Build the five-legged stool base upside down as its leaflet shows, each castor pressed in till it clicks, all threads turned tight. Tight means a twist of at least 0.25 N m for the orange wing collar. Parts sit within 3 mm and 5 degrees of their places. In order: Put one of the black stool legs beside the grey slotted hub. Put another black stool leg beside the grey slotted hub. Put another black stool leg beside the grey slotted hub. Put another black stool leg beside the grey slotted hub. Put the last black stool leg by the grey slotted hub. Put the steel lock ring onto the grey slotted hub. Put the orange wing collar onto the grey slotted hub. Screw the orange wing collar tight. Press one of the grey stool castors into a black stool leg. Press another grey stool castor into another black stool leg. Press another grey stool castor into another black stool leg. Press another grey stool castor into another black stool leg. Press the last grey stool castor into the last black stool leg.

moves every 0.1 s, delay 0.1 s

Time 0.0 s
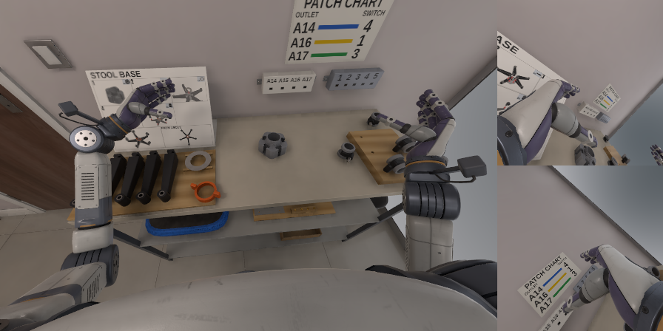C553 R591559342463485592589468531096t515488623i521606624m504606625r487607622l472604602e588628227 L439567363599498516515529406096t515512623i521394624m504394625r487393622l472396602e401621265 E494552

hold
R500498500 L500498500
R500494500e500494500 L500494500e500494500
R500488500e499488500 L500488500e500488500
R500482500e499481499 L500482500e501481499
R500478500e500478500 L500478500e500478500
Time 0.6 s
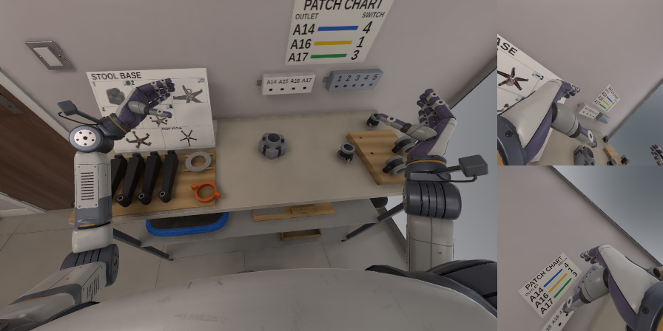C553 R591559342463485592589468531096t515488623i521606624m504606625r487607622l472604602e588628227 L439566363599498516515529406096t515512623i521394624m504394625r487393622l472396602e401621265 E494552

R500472500e503475502 L500472500e498475501
R500471500e504475503 L500471500e498475502
R500473500e502476502 L500473500e499476501
R500476500e500477500 L500476500e500477500
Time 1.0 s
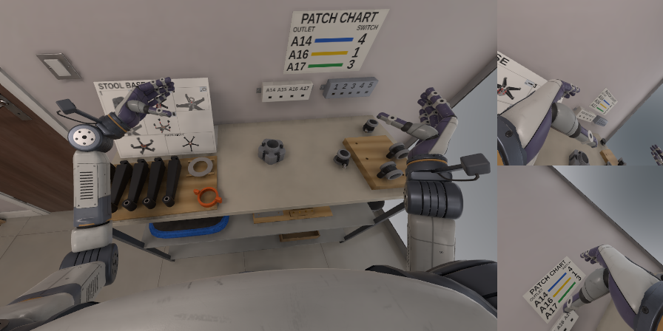C553 R591558342463485592589468531096t515488623i521606624m504606625r487607622l472604602e589628228 L439565363599498516515529406096t515512623i521394624m504394625r487393622l472396602e401621265 E494552

R500477500e500477500 L500477500e500477500
R500477500e500477500 L500477500e500477500
R500478500e499477499 L500478500e500477499
R500477500e499477499 L500477500e500477499
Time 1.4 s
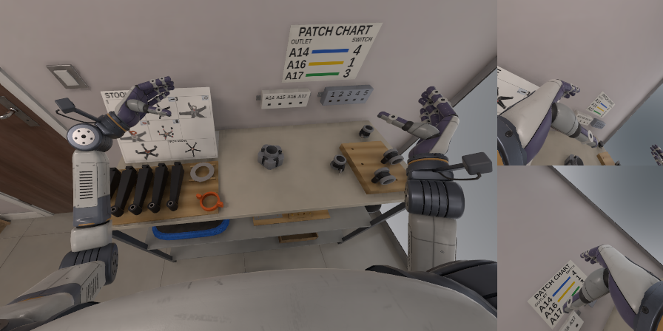C553 R591558342463485592589468531096t515488623i521606624m504606625r487607622l472604602e590628228 L439565363599498516515529406096t515512623i521394624m504394625r487393622l472396602e401621265 E494552

R500477500e500477499 L500477500e500477500
R500477500e500477500 L500477500e500477500
R500477500e500477500 L500477500e500477500
R500477500e500477500 L500477500e500477500
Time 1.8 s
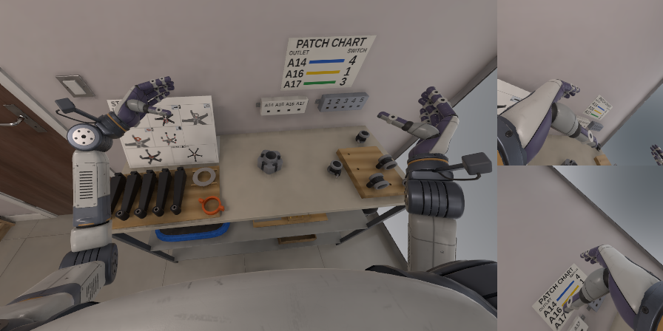C553 R591558342463485592589468531096t515488623i521606624m504606625r487607622l472604602e589627228 L439565363599498516515529406096t515512623i521394624m504394625r487393622l472396602e400620265 E494552

R500478500e499477500 L500478500e501477500
R500477500e499477500 L500477500e500477500
R500477500e500477500 L500477500e500477500
R500477500e500477500 L500477500e500477500
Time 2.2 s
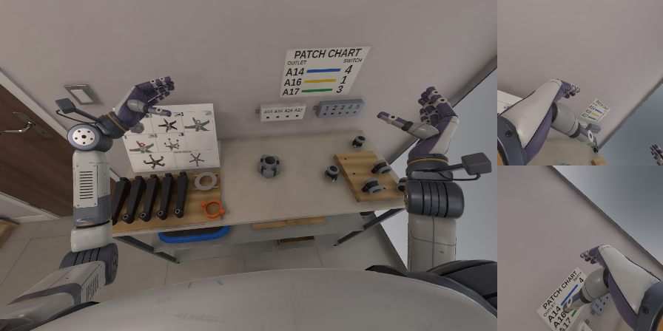C553 R591558342463485592589468531096t515488623i521606624m504606625r487607622l472604602e589627228 L439565363599498516515529406096t515512623i521394624m504394625r487393622l472396602e400620265 E494552

R500480500e498478498 L500480500e501478499
R500486500e494480495 L500486500e503482497
R500492500e495488496 L500492500
hold
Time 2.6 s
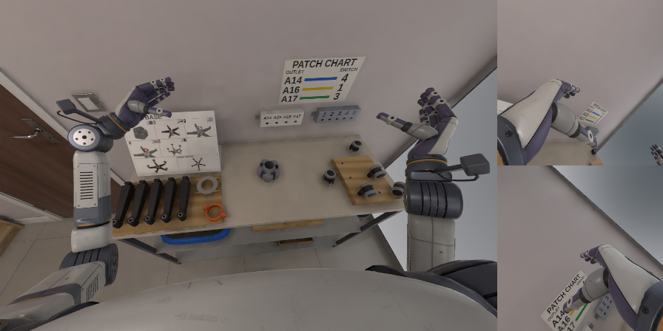C553 R591559342463486592589468531096t515488623i521606624m504606625r487607622l472604602e589628227 L439566363599498516515529406096t515512623i521394624m504394625r487393622l472396602e401621265 E494552

hold
hold
hold
hold
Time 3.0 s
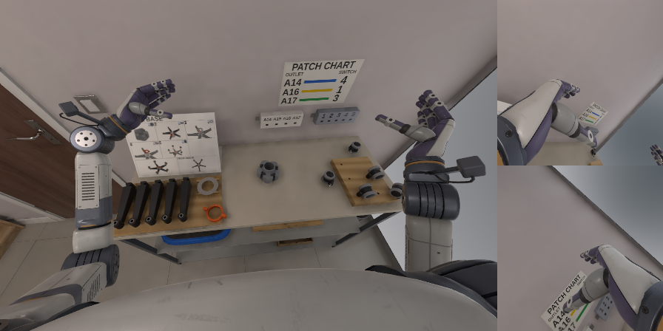C553 R591560342463486592589468531096t515488623i521606624m504606625r487607622l472604602e588628227 L439567363599498516515529406096t515512623i521394624m504394625r487393622l472396602e401622265 E494552

B500499499
B500496490
L500500500 B500491475
B500485459
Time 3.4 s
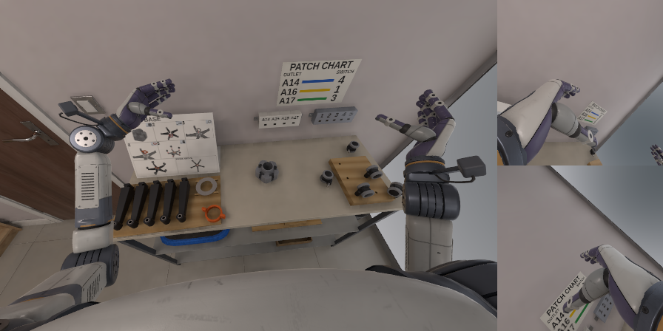C553 R591559342463485592589468531096t515488623i521606624m504606625r487607622l472604602e588628228 L439567363599498516515529406096t515512623i521394624m504394625r487393622l472396602e401622264 E494552

B501479446
B502475435
B502473430
B504472428
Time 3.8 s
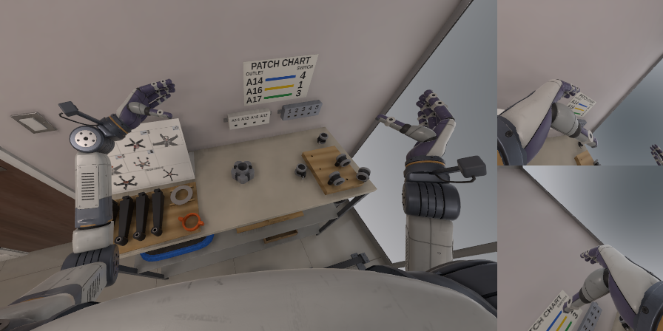C553 R591560342463486592589468531096t515488623i521606624m504606625r487607622l472604602e586628229 L439567363599498515515529405096t515512623i521394624m504394625r487393622l472396602e399622262 E494552

B506474431
B506478439
B505482450
B504488465
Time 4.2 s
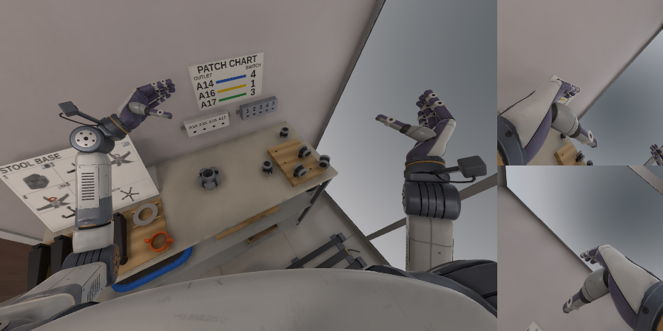C553 R591560342463486592589468531096t515488623i521606624m504606625r487607622l472604602e586628228 L439567363599498515515529405096t515512623i521394624m504394625r487393622l472396602e399622262 E494552

B503494481
hold
hold
hold
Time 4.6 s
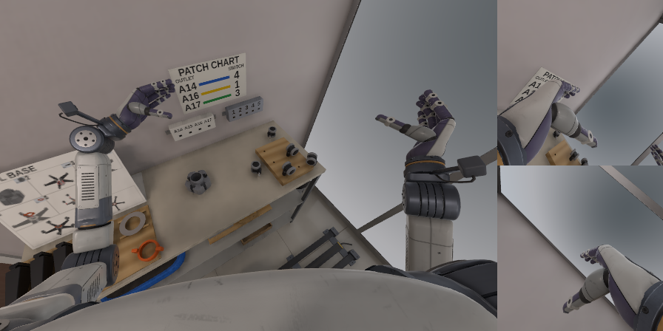C553 R591560342463486592589468531096t515488623i521606624m504606625r487607622l472604602e588628227 L439567363599498515515529406096t515512623i521394624m504394625r487393622l472396602e401622265 E494552

hold
hold
hold
R500500500
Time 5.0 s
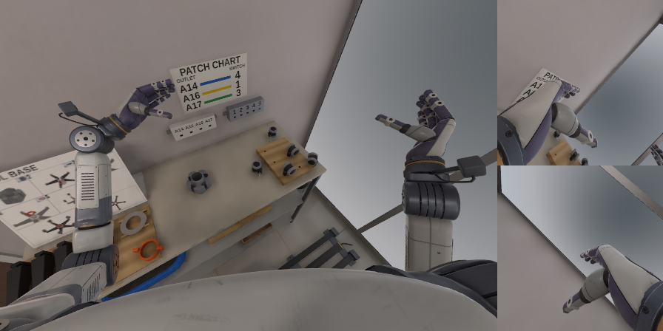C553 R591560342463485592590468531096t515488623i521606624m504606625r487607622l472604602e588628227 L439567363599498516515529406096t515512623i521394624m504394625r487393622l472396602e401622265 E494552

hold
hold
hold
hold
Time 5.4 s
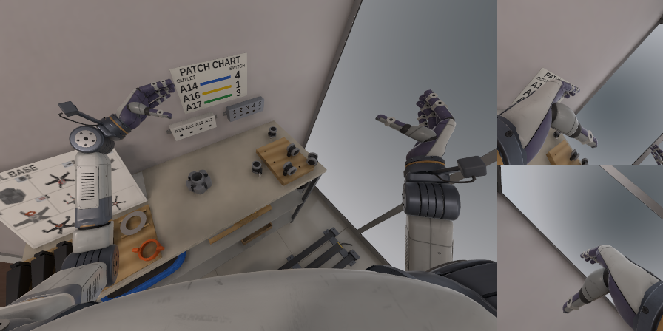C553 R591560342463485592589468531096t515488623i521606624m504606625r487607622l472604602e588628227 L439567363599498516515529406096t515512623i521394624m504394625r487393622l472396602e401622265 E494552

E509501
E532504
E566509
E600514
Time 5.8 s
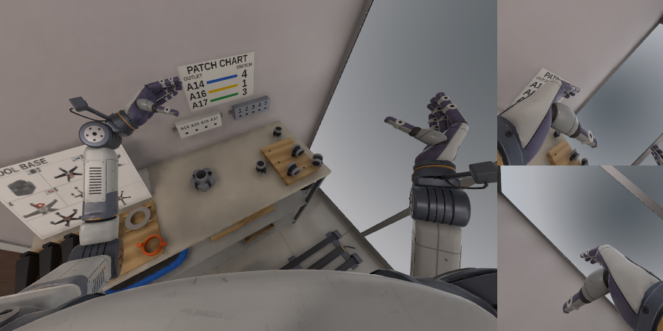C553 R598559335469485594591468525096t515488623i521606624m504606625r487607622l472604602e587628221 L448567367600498509509529405096t515512623i521394624m504394625r487393622l472396602e403621271 E498553

E626517
E638519
E636519
E620517
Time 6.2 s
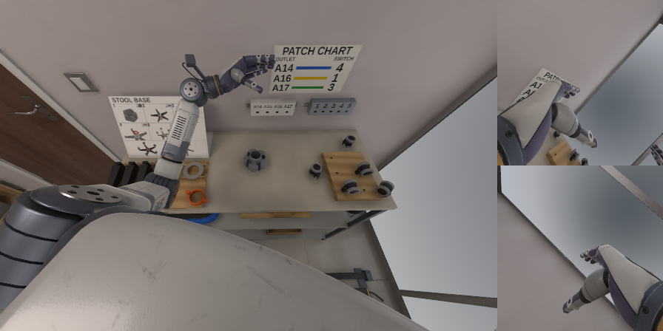C557 R635558273519485597592468477096t515488623i521606624m504606625r487607622l472604602e569627179 L520565375591498459461529413096t515512623i521394624m504394625r487393622l472396602e434620313 E527557

E591513
E555507
hold
hold
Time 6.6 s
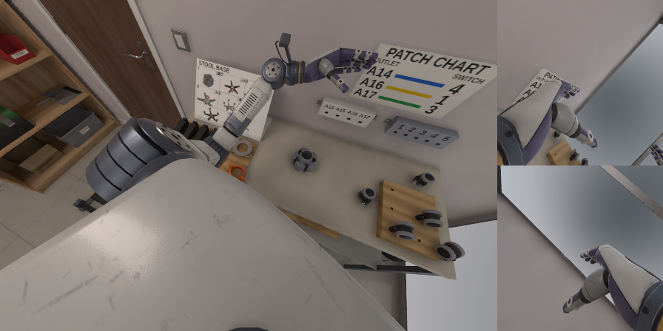C560 R639558220554485583577468445096t515488623i521606624m504606625r487607622l472604602e543626157 L570565357569498428431529433096t515512623i521394624m504394625r487393622l472396602e467620332 E549560

hold
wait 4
Lr500503501
Li501500500m501500500r500525500l501510505
Li502500500m502500500r501555484l504540505
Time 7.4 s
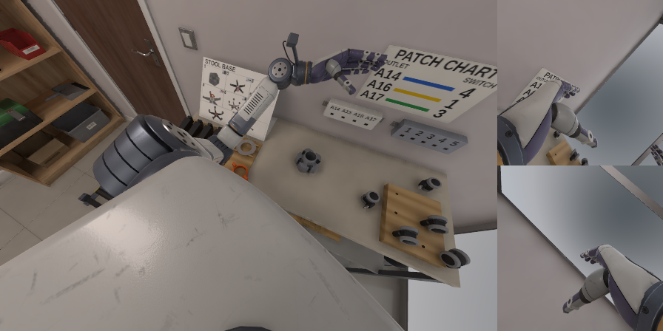C561 R639558218555485582576468443096t515488623i521606624m504606625r487607622l472604602e542626156 L572565356568498427430529435096t515512623i521394624m504394625r487394622l472396602e469620332 E550560

Li502500500r502559458l507562483
Lr502538446l506552457
Lr502513462l503524456
Ll500502475
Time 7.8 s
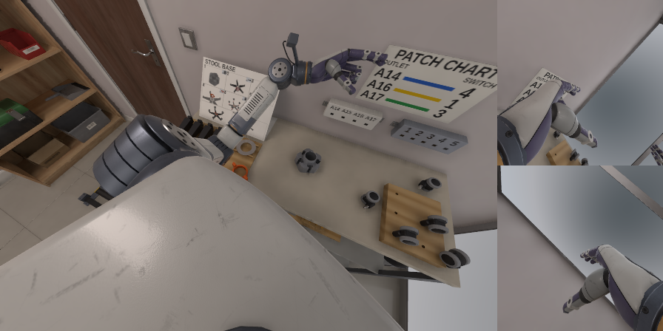C561 R639558218555485582576468443096t515488623i521606624m504606625r487607622l472604602e542626156 L572565356568498427430529435096t515512623i523395624m506394625r489459583l478458587e469620332 E550560

Lr500500496l500499491
R502501503 L498502501501500501500t500494501i501509501m500507500l500500496
R507504513498498499500 L490508503505502504500t500488501i501515501m500512500
R514508525495495499500 L480515505511504508500t500487501i500514501m500512500
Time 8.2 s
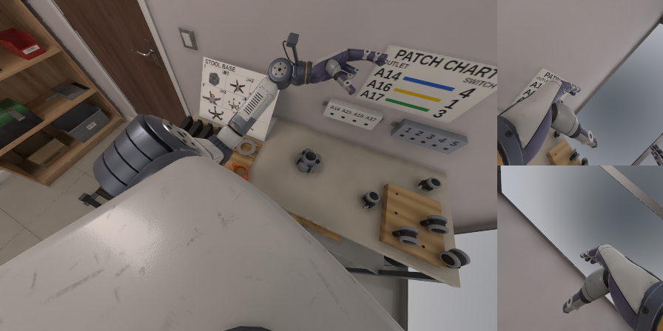C561 R639558218555485582576468443096t515488623i521606624m504606625r487607622l472604602e542626157 L572565356568499427430529435096t515511623i523397625m506395625r490460567l478461561e469619332 E550560

R521512538492492498500 L470523508517506511500t500487500i500511500m500512500
R526514546490490496500 L464528510521507513500t500488500i500504500m500512500
R528518552487489495500 L459532510524507515500t500494500i500503500m500505500
R528520556485488494500e551482496 L457534510526508515500t500496500i500504500m500505500
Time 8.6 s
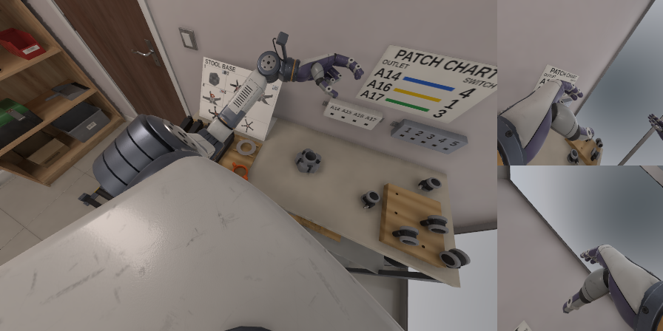C561 R646562231547492588580461454096t515488623i521606624m504606625r487607622l472604602e553625158 L561574358562522425422531446067t515494624i524413626m506412625r490460566l478461560e459615337 E550560

R526521558483487492500e554477496 L456535510527508514500t500494500r500500499l501500499
R524522559482486490500e555473499 L456536510527509514500t501481499i499509500m500508499r500500497l501499498
R520524559481486487500e554470502 L456536509528509513500t500493500i500503500m500504500r500500499l501500499
R515526560479485485500e554465505 L455536508529509512500t500505500i500499500m501499500r500500501l500500501
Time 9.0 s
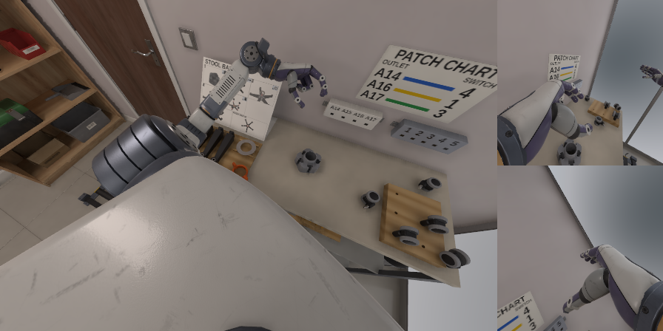C561 R656570254531507595581445478096t515488623i521606624m504606625r487607622l472604602e574617158 L544589363547558434411531465052t515485624i524418626m506418625r490460565l479461559e445609341 E550560

R509526557478485483500 L456536508529508510500
R503525552478485482500 L456536507529508509500
R496525547478486480500 L455537507530508508500m500499500
R491525543478487479500 L454538507530509507500
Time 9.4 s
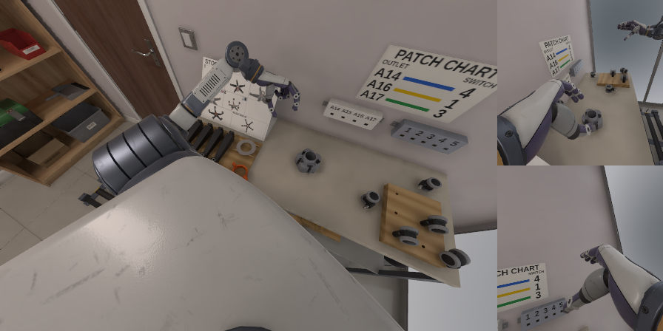C561 R659581276516529594567427511096t515488623i521606624m504606625r487607622l472604602e593604161 L526604367530586458405527487057t515489624i524417626m507417625r490460566l478461560e431604339 E550560

R485525539478487478500 L454539507530509506500
R479525535479488478500 L454540507530509505500
R473525530479488478500 L454540506531508503500
R468525526480488477500 L454540506531508502500
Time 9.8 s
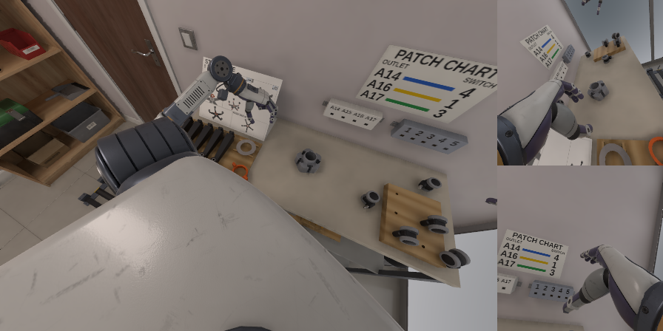C561 R654592292512551585540419543096t515488623i521606624m504606625r487607622l472604602e605592166 L507620371520598493402520508058t515490624i524417626m507417625r490460566l478461560e418605328 E550560

R463524522480489476500 L454541506531508501500
R457525519480489476500 L453542506531509500500
R451525516481489477500 L453543507531509499500
R448526511481489477500 L453543507530508498500
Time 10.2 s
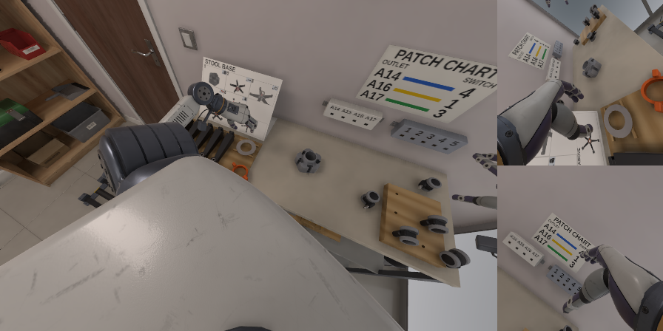C561 R640602301519567571507427568096t515488623i521606624m504606625r487607622l472604602e613579171 L489636375520593531404512526058t515490624i524417626m507417625r490460566l478461560e409610307 E550560

R447526507482490479500 L456541507528507498500
R450524503484492481500 L461537506525506497500
R459522501487494485500e510467525 L470531505521506497500
R469518500490495489500e506478523 L477525504516504498500
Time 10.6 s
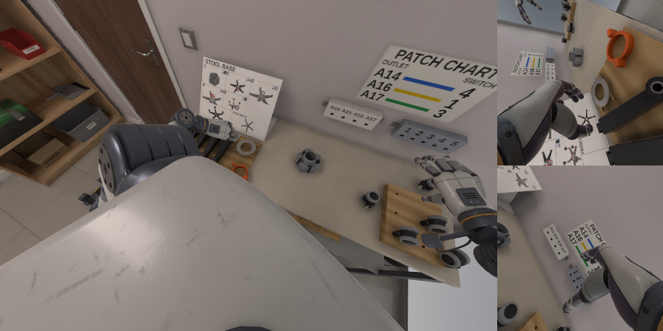C561 R619613303534575557476449582096t515488623i521606624m504606625r487607622l472604602e620560181 L471652379529572563408503539058t515490624i524417626m507417625r490460566l478461560e410616284 E550560

R484510500e503488513 L488514503509502499500
R493504500 L496505501
hold
hold
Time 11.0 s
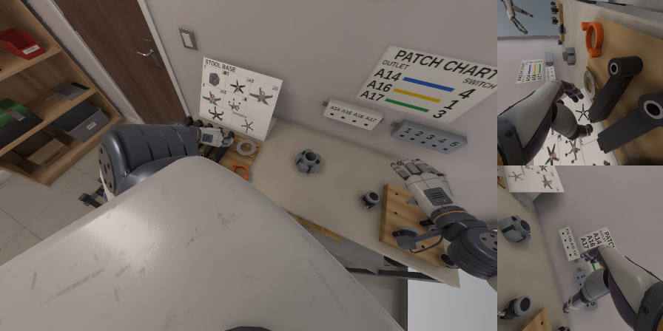C561 R613617303538576553470456585096t515488623i521606624m504606625r487607622l472604602e621558183 L467657380532564570409500541058t515490624i524417626m507417625r490460566l478461560e411617281 E550560

R500500500 L500501500t500498500i500501500m500501500
L501507501499501500500t500494500i500505500m500505500
L502514502
L502523502500501500500t500495500i500505500m500505500
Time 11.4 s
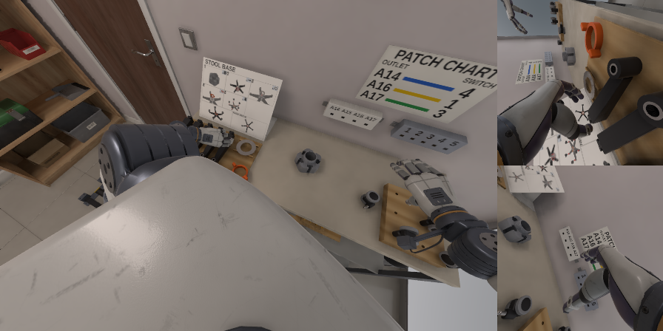C561 R613617303537576553470456585096t515488623i521606624m504606625r487607622l472604602e621557184 L467658380532564570409500542055t515488624i524419626m507418625r490460566l478461560e411617281 E550560

L501529501t500496500i500505500m500505500
L500527500t500496500i500506500m500505500
L500519499t500496500i500506500m500505500
L500510499t500496500i500506500m500505500
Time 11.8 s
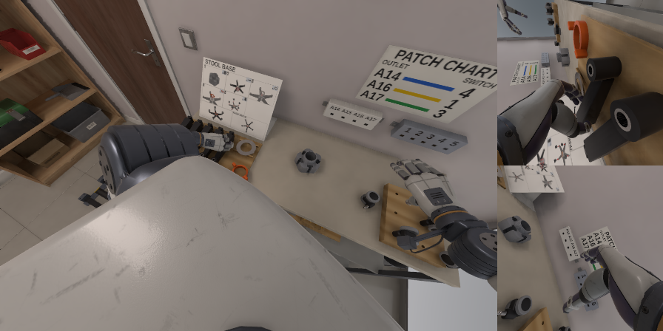C561 R613617303537576553470456585096t515488623i521606624m504606625r487607622l472604602e621557184 L467669381533564569409500542040t515481624i524427626m506426625r490460566l478461560e416620282 E550560

Lt500496500i500506500m500505500
Lt499496500i500506500m500505500
Lt499496500i500500499m500505500
Lt500499500i500502499m500501500
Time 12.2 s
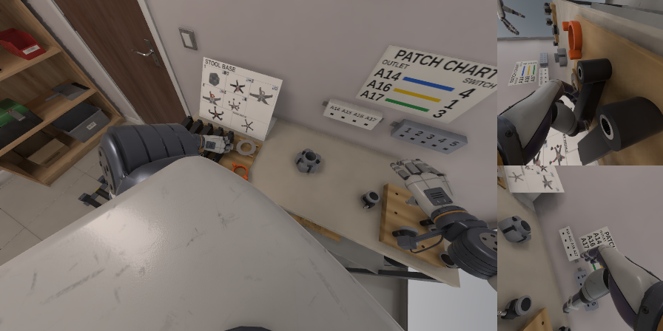C561 R613617303537576553470456585096t515488623i521606624m504606625r487607622l472604602e621557184 L467670380533564569409500542033t515478625i524432626m506431625r490460566l478461560e416621282 E550560

Lt501491498i499506498m500503498r500500499l501500499
Lt501484496i499510498m499506497r500500497l501500497
Lt502479494i499512497m499509496
Lr500500497l501500497
Lm500509497r500500497l501500497
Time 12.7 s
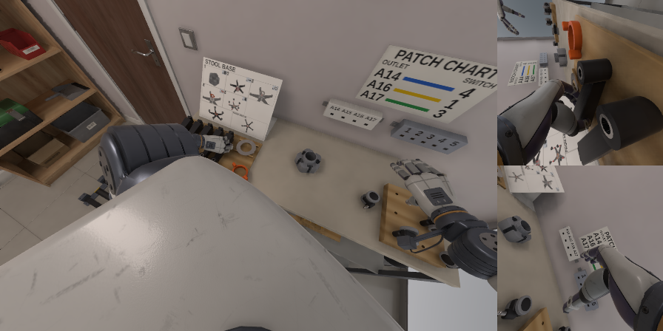C561 R613617303537576553470456585096t515488623i521606624m504606625r487607622l472604602e621557184 L467670380532564569409500542030t515477624i524433625m506432625r490460564l479461558e416621282 E550560

Lt501480495
Lr500500497l500500498
Lr500499497l500500498
L500494500
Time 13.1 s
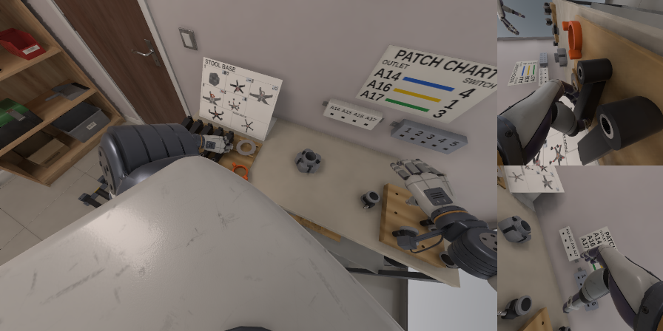C561 R613617303537576553470456585096t515488623i521606624m504606625r487607622l472604602e621557184 L467670380532564569409500542029t515477624i524433625m506432625r490460560l479461554e416621282 E550560

L501483499r500499498l500499498
L507470497
L517461491500499500500
L529461484500497500500r500499498l500499499
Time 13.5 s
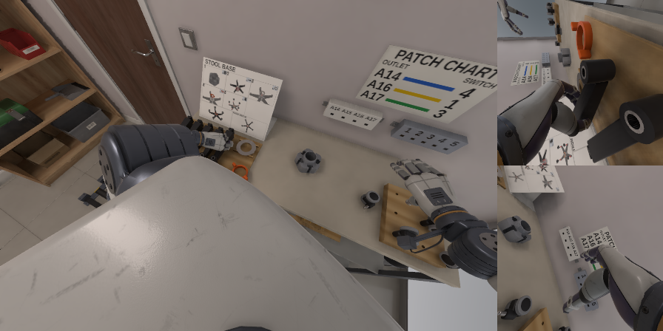C561 R613617303537576553470456585096t515488623i521606624m504606625r487607622l472604602e621557183 L469663380532564569409500542029t515477624i524433625m506432625r490459558l479460552e414619281 E550560

L541466478500496500500
L549475475500495500500
L552481473500495500500r499498499l500499499e517512485
L554487472500495499500e524516484
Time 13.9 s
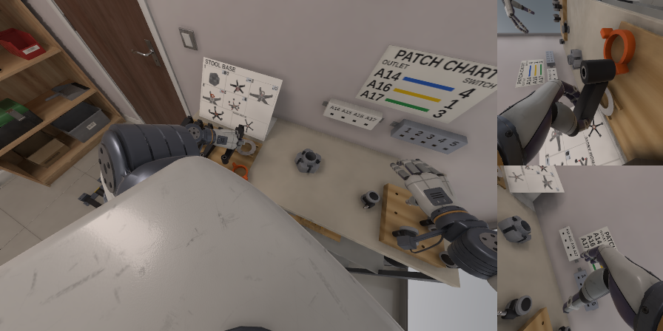C561 R613617303537576553470456585096t515488623i521606624m504606625r487607622l472604602e621557184 L484651372528565571407499537029t515477624i524433625m506432625r490458556l478459551e413619277 E550560

L555490472500495499500e519512490
L555493471500495499500e513507497
L555496471500495500500e514508501
L555498471500495500500e522512500
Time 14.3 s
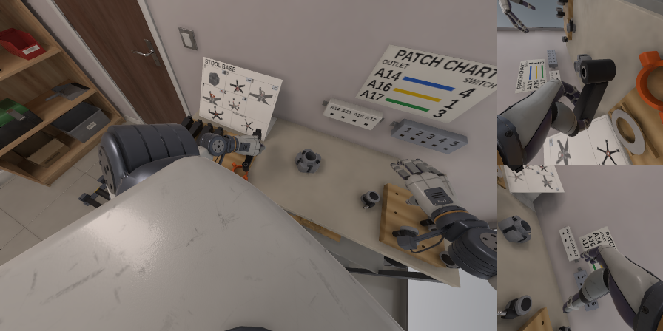C561 R613617303537576553470456585096t515488623i521606624m504606625r487607622l472604602e621557184 L508647359522565573404500529029t515477624i524433625m506432625r490457556l478458551e422624273 E550560

L555499471500495500500e529515499
L555500471500495500500e533515497
L555501471500495500500e536514497
L555502471500495500500e538513497
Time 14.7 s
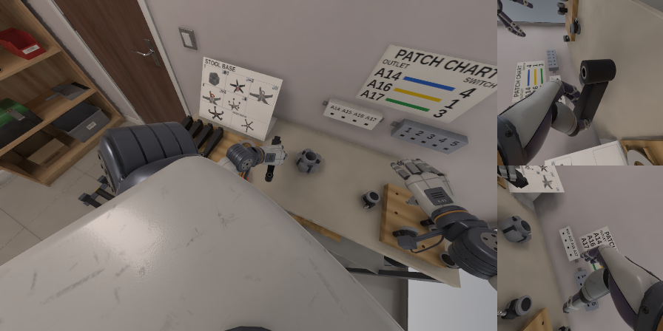C561 R613617303537576553470456585096t515488623i521606624m504606625r487607622l472604602e621557184 L527647349517565574403500523029t515477624i524433625m506432625r490457556l478458551e431629272 E550560

L554503472500495500500e539512498
L554506472500495500500e539510500
L554508472500495500500e538508503
L552512473500495500500e535506507
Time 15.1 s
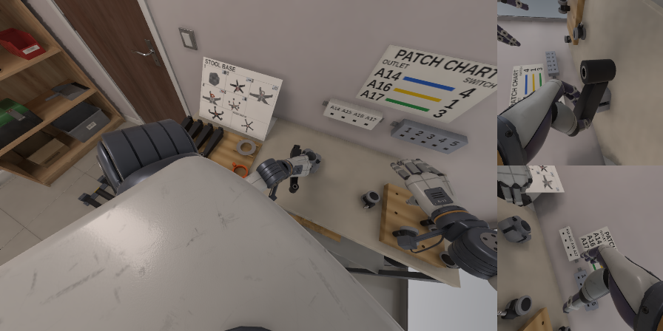C561 R613617303537576553470456585096t515488623i521606624m504606625r487607622l472604602e621557184 L548649338512565575401499516029t515477624i524433625m506432625r490457556l478458551e447633271 E550560

L547517475500496500500t502480494e530505511
L535521481500497499500e521504515
L522523488e510502516
L509519495e502501513
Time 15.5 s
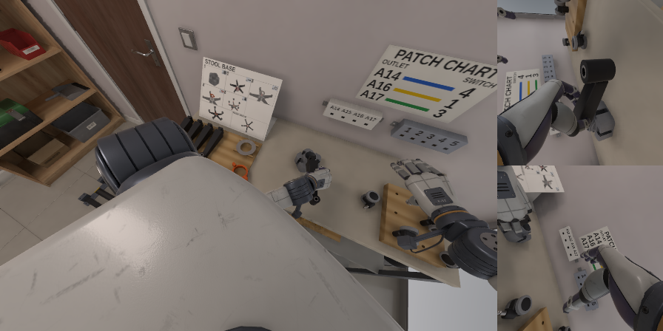C561 R613617303537576553470456585096t515488623i521606624m504606625r487607622l472604602e621557184 L565657329508564576401500510029t516477624i524433625m506432625r490457556l478458551e460636276 E550560

L503511498e500500507
L500503499500500500500e500500503
hold
hold
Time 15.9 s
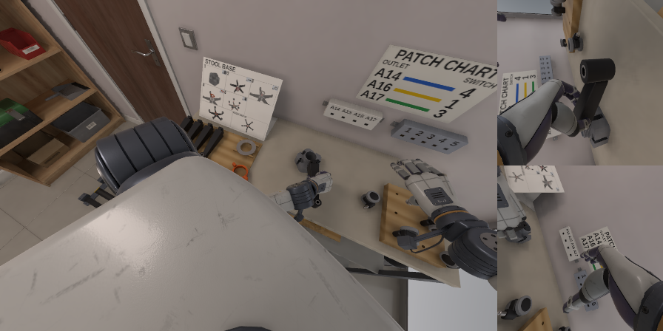C561 R613617303537576553470456585096t515488623i521606624m504606625r487607622l472604602e621557184 L566660329508564576401500510029t516477624i524433625m506432625r490457556l478458551e460636277 E550560

L500499501499500500500
L500498502497500500500e501501507
L501498503496499500500e501501513
L501500502e500500512
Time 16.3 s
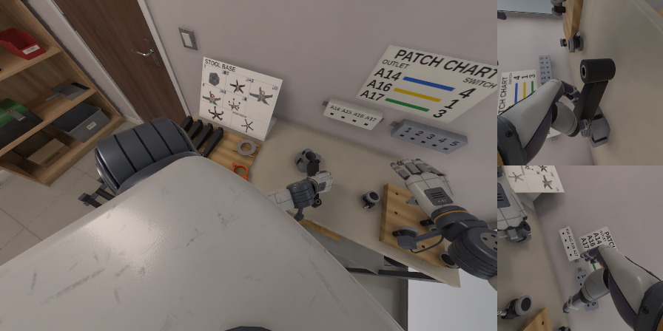C561 R613617303537576553470456585096t515488623i521606624m504606625r487607622l472604602e621557184 L566659329508566575401500510029t516477624i524433625m506432625r490457556l478458551e460636278 E550560

L500504501498500500500e499500508
L500506500e498500505
L500506500e498500505
L500505500e498499505
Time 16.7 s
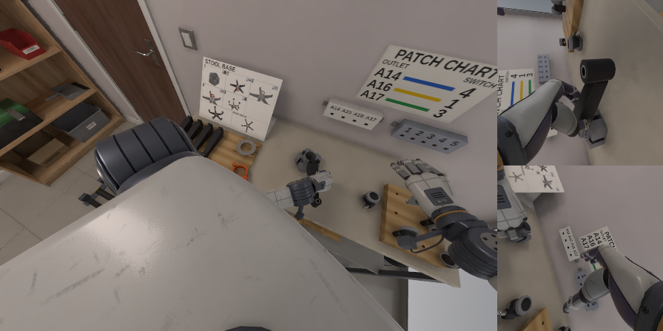C561 R613617303537576553470456585096t515488623i521606624m504606625r487607622l472604602e621557184 L567661330507568573400500510029t516477624i524433625m506432625r490457556l478458551e459636283 E550560

L500506500e498500505
L500506500e498500504
L500506500e499500504
L499506500e498500504
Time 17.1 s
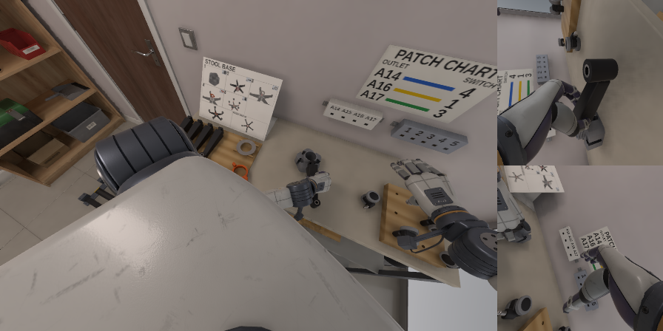C561 R613617303537576553470456585096t515488623i521606624m504606625r487607622l472604602e621557184 L567664330508568573401500510029t516477624i524433625m506432625r490457556l478458551e459636284 E550560

L500507499e498500505
L500507499e499500505
L500506500e499499504
L500505500e499499504
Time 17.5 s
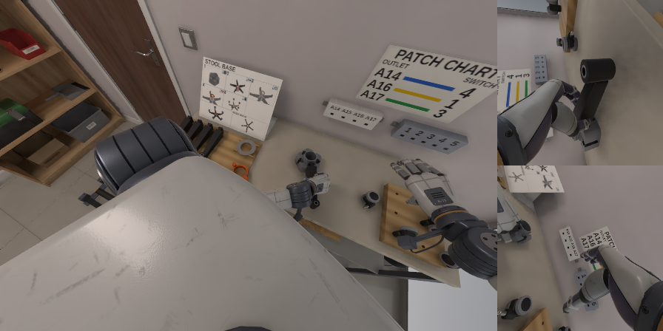C561 R613617303537576553470456585096t515488623i521606624m504606625r487607622l472604602e621557184 L567666329507568573400500510029t516477624i524433625m506432625r490457556l478458551e458636285 E550560

L500506500e499499504
L500506500e499500504
L500506500e499500504
L500506499e499500504
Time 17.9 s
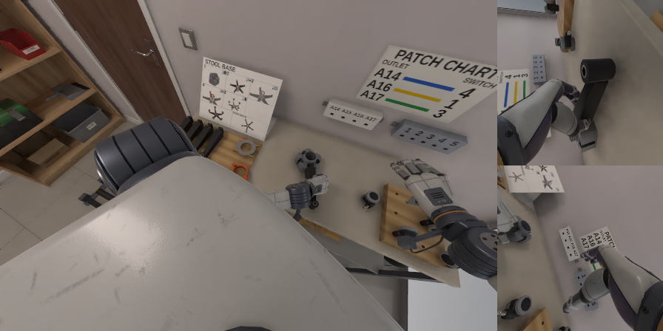C561 R613617303537576553470456585096t515488623i521606624m504606625r487607622l472604602e621557184 L566669330507568573400500510029t516477624i524433625m506432625r490457556l478458551e458636287 E550560

L500506499e499500504
L500506500e500500504
L500505500e500500505
L500505500e499499504
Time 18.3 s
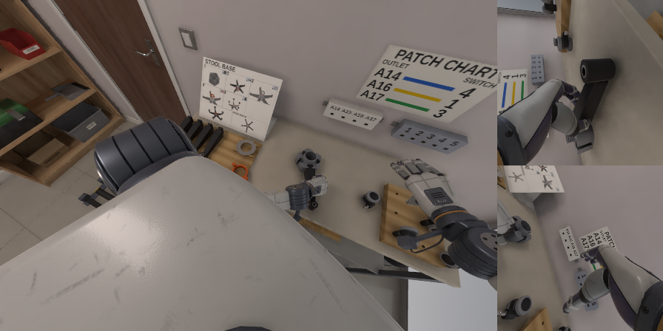C561 R613617303537576553470456585096t515488623i521606624m504606625r487607622l472604602e621557184 L567671330507568573400500510029t516477624i524433625m506432625r490457556l478458551e458635289 E550560

Le500499502
hold
hold
L494499499500504500500e489498515
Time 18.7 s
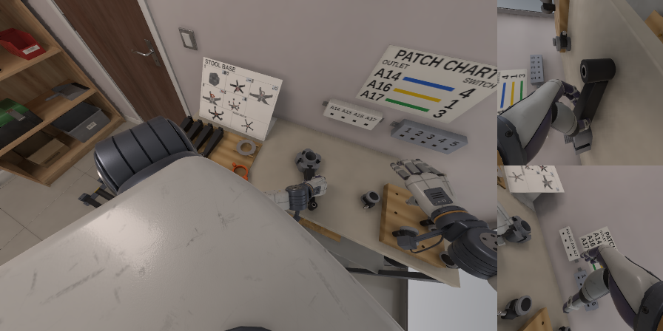C561 R613617303537576553470456585096t515488623i521606624m504606625r487607622l472604602e621557184 L567672330507568573400500510029t516477624i524433625m506432625r490457556l478458551e458635289 E550560

L488499499500509500500e479495526
L484500500500512500500e473492530
L484500499500512500500
L484500498500512500500
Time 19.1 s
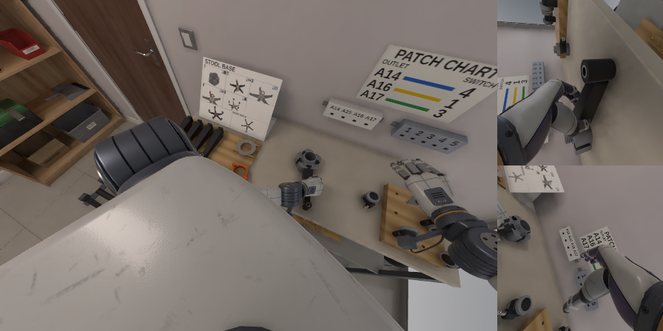C561 R613617303537576553470456585096t515488623i521606624m504606625r487607622l472604602e621557183 L563672329516568572402500521029t516477624i524433625m506432625r490457556l478458551e451634297 E550560

L485500497500512500500
L486500495500511500500
L487500493500509500500
L489500490499505500500
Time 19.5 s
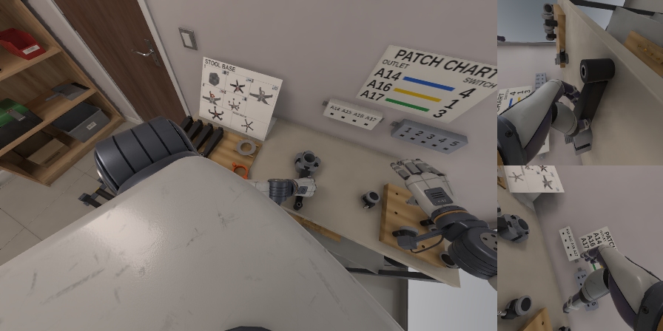C561 R613617303537576553470456585096t515488623i521606624m504606625r487607622l472604602e621557183 L557672327528567569407500537029t516477624i524433625m506432625r490457556l478458551e440628307 E550560

L492500490499503500500
L496500492
hold
hold
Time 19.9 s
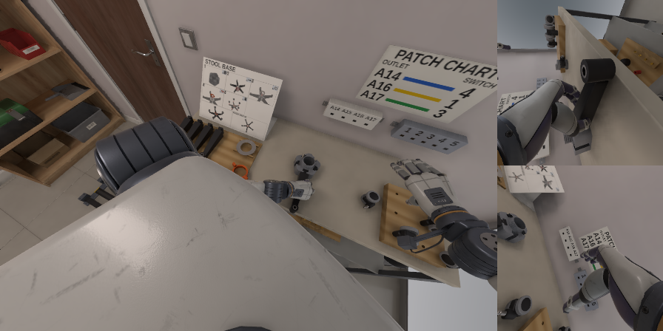C561 R613617303537576553470456585096t515488623i521606624m504606625r487607622l472604602e621557184 L555673325530568567408501540029t516477624i524433625m506432625r490457556l478458551e438628308 E550560

hold
Lt502485496i498509498m500506498
Lt501495499i499503499m500502499
Lt500501500i500499500m500499500
Lt500503500i501497500m500497500
Lt500505500i501495500m500495500
Lt500514500i500484500m500486500r500502504l501502504
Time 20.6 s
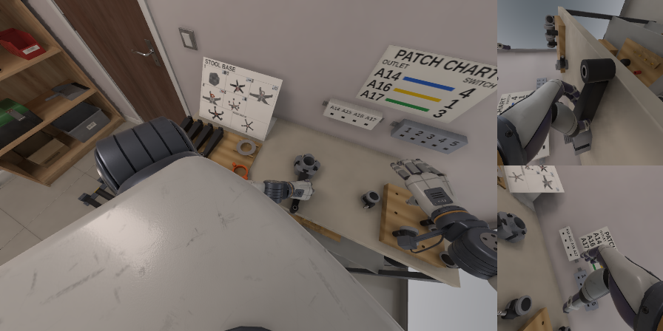C561 R613617303537576553470456585096t515488623i521606624m504606625r487607622l472604602e621557184 L555672325530568567408500540033t516479624i524431625m507430625r490457556l478458551e438628307 E550560

Lt499511500i499487500r500501504l500501503
Lt499506500r500502507l501502506
Lr500500504
Lr500500504l500500503
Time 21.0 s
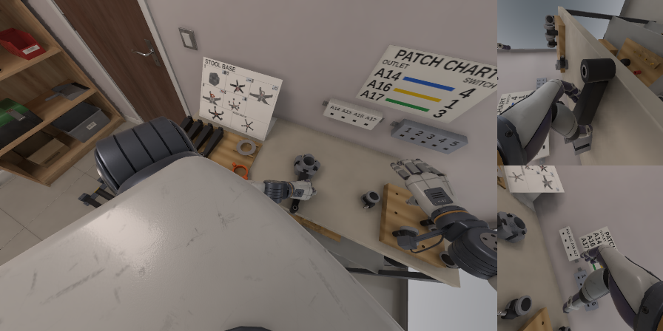C561 R613617303537576553470456585096t515488623i521606624m504606625r487607622l472604602e621557184 L555672325530568567408500540058t515490624i524417625m507417625r490459560l478460554e438628307 E550560

Lr500500502l500500502
Lr500500502
hold
Lr500500501l501500501
L500498500r500501501
L498487501
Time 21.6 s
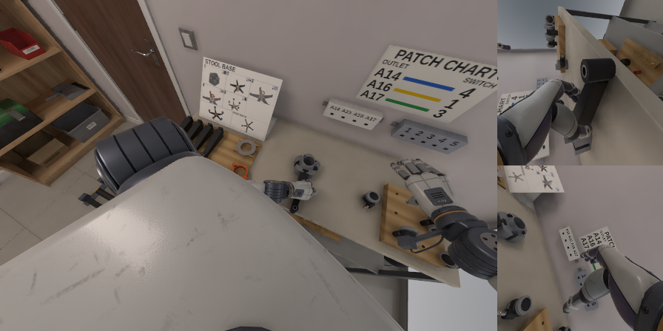C561 R613617303537576553470456585096t515488623i521606624m504606625r487607622l472604602e621557184 L555672325529568567408500540058t515490624i524417625m507417625r490459565l479461559e438628307 E550560

L494475504r500501501
L481468512501500500500
L468470520
L456477526
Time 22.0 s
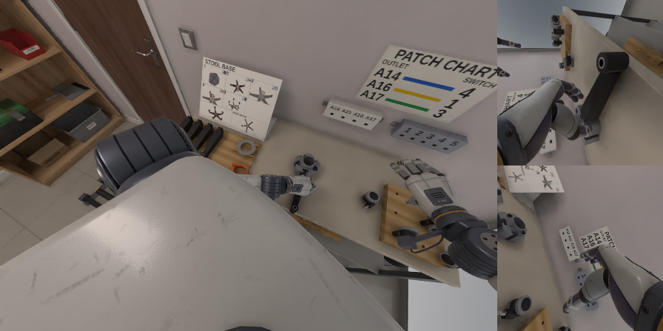C561 R613617303537576553470456585096t515488623i521606624m504606625r487607622l472604602e621557184 L548662329529567568408500540058t515490624i524417625m507416625r490460566l479461559e431622314 E550560

L451484529
L449490531501500500500
L450492531
L451494530
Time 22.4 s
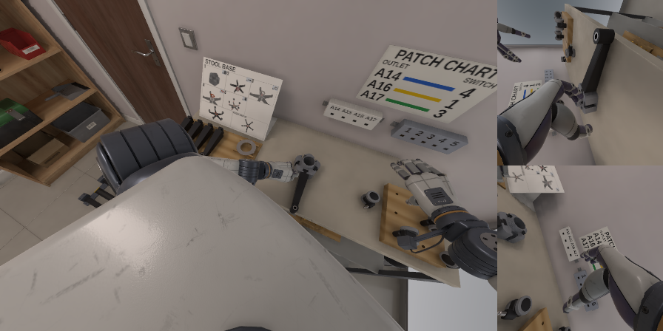C561 R613617303537576553470456585096t515488623i521606624m504606625r487607622l472604602e621557183 L529657340530567568408500540058t515490624i524417625m507416625r490460566l479461559e413605322 E550560

L450496530501500500500
L449497531501501500500
L449499531
L449500531501500500500
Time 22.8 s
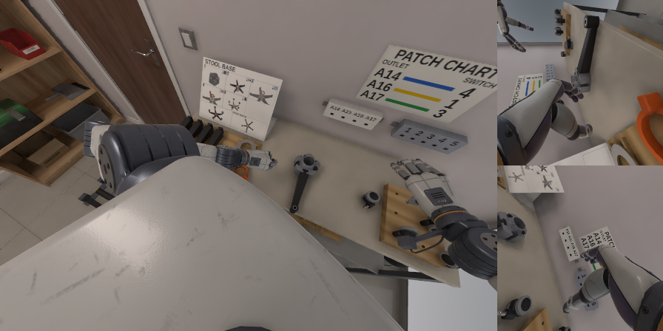C561 R613617303537576553470456585096t515488623i521606624m504606625r487607622l472604602e621557184 L512655351531566568409500541058t515490624i524417625m507416625r490460566l479461559e402591324 E550560

L449500531
L449500531501500500500
L449500531501500500500
L450501531502500500500
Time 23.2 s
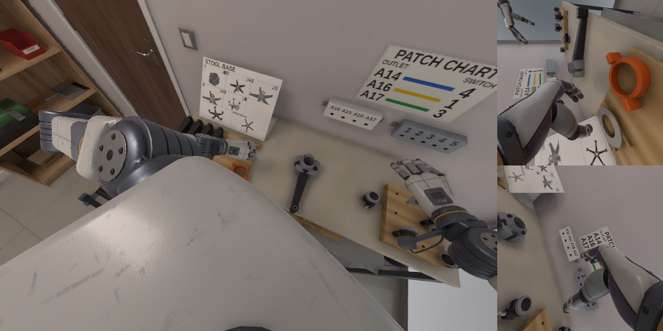C561 R613617303537576553470456585096t515488623i521606624m504606625r487607622l472604602e621557184 L492655363532566568409500542058t515490624i524417625m507416625r490460566l479461559e392577319 E550560

L451501531e489494478
L451501531e491504474
L449502530e493509474
L450502529501500500500e497513478
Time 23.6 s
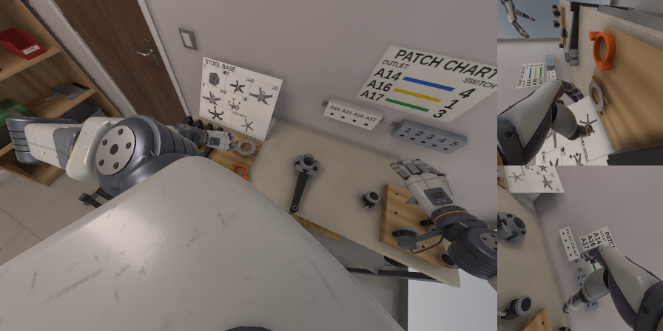C561 R613617303537576553470456585096t515488623i521606624m504606625r487607622l472604602e621557184 L473655375532565569409500542058t515490624i524417625m507416625r490460566l479461559e388574310 E550560

L453502529e500518480
L461504524e503521485
L470505519e505520490
L482504511
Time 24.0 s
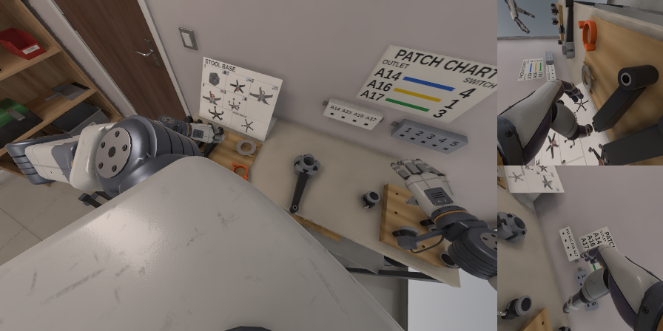C561 R613617303537576553470456585096t515488623i521606624m504606625r487607622l472604602e621557184 L455656385532564569409500542058t515490624i524417625m507416625r490460566l479461559e387580303 E550560

hold
hold
hold
L501507501t500494500i500505500m500504500
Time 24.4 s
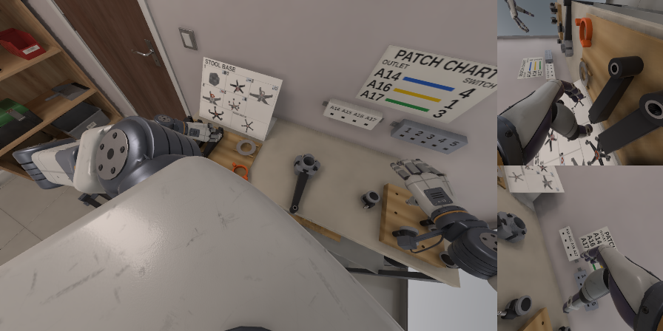C561 R613617303537576553470456585096t515488623i521606624m504606625r487607622l472604602e621557184 L452657387532564570409500542058t515490624i524417625m507416625r490460566l479461559e388583301 E550560

L501515501
L501525501i500505500m500504500
L501530500t500496500i500505500m500504500
L501526500t500496500i500505500m500504500
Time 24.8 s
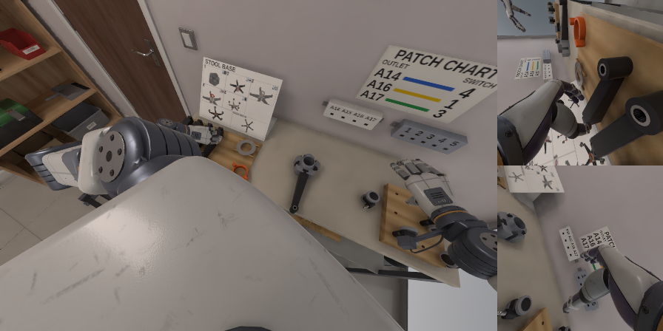C561 R613617303537576553470456585096t515488623i521606624m504606625r487607622l472604602e621557184 L453664387532564570409500542048t515484624i524422625m507421625r490460566l479461559e390587302 E550560

L500518500i500505500m500504500
L500509500t500497500i500505500m500504500
L500504500500500500500t500497500i500505500m500504500
Lt500497500i500505500m500504500
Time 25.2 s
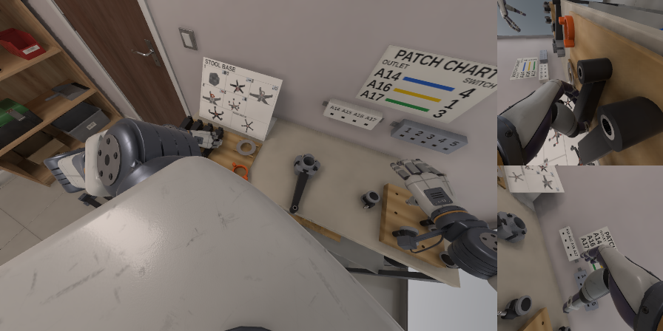C561 R613617303537576553470456585096t515488623i521606624m504606625r487607622l472604602e621557184 L453670387532564570409500542038t515480624i524428625m507426625r490460566l479461559e393592303 E550560

Lt500496500i500505500m500504500
Lt500496500i500501500m500504501
Lt500501500m500504501
Li500499500m500505500
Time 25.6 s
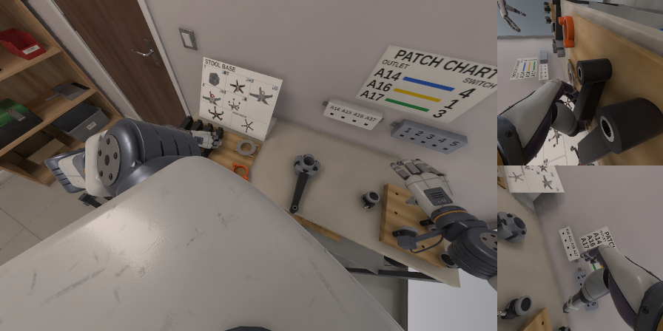C561 R613617303537576553470456585096t515488623i521606624m504606625r487607622l472604602e621557184 L453670387532564570409500542033t515478624i524431626m507430626r490460566l479461559e393593303 E550560

Lt500493499i500506499m500502499r500500499
Lt501483497i499509498m499504498r500500497l500500498
Lt502477494i499511497m499507496
Lr500500497l501500497
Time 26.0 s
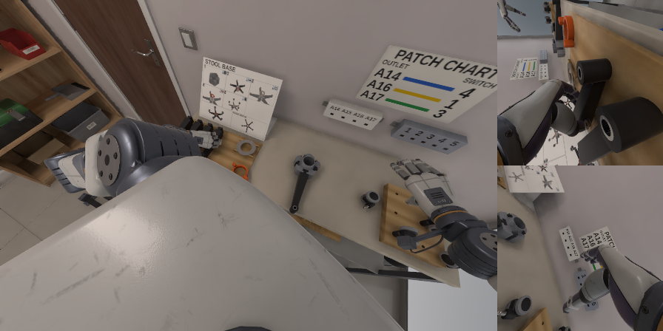C561 R613617303537576553470456585096t515488623i521606624m504606625r487607622l472604602e621557184 L453670387532564570409500542030t515477624i524433625m506432625r490460564l479461558e393593303 E550560

Li499511497m500509497r500500497
Lt502480495i498512497l501499498
L501494499r500500497l500500498
L502484499500501500500
L510476496500504500500r500499497l500500498
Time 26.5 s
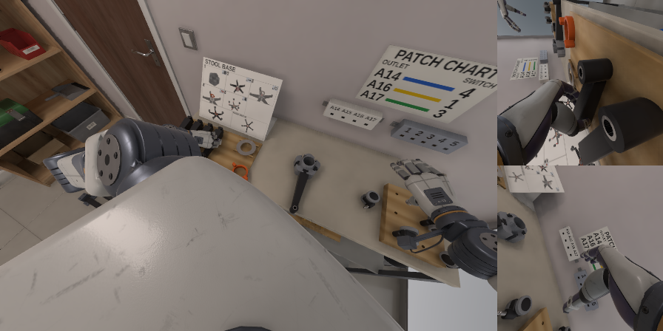C561 R613617303537576553470456585096t515488623i521606624m504606625r487607622l472604602e621557183 L453669387532564570409500542029t515476624i524432625m506432625r490460560l479460555e393592303 E550560

L522475491500510500500
L534479486500515500500r500499498l500499498
L542484483500518500500
L545490482500520500500
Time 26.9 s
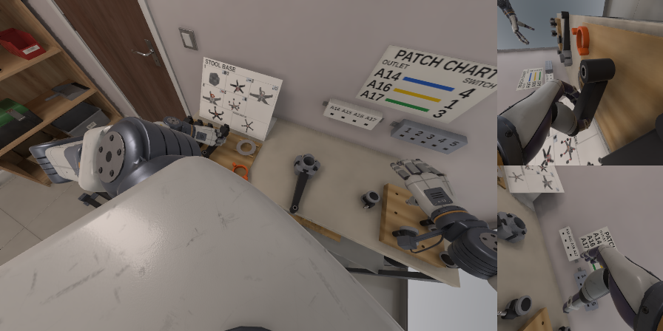C561 R613617303537576553470456585096t515488623i521606624m504606625r487607622l472604602e621557184 L463660383542564564416500555029t515476624i523432626m506432625r490459558l478460552e391586306 E550560

L547493482500520500500r500499499l500499499
L546495482500520500500
L547496481500520500500
L546498481500520500500t501479495r500499499
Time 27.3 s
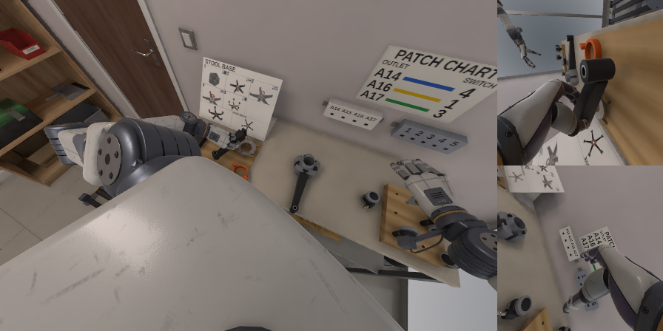C561 R613617303537576553470456585096t515488623i521606624m504606625r487607622l472604602e621557184 L484658374559564549436499577029t515476624i523432626m506432625r490458557l478459551e395583319 E550560

L547498482500520500500
L547499483500520500500
L546499483500520500500
L546500482500520500500e531518524
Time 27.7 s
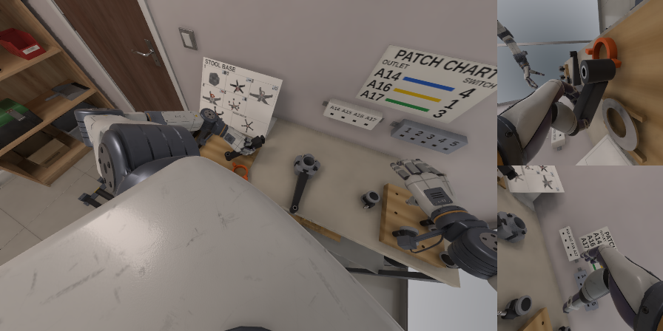C561 R613617303537576553470456585096t515488623i521606624m504606625r487607622l472604602e621557184 L502658367570564532459499591029t515476625i523432626m506432625r490458556l478459551e405585332 E550560

L546499482499520500500
L547500482499520500500
L548499483500520500500
L547501483500519500500
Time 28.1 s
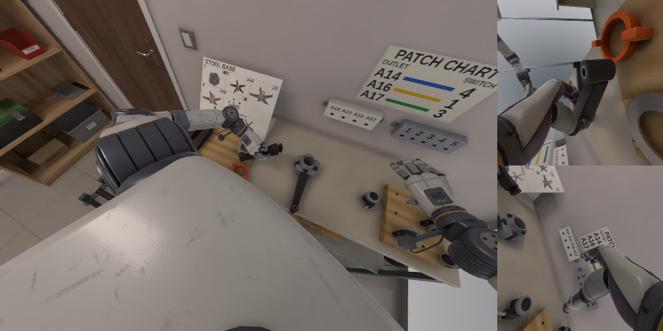C561 R613617303537576553470456585096t515488623i521606624m504606625r487607622l472604602e621557184 L518658360575564514482499598029t515476625i523432626m506432625r490458556l478459551e415592338 E550560

L543501485500518500500
L536503487500515500500
L527505490500511500500
L517505493500507500500
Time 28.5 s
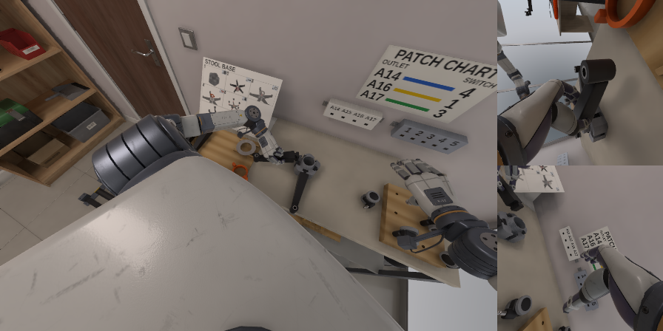C561 R613617303537576553470456585096t515488623i521606624m504606625r487607622l472604602e621557184 L535659353577564496506499600029t515476625i523432626m506432625r490458556l478459551e435603343 E550560

hold
hold
L499500500
hold
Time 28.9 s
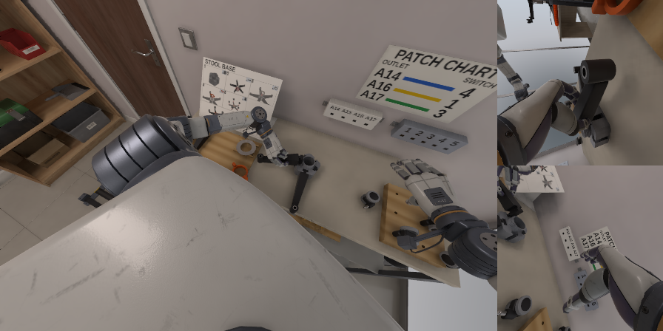C561 R613617303537576553470456585096t515488623i521606624m504606625r487607622l472604602e621557184 L537660352576564494509499600029t515476625i523432626m506432625r490458556l478459551e438604343 E550560

hold
L500499501499499502500
L500498502498499504500
L500500502
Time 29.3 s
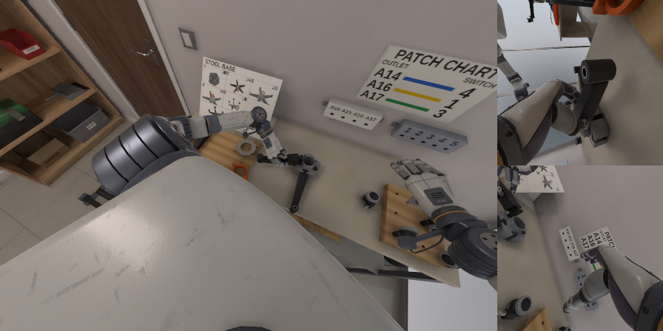C561 R613617303537576553470456585096t515488623i521606624m504606625r487607622l472604602e621557184 L537660353576565494508500600029t515476625i523432626m506432625r490458556l478459551e438604343 E550560

L500503500
L500506499500500501500
L500506499
L500506500
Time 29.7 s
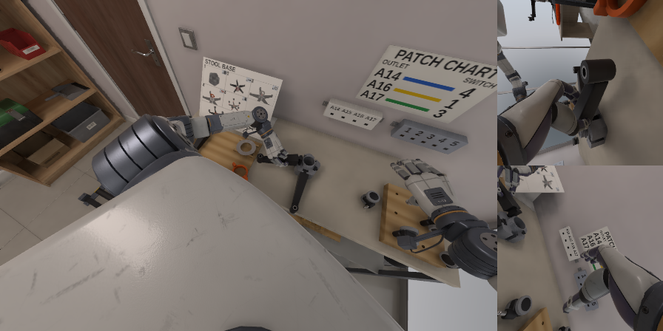C561 R613617303537576553470456585096t515488623i521606624m504606625r487607622l472604602e621557184 L537661353574567493508502600029t515476625i523432626m506432625r490458556l478459551e439604343 E550560

L500505500
L500506501
L500506500
L500506500
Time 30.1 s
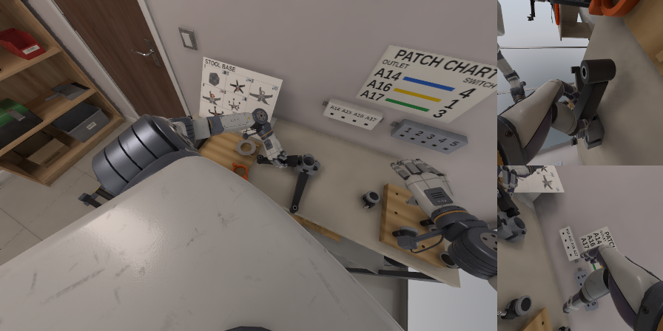C561 R613617303537576553470456585096t515488623i521606624m504606625r487607622l472604602e621557184 L537664353574567493508501600029t515476625i523432626m506432625r490458556l478459551e440605343 E550560

L500506500
L499506500
L499506500
L500506500
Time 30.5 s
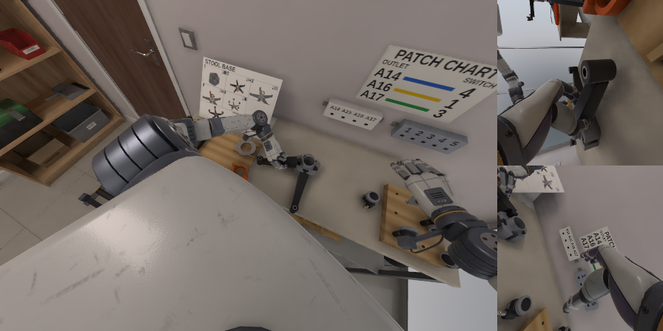C561 R613617303537576553470456585096t515488623i521606624m504606625r487607622l472604602e621557184 L537667353574567493508501600029t515476625i523432626m506432625r490458556l478459551e441606342 E550560

L500506500
L500506500
L500506500
L500506499
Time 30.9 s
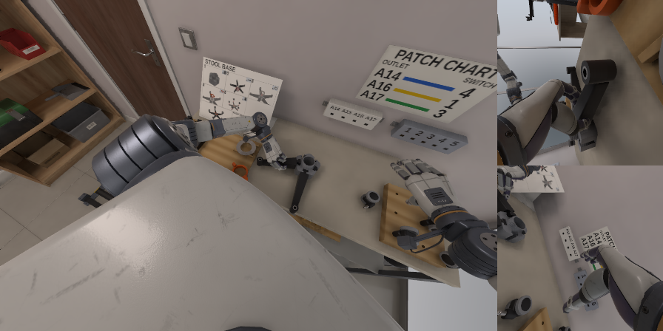C561 R613617303537576553470456585096t515488623i521606624m504606625r487607622l472604602e621557184 L537669353574567493508501600029t515476625i523433626m506432625r490458556l478459551e442607342 E550560

L500506500
L499506500
L500506500
L500505500
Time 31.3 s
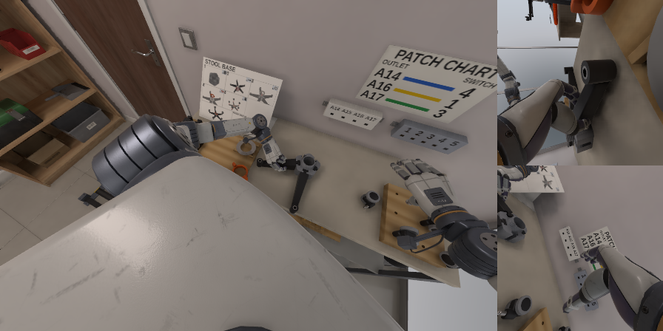C561 R613617303537576553470456585096t515488623i521606624m504606625r487607622l472604602e621557184 L537672353574567493508501600029t515476625i523433626m506432625r490458556l478459551e443608341 E550560

L500504500
hold
hold
Lt501481495i499510497m500508497r499499500
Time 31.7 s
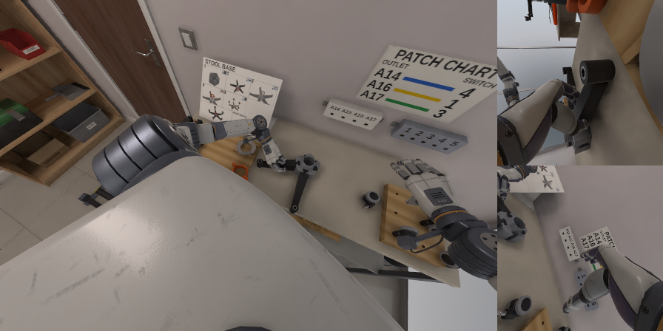C561 R613617303537576553470456585096t515488623i521606624m504606625r487607622l472604602e621557184 L537673353574567493508501600029t514476624i523433626m506432625r490458556l478459551e443609341 E550560

L500501500t501491498i500505499m500504499r500499500
Lt500501500i500499500m500499500r500501500
Lt500503500i500497500m500497500r500501500
Lt500504500i500495500m500496500
Lt501512500i500486500m500487500r500501502l500501502
Lt501512500i500487500m500488500r500501506l500501503
Lt501508500l501503504
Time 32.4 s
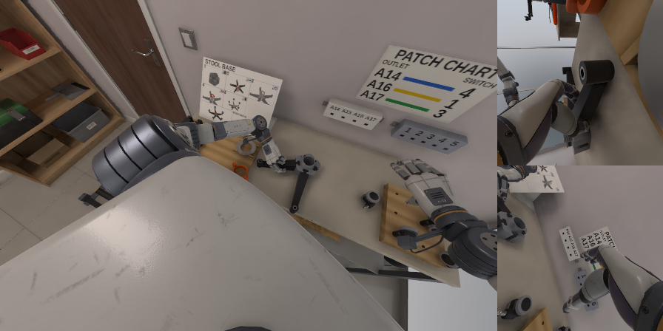C561 R613617303537576553470456585096t515488623i521606624m504606625r487607622l472604602e621557184 L537673353574567493508501600048t514485625i524422626m507422625r490459557l478459552e444609341 E550560

Ll501501505
Lr500500502
Lr500500502l500499503
Lr500500502l500500502
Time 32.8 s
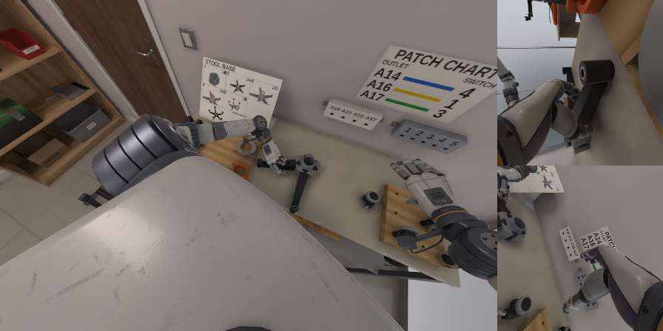C561 R613617303537576553470456585096t515488623i521606624m504606625r487607622l472604602e621557184 L537673353574567493508501600059t515490625i524417626m507417625r490459562l479461557e444609341 E550560

Lr500500502
Lr500500502
L500499500
L498490501
L496477502500499500500
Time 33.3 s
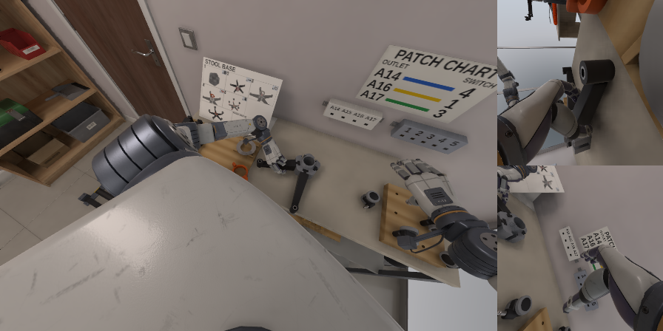C561 R613617303537576553470456585096t515488623i521606624m504606625r487607622l472604602e621557184 L537673353574567493508501600059t515490625i524417626m507417625r490459566l478461559e444609341 E550560

L484469506500495501500
L470468511500490502500
L457473516500485502500e449470498
L451480519500483502500
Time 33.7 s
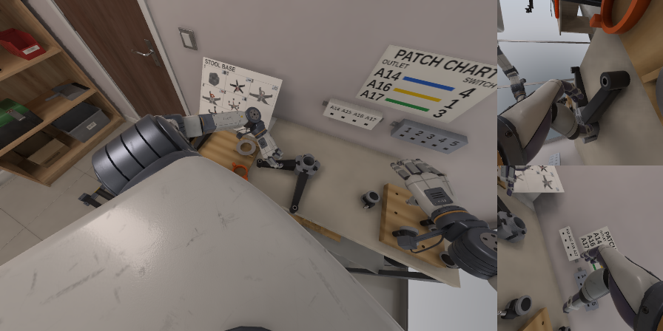C561 R613617303537576553470456585096t515488623i521606624m504606625r487607622l472604602e621557184 L527660357572569502496501600059t515490625i524417626m507417625r490459566l478461559e428599343 E550560

L447487520500481503500
L446491522499481504500
L448494521499481503500
L450496520499482503500e469462491
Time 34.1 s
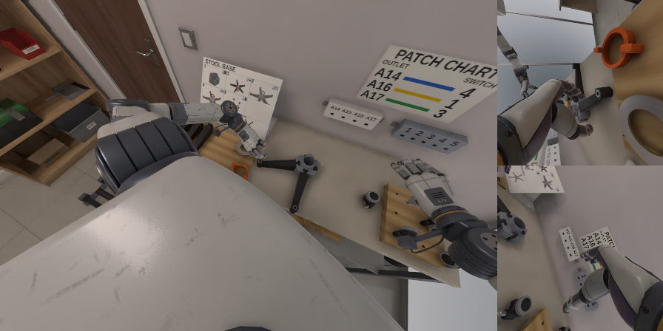C561 R613617303537576553470456585096t515488623i521606624m504606625r487607622l472604602e621557184 L509656365567572517474501596059t515490625i524417626m507417625r490459566l478461559e414587341 E550560

L451498519499482503500e472475484
L448499521499482503500e472488475
L446500521499481503500e473494470
L445500522498481503500e477497471
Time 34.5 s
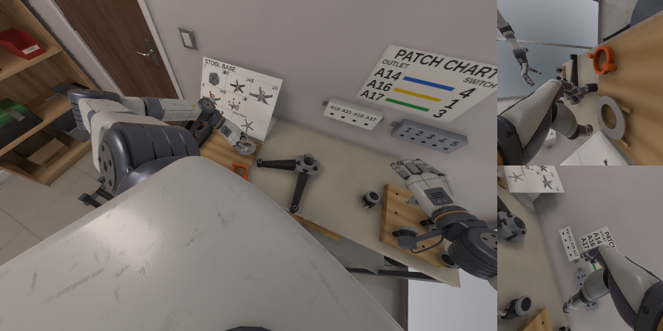C561 R613617303537576553470456585096t515488623i521606624m504606625r487607622l472604602e621557184 L489655373559574532451501587059t515490625i524417626m507417625r490459566l478461559e403576335 E550560

L446500522498481504500e480502469
L447501523498481503500e483513465
L446501523498480503500e487522462
L446502522497480503500e491520467
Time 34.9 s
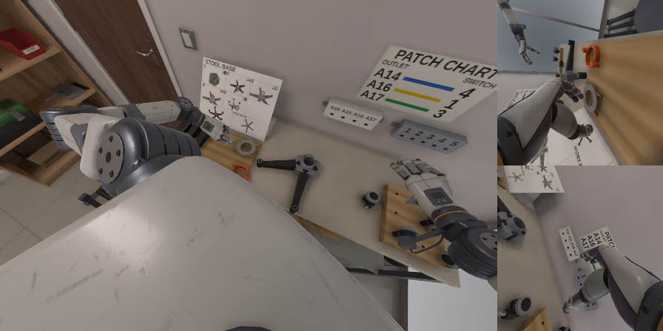C561 R613617303537576553470456585096t515488623i521606624m504606625r487607622l472604602e621557184 L467655383546578543430501572059t515490625i524417626m507417625r490459566l478461559e394577323 E550560

L448502522497481503500e496518474
L450503522498482503500e498513481
L456503519498484502500e499508488
L465504515498487502500
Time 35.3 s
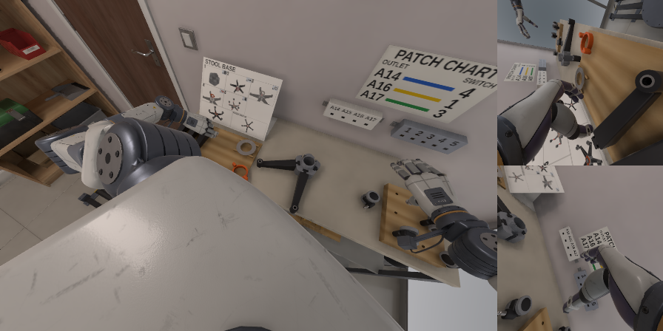C561 R613617303537576553470456585096t515488623i521606624m504606625r487607622l472604602e621557184 L447656391531581550415501552059t515490625i524417626m507417625r490459566l478461559e392584312 E550560

L476504510499491501500
hold
L497501502
hold
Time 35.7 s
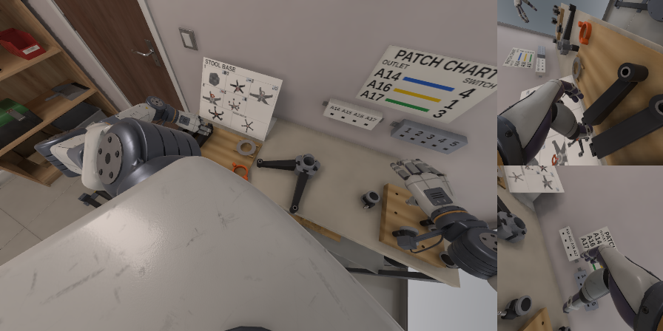C561 R613617303537576553470456585096t515488623i521606624m504606625r487607622l472604602e621558184 L438658395525582552410501543059t515490625i524417626m507417625r490459566l478461559e392585310 E550560

hold
L501506499500499501500t500495500i500505500m500505500
L501514499
L501523499m500505500
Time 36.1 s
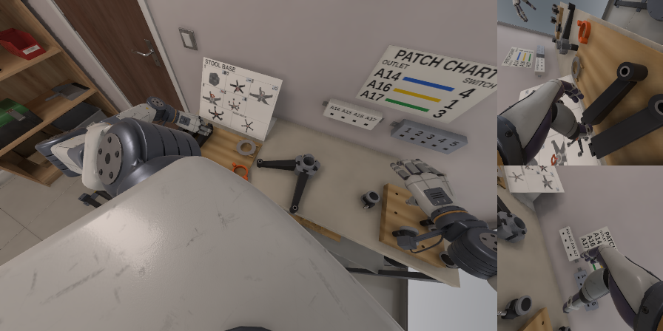C561 R613617303537576553470456585096t515488623i521606624m504606625r487607622l472604602e621557184 L438659395524582552409500542054t515488625i524419626m507419625r490459566l478461559e392585310 E550560

L500527500t500496500i500505500m500505500
L500525499t500496500i500505500m500505500
L500518499t500496500i500506500m500505500
L500509499t500496500i500506500m500505500
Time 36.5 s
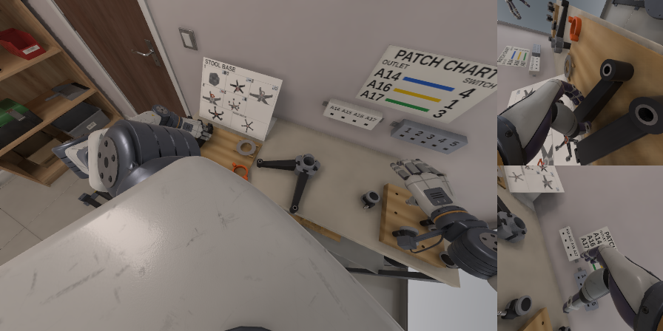C561 R613617303537576553470456585096t515488623i521606624m504606625r487607622l472604602e621557183 L438669394524582552409500542042t515483625i524426626m507426625r490459566l478461559e396591311 E550560

L500503500t500496500i500506500m500505500
Lt500495500i500506500m500505500
Lt500495500i500506500m500505500
Lt500498500i500501500m500501500
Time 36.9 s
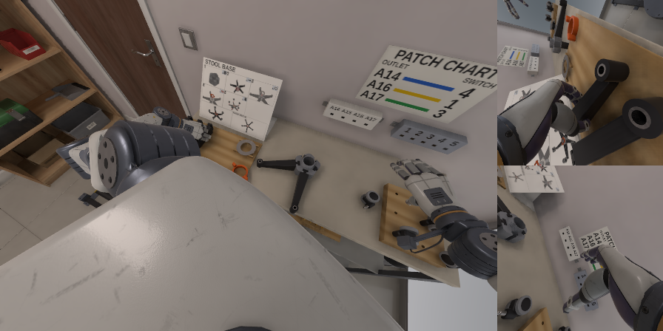C561 R613617303537576553470456585096t515488623i521606624m504606625r487607622l472604602e621557184 L438670394524582552409500542033t515479625i524432626m507431625r490459566l478461559e396592312 E550560

Lt500492499i499504499m500503499
Lt501484496i499507497m499506497r500500497l501500498
Lt501479494i499511497m499509496
Lr500500497l501500497
Lt501479495i499512497m500510497r500500497
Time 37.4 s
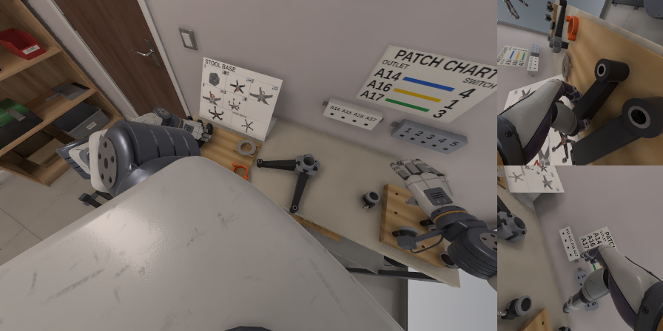C561 R613617303537576553470456585096t515488623i521606624m504606625r487607622l472604602e621557184 L438670394524582552409500542030t515477624i524433625m506432625r490459563l479461557e396592312 E550560

Ll501500498
Lr500500497l500500498
hold
L500494500t502479494i498511497r500500497l500500498
L501483500500499500500
L506470498499498498500r500499498l500499498
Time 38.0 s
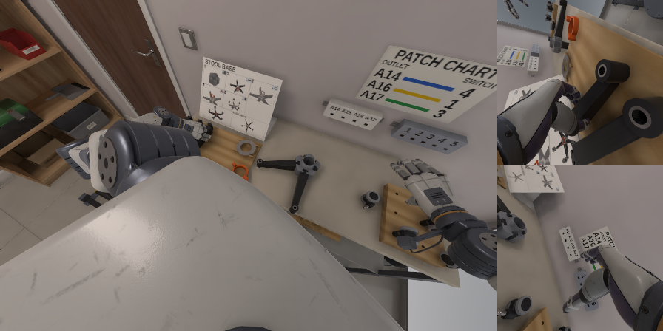C561 R613617303537576553470456585096t515488623i521606624m504606625r487607622l472604602e621557184 L438670394524582552409500542029t515477625i524433625m507432625r490460559l479461554e396591312 E550560

L514461494497496495500
L525460489495494491500e491495483
L535464485493491488500r499499499l500499499e495506478
L543470482492489487500e498510478
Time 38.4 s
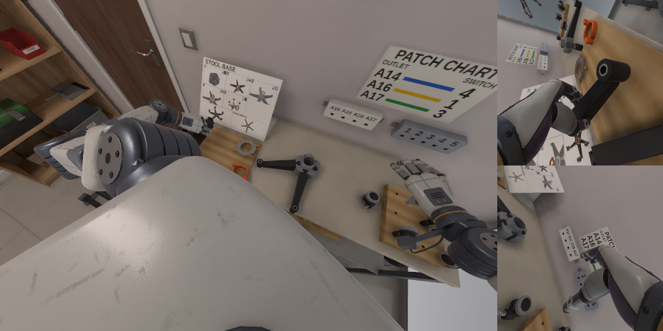C561 R613617303537576553470456585096t515488623i521606624m504606625r487607622l472604602e621558184 L443657392526582550407507537029t516477624i524433625m507432625r490459557l479460552e392586308 E550560

L549476481491488487500e498506483
L551482479491488487500r500499499l500499499e498503488
L552486479491487488500e498500493
L553488478491487490500e498496499
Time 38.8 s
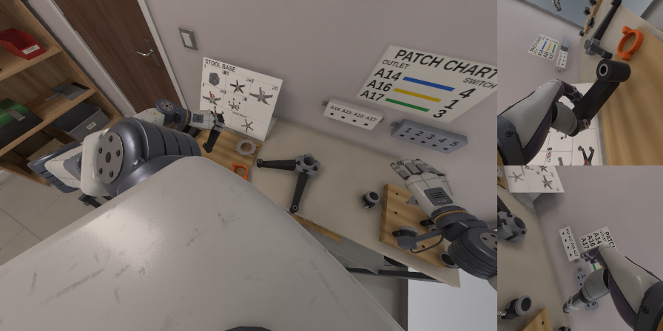C561 R613617303537576553470456585096t515488623i521606624m504606625r487607622l472604602e621557184 L462646385533583546406526521029t516477624i524433625m507432625r490458556l478459551e391588301 E550560

L554490478491488491500
L554493478491488493500
L554494479491488495500
L554494479492488496500
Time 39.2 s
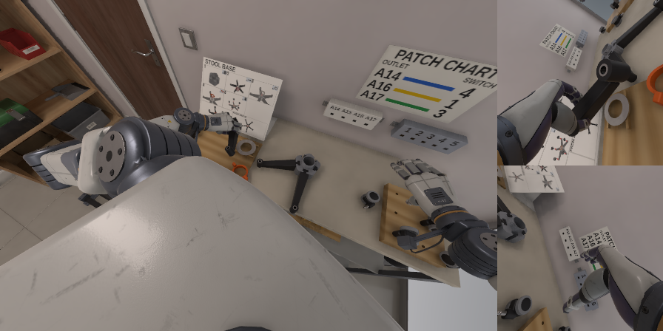C561 R613617303537576553470456585096t515488623i521606624m504606625r487607622l472604602e621557184 L483643377535584541408538500029t516477624i524433625m507432625r490457556l478458551e390585304 E550560

L553496479493489497500e524444581
L547499480493490498500e534462570
L534500486495492501500e531481548
L523499490497495501500e527486535
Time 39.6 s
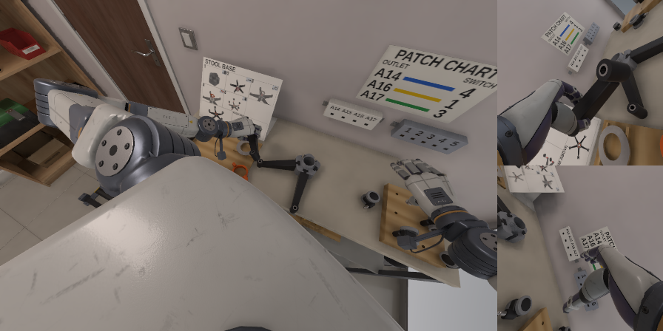C561 R613617303537576553470456585096t515488623i521606624m504606625r487607622l472604602e621557183 L503642368533587537411541482029t516477624i524433625m507432625r490457556l478458551e397566332 E550560

L516499494499495501500e520494523
L515499495499495501500e507517503
L518498493498496501500e501532492
L522499490497497501500e504534494
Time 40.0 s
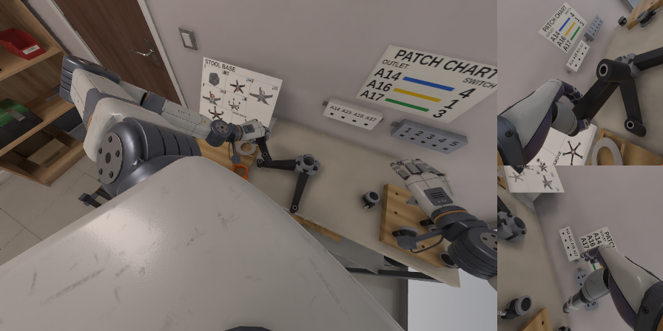C561 R613617303537576553470456585096t515488623i521606624m504606625r487607622l472604602e621557184 L511642365528589537412539474029t515477624i524433625m507432625r490457556l478458551e405564341 E550560

L527498489497496501500
L530499488497494502500
L533499488497493503500
L539500485497492504500
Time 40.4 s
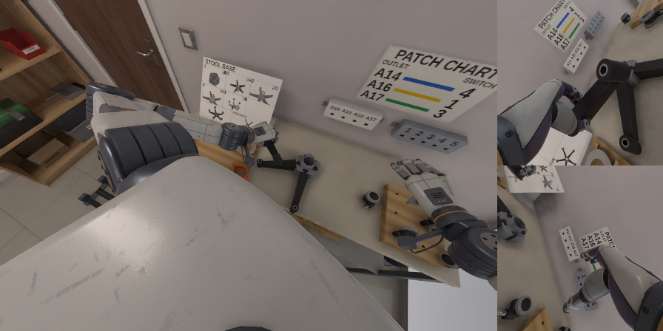C561 R613617303537576553470456585096t515488623i521606624m504606625r487607622l472604602e621557184 L520642361524591535413536467029t516477624i524433625m507432625r490457556l478458551e409578340 E550560

L549500481497490506500
L555501478498489508500
L558501477498488509500
L559503477499488511500
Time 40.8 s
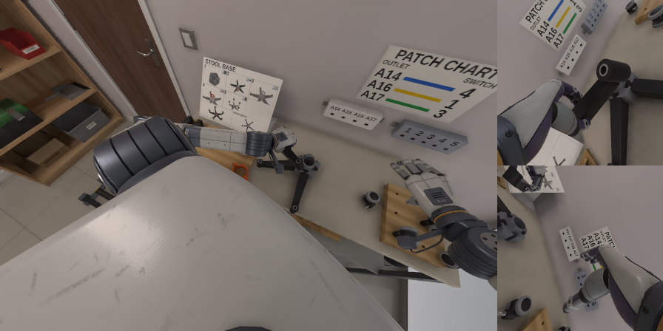C561 R613617303537576553470456585096t515488623i521606624m504606625r487607622l472604602e621557184 L537642354513593534415528455029t516477624i524433625m507432625r490457556l478458551e428603338 E550560

L559504477500487512500
L557506477502487513500e597527479
L556508477503487514500e594514477
L555511477504487515500e590504474
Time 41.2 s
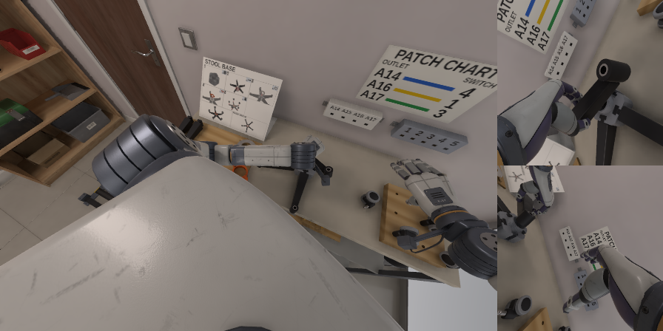C561 R613617303537576553470456585096t515488623i521606624m504606625r487607622l472604602e621557184 L559644345492594534421514441029t516477624i524433625m507432625r490457556l478458551e463621330 E550560

L553514478504488515500e584496470
L548518480505489514500e574490469
L542523483506490513500e564486469
L530526488505493509500
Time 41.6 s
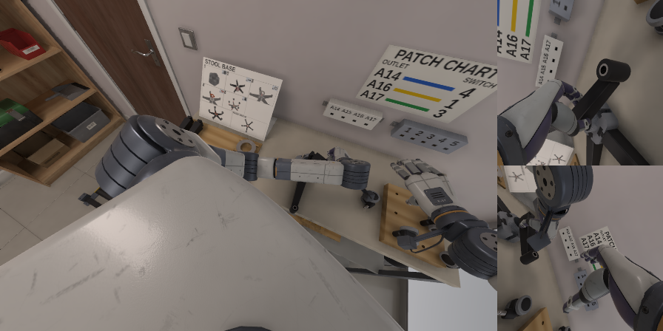C561 R613617303537576553470456585096t515488623i521606624m504606625r487607622l472604602e621557184 L578650337467588535430503429029t516477624i524433625m507432625r490457556l478458551e496621319 E550560

L517526493503496505500
L506519497501499502500
L501510499
hold
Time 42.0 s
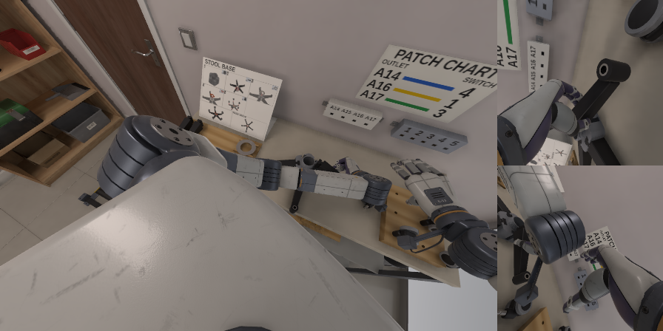C561 R613617303537576553470456585096t515488623i521606624m504606625r487607622l472604602e621557184 L586659334456582537435500424029t516477624i524433625m507432625r490457556l478458551e509617311 E550560

hold
hold
L500499500499500499500
L499498499498500498500
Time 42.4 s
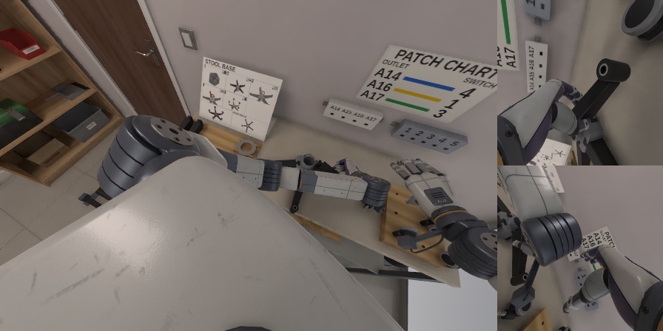C561 R613617303537576553470456585096t515488623i521606624m504606625r487607622l472604602e621557184 L587659334457582537435500424029t516477624i524433625m507432625r490457556l478458551e509617311 E550560

L498499498498500498500
L498502498
L500504499
L500506500
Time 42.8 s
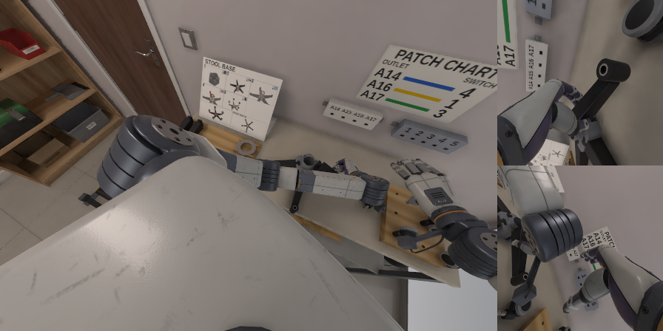C561 R613617303537576553470456585096t515488623i521606624m504606625r487607622l472604602e621557184 L586660333458584535435500424029t516477624i524433625m507432625r490457556l478458551e508618311 E550560

L501506500
L500506500
L500505500
L500506499
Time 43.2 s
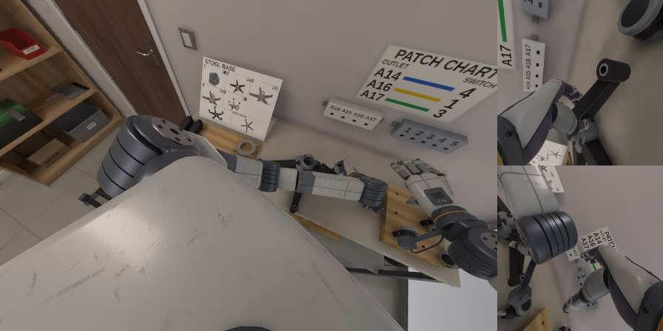C561 R613617303537576553470456585096t515488623i521606624m504606625r487607622l472604602e621557184 L586662333458584535435499424029t516477624i524433625m507432625r490457556l478458551e508618310 E550560

L500506499
L500506500
L500506500
L500506500t500479495
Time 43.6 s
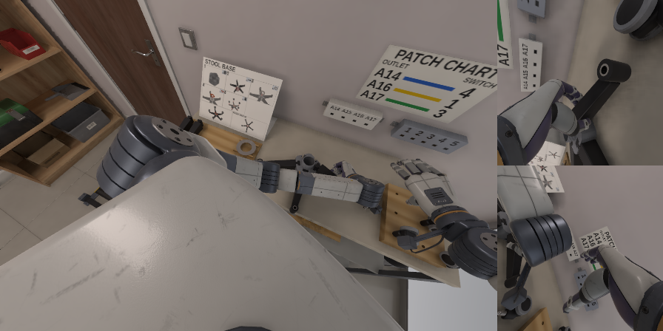C561 R613617303537576553470456585096t515488623i521606624m504606625r487607622l472604602e621557184 L586665333458584536435500424029t516477624i524433625m507432625r490457556l478458551e508619310 E550560

L500506499
L500506500
L500506500e500499502
L500506500e500498503
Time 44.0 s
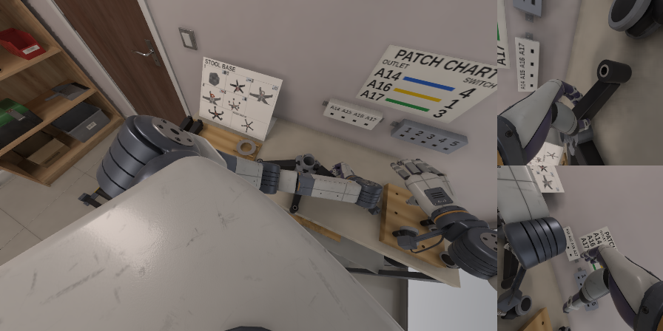C561 R613617303537576553470456585096t515488623i521606624m504606625r487607622l472604602e621557184 L586667333458584535435500424029t515477625i524433625m507432625r490457556l478458551e508619309 E550560

L500505500500500499500e500498504
L500505500e500499502
L500506500e500499502
L500506500e501499501
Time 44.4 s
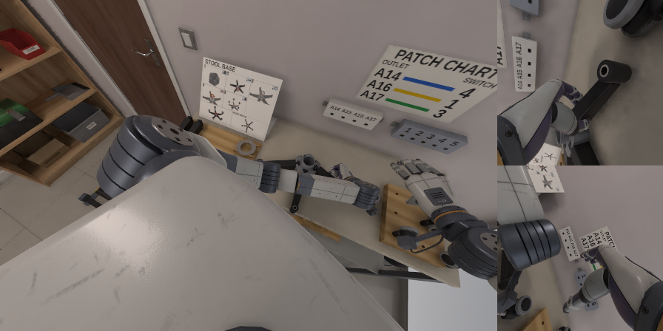C561 R613617303537576553470456585096t515488623i521606624m504606625r487607622l472604602e621557184 L586670333459584536435500424029t515477625i524433625m507432625r490457556l478458551e508618310 E550560

L500506500e501499501
L500505500e501499501
hold
Lt502479494
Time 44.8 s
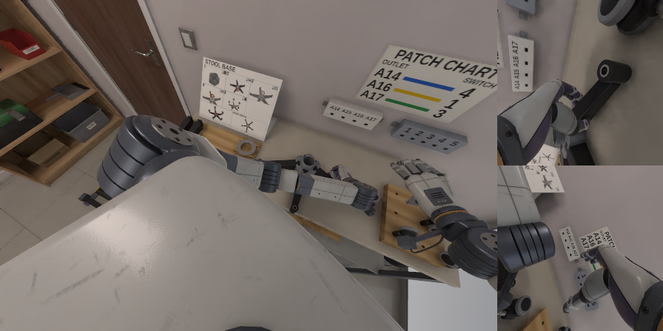C561 R613617303537576553470456585096t515488623i521606624m504606625r487607622l472604602e621557184 L586672333459584536435500424029t515477625i524433625m507432625r490457556l478458551e509618310 E550560

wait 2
Lt501487497i499507498m500506498
Lt500498500i500501500m500501500
Lt500502500i500498500m500498500
Lt500503500i500496500m500496500
Lt500507500i500491500m500492500r500501501l500501501
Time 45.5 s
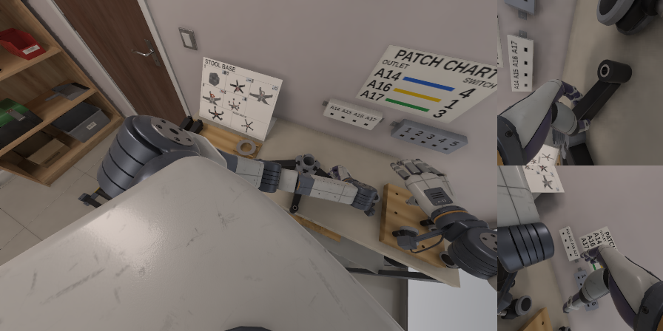C561 R613617303537576553470456585096t515488623i521606624m504606625r487607622l472604602e621557184 L586672333459584536435500424032t515479625i524432626m507431625r490457556l478458551e509618311 E550560

Lt500514500i500485500m500486500r500503503
Lt500510500r500502506l501502505
Lt500505500r500501504l501501503
Li500498500r500500503l501501506
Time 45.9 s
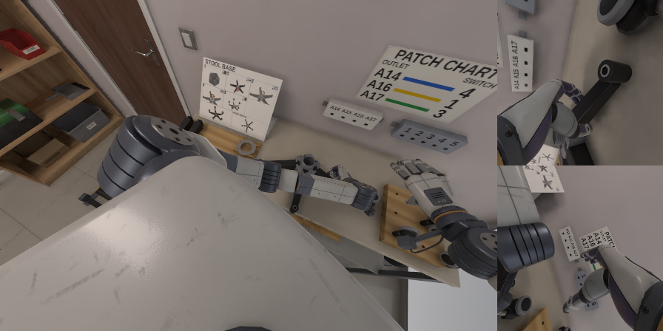C561 R613617303537576553470456585096t515488623i521606624m504606625r487607622l472604602e621557184 L586672333459584535435500424059t515491625i524417626m507417625r490460560l478460554e509618311 E550560

Lt500499500r500500502
Lr500500502l500501504
Lr500500502l500500502
Lr500500502
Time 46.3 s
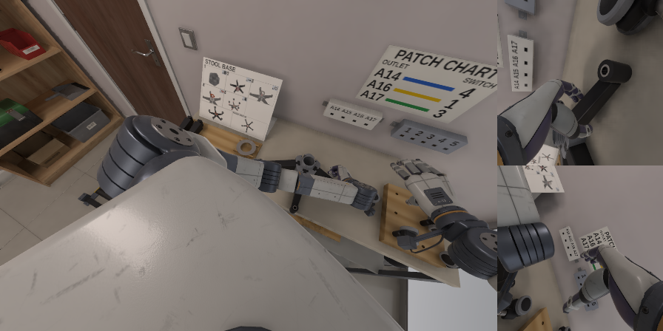C561 R613617303537576553470456585096t515488623i521606624m504606625r487607622l472604602e621557184 L586672333459584535435500424059t515490625i524416626m507416625r490460564l478461559e509618311 E550560

Lr500500502
L500495500r500500502
L499483501
L493469504499498499500
L481460510498494498500
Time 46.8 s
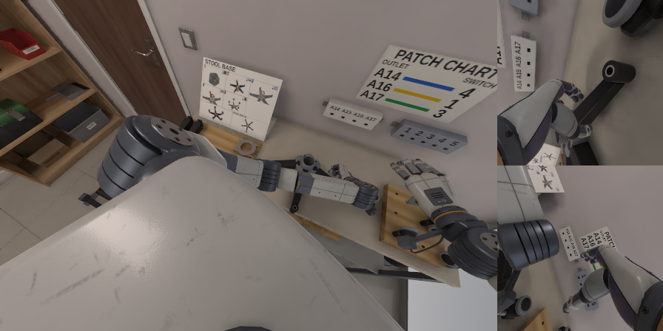C561 R613617303537576553470456585096t515488623i521606624m504606625r487607622l472604602e621557184 L586668333459584535435500424059t515490625i524416626m507416625r490460566l478460559e508618311 E550560

L467460516497490496500
L454465522496486494500
L445472525495484493500
L439479527495482493500e452508521
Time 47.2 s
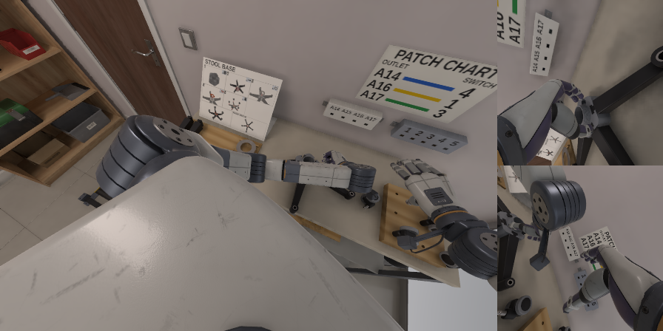C561 R613617303537576553470456585096t515488623i521606624m504606625r487607622l472604602e621557184 L573654339461588526446501416059t515490625i524416626m507416625r490460566l478460559e499620319 E550560

L437483528495481492500
L437486529496481492500
L437489529497481491500
L436492529497481491500
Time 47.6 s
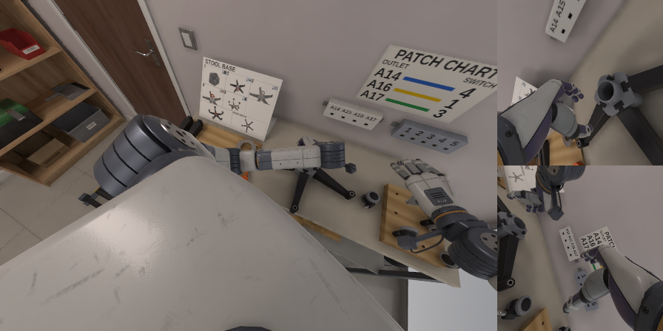C561 R613617303537576553470456585096t515488623i521606624m504606625r487607622l472604602e621557183 L549647349467594511468500405059t515490625i524416626m507416625r490460566l478460559e479623325 E550560

L436494528498481491500e443499504
L436495528499481491500
L436495528500481491500
L436497527500481490500
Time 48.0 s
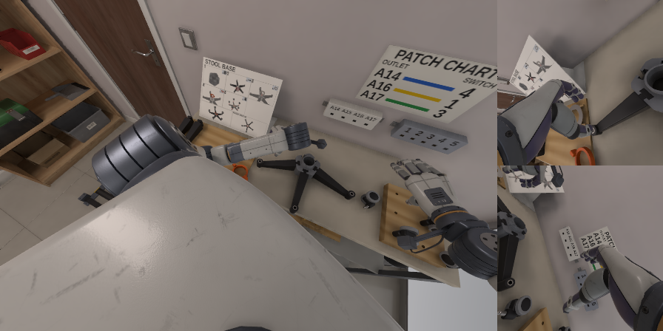C561 R613617303537576553470456585096t515488623i521606624m504606625r487607622l472604602e621557183 L524645360478598502493500400059t515490625i524416626m507416625r490460566l478460559e457623327 E550560

L436498527500481490500
L436499527501481490500
L436499527502482491500e449488482
L436499527503482491500e453487478
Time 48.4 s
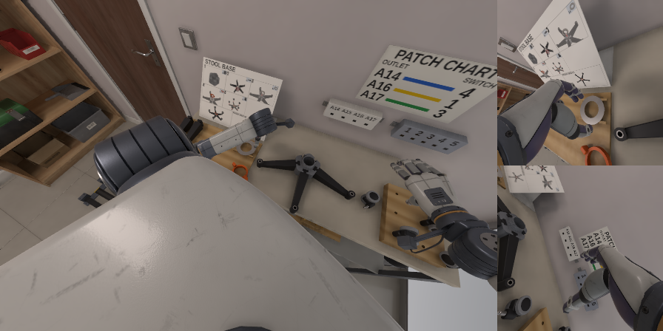C561 R613617303537576553470456585096t515488623i521606624m504606625r487607622l472604602e621557184 L500644371492600498518499402059t515490625i524416626m507416625r490460566l478460559e435620322 E550560

L436500527503481491500e459489474
L436501526504481491500e466492470
L436502525505481491500e473495469
L437501525506481492500e479496470
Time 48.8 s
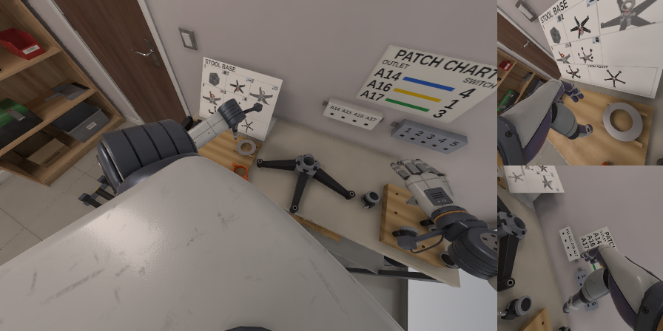C561 R613617303537576553470456585096t515488623i521606624m504606625r487607622l472604602e621557184 L473644382507600503545499411059t515490625i524416626m507416625r490460566l478460559e416615309 E550560

L437502526506481492500e485498472
L437503526506481492500e490499476
L437505525506482493500e494501479
L437505525507481493500e497502483
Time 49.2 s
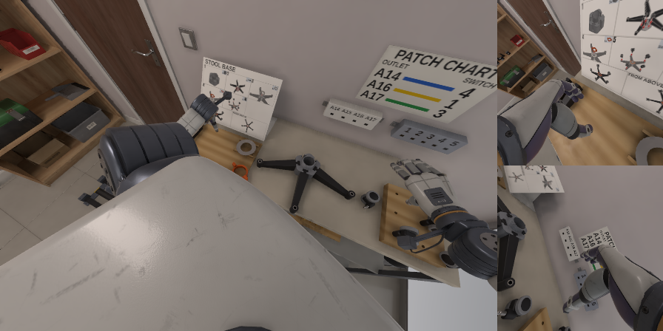C561 R613617303537576553470456585096t515488623i521606624m504606625r487607622l472604602e621557184 L448645393516598513566499425059t515490625i524416626m507416625r490460566l478460559e411615299 E550560

L437507525508481494500e500503488
L438509525509481494500e502504492
L441512524508482495500
L446514522508483495500
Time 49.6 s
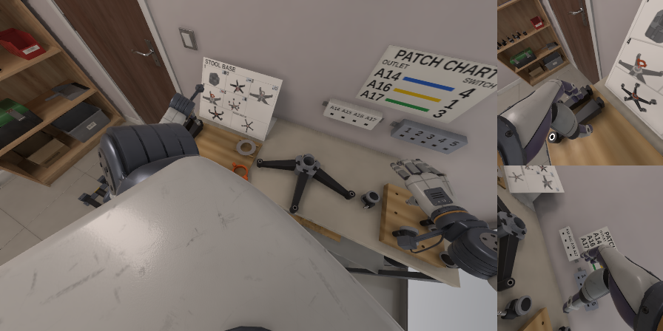C561 R613617303537576553470456585096t515488623i521606624m504606625r487607622l472604602e621557184 L427648402519595526581500441059t515490625i524416626m507416625r490460566l478460559e411616296 E550560

L455517518507486497500
L468521513505490498500
L481519508503494499500
L493512504
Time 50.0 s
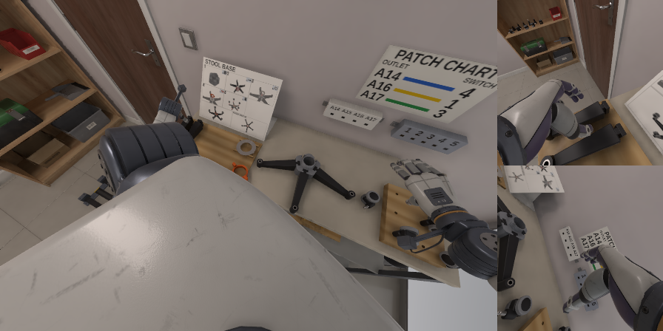C561 R613617303537576553470456585096t515488623i521606624m504606625r487607622l472604602e621557184 L410655409519591537590499456059t515490625i524416626m507416625r490460566l478460559e415618297 E550560

hold
L501501500
hold
Lt500498500i500503500m500504500
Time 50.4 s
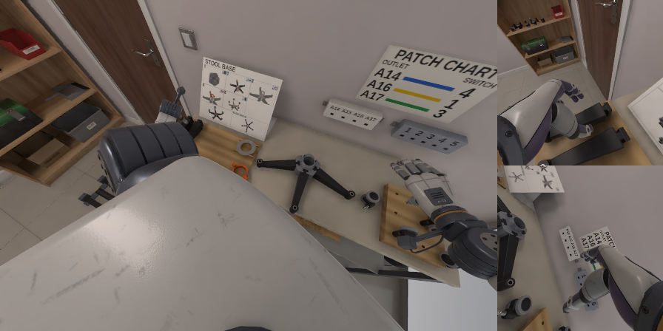C561 R613617303537576553470456585096t515488623i521606624m504606625r487607622l472604602e621557184 L409656409518591537590500457059t515490625i524416626m507416625r490460566l478460559e415618297 E550560

L500505500501499500500t500496500i500505500m500505500
L499513499m500505500e502502497
L499523498t500496500i500505500m500505500e504504497
L499530498t500496500i500505500m500505500e506505498
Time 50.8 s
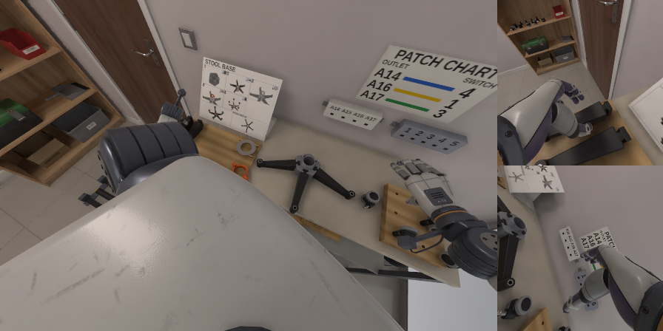C561 R613617303537576553470456585096t515488623i521606624m504606625r487607622l472604602e621557184 L409659409518591538590500457051t515487625i524421626m507421625r490460566l478460559e416619297 E550560

L500529499t500496500i500506500m500505500e508506499
L500521500t500496500i500506500m500505500e506504500
L500511501t500495500i500506500m500505500e503502501
L500504500t500495500i500506500m500505500
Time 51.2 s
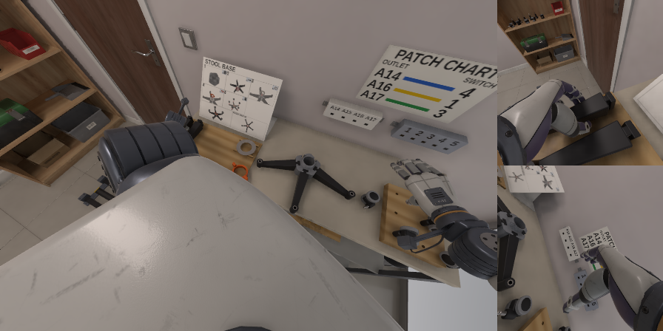C561 R613617303537576553470456585096t515488623i521606624m504606625r487607622l472604602e621557184 L409669409518591538590500457039t515482625i524428626m507428625r490460566l478460559e418621296 E550560

Lt500495500i500506500m500505500
Lt500495500i500501500m500505500
Lt500499499m500505500
Lt500492499i499506499m499502499
Lt501485496i499510497m499505497r500500497l501500498
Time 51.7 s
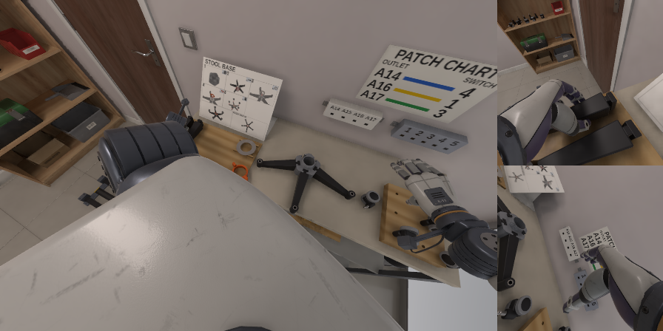C561 R613617303537576553470456585096t515488623i521606624m504606625r487607622l472604602e621557184 L409670409518591538591500458032t515479625i524432626m507433626r490460566l478460559e418621296 E550560

Lt502477494i499512497m499508496
Lm500509497r500500497l501500497
Li498512497r500500497
Lr500500497l500500498
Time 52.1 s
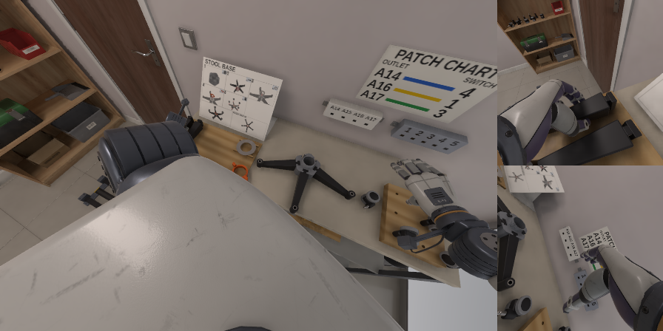C561 R613617303537576553470456585096t515488623i521606624m504606625r487607622l472604602e621557184 L409670409518591538591500458030t515477624i524433626m506433625r490460563l479460557e418621296 E550560

Lr500500497l500500498
hold
Lr500499497l500499498
hold
L500495500r500499498l500499498
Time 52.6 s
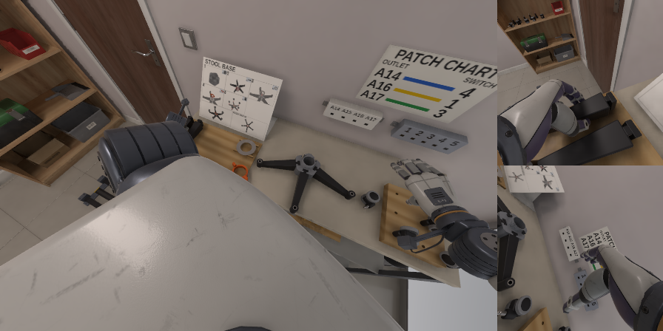C561 R613617303537576553470456585096t515488623i521606624m504606625r487607622l472604602e621557184 L409670409518591538591500458030t515477624i524433626m507433625r490460559l479460554e418621296 E550560

L500484500
L501469500r500499498l500499498
L503456498500501500500
L507447496500503500500e483488498
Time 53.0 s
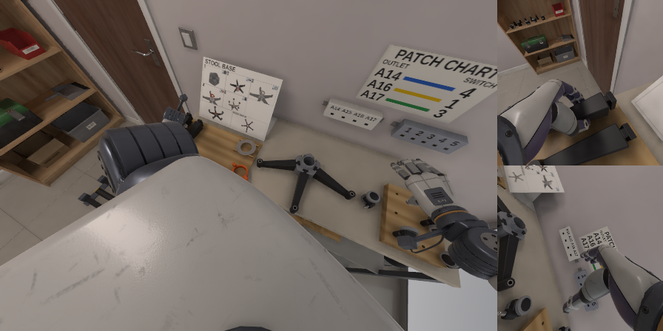C561 R613617303537576553470456585096t515488623i521606624m504606625r487607622l472604602e621557183 L409662409518591539591500458030t515477624i524433626m507433625r490459557l478459552e417620296 E550560

L512440492500507500500r499498499e480485497
L520438489500511500500e479484496
L530441484500516500500e481484494
L539449480500520500500e482485492
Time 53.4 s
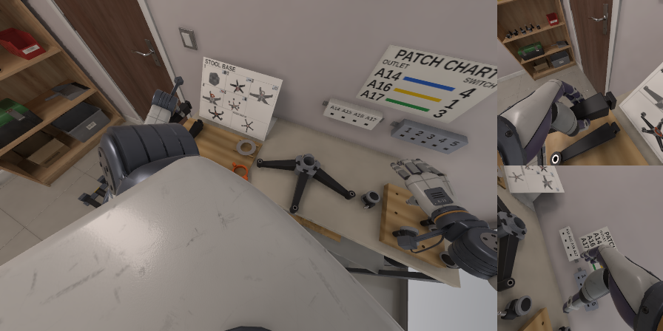C561 R613617303537576553470456585096t515488623i521606624m504606625r487607622l472604602e621557183 L417637404523590536584501446030t515477624i524433626m507433625r490457556l478458551e409614294 E550560

L548458477500524500500e484486491
L554468475500527499500e487488492
L559477475500529499500e489489494
L561485476500531500500e490490497
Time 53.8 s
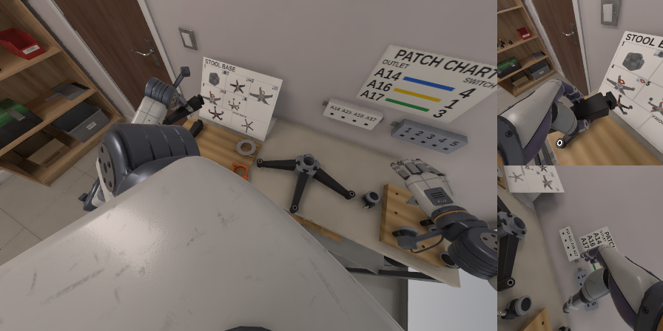C561 R613617303537576553470456585096t515488623i521606624m504606625r487607622l472604602e621557184 L434624396532590528565501424030t515477624i524433626m507433625r490457556l478458551e404610291 E550560

L564492477500532500500e491489502
L565496479499532500500
L567499481499532499500
L568499483500533499500
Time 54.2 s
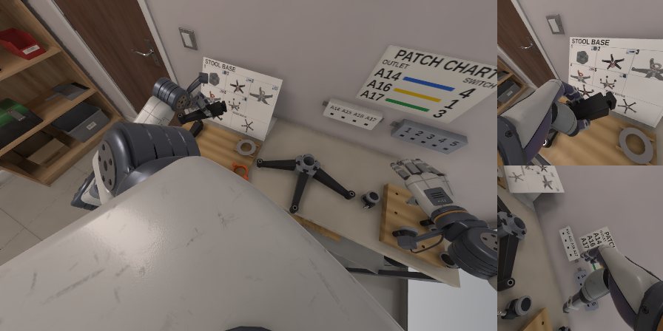C561 R613617303537576553470456585096t515488623i521606624m504606625r487607622l472604602e621557184 L459621387540591512529501404030t515477624i524433626m507433625r490457556l478458551e401606292 E550560

L568500485500533499500
L569499487500532499500e501487541
L569499489500532499500
L571499491500532499500
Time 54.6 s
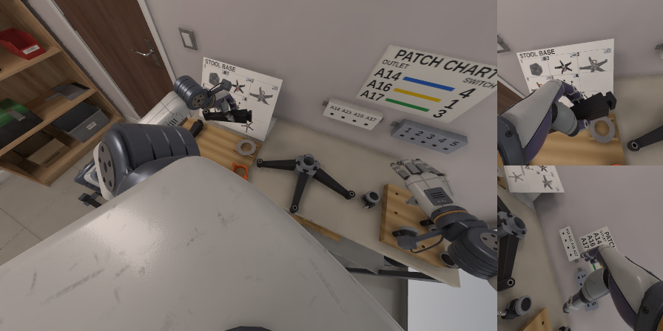C561 R613617303537576553470456585096t515488623i521606624m504606625r487607622l472604602e621557184 L489621380542591492480501402030t515477624i524433626m507433625r490457556l478458551e401601309 E550560

L571499493500533499500
L570500495500531499500m499510496
L563501497500528500500
L557502499500525500500
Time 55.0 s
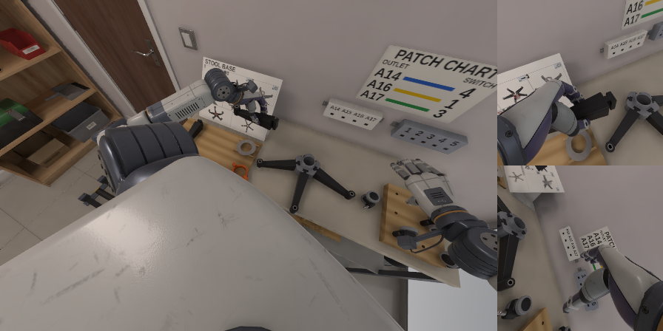C561 R613617303537576553470456585096t515488623i521606624m504606625r487607622l472604602e621557184 L512621376536590477446500416030t515477624i524433626m506433625r490457556l478458551e407594327 E550560

L553504501501524499500e540494540
L551508503501522499500e551520525
L552512502500522499500e561535516
L556521503500524499500e569535513
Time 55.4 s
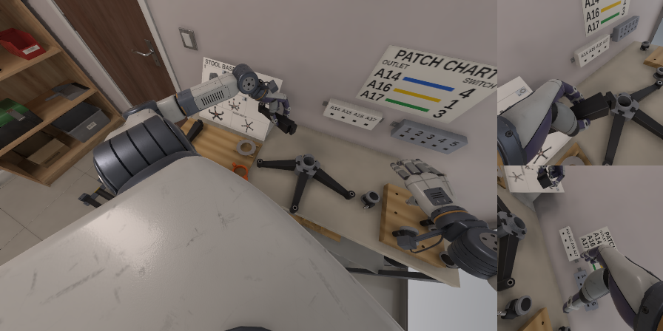C561 R613617303537576553470456585096t515488623i521606624m504606625r487607622l472604602e621557184 L532624376527591468422500437030t515477624i524433626m506433625r490457556l478458551e422592343 E550560

L558530503500525499500
L554542504501522500500
L544550503501518500500
L529553502501512500500
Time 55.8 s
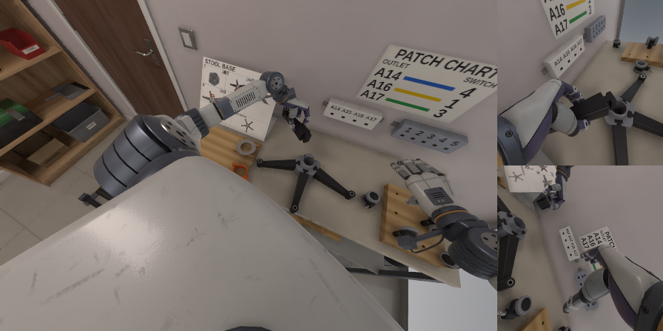C561 R613617303537576553470456585096t515488623i521606624m504606625r487607622l472604602e621557183 L553637377515590460407500465030t515477624i524433626m506433625r490457556l478458551e449603347 E550560

L517551502501507499500
L507544502501503499500
L502533501
L500520500
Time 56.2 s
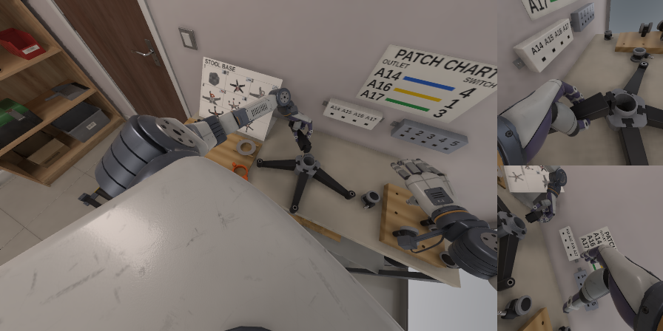C561 R613617303537576553470456585096t515488623i521606624m504606625r487607622l472604602e621557184 L559656378512590459403501474030t515477624i524433626m506433625r490457556l478458551e464608345 E550560

hold
hold
hold
hold
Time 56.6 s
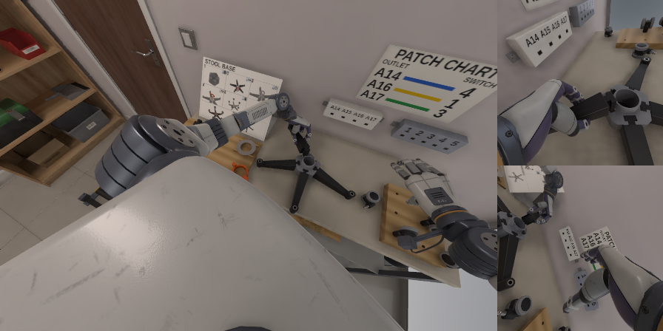C561 R613617303537576553470456585096t515488623i521606624m504606625r487607622l472604602e621557184 L559659378512591459404501474030t515477624i524433626m506433625r490457556l478458551e465610344 E550560

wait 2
L501499499502501501500
L501498498503502501500
L501500498
L500503499
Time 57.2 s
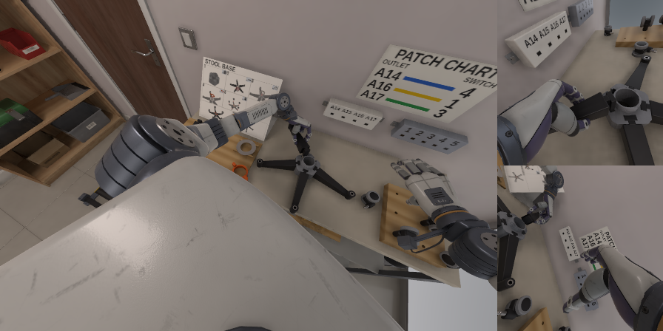C561 R613617303537576553470456585096t515488623i521606624m504606625r487607622l472604602e621557183 L560659377511591461403501475030t515477624i524433626m506433625r490457556l478458551e465610344 E550560

L500506499
L500506500
L500506500
L500506500
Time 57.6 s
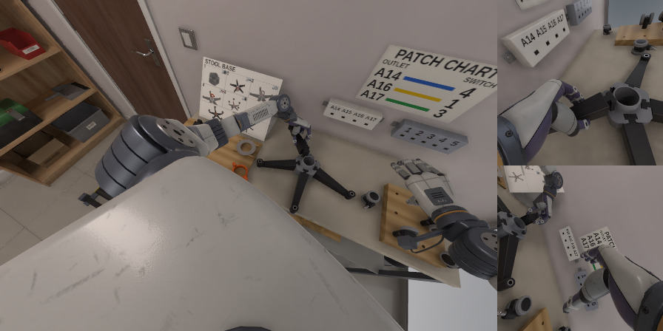C561 R613617303537576553470456585096t515488623i521606624m504606625r487607622l472604602e621557183 L560661377511592462403501475030t515477624i524433626m506433625r490457556l478458551e465610343 E550560

L500506499
L500506499
L499506500
L499506501
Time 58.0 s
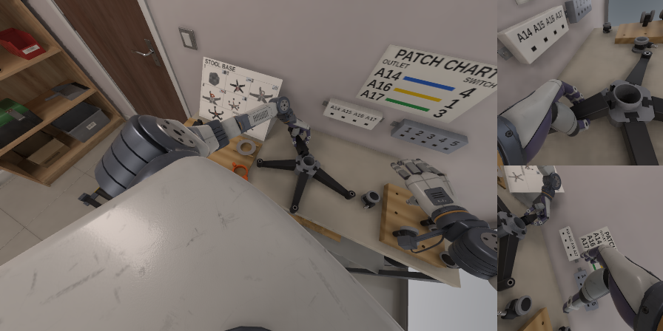C561 R613617303537576553470456585096t515488623i521606624m504606625r487607622l472604602e621557184 L560663377511592462403501475030t515477624i524433626m506433625r490457556l478458551e466611343 E550560

L500506500
L500505500
L500505500
L500506500
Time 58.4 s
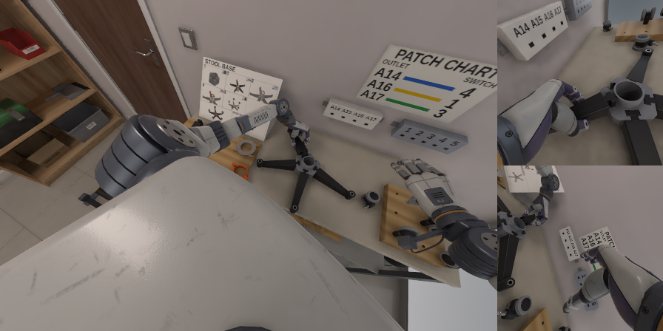C561 R613617303537576553470456585096t515488623i521606624m504606625r487607622l472604602e621557184 L559666377511592462403501475030t515477624i524433626m506433625r490457556l478458551e467611342 E550560

L500506500
L500506500
L500506500
L500506500
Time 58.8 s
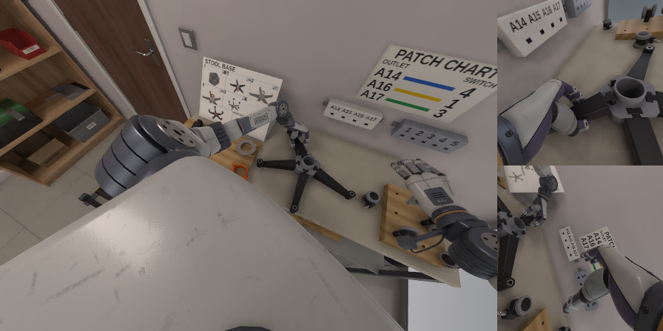C561 R613617303537576553470456585096t515488623i521606624m504606625r487607622l472604602e621557184 L559668377511592462403501475030t515477624i524433626m506433625r490457556l478458551e468612341 E550560

L500505500
L500505500
L500505500
L500504500
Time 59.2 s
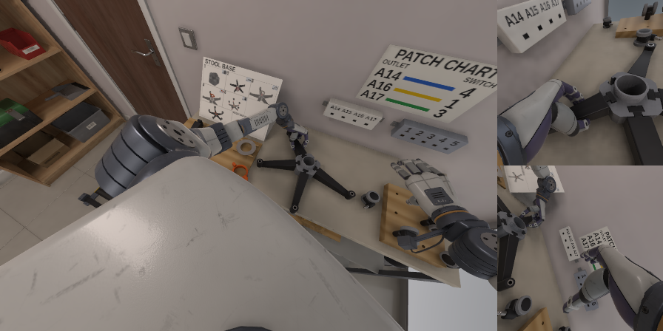C561 R613617303537576553470456585096t515488623i521606624m504606625r487607622l472604602e621557184 L559671377511592462403501475030t515477624i524433626m506433625r490457556l478458551e469612341 E550560

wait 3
L500500500t501487498i499508498m500506498
Lt500498500i500501500m500501500
Lt500502500i500498500m500498500
Lt500503500i500496500m500496500
Lt500507500i500490500m500491500r500501501l500501501
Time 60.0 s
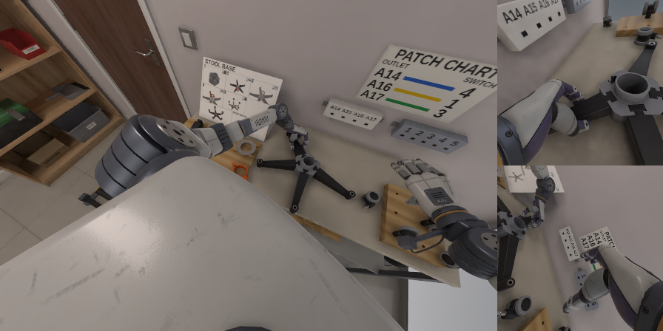C561 R613617303537576553470456585096t515488623i521606624m504606625r487607622l472604602e621557184 L560672377511592462403501475033t515480625i524431626m506432625r490457556l478458551e469612341 E550560

Lt500514500i500485500m500485500r500501502l500500503
Lt500509500m500488500r500502506l501502505
Li500494500r500501504l501501503
Lt500499500r500502504l501502505
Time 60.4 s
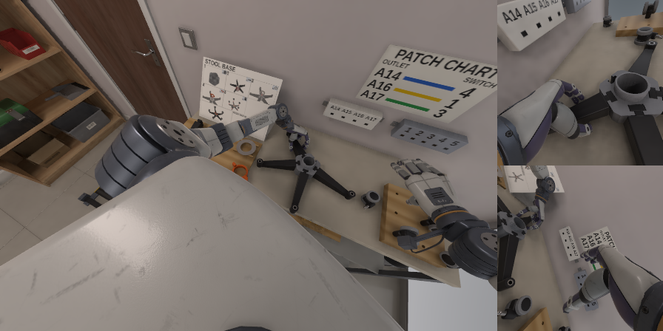C561 R613617303537576553470456585096t515488623i521606624m504606625r487607622l472604602e621557184 L560672377511592462403501475058t515490625i524418626m506418626r490458558l478459554e469612341 E550560

Lr500502504
hold
Lr500500502l500500502
Lr500499502
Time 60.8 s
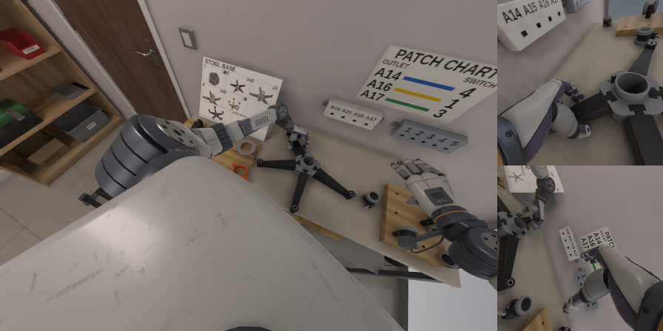C561 R613617303537576553470456585096t515488623i521606624m504606625r487607622l472604602e621557184 L560672377511592462403501475058t515490625i524416626m506417625r490461564l479461559e469612341 E550560

hold
L499495500500499500500
L497483500
L490471502502495501500
L475466505504487502500
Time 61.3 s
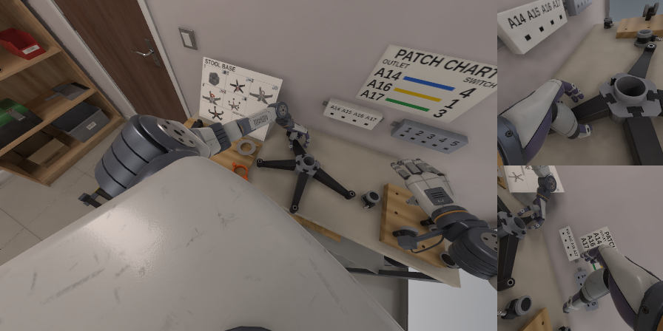C561 R613617303537576553470456585096t515488623i521606624m504606625r487607622l472604602e621557184 L559668377511592462403501474058t515489625i524416626m506416625r490460566l478461560e467612341 E550560

L460468506506480503500
L448473507508474504500
L444480507508472505500
L443486507508470506500
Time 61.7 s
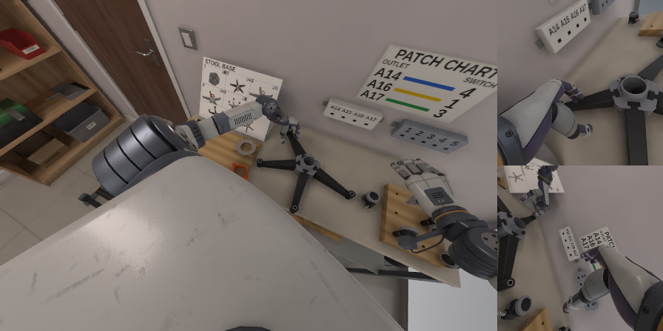C561 R613616303537576553470456585096t515488623i521606624m504606625r487607622l472604602e621557183 L543657380516596475414500448058t515489625i524416626m506416625r490460566l478461560e446609341 E550560

L445489508507470506500
L445492509507470507500
L444494510506470508500e469498478
L443496510505470510500
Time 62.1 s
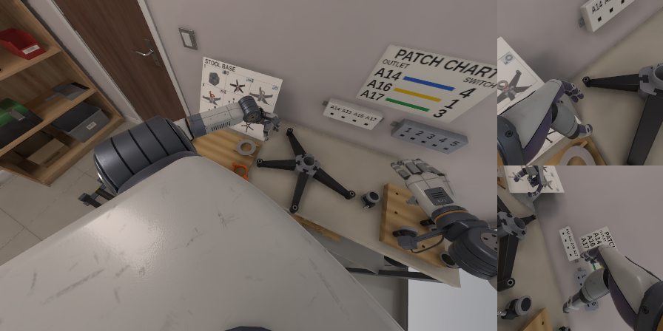C561 R613617303537576553470456585096t515488623i521606624m504606625r487607622l472604602e621557184 L521652384514599491441501419058t515489625i524416626m506416625r490460566l478461560e425604336 E550560

L443498510504469510500
L443499510503469511500
L443501510502469511500
L443501511501469511500
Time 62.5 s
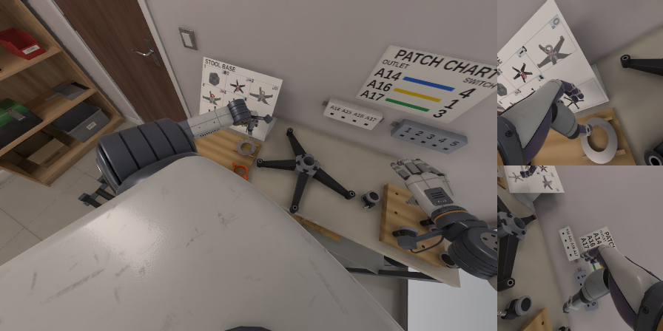C561 R613617303537576553470456585096t515488623i521606624m504606625r487607622l472604602e621557184 L496651389502600501483501401058t515489625i524416626m506416625r490460566l478461560e416605326 E550560

L443502511499469511500
L444502511498470511500
L443503512497470512500e501500501
L443503512496469511500e502499504
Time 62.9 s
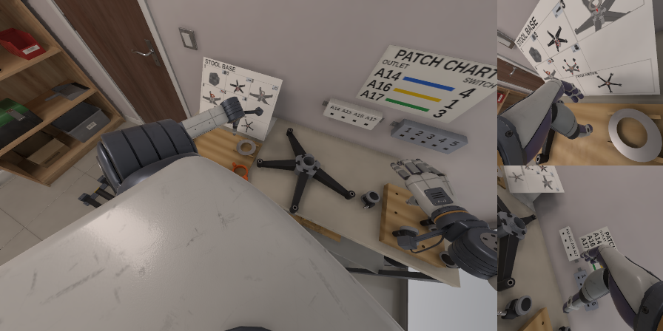C561 R613617303537576553470456585096t515488623i521606624m504606625r487607622l472604602e621557184 L474651393488599498523501403058t515489625i524416626m506416625r490460566l478461560e415606324 E550560

L442503512495469511500
L442504512494469510500
L442504512493469510500
L442505512492469509500
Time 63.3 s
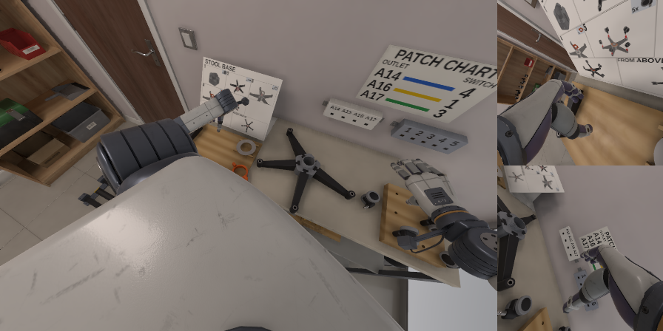C561 R613617303537576553470456585096t515488623i521606624m504606625r487607622l472604602e621557184 L454651397480597488555501417058t515489625i524416626m506416625r490460566l478461560e415605325 E550560

L444506512492470507500
L447507511491472506500
L454509509492476505500e510493516
L464510506493481504500
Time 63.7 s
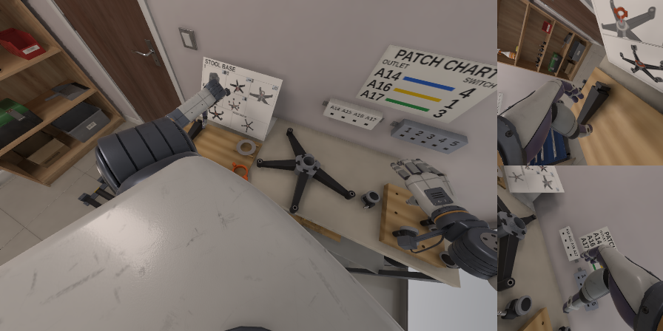C561 R613617303537576553470456585096t515488623i521606624m504606625r487607622l472604602e621557184 L433653401479593470583500444058t515489625i524416626m506416625r490460566l478461560e419605330 E550560

L475511504495486502500
L487507501
hold
L500500499500500501500
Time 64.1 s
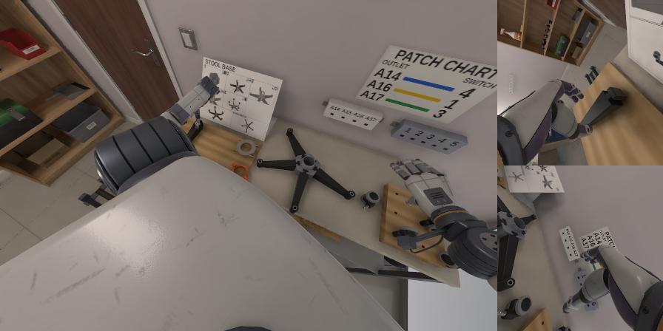C561 R613617303537576553470456585096t515488623i521606624m504606625r487607622l472604602e621557183 L424656402482591462591500458058t515489625i524416626m506416625r490460566l478461560e422603334 E550560

hold
hold
L499507502t500497500i500502500m500504500
L499515502500500499500t500496500i500503500m500505500
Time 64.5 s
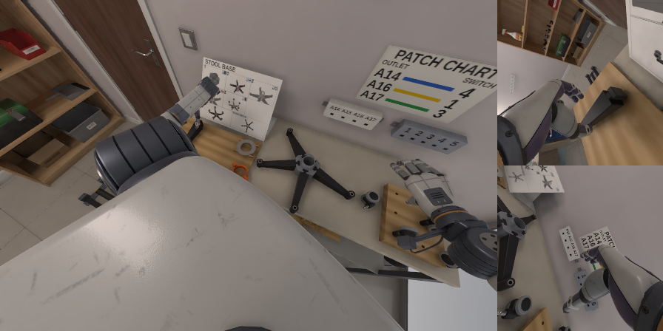C561 R613617303537576553470456585096t515488623i521606624m504606625r487607622l472604602e621557184 L424656402482591462591501458058t515489625i524416626m506417625r490460566l478461560e422603334 E550560

L499526502m500505500
L500532500t500496500i500504500m500505500
L500530500t500496500i500505500m500505500
L500520500t500496500i500506500m500505500
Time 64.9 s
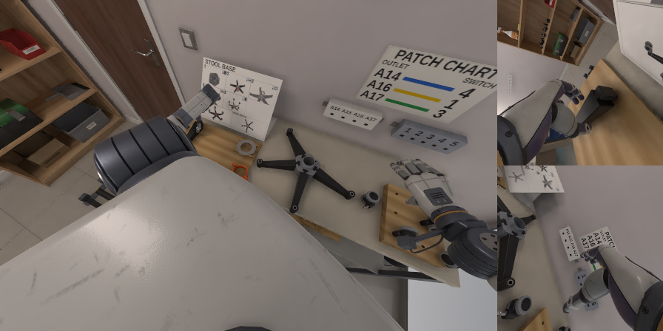C561 R613617303537576553470456585096t515488623i521606624m504606625r487607622l472604602e621557184 L424667403483591461591500458048t515485625i524421626m506423625r490460566l478461560e425606334 E550560

L500510500t500496500i500506500m500505500
Lt500495500i500507500m500505500
Lt500495500i500508500m500505500
Lt500495500i500508500m500505500
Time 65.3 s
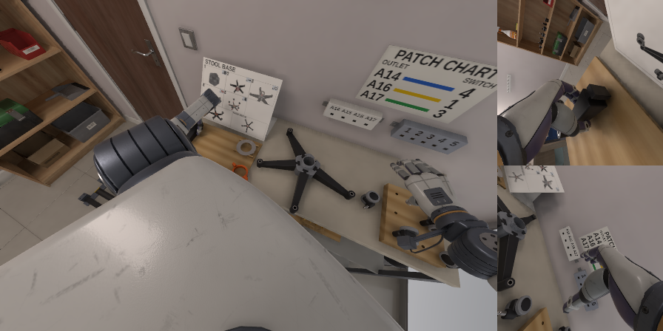C561 R613617303537576553470456585096t515488623i521606624m504606625r487607622l472604602e621557184 L424670403482591462591500458036t515480625i524429626m506429625r490460566l478461560e428607334 E550560

Lt500494500m500505500
Lt500498499i500504499m500501499
Lt501490498i499507498m500503499r500500499l501500499
Lt502482495i499510497m500507497r500500497l501500497
Lt502477494i498512497m500509497
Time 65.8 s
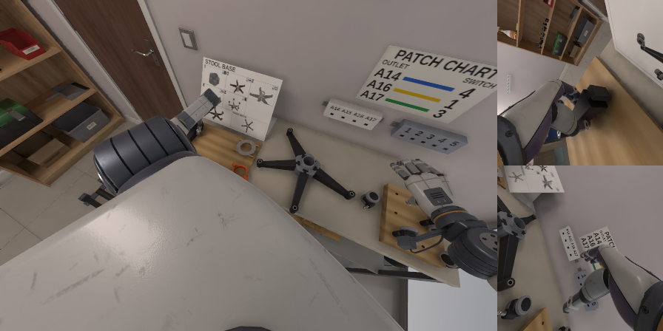C561 R613617303537576553470456585096t515488623i521606624m504606625r487607622l472604602e621558184 L424670403482591462591500458031t515478625i524433626m506433625r490460565l479461559e427607334 E550560

Lr500500497l501500497
Lt502478494i498513496m500509497r500500497l501500497
hold
Lr500500497l500500498
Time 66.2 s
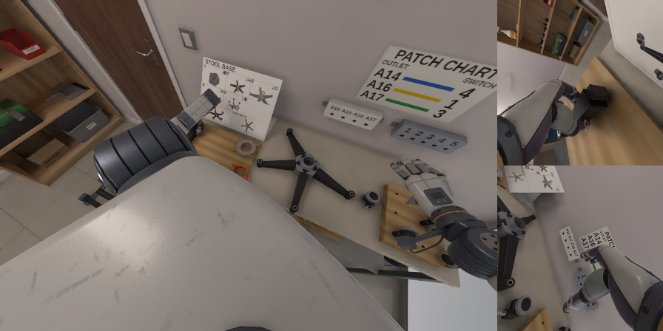C561 R613617303537576553470456585096t515488623i521606624m504606625r487607622l472604602e621557184 L424670403482591462591500458029t515477624i524433626m507433625r490460561l479461555e427607334 E550560

Lr500499497l500500498
hold
L501493500m499509497r500499498l500499498
L501482500500501500500
L507469497500505500500
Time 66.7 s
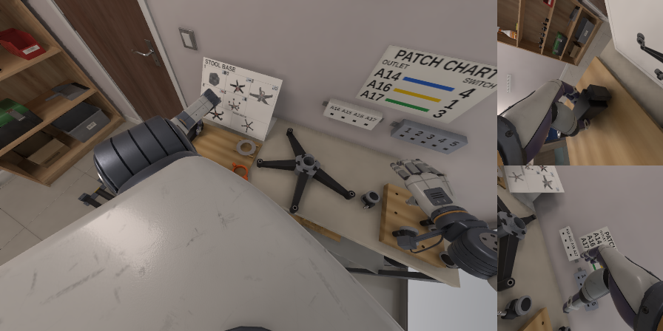C561 R613617303537576553470456585096t515488623i521606624m504606625r487607622l472604602e621557184 L424670403482591462591500458029t515477624i524433626m507433625r490459558l479461553e427607334 E550560

L516460490500511500500r500499499l500499499
L528459484500519500500
L538463478499527500500e475490488
L545471475499531500500r499499499l500499499e478490490
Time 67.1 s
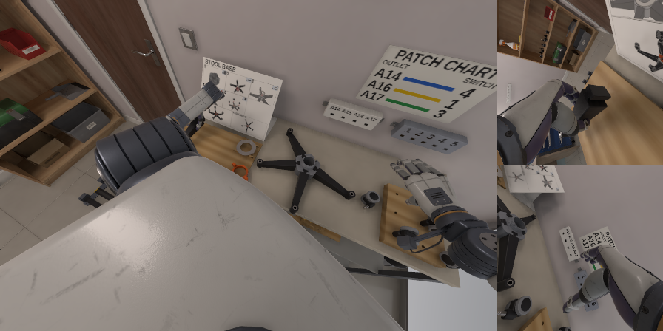C561 R613617303537576553470456585096t515488623i521606624m504606625r487607622l472604602e621558183 L429656400477591465584500446029t515477624i524433626m506433625r490459557l478459551e420604331 E550560

L549479474499533500500e482491492
L549484475499534500500e487492495
L549488476499534500500e491491499
L549490477499533500500e493492501
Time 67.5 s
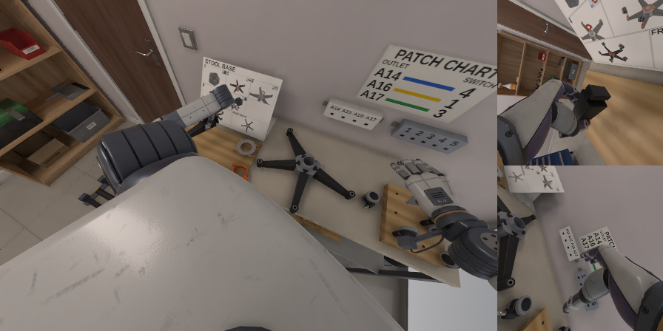C561 R613617303537576553470456585096t515488623i521606624m504606625r487607622l472604602e621557184 L447646391464591478553500415029t515477624i524433626m506433625r490458556l478458551e413601328 E550560

L549492478500533499500e496492504
L549494479500533499500e498492506
L550495479500534500500
L550496480499534500500
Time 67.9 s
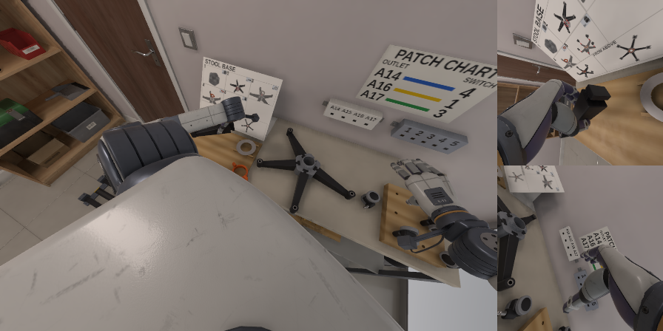C561 R613617303537576553470456585096t515488623i521606624m504606625r487607622l472604602e621557184 L465643383458591496511501401029t515477624i524433626m506433625r490458556l478458551e411597329 E550560

L550497481499534500500
L550497483500533499500
L550498483500533499500
L550498484500534499500
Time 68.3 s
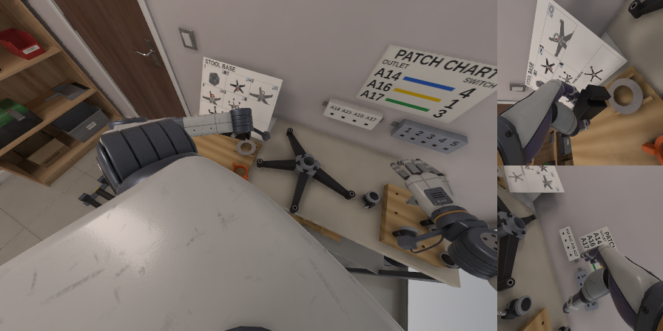C561 R613617303537576553470456585096t515488623i521606624m504606625r487607622l472604602e621557184 L484642376460590514467500406029t515477624i524433626m506433625r490458556l478458551e413596333 E550560

L550499486500534499500
L550499487500534499500
L551500487499533499500
L551501489499533500500
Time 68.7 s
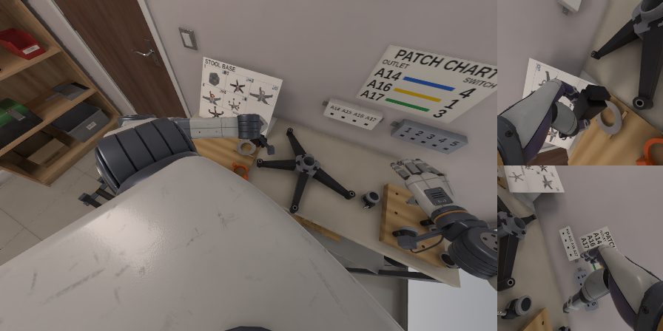C561 R613617303537576553470456585096t515488623i521606624m504606625r487607622l472604602e621557184 L504641371470591530429500430029t515477624i524433626m506433625r490458556l478458551e418596337 E550560

L551501490500534499500
L551501491500534499500
L551501492500534499500
L552502494500533499500
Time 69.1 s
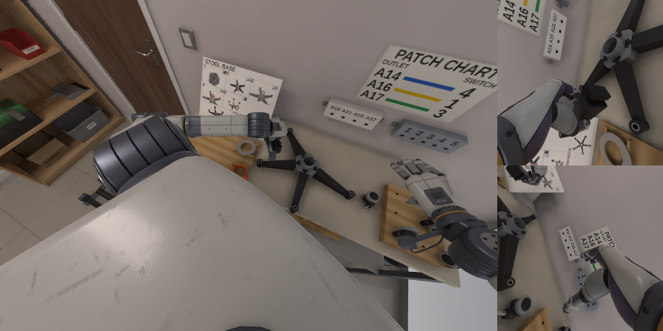C561 R613617303537576553470456585096t515488623i521606624m504606625r487607622l472604602e621557184 L524642367486591540405499468029t515477624i524433626m506433625r490458556l478458551e425598341 E550560

L553503495500534499500
L553504496499534499500
L554505497499534499500
L554506498500534499500
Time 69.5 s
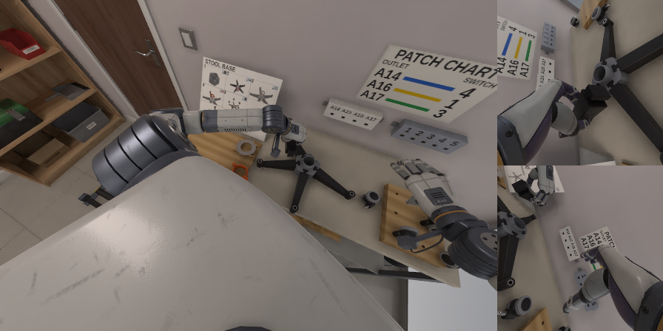C561 R613617303537576553470456585096t515488623i521606624m504606625r487607622l472604602e621557184 L545643364504591542401499512029t515477624i524433626m506433625r490458556l478458551e437599347 E550560

L555507499500534499500
L555509501500533499500
L556511502499533499500
L552516502500531499500
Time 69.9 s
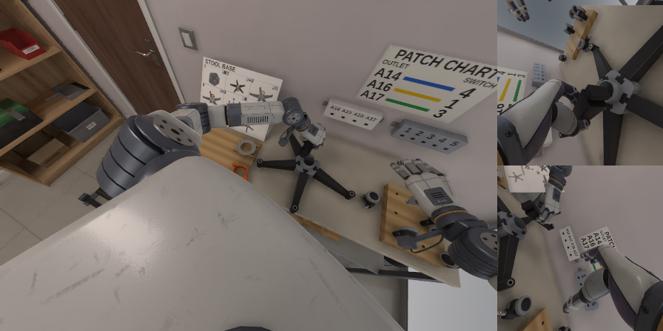C561 R613617303537576553470456585096t515488623i521606624m504606625r487607622l472604602e621557184 L567647364522591535416499554029t515477624i524433626m506433625r490458556l478458551e456599352 E550560

L547520502500528499500
L536524501500522499500
L522524500500514499500
L510520500501507499500
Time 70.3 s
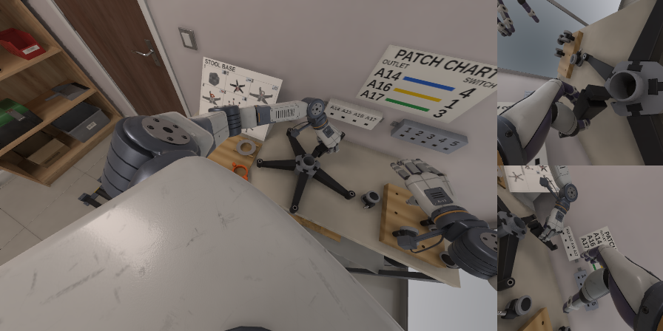C561 R613617303537576553470456585096t515488623i521606624m504606625r487607622l472604602e621557184 L585654364534591523442501581029t515477624i524433626m506433625r490458556l478458551e481600350 E550560

hold
L500502500
hold
hold
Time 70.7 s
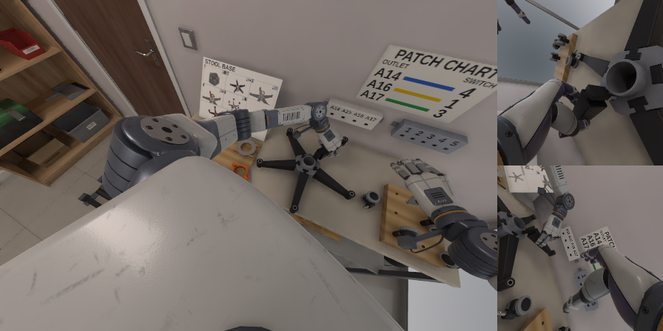C561 R613617303537576553470456585096t515488623i521606624m504606625r487607622l472604602e621557184 L588660364536591522447501585029t515477624i524433626m506433625r490458556l478458551e486601347 E550560

L500500500
L499502500501500499500
L499505500502500498500
L499506500502500498500
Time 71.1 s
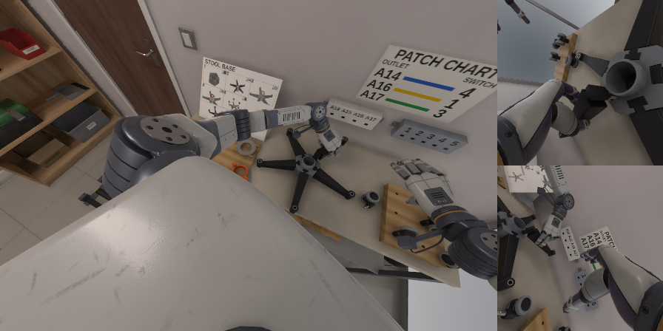C561 R613617303537576553470456585096t515488623i521606624m504606625r487607622l472604602e621557184 L588660364536591522447500585029t515477624i524433626m506433625r490458556l478458551e486601347 E550560

L499505500502500498500
L499506500
L500506500
L500506500
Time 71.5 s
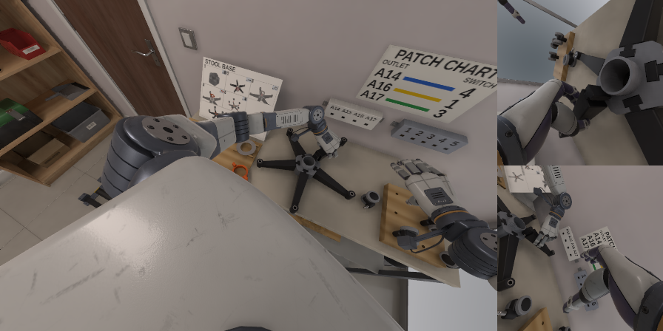C561 R613617303537576553470456585096t515488623i521606624m504606625r487607622l472604602e621557184 L588662364538589524447500585029t515477624i524433626m506433625r490458556l478458551e485603346 E550560

L500506499
L500506500
L500506500
L500505500
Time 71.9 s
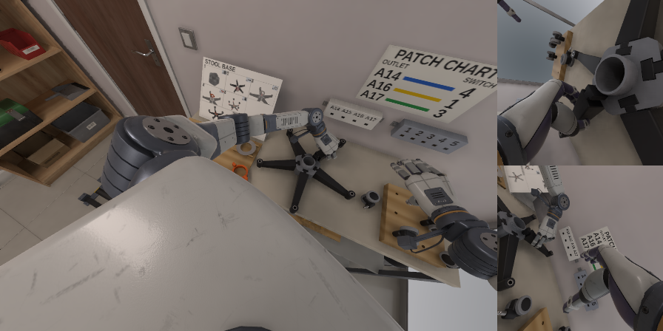C561 R613617303537576553470456585096t515488623i521606624m504606625r487607622l472604602e621557184 L588665364538589524447500585029t515477624i524433626m506433625r490458556l478458551e485604345 E550560

L500506499
L500505500
L500506500
L500506500
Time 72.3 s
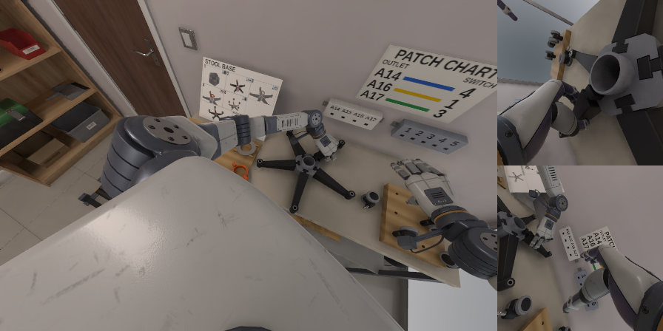C561 R613617303537576553470456585096t515488623i521606624m504606625r487607622l472604602e621557184 L588668364538589524447500585029t515477624i524433626m506433625r490458556l478458551e486604345 E550560

L500506499
L500505500
L500505500
L499506500
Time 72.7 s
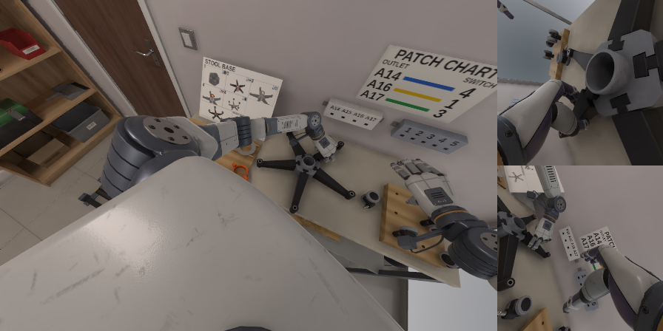C561 R613617303537576553470456585096t515488623i521606624m504606625r487607622l472604602e621557184 L588670364538589524447500585029t515477624i524433626m506433625r490458556l478458551e487605344 E550560

L499507500
L499506500
hold
L500501500
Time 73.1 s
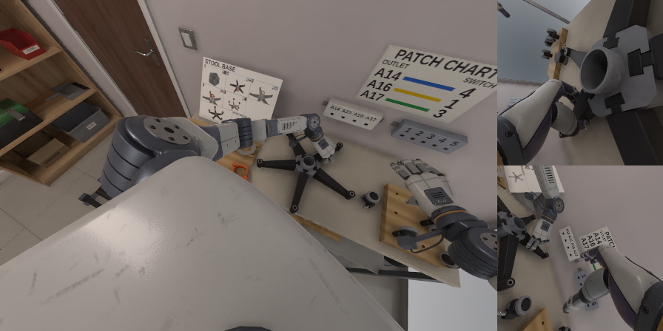C561 R613617303537576553470456585096t515488623i521606624m504606625r487607622l472604602e621557184 L588673364538589524447500585029t515477624i524433626m506433625r490458556l478458551e488606343 E550560

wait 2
Lt502483496i499509498m500507497r500499500
Lt501494499i500503499m500503499r500499500
Lt500501500i500499500m500499500r500501500
Lt500503500i500497500m500497500r500501500
Lt500505500i500495500m500495500
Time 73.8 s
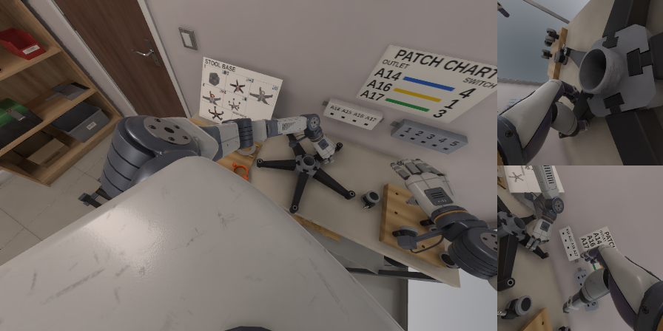C561 R613617303537576553470456585096t515488623i521606624m504606625r487607622l472604602e621557184 L588673364538589524447500585032t515479625i524432626m506432625r490458556l478458551e488606343 E550560

L500501500t500509500i500488500m500489500r500501504l500502504
Lt500506500i500491500m500491500l500501503
Lt500502500r500501507l501502506
Ll501501503
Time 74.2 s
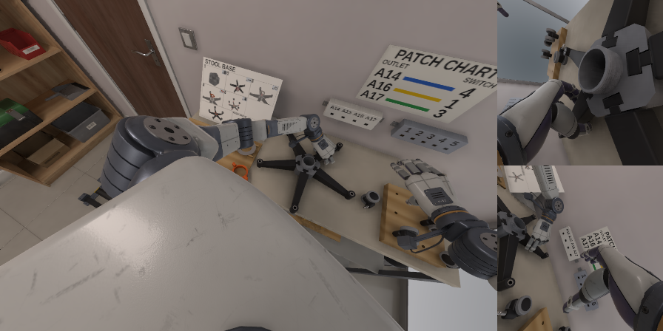C561 R613617303537576553470456585096t515488623i521606624m504606625r487607622l472604602e621557184 L588673364538589524447500585050t515487625i524421626m506422625r490459559l478460554e488606343 E550560

Li500501500r500500504
Lt500499500r500500502l500500502
Lr500500502
Lr500500502
Ll501500502
L500498500
L500486500
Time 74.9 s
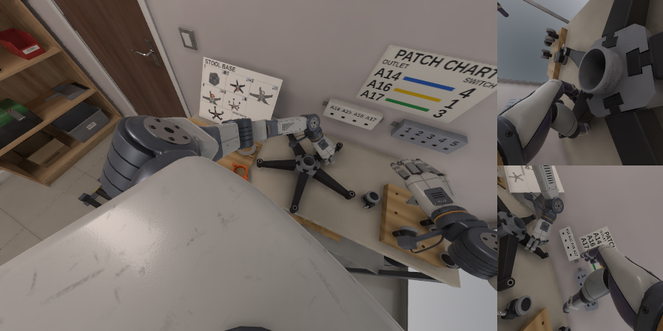C561 R613617303537576553470456585096t515488623i521606624m504606625r487607622l472604602e621557184 L588673364538589524447500585049t515485625i524422626m506421625r490460566l478461559e488606343 E550560

L500472500
L499457500500499499500
L498450499499498498500
L496447498498495495500e475487516
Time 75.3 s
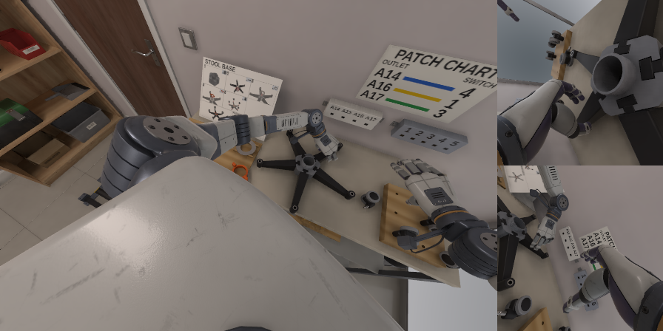C561 R613617303537576553470456585096t515488623i521606624m504606625r487607622l472604602e621557184 L588664364539589525447500585049t515485625i524422626m506421625r490460566l479461560e485604346 E550560

L494451496498492493500
L492469495498490490500
L491488494498489489500
L492503495498490490500
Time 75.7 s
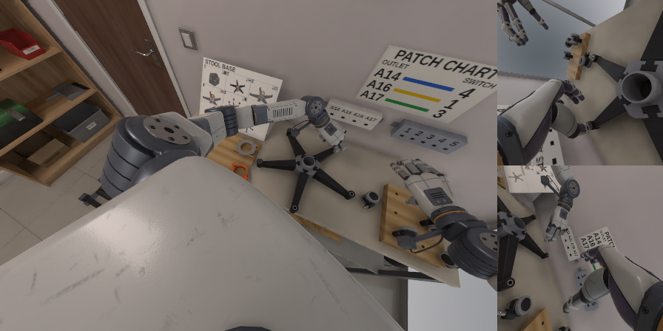C561 R613617303537576553470456585096t515488623i521606624m504606625r487607622l472604602e621558184 L586646363544586527439506579049t515485625i524422626m506421625r490460566l479461560e474601351 E550560

L494507496499492492500
L497506498499495495500
hold
hold
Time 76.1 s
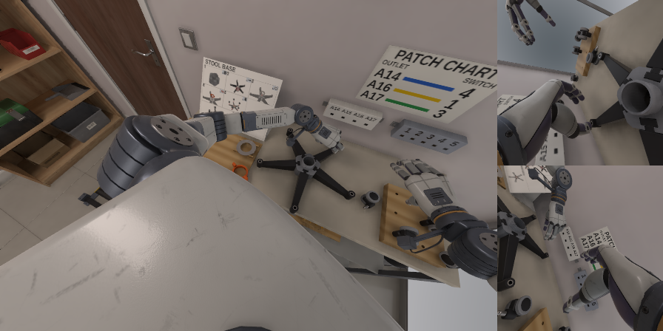C561 R613617303537576553470456585096t515488623i521606624m504606625r487607622l472604602e621558184 L583647361550581531432515571049t515485625i524422626m506421625r490460566l479461560e466605348 E550560

hold
B500500503
B500499512
B501497524
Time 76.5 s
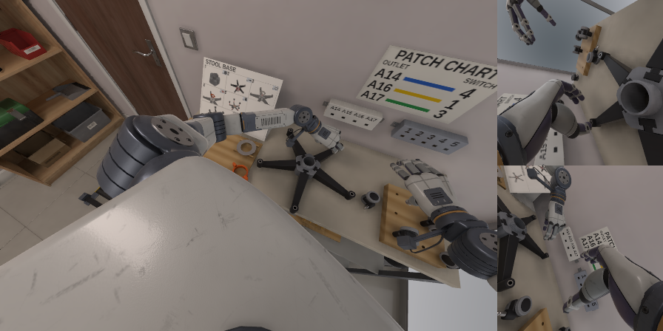C561 R613617303537576553470456585096t515488623i521606624m504606625r487607622l472604602e621558183 L583647361550581531432515571049t515485625i524422626m506421625r490460566l479461560e466605348 E550560

B502495537
B503494549
B503493560
B502491567
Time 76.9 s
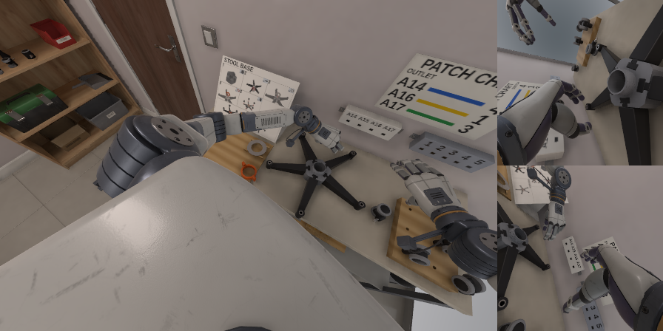C561 R613617303537576553470456585096t515488623i521606624m504606625r487607622l472604602e619558181 L583647361550581531432515571049t515485625i524422626m506421625r490460566l479461560e468605349 E550560

B502490574
B503490577
B502489579
B501489577
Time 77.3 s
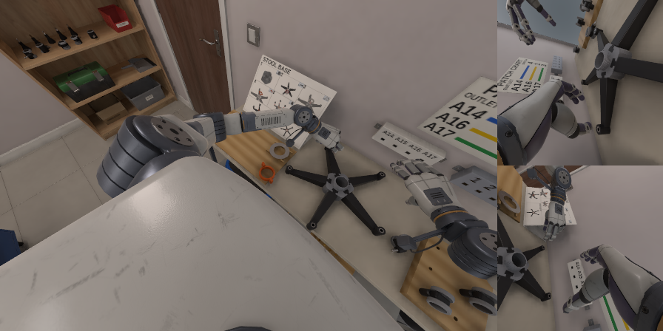C561 R613617303537576553470456585096t515488623i521606624m504606625r487607622l472604602e619558181 L583647361550581531432515571049t515485625i524422626m506421625r490460566l479461560e469605349 E550560

B501490576
B500491570
B499492562
B499493552
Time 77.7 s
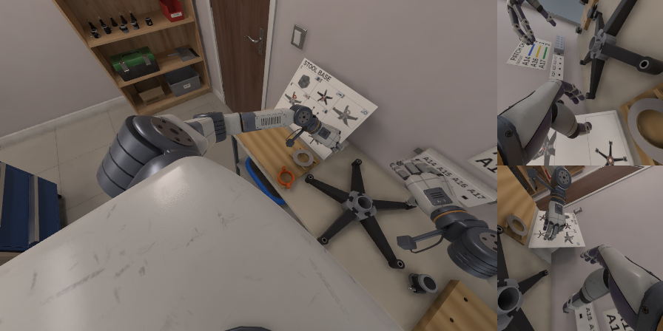C561 R613617303537577553470456585096t515488623i521606624m504606625r487607622l472604602e621557183 L583647361550581530432515571049t515485625i524422626m506421625r490460566l479461560e466605348 E550560

B499494542
B499496529
B500498515
hold
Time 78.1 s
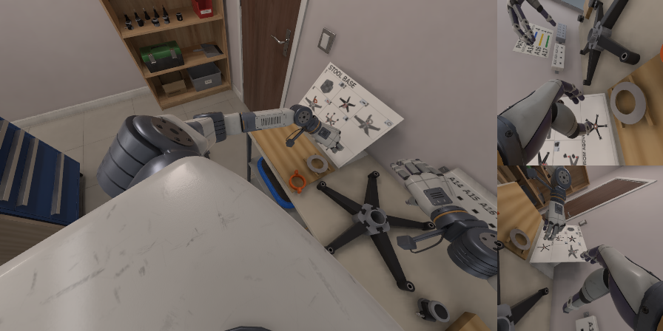C561 R613617303537576553470456585096t515488623i521606624m504606625r487607622l472604602e621557183 L583647361550581531432515571049t515485625i524422626m506421625r490460566l479461560e466605348 E550560

hold
hold
hold
hold
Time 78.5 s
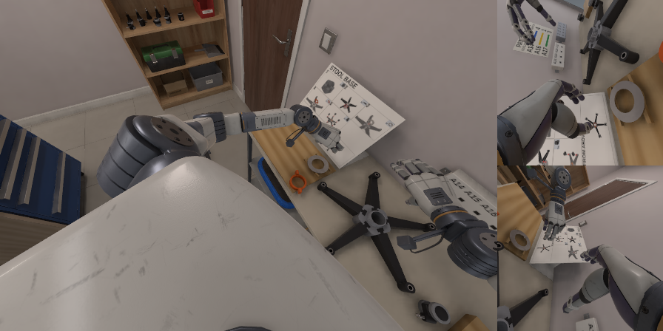C561 R613617303537576553470456585096t515488623i521606624m504606625r487607622l472604602e621558184 L583647361550581531432515571049t515485625i524422626m506421625r490460566l479461560e466605348 E550560

hold
E498500
E486500
E463500
E433500
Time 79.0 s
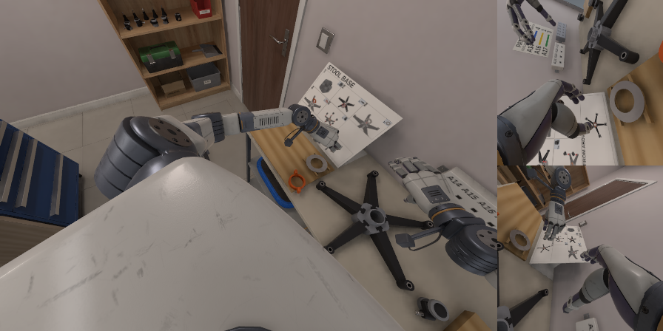C561 R610617309534576555466456583096t515488623i521606624m504606625r487607622l472604602e623558190 L577647365548581533428515568049t515485625i524422626m506421625r490460566l479461560e460605346 E547560

E402500
E374500
E353500
E340500
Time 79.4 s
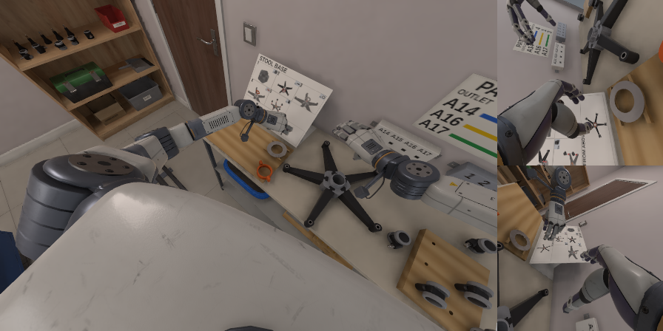C561 R573617346511576564437456564096t515488623i521606624m504606625r487607622l472604602e631558242 L522647386532581549408515535049t515485625i524422626m506421625r490460566l479461560e421605324 E525560

E335500
E339500
E352500
E373500
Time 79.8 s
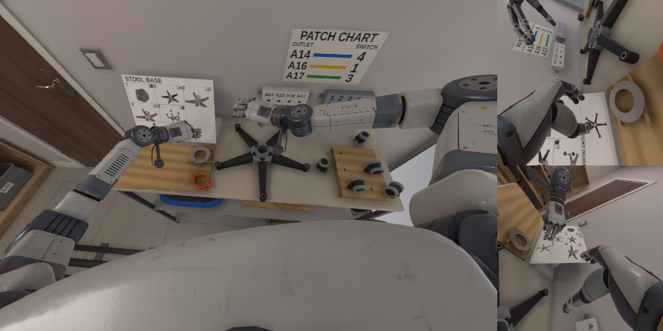C561 R486617370468576556411456509096t515488623i521606624m504606625r487607622l472604602e597558325 L421647368494581558406515469049t515485625i524422626m506421625r490460566l479461560e382605256 E486560

E401500
E434500
hold
hold
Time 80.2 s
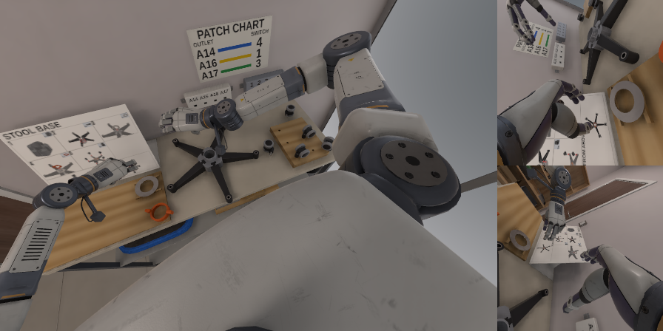C561 R432617353448576538415456471096t515488623i521606624m504606625r487607622l472604602e551558359 L373647324470581550428515433049t515485625i524422626m506421625r490460566l479461560e384605206 E461560

hold
hold
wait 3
Lt500501500i500497499
Lt500513501i500483498m500491500r500501505l500501501
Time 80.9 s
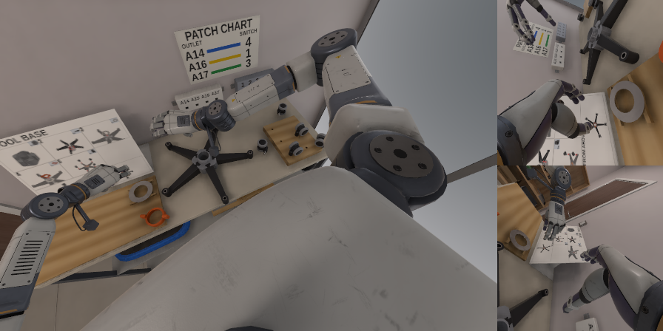C561 R429617352447576537415456470096t515488623i521606624m504606625r487607622l472604602e549558360 L371647322469581550429515432049t515485625i524421626m506421625r490460566l479461560e385605204 E460560

Lt499531496i498469493m499476497r498491529l500500515
Lt500543487i497460487m498459489r496456547l497481540
Lt500537482i497467484m498463486r494419535l492439539
Lt499522486i499478487r498421509l490419511
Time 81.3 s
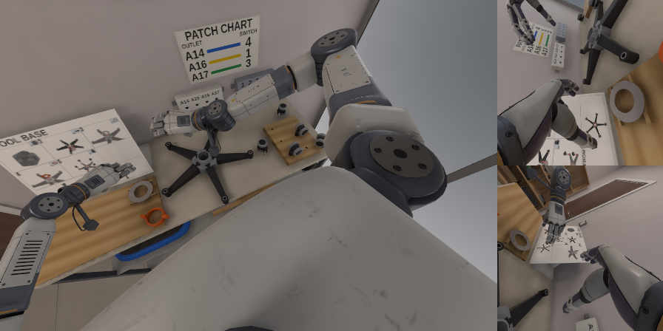C561 R429617352447576537415456470096t515488623i521606624m504606625r487607622l472604602e549558360 L371647322469581550429515432096t515521619i522385617m505390620r486437608l478455590e385605204 E460560

Lt501508492m499486491r502451491l493436487
Lt501503496r503481491l498469480
Ll500490490
R506502504500502500500 L501502500499498498500t500493507i500512510m500511510r501511509l503508508
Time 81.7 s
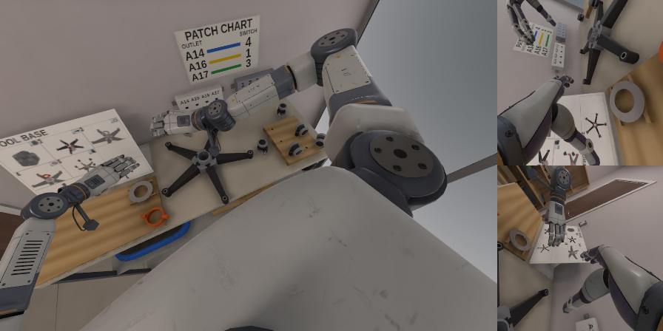C561 R429617352447576537415456470096t515488623i521606624m504606625r487607622l472604602e549558360 L371647322469581550429515432096t515536607i521370607m504370608r487370606l469377587e385605204 E460560

R516507512500505501500 L504505499496493494500t500488510m500512510
R527512522500509501500 L508509499493487489500i500513510m500513510r500513510l502510510
R537517529500512502500 L510511499492482486500t500491505i500506504r500505504
R542518533500513502500e537513488 L510512499491478485500t500495503i500504503m500504503r500503502
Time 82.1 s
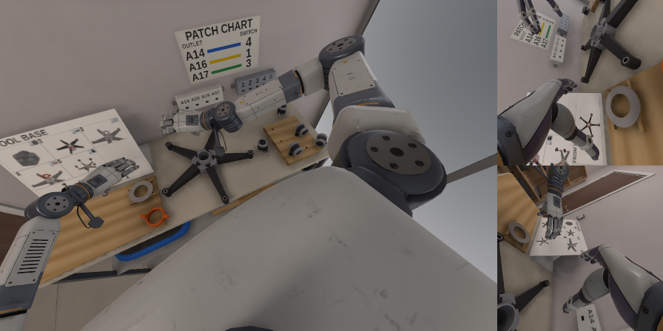C561 R437620358450576541414455477096t515488623i521606624m504606625r487607622l472604602e555560359 L374650322472587541439517423096t515525616i521383618m504383619r488383616l472387596e385605205 E460560

R545521535500514502500 L509512499491474485500t500496502
R544519535500514502500 L509511499491472485500t500503499i500503502m500502501
R545521535500515502500 L508512498491471485500t500506496i500501500m500501500
R544521535500515502500 L507510499492471485500t500501500
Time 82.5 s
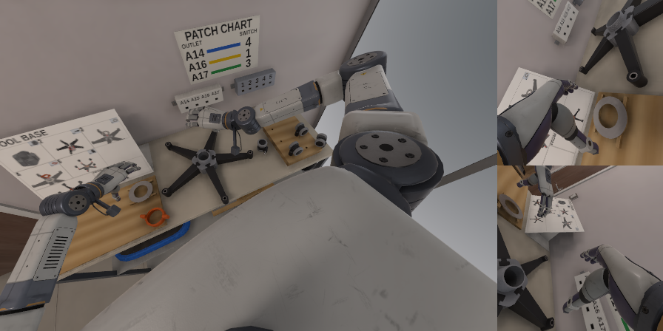C561 R454628371456575550412453493096t515488623i521606624m504606625r487607622l472604602e569566353 L377655320480596522472516405096t515522618i521386620m504386621r488385617l472388597e388609206 E460560

R542522534500514502500e520504489 L507511499493470486500t500495502i500502501m500501500
R537520530500512501500 L505510499493471487500t500487505i500506502m500503501
R529518524501510501500 L505511499494473488500t500498501i500499500m500499500
R519514515501507500500 L503510499495477490500
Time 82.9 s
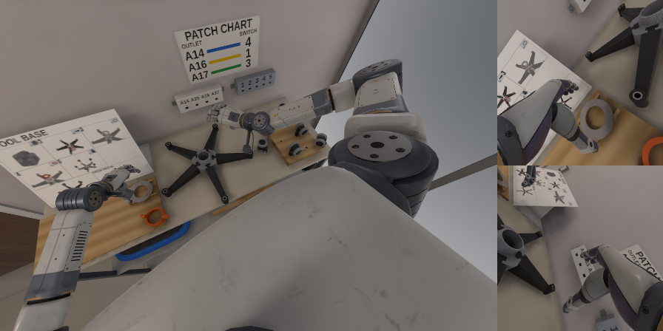C561 R471636385465574558414451510096t515488623i521606624m504606625r487607622l472604602e579568348 L380659319495600506518507402096t515516620i521390621m504388621r488385617l472388597e396616211 E460560

L503511499495482493500
R502502502500501500500 L502507500497488496500i500499499
L501504500498494498500
R500500500
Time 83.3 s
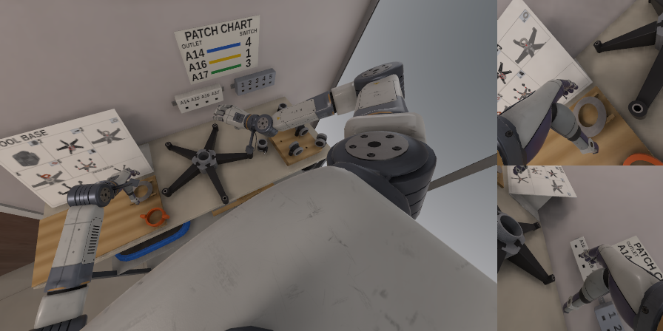C561 R474638387466573559414450513096t515488623i521606624m504606625r487607622l472604602e579569347 L382662319502600501536500407096t515520619i521386619m504385621r488385617l472388597e400619214 E460560

L500500500500500500500
hold
L500501500
L500507500
L501514500
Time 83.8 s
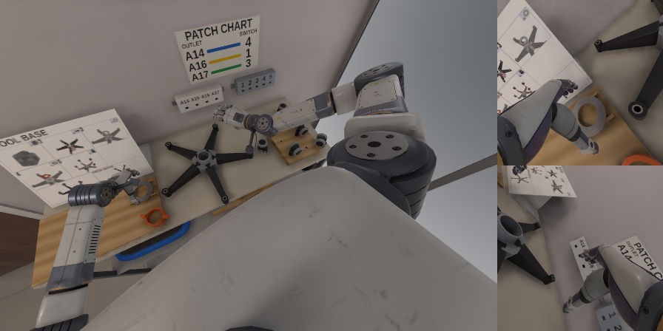C561 R474638387466573559414450513096t515488623i521606624m504606625r487607622l472604602e579569347 L381663319502600501536501407096t515520619i521386619m504385621r488385617l472388597e400619214 E460560

L501519500
L500519500
L500518500
L500515500
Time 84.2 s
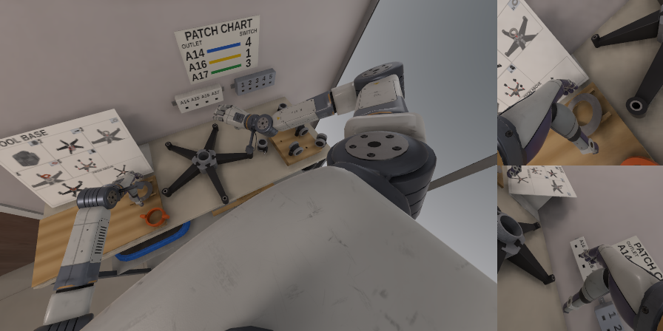C561 R474638387466573559414451513096t515488623i521606624m504606625r487607622l472604602e579569347 L382670319502600501536500407096t515520619i521386619m504385621r488385617l472388597e402620214 E460560

L500509500
hold
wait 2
Lt500494503i500505502m500506501r499505502
Lt500491504i501505502r498505502
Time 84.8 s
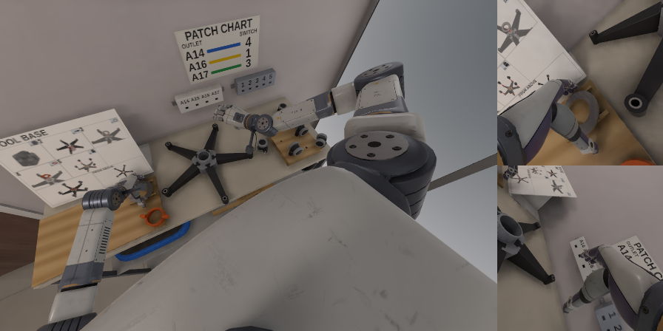C561 R474638387466573559414450513096t515488623i521606624m504606625r487607622l472604602e579569347 L382673319502600501536500407096t515520619i521386619m504385621r488385617l472388597e403621214 E460560

Lt500496502i503505502m499506501r497506502
Lt501491503m497502501r497506502
Lt501490503i503502501m498502501r497506502
Lt500490503i502502501m499502501r498506501
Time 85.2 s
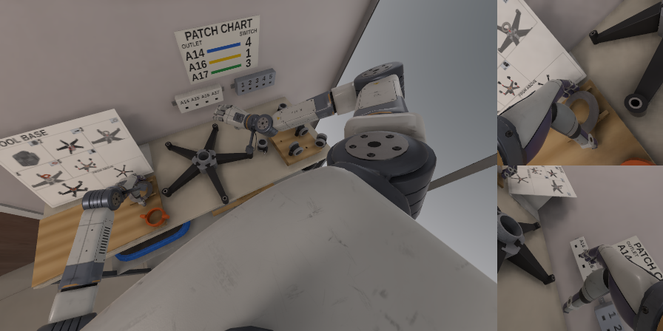C561 R474638387466573559414451513096t515488623i521606624m504606625r487607622l472604602e579569347 L382673319502600501536500407096t515513622i524392621m503392622r485392619l472388597e403621214 E460560

Lt500490502i501502501m500502501r498506501
Lt501490502i501503501m500502501r498506501
Lt500490502i500503501m499502502r498506501
Lt500490501i500503501r499506501
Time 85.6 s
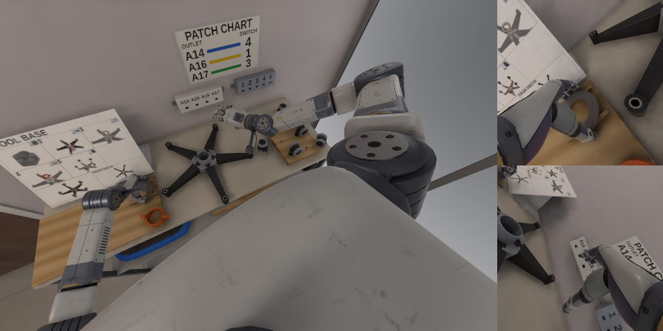C561 R474638387466573559414450513096t515488623i521606624m504606625r487607622l472604602e579569347 L382673319502600501536500407094t516502625i526394623m502392623r483399621l471388597e403621214 E460560

Lt499490501m499502501r499506501
Lt498489501i500502501m500503501r498506501
Lt497489501i500502501
L500503500t499469500i499510503
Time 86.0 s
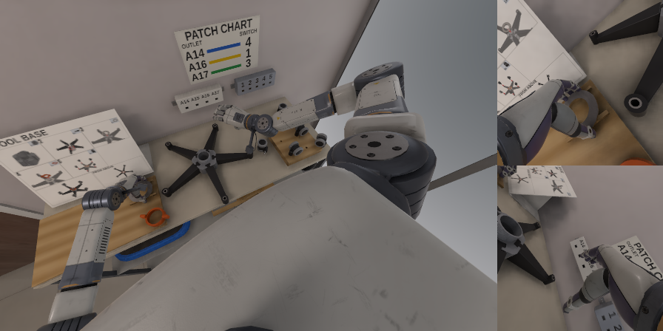C561 R474638387466573559414450513096t515488623i521606624m504606625r487607622l472604602e579569347 L382673319502600501536501407090t517499626i526397624m501391624r481400621l470389597e403621214 E460560

L500506500i499511503
L500508500t498469499
Lt498469498m500504501
Li499507501r501508501
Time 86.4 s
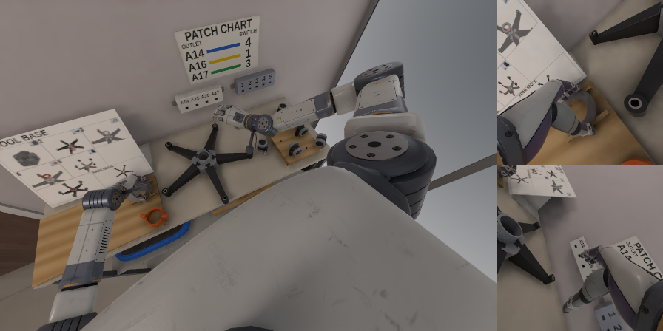C560 R473638387466573559414450513096t515488623i521606624m504606625r487607622l472604602e579569348 L381673319502600501536501407085t517495627i525400625m501391624r480399621l470388597e403621215 E460560

Lt498469498
hold
Lt496492500i496506501m503508501r507506501
Lt496499498i496514502m503515502r507515502
hold
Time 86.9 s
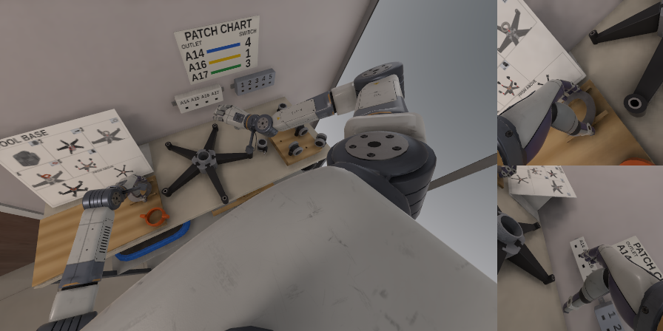C560 R473638387466573559414450513096t515488623i521606624m504606625r487607622l472604602e579569348 L381673319502600501536500407084t517495627i525400625m501391624r481398621l470388597e403621215 E460560

Lt497495498i498510501m500509501r503513501
Lt499489500i499507501m500505501r501510501
Lt500488500m499504501
Lt500488500
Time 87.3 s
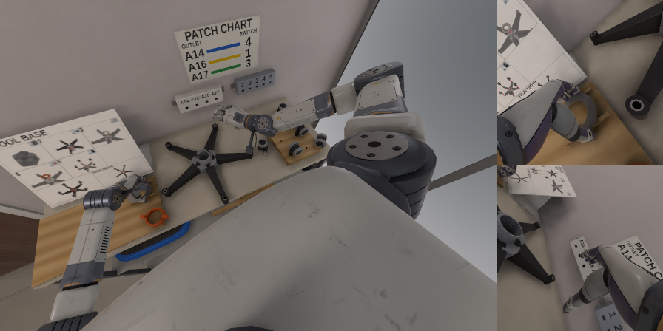C561 R473638387466573559414450513096t515488623i521606624m504606625r487607622l472604602e579569347 L381673320501600502536502407085t515501624i522406626m504398625r485403622l471388597e403621215 E460560

Lt501487500m499504501
Lt501487499r501510500
Lt501486499i500507501m499503501r500510500
hold
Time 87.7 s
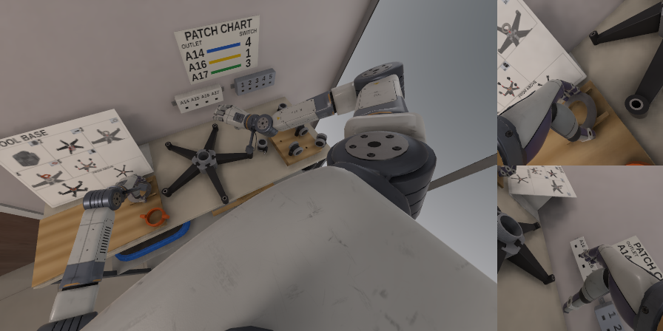C561 R473638387466573559414450513096t515488623i521606624m504606625r487607622l472604602e579569347 L381673320501600502535502406084t517500624i522405626m503397625r484403622l471388597e403621215 E460560

hold
hold
hold
L501494499
L503480501500500500500
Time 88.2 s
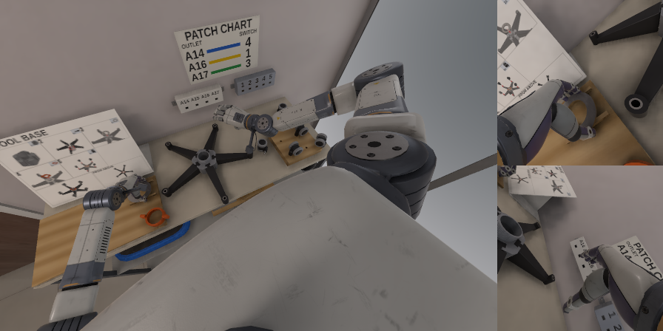C561 R473638387466573559414450513096t515488623i521606624m504606625r487607622l472604602e579569347 L381673319501600502535501406082t519497624i523404626m503396626r483402621l471388597e403621215 E460560

L509466506501501500500
L519460511501502500500m501506501
L532463518500504500500m501508501
L542470524500505501500t497489498
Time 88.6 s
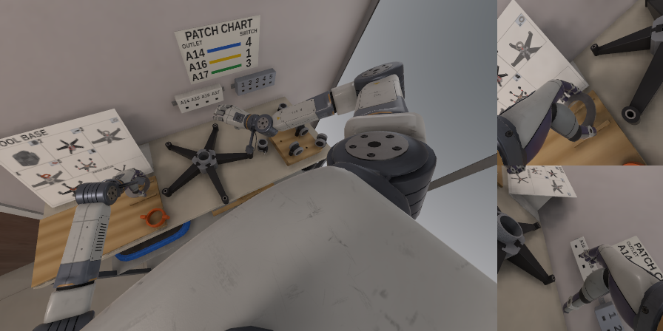C561 R474638387466573559414451513096t515488623i521606624m504606625r487607622l472604602e580569347 L387661322501600503534502406080t521497624i523405626m503398626r483402621l471388597e402620215 E460560

L549479529500506501500
L552486530500506500500i499508501
L553493530500507500500i498507501m500505500
L552496529501507500500
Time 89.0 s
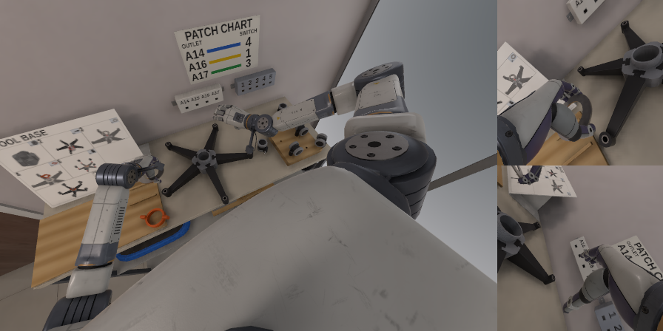C561 R474638387467573559414451513096t515488623i521606624m504606625r487607622l472604602e579569347 L406653333501600502526502404071t521491623i523409627m504401627r483403621l471388597e407621225 E460560

L553498529501506500500
L553500530501506500500
L553501530500506501500t497493498i499507500
L553502530500507501500t498492498i498508501e523494531
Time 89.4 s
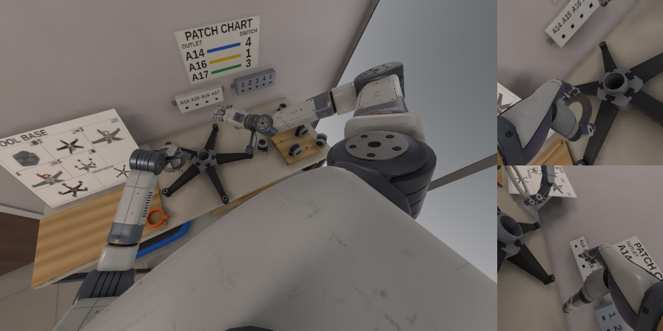C561 R474638387467573559414451513096t515488623i521606624m504606625r487607622l472604602e579569347 L426653344501600503518503402071t521491623i522409627m504401626r483403621l471388597e416621237 E460560

L551504528501506500500i498509500e512487531
L545507525501505500500t498492498e501482529
L532511519501504500500t498492497m500504500e497483523
L521513512m501506500r502511501e498488516
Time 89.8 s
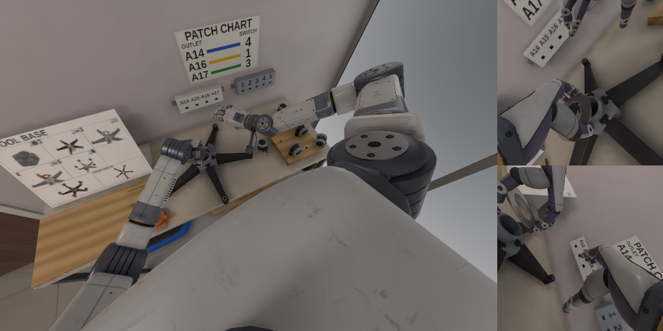C561 R474638387467573559414451513096t515488623i521606624m504606625r487607622l472604602e579569347 L446656356500600503509503400067t522487622i521410626m504402626r482403621l470388597e421615251 E460560

L509509505e498493507
L504504501
hold
hold
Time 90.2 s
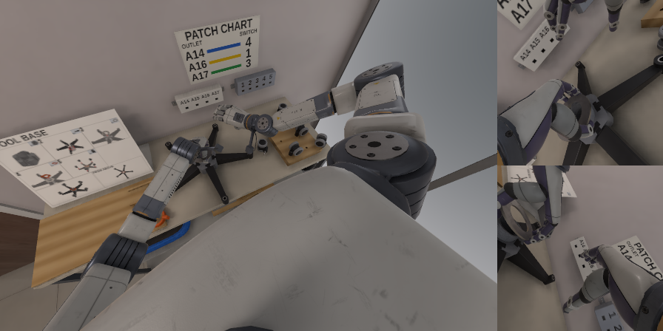C561 R474638387466573559414451513096t515488623i521606624m504606625r487607622l472604602e579569347 L449659357501600504509504400064t522485621i521410626m505403626r482403621l470388597e421613253 E460560

hold
L501500501501501500500
L502501502503501500500e498500499
L503503502505500500500e496500498
L502503502505500500500e495500498
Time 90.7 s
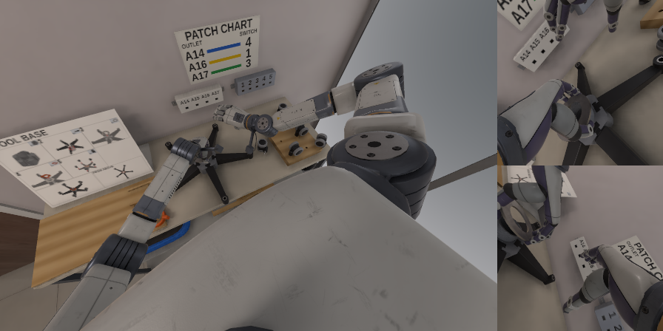C561 R474638387466573559414451513096t515488623i521606624m504606625r487607622l472604602e579569347 L449659358501600505508505400064t522485621i521410626m505403626r482403621l470388597e421613253 E460560

L502504502505500500500e496500498
L501505502e497500499
L501506501502500501500e498499499
L501506500e498499500
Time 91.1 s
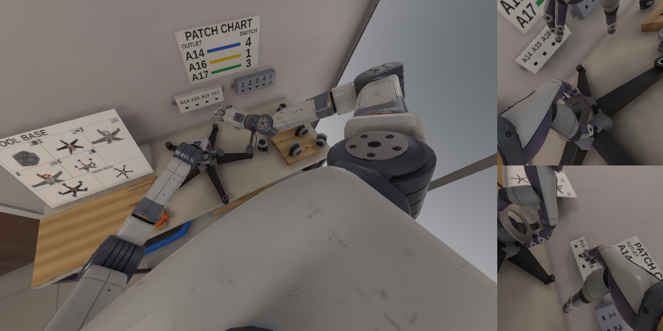C561 R474638387466573559414451513096t515488623i521606624m504606625r487607622l472604602e579569347 L450661359501599512508511401064t522485621i521410626m505403626r482403621l470388597e419613252 E460560

L501505499501500501500e497498500
L500505499e496497501
L500503499e497498500
L500502498e498500499
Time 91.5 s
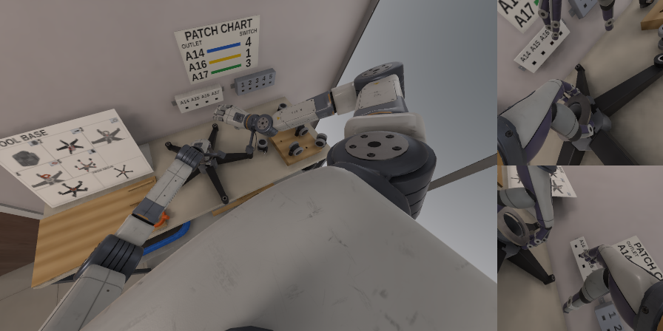C561 R474638387466573559414451513096t515488623i521606624m504606625r487607622l472604602e579569347 L450663359500599513508513401064t522485621i521410626m505403626r482403621l470388597e418613252 E460560

L501501498501500500500e500502498
L501502499502500501500e501502498
L500504500
L500504500
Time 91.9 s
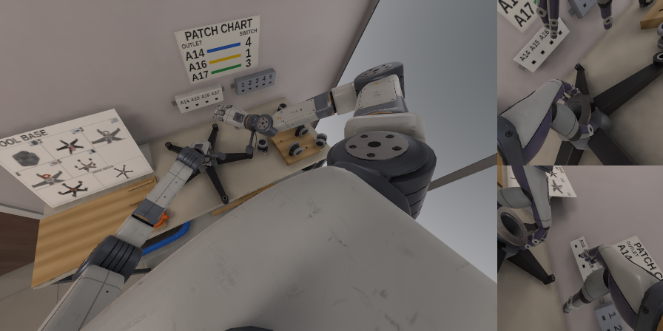C561 R474638387466573559414451513096t515488623i521606624m504606625r487607622l472604602e579569347 L450664358499599514508514401064t522485621i521410626m505403626r482403621l470388597e418613252 E460560

hold
hold
L500504501497500501500
L499503501494500501500e498490511
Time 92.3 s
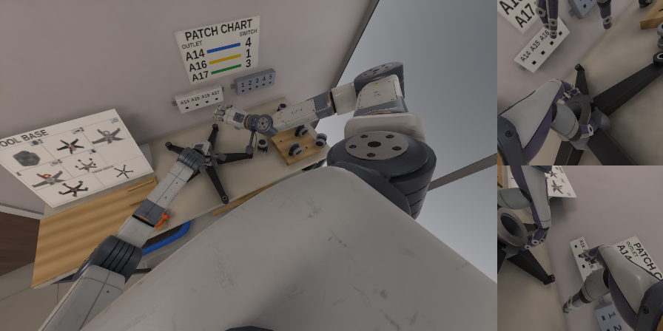C561 R474638387466573559414450513096t515488623i521606624m504606625r487607622l472604602e579569348 L450664359499599515508515401063t522485620i521410626m505403626r482403621l470388597e418613252 E460560

L499503501492500501500
L499502502492500501500t497495498e496485514
Lt497494497
Lt498493497
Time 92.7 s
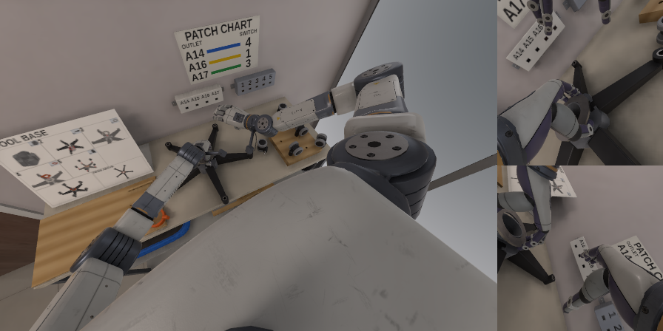C561 R474638387466573559414451513096t515488623i521606624m504606625r487607622l472604602e579569347 L450665358498600505507505400061t522484620i520411626m505404626r482404622l470388597e418609256 E460560

Lt498494497
hold
hold
Lt499513504i500500501m500500501r500501500l501500500
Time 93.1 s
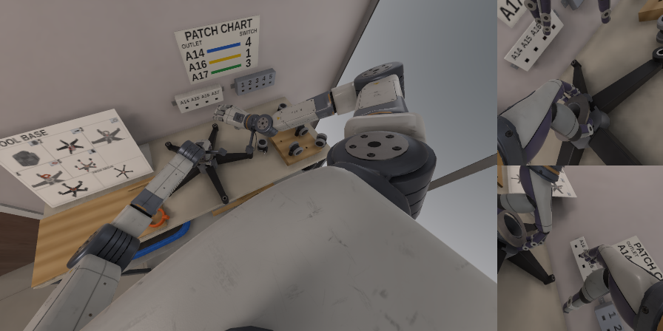C561 R474638387466573559414451513096t515488623i521606624m504606625r487607622l472604602e579569347 L450664359498600504507505400058t523481618i520411626m505404626r482404622l470388597e417608257 E460560

Lt498513505i500499500m500499500r500500501
Lt497508505i500500499m500501500r500501500
Lt495506504i500501500m500500499r500501500
Lt494504504i500501500m500501500
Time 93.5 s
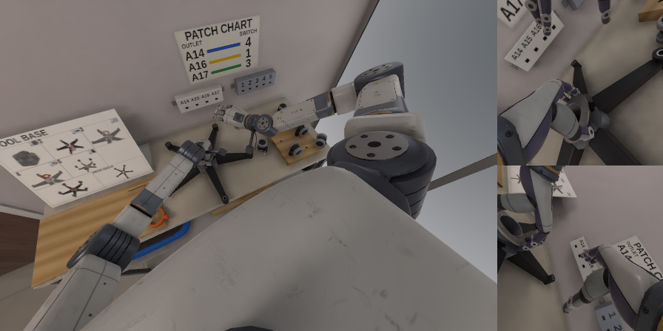C561 R474638387466573559414450513096t515488623i521606624m504606625r487607622l472604602e579569347 L450664359498600504507505400069t522490622i521411626m505403627r483403622l470389597e417608257 E460560

Lt494505503
Lt493509500r499500500
Lt493515497
Lt493519494
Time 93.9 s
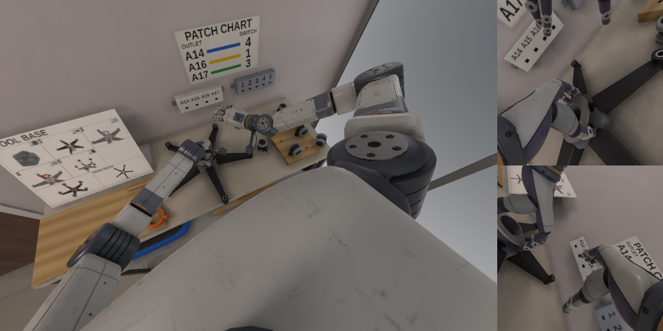C561 R473638387466573559414450513096t515488623i521606624m504606625r487607622l472604602e579569348 L450664359498600504507504400078t517499626i521411626m505402626r483404622l470389597e417607258 E460560

Lt495520493
Lt497514494
Lt504499500
Lt507491504
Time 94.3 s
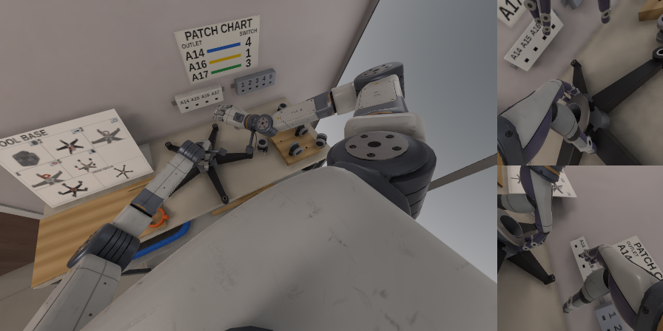C561 R474638387466573559414450513096t515488623i521606624m504606625r487607622l472604602e579569347 L450664359498600504507504400096t510521619i521411626m505403626r483403622l470389597e417608257 E460560

L500500502t507489504
L501499505t504493503e500493507
L501493508e498488511
L501485508t500498501e492482512
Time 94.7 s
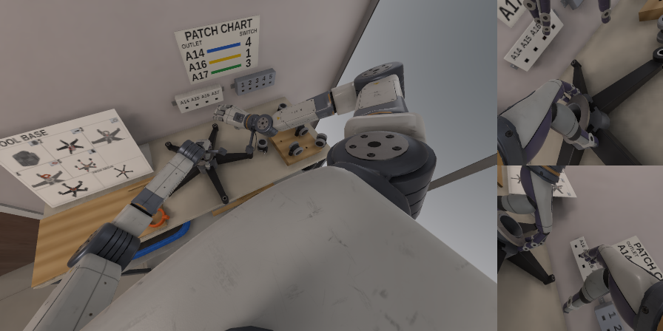C561 R474638387466573559414450513096t515488623i521606624m504606625r487607622l472604602e579569347 L450664359498600504507504400089t517511623i521411626m505404626r483403622l470389597e417607258 E460560

L502478509t500499500e491479514
L503477513t499500500e494475517
L505483520e504474522
L505492528t498498500e517478525
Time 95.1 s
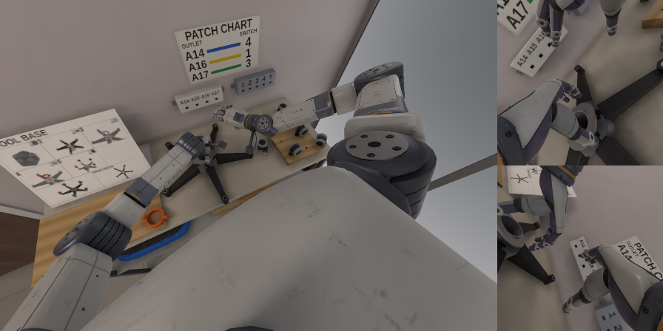C561 R474638387466573559414451513096t515488623i521606624m504606625r487607622l472604602e579569347 L451658363498600504508504400090t518512623i521411626m505404626r483403622l470389597e415599264 E460560

L505499525t499497501e520486520
L503501515t500501500
Lt501503500
Lt501503499
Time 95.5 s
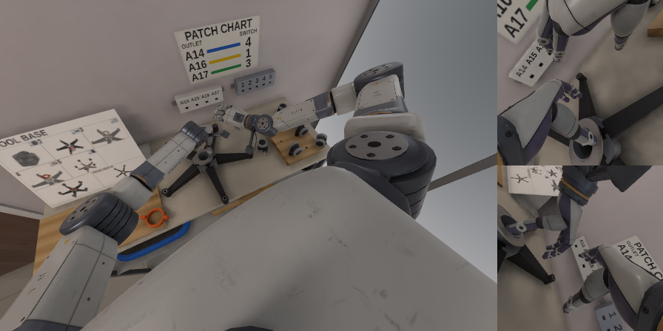C561 R473639387466573559414451513096t515488623i521606624m504606625r487607622l472604602e579569347 L453656371498600504507504400088t516510623i521411626m505404626r483403622l470389597e420593271 E460560

Lt500502499
L499500499
L496501492
L491501484
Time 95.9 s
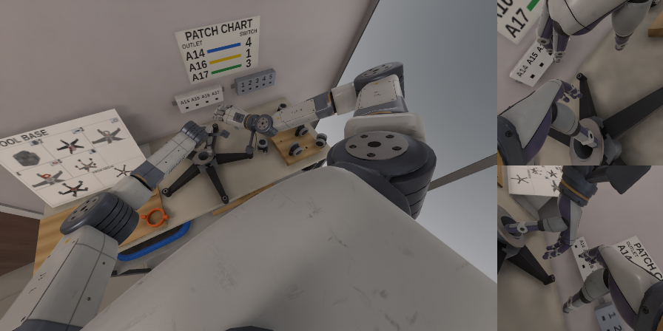C561 R474638387466573559414451513096t515488623i521606624m504606625r487607622l472604602e579569347 L453656371498600504507504400091t517513623i521411626m505404626r483403622l470389597e420593271 E460560

L492502484
L496502491
L502503497
L503504499
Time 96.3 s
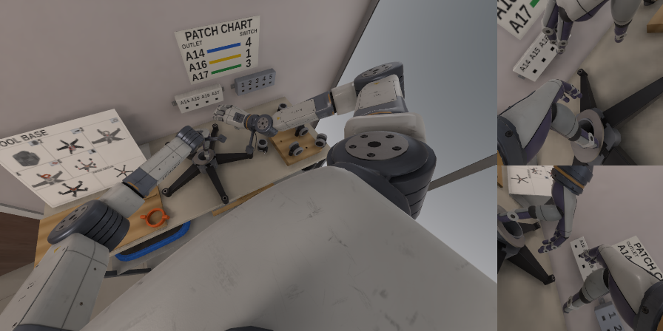C561 R474638387466573559414451513096t515488623i521606624m504606625r487607622l472604602e580569348 L450656367498600504507504400091t517514622i521411626m505404626r483403622l470389597e415595267 E460560

L504504499
L502504498
L501504498
L500503498
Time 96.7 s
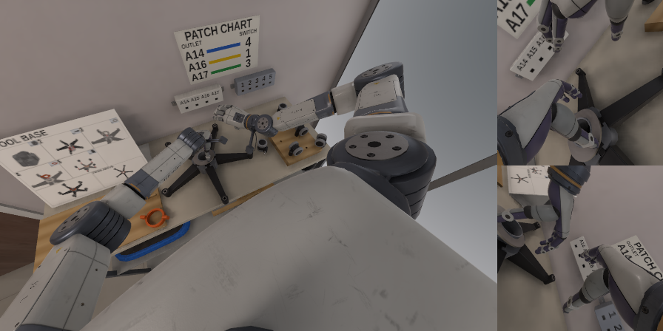C561 R474638387466573559414450513096t515488623i521606624m504606625r487607622l472604602e579569347 L451658366498600504507504400091t517514622i521411626m505404626r483403622l470389597e416596267 E460560

hold
hold
hold
L496491494t498497501i500487499m499492499r502494500l501504503
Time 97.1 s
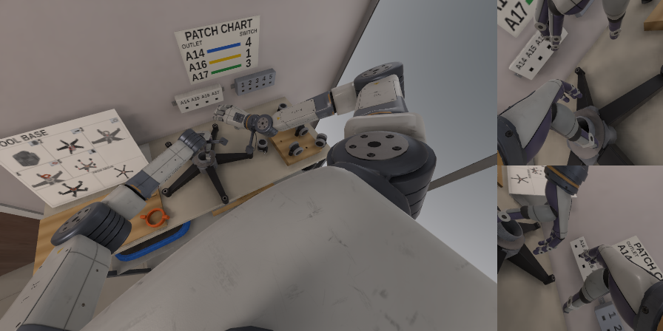C561 R474638387466573559414451513096t515488623i521606624m504606625r487607622l472604602e579569347 L451659365498600504507504400091t517514622i521411626m505404626r483403622l470389597e416596266 E460560

L491482486
L481481472499501500500t499497501i500488498r502495500
L474488460499502499500r502496500l501504502e457499469
L468495451499502499500r503497500l501505503e454499460
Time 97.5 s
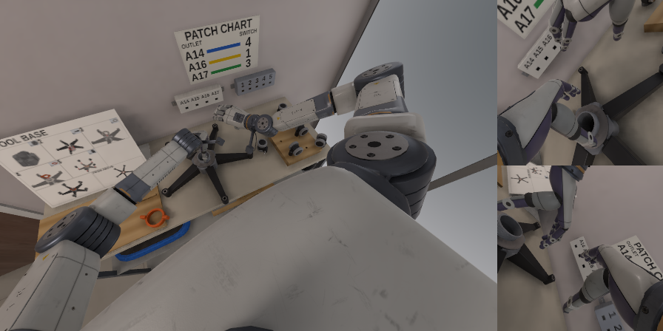C561 R473638387466573559414450513096t515488623i521606624m504606625r487607622l472604602e579569347 L448653360498600504507504400096t515511623i521398625m504396626r485398622l471392600e409596262 E460560

L466497448499502499500r502498500
L467499448
L467500448498502500500
L467500448498502500500e466492451
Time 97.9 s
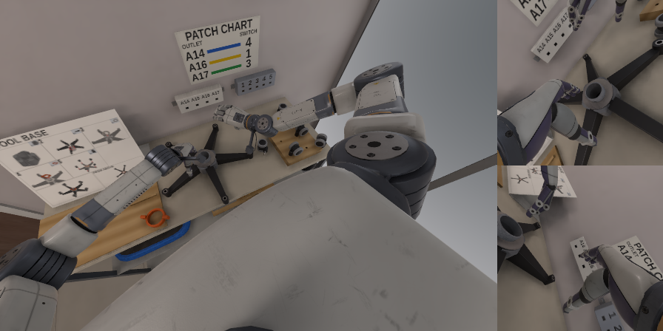C561 R474638387466573559414450513096t515488623i521606624m504606625r487607622l472604602e579569347 L435652341499600504505504400096t515510623i521396625m504396626r487395622l472397603e392596245 E460560

L467501448498502499500
L467502448
L467502449499502499500
L467504449
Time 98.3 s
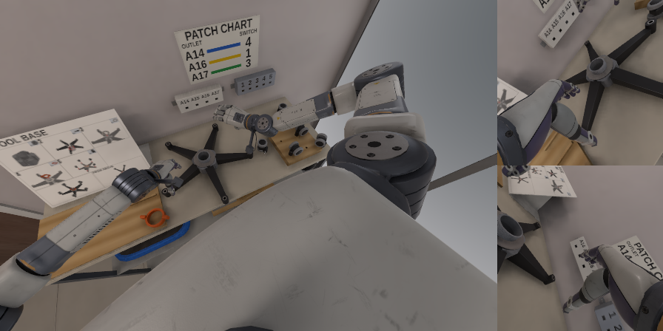C561 R474638387466573559414450513096t515488623i521606624m504606625r487607622l472604602e579569347 L423652321499600502502502400096t515510623i521396625m504396626r487395622l472397603e380593225 E460560

L467505449498502500500e484481447
L469509451498502499500e488480450
L471512456e492482455
L478518465499501499500
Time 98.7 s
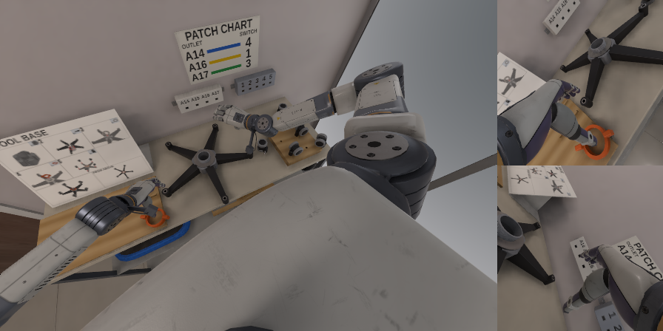C561 R474638387466573559414450513096t515488623i521606624m504606625r487607622l472604602e579569347 L408654299500600501500501400096t515510623i521396625m504396626r487395622l472397603e373585200 E460560

L485519476499501500500
L493514488
hold
hold
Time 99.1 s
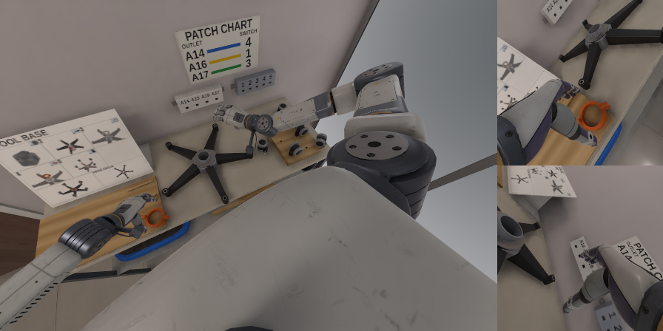C561 R474638387466573559414451513096t515488623i521606624m504606625r487607622l472604602e579569347 L403660290500600500499500400096t515510623i521396625m504396626r487395622l472397603e373584194 E460560

L500500501
hold
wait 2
Li501499500r500502500
Lt500501500i502499500m501499500r500520500l501508504
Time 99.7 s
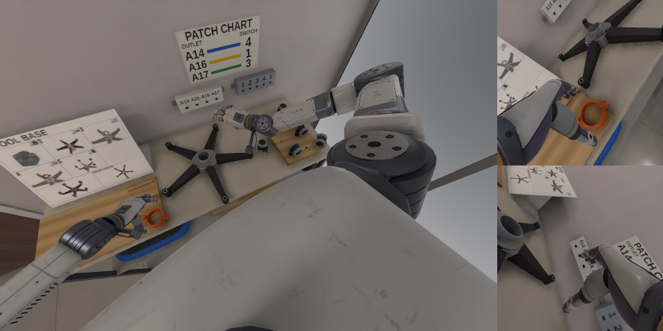C561 R474638387466573559414451513096t515488623i521606624m504606625r487607622l472604602e579569347 L403660290500600500499500400096t515510623i521396625m504396626r487395622l472397603e373584194 E460560

Li502499500m501498500r501551486l503533505
Lt500501500i502499500m502498500r502558460l507559487
Lt500501500r503541448l506554458
Lr501515460l502528455
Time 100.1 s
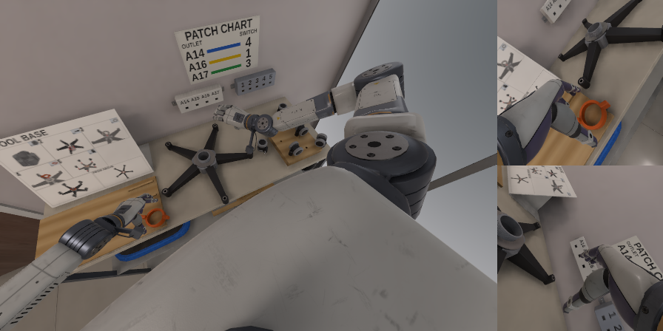C561 R474638387466573559414451513096t515488623i521606624m504606625r487607622l472604602e579569347 L403660290500600500499500400096t515512623i523395624m506394626r489454595l478446601e373584194 E460560

Lr501502482l501505472
hold
L500501500t500491502i500506501m500505500r500500498l501499496
L500507500i500506501r500500499l501499497
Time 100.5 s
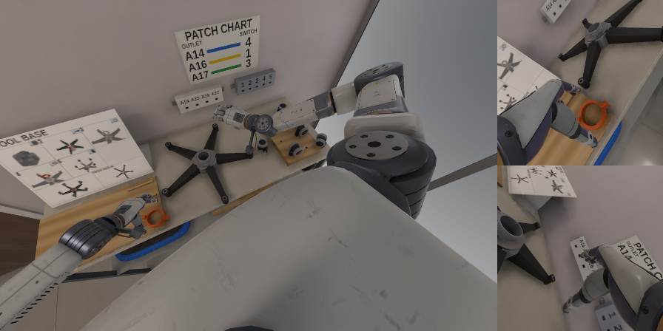C561 R474638387466573559414451513096t515488623i521606624m504606625r487607622l472604602e579569347 L403660290500600500499500400096t515511623i523397625m506395626r490460567l478461562e373584194 E460560

L500514500t500492501i500504500
L500524499501499500500t500496500m500504500
L499529499t500497500i501496498m500504500
L500526499t500496500i501496498m500504500
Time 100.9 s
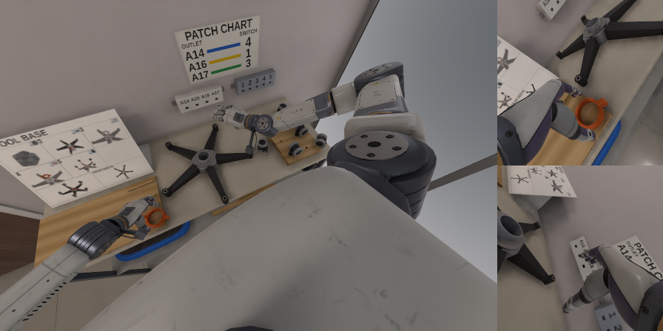C561 R474638387466573559414451513096t515488623i521606624m504606625r487607622l472604602e579569347 L403667290500600500499500400085t515502625i523405627m506400626r490460566l479461560e374587194 E460560

L500518500i501491498m500505500
L500509500t500496500m500505500
Lt500497500m500505500
L500501500t500497500i500496499m500505500
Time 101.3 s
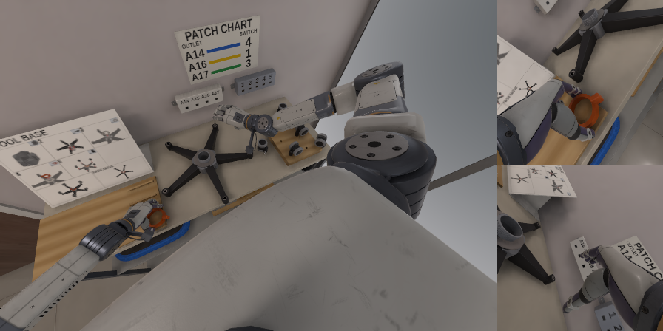C561 R474638387466573559414451513096t515488623i521606624m504606625r487607622l472604602e579569347 L403673290500600501500501400081t515498625i524399626m506406625r490460566l479461560e376591195 E460560

Lt500497500m500505500
Lt500497500m500505500
L500501499499500500500t500497500m500505500
Lt500497500m500505500
L500501500t500493500i500504501m500504500l500500499
Lt501476498i499513503m500512498r500500497l500500497
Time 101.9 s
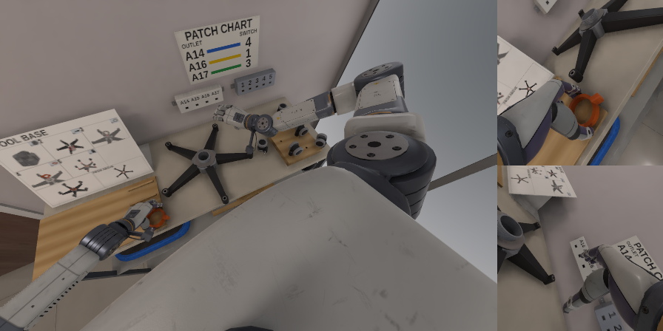C561 R474638387466573559414450513096t515488623i521606624m504606625r487607622l472604602e579569347 L403673290500600500500500400077t515495625i524396625m506410625r490460566l479461560e376591195 E460560

Lt502460493i499521504m500521497
Lt502458491i499520503m500524496r500500497l501500497
Lt502458489i499516501m500529494r500500497l501499498
Li499517500r500500497l501499498
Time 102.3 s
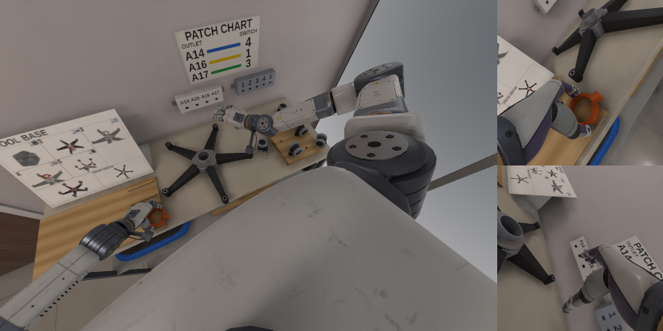C561 R474638387466573559414450513096t515488623i521606624m504606625r487607622l472604602e579569347 L403673290500600500500500400067t516490625i524407628m506410625r490460563l479461557e376591195 E460560

L500501500i499516500r500500497l500500498
Lt501458488i499515500r500500497l500500498
L501495500
L501485501m500530493r500499497l500499498
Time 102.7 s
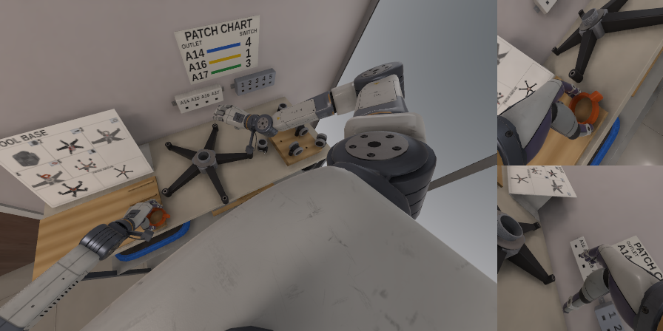C561 R474638387466573559414450513096t515488623i521606624m504606625r487607622l472604602e579569347 L403673290500600500500500400065t517489625i524409627m506410625r490460560l479460554e376591195 E460560

L504472508500499500500
L510464517500497500500
L518464528500495500500r500499499l500499498e498499525
L525470539500492500500e502507539
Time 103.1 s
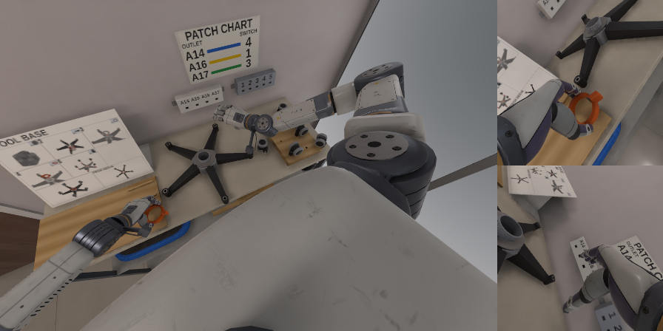C561 R474638387466573559414451513096t515488623i521606624m504606625r487607622l472604602e579569347 L405664293500600500501500400065t516489625i524409627m506410625r490459557l479459552e375589196 E460560

L530479547500491500500
L532486550500490500500r499498499
L531491551500490500500
L532495551500490500500
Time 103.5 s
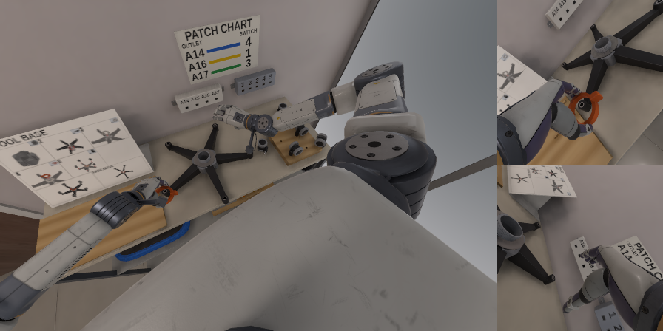C561 R474638387467573559414451513096t515488623i521606624m504606625r487607622l472604602e579569347 L415655310500600500513500401065t516489625i524409627m506410625r490458556l478458551e377593213 E460560

L533498551500490501500e529514558
L533499551500490501500e532510557
L533499552500490501500e537508555
L532501551500490500500e541506551
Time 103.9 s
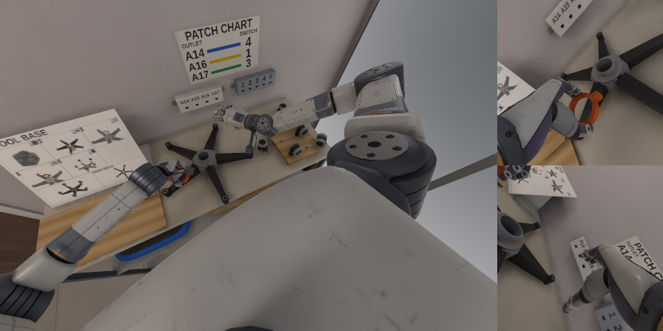C561 R474638387467573559414451513096t515488623i521606624m504606625r487607622l472604602e579569347 L428653330500600500526500403065t516489625i524409627m506410625r490457556l478458551e389599236 E460560

L531501549501491500500e542503548
L529502546501491500500e543500543
L525504539501493500500e539499536
L518506528500495500500t500458489m500529494e530495527
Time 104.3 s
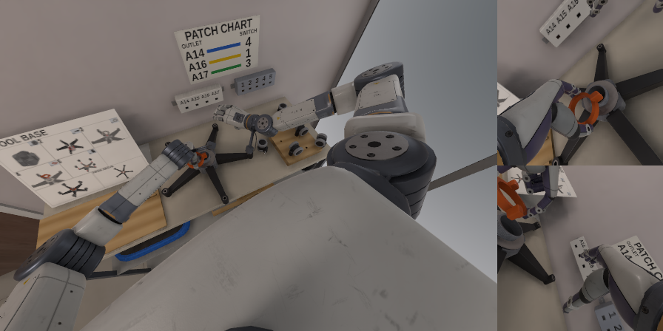C561 R474638387467573559414451513096t515488623i521606624m504606625r487607622l472604602e579569347 L440654349500600499538499408065t516489625i524409627m506410625r490457556l478458551e405601255 E460560

L511507517500497501500e518495517
Le507496508
L501501502501499500500
hold
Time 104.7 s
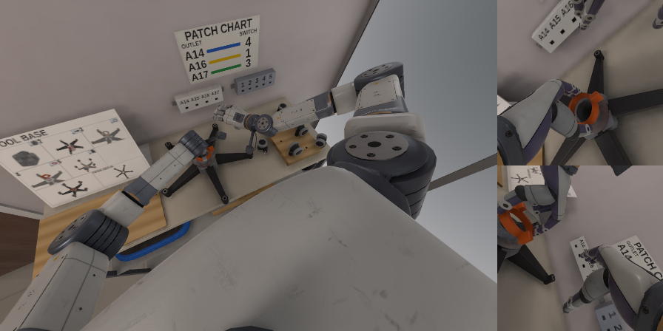C561 R474638387466573559414451513096t515488623i521606624m504606625r487607622l472604602e579569347 L445656357500600499543499410065t515489625i524409627m506410625r490457556l478458551e413599263 E460560

L500500500
hold
L499503501498500500500
L498504502495500500500e503491508
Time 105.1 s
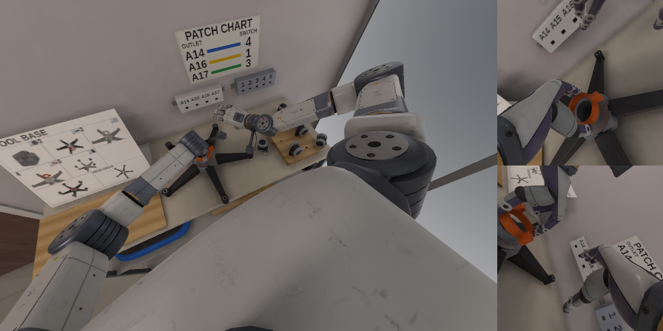C561 R474638387466573559414450513096t515488623i521606624m504606625r487607622l472604602e579569347 L446656357500600500543500410065t515489625i524409627m506410625r490457556l478458551e413599263 E460560

L498505503493500499500e504487511
L498504502493501498500e502487511
L500504500495500498500
L501501499
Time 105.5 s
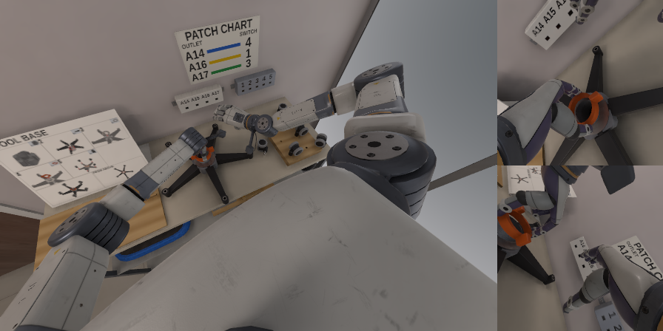C561 R474638387466573559414450513096t515488623i521606624m504606625r487607622l472604602e579569347 L445658358501600492543492410065t515489625i524409627m506410625r490457556l478458551e415596266 E460560

L501502497502500501500
L500503497505500503500
L500504497506500503500
L501504499506500503500
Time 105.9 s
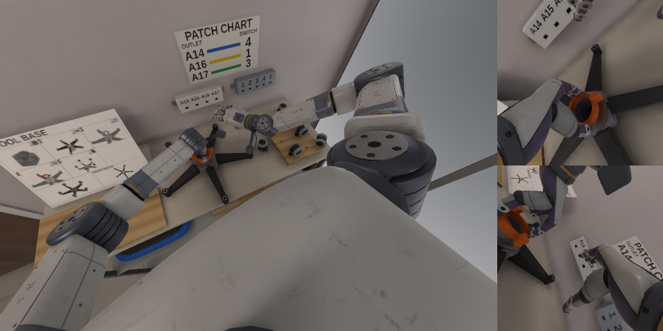C561 R474638387466573559414450513096t515488623i521606624m504606625r487607622l472604602e579569347 L445659357500600494543495410065t515489625i524409627m506410625r490457556l478458551e414596266 E460560

L501505500505500502500
L501505500
hold
hold
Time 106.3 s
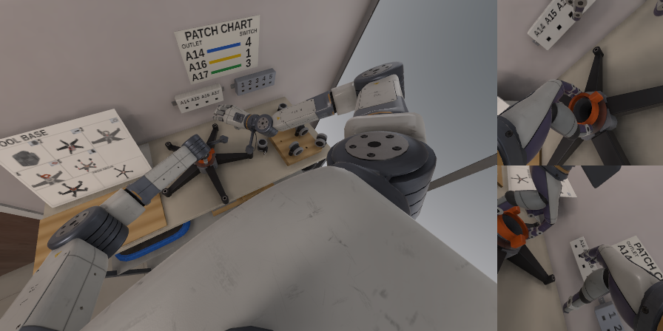C561 R474638387466573559414450513096t515488623i521606624m504606625r487607622l472604602e579569347 L445661357498600500543501410065t515489625i524409627m506410625r490457556l478458551e414598264 E460560

L499501500500508500500
L499501500500516500500
L499501500500520500500
L499501500500521500500e485492496
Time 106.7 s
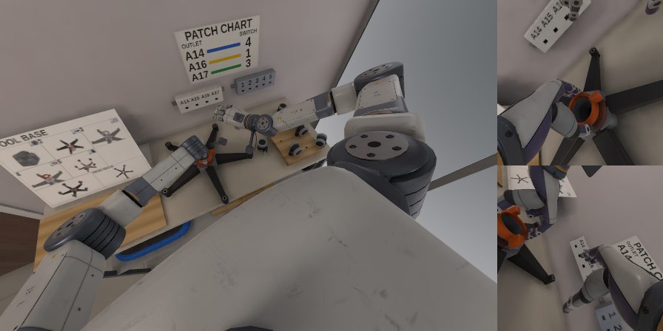C561 R473638387466573559414450513096t515488623i521606624m504606625r487607622l472604602e579569347 L445661357498600500531501405065t515489625i524409627m506410625r490457556l478458551e410597263 E460560

L499501500500521500500
L498501500500521500500
L498501500500520500500
L498501500500520500500
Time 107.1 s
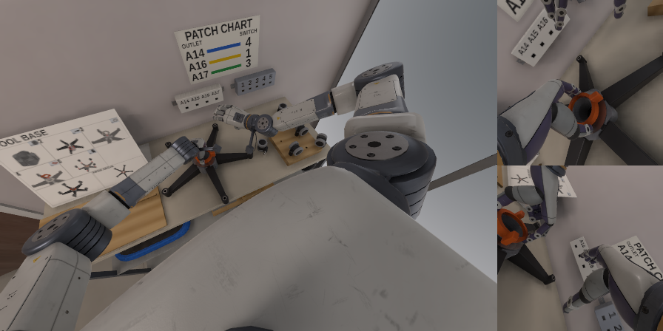C561 R474638387466573559414451513096t515488623i521606624m504606625r487607622l472604602e579569347 L445661357497600500507501400065t515489625i524409627m506410625r490457556l478458551e407594262 E460560

L499501500500521500500t503458489i498513501
L499501501500519500500
L499501501500513500500
hold
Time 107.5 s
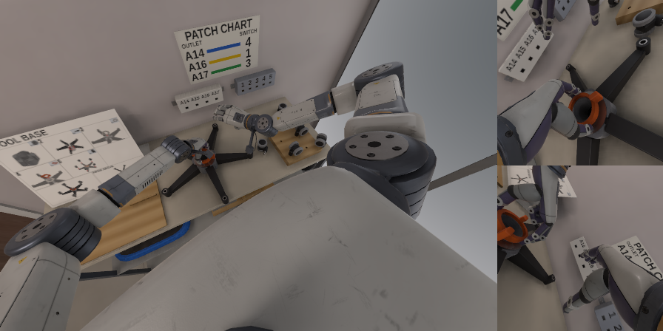C561 R474638387466573559414450513096t515488623i521606624m504606625r487607622l472604602e579569347 L444661357497600501480500402065t516489625i524408627m506410625r490457556l478458551e404591262 E460560

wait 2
Lt500478497i499507500m500515498
Lt500499500i500499500m500501500
Lt500502500i500498500m500498500
Lt500504500i500496500m500496500
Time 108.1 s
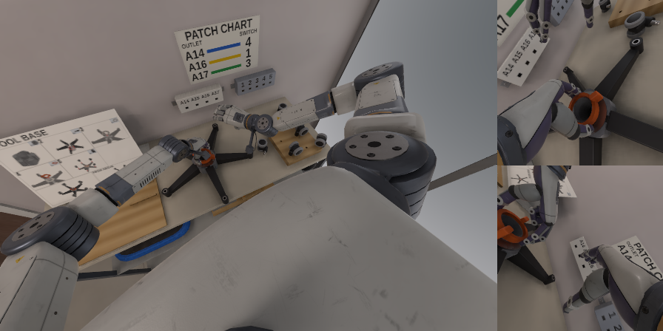C561 R474638387466573559414450513096t515488623i521606624m504606625r487607622l472604602e579569347 L444661357497600501475501403068t516491625i524407627m505409625r490457556l478458551e403590262 E460560

Lt500513499i500493499m500490500r500501502l500501501
L500500500t499517499i500492498m501488500r501503503l501503503
Lt499511499i500493498m501495500r500502506l500501504
Lt499503500i500495499m501502500r500501504l500501503
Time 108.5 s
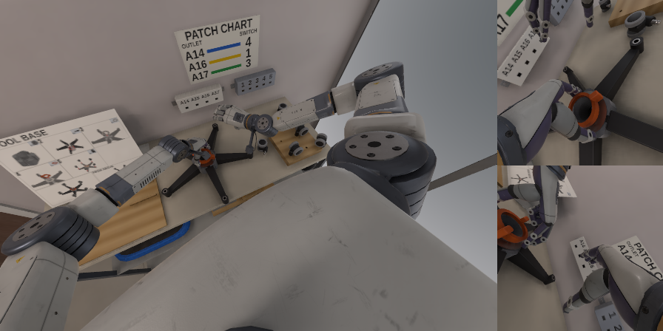C561 R474638387466573559414451513096t515488623i521606624m504606625r487607622l472604602e579569347 L444661357497600501475500403092t516506624i524400626m506398625r490459558l478460553e403591262 E460560

Lt500498500i500497499l500501506
Li500501500r500500502
Li500505500r500500502l501500504
Lr500500502
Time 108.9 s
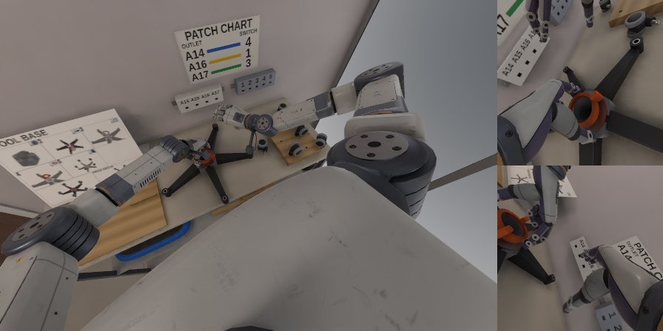C561 R474638387466573559414451513096t515488623i521606624m504606625r487607622l472604602e579569347 L444661357497600501475500403091t516505624i524398625m507401625r490460562l478461559e403591262 E460560

Lr500500502
Lr500500502
Rr500499500 Lr500500502
Ri501500500m501500500r500480501l501492504
Ri502500500m502500500r501448487l503463506
Ri502500500r502437457l507439486
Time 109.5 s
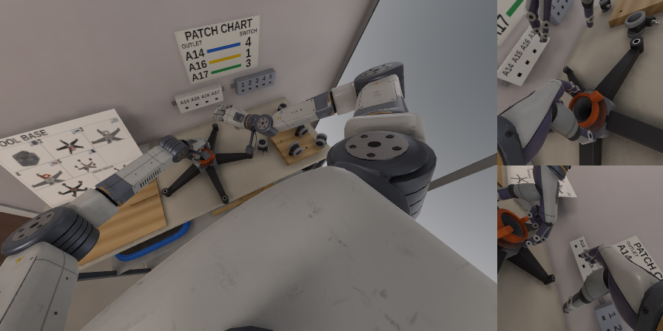C561 R474638387466573559414451513096t515488623i521606624m504606625r487602622l472603603e579569347 L444661357497600501475501403089t516505624i524402625m507401625r490460566l479461560e403591262 E460560

Rr502458447l506446460
Rr502486461l505473456
Rr501499487l501496474
Rr500500498l500500491
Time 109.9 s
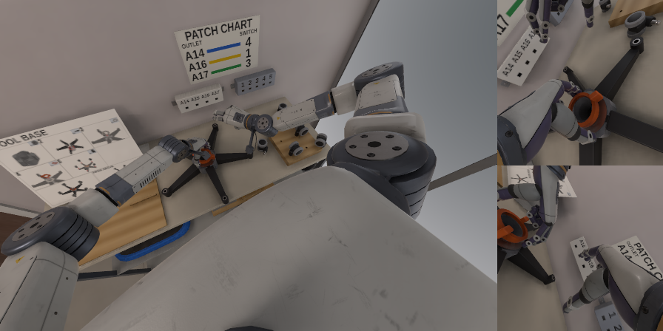C561 R474638387466573559414450513096t515488623i523606624m506606625r490540571l479538572e579569347 L444661357497600501475501403089t516505624i524402625m507401625r490460566l479461560e403591262 E460560

Rt500505501i501492501m500494500r500500497l500501494 L499499501501500499500e498497500
Rt500512501i501485501m500488500 L491493506507500497500
Rt500513501i500486501m500488500 L483487513514500494500
Rt500513500i500489500m500488500 L478483522520500492500
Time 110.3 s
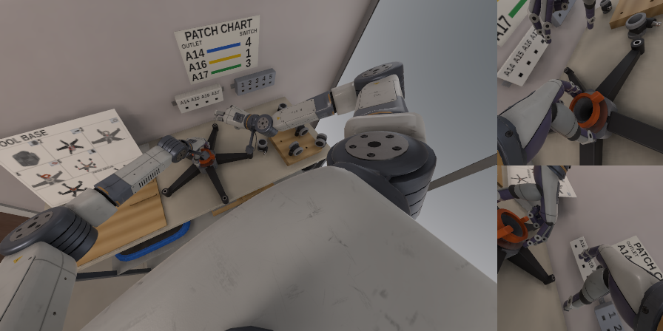C561 R473638387466573559414450513090t515493624i524597626m506600625r490540567l479539560e579569347 L443660358499600504475504403089t516505624i524402625m507401625r490460566l479461560e402590261 E460560

Rt500512500i500489500m500488500 L481483530522501493500
Rt500513500i500489500m500488500 L491489537515500496500
Rt500513500i500489500m500488500 L504496540
Rt500510500i500495500m501490500 L519498538502500500500t499499501
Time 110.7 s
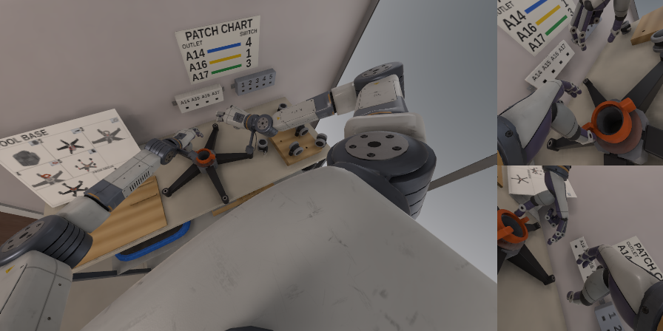C560 R474638387467573559414451513059t515509624i524582626m506585625r490540566l479539559e580569348 L437654370508596528476529407090t516506624i524402625m507401625r490460566l479461560e402592260 E460560

Rt500503500i500496500m501495500 L529499530t499497501
Rt500502500i500498500m500497500 L537500516
Rt500502499i500496499m500498499r500500499 L540501502t501496501
Rt501513497i499492498m500493498r500500497l500500498 L537502487
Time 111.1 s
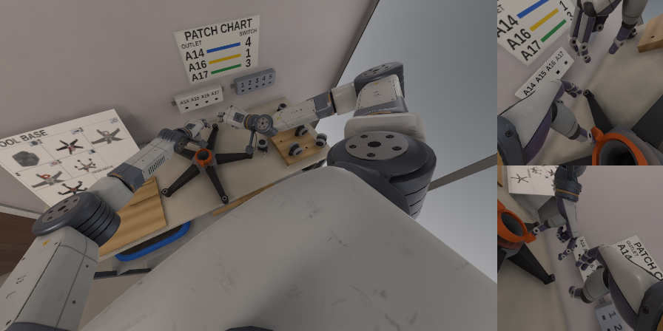C561 R473638387467573559414451513043t515518624i524575626m507576625r490540566l479539559e579569347 L446654381508595530476531408090t514506624i524402625m507401625r490460566l479461560e414590270 E460560

Rt500504500i500498500m500498500r500500499l501500500 L532501475
Rt500498501i500502501m500501501r500500501l500500501 L519501466t502499500
L507500461
L491501461t502501500
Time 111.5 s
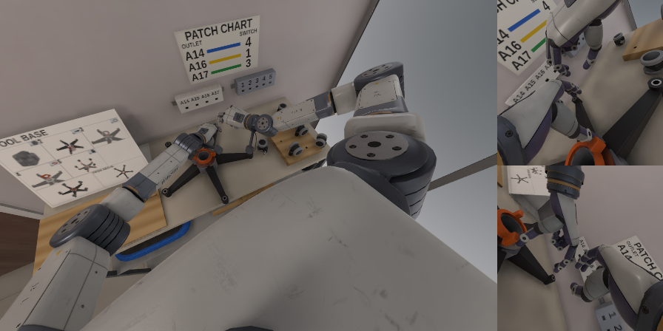C561 R473638387466573559414450513034t515523624i524572625m506573625r490540565l479539559e579569347 L459654373508595530476531408086t514502625i524402625m507401625r490460566l479461560e414598264 E460560

Ri500501500 L479501464t502503500
L468501475t501504499
L462501488t500504499
L460501503t499504499
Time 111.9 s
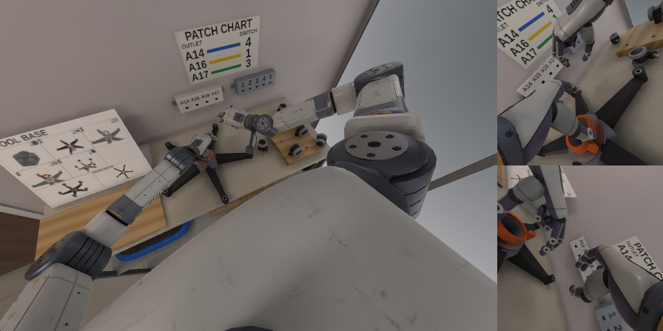C561 R474638387466573559414450513039t515520624i524574626m506574625r490540566l478539560e579569347 L451654359507595530476531408086t517503625i524402625m507401625r490460566l479461560e401602251 E460560

L462501516
L472501529t497502499
L483501537
L498500541t497499500
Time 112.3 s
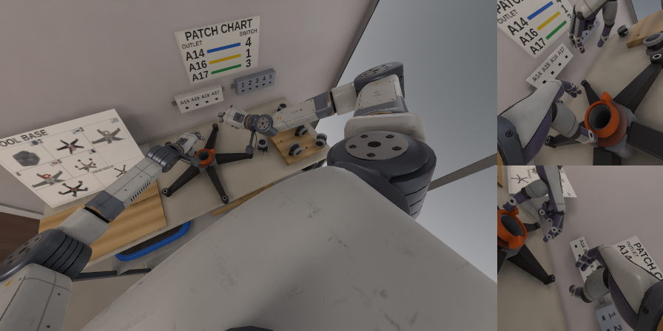C561 R474638387467573559414451513039t515520624i524574626m506574625r490540566l478539560e579569347 L439655364508595530476531408091t517507624i524402625m507401625r490460566l479461560e399596254 E460560

L511499539
L525499532500500500500t498497501
L534500522t499496501
L540501507t500495501
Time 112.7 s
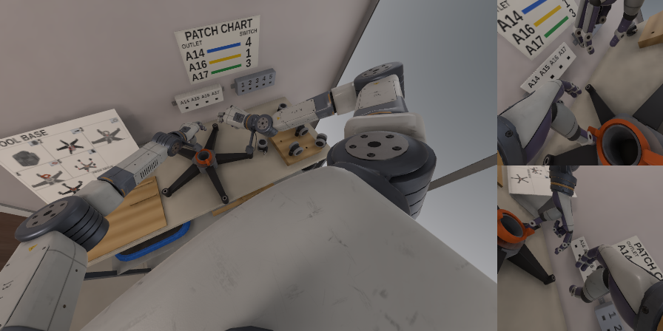C561 R474638387467573559414451513039t515520624i524574626m506574625r490540566l478539560e579569347 L441655379508595530476531408092t514508624i524402625m507401625r490460566l479461560e410588268 E460560

L541501494
L535501480t502496501
L525500470
L511500462t503499500
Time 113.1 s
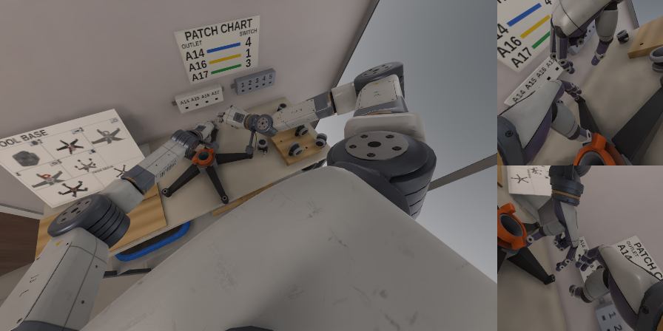C561 R473638387466573559414450513039t515520624i524574626m506574625r490540566l478539560e579569347 L456655378508595530476531408087t513503624i524402625m507401625r490460566l479461560e416594268 E460560

L499500460t503501500
L483501463t503503500
L472501470
L463502483t501504499
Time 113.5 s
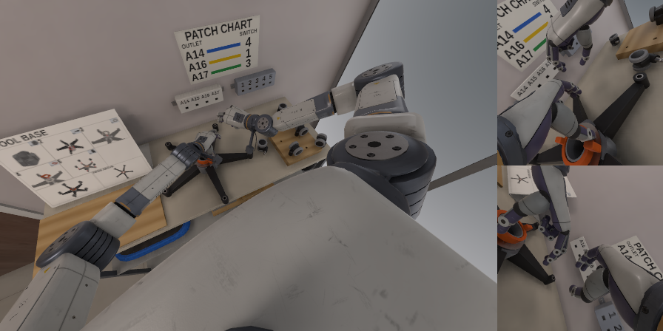C561 R474638387466573559414450513039t515520624i524574626m506574625r490540566l478539560e579569347 L457655363508595530476531408085t516501625i524402625m507401625r490460566l479461560e407602256 E460560

L461501496t500504499
L462501512t499504499
L467501524t497503499
L478501534
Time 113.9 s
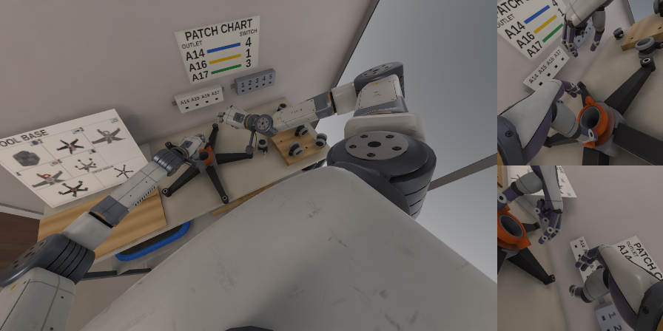C561 R474638387466573559414450513039t515520624i524574626m506574625r490540566l478539560e579569348 L443655361508595530476531408089t518505624i524402625m507401625r490460566l479461560e399598251 E460560

L491500540t496499500
L506499541
L519499537t498497501e539490534
L531500526t499496501e539506521
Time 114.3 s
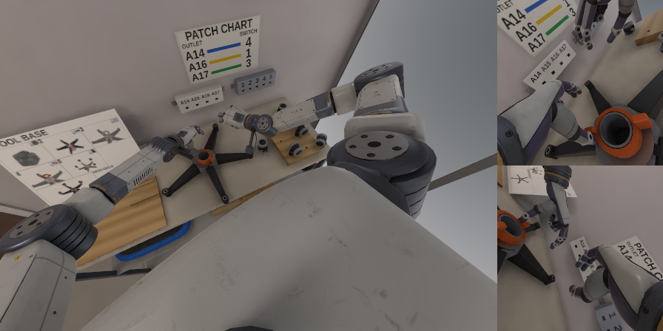C561 R474638387467573559414451513039t515520624i524574626m506574625r490540566l478539560e579569347 L439656376508595530476531408092t514508623i524402625m507401625r490460566l479461560e409587268 E460560

L539501514t500495501e532514510
L541501498e518518499
R501500499 L538501485t502496501
R507504495497502503500 L529501473
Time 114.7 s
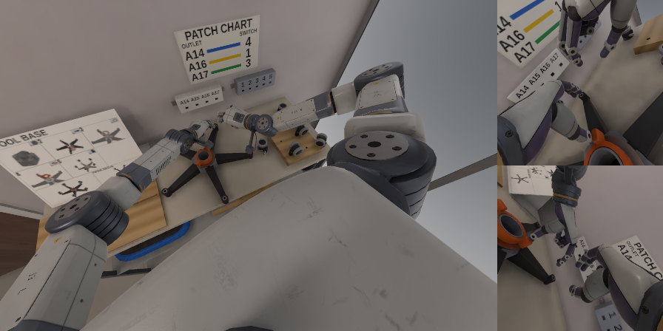C561 R474638387466573559414451513039t515520624i524574626m506574625r490540566l478539560e579569347 L451656381508595529476530408088t512505624i524402625m507401625r490460566l479461560e417591270 E460560

R515509489493505506500 L518501465t503499500
R524514483490507509500 L503500460t503501500
R528516480488508511500 L490500460
R531518478488509513500 L476500467t502503500
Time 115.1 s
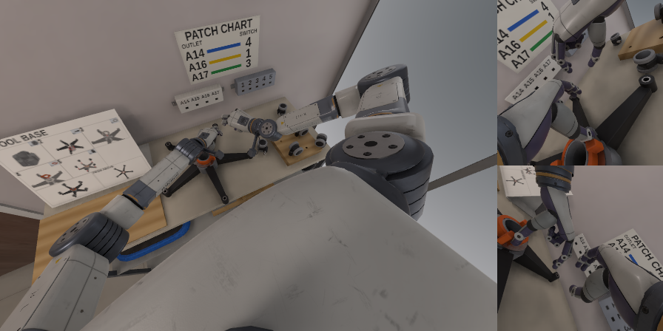C561 R479641383464575555418446521039t515520624i524574626m506574625r490540566l478539560e583569345 L459656369508595530476531408085t515501625i524402625m507401625r490460566l479461560e412602260 E460560

R531519478488510514500 L467501477t501504499
R531520479489509514500 L461501492t500504499
R530521480490509514500 L460502503t499504499e479479500
R525520484492508512500 L468500511t498503499
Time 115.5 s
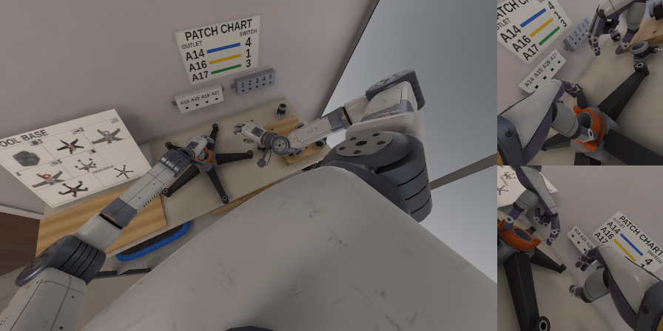C561 R490649375457577548433437540039t515520624i524574626m506574625r490540566l478539560e588571341 L448656359508595530476531408087t517503625i524402625m507401625r490460566l479461560e401602250 E460560

R519518487494506509500 L479500512t497502499
R511511493497503505500 L490500509
R504505497 Lt497500500
Lt497499501
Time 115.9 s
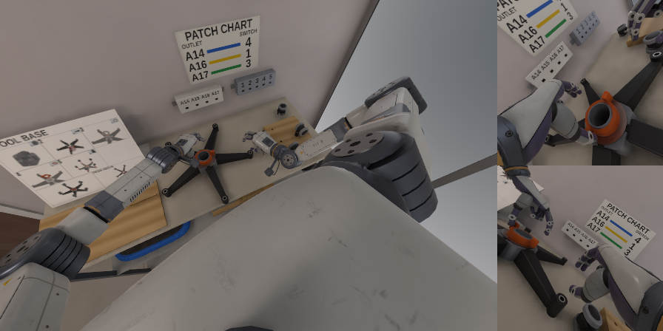C561 R498655369451574545445433550039t515520624i524574626m506574625r490540566l478539560e589574339 L439656363508595530476531408091t516507623i524402625m507401625r490460566l479461560e398596253 E460560

Lt497498501
R500500500
R498505502 L503503497497498501500t498497500
R494515507e488510506 L507507493492495502500t498497500
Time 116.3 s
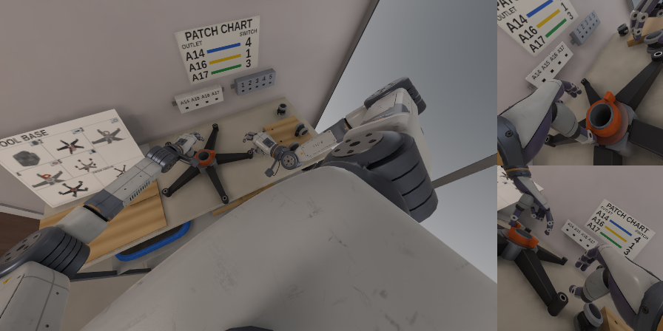C561 R498655369451574545445433550039t515520624i524574626m506574625r490540566l478539560e589574339 L439656363508595530477531408090t515507624i524402625m507401625r490460566l479461560e398596253 E460560

R492520508 L512510490487493503500
R495518505500501500500 L515511491485492503500t501500500
R499513501 L514511493484492503500
R501508500 L511512495485491502500
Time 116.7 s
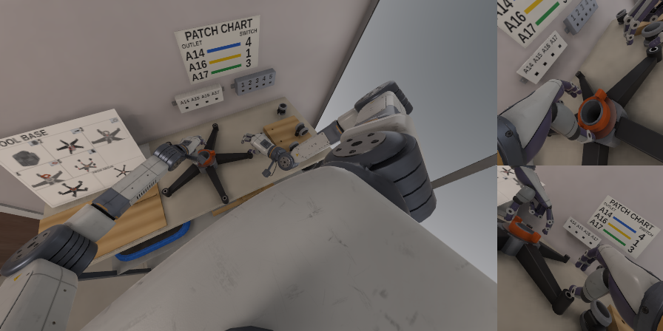C561 R496661371451574545445433550039t515520624i524574626m506574625r490540566l478539560e585578341 L442659359503599516483517403088t513504624i524402625m507401625r490460566l479461560e401597255 E460560

R501505500 L506509497488493502500
Rt499497500 L503506499493496501500
hold
Rt499494501
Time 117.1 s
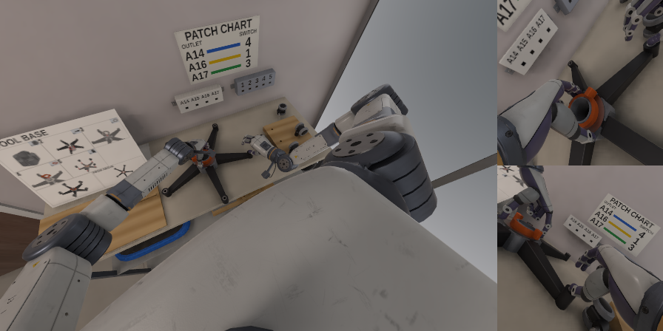C561 R496663371451574546446433551036t516523624i524574626m506574625r490540566l478539560e583580341 L445663357500600500492500400088t514504624i524402625m507401625r490460566l479461560e406596261 E460560

hold
Rt500493501 Lt501495500i500506500m500505500
Rt500492501
Rt500491501 Lt500495500i500506500m500505500
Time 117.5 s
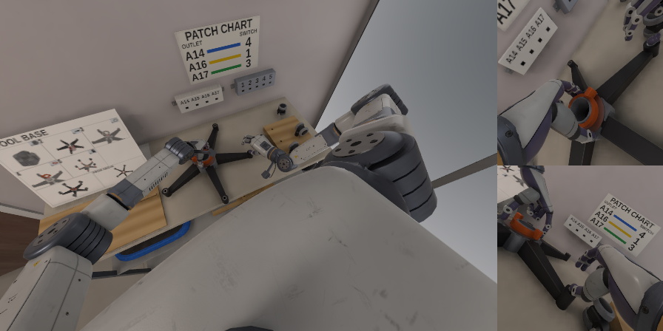C561 R496663371451574546446433551036t515523624i524574626m506574625r490540566l478539560e583580341 L445663357500600500492500400080t515501624i524406625m507405625r490460566l479461560e407596261 E460560

Lt500495500i500506500m500505500
Rt500490501 Lt500495500i500506500m500505500
Rt500490501 Lt500495500i500501500m500505500
Rt500489501 Lt500495500m500505500
Rt500489501 Lt500495500m499500500
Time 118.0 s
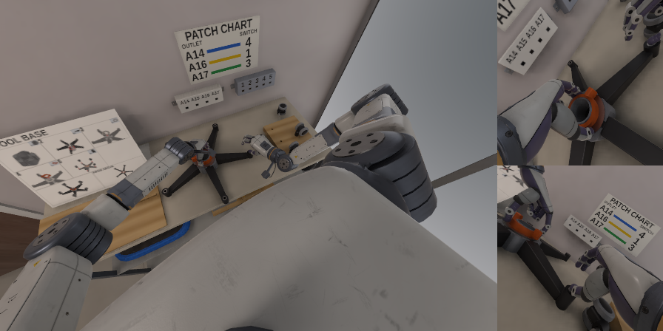C561 R496663371451574546446433551037t515522624i524574626m506574625r490540566l478539560e584580341 L445663357500600500492500400070t515495624i524410625m507409625r490460566l479461560e407596261 E460560

Rt500488501 Lt500499500i500502500
Lt501484499i499511500m500509499r500500499l500500499
Rt500487501 Lt502467495i499519499m500518497r500500497l500500497
Lt503456489i498525498m500524495
Rt500487501 Lm500523496r500500497l501500497
Rt500486501 Lt503455488i498526497m500525495r500500497l501499498
Ll501499498
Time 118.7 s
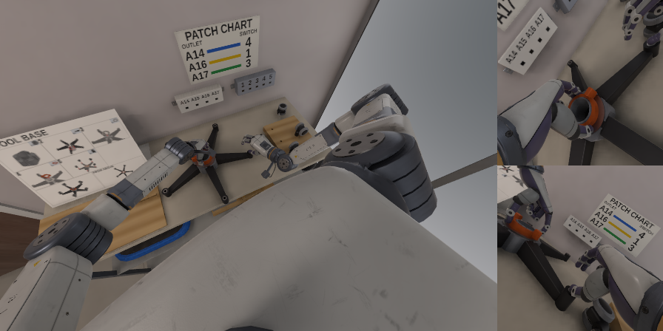C561 R496663372451574546446433551038t515521624i524574626m506574625r490540566l478539560e584580341 L445663357500600500492500400065t515491624i524412625m506411625r490460563l479461557e407596261 E460560

Lr500500497l500500498
Rt500486501 Ll500500498
Lr500499497l500500498
Rt500485501 L500500501500504500500
Rt500485500 L500500501500510500500r500499498l500499498
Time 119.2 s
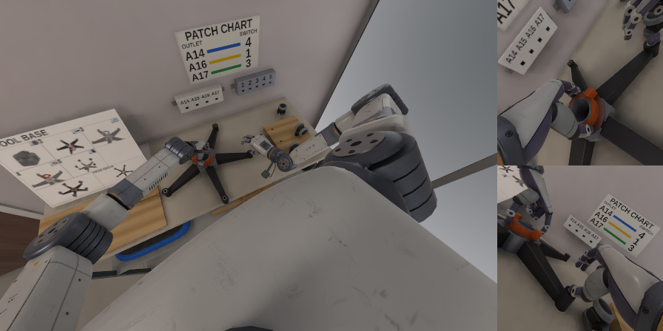C561 R496663372451574546446433550038t515521624i524574626m506574625r490540566l478539560e584580341 L445663357500600500492500400064t516490625i524412625m506411625r490460559l479460553e407596261 E460560

L499500501500515500500
Rt500485500 L499500500501516500500
L500500500501515500500r499499499l500499499
L500500500500513499500
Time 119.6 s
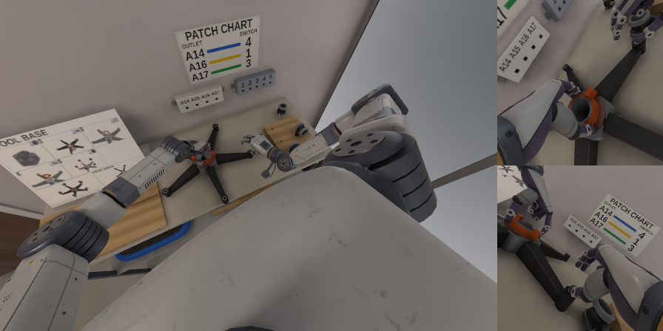C561 R496663372451574546446433550039t515520624i524574626m506574625r490540566l478539560e584580341 L445663357500600500476500403064t517491625i524412625m506411625r490459557l478459552e406594262 E460560

Rt500485501 L500500500500512499500
L500500500500511500500t500455487r500499499e499494503
L500500500500511500500
Rt500484500 L500500500500511500500
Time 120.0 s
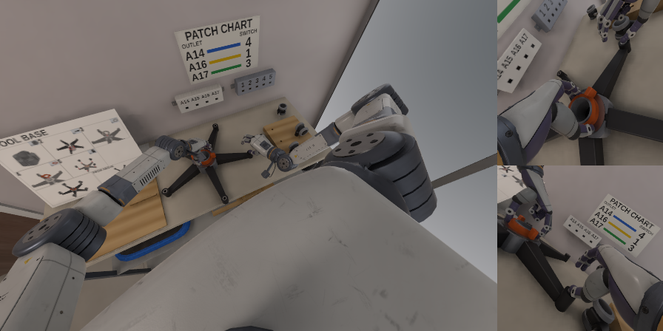C561 R496662372451574546446433550039t515520624i524574626m506574625r490540566l478539560e584579341 L445663357500600500461500408064t518491625i524412625m506411625r490458556l478458551e405593262 E460560

L500500500500511500500t497455487
L500500500500511500500
L500500500500510500500
R500500500500500500500 L500500500500498500500t492455487i499527497
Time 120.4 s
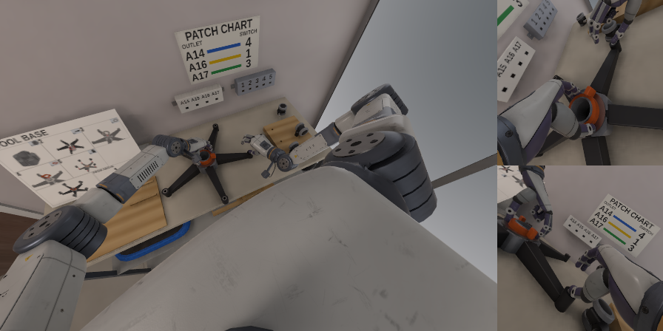C561 R496663372451574546446433550040t515519624i524574626m506574625r490540566l478539560e584580341 L445663358500600500450500413064t521490625i523411625m505412625r490457556l478458551e406592264 E460560

L501500500
Lt490455487i500527497
R501503500t499492501
Rt499493501
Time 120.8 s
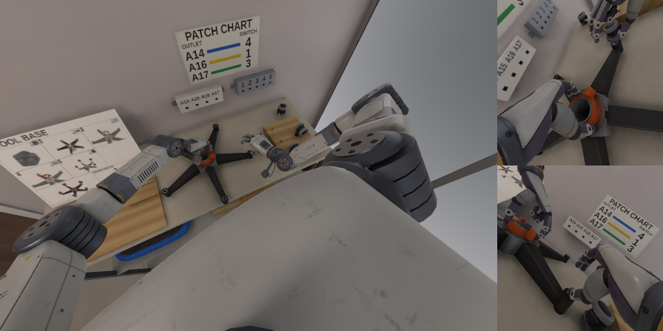C561 R495662372451574546446432550045t516514624i524574626m506574625r490540566l478539560e584579341 L445663358500600500453500412064t519491625i523412625m505412625r490457556l478458551e406592263 E460560

Rt499495500 Lt496468494i499518499m501516498
Rt499495500 Lt497490500i500505501m501505500
Rt499496500 Lt500501500i500499500m500499500
Rt498497500 Lt500503500i500497500m500497500
Rt498498500 Lt499505500i500495500m500495500r500500501
Lt497515499i500488500m501487500r500501502l500501501
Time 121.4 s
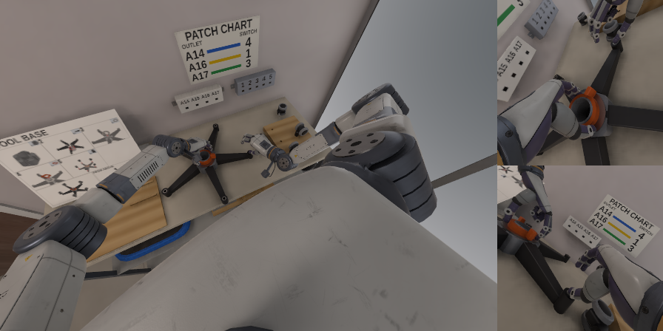C561 R496662372451574546446433551044t515515625i524574626m506574625r490540566l478539560e584579341 L445663358500600500452500412069t520494625i523409625m505410625r490457556l478458551e406592263 E460560

Rt499499500 Lt496511499i500492500m501490500r500502506l501502505
Lt497504500i500499500m501495500r500501504l500502504
Rt499500499 Lt498498500i500505500m501504500r500501507l501502506
Lt499497500m501506500
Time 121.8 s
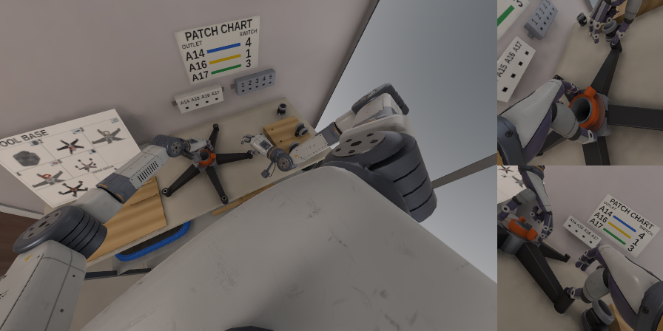C561 R496662372451574546446433551043t515516625i524574626m506574625r490540566l478539560e584579341 L445663358500600500451500413089t516504624i523402625m506399625r490459561l478460555e406592263 E460560

Rt499500499 Lt499498500m500504500r500501504l501500504
Rt499500500 Lr500500502l500500502
Rt499501500
hold
hold
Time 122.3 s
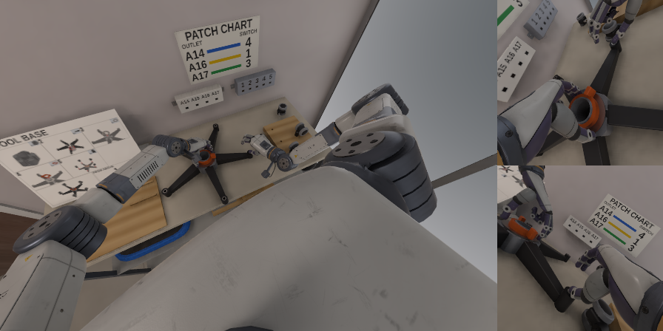C561 R496662371451574546446433551041t515518624i524574626m506574625r490540566l478539560e584579341 L445663357500600500451500413083t515502624i523405625m506404625r490460566l478461560e406592263 E460560

hold
Rt499501501
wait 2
R500497501
R500492501 L500499500
R500486501 L500494500
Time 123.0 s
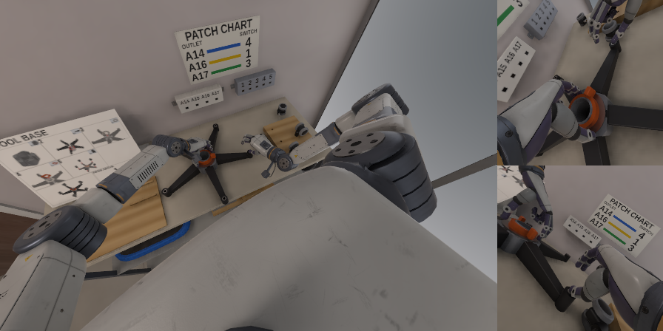C561 R496661372451574546446433551040t514519625i524574626m506574625r490540566l478539560e584579341 L445663357500600500451500413083t515502624i523405625m506404625r490460566l478461560e406592263 E460560

R500485500t501500500 L500490500
R499489499 L499491500
hold
L500500500
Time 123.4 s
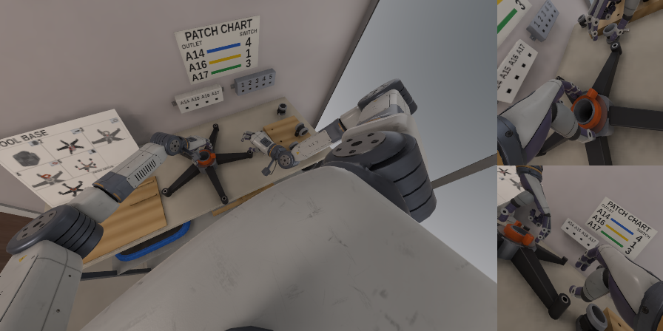C561 R496657371451574546446433550040t515519625i524574626m506574625r490540566l478539560e586576341 L444660357499600500451500413083t515502624i523405625m506404625r490460566l478461560e405591263 E460560

hold
hold
hold
R504488501499501500500t500494500i500506500m500506500 L498487499
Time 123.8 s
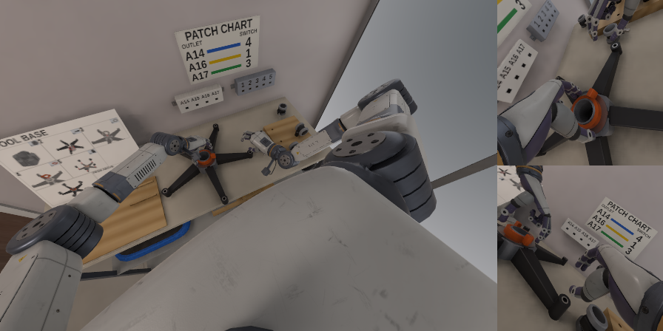C561 R496657371451574546446433550040t515519625i524574626m506574625r490540566l478539560e586576340 L445660357500600500451499413083t515502624i523405625m506404625r490460566l478461560e405591263 E460560

R511477502497503500500t500482500i500518500m500518500 L495474496501499500500
R527472504491508501500 L483466489503495500500
R543478504486513502500t500488499 L471468479505490499500
R557484506482517504500 L459475471507486499500
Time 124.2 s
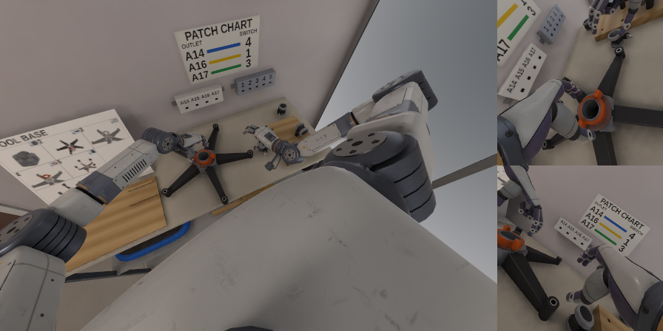C561 R503649372454577544450437559072t515503625i524591626m507590625r490540566l478539560e591569338 L441651355500600502455502411083t515502624i523404625m506404625r490460566l478461560e399588260 E460560

R562489507480519505500 L455482467507485499500e461497452
R566493509480520507500 L453490466508485499500e466501448
R563496509481519508500 L456493469508485500500
R547499507487514507500 L468498477505489500500
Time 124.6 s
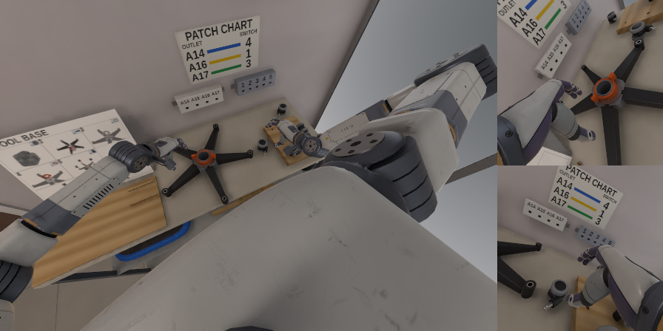C561 R530645375457584533476455586076t515501624i524592626m507592625r490540566l478539560e603550329 L421644342499599514476514404083t515502624i523404625m506404625r490460566l478461560e381587237 E460560

R526500504493507505500 L482499487502494500500
R513501502497503503500 L491500494501497500500
R511501503497503501500e506497493 L492501496501497500500
R511500502497503501500e507498491 L493500495501498500500
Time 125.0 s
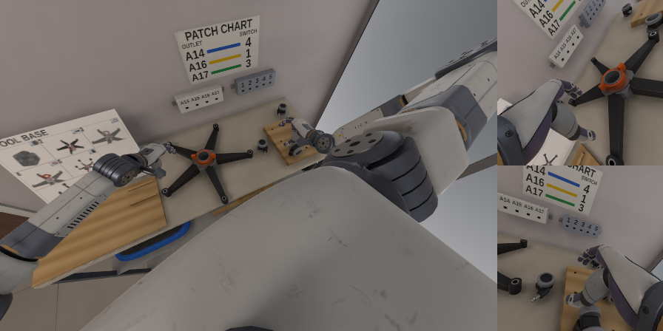C561 R538645376455584530485460590076t515501624i524592626m507592625r490540566l478539560e604547327 L416643338498599517483516403083t515502624i523404625m506404625r490460566l478461560e379588231 E460560

R511498502498503501500e511501486 L493500494501498500500
R512499501498503502500e513503483 L492500494501498501500
R510500501497503502500e514508480 L493500494501497501500
R510501501497503502500e513508480 L493500495501497500500
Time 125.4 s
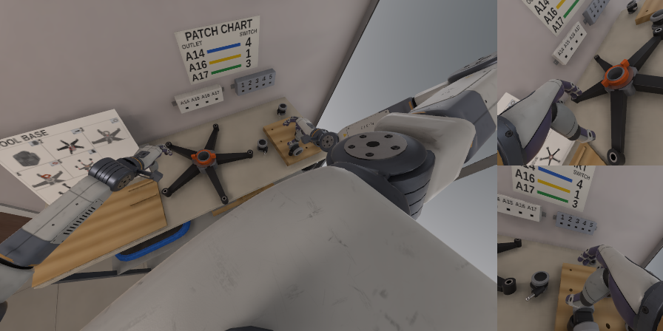C561 R542645377454584529490463592076t515501624i524592626m507592625r490540566l478539560e608547323 L413643336497598518485518403083t515502624i523404625m506404625r490460566l478461560e378589228 E460560

R510501501497504502500e511508482 L493500495501497500500
R511500501497504502500e510506483 L492500495502498500500
R511499501497503502500e509505484 L492499495502498500500
R516499502496504503500e512510474 L488500492502496500500e499500494
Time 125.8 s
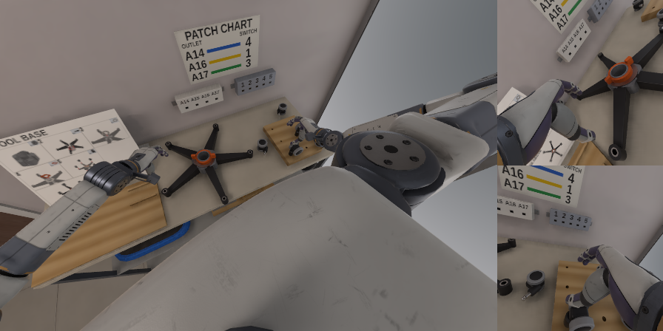C561 R546645377453584527495467594076t515501624i524592626m507592625r490540566l478539560e612550315 L410643334496598520489520403083t515502624i523404625m506404625r490460566l478461560e378589225 E460560

R527500504494508506500e517519457 L481500486503493501500e497503480
R537501504493511509500e518527445 L475500481504491502500
R544502503491513511500e514530442 L471500477505490502500
R553502504490515513500e508537438 L464500473506488502500
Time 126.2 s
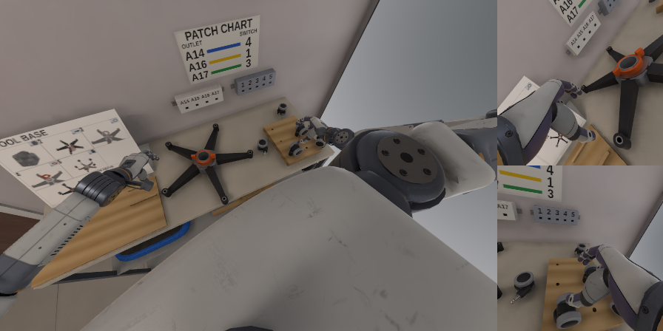C561 R557646379449582526508475596076t515501624i524592626m507592625r490540566l478539560e618556300 L402643328493597524498524403083t515502624i523404625m506404625r490460566l478461560e377591217 E460560

R561504506489518516500e502540441 L457502469507486502500
R561506506491518517500 L452503467508484503500
R554507505493516516500 L453502467508484504500
R543511504495512512500e494522484 L455502468507484504500
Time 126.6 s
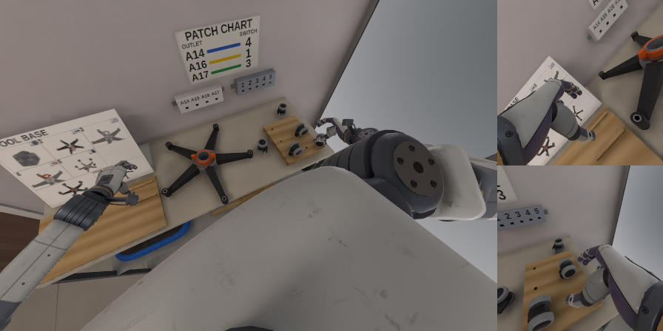C561 R579647381438573528534492594076t515501624i524592626m507592625r490540566l478539560e620571278 L385643317484594531515533407083t515502624i523404625m506404625r490460566l478461560e377593202 E460560

R531512503497509509500e495516493 L459503471506485504500
R516509502498505505500 L466505476505488504500
L474506482504491503500
L485504490502495502500
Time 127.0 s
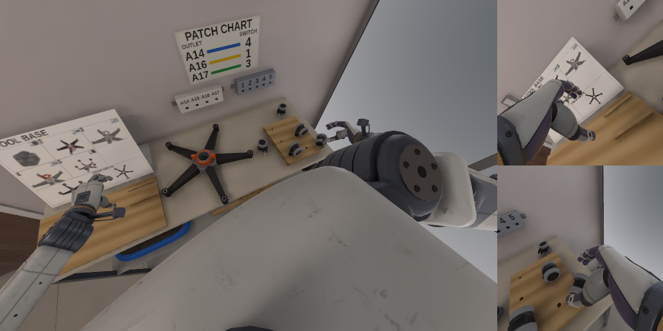C561 R589651382433567532544501590076t515501624i524592626m507592625r490540566l478539560e618577274 L369645305473590535531542415083t515502624i523404625m506404625r490460566l478461560e380596186 E460560

hold
hold
hold
hold
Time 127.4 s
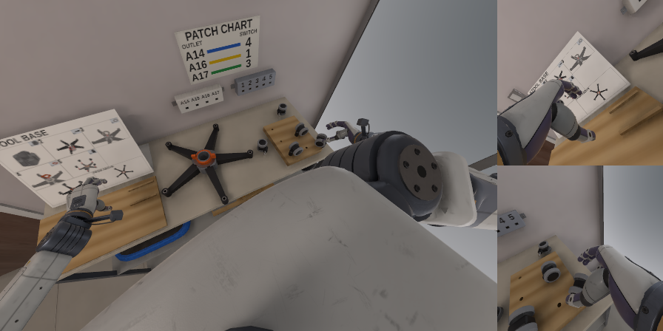C561 R589651382434568532544500590076t515501624i524592626m507592625r490540566l478539560e618577274 L367645304472589535532543415083t515502624i523404625m506404625r490460566l478461560e381596185 E460560

R500501500t500502500m500499500
R501507500t500506500i500496500m500495500
R502514500501500499500
R502524500t500505500i500496500m500495500e493519502
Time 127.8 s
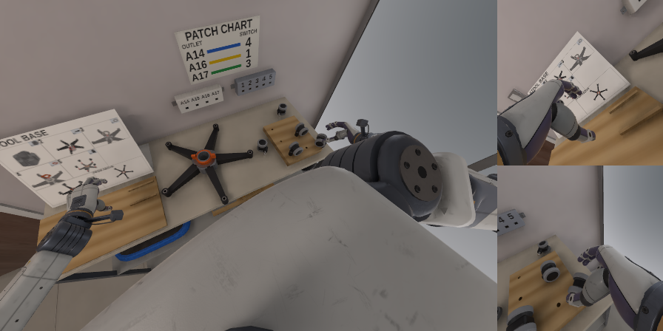C561 R589653382434568532544500590068t515506624i524589626m506588625r490540566l478539560e617580274 L367645304472589535532543415083t515502624i523404625m506404625r490460566l478461560e381596186 E460560

R500531500t500505500i500496500m500495500e491523505
R500528501t500505500i500496500m500495500e491521504
R500520501t500505500i500496500m500495500e492518501
R501510500t500505500i500496500m500495500e495510499
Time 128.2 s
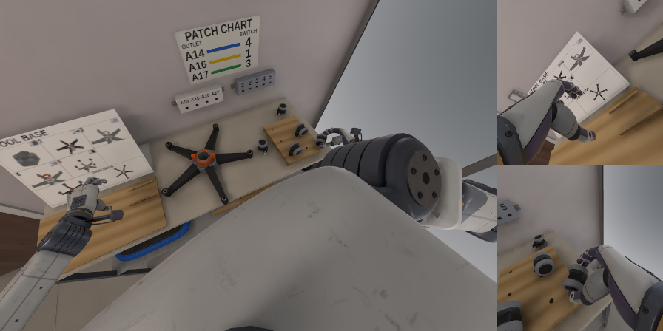C561 R589663382434568533544499590057t515511624i524584626m506582625r490540566l478539560e613588275 L367645304472589535532543415083t515502624i523404625m506404625r490460566l478461560e381596185 E460560

Rt500504500i500496500m500495500e498504499
Rt500504500i500495500m500495500
Rt500504500i500495500m500495500
Rt500499500i500495500m500499500
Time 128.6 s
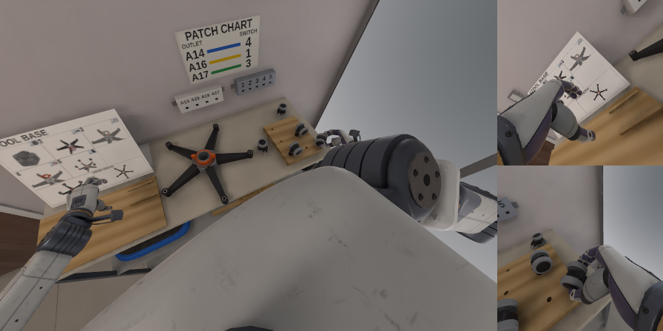C561 R590664382434568533544499590050t515514624i524580626m506578626r490540566l478539560e613589275 L367645304472589535532543415083t515502624i523404625m506404625r490460566l478461560e381596186 E460560

Ri500495500
Rt500507500m500496499
Rt502526495i499490498m499488496r500500498l501500498
Rt504541488i498483496m499481494r500500497
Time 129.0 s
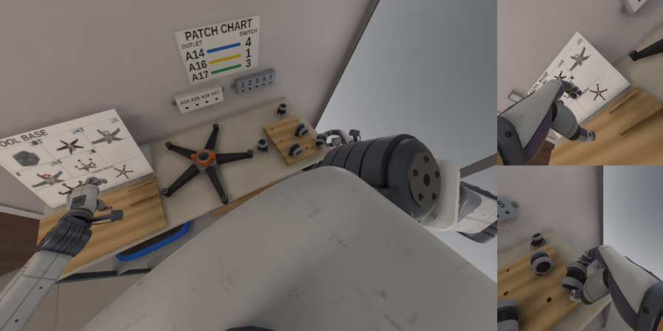C561 R590664382434568533544499590048t515514625i524576626m506577625r490540566l478539560e613589275 L367645304472589535532543415083t515502624i523404625m506404625r490460566l478461560e381596186 E460560

Rt504544485i498479495m499479493l501500497
Rt504544484i498477494m500477492r500500497
Rr500500497l501500497
Rr500500497
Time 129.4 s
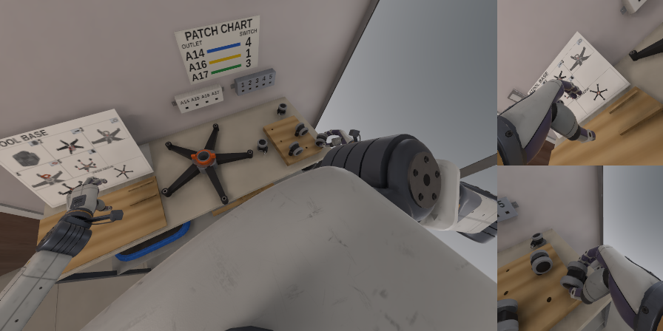C561 R590664382434568533544499590044t515517624i523576625m507576625r490540563l479539557e613589275 L367645304472589535532543415083t515502624i523404625m506404625r490460566l478461560e381596186 E460560

Rr500500497l500500498
Rr500500497l500500498
R500497500
R500492500r500501498l500501498
R500486500
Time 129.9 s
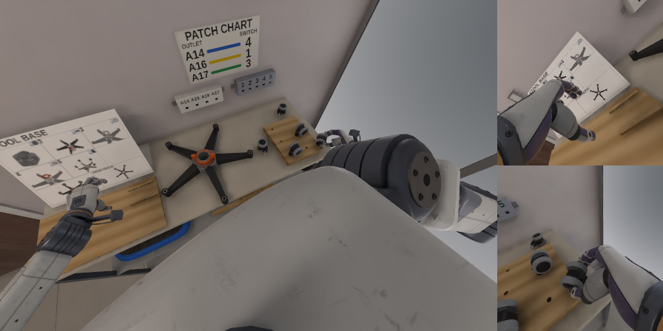C561 R590664382434568533544499590044t515517624i524576625m507576625r491540559l479540553e613589275 L367645304472589535532543415083t515502624i523404625m506404625r490460566l478461560e381596186 E460560

R500482500
R499475500r499501499l500501499
R498466501
R493456503
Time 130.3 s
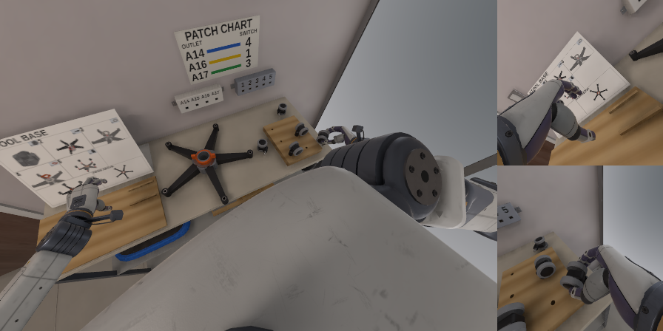C561 R590657382434568533544499590044t515517624i524576625m507576625r490541557l479541552e616582275 L367645304472589535532543415083t515502624i523404625m506404625r490460566l478461560e381596186 E460560

R486447505t505543484r500501499l500501499
R475444509
R464445514
R453452517500500501500e502455529
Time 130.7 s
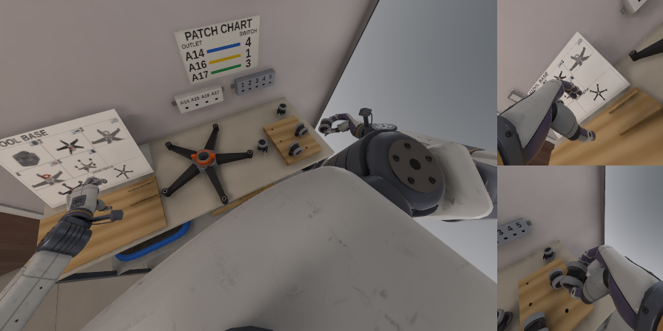C561 R585638384435568533544499590044t515517624i524576625m507576625r490542556l478542551e621563278 L367645304472589535532543415083t515502624i523404625m506404625r490460566l478461560e381596186 E460560

R445460519
R440469520
R436475521
R434481520
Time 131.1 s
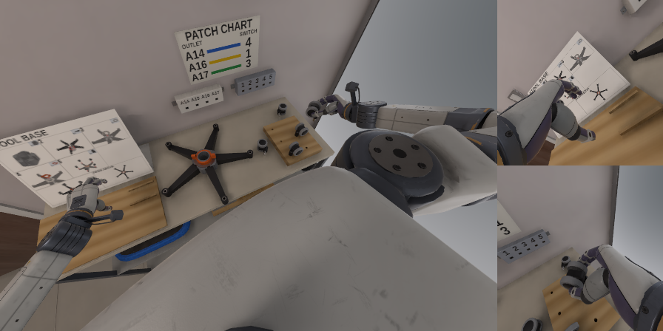C561 R565622391434568533544500590044t515517624i524576625m507576625r490542556l478542551e620548292 L367645304472589535532543415083t515502624i523404625m506404625r490460566l478461560e381596186 E460560

R432485519501500501500
R431490517
R431493516
R430496514
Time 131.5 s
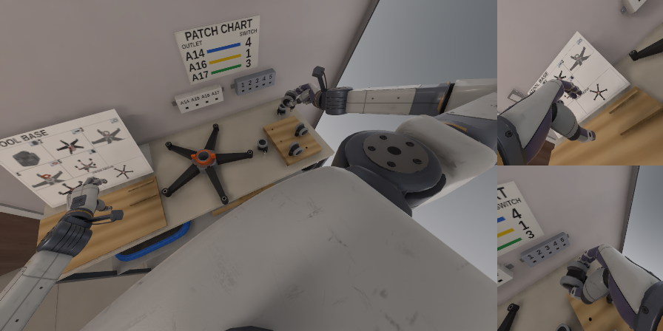C561 R535615399434567533544499590044t515517624i524576625m507576625r490542556l478542551e612549316 L367645304472589534532543415083t515502624i523404625m506404625r490460566l478461560e381596186 E460560

R431498513500500501500
R429499511
R428499509
R429499506
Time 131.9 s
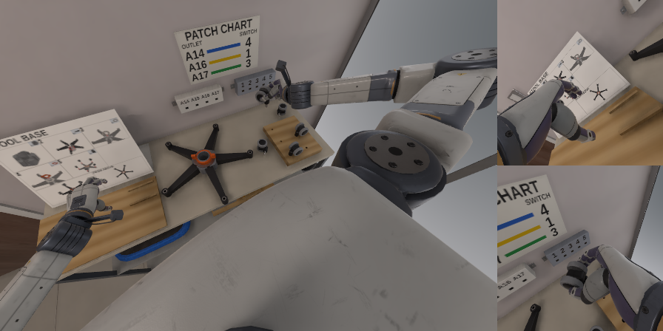C561 R508615404433567533544500590044t515517624i524576625m507576625r490542556l478542551e596554337 L367645304472589534532543415083t515502624i523404625m506404625r490460566l478461560e381596186 E460560

R428499504
R429500502501500501500
R428500500
R429500498
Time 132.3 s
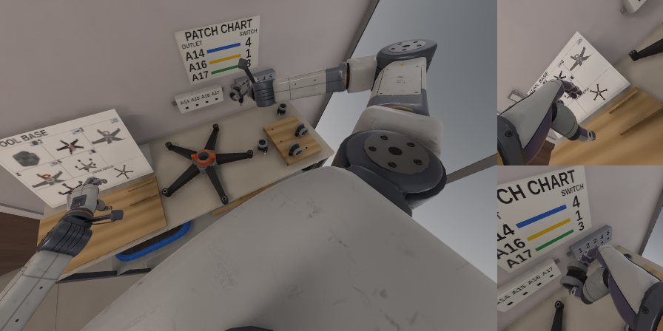C561 R483614406433566533544500590044t515517624i524576625m507576625r490542556l478542551e580557349 L367645304472589534532543415083t515502624i523404625m506404625r490460566l478461560e381596186 E460560

R428499495e436509523
R429499492e434506518
R429499489e435508512
R430500486500500501500e437517505
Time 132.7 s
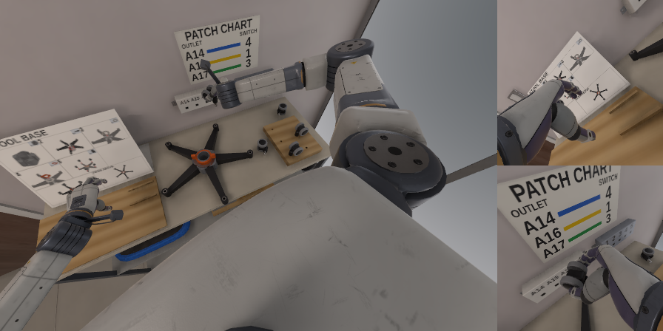C561 R455614404432566533544500590044t515517624i524576625m507576625r490542556l478542551e555561358 L367645304472589534532543415083t515502624i523404625m506404625r490460566l478461560e381596185 E460560

R431503484
R433507481
R434511479501500501500e437525488
R436518476
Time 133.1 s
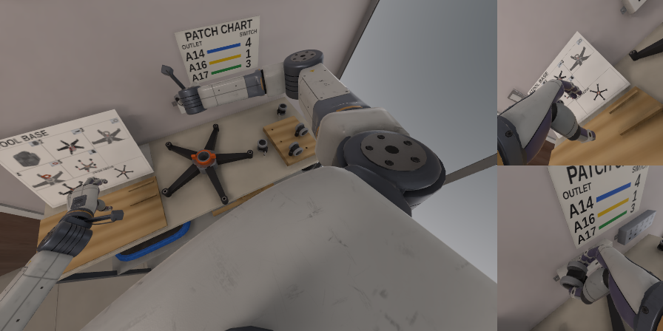C561 R428616398432565533544500590044t515517624i524576625m507576625r490542556l478542551e530568359 L367646304472589534532543415083t515502624i523404625m506404625r490460566l478461560e381596186 E460560

R440527475
R447536476
R454545478e452534466
R465552482e461538463
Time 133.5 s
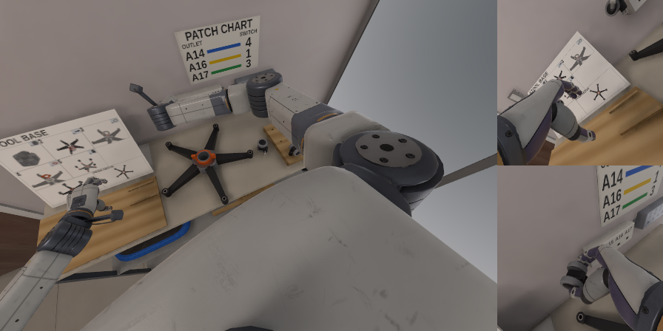C561 R402628388431565533544500590044t515517624i524576625m507576625r490542556l478542551e502582347 L367645304472589534532543415083t515502624i523404625m506404625r490460566l478461560e381596186 E460560

R477555487e471534465
R489549493e480524472
R496540497e486516479
R500526499t506544484m498477493r500501500
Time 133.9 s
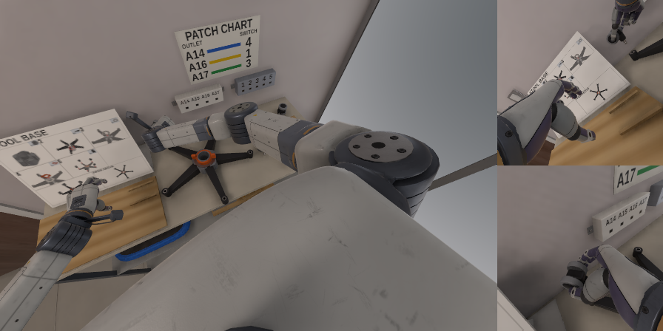C561 R393645383431565533544500590044t515517624i524576625m507576625r490542556l478542551e493591337 L367645304472590534532543415083t515502624i523404625m506404625r490460566l478461560e381596186 E460560

R501513500
hold
R501500501
hold
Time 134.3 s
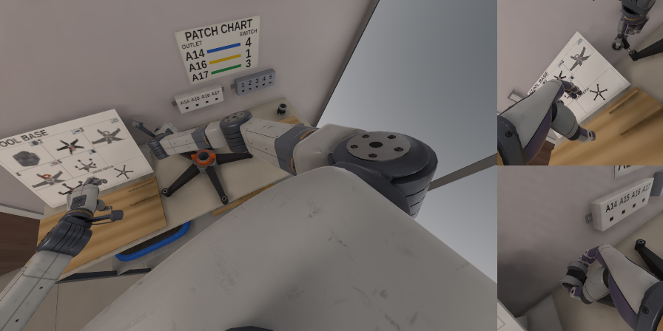C561 R393652383431564534544500590044t517517625i523576625m505576625r490543556l478542551e491593333 L367645304472589535532543415083t515502624i523404625m506404625r490460566l478461560e381596186 E460560

R501500500500499500500
R501500499502497498500
R501501498503495496500t503544483
R501503498
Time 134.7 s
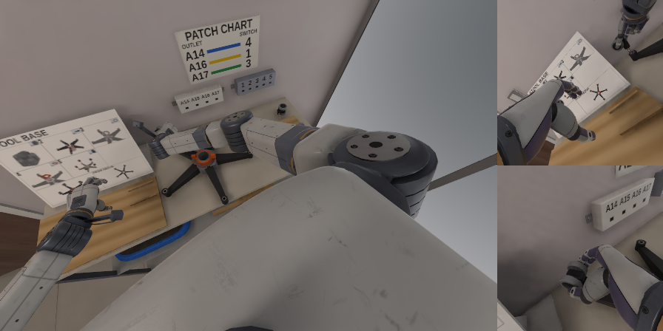C561 R393653383432565533542498591044t517516625i523576625m505575625r490543556l478542551e492593334 L367645304472589535532543415083t515502624i523404625m506404625r490460566l478461560e381596186 E460560

R500505499501498498500
R500506499
R500505499t502544484
R500504500
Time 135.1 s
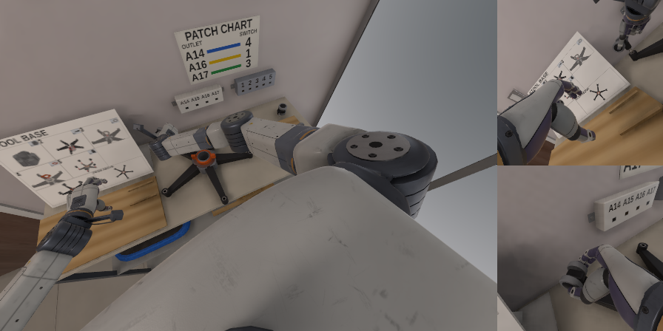C561 R393654383432566532539495592044t517517624i523576625m505576625r490543556l478542551e492594333 L367645304472589535532543415083t515502624i523404625m506404625r490460566l478461560e381596186 E460560

R500503500
R500503500
R501503501
R500503501
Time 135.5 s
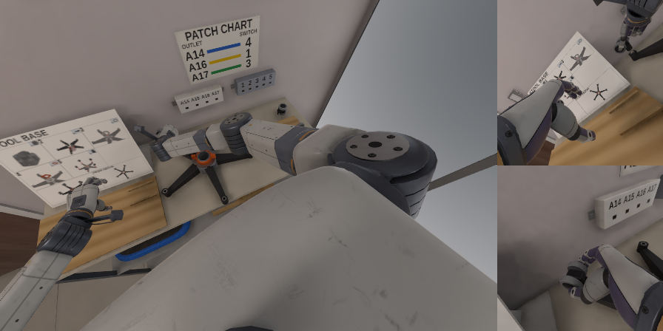C561 R393656383432566532539495592044t516517624i523576625m505576626r490543556l478542551e491595333 L367645304472589535532543415083t515502624i523404625m506404625r490460566l478461560e381596186 E460560

R500504500
R500505499
R500506499
R500506500
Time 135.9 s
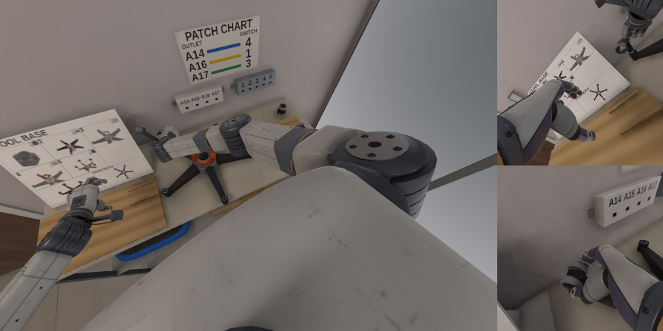C561 R394657383432566532539495592044t515517624i523576625m505576626r490543556l478542551e491595332 L367645304472589535532543415083t515502624i523404625m506404625r490460566l478461560e381596186 E460560

R500505500
Rt502544484i499477494
hold
hold
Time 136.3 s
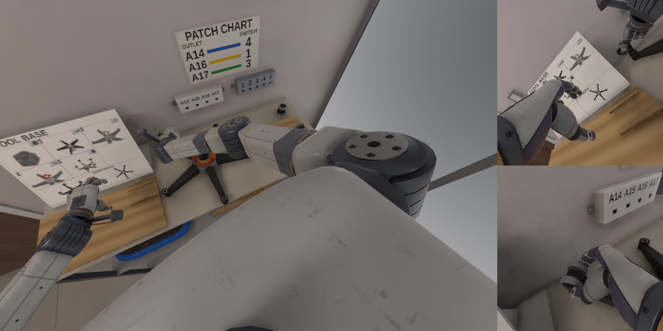C561 R394659383432566532539495592044t515517624i523576625m505576626r490543556l478542551e490596330 L367645304472589535532543415083t515502624i523404625m506404625r490460566l478461560e381596186 E460560

R500501500500503500500
R500502501500505500500
R500509500
R501515500500502500500
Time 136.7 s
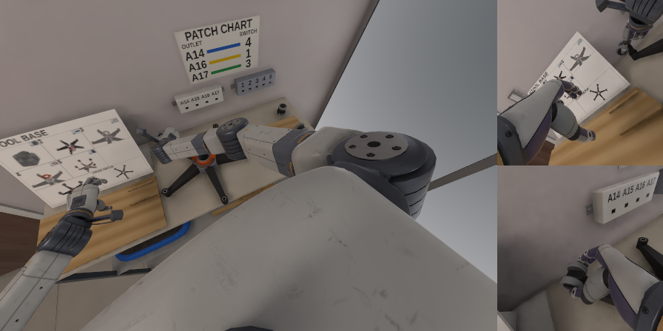C561 R393660383433566534542495591044t514517624i524576625m506576626r490543556l478542551e488596329 L367645304472589535532543415083t515502624i523404625m506404625r490460566l478461560e381596186 E460560

R501518499
R500520499
R500519499t503543484m499477492
R499517499
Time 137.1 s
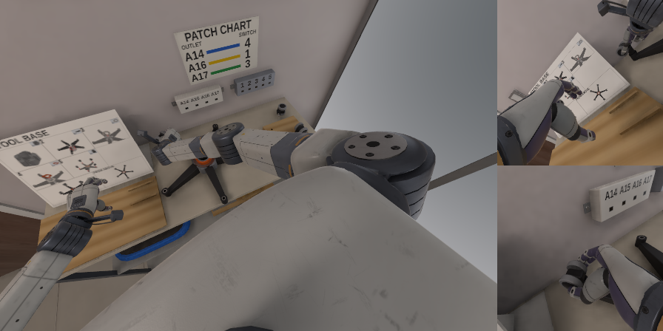C560 R392661385433565536543495590044t518517624i525577625m507576626r490543556l478542551e484597327 L367645305471589535532543416083t515502624i523404625m506404625r490460566l478461560e380597187 E460560

R499508500
R499499500
R499498500
hold
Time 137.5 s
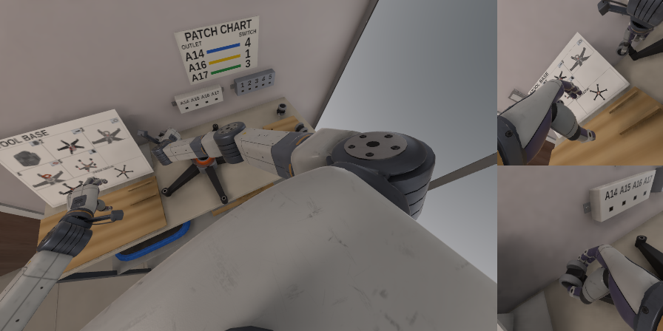C560 R394661384433566535543495590044t519518624i525577625m507577626r490543556l478542551e487597328 L367645305472589535532543415083t515502624i523404625m506404625r490460566l478461560e380596186 E460560

R499499499
hold
hold
R499500499t501523495i498488498m500488497
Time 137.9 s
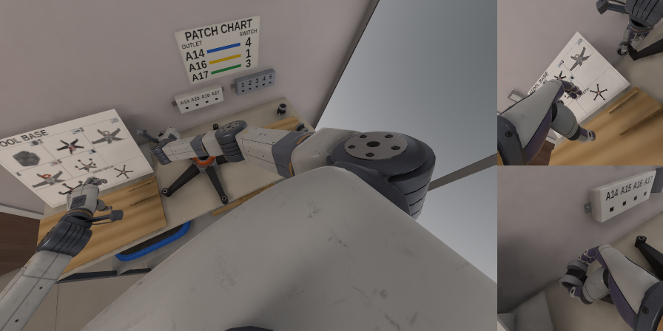C561 R394661383434566535543496590044t517518624i525577625m506577626r490543556l478542551e488597328 L367645304472589535532543415083t515502624i523404625m506404625r490460566l478461560e381596186 E460560

Rt501500500i501500500m500499500
Rt500498500i500502500m500502500
Rt500496500i500504500m500504500
Rt500490500i500510500m500510500r500499502l500499501
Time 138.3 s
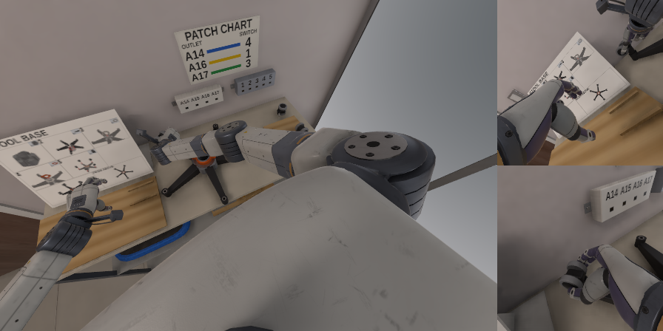C561 R394661383434566535543496590048t517515624i525579626m506578626r490543556l478542551e487597327 L367645304472589535532543415083t515502624i523404625m506404625r490460566l478461560e381596186 E460560

Rt499482500i499519500m500518499r500499504l501497503
Rt499487500i499512500m500511499l500499504
R500498500t499495499i499503499r500499507l500499503e501496503
R502486501t499501500m500499500r500499505l500499505e507492513
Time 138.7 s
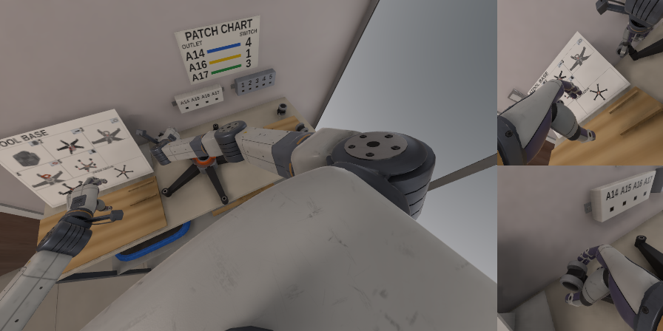C561 R394661383434566535543495590079t516500625i524595626m506594626r490542559l478540553e487597327 L367645304472589535532543415083t515502624i523404625m506404625r490460566l478461560e381596186 E460560

R506473502500499499500i500498500r500499505e516488524
R523471504497497494500l501499504e535486537
R541476506495494489500e549484544
R555484507494492486500e557483543
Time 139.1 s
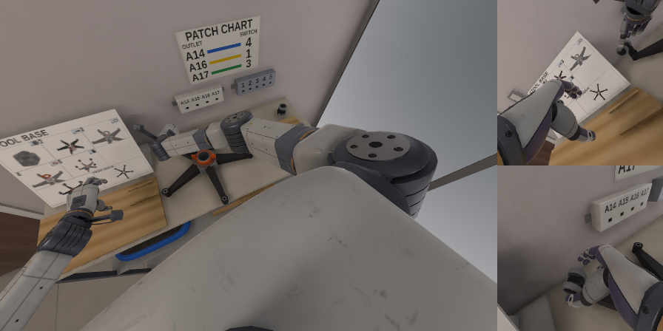C561 R397653383435568534542495591077t515501624i524592625m506593625r490540566l478539558e494593336 L367645304472589535532543415083t515502624i523404625m506404625r490460566l478461560e381596186 E460560

R559488507494491484500e557480537
R559492506493491483500
R558494507494491483500
R558495507494491483500
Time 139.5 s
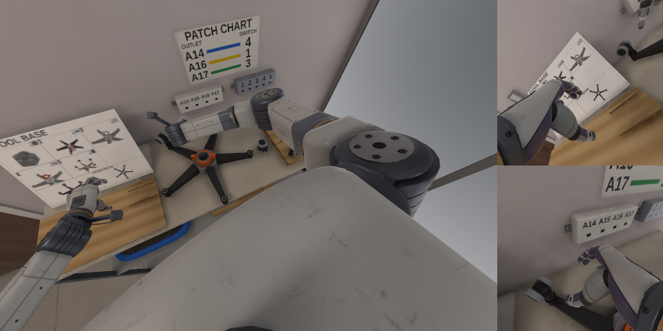C561 R421648385450584520530495595076t515501625i524592626m506593625r490540566l479539559e520584352 L367645304472589535532543415083t515502624i523404625m506404625r490460566l478461560e381596185 E460560

R559496507495491483500e547478515
R559497506496491483500e544477512
R559498507496491483500e542477509
R559499506496491482500
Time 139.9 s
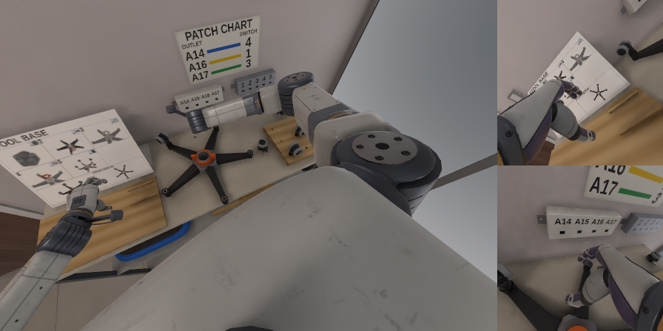C561 R442646387465593511519496598076t515501625i524592626m506593625r490540566l479539560e533578356 L367645304472589535532543415083t515502624i523404625m506404625r490460566l478461560e381596186 E460560

R558498506497491482500
R558499505498491482500
R558499506499491482500
R558500506499492482500e533484497
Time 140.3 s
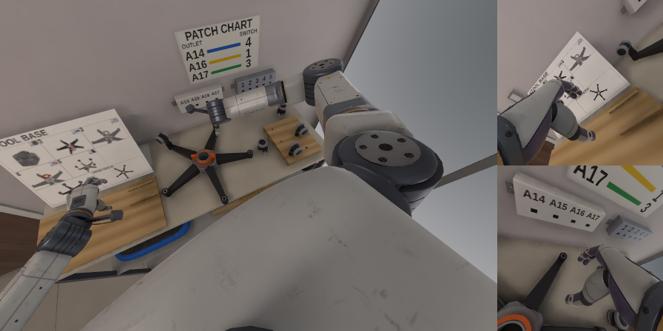C561 R466646389487599504506496600076t515501625i524592626m506593625r490540566l479539560e549571358 L367645304472589535532543415083t515502624i523404625m506404625r490460566l478461560e381596186 E460560

R558501505499492483500e532485495
R557500505500492483500e531485494
R557501505500491483500
R558501505501491482500
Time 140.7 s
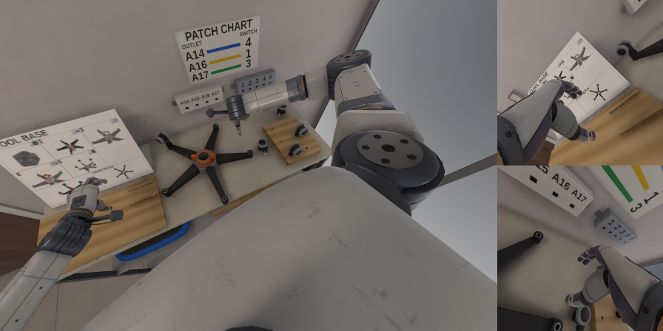C561 R489646391510599503494497600076t515501625i524592626m506593625r490540566l479539560e562565356 L367645304472589535532543415083t515502624i523404625m506404625r490460566l478461560e381596186 E460560

R559501505502491482500
R558501504503491482500
R558502504503492483500
R558502504503492483500
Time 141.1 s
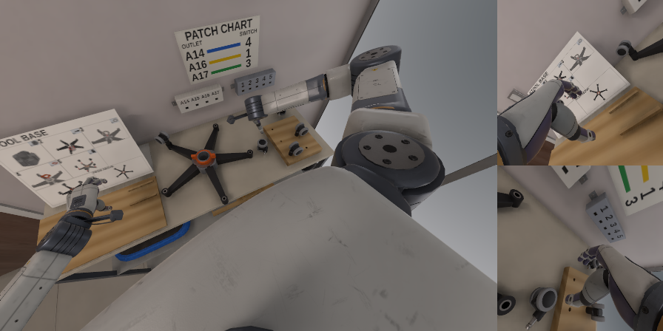C561 R516646393535593510479498598076t515501625i524592626m506593625r490540566l479539560e578561350 L367645304472589535532543415083t515502624i523404625m506404625r490460566l478461560e381596186 E460560

R558503504504492483500
R558503504504491483500
R558503503505491483500
R557503503505492484500
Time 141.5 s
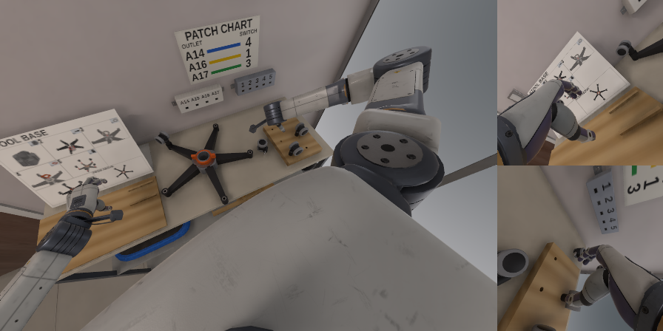C561 R539647395554582519468499595076t515501625i524592626m506593625r490540566l479539560e589559343 L367645304472589535532543415083t515502624i523404625m506404625r490460566l478461560e381596186 E460560

R554504503505492485500
R545505503505493488500
R534505502504495491500
R519504501503497495500
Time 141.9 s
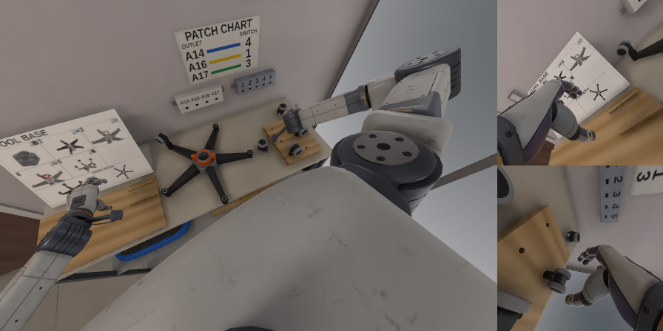C561 R558648397565570529459500591076t515501625i524592626m506593625r490540566l479539560e595557338 L367645304472589535532543415083t515502624i523404625m506404625r490460566l478461560e381596186 E460560

R508502501
R501500501500500499500
hold
hold
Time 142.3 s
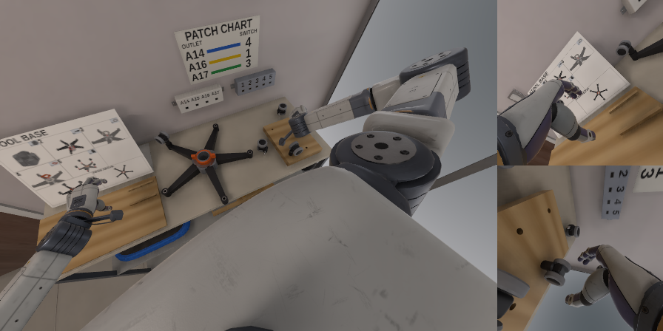C561 R563648397567566533457500590076t515501625i524592626m506593625r490540566l479539560e596557336 L367645304472589535532543415083t515502624i523404625m506404625r490460566l478461560e381596186 E460560

hold
R499507502t500504500i500496500m500495500
R499515503500500501500
R499525503t500504500i500496500m500495500e485508513
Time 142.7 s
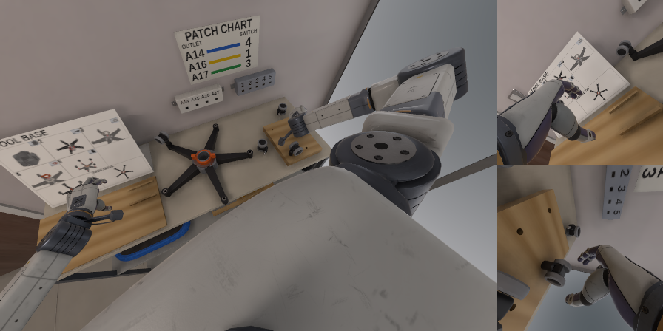C561 R563651398567567532457500590070t515504625i524589626m506589625r490540566l479539560e595558338 L367645304472589535532543415083t515502624i523404625m506404625r490460566l478461560e381596186 E460560

R500530501t500504500i500496500m500495500
R499527501t500504500i500496500m500495500
R500520499t500504500i500496500m500495500
R500509499t500504500i500496500m500495500
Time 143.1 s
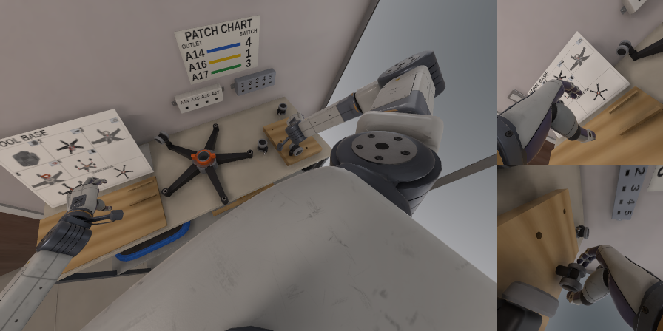C561 R563660398567567532457500590062t515508625i524585626m506584626r490540566l479539560e590561342 L367645304472590534532543415083t515502624i523404625m506404625r490460566l478461560e381596185 E460560

R500503499t500504500i500495500m500495500
Rt500504500i500495500m500495500
Rt500504500i500495500m500495500
Rt500504500i500495500m500494500
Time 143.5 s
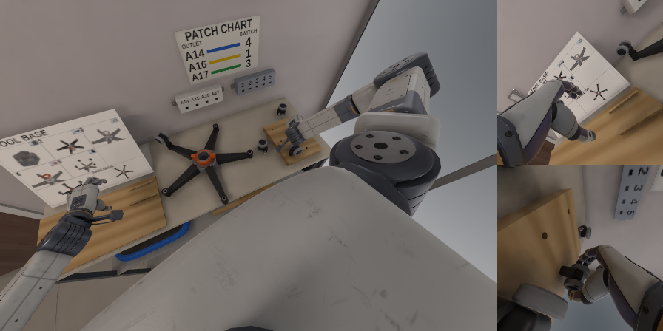C561 R562662398567567532457500590052t515512625i524580626m506578626r490540566l479539560e588562343 L367645304472589535532543415083t515502624i523404625m506404625r490460566l478461560e381596186 E460560

Rt500504500i500495500m500498500
Rt500499500i500495500m500500499
Rt500509499i500496499m500495498
Rt501526495i499488498m500487496r500500497l500501498
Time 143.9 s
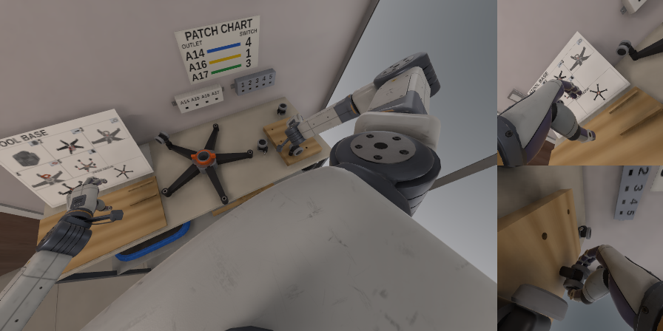C561 R562662398567567532457500590049t516512625i524576626m506577625r490540566l479539560e588562343 L367645304472589535532543415083t515502624i523404625m506404625r490460566l478461560e381596186 E460560

Rt503541488i498481495m499480494l501500497
Rt504544486i498479495m499479493r500500497l501500497
Rt504544485i498477494m499477492r500500497l501500497
Rr500500497
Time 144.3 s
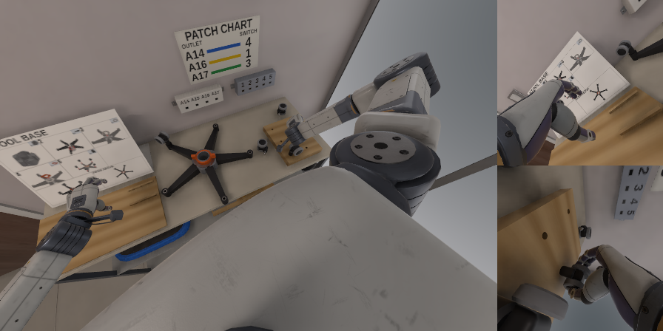C561 R563662398567567532457500590045t516515624i524575625m506575625r490540563l479539557e588562343 L367645304472589535532543415083t515502624i523404625m506404625r490460566l478461560e381596186 E460560

Rr500500497l500500498
Rr500500497l500500498
hold
Rr500501497l500501498
R500497500
R500492500
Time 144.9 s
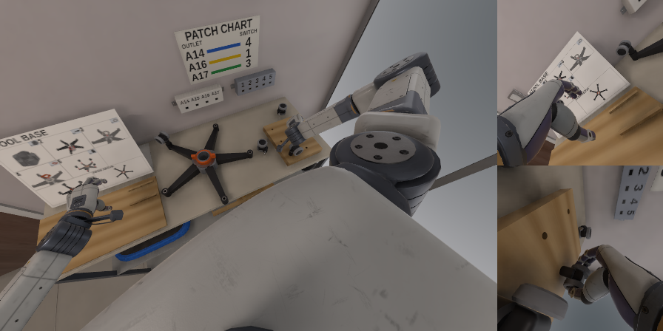C561 R563661398567567532457500590044t516515624i524575625m506575625r491541557l479540552e588562342 L367645304472589535532543415083t515502624i523404625m506404625r490460566l478461560e381596186 E460560

R500486500r499501499l500501499
R500482500
R494480501500498500500
R483481502500496499500i497477494r500502499l500501499
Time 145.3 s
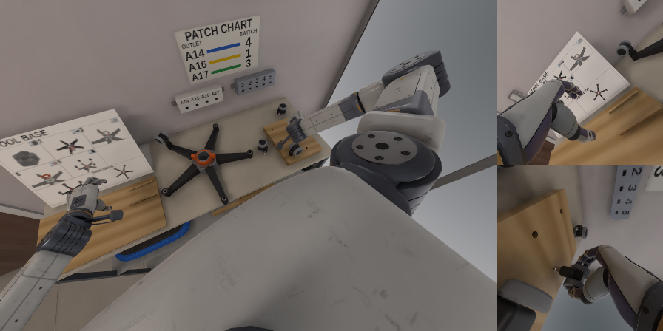C561 R563656398567567532457500590044t516515624i524575625m506575625r490542557l478541551e591560341 L367645304472589535532543415083t515502624i523404625m506404625r490460566l478461560e381596186 E460560

R468485504500492499500
R455490506500489499500
R447495507500486499500
R443497507500485499500
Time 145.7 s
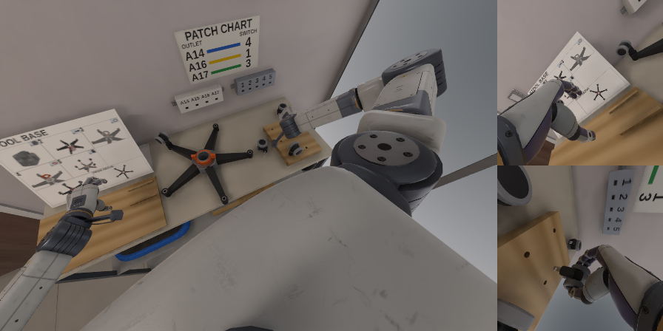C561 R547651400563566541445500583044t516515624i523575625m506575625r490543556l478542551e588560343 L367645304472589535532543415083t515502624i523404625m506404625r490460566l478461560e381596186 E460560

R442497508500484500500e474505517
R443498507500484500500
R442498507500484500500
R443500507500485499500
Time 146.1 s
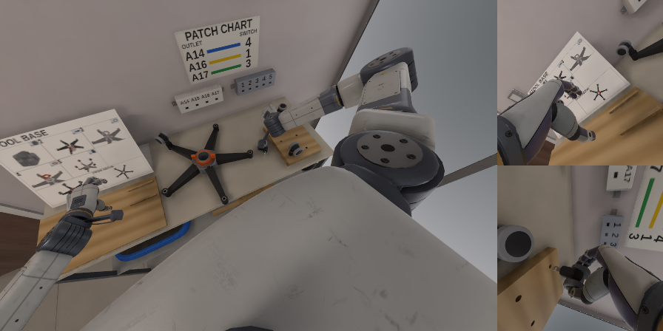C561 R523650404553566554428501570044t516515624i523575625m506575625r490543556l478542551e578563349 L367645304472589535532543415083t515502624i523404625m506404625r490460566l478461560e381596186 E460560

R443499508500485499500
R443499508500485499500
R442500507500484500500e468504512
R442500507500484500500e465502512
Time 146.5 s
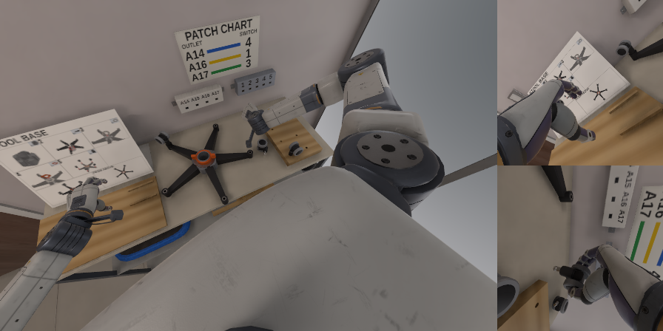C561 R504650407544565562417502556044t516515624i523575625m506575625r490543556l478542551e569565353 L367645304472589534532543415083t515502624i523404625m506404625r490460566l478461560e381596186 E460560

R443500508500484500500
R443500508500485500500
R444500508500485500500
R443501507501485500500t502544485m500478493
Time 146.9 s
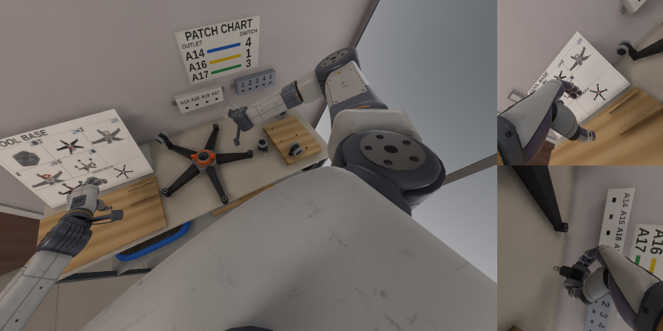C561 R478650411528565571406503535044t516515624i523575625m506575625r490543556l478542551e552567358 L367645304472589534532543415083t515502624i523404625m506404625r490460566l478461560e381596186 E460560

R446501507501485499500e463503504
R449502506500486499500e463502503
R457503506500488500500e468503501
R468506504500491500500
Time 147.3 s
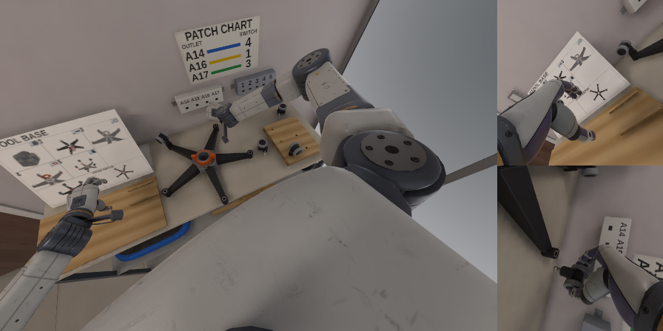C561 R459651413517564575402504519044t515515624i523575625m506575626r490543556l478542551e541568359 L367645304472589535532543415083t515502624i523404625m506404625r490460566l478461560e381596186 E460560

R480505503500494501500
hold
R499501500
hold
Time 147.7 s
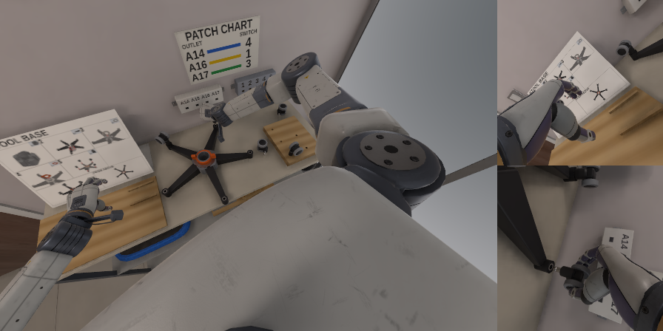C561 R452653414511564576401503512044t514515624i523575625m506575626r490543556l478542551e534570359 L367645304472589535532543415083t515502624i523404625m506404625r490460566l478461560e381596186 E460560

hold
R500500500
R499502500501501500500
R499504500
R499506499501501500500t505544484m499477492
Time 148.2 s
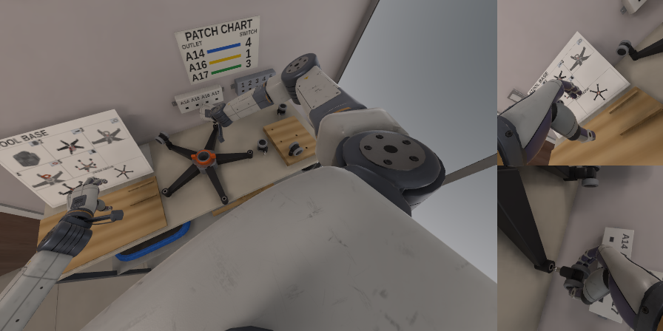C561 R452654414512564576401503513044t514515624i523575625m506575626r490543556l478542551e534571358 L367645304472589535532543415083t515502624i523404625m506404625r490460566l478461560e381596186 E460560

R500506499
R500507499
R500506500
R500506500
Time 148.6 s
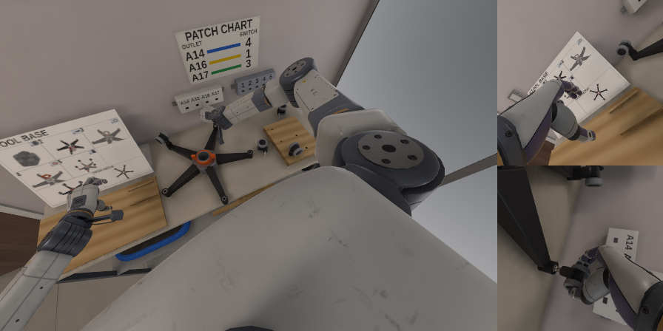C561 R452656414512564576401503513044t515516624i523575625m506575625r490543556l478542551e533573358 L367645304472589535532543415083t515502624i523404625m506404625r490460566l478461560e381596186 E460560

R500506500
R500506500
R500506500
R500504500
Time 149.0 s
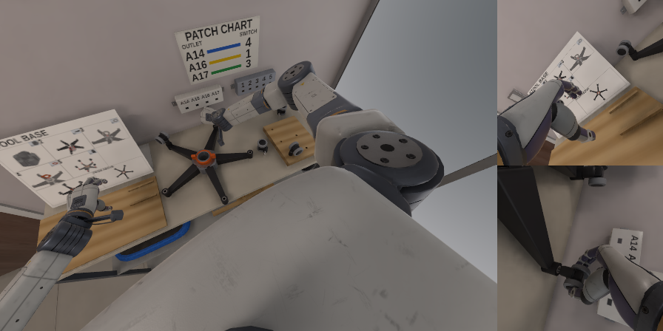C561 R452659414512564576401503513044t516516624i523575625m506575625r490543556l478542551e532575357 L367645304472589535532543415083t515502624i523404625m506404625r490460566l478461560e381596186 E460560

hold
hold
R501500499500501500500
R501502499
R501509500
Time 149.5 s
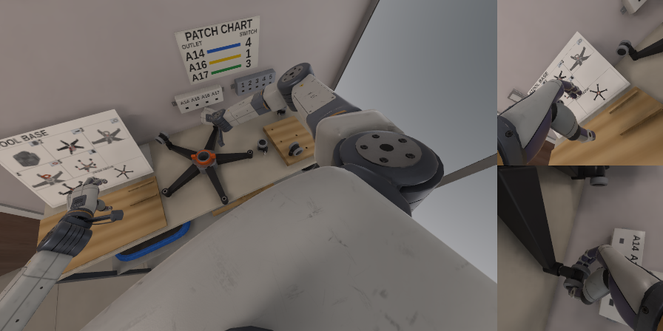C561 R452660414513564576401503514044t516516624i523575625m506575625r490543556l478542551e532575357 L367645304472589535532543415083t515502624i523404625m506404625r490460566l478461560e381596186 E460560

R500515500
R501517500
R501520500
hold
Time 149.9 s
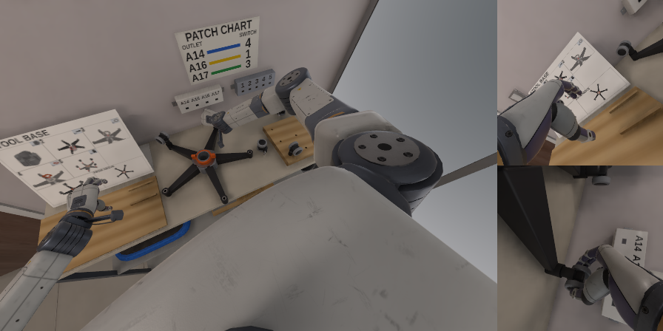C560 R451662416512563577401502515044t512515624i522574625m505575625r490543556l478542551e531578358 L367645305472589535532543416083t515502624i523404625m506404625r490460566l478461560e380597187 E460560

R502516500
R503507501e501497502
R503499501e503491504
R502498501e503492503
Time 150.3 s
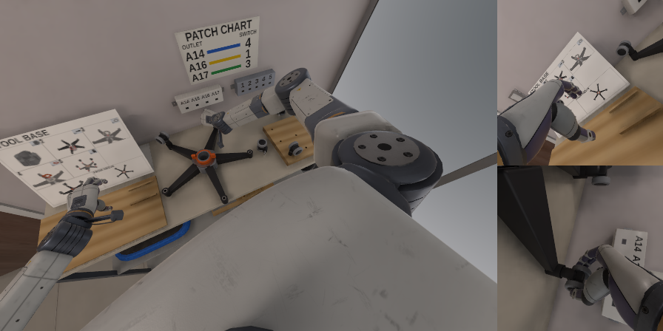C560 R451661415512563577401501515044t512515624i522574625m505574625r490543556l478542551e531578357 L367645305472589535532543416083t515502624i523404625m506404625r490460566l478461560e381596187 E460560

Re501496501
Rt504545485m500478492
hold
R500500500500500500500
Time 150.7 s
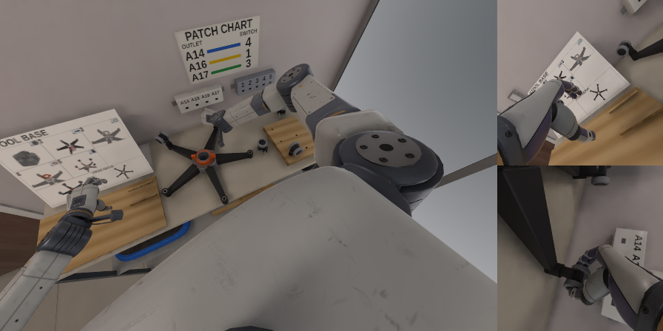C561 R452660415513564576401502514044t515515624i523574625m506574625r490543556l478542551e532576357 L367645304472589535532543415083t515502624i523404625m506404625r490460566l478461560e381596186 E460560

Re503504499
Re510513496
Re512519494
Re513522492
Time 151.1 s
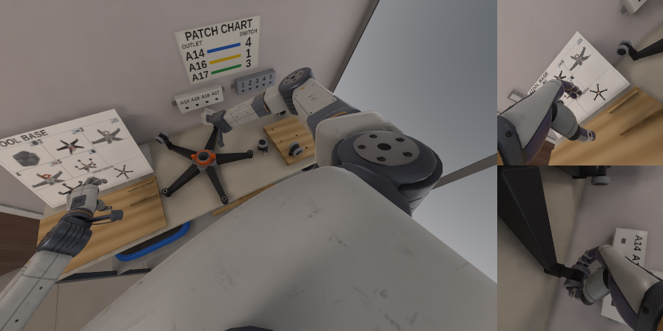C561 R452660414513564576401502514044t514515624i523574625m506574625r490543556l478542551e533578356 L367645304472589535532543415083t515502624i523404625m506404625r490460566l478461560e381596186 E460560

Rt502545485e512522491
Re512523490
Re510523489
Re509523488
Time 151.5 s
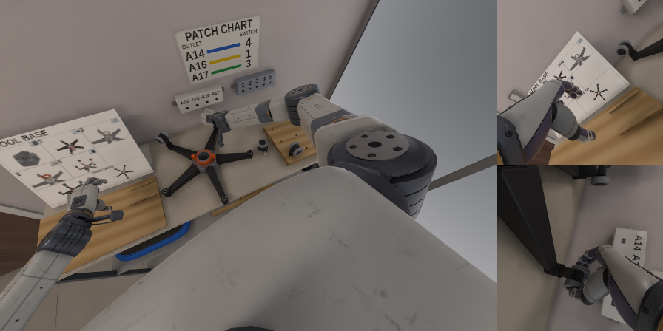C561 R452661414513564576401502515044t514515624i523574625m506574625r490543556l478542551e538587353 L367645304472589535532543415083t515502624i523404625m506404625r490460566l478461560e381596186 E460560

Re507523487
Re506523486
Re504523486
Re503523485
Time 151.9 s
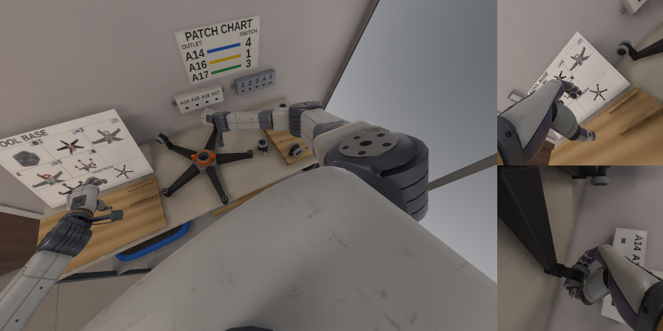C561 R452661414513564576401502515044t514515624i523574625m506574625r490543556l478542551e541596348 L367645304472589535532543415083t515502624i523404625m506404625r490460566l478461560e381596186 E460560

Re501523484
Re499522482
Re498522481
Re496522481
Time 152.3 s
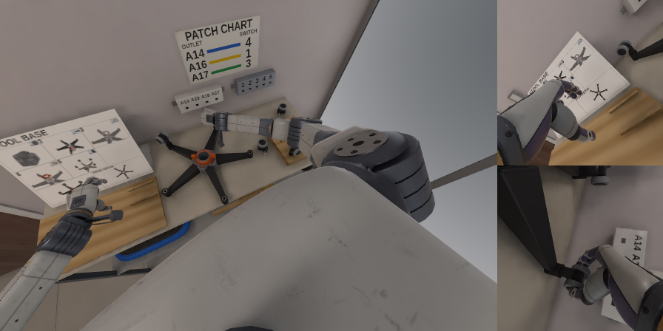C561 R452661414513564576401502515044t514515624i523574625m506574625r490543556l478542551e541607340 L367645304472589535532543415083t515502624i523404625m506404625r490460566l478461560e381596186 E460560

Rt501544485e494522480
Re492521479
Re490520479
Rt500533492i499484497m499484495e490518480
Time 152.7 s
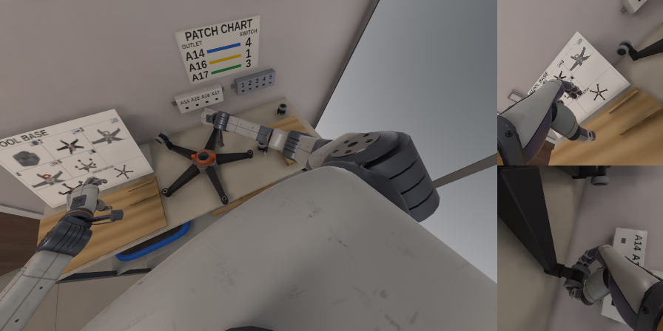C561 R452661414513564576401502515044t514515624i523574625m506574625r490543556l478542551e538615332 L367645304472589535532543415083t515502624i523404625m506404625r490460566l478461560e381596186 E460560

Rt500510499i500495499m500495499
Rt500499500i500501500m500501500
Rt500497500i500503500m500503500
R500501500t500495500i500505500m500505500
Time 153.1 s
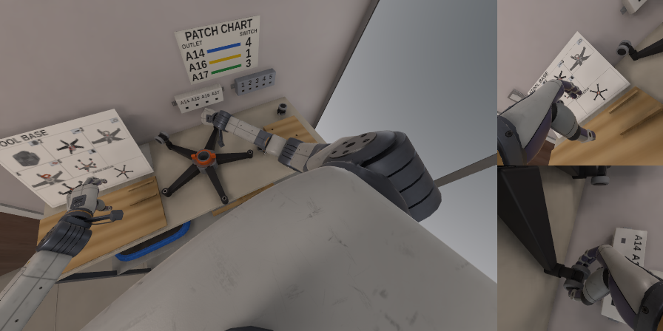C561 R452660415513564576401502514048t514512624i523576625m506576626r490543556l478542551e537617329 L367645304472589535532543415083t515502624i523404625m506404625r490460566l478461560e381596186 E460560

Rt500485499i500518499m500518499r500499502l500499501
Rt501487500i500517500m500516500r500498506l501498505
Rt501493500i500510500m500511500r500498504l500498504
Rt501500500m500502500r500498506l501499506
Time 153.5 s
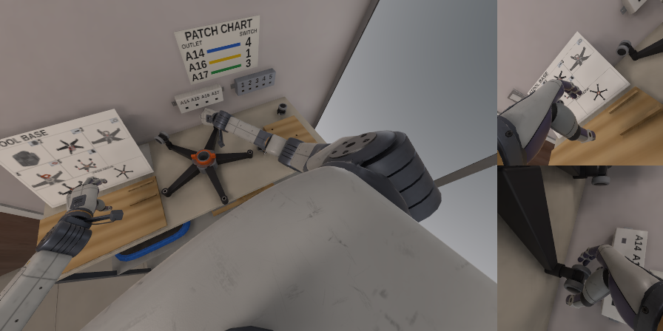C561 R452661414513563576401502514078t514499624i523593625m506592625r490542559l478540554e537617329 L367645304472589535532543415083t515502624i523404625m506404625r490460566l478461560e381596186 E460560

Rr500499505
Rl501500504
Rt500501500l500500502
Rr500500501
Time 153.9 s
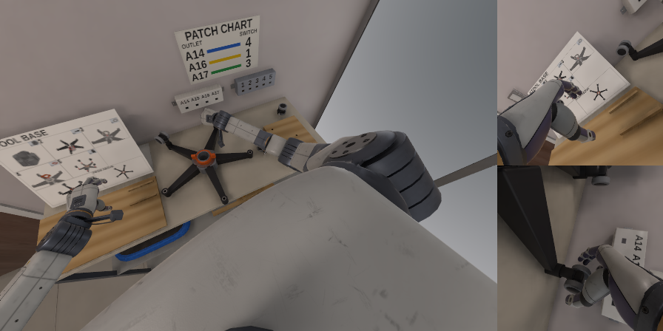C561 R452661414513564576401502514077t515501624i523593625m506592625r490540565l479539559e536617329 L367645304472589535532543415083t515502624i523404625m506404625r490460566l478461560e381596186 E460560

Rr500500501
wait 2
R500496500
R501483499
R505470498497499500500
R521465492488498502500
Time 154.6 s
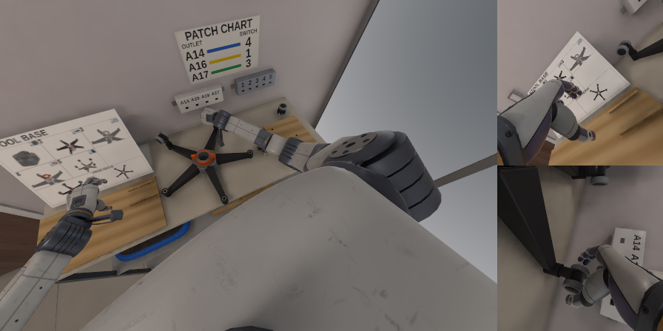C561 R452658414513564576401502514076t515501624i523592625m506592625r490540566l479539559e537617329 L367645304472589535532543415083t515502624i523404625m506404625r490460566l478461560e381596186 E460560

R537469484478496503500
R550478478471494503500
R555485476468493503500e555468513
R556492475466493502500e548471508
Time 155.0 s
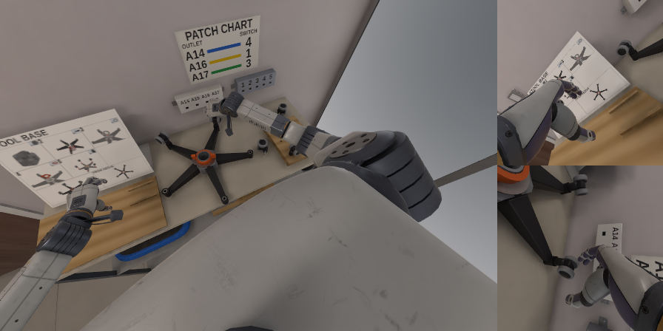C561 R464647408507580560400502509076t515501624i523592625m506592625r490540566l479539559e554608336 L367645304472589535532543415083t515502624i523404625m506404625r490460566l478461560e381596186 E460560

R555495475465492501500e539474504
R554498475465492500500
R555501476465493500500
R555505476465493499500
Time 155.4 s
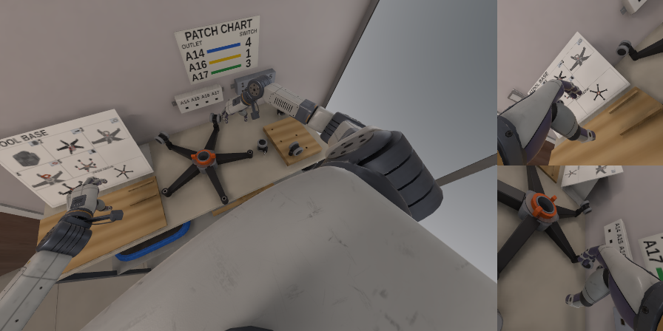C561 R487646396502599515400502496076t515501624i523592625m506592625r490540566l479539559e572597338 L367645304472589535532543415083t515502624i523404625m506404625r490460566l478461560e381596186 E460560

R554509477466493498500
R550516478468494498500
R543522481473495497500
R531527486480496497500
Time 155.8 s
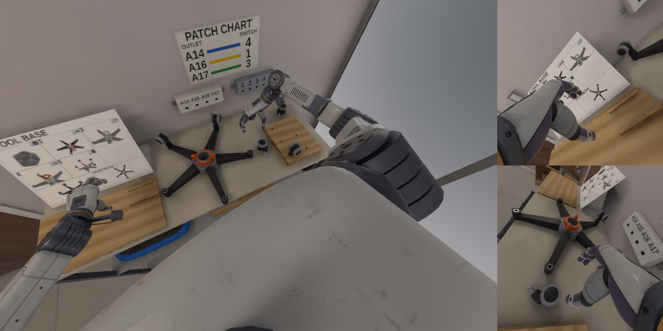C561 R505649386503597477401501488076t515501624i523592625m506592625r490540566l479539559e574595338 L367645304472589535532543415083t515502624i523404625m506404625r490460566l478461560e381596186 E460560

R519527491488497498500
R508518496494499499500
hold
R500501500
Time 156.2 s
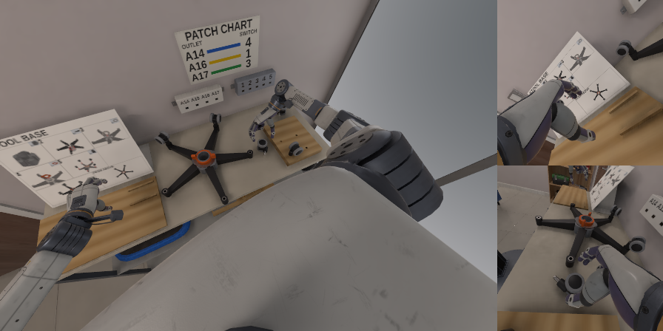C561 R514658381507591459401500484076t515501624i523592625m506592625r490540566l479539559e570598338 L367645304472589535532543415083t515502624i523404625m506404625r490460566l478461560e381596185 E460560

hold
Rt500502500i500499500m500499500
R499504500t500506500i500495500m500495500
R499511501t500506500
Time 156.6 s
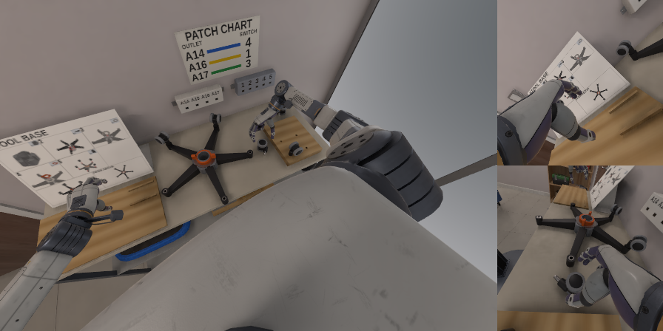C561 R514658382507591458401500484075t515502624i523592625m506592625r490540566l479539559e570598339 L367645304472589535532543415083t515502624i523404625m506404625r490460566l478461560e381596186 E460560

R499521501t500506500i500495500m500495500
R500529501t500505500i500495500m500495500
R500530500t500505500i500495500m500495500
R500523500t500505500i500495500m500495500
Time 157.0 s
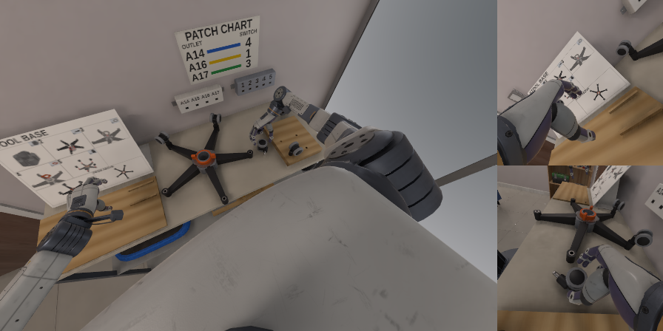C561 R514667382507591458401500484061t515509624i523585625m506585625r490540566l479539559e566600339 L367645304472589535532543415083t515502624i523404625m506404625r490460566l478461560e381596186 E460560

R500513500t500504500i500495500m500495500
Rt500504500i500495500m500495500
Rt500504500i500495500m500495500
Rt500504500i500495500m500495500
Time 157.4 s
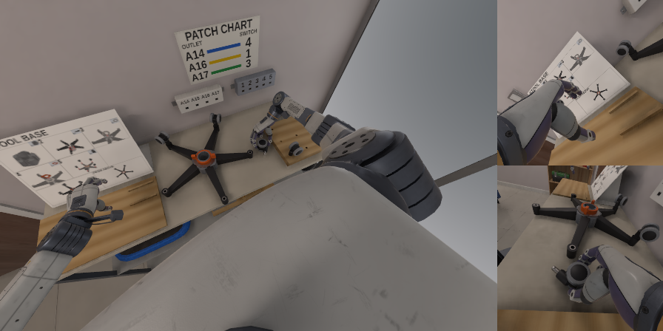C561 R514671382507591458401500484050t515514624i523579625m506579625r490540566l479539559e562602339 L367645304472589535532543415083t515502624i523404625m506404625r490460566l478461560e381596186 E460560

R500500500t500504500i500495500m500495500
Rt500504500i500495500m500495500
Rt500499500i500499500m500495500
Rm500495500
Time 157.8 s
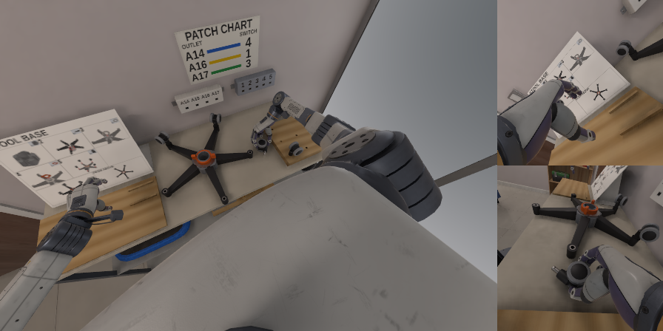C561 R514671382507591459401500484042t515517624i523574626m506573625r490540566l479539559e562602339 L367645304472589535532543415083t515502624i523404625m506404625r490460566l478461560e381596186 E460560

Rt500510499i500495499m500496499
Rt501518497i499491498m500493497r500500498l500500498
Rt501515498i500493499m500495498r500500497
Rt501515498i499492499m500493498l500500497
Rt501516498m500493498r500500497
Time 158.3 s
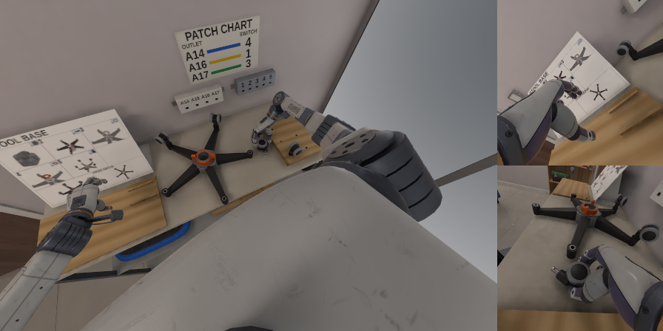C561 R514671382507591459401500484039t515518624i523573625m506571625r490540564l478539558e563602339 L367645304472589535532543415083t515502624i523404625m506404625r490460566l478461560e381596186 E460560

Rt501517497i499491498m500492498r500501498
Rt501519496i499489498m500492498l501501499
R500499500t502520496i499488498r500501499
R500494500t502521496i499487498m499493498
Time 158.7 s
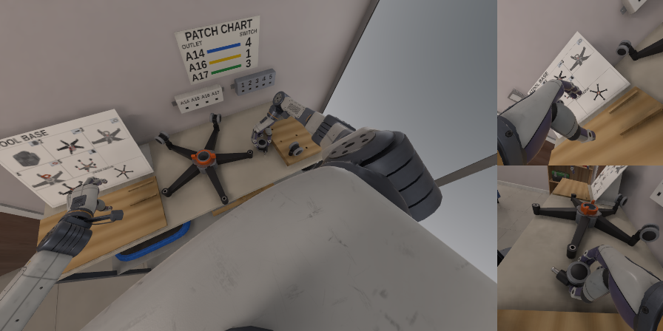C561 R514671382507591459401500484037t515518624i524573625m506569624r490541562l478540556e563602339 L367645304472589535532543415083t515502624i523404625m506404625r490460566l478461560e381596186 E460560

R500489500t502522495i499487497m499492497r500500499l500500499
R500483500t503524494i498486497
R499479499500499500500
R495473497501498500500t504526493m500491497r499501499l500500499
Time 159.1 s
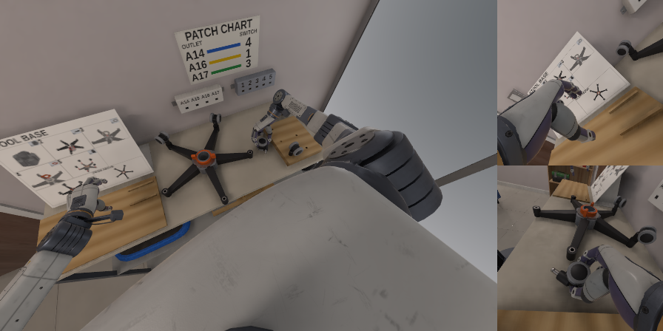C561 R514668382507591459401500484037t514518624i524572625m506568624r490541561l479540555e565601338 L367645304472589535532543415083t515502624i523404625m506404625r490460566l478461560e381596185 E460560

R488468493504497500500t504527493i499485496m500490497
R476468485510495499500
R463470475515491500500t504529492i498484496m500489496r500500499e520491496
R452475466519488501500t505530491i498484496
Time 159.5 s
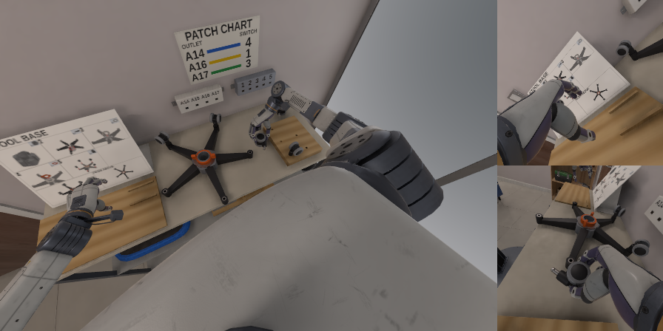C561 R510657379509593465402502480036t514519624i524572625m506568624r490542560l478540554e571598337 L367645304472589535532543415083t515502624i523404625m506404625r490460566l478461560e381596185 E460560

R447481463521487502500t505532491i498483496m499488496r500500499l500500499
R443487461522487502500
R443491461523486503500t504533490i498482495m499487495
R444494460523486505500t505535489i498481495r500501499l501501499
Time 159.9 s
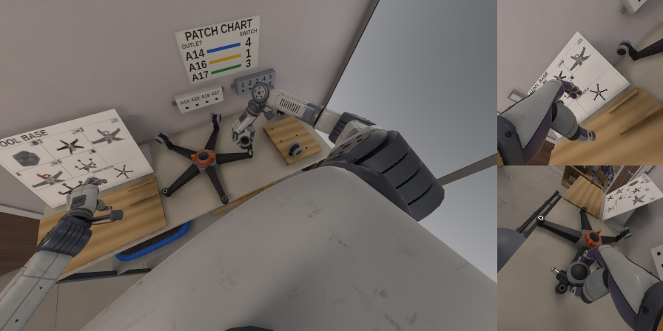C561 R490649367512599493407509466036t515519624i524572625m506568625r490542559l478540553e573598337 L367645304472589535532543415083t515502624i523404625m506404625r490460566l478461560e381596186 E460560

R445496461523486506500
R444497460522486507500t505537488i497480495m500486495
R445498461522486508500
R446500461522486509500t505538486i497479494m499485494r500500499
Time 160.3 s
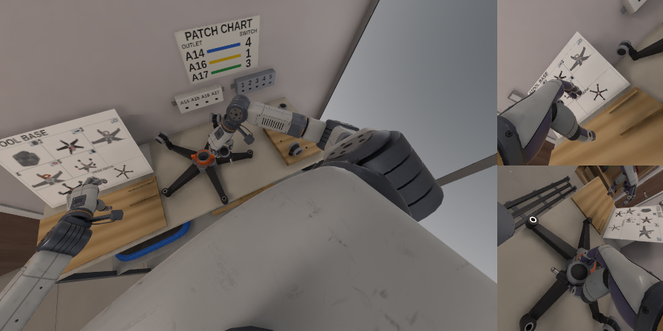C561 R468647353504597526414516452036t515519624i524572625m506568624r490543558l479541552e564604336 L367645304472589535532543415083t515502624i523404625m506404625r490460566l478461560e381596186 E460560

R445501461522486509500t505539486
R446502462521486510500t505540485i498478493m499484493l500500499
R447502463521486511500
R447504463520486512500t505542484i498477493m500483493r500500499e467522478
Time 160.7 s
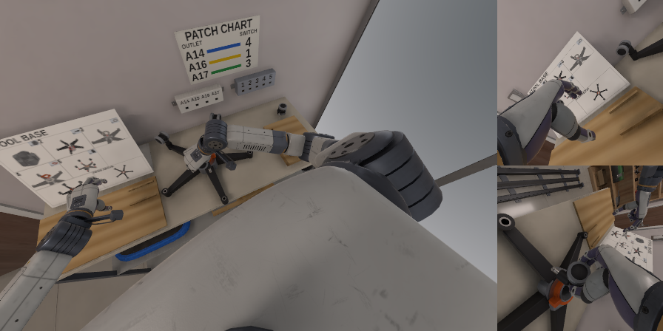C561 R446647339485584552421522442035t515519624i523572625m505568624r490542557l479541552e550613332 L367645304472589534532543415083t515502624i523404625m506404625r490460566l478461560e381596186 E460560

R447505463520486513500e468521476
R447506463519486514500t506543483i498476493r500501499e470519475
R449508465518486514500
R455509469516487513500
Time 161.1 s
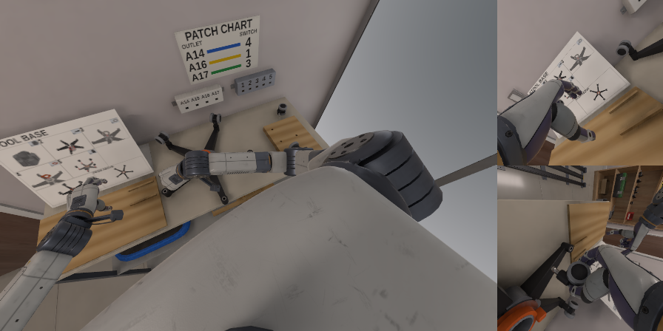C561 R424648325461564567429526435035t515519624i523572625m506568624r490543557l478541551e537621324 L367645304472589535532543415083t515502624i523404625m506404625r490460566l478461560e381596186 E460560

R462511474513489511500
R473513482509492508500
R483514489506495506500
R492511495
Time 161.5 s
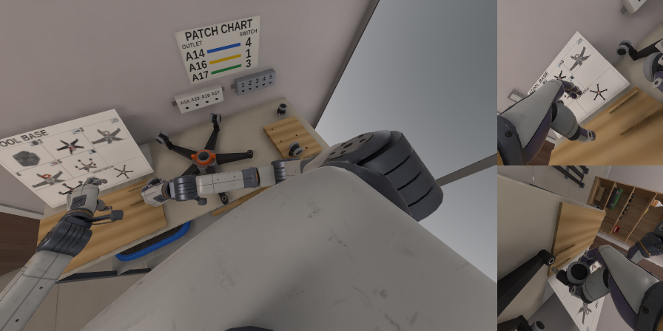C561 R407651314443544570435528429035t516520624i523572625m506568624r490543556l478541551e528625316 L367645304472589535532543415083t515502624i523404625m506404625r490460566l478461560e381596186 E460560

R498505498501499501500
hold
R501501501
hold
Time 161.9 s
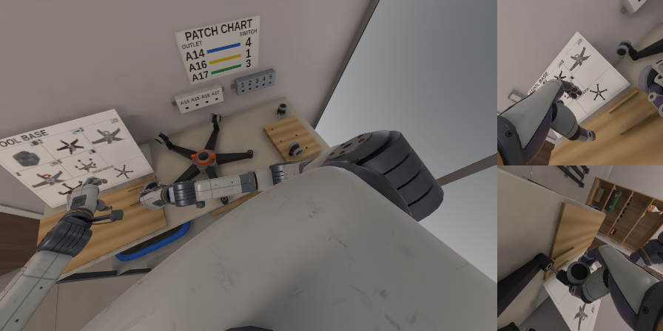C561 R405653313440540570436528429035t516520624i523572625m506568624r490543556l478541551e528626314 L367645304472589535532543415083t515502624i523404625m506404625r490460566l478461560e381596186 E460560

R500501501500501501500
R500501502500502502500
R500502501t504543483
R500503501
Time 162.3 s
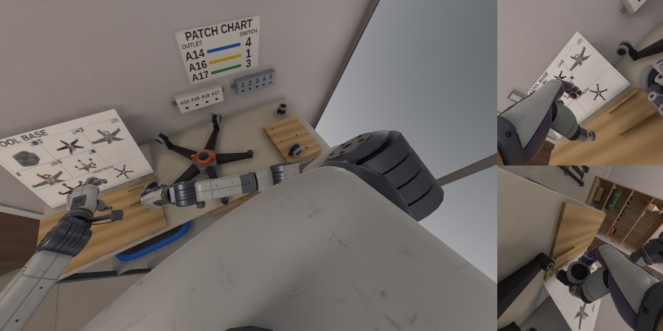C561 R405654313441540570435527429035t516520624i523572625m506568624r490543556l478541551e528627313 L367645304472589535532543415083t515502624i523404625m506404625r490460566l478461560e381596186 E460560

R500504500
R500504500
R500503500
R500503500
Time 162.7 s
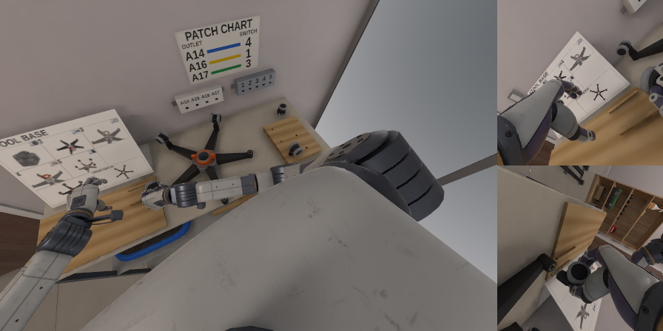C561 R405655314441539571434527430035t515520624i523572625m506568624r490543556l478541551e528627312 L367645304472589535532543415083t515502624i523404625m506404625r490460566l478461560e381596186 E460560

R500503500
R500504500
R500505500
R500507501
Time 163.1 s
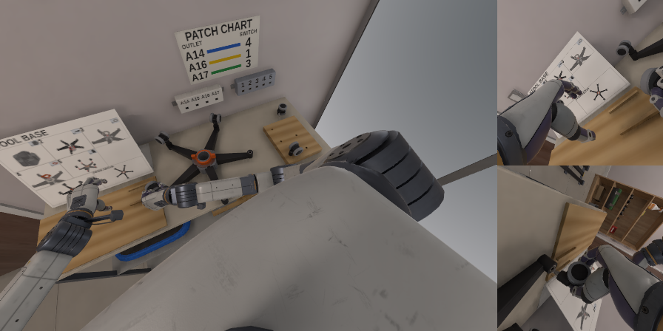C561 R405656314441539570434527430035t513520624i523572625m506568625r490543556l478541551e528627312 L367645304472589535532543415083t515502624i523404625m506404625r490460566l478461560e381596186 E460560

R500500501500500500500
Rt510543483m500481492
hold
hold
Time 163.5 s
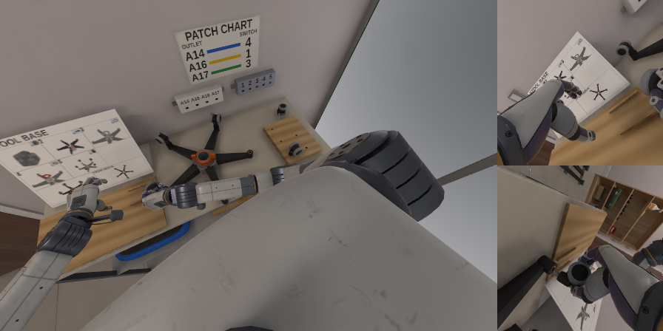C561 R405656313441539571434527430035t512520624i524571625m506568625r490543556l478541551e528628312 L367645304472589535532543415083t515502624i523404625m506404625r490460566l478461560e381596186 E460560

hold
hold
R501494501t509543482
R501488501
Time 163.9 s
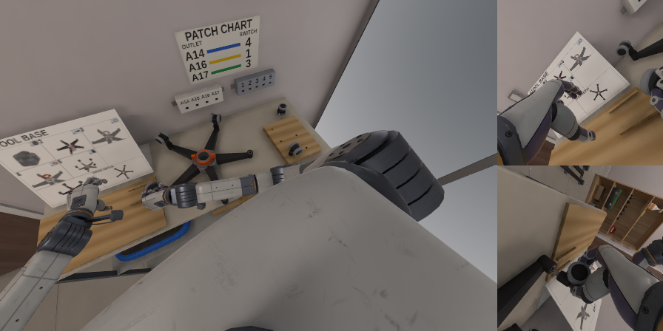C561 R405656314441539571434527430035t513520624i524571625m507568625r490543556l478541551e528627312 L367645304472589535532543415083t515502624i523404625m506404625r490460566l478461560e381596186 E460560

hold
R500494500
hold
hold
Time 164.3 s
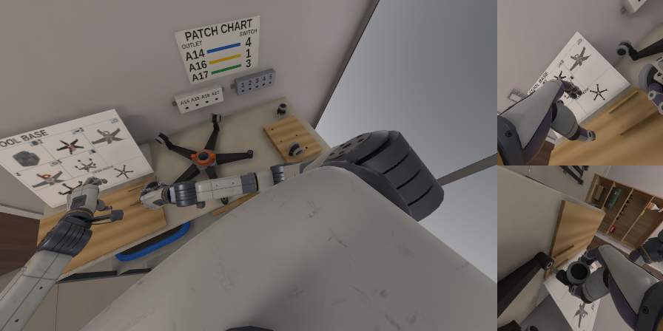C561 R405653314441539570434527430035t516520624i524572626m507568625r490543556l478541551e528627313 L367645304472589535532543415083t515502624i523404625m506404625r490460566l478461560e381596186 E460560

hold
R499501500
R499504499501501501500
R499506499
R500506498
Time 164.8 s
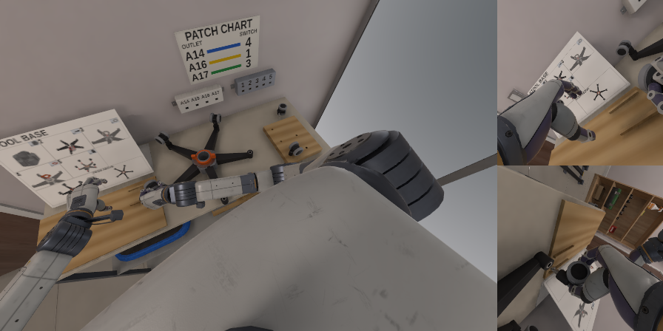C561 R405653314441538571433527430035t516520624i524572626m507568625r490543556l478541551e528628312 L367645304472589535532543415083t515502624i523404625m506404625r490460566l478461560e381596185 E460560

R500504499
R500504500
R500503500
R500503500
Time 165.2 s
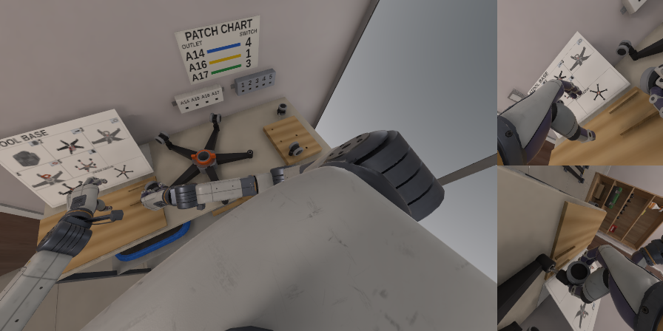C561 R405655313441538571433527431035t516520624i524572626m507568625r490543556l478541551e528628311 L367645304472589535532543415083t515502624i523404625m506404625r490460566l478461560e381596186 E460560

R500503500
R500504500
R500505500
R500506500
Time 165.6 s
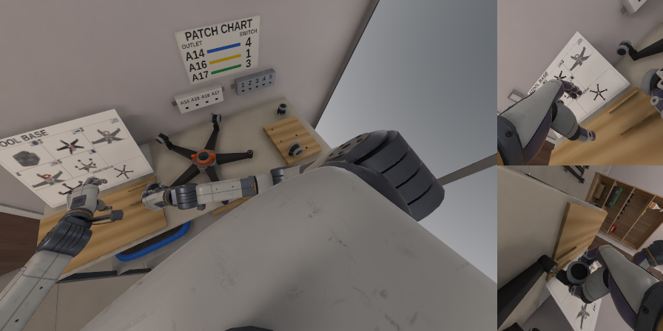C561 R405656313441538571433527431035t516520624i524572626m507568625r490543556l478541551e528628311 L367645304472589535532543415083t515502624i523404625m506404625r490460566l478461560e381596186 E460560

R500506500
R500506500
hold
hold
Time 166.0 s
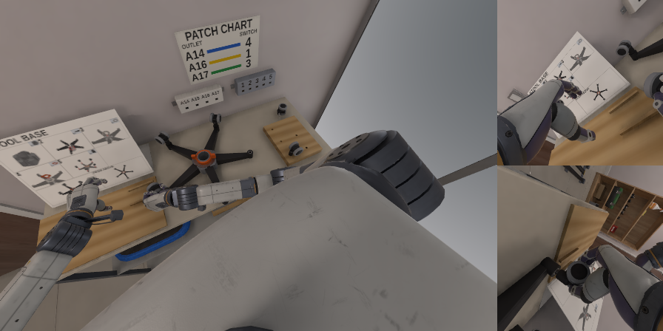C561 R405659313441538571433527431035t516520624i524572626m507568625r490543556l478541551e528628310 L367645304472589535532543415083t515502624i523404625m506404625r490460566l478461560e381596186 E460560

hold
R500507499
R500514500
R501516500
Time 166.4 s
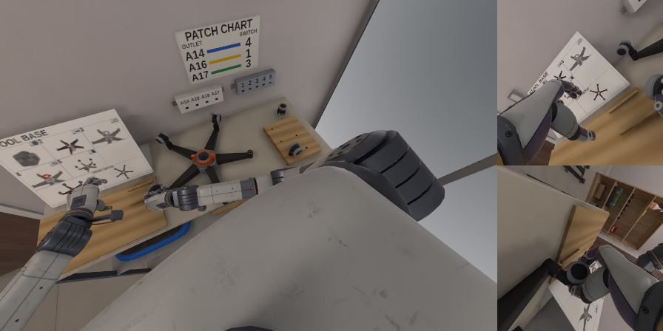C561 R404660313441537571433526431035t515519624i524571625m507568624r490543556l478541551e528629309 L367645304472589535532543415083t515502624i523404625m506404625r490460566l478461560e381596186 E460560

R501516500m499483493
R501515501
R501513502t507544483i498479493m499482492
R502505503
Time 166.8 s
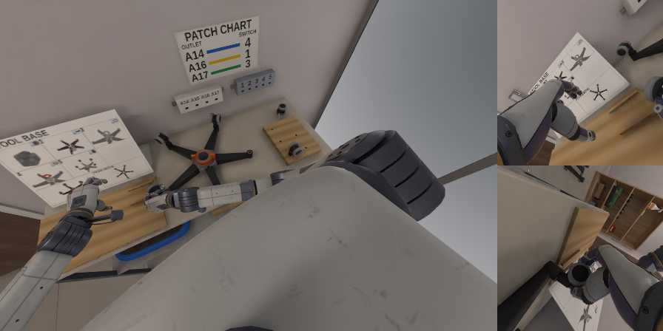C560 R404661313440536571433526431035t512518624i523569625m506566624r490543556l478541551e528629308 L367645305472589535532543415083t515502624i523404625m506404625r490460566l478461560e380596186 E460560

R502498502
R501496502
hold
hold
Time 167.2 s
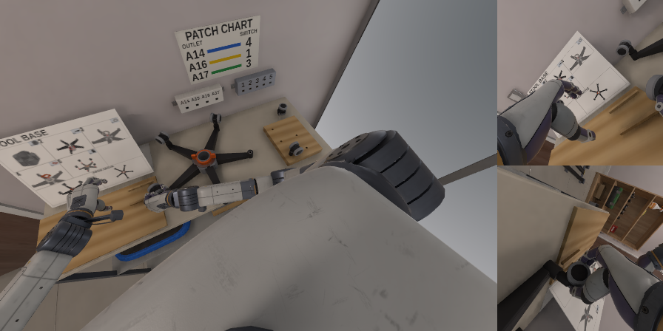C561 R405660313441538571433526431035t515518624i523571625m506567624r490543556l478541551e529629309 L367645304472590535532543415083t515502624i523404625m506404625r490460566l478461560e381596185 E460560

hold
Rt503544483i498478493
Rt500524495i499488498m500491497
Rt499500500i500499500m500499500
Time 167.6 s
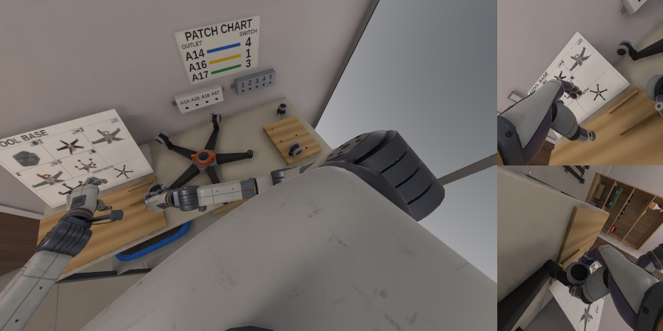C561 R405660313441538571433526430036t515518624i523571625m506567624r490543556l478541551e529629309 L367645304472589535532543415083t515502624i523404625m506404625r490460566l478461560e381596186 E460560

Rt500498500i500502500m500502500
Rt500496500i500504500m500504500
Rt500492499i500510500m500511500r500499502l500499502
Rt500486499i500518499m500519500r500500504l500499504
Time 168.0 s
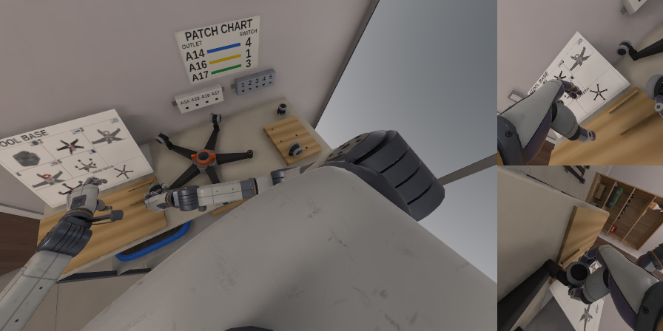C561 R405660313441538571433527431043t515515624i523574625m506570624r490543556l478541551e528629309 L367645304472589535532543415083t515502624i523404625m506404625r490460566l478461560e381596186 E460560

Rt500491500i500511500m500515501r500499504l500499503
Rt500497500l501499505
Rr500497504
Rt500502500r500498504l501499504
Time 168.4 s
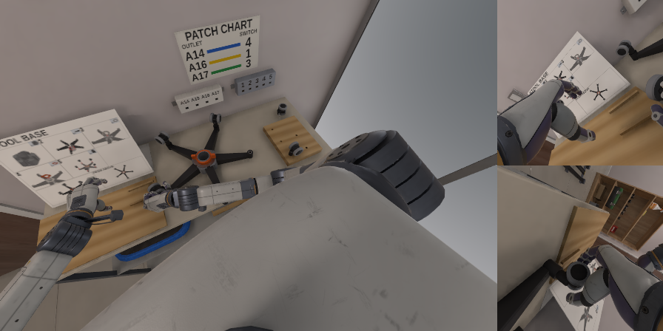C561 R405660313441538571433527431067t515505624i523588625m507587625r490542561l479540556e528629309 L367645304472589535532543415083t515502624i523404625m506404625r490460566l478461560e381596186 E460560

Rl500500502
Rr500500502
Rt500501500r500500502
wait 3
R500493500
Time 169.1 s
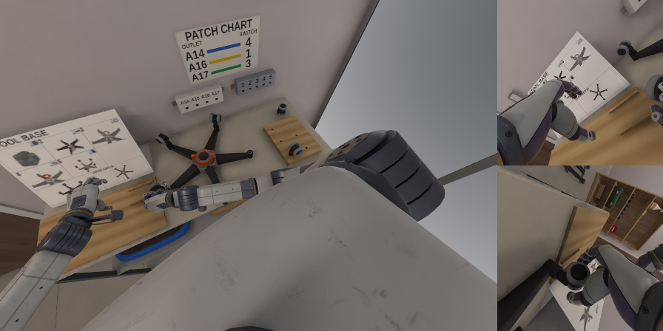C561 R405660313441538571433527431065t515507624i523587626m507587625r490540566l479539559e528629309 L367645304472589535532543415083t515502624i523404625m506404625r490460566l478461560e381596186 E460560

R500480500
R501469500497500500500
R503464500491501501500
R504469500485501501500
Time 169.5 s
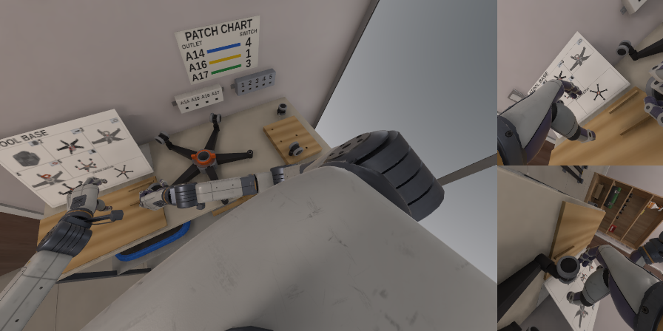C561 R405650313441541570433523430065t515507624i523587626m507587625r490540566l479539559e528627314 L367645304472589535532543415083t515502624i523404625m506404625r490460566l478461560e381596186 E460560

R505479500482501501500
R505489501481501501500
R506495500481501502500
R506498501481501503500
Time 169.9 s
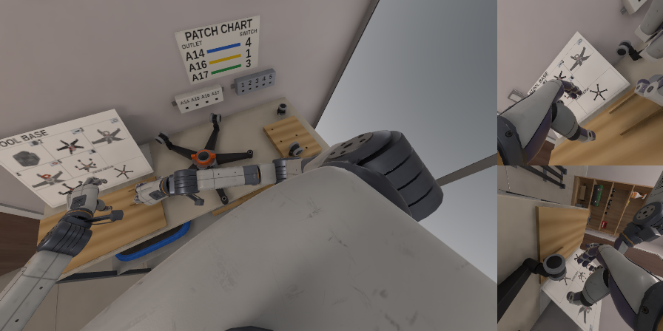C561 R407645313441554560432507427065t515507624i523587626m507587625r490540566l479539559e530625318 L367645304472589535532543415083t515502624i523404625m506404625r490460566l478461560e381596186 E460560

R506500500482501504500
R505502501484501504500
R504505500487501503500
R502506500491501502500
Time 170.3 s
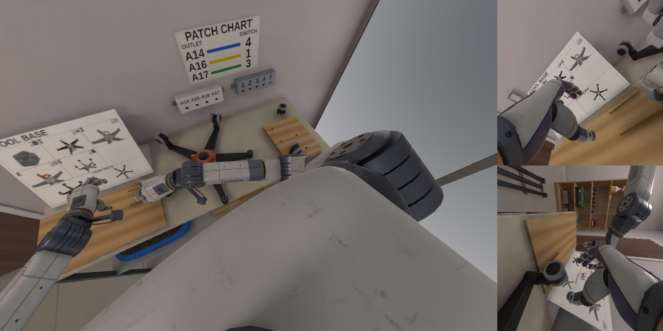C561 R409646312439564547431486429065t515507624i523587626m507587625r490540566l479539559e534623320 L367645304472589535532543415083t515502624i523404625m506404625r490460566l478461560e381596186 E460560

hold
hold
R500500500
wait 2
B499495501
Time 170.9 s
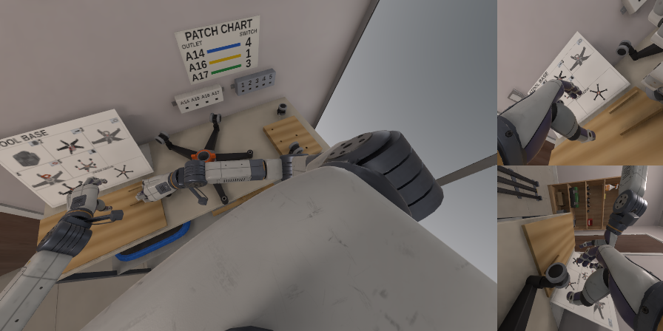C561 R410647312439566544431482430065t515507624i523587626m507587625r490540566l479539559e535623320 L367645304472589535532543415083t515502624i523404625m506404625r490460566l478461560e381596186 E460560

B496486504
B493475507
B491465510
B489456512
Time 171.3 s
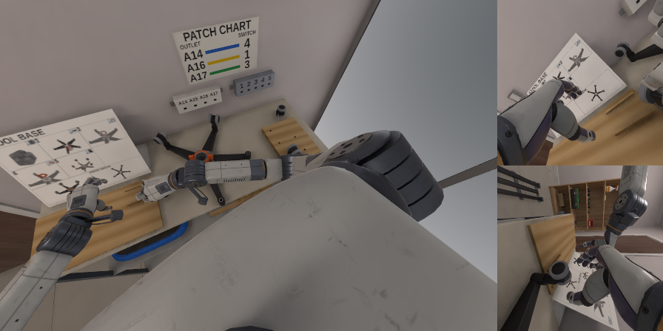C560 R410647312439566544431482430065t515507624i523587626m507587625r490540566l479539559e535623320 L368646305472590535532543415083t515502624i523404625m506404625r490460566l478461560e380596186 E460560

B486448514
B483442515
B481438516
B480435518
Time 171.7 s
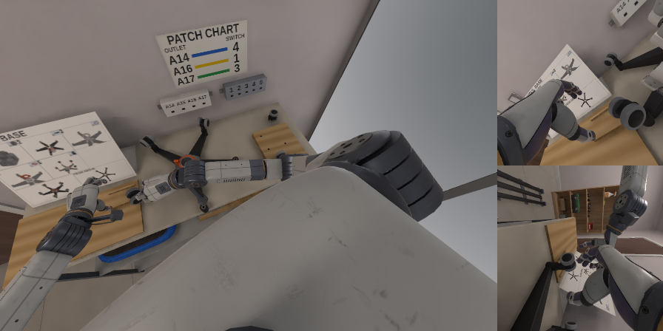C561 R410647312439566544431482430065t515507624i523587626m507587625r490540566l479539559e533623319 L367645304472590535532543415083t515502624i523404625m506404625r490460566l478461560e378596185 E460560

B479434519
B478434518
B477435518
B478440517
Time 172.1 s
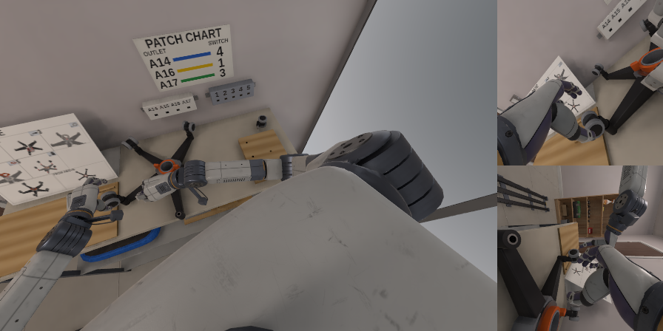C561 R410647312439566544431482430065t515507624i523587626m507587625r490540566l479539559e535623320 L367645304472589535532543415083t515502624i523404625m506404625r490460566l478461560e381596185 E460560

B479445516
B481451514
B483457512
B486467509
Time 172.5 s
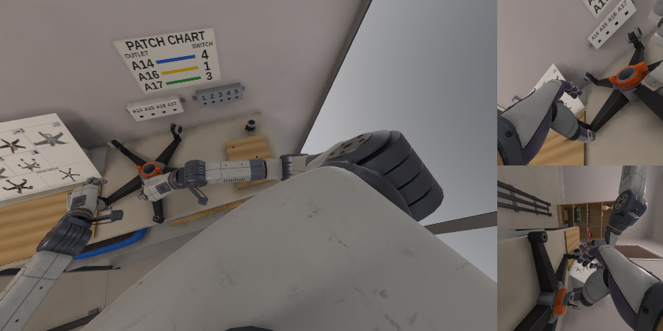C561 R409647312438566544431482430065t515507624i523587626m507587625r490540566l479539559e533623320 L367645304472589535532543415083t515502624i523404625m506404625r490460566l478461560e378596185 E460560

B489476507
B494486504
hold
hold
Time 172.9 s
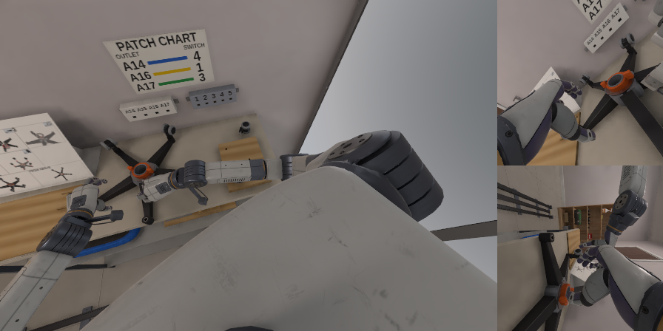C561 R409647312438566544431482430065t515507624i523587626m507587625r490540566l479539559e534623320 L367645304471589535532543415083t515502624i523404625m506404625r490460566l478461560e380596186 E460560

R509500503501495499500t500498500i500502500m500502500 L497489498499501501500 B500500500
R523499506501490499500t500495500i500505500m500505500 L498476496499503503500
R539498512502486498500 L499469492498507507500
R545499513501484498500 L500474489497511509500
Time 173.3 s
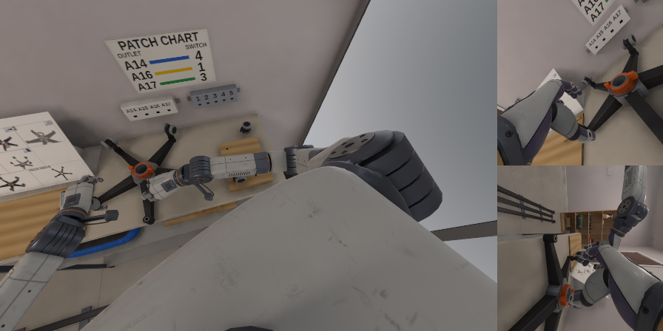C561 R417647314435566538439484423073t515503624i523591626m507591626r490540566l479539559e542616331 L367638303469589535527543414083t515502624i523404625m506404625r490460566l478461560e379591184 E460560

R542500513502484498500 L496483487496512510500
R535501511501485498500 L494492488497510508500
R531500509501487498500e512444536 L495497489497509508500
R530500512501488498500e513456524 L496497490498509508500
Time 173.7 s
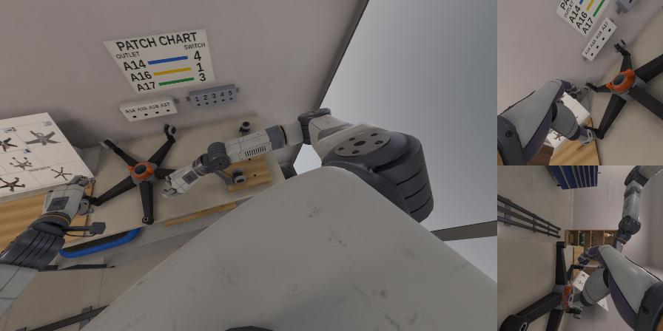C561 R430646317430566527453487413075t515502624i523592626m507592625r490540566l479539559e550600344 L365633299464586535511541410083t515502624i523404625m506404625r490460566l478461560e376585179 E460560

R530500511502489498500e520479507 L498498491498508507500
R529500509502489499500e524495497 L498499491499508507500
R531500508501488499500 L497500490499508508500
R537500511502485499500 L496502487498510510500
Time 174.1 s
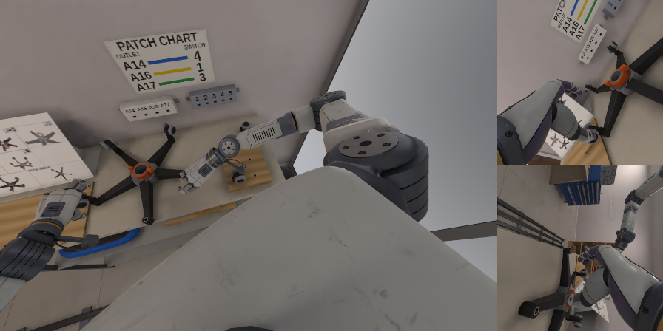C561 R441646321428567518466490406075t515502624i523592626m507592625r490540566l479539559e557589349 L364632295459583538496540408083t515502624i523404625m506404625r490460566l478461560e376580176 E460560

R543499513503482499500 L495502485498512512500
R548500515503480499500 L495503484499513513500
R550500515503479499500e525484496 L496504485499512512500
R549501515503480499500 L496505488499509510500
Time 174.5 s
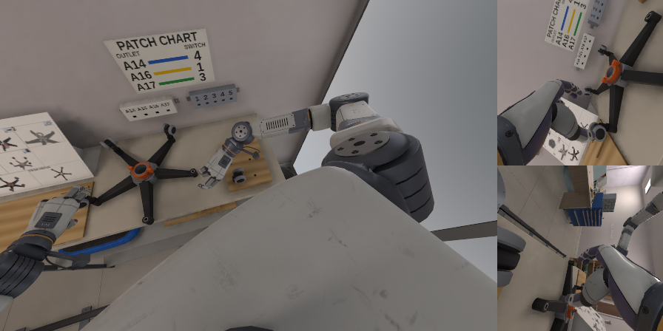C561 R458646325426568503489493401075t515502624i523592626m507592625r490540566l479539559e569587346 L362633290453577543475535410083t515502624i523404625m506404625r490460566l478461560e376577170 E460560

R548502515504480499500 L497505492500507507500
R546503515504481499500 L498505496500504504500
R542504514503483499500
R536505512502485499500
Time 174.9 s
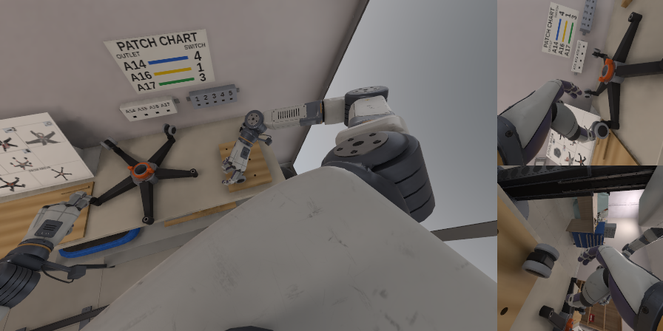C561 R479647330428568486518498402075t515502624i523592626m507592625r490540566l479539559e578580344 L361635287450573547465532412083t515502624i523404625m506404625r490460566l478461560e378576167 E460560

R526506508502489499500 L500500500
R514504504
R505502502501498500500
hold
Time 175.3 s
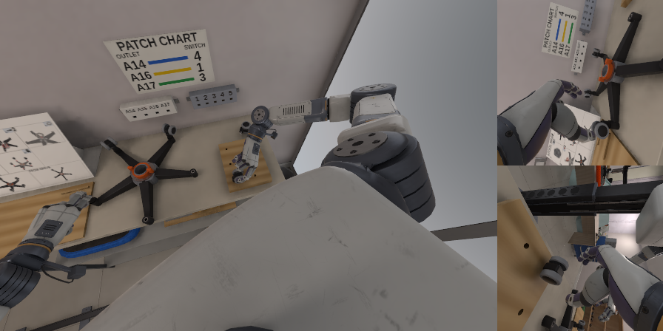C561 R486648332430569480528500404075t515502624i523592626m507592625r490540566l479539559e580579344 L361635287450573547465532412083t515502624i523404625m506404625r490460566l478461560e378576167 E460560

hold
R501507500t500504500i500499500m500498500
R502515500500501499500t500507500i500496500m500495500
R502526500e493509501
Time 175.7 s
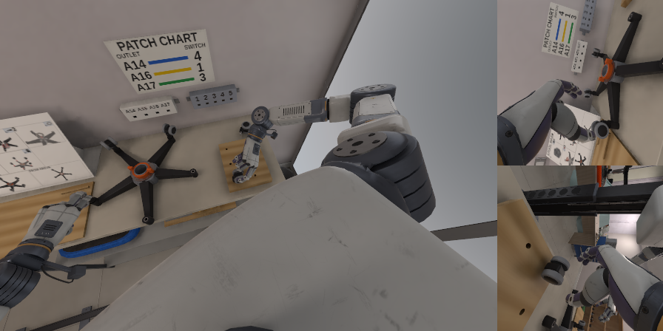C561 R486650332430569480528500404073t515504624i523592626m507591625r490540566l479539559e580579344 L361635287450573547465532412083t515502624i523404625m506404625r490460566l478461560e378576167 E460560

R501532500t500506500i500496500m500495500
R500528500t500505500i500496500m500495500
R500520499t500505500i500496500m500495500
R500509500t500504500i500496500m500495500
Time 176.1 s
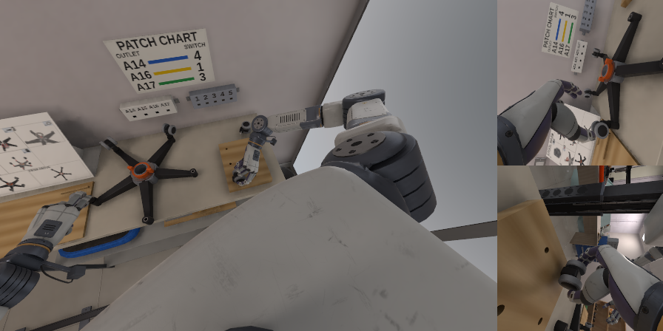C561 R487660332430569480527500404059t515511624i523586626m507584626r490540566l479539559e577583344 L361635287450573547465532412083t515502624i523404625m506404625r490460566l478461560e378576167 E460560

Rt500504500i500496500m500495500
R500500500t500504500i500496500m500495500
Rt500504500i500495500m500495500
Rt500499500i500495500m500499500
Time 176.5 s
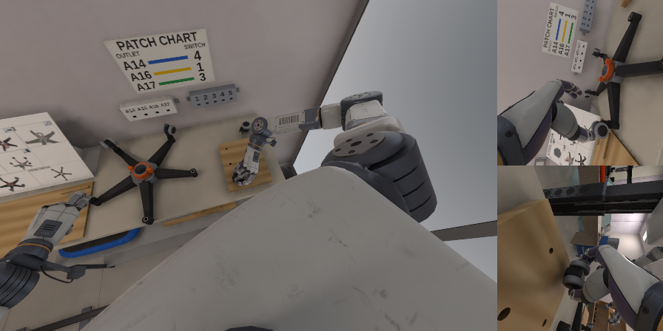C561 R487662332430569480527500404050t515515624i523581626m506579626r490540566l479539559e576585343 L361635287450573547465532412083t515502624i523404625m506404625r490460566l478461560e378576167 E460560

Ri500495500
Ri500495500
Rt501517498i500494499m500492498r500500499l500500499
Rt502534492i499487497m499484495r500500497l500500497
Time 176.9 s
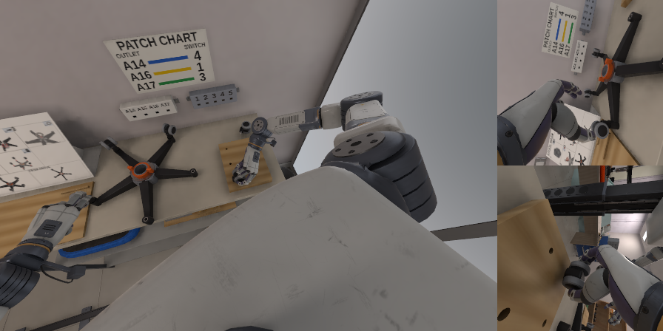C561 R487662332430569480527500404049t515513624i523577626m506578626r490540566l479539559e576585343 L361635287450573547465532412083t515502624i523404625m506404625r490460566l478461560e378576167 E460560

Rt504545485i498480495m499479493l501500497
Rm499479493r500500497
Rt504543484i498478494m499477492r500500497l501501498
Rl500500498
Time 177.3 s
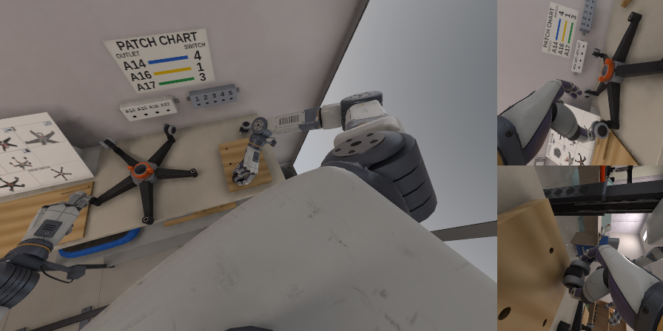C561 R487662332430569481527500404044t515517624i523577625m506577625r490540562l479540556e576585343 L361635287450573547465532412083t515502624i523404625m506404625r490460566l478461560e378576167 E460560

Rr500500497l500500498
Rr500500497l500500498
R500497500
R500492500r500501498l500501498
R500486500
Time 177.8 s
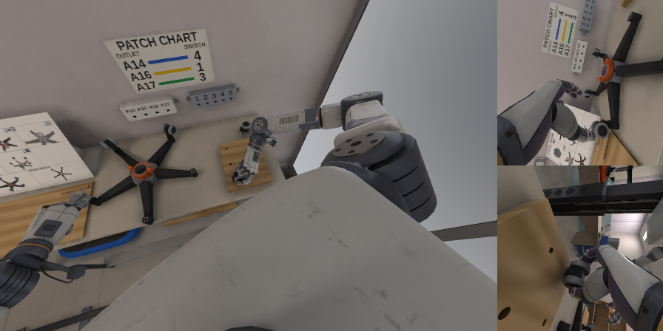C561 R487661332430569481527500404044t515517624i523577625m506577625r490540559l479540553e576584343 L361635287450573547465532412083t515502624i523404625m506404625r490460566l478461560e378576167 E460560

R500482500
R495480496500502500500r499501499l500501499
R485481490499507500500
R471485482500514500500
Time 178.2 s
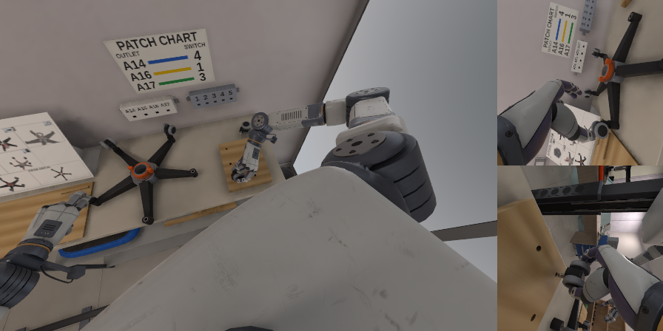C561 R485654332430569482525500403044t515517624i523577625m505577625r490541557l478541552e578582344 L361635287450573547465532412083t515502624i523404625m506404625r490460566l478461560e378576167 E460560

R457490475500521500500r500501499e495503501
R448494469500526500500e488508503
R445496467500527499500e479511506
R448497468500526500500e472509510
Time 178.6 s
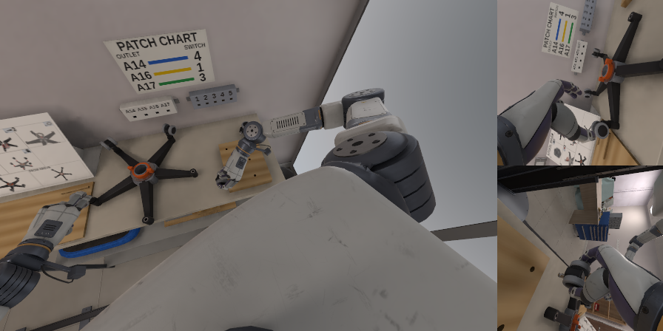C561 R469651323428570502497500400044t516517624i523577625m505577625r490542556l478542551e576583344 L361635287450573547465532412083t515502624i523404625m506404625r490460566l478461560e378576167 E460560

R457496474500521501500e470505512
R468497480499516501500
R474498483499512500500
R474499483500512500500e481521496
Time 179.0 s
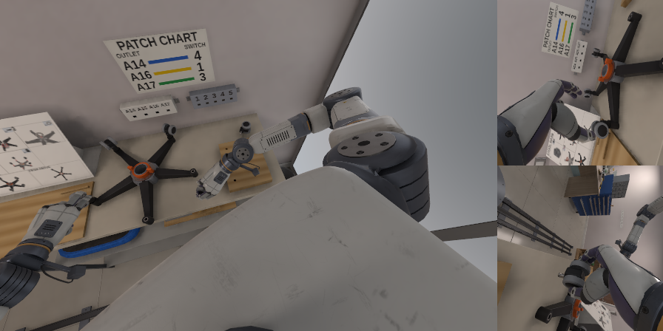C561 R453650314432570521471500404044t516517624i523577625m505577625r490542556l478542551e566586348 L361635287450573547465532412083t515502624i523404625m506404625r490460566l478461560e378576167 E460560

R470499480500514500500e483541482
R463499477500518501500
R457500476500521500500
R450500473500524500500t502543485r500501499
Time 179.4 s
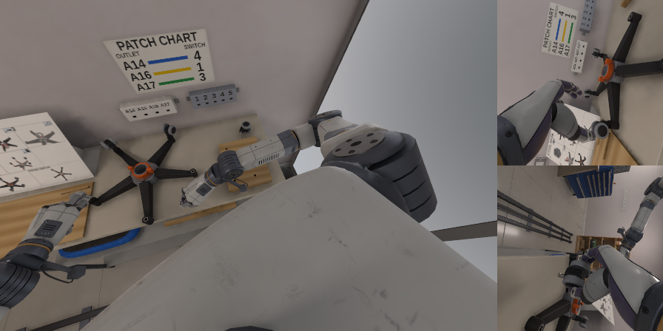C561 R440650306437570533453499412044t516517624i523577625m505577625r490542556l478542551e558600342 L361635287450573547465532412083t515502624i523404625m506404625r490460566l478461560e378576167 E460560

R443499469500528500500
R438500465500530500500
R437500464500531500500
R441501466500529499500
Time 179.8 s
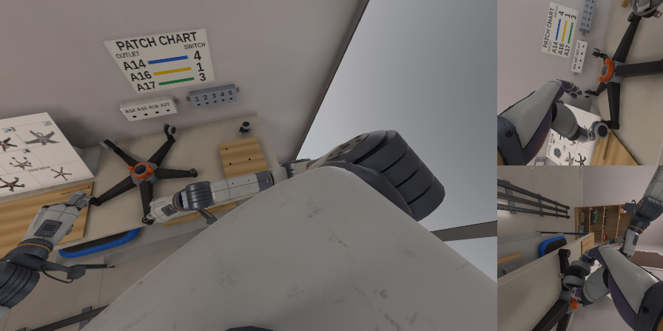C561 R416650294456571555421499438044t514517624i523576625m505577625r490543556l478542551e532630307 L361635287450573547465532412083t515502624i523404625m506404625r490460566l478461560e378576167 E460560

R447502469500526499500e435508434
R459503476500519500500e446495465
R470506483501514500500e459490485
R483506490501508500500e475493494
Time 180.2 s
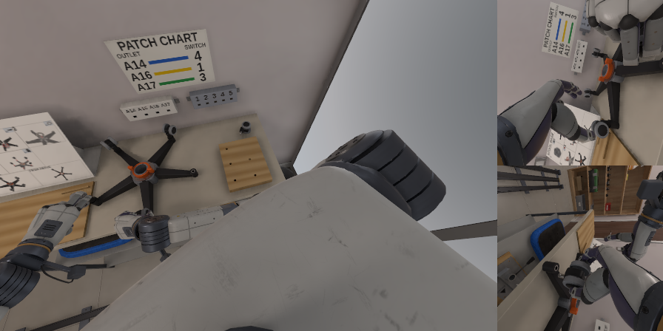C560 R401651286473571565408499462044t514517624i523576625m505577625r490543556l478542551e514632291 L361635287450573547465532412083t515502624i523404625m506404625r490460566l478461560e378576168 E460560

hold
R499501498
hold
R500500500
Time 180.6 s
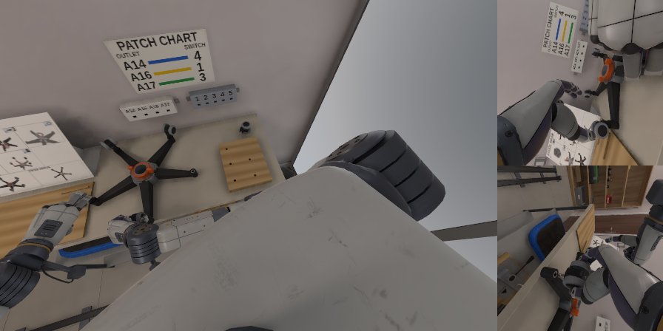C561 R398653284476571566406500466044t514517624i523576625m505577625r490543556l478542551e507630289 L361635287450573547465532412083t515502624i523404625m506404625r490460566l478461560e378576167 E460560

hold
R499503500501501500500
R499505500501502500500e497498503
R499507500501502500500t504543484i499478495e496497504
R499506501e497498506
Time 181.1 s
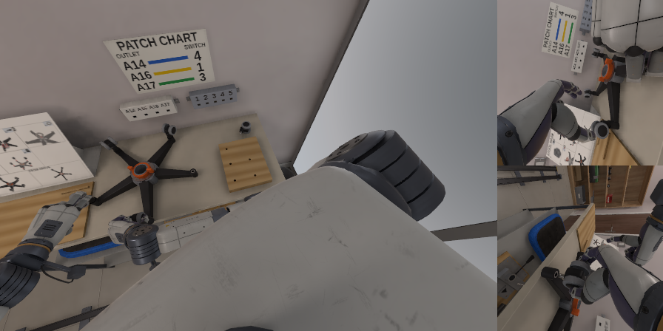C561 R398654283477570567405500467044t514517624i523576625m505577625r490543556l478542551e507630289 L361635287450573547465532412083t515502624i523404625m506404625r490460566l478461560e378576167 E460560

R500507500e499499504
R500506500e499499504
R500506500e499499504
R500506500e499499504
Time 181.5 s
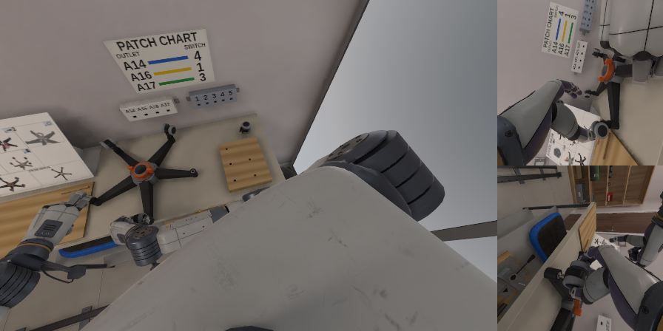C561 R397656284477570568405500468044t514517624i524576625m506577625r490543556l478542551e506629291 L361635287450573547465532412083t515502624i523404625m506404625r490460566l478461560e378576167 E460560

R500506500e499499504
R500506500e499498504
R500506500e499499504
hold
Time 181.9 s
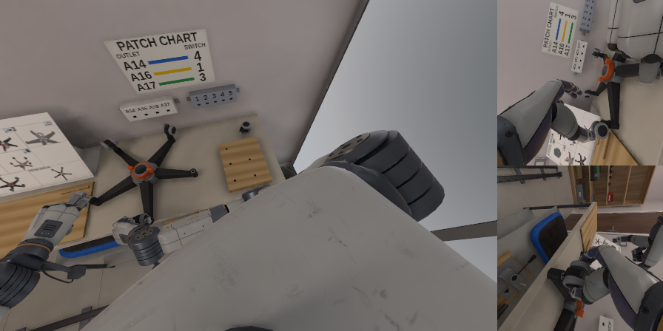C561 R397659284477570568405500468044t514517624i524576625m506577625r490543556l478542551e506628292 L361635287450573547465532412083t515502624i523404625m506404625r490460566l478461560e378576167 E460560

hold
hold
hold
R499502500e496497505
R499507499500501500500e493494510
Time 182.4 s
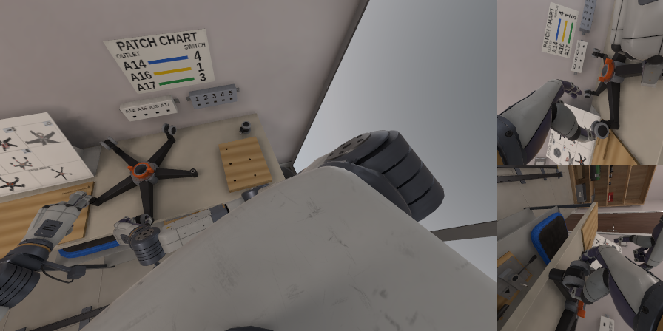C561 R397660284477570568405500468044t514517624i524576625m506577625r490543556l478542551e506628293 L361635287450573547465532412083t515502624i523404625m506404625r490460566l478461560e378576167 E460560

R499513500t505543484i498478495m500477493e492493513
R500515500e494495511
R501517501e497497508
R501516502
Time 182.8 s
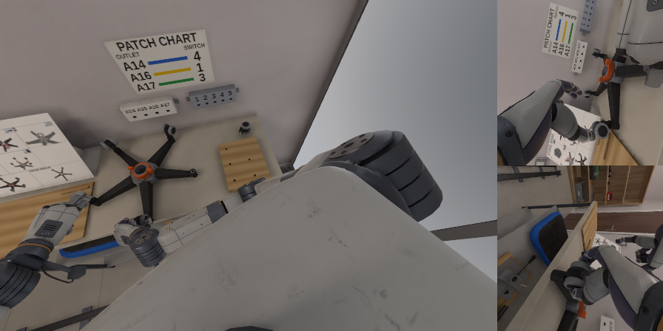C561 R396661284477569568405499469044t511516624i523575625m506576625r490543556l478542551e502626297 L360635287450573547465532412083t515502624i523404625m506404625r490460566l478461560e377576168 E460560

R501514502
R501507502e497497508
R501499502e494493515
R500498502e494493513
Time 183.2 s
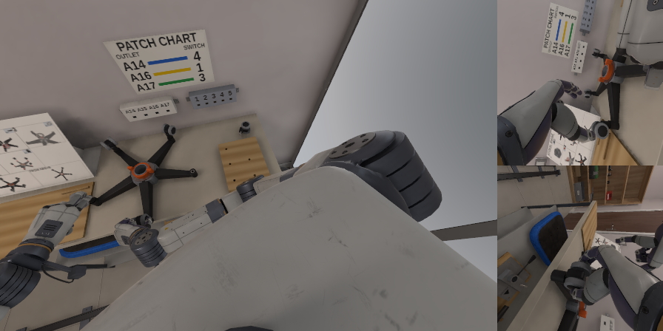C561 R396661284477569568405499469044t511516624i522575625m506576625r490543556l478542551e501625299 L360635287450573547465532412083t515502624i523404625m506404625r490460566l478461560e377576168 E460560

hold
hold
hold
Rt504544484
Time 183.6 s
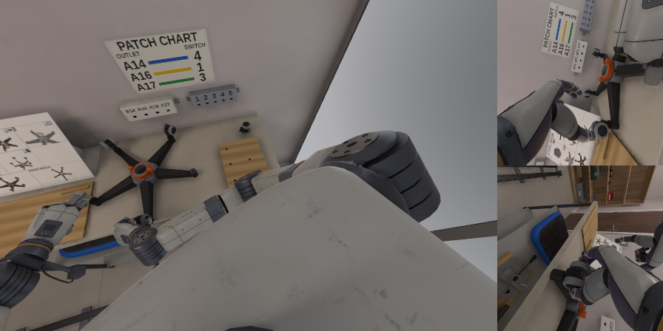C561 R397661284478570568405500469044t514516624i523575625m507576625r490543556l478542551e501623302 L361635287450573547465532412083t515502624i523404625m506404625r490460566l478461560e378576167 E460560

Rt501524495i499489498m499489497
Rt501500500i500499500m500499500e497497503
Rt500498500i500502500m500502500
Rt500496500i500504500m500504500
R500501500t500491499i500511500m500510500r500499502l500499501
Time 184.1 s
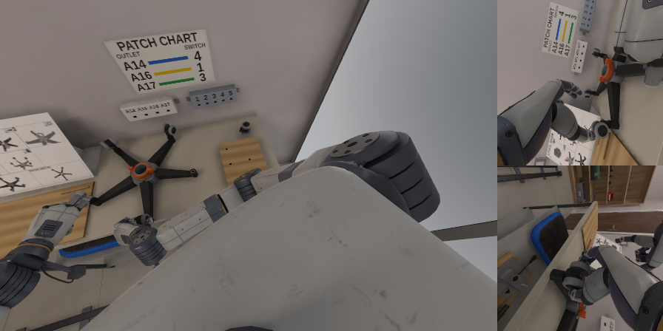C561 R397661284478570568405500469049t514513624i523577625m506577625r490543556l478542551e500623303 L361635287450573547465532412083t515502624i523404625m506404625r490460566l478461560e378576167 E460560

Rt501483500i500519500m500518500r500497503l500499503
Rt501489500i500512500m500512500r500498506l500499503
Rt501495500r500499504l501498506
R500492500t501501500l500500503e494494508
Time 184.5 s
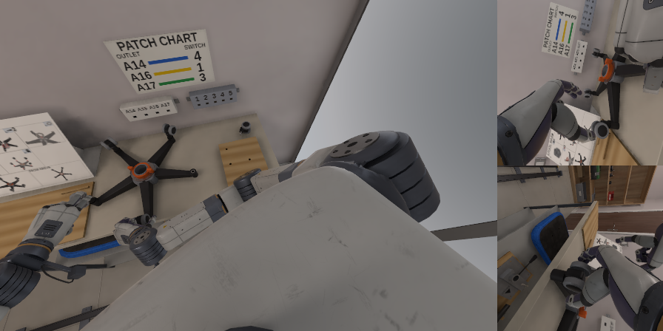C561 R397661284478570568405500469079t514499624i523593625m506593626r490540560l478540554e500623303 L361635287450573547465532412083t515502624i523404625m506404625r490460566l478461560e378576167 E460560

R501478501t500502500r500500502l500500503e488486519
R506467509498502499500t500501500r500500502l500500502e490482528
R515465522495506498500t500501500r500500502e502487529
R524470534491509497500r500500502
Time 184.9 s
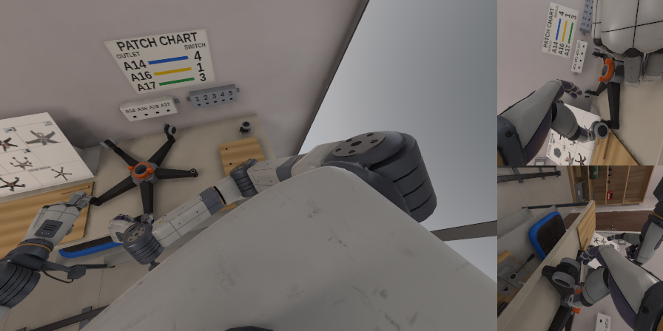C561 R400651287480572567404500472077t515501624i523593625m506593626r490540563l478539558e498617312 L361635287450573547465533412083t515502624i523404625m506404625r490460566l478461560e378576167 E460560

R530476543489511497500r500500502l501500501
R533482548488513497500r500500502
R534487549487514498500
R535490549487514498500
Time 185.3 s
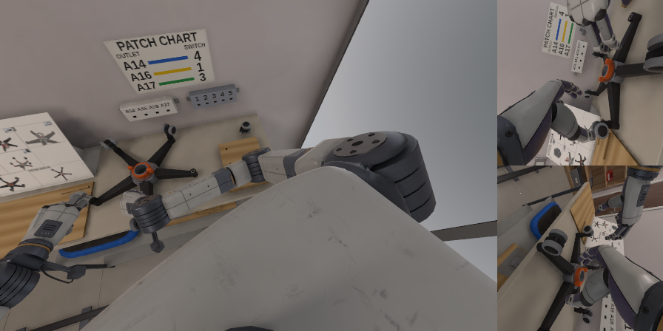C561 R412643304493582556401500488076t515501624i523593625m506593625r490540566l479539559e509617322 L361635287450573547465533412083t515502624i523404625m506404625r490460566l478461560e378576167 E460560

R535493549487513499500
R535494550487513499500
R535495550487513500500
R536496549487513501500
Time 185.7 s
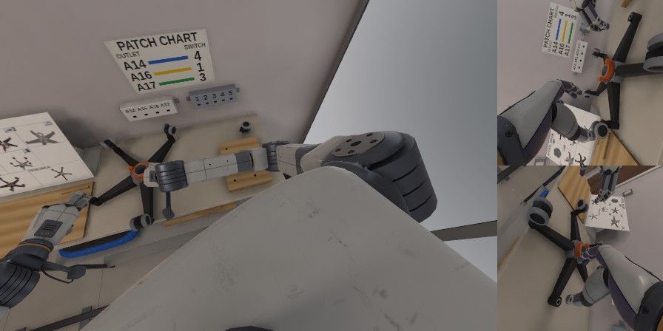C561 R426641323502591541400500505076t515501624i523592625m506593626r490540566l479539559e525616330 L361635287450573547465533412083t515502624i523404625m506404625r490460566l478461560e378576167 E460560

R536497549487513501500
R536498550487513502500
R536498550487514502500
R536499550488514503500
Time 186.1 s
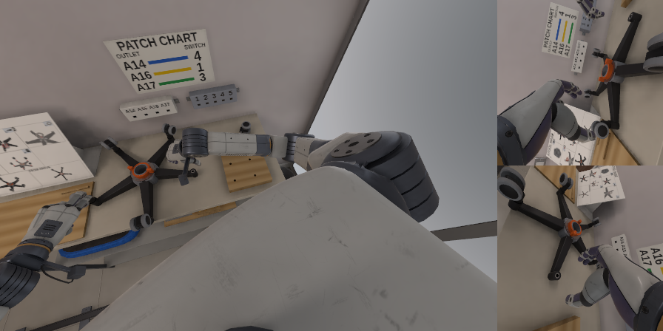C561 R439640339505597525402500520076t515501624i523592625m506593626r490540566l479539559e537613334 L361635287450573547465533412083t515502624i523404625m506404625r490460566l478461560e378576167 E460560

R536499550488513503500
R536500550488513504500
R537501550487513505500
R538502551488513506500
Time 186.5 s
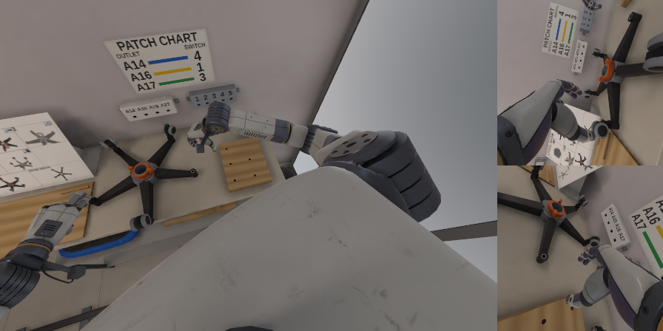C561 R453640358503600508407500538076t515501624i523592625m506593626r490540566l479539559e553608337 L361635287450573547465533412083t515502624i523404625m506404625r490460566l478461560e378576167 E460560

R538502550488513506500
R538503550489513506500
R538504549489513507500
R538506549489513507500
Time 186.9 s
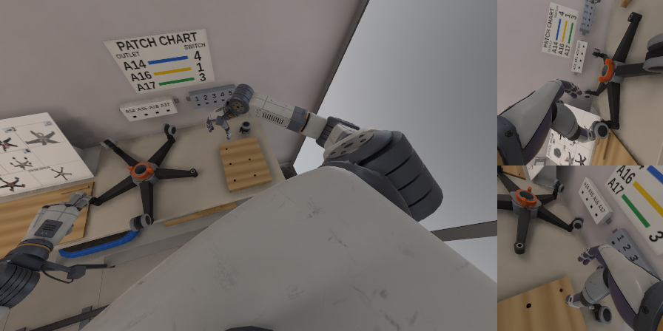C561 R467641377495600492415500553076t515501624i523593625m506593626r490540566l479539559e565602338 L361635287450573547465533412083t515502624i523404625m506404625r490460566l478461560e378576167 E460560

R537507549490513508500
R537510548490513508500
R537513548491513508500
R536517545491513508500
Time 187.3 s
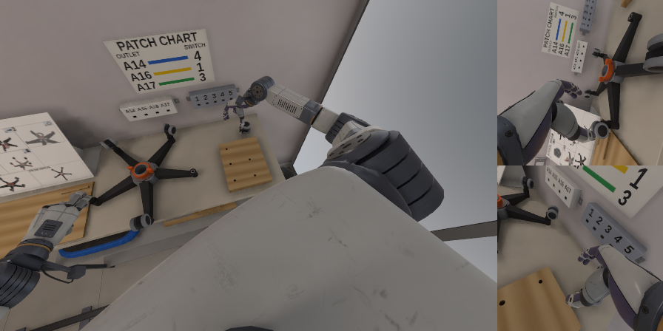C561 R481644395482596479426500567076t515501624i523592625m506593626r490540566l479539559e572598337 L361635287450573547465532412083t515502624i523404625m506404625r490460566l478461560e378576167 E460560

R533522542492512508500
R527526533494509507500
R517528522497506505500
R509523512499503502500
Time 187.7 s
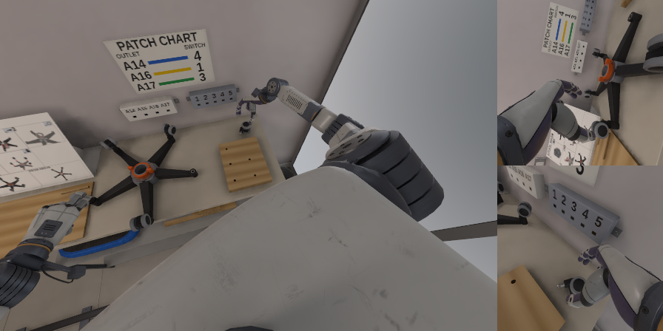C561 R493652410469591473436500577076t515501624i523593625m506593626r490540566l479539559e570600337 L361635287450573547465532412083t515502624i523404625m506404625r490460566l478461560e378576167 E460560

hold
R500503501
hold
hold
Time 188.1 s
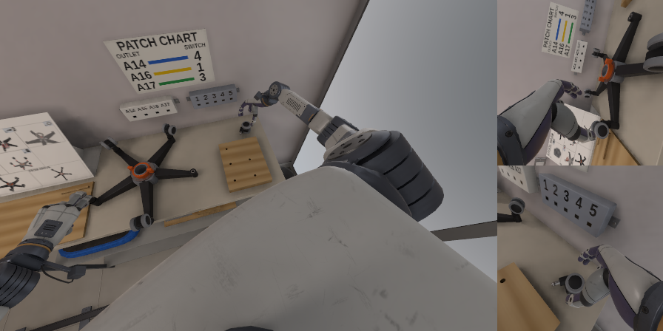C561 R494657412467591474437500578076t515501624i523592625m506593625r490540566l479539559e567602337 L361635287450573547465532412083t515502624i523404625m506404625r490460566l478461560e378576167 E460560

R501507500500501500500t500506500i500495500m500495500
R501515501499501501500
R501528500t500506500i500495500m500495500
R500534500t500505500i500495500m500495500
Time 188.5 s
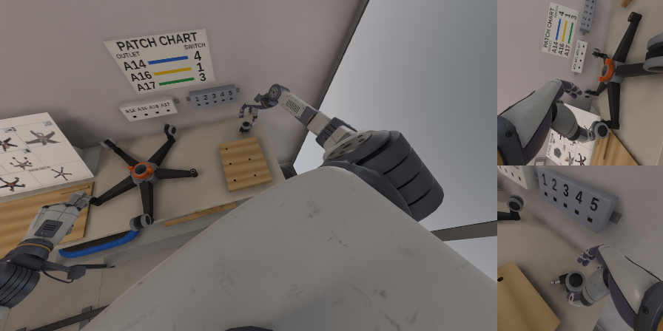C561 R495660412466590473438500578067t515506624i523588625m506589626r490540566l479539559e566603336 L361635287450573547465532412083t515502624i523404625m506404625r490460566l478461560e378576167 E460560

R500532499t500505500i500495500m500495500
R499520500t500505500i500495500m500495500
R500509501t500505500i500495500m500495500
R500503500t500504500i500495500m500495500
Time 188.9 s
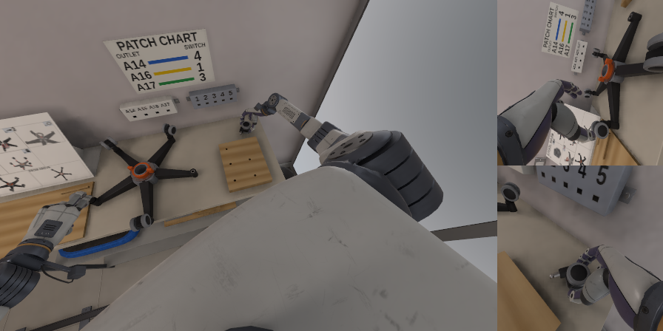C561 R494671412466590473438500578056t515512624i523582625m506583626r490540566l479539559e560607335 L361635287450573547465532412083t515502624i523404625m506404625r490460566l478461560e378576167 E460560

Rt500504500i500495500m500495500
Rt500504500i500495500m500495500
Rt500504500i500495500m500494500
Rt500504500i501500500m500495500
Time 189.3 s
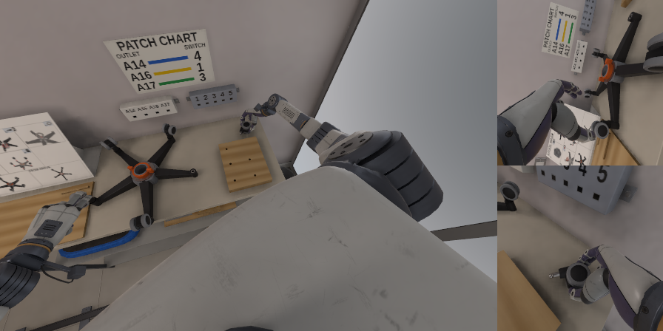C561 R494671412466590473438500579046t515516624i523577625m506576626r490540566l479539559e560607335 L361635287450573547465532412083t515502624i523404625m506404625r490460566l478461560e378576167 E460560

Rt500499500i500501500m500494500
Rm500494500
Rm500494500
Rt500502500i500499500m500499500
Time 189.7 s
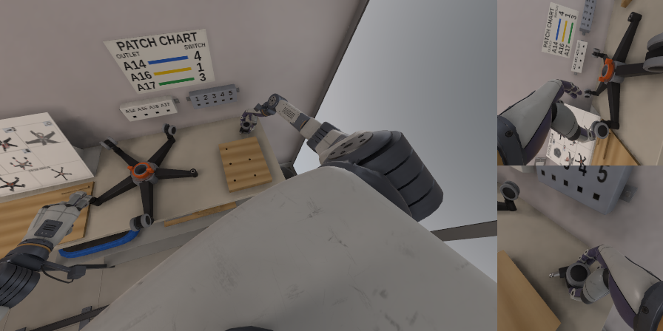C561 R494671412466590473438500578043t515515624i524578626m506569626r490540566l479539559e560607335 L361635287450573547465532412083t515502624i523404625m506404625r490460566l478461560e378576167 E460560

Rt501509499i500496499m500498498r500500499l500500499
Ri500495499m500498498
Rt501509499i500495500m500497499r500500498l500500498
Rt500508499i499495499m500496499
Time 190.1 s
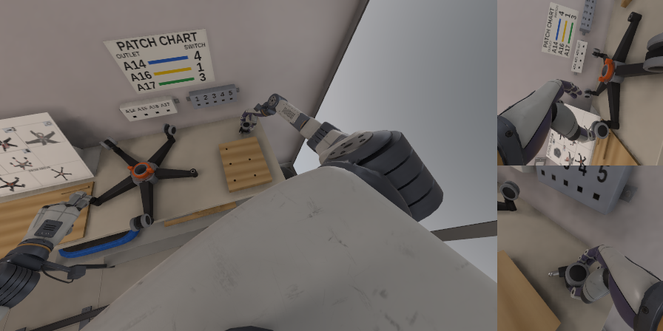C561 R494671412466590473438500578038t515519624i524576625m506568624r490540564l479539558e560607335 L361635287450573547465532412083t515502624i523404625m506404625r490460566l478461560e378576167 E460560

Rt500509499i499494499r500501498l500500498
R500497500t500511499i499493499m500494499
R500492500t501512498i499493499r500501498
R500486501t501513498i499492499m500494498
R500482501t501514497i499489498m500494498l500500499
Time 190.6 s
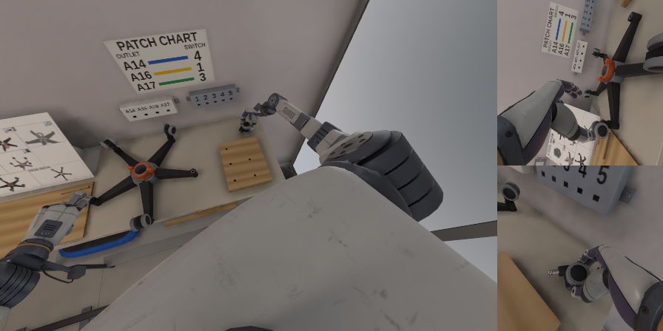C561 R494670412466590473438500578035t515521624i524576625m506565625r490541562l479539556e560607335 L361635287450573547465532412083t515502624i523404625m506404625r490460566l478461560e378576167 E460560

R498476498501500499500t501515497i499488498
R495470493504499498500
R487467482510498496500t501517496i498487498m500494498r500500499l501501499
R476469468518496493500
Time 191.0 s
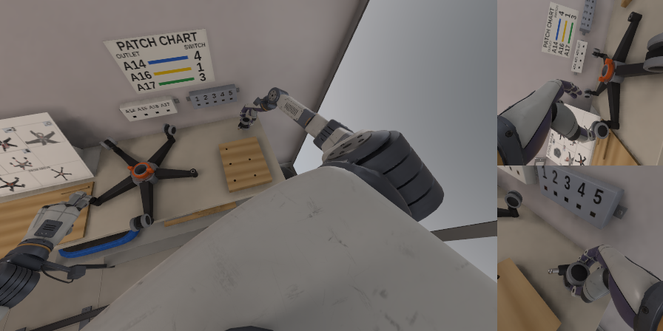C561 R494661411468591475438499578033t515522624i524576625m506564624r490541561l478539556e566604335 L361635287450573547465532412083t515502624i523404625m506404625r490460566l478461560e378576167 E460560

R466475455524494492500t502519496i498486498m500494498
R461482448528492492500
R458488446529492492500t502520495i498484497m500493497r499500499l500500499
R458493446531493493500t502521495m500492497
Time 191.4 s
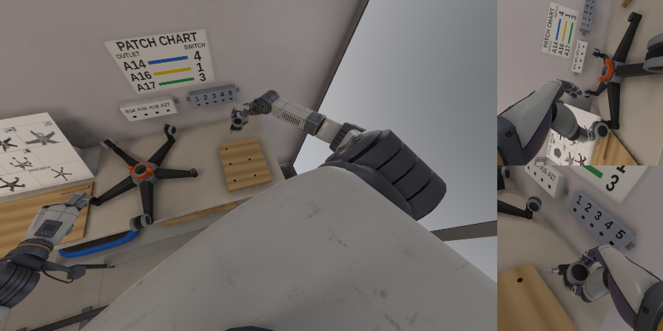C561 R483652397479598501432484571032t515523624i524576626m506563624r490541561l479540555e576603330 L361635287450573547465532412083t515502624i523404625m506404625r490460566l478461560e378576167 E460560

R458497446532493494500t502522494i498482496
R460500445533493495500
R460500446533493496500t502524493i498481496r500501499
R460501446533493497500
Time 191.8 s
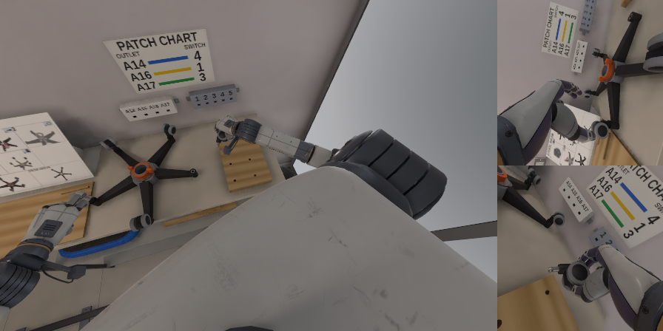C561 R467650377485591539423464553031t515523624i524576626m506562624r490541560l479540554e570619315 L361635287450573547465532412083t515502624i523404625m506404625r490460566l478461560e378576167 E460560

R462502449532493498500t502526492i497480495m500492496l500500499
R466504454529494499500
R470504460526495500500t502527491i497478494m500492496r500500499
R474504465523495500500e472510440
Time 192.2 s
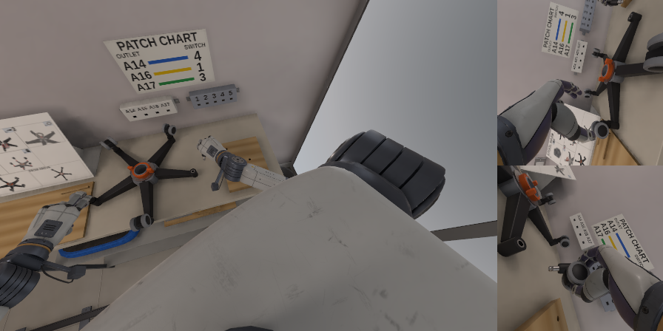C561 R452650359482567572419449528030t515524623i524576626m506561624r490542559l478540553e558632289 L361635287450573547465532412083t515502624i523404625m506404625r490460566l478461560e378576167 E460560

R477505468520495500500t502529490i497477494m500491496r500500499l501501499e482504464
R479506471518496500500e494501497
R482507476516496501500t503530489i497476493m499490496e501500521
R486508482513497501500t503531489i497475493r500501499e501500526
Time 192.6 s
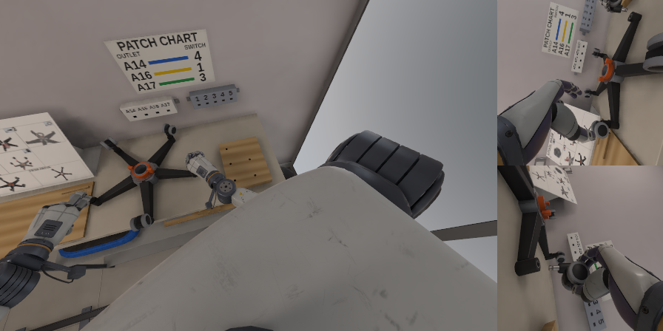C560 R442651346477546586418444508029t515525623i524576626m506561624r490542558l479541552e551635274 L361635287450573547465533412083t515502624i523404625m506404625r490460566l478461560e378576168 E460560

R492506490508498501500t503532488e499500516
hold
Rt503534487i496473492r500500499l500500499
hold
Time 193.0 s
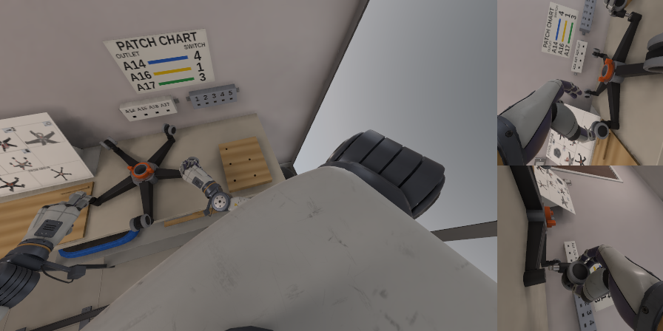C561 R438653341474534590418443498027t515525623i525576626m505559623r490543557l479541552e551635280 L361635287450573547465532412083t515502624i523404625m506404625r490460566l478461560e378576167 E460560

Rt503535486i496472492m500491496
Rt504536485i497471491m500490495
R500499500
R500495500502500500500
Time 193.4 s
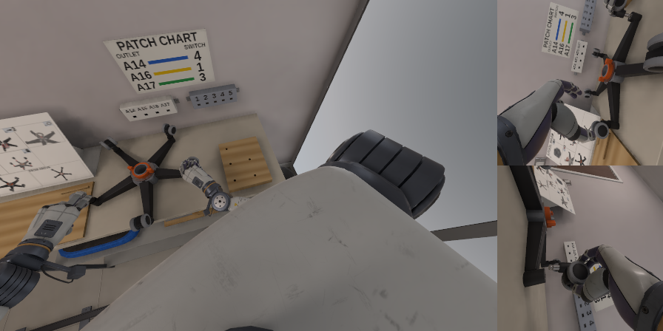C561 R438653341474534590418443498027t515526623i525576626m505559623r490543557l478541551e551635280 L361635287450573547465532412083t515502624i523404625m506404625r490460566l478461560e378576167 E460560

R500490499505501499500e502499506
R501491499509501498500m501492496r500501499
R501495499513501496500
R501501500515501496500
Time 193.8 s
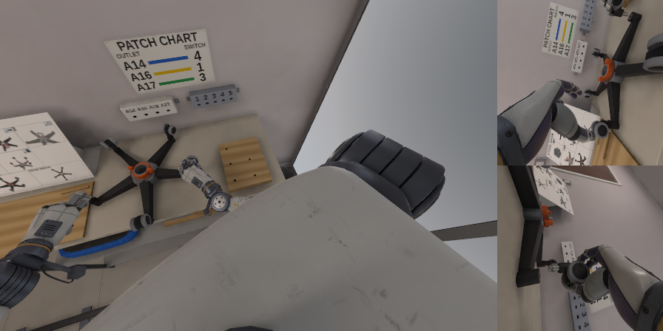C561 R438650341475529593417444495026t515526623i526576626m505558623r490543557l478541551e551635282 L361635287450573547465532412083t515502624i523404625m506404625r490460566l478461560e378576167 E460560

R501503500515502496500
R501507500512502497500
R501510500508501498500i494470490m500493497
R500508499504500499500
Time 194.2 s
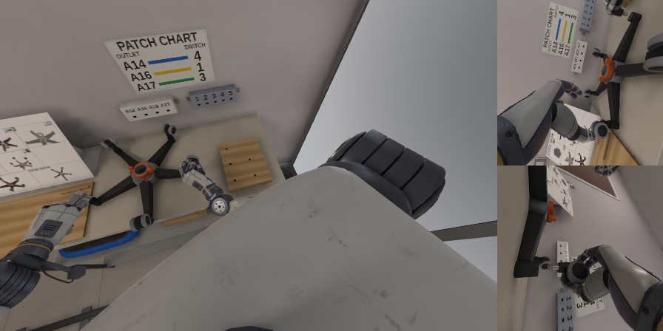C561 R439650341478512597414450487026t515527623i527576626m506558623r490543556l478541551e550634286 L361635287450573547465532412083t515502624i523404625m506404625r490460566l478461560e378576167 E460560

R500504500
hold
hold
hold
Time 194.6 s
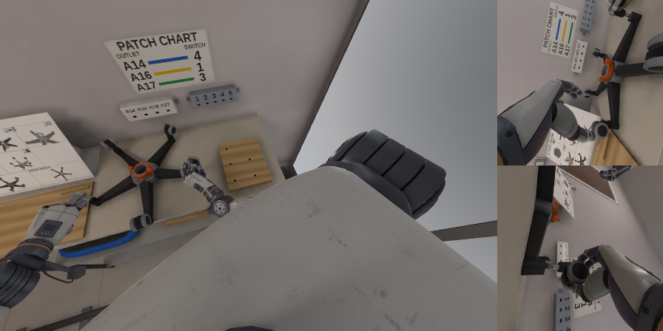C561 R439652341478509597414451485026t515527623i526577626m506558623r490543556l478541551e549634287 L361635287450573547465532412083t515502624i523404625m506404625r490460566l478461560e378576167 E460560

R500501500501501500500
R501503499502501501500
R501504499502500502500
R501504500m500494498
R500504501
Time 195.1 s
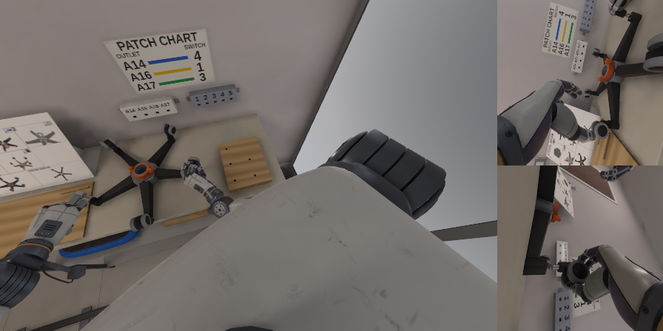C561 R439653341479507598414450485026t515527623i526577626m506558623r490543556l478541551e549634288 L361635287450573547465532412083t515502624i523404625m506404625r490460566l478461560e378576167 E460560

R500503500
R500503500
R500503500
R500504500
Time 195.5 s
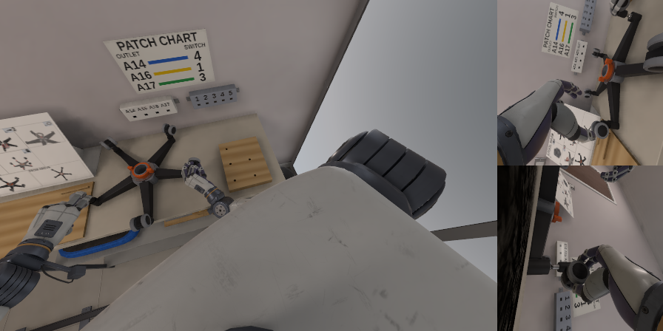C561 R439655341479506598415450485026t515527623i526577626m506558623r490543556l478541551e548634288 L361635287450573547465532412083t515502624i523404625m506404625r490460566l478461560e378576167 E460560

R500505500
R500505500
R500505500
R500506500i494469489m500495498
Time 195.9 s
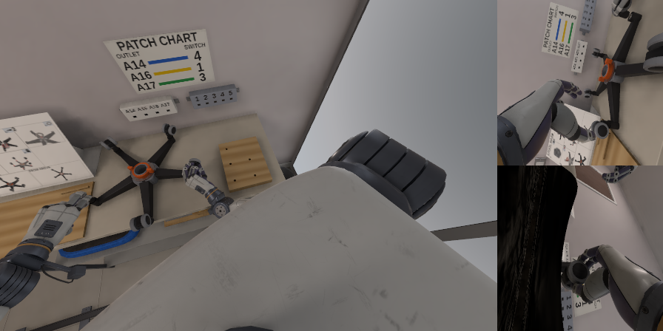C561 R439657341479506597415450485026t515527623i526577626m506558623r490543556l478541551e548634289 L361635287450573547465532412083t515502624i523404625m506404625r490460566l478461560e378576167 E460560

R500505500
hold
hold
hold
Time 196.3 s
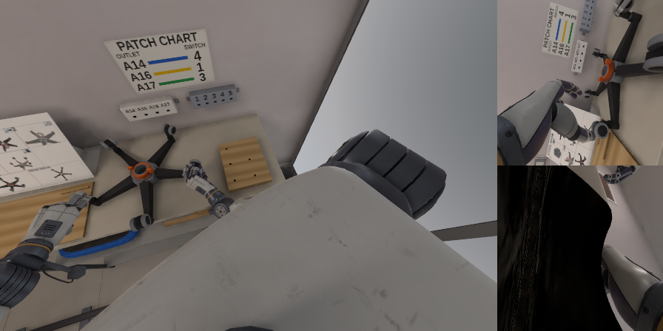C561 R439658341479506598415450485026t516526623i523577625m505558623r490543556l478541551e547634289 L361635287450573547465532412083t515502624i523404625m506404625r490460566l478461560e378576167 E460560

R499501497500501500500
R499502496500502500500
R499507496500502500500
R499512498i497469490m501496499
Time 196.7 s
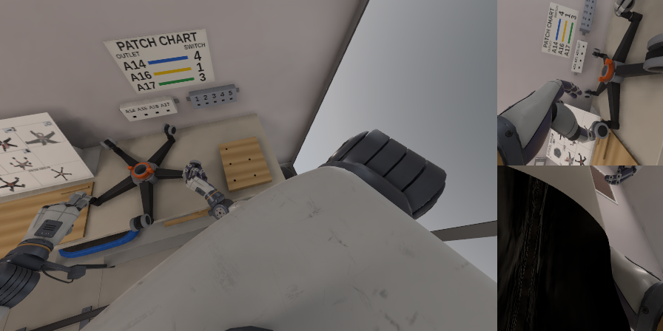C561 R439659340481506598414451486026t516527623i523577625m505558623r490543556l478541551e546635288 L361635287450573547465532412083t515502624i523404625m506404625r490460566l478461560e378576167 E460560

R499514499
R500514499
R500514500t505535485i498474494m500488493
R500512500
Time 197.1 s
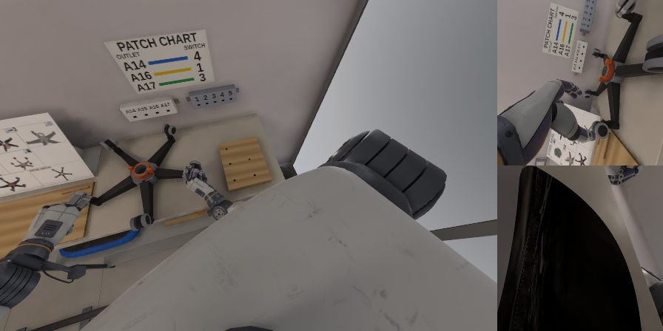C560 R439660341481504598415449486026t514528623i524578625m505560623r490543556l478541551e544635289 L360635287450573547465533412083t515502624i523404625m506404625r490460566l478461560e377576168 E460560

R500505500
R500498499
R500497500
hold
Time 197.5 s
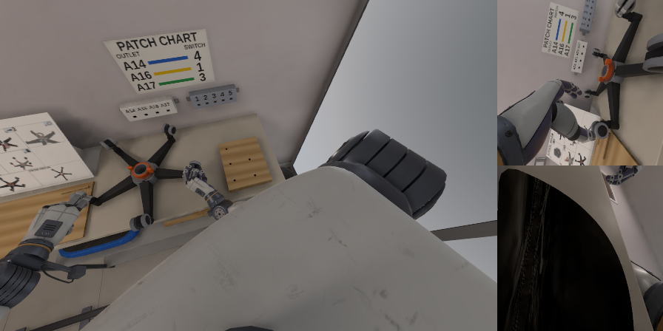C561 R439660340481506598415450486025t514529623i526578626m505559623r490543556l478541551e545635288 L361635287450573547465532412083t515502624i523404625m506404625r490460566l478461560e378576167 E460560

hold
hold
Rt504534485m500489495
R500500500t501518494i497486498m500495498
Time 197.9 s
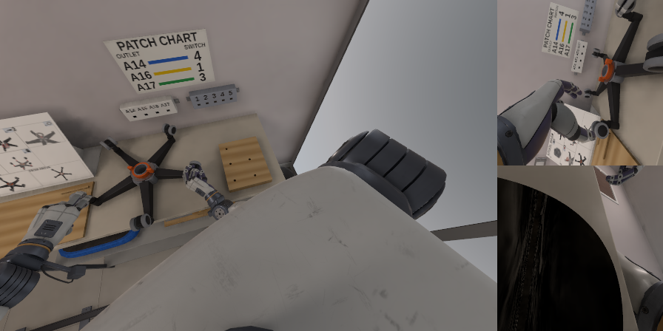C561 R439660340481506598414450486025t515529623i526578626m505558623r490543556l478541551e546635288 L361635287450573547465532412083t515502624i523404625m506404625r490460566l478461560e378576167 E460560

Rt500501500i500500501m500500501
Rt500498500i500502500m500502500
R501500500t500496500i500504500m500504500
Rt500488500i499509499m500517500r500499502l500499502
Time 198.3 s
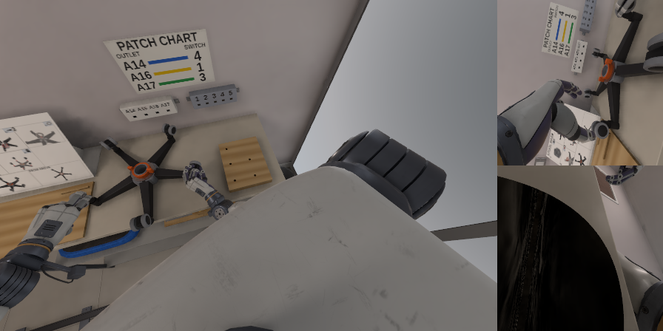C561 R439660340481506598414450486029t515526623i527581626m505560623r490543556l478541551e546635288 L361635287450573547465532412083t515502624i523404625m506404625r490460566l478461560e378576167 E460560

Rt500476501i499520499m500532501r500498505l501497503
Rt500481501i498514499m501527501r500499504l500498505
Ri498503500m501514501r500497504
Ri498493500m501502501r500498504l500500502
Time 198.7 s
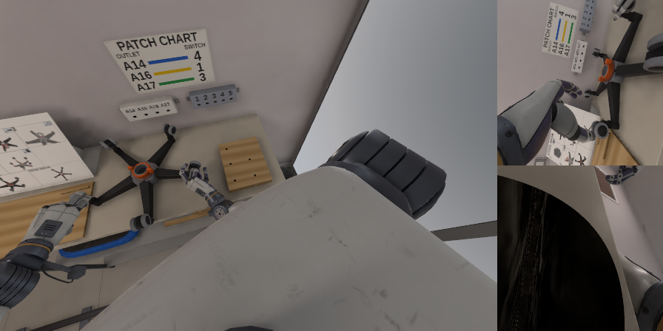C561 R439660340481506598414450486073t515506624i525598625m506590624r490542560l478539555e546635288 L361635287450573547465532412083t515502624i523404625m506404625r490460566l478461560e378576167 E460560

Ri499492500l501500502
hold
Rr500500502l500500502
R500493500l500500502
R499480499
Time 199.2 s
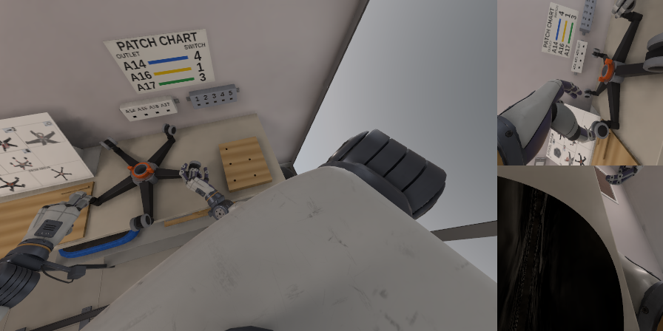C561 R440660340481506598414450486070t515504624i524589625m506590625r490540564l479539558e546635288 L361635287450573547465532412083t515502624i523404625m506404625r490460566l478461560e378576167 E460560

R500466499499500500500r500501501e511500490
R502455498497500501500e514500485
R506452496493499502500e517499480
R510454493489498504500e519498476
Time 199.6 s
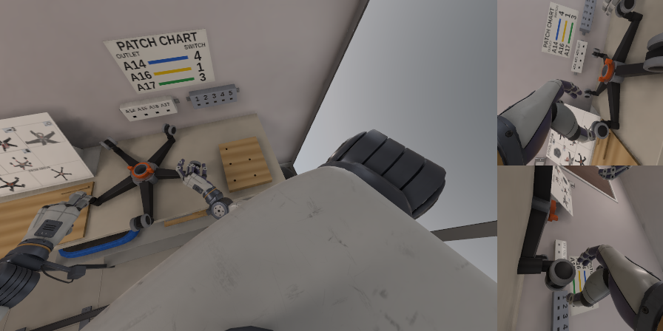C561 R440646339481509598415449488070t515504624i524589625m506590625r490540566l479539559e552634283 L361635287450573547465532412083t515502624i523404625m506404625r490460566l478461560e378576167 E460560

R514464492485497505500e519497473
R516475491484497506500e519496478
R516485491483496506500e519495486
R516492491483496507500
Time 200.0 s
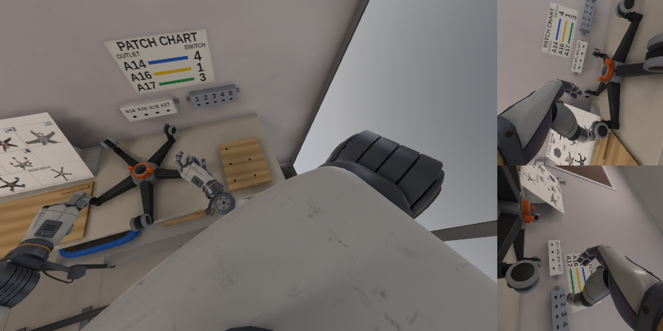C561 R444635336477525594418443494070t515504624i524589625m506590625r490540566l479539559e557634275 L361635287450573547465533412083t515502624i523404625m506404625r490460566l478461560e378576167 E460560

R516496491483496507500
R517498491483497507500
R516499491483497507500
R514500492484497507500
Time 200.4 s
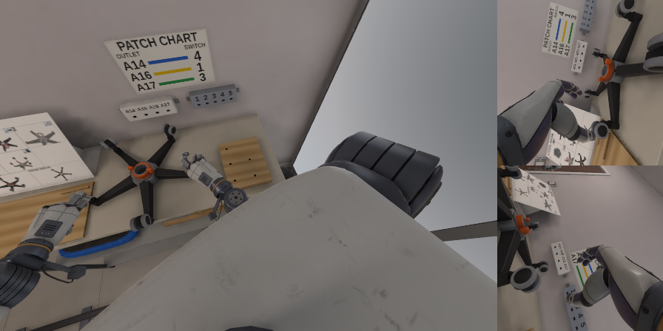C561 R451633332468545583424435506070t515504624i524589625m506590625r490540566l479539559e567630270 L361635287450573547465532412083t515502624i523404625m506404625r490460566l478461560e378576167 E460560

R512502494486497506500
R510504495489498505500
R508504497492499503500
hold
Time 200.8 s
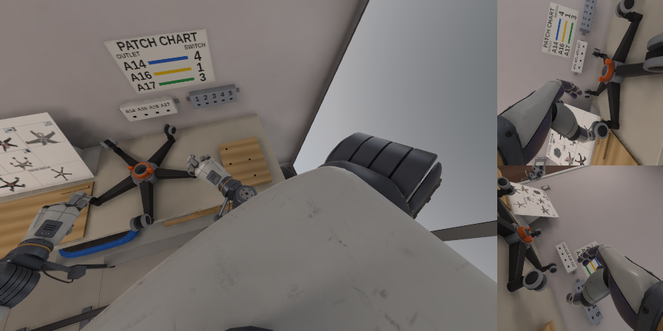C561 R455634329461556574429431514070t515504624i524589625m506590625r490540566l479539559e571629270 L361635287450573547465532412083t515502624i523404625m506404625r490460566l478461560e378576167 E460560

hold
hold
R497502502495502503500t500497500i500503500m500503500
R495503504489504506500
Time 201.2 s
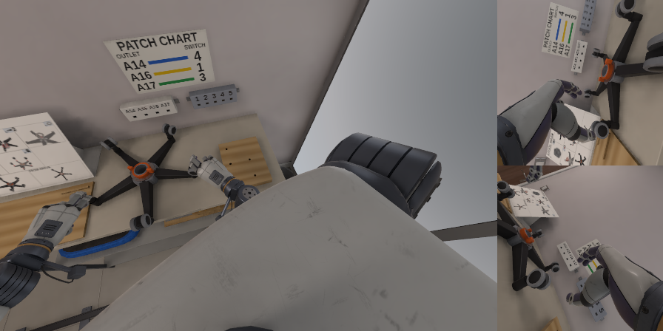C561 R456635329461558572429431517070t515504624i524589625m506590625r490540566l479539559e573628270 L361635287450573547465532412083t515502624i523404625m506404625r490460566l478461560e378576167 E460560

R492504506483505510500
R490504508479506512500
R489504509476508513500
R489505510475509514500e482507507
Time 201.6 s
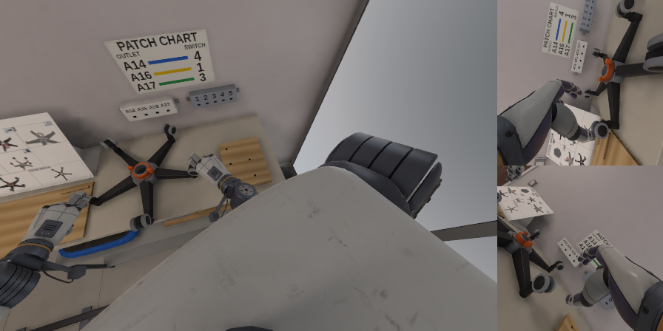C561 R453636331457566562439429535076t515501624i524592625m506592625r490540566l479539559e568630268 L361635287450573547465532412083t515502624i523404625m506404625r490460566l478461560e378576167 E460560

R489505510474509514500e485506513
R489506510474509515500e487505519
R489506510474509514500e486505516
R489507510474509515500e487504518
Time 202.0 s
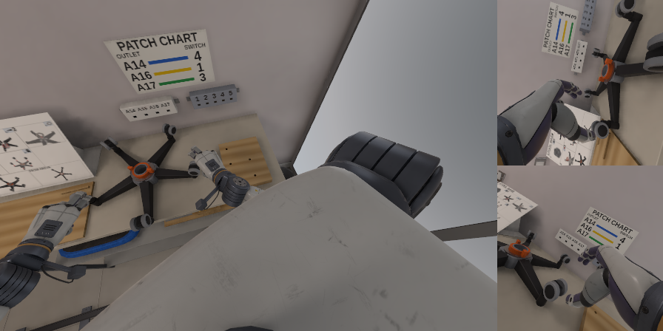C561 R449639334450576542459436565076t515501624i524592625m506592625r490540566l479539559e561632272 L361635287450573547465532412083t515502624i523404625m506404625r490460566l478461560e378576167 E460560

R489507510474509514500e487504516
R489507510474509514500e486503512
R489507510473509514500e487502515
R490508510474509514500e489502514
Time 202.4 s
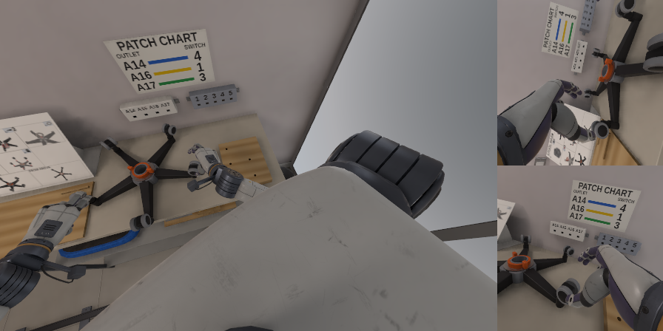C561 R443642337437575519481461590076t515501624i524592625m506592625r490540566l479539559e555634279 L361635287450573547465532412083t515502624i523404625m506404625r490460566l478461560e378576167 E460560

R491509510476508513500e492501519
R491509509478507511500e493500515
R493509507482505508500e493500509
R495509505486504506500e493501502
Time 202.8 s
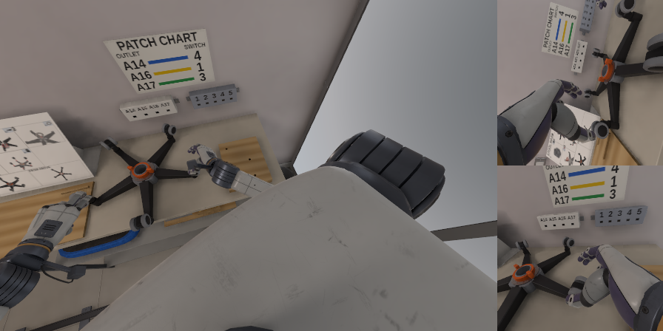C561 R439645340427568505494487599076t515501624i524592625m506592625r490540566l479539559e552634284 L361635287450573547465532412083t515502624i523404625m506404625r490460566l478461560e378576167 E460560

R497506502492503504500e496501499
Re498500499
hold
hold
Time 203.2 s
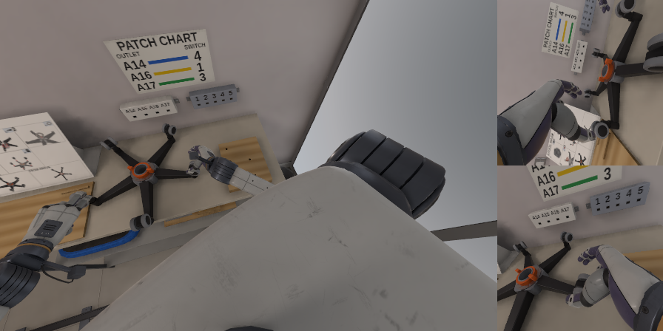C561 R438647341423564499499500600076t515501624i524592625m506592625r490540566l479539559e550634285 L361635287450573547465532412083t515502624i523404625m506404625r490460566l478461560e378576167 E460560

hold
R500507501t500507500i500495500m500495500
R501516501
R501526501t500507500i500495500m500495500
R501531500t500506500i500495500m500495500
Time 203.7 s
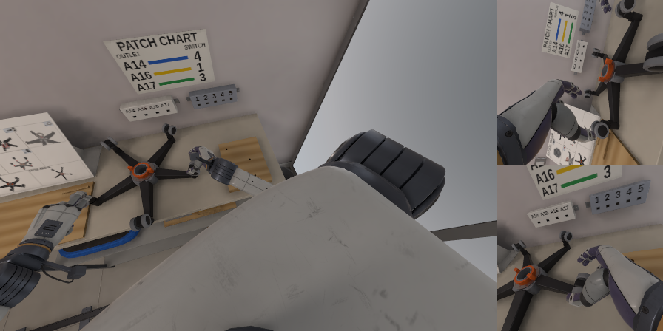C561 R438649341423564499499500600067t515506624i524588625m506589625r490540566l479539559e551635284 L361635287450573547465532412083t515502624i523404625m506404625r490460566l478461560e378576167 E460560

R501528499t500505500i500495500m500495500e503500499
R501520499t500505500i500495500m500495500
R500510500500499499500t500504500i500495500m500495500
Rt500504500i500495500m500495500
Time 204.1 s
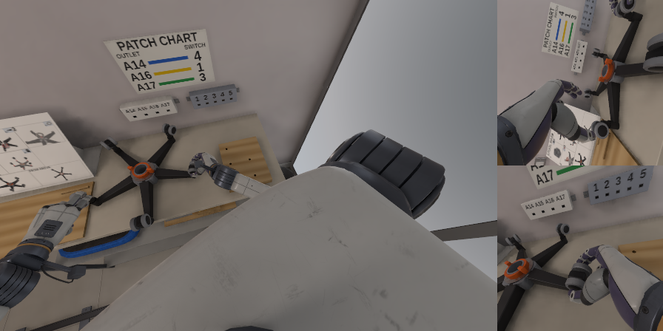C561 R438660341423564499499500600055t515512624i524583625m506583625r490540566l479539559e552634283 L361635287450573547465532412083t515502624i523404625m506404625r490460566l478461560e378576167 E460560

Rt500504500i500495500m500495500
Rt500504500i500495500m500495500
Rt500506500i500497500m500497499
Rt502523496i499489499m500490497r500500498l500501498
R500500500t504539488i498482496m500483494r500500497l501500497
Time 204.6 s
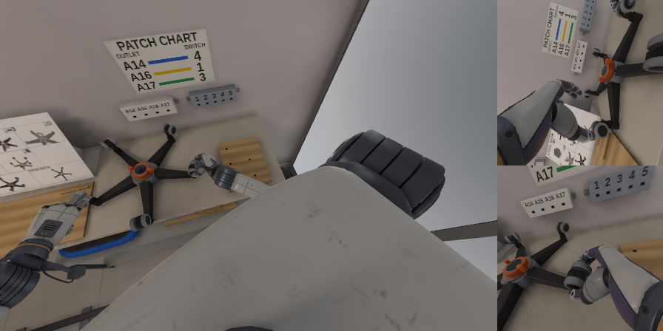C561 R438661341424564499498500600047t515516624i524578626m506578625r490540566l479539559e552634284 L361635287450573547465532412083t515502624i523404625m506404625r490460566l478461560e378576167 E460560

Rt504543485i498479495m499480493l501501497
Rt504543484i498476494m499478493r500500497l501501498
Rr500500497l500500498
Rl500500498
Rr500500497l500500498
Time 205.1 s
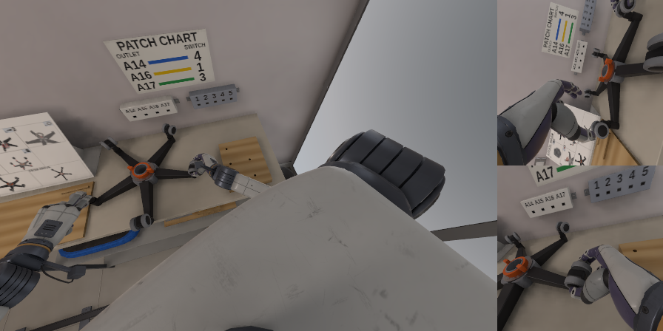C561 R438661341424564499498500600044t515518624i524577625m506577625r491540561l479540555e552634284 L361635287450573547465532412083t515502624i523404625m506404625r490460566l478461560e378576167 E460560

R502500501
Rr500501497l500501498
R502500500
hold
Rr499501498l500501498
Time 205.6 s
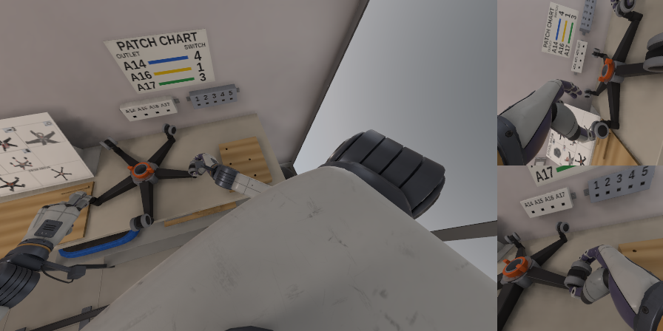C561 R439661341424564498498500600044t515518624i524577625m506577625r491541558l479541552e552634284 L361635287450573547465532412083t515502624i523404625m506404625r490460566l478461560e378576167 E460560

hold
Rt503533490i498482496m500483495r500501499l500500499
Rt501512498i499494499m500494499r500500501l500500501
Rt500499500i500501500m500501500r501499501
Rt500497500i500503500m500503500l500500501
Rt500496500i500505500m500505500
Rt500487500i500512500m500512500r500499504l501498503
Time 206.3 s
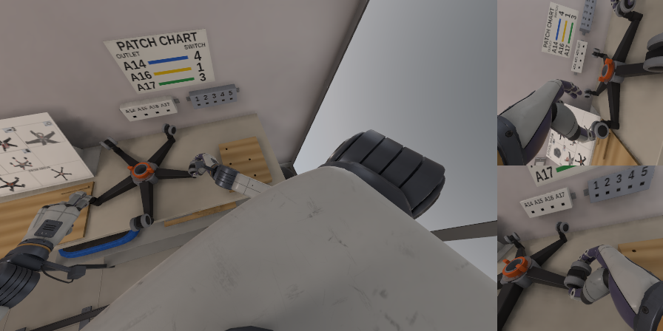C561 R439661341424565499498500600050t515515624i524580625m507580625r491541557l478541552e552634284 L361635287450573547465532412083t515502624i523404625m506404625r490460566l478461560e378576167 E460560

Rt500490500i500509500m500509500l500499503
Rt500494500i500503500m500503500r499499504l501499505
Rt500501500r499501504l500499504
Rl501499504
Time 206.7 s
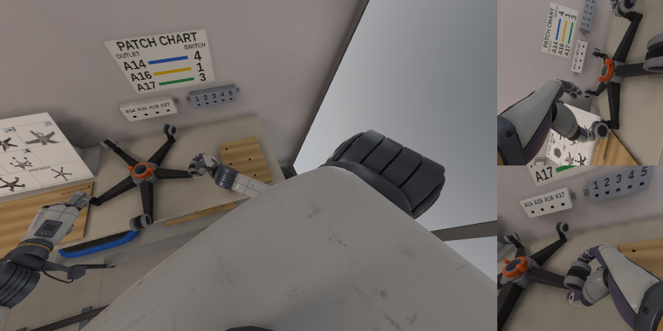C561 R439661341424565499498500600068t515505624i524588626m507588625r490540562l479540556e552634284 L361635287450573547465532412083t515502624i523404625m506404625r490460566l478461560e378576167 E460560

Ri500499500r500501503l500500502
Rr500500502l500500501
Rl500500501
hold
R500497500r500500501
R500486500
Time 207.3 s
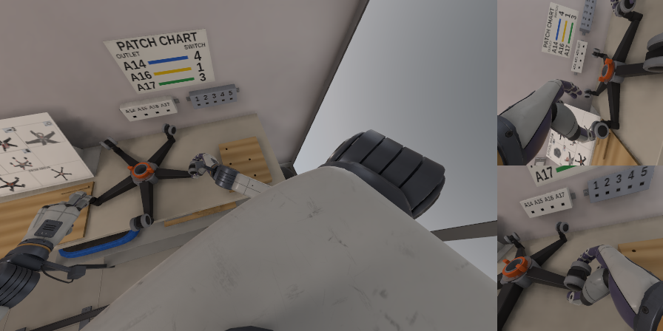C561 R439661341424565499498500600065t515507624i524587626m507587626r490540566l479539560e552634284 L361635287450573547465532412083t515502624i523404625m506404625r490460566l478461560e378576167 E460560

R500472500
R502458499501500500500e502498511
R504450498503500499500e502498514
R510449493507498496500
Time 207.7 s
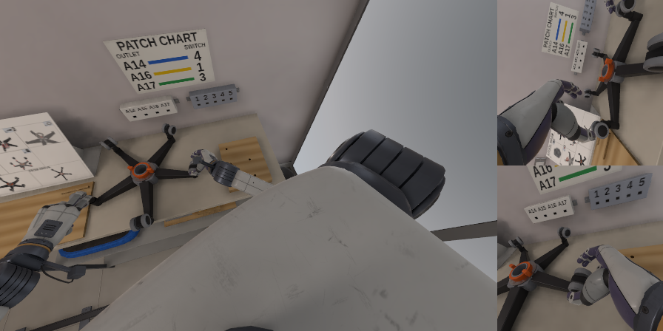C561 R439651341424564499498500600065t515507624i524587626m507587626r490540566l479539560e552634285 L361635287450573547465532412083t515502624i523404625m506404625r490460566l478461560e378576167 E460560

R515453488511497493500
R521468484514496492500
R523483482516496492500
R524496482517496492500
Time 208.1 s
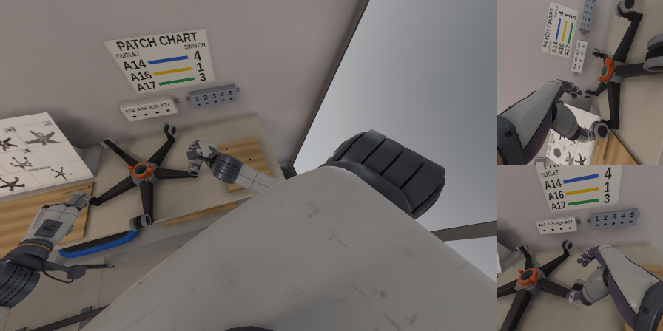C561 R445634337428570505495487599065t515507624i524587626m507587626r490540566l479539560e556633288 L361635287450573547465532412083t515502624i523404625m506404625r490460566l478461560e378576167 E460560

R522500484516497493500e528492490
R518504486513497495500
R513506489510497496500
R507506493506498498500
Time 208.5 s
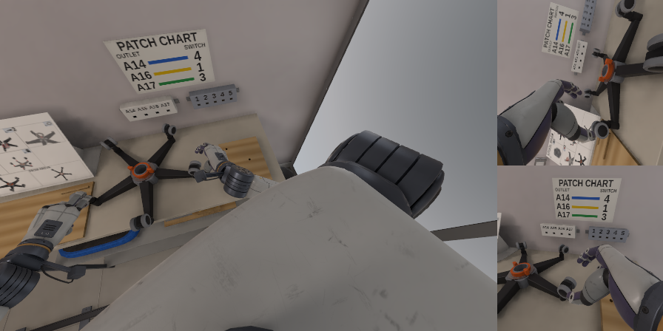C561 R453633332435574518488467594065t515507624i524587626m507587626r490540566l479539560e566630284 L361635287450573547465532412083t515502624i523404625m506404625r490460566l478461560e378576167 E460560

hold
hold
hold
hold
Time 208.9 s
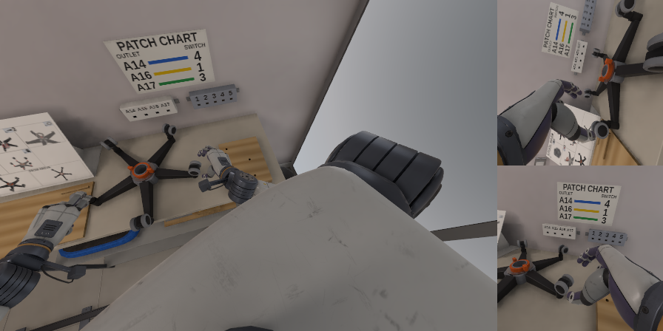C561 R455635330436574521486462592065t515507624i524587626m507587626r490540566l479539560e569629282 L361635287450573547465532412083t515502624i523404625m506404625r490460566l478461560e378576167 E460560

hold
hold
hold
hold
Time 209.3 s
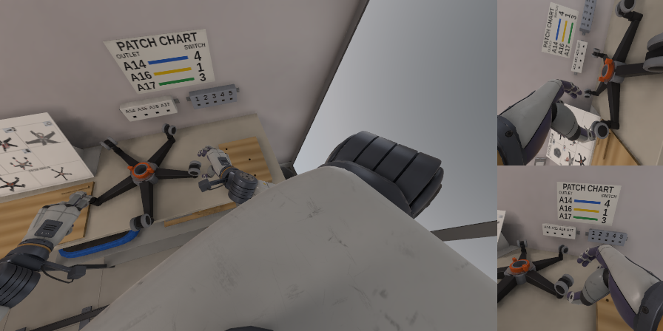C561 R455635330436574520486463592065t515507624i524587626m507587626r490540566l479539560e569629282 L361635287450573547465532412083t515502624i523404625m506404625r490460566l478461560e378576167 E460560

hold
hold
hold
hold
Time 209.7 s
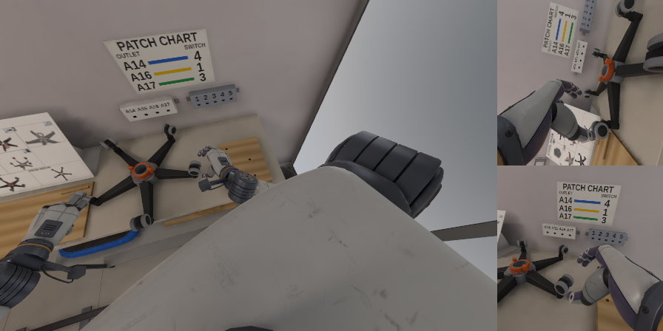C561 R455635330436574520486463592065t515507624i524587626m507587626r490540566l479539560e569629282 L361635287450573547465532412083t515502624i523404625m506404625r490460566l478461560e378576167 E460560

done
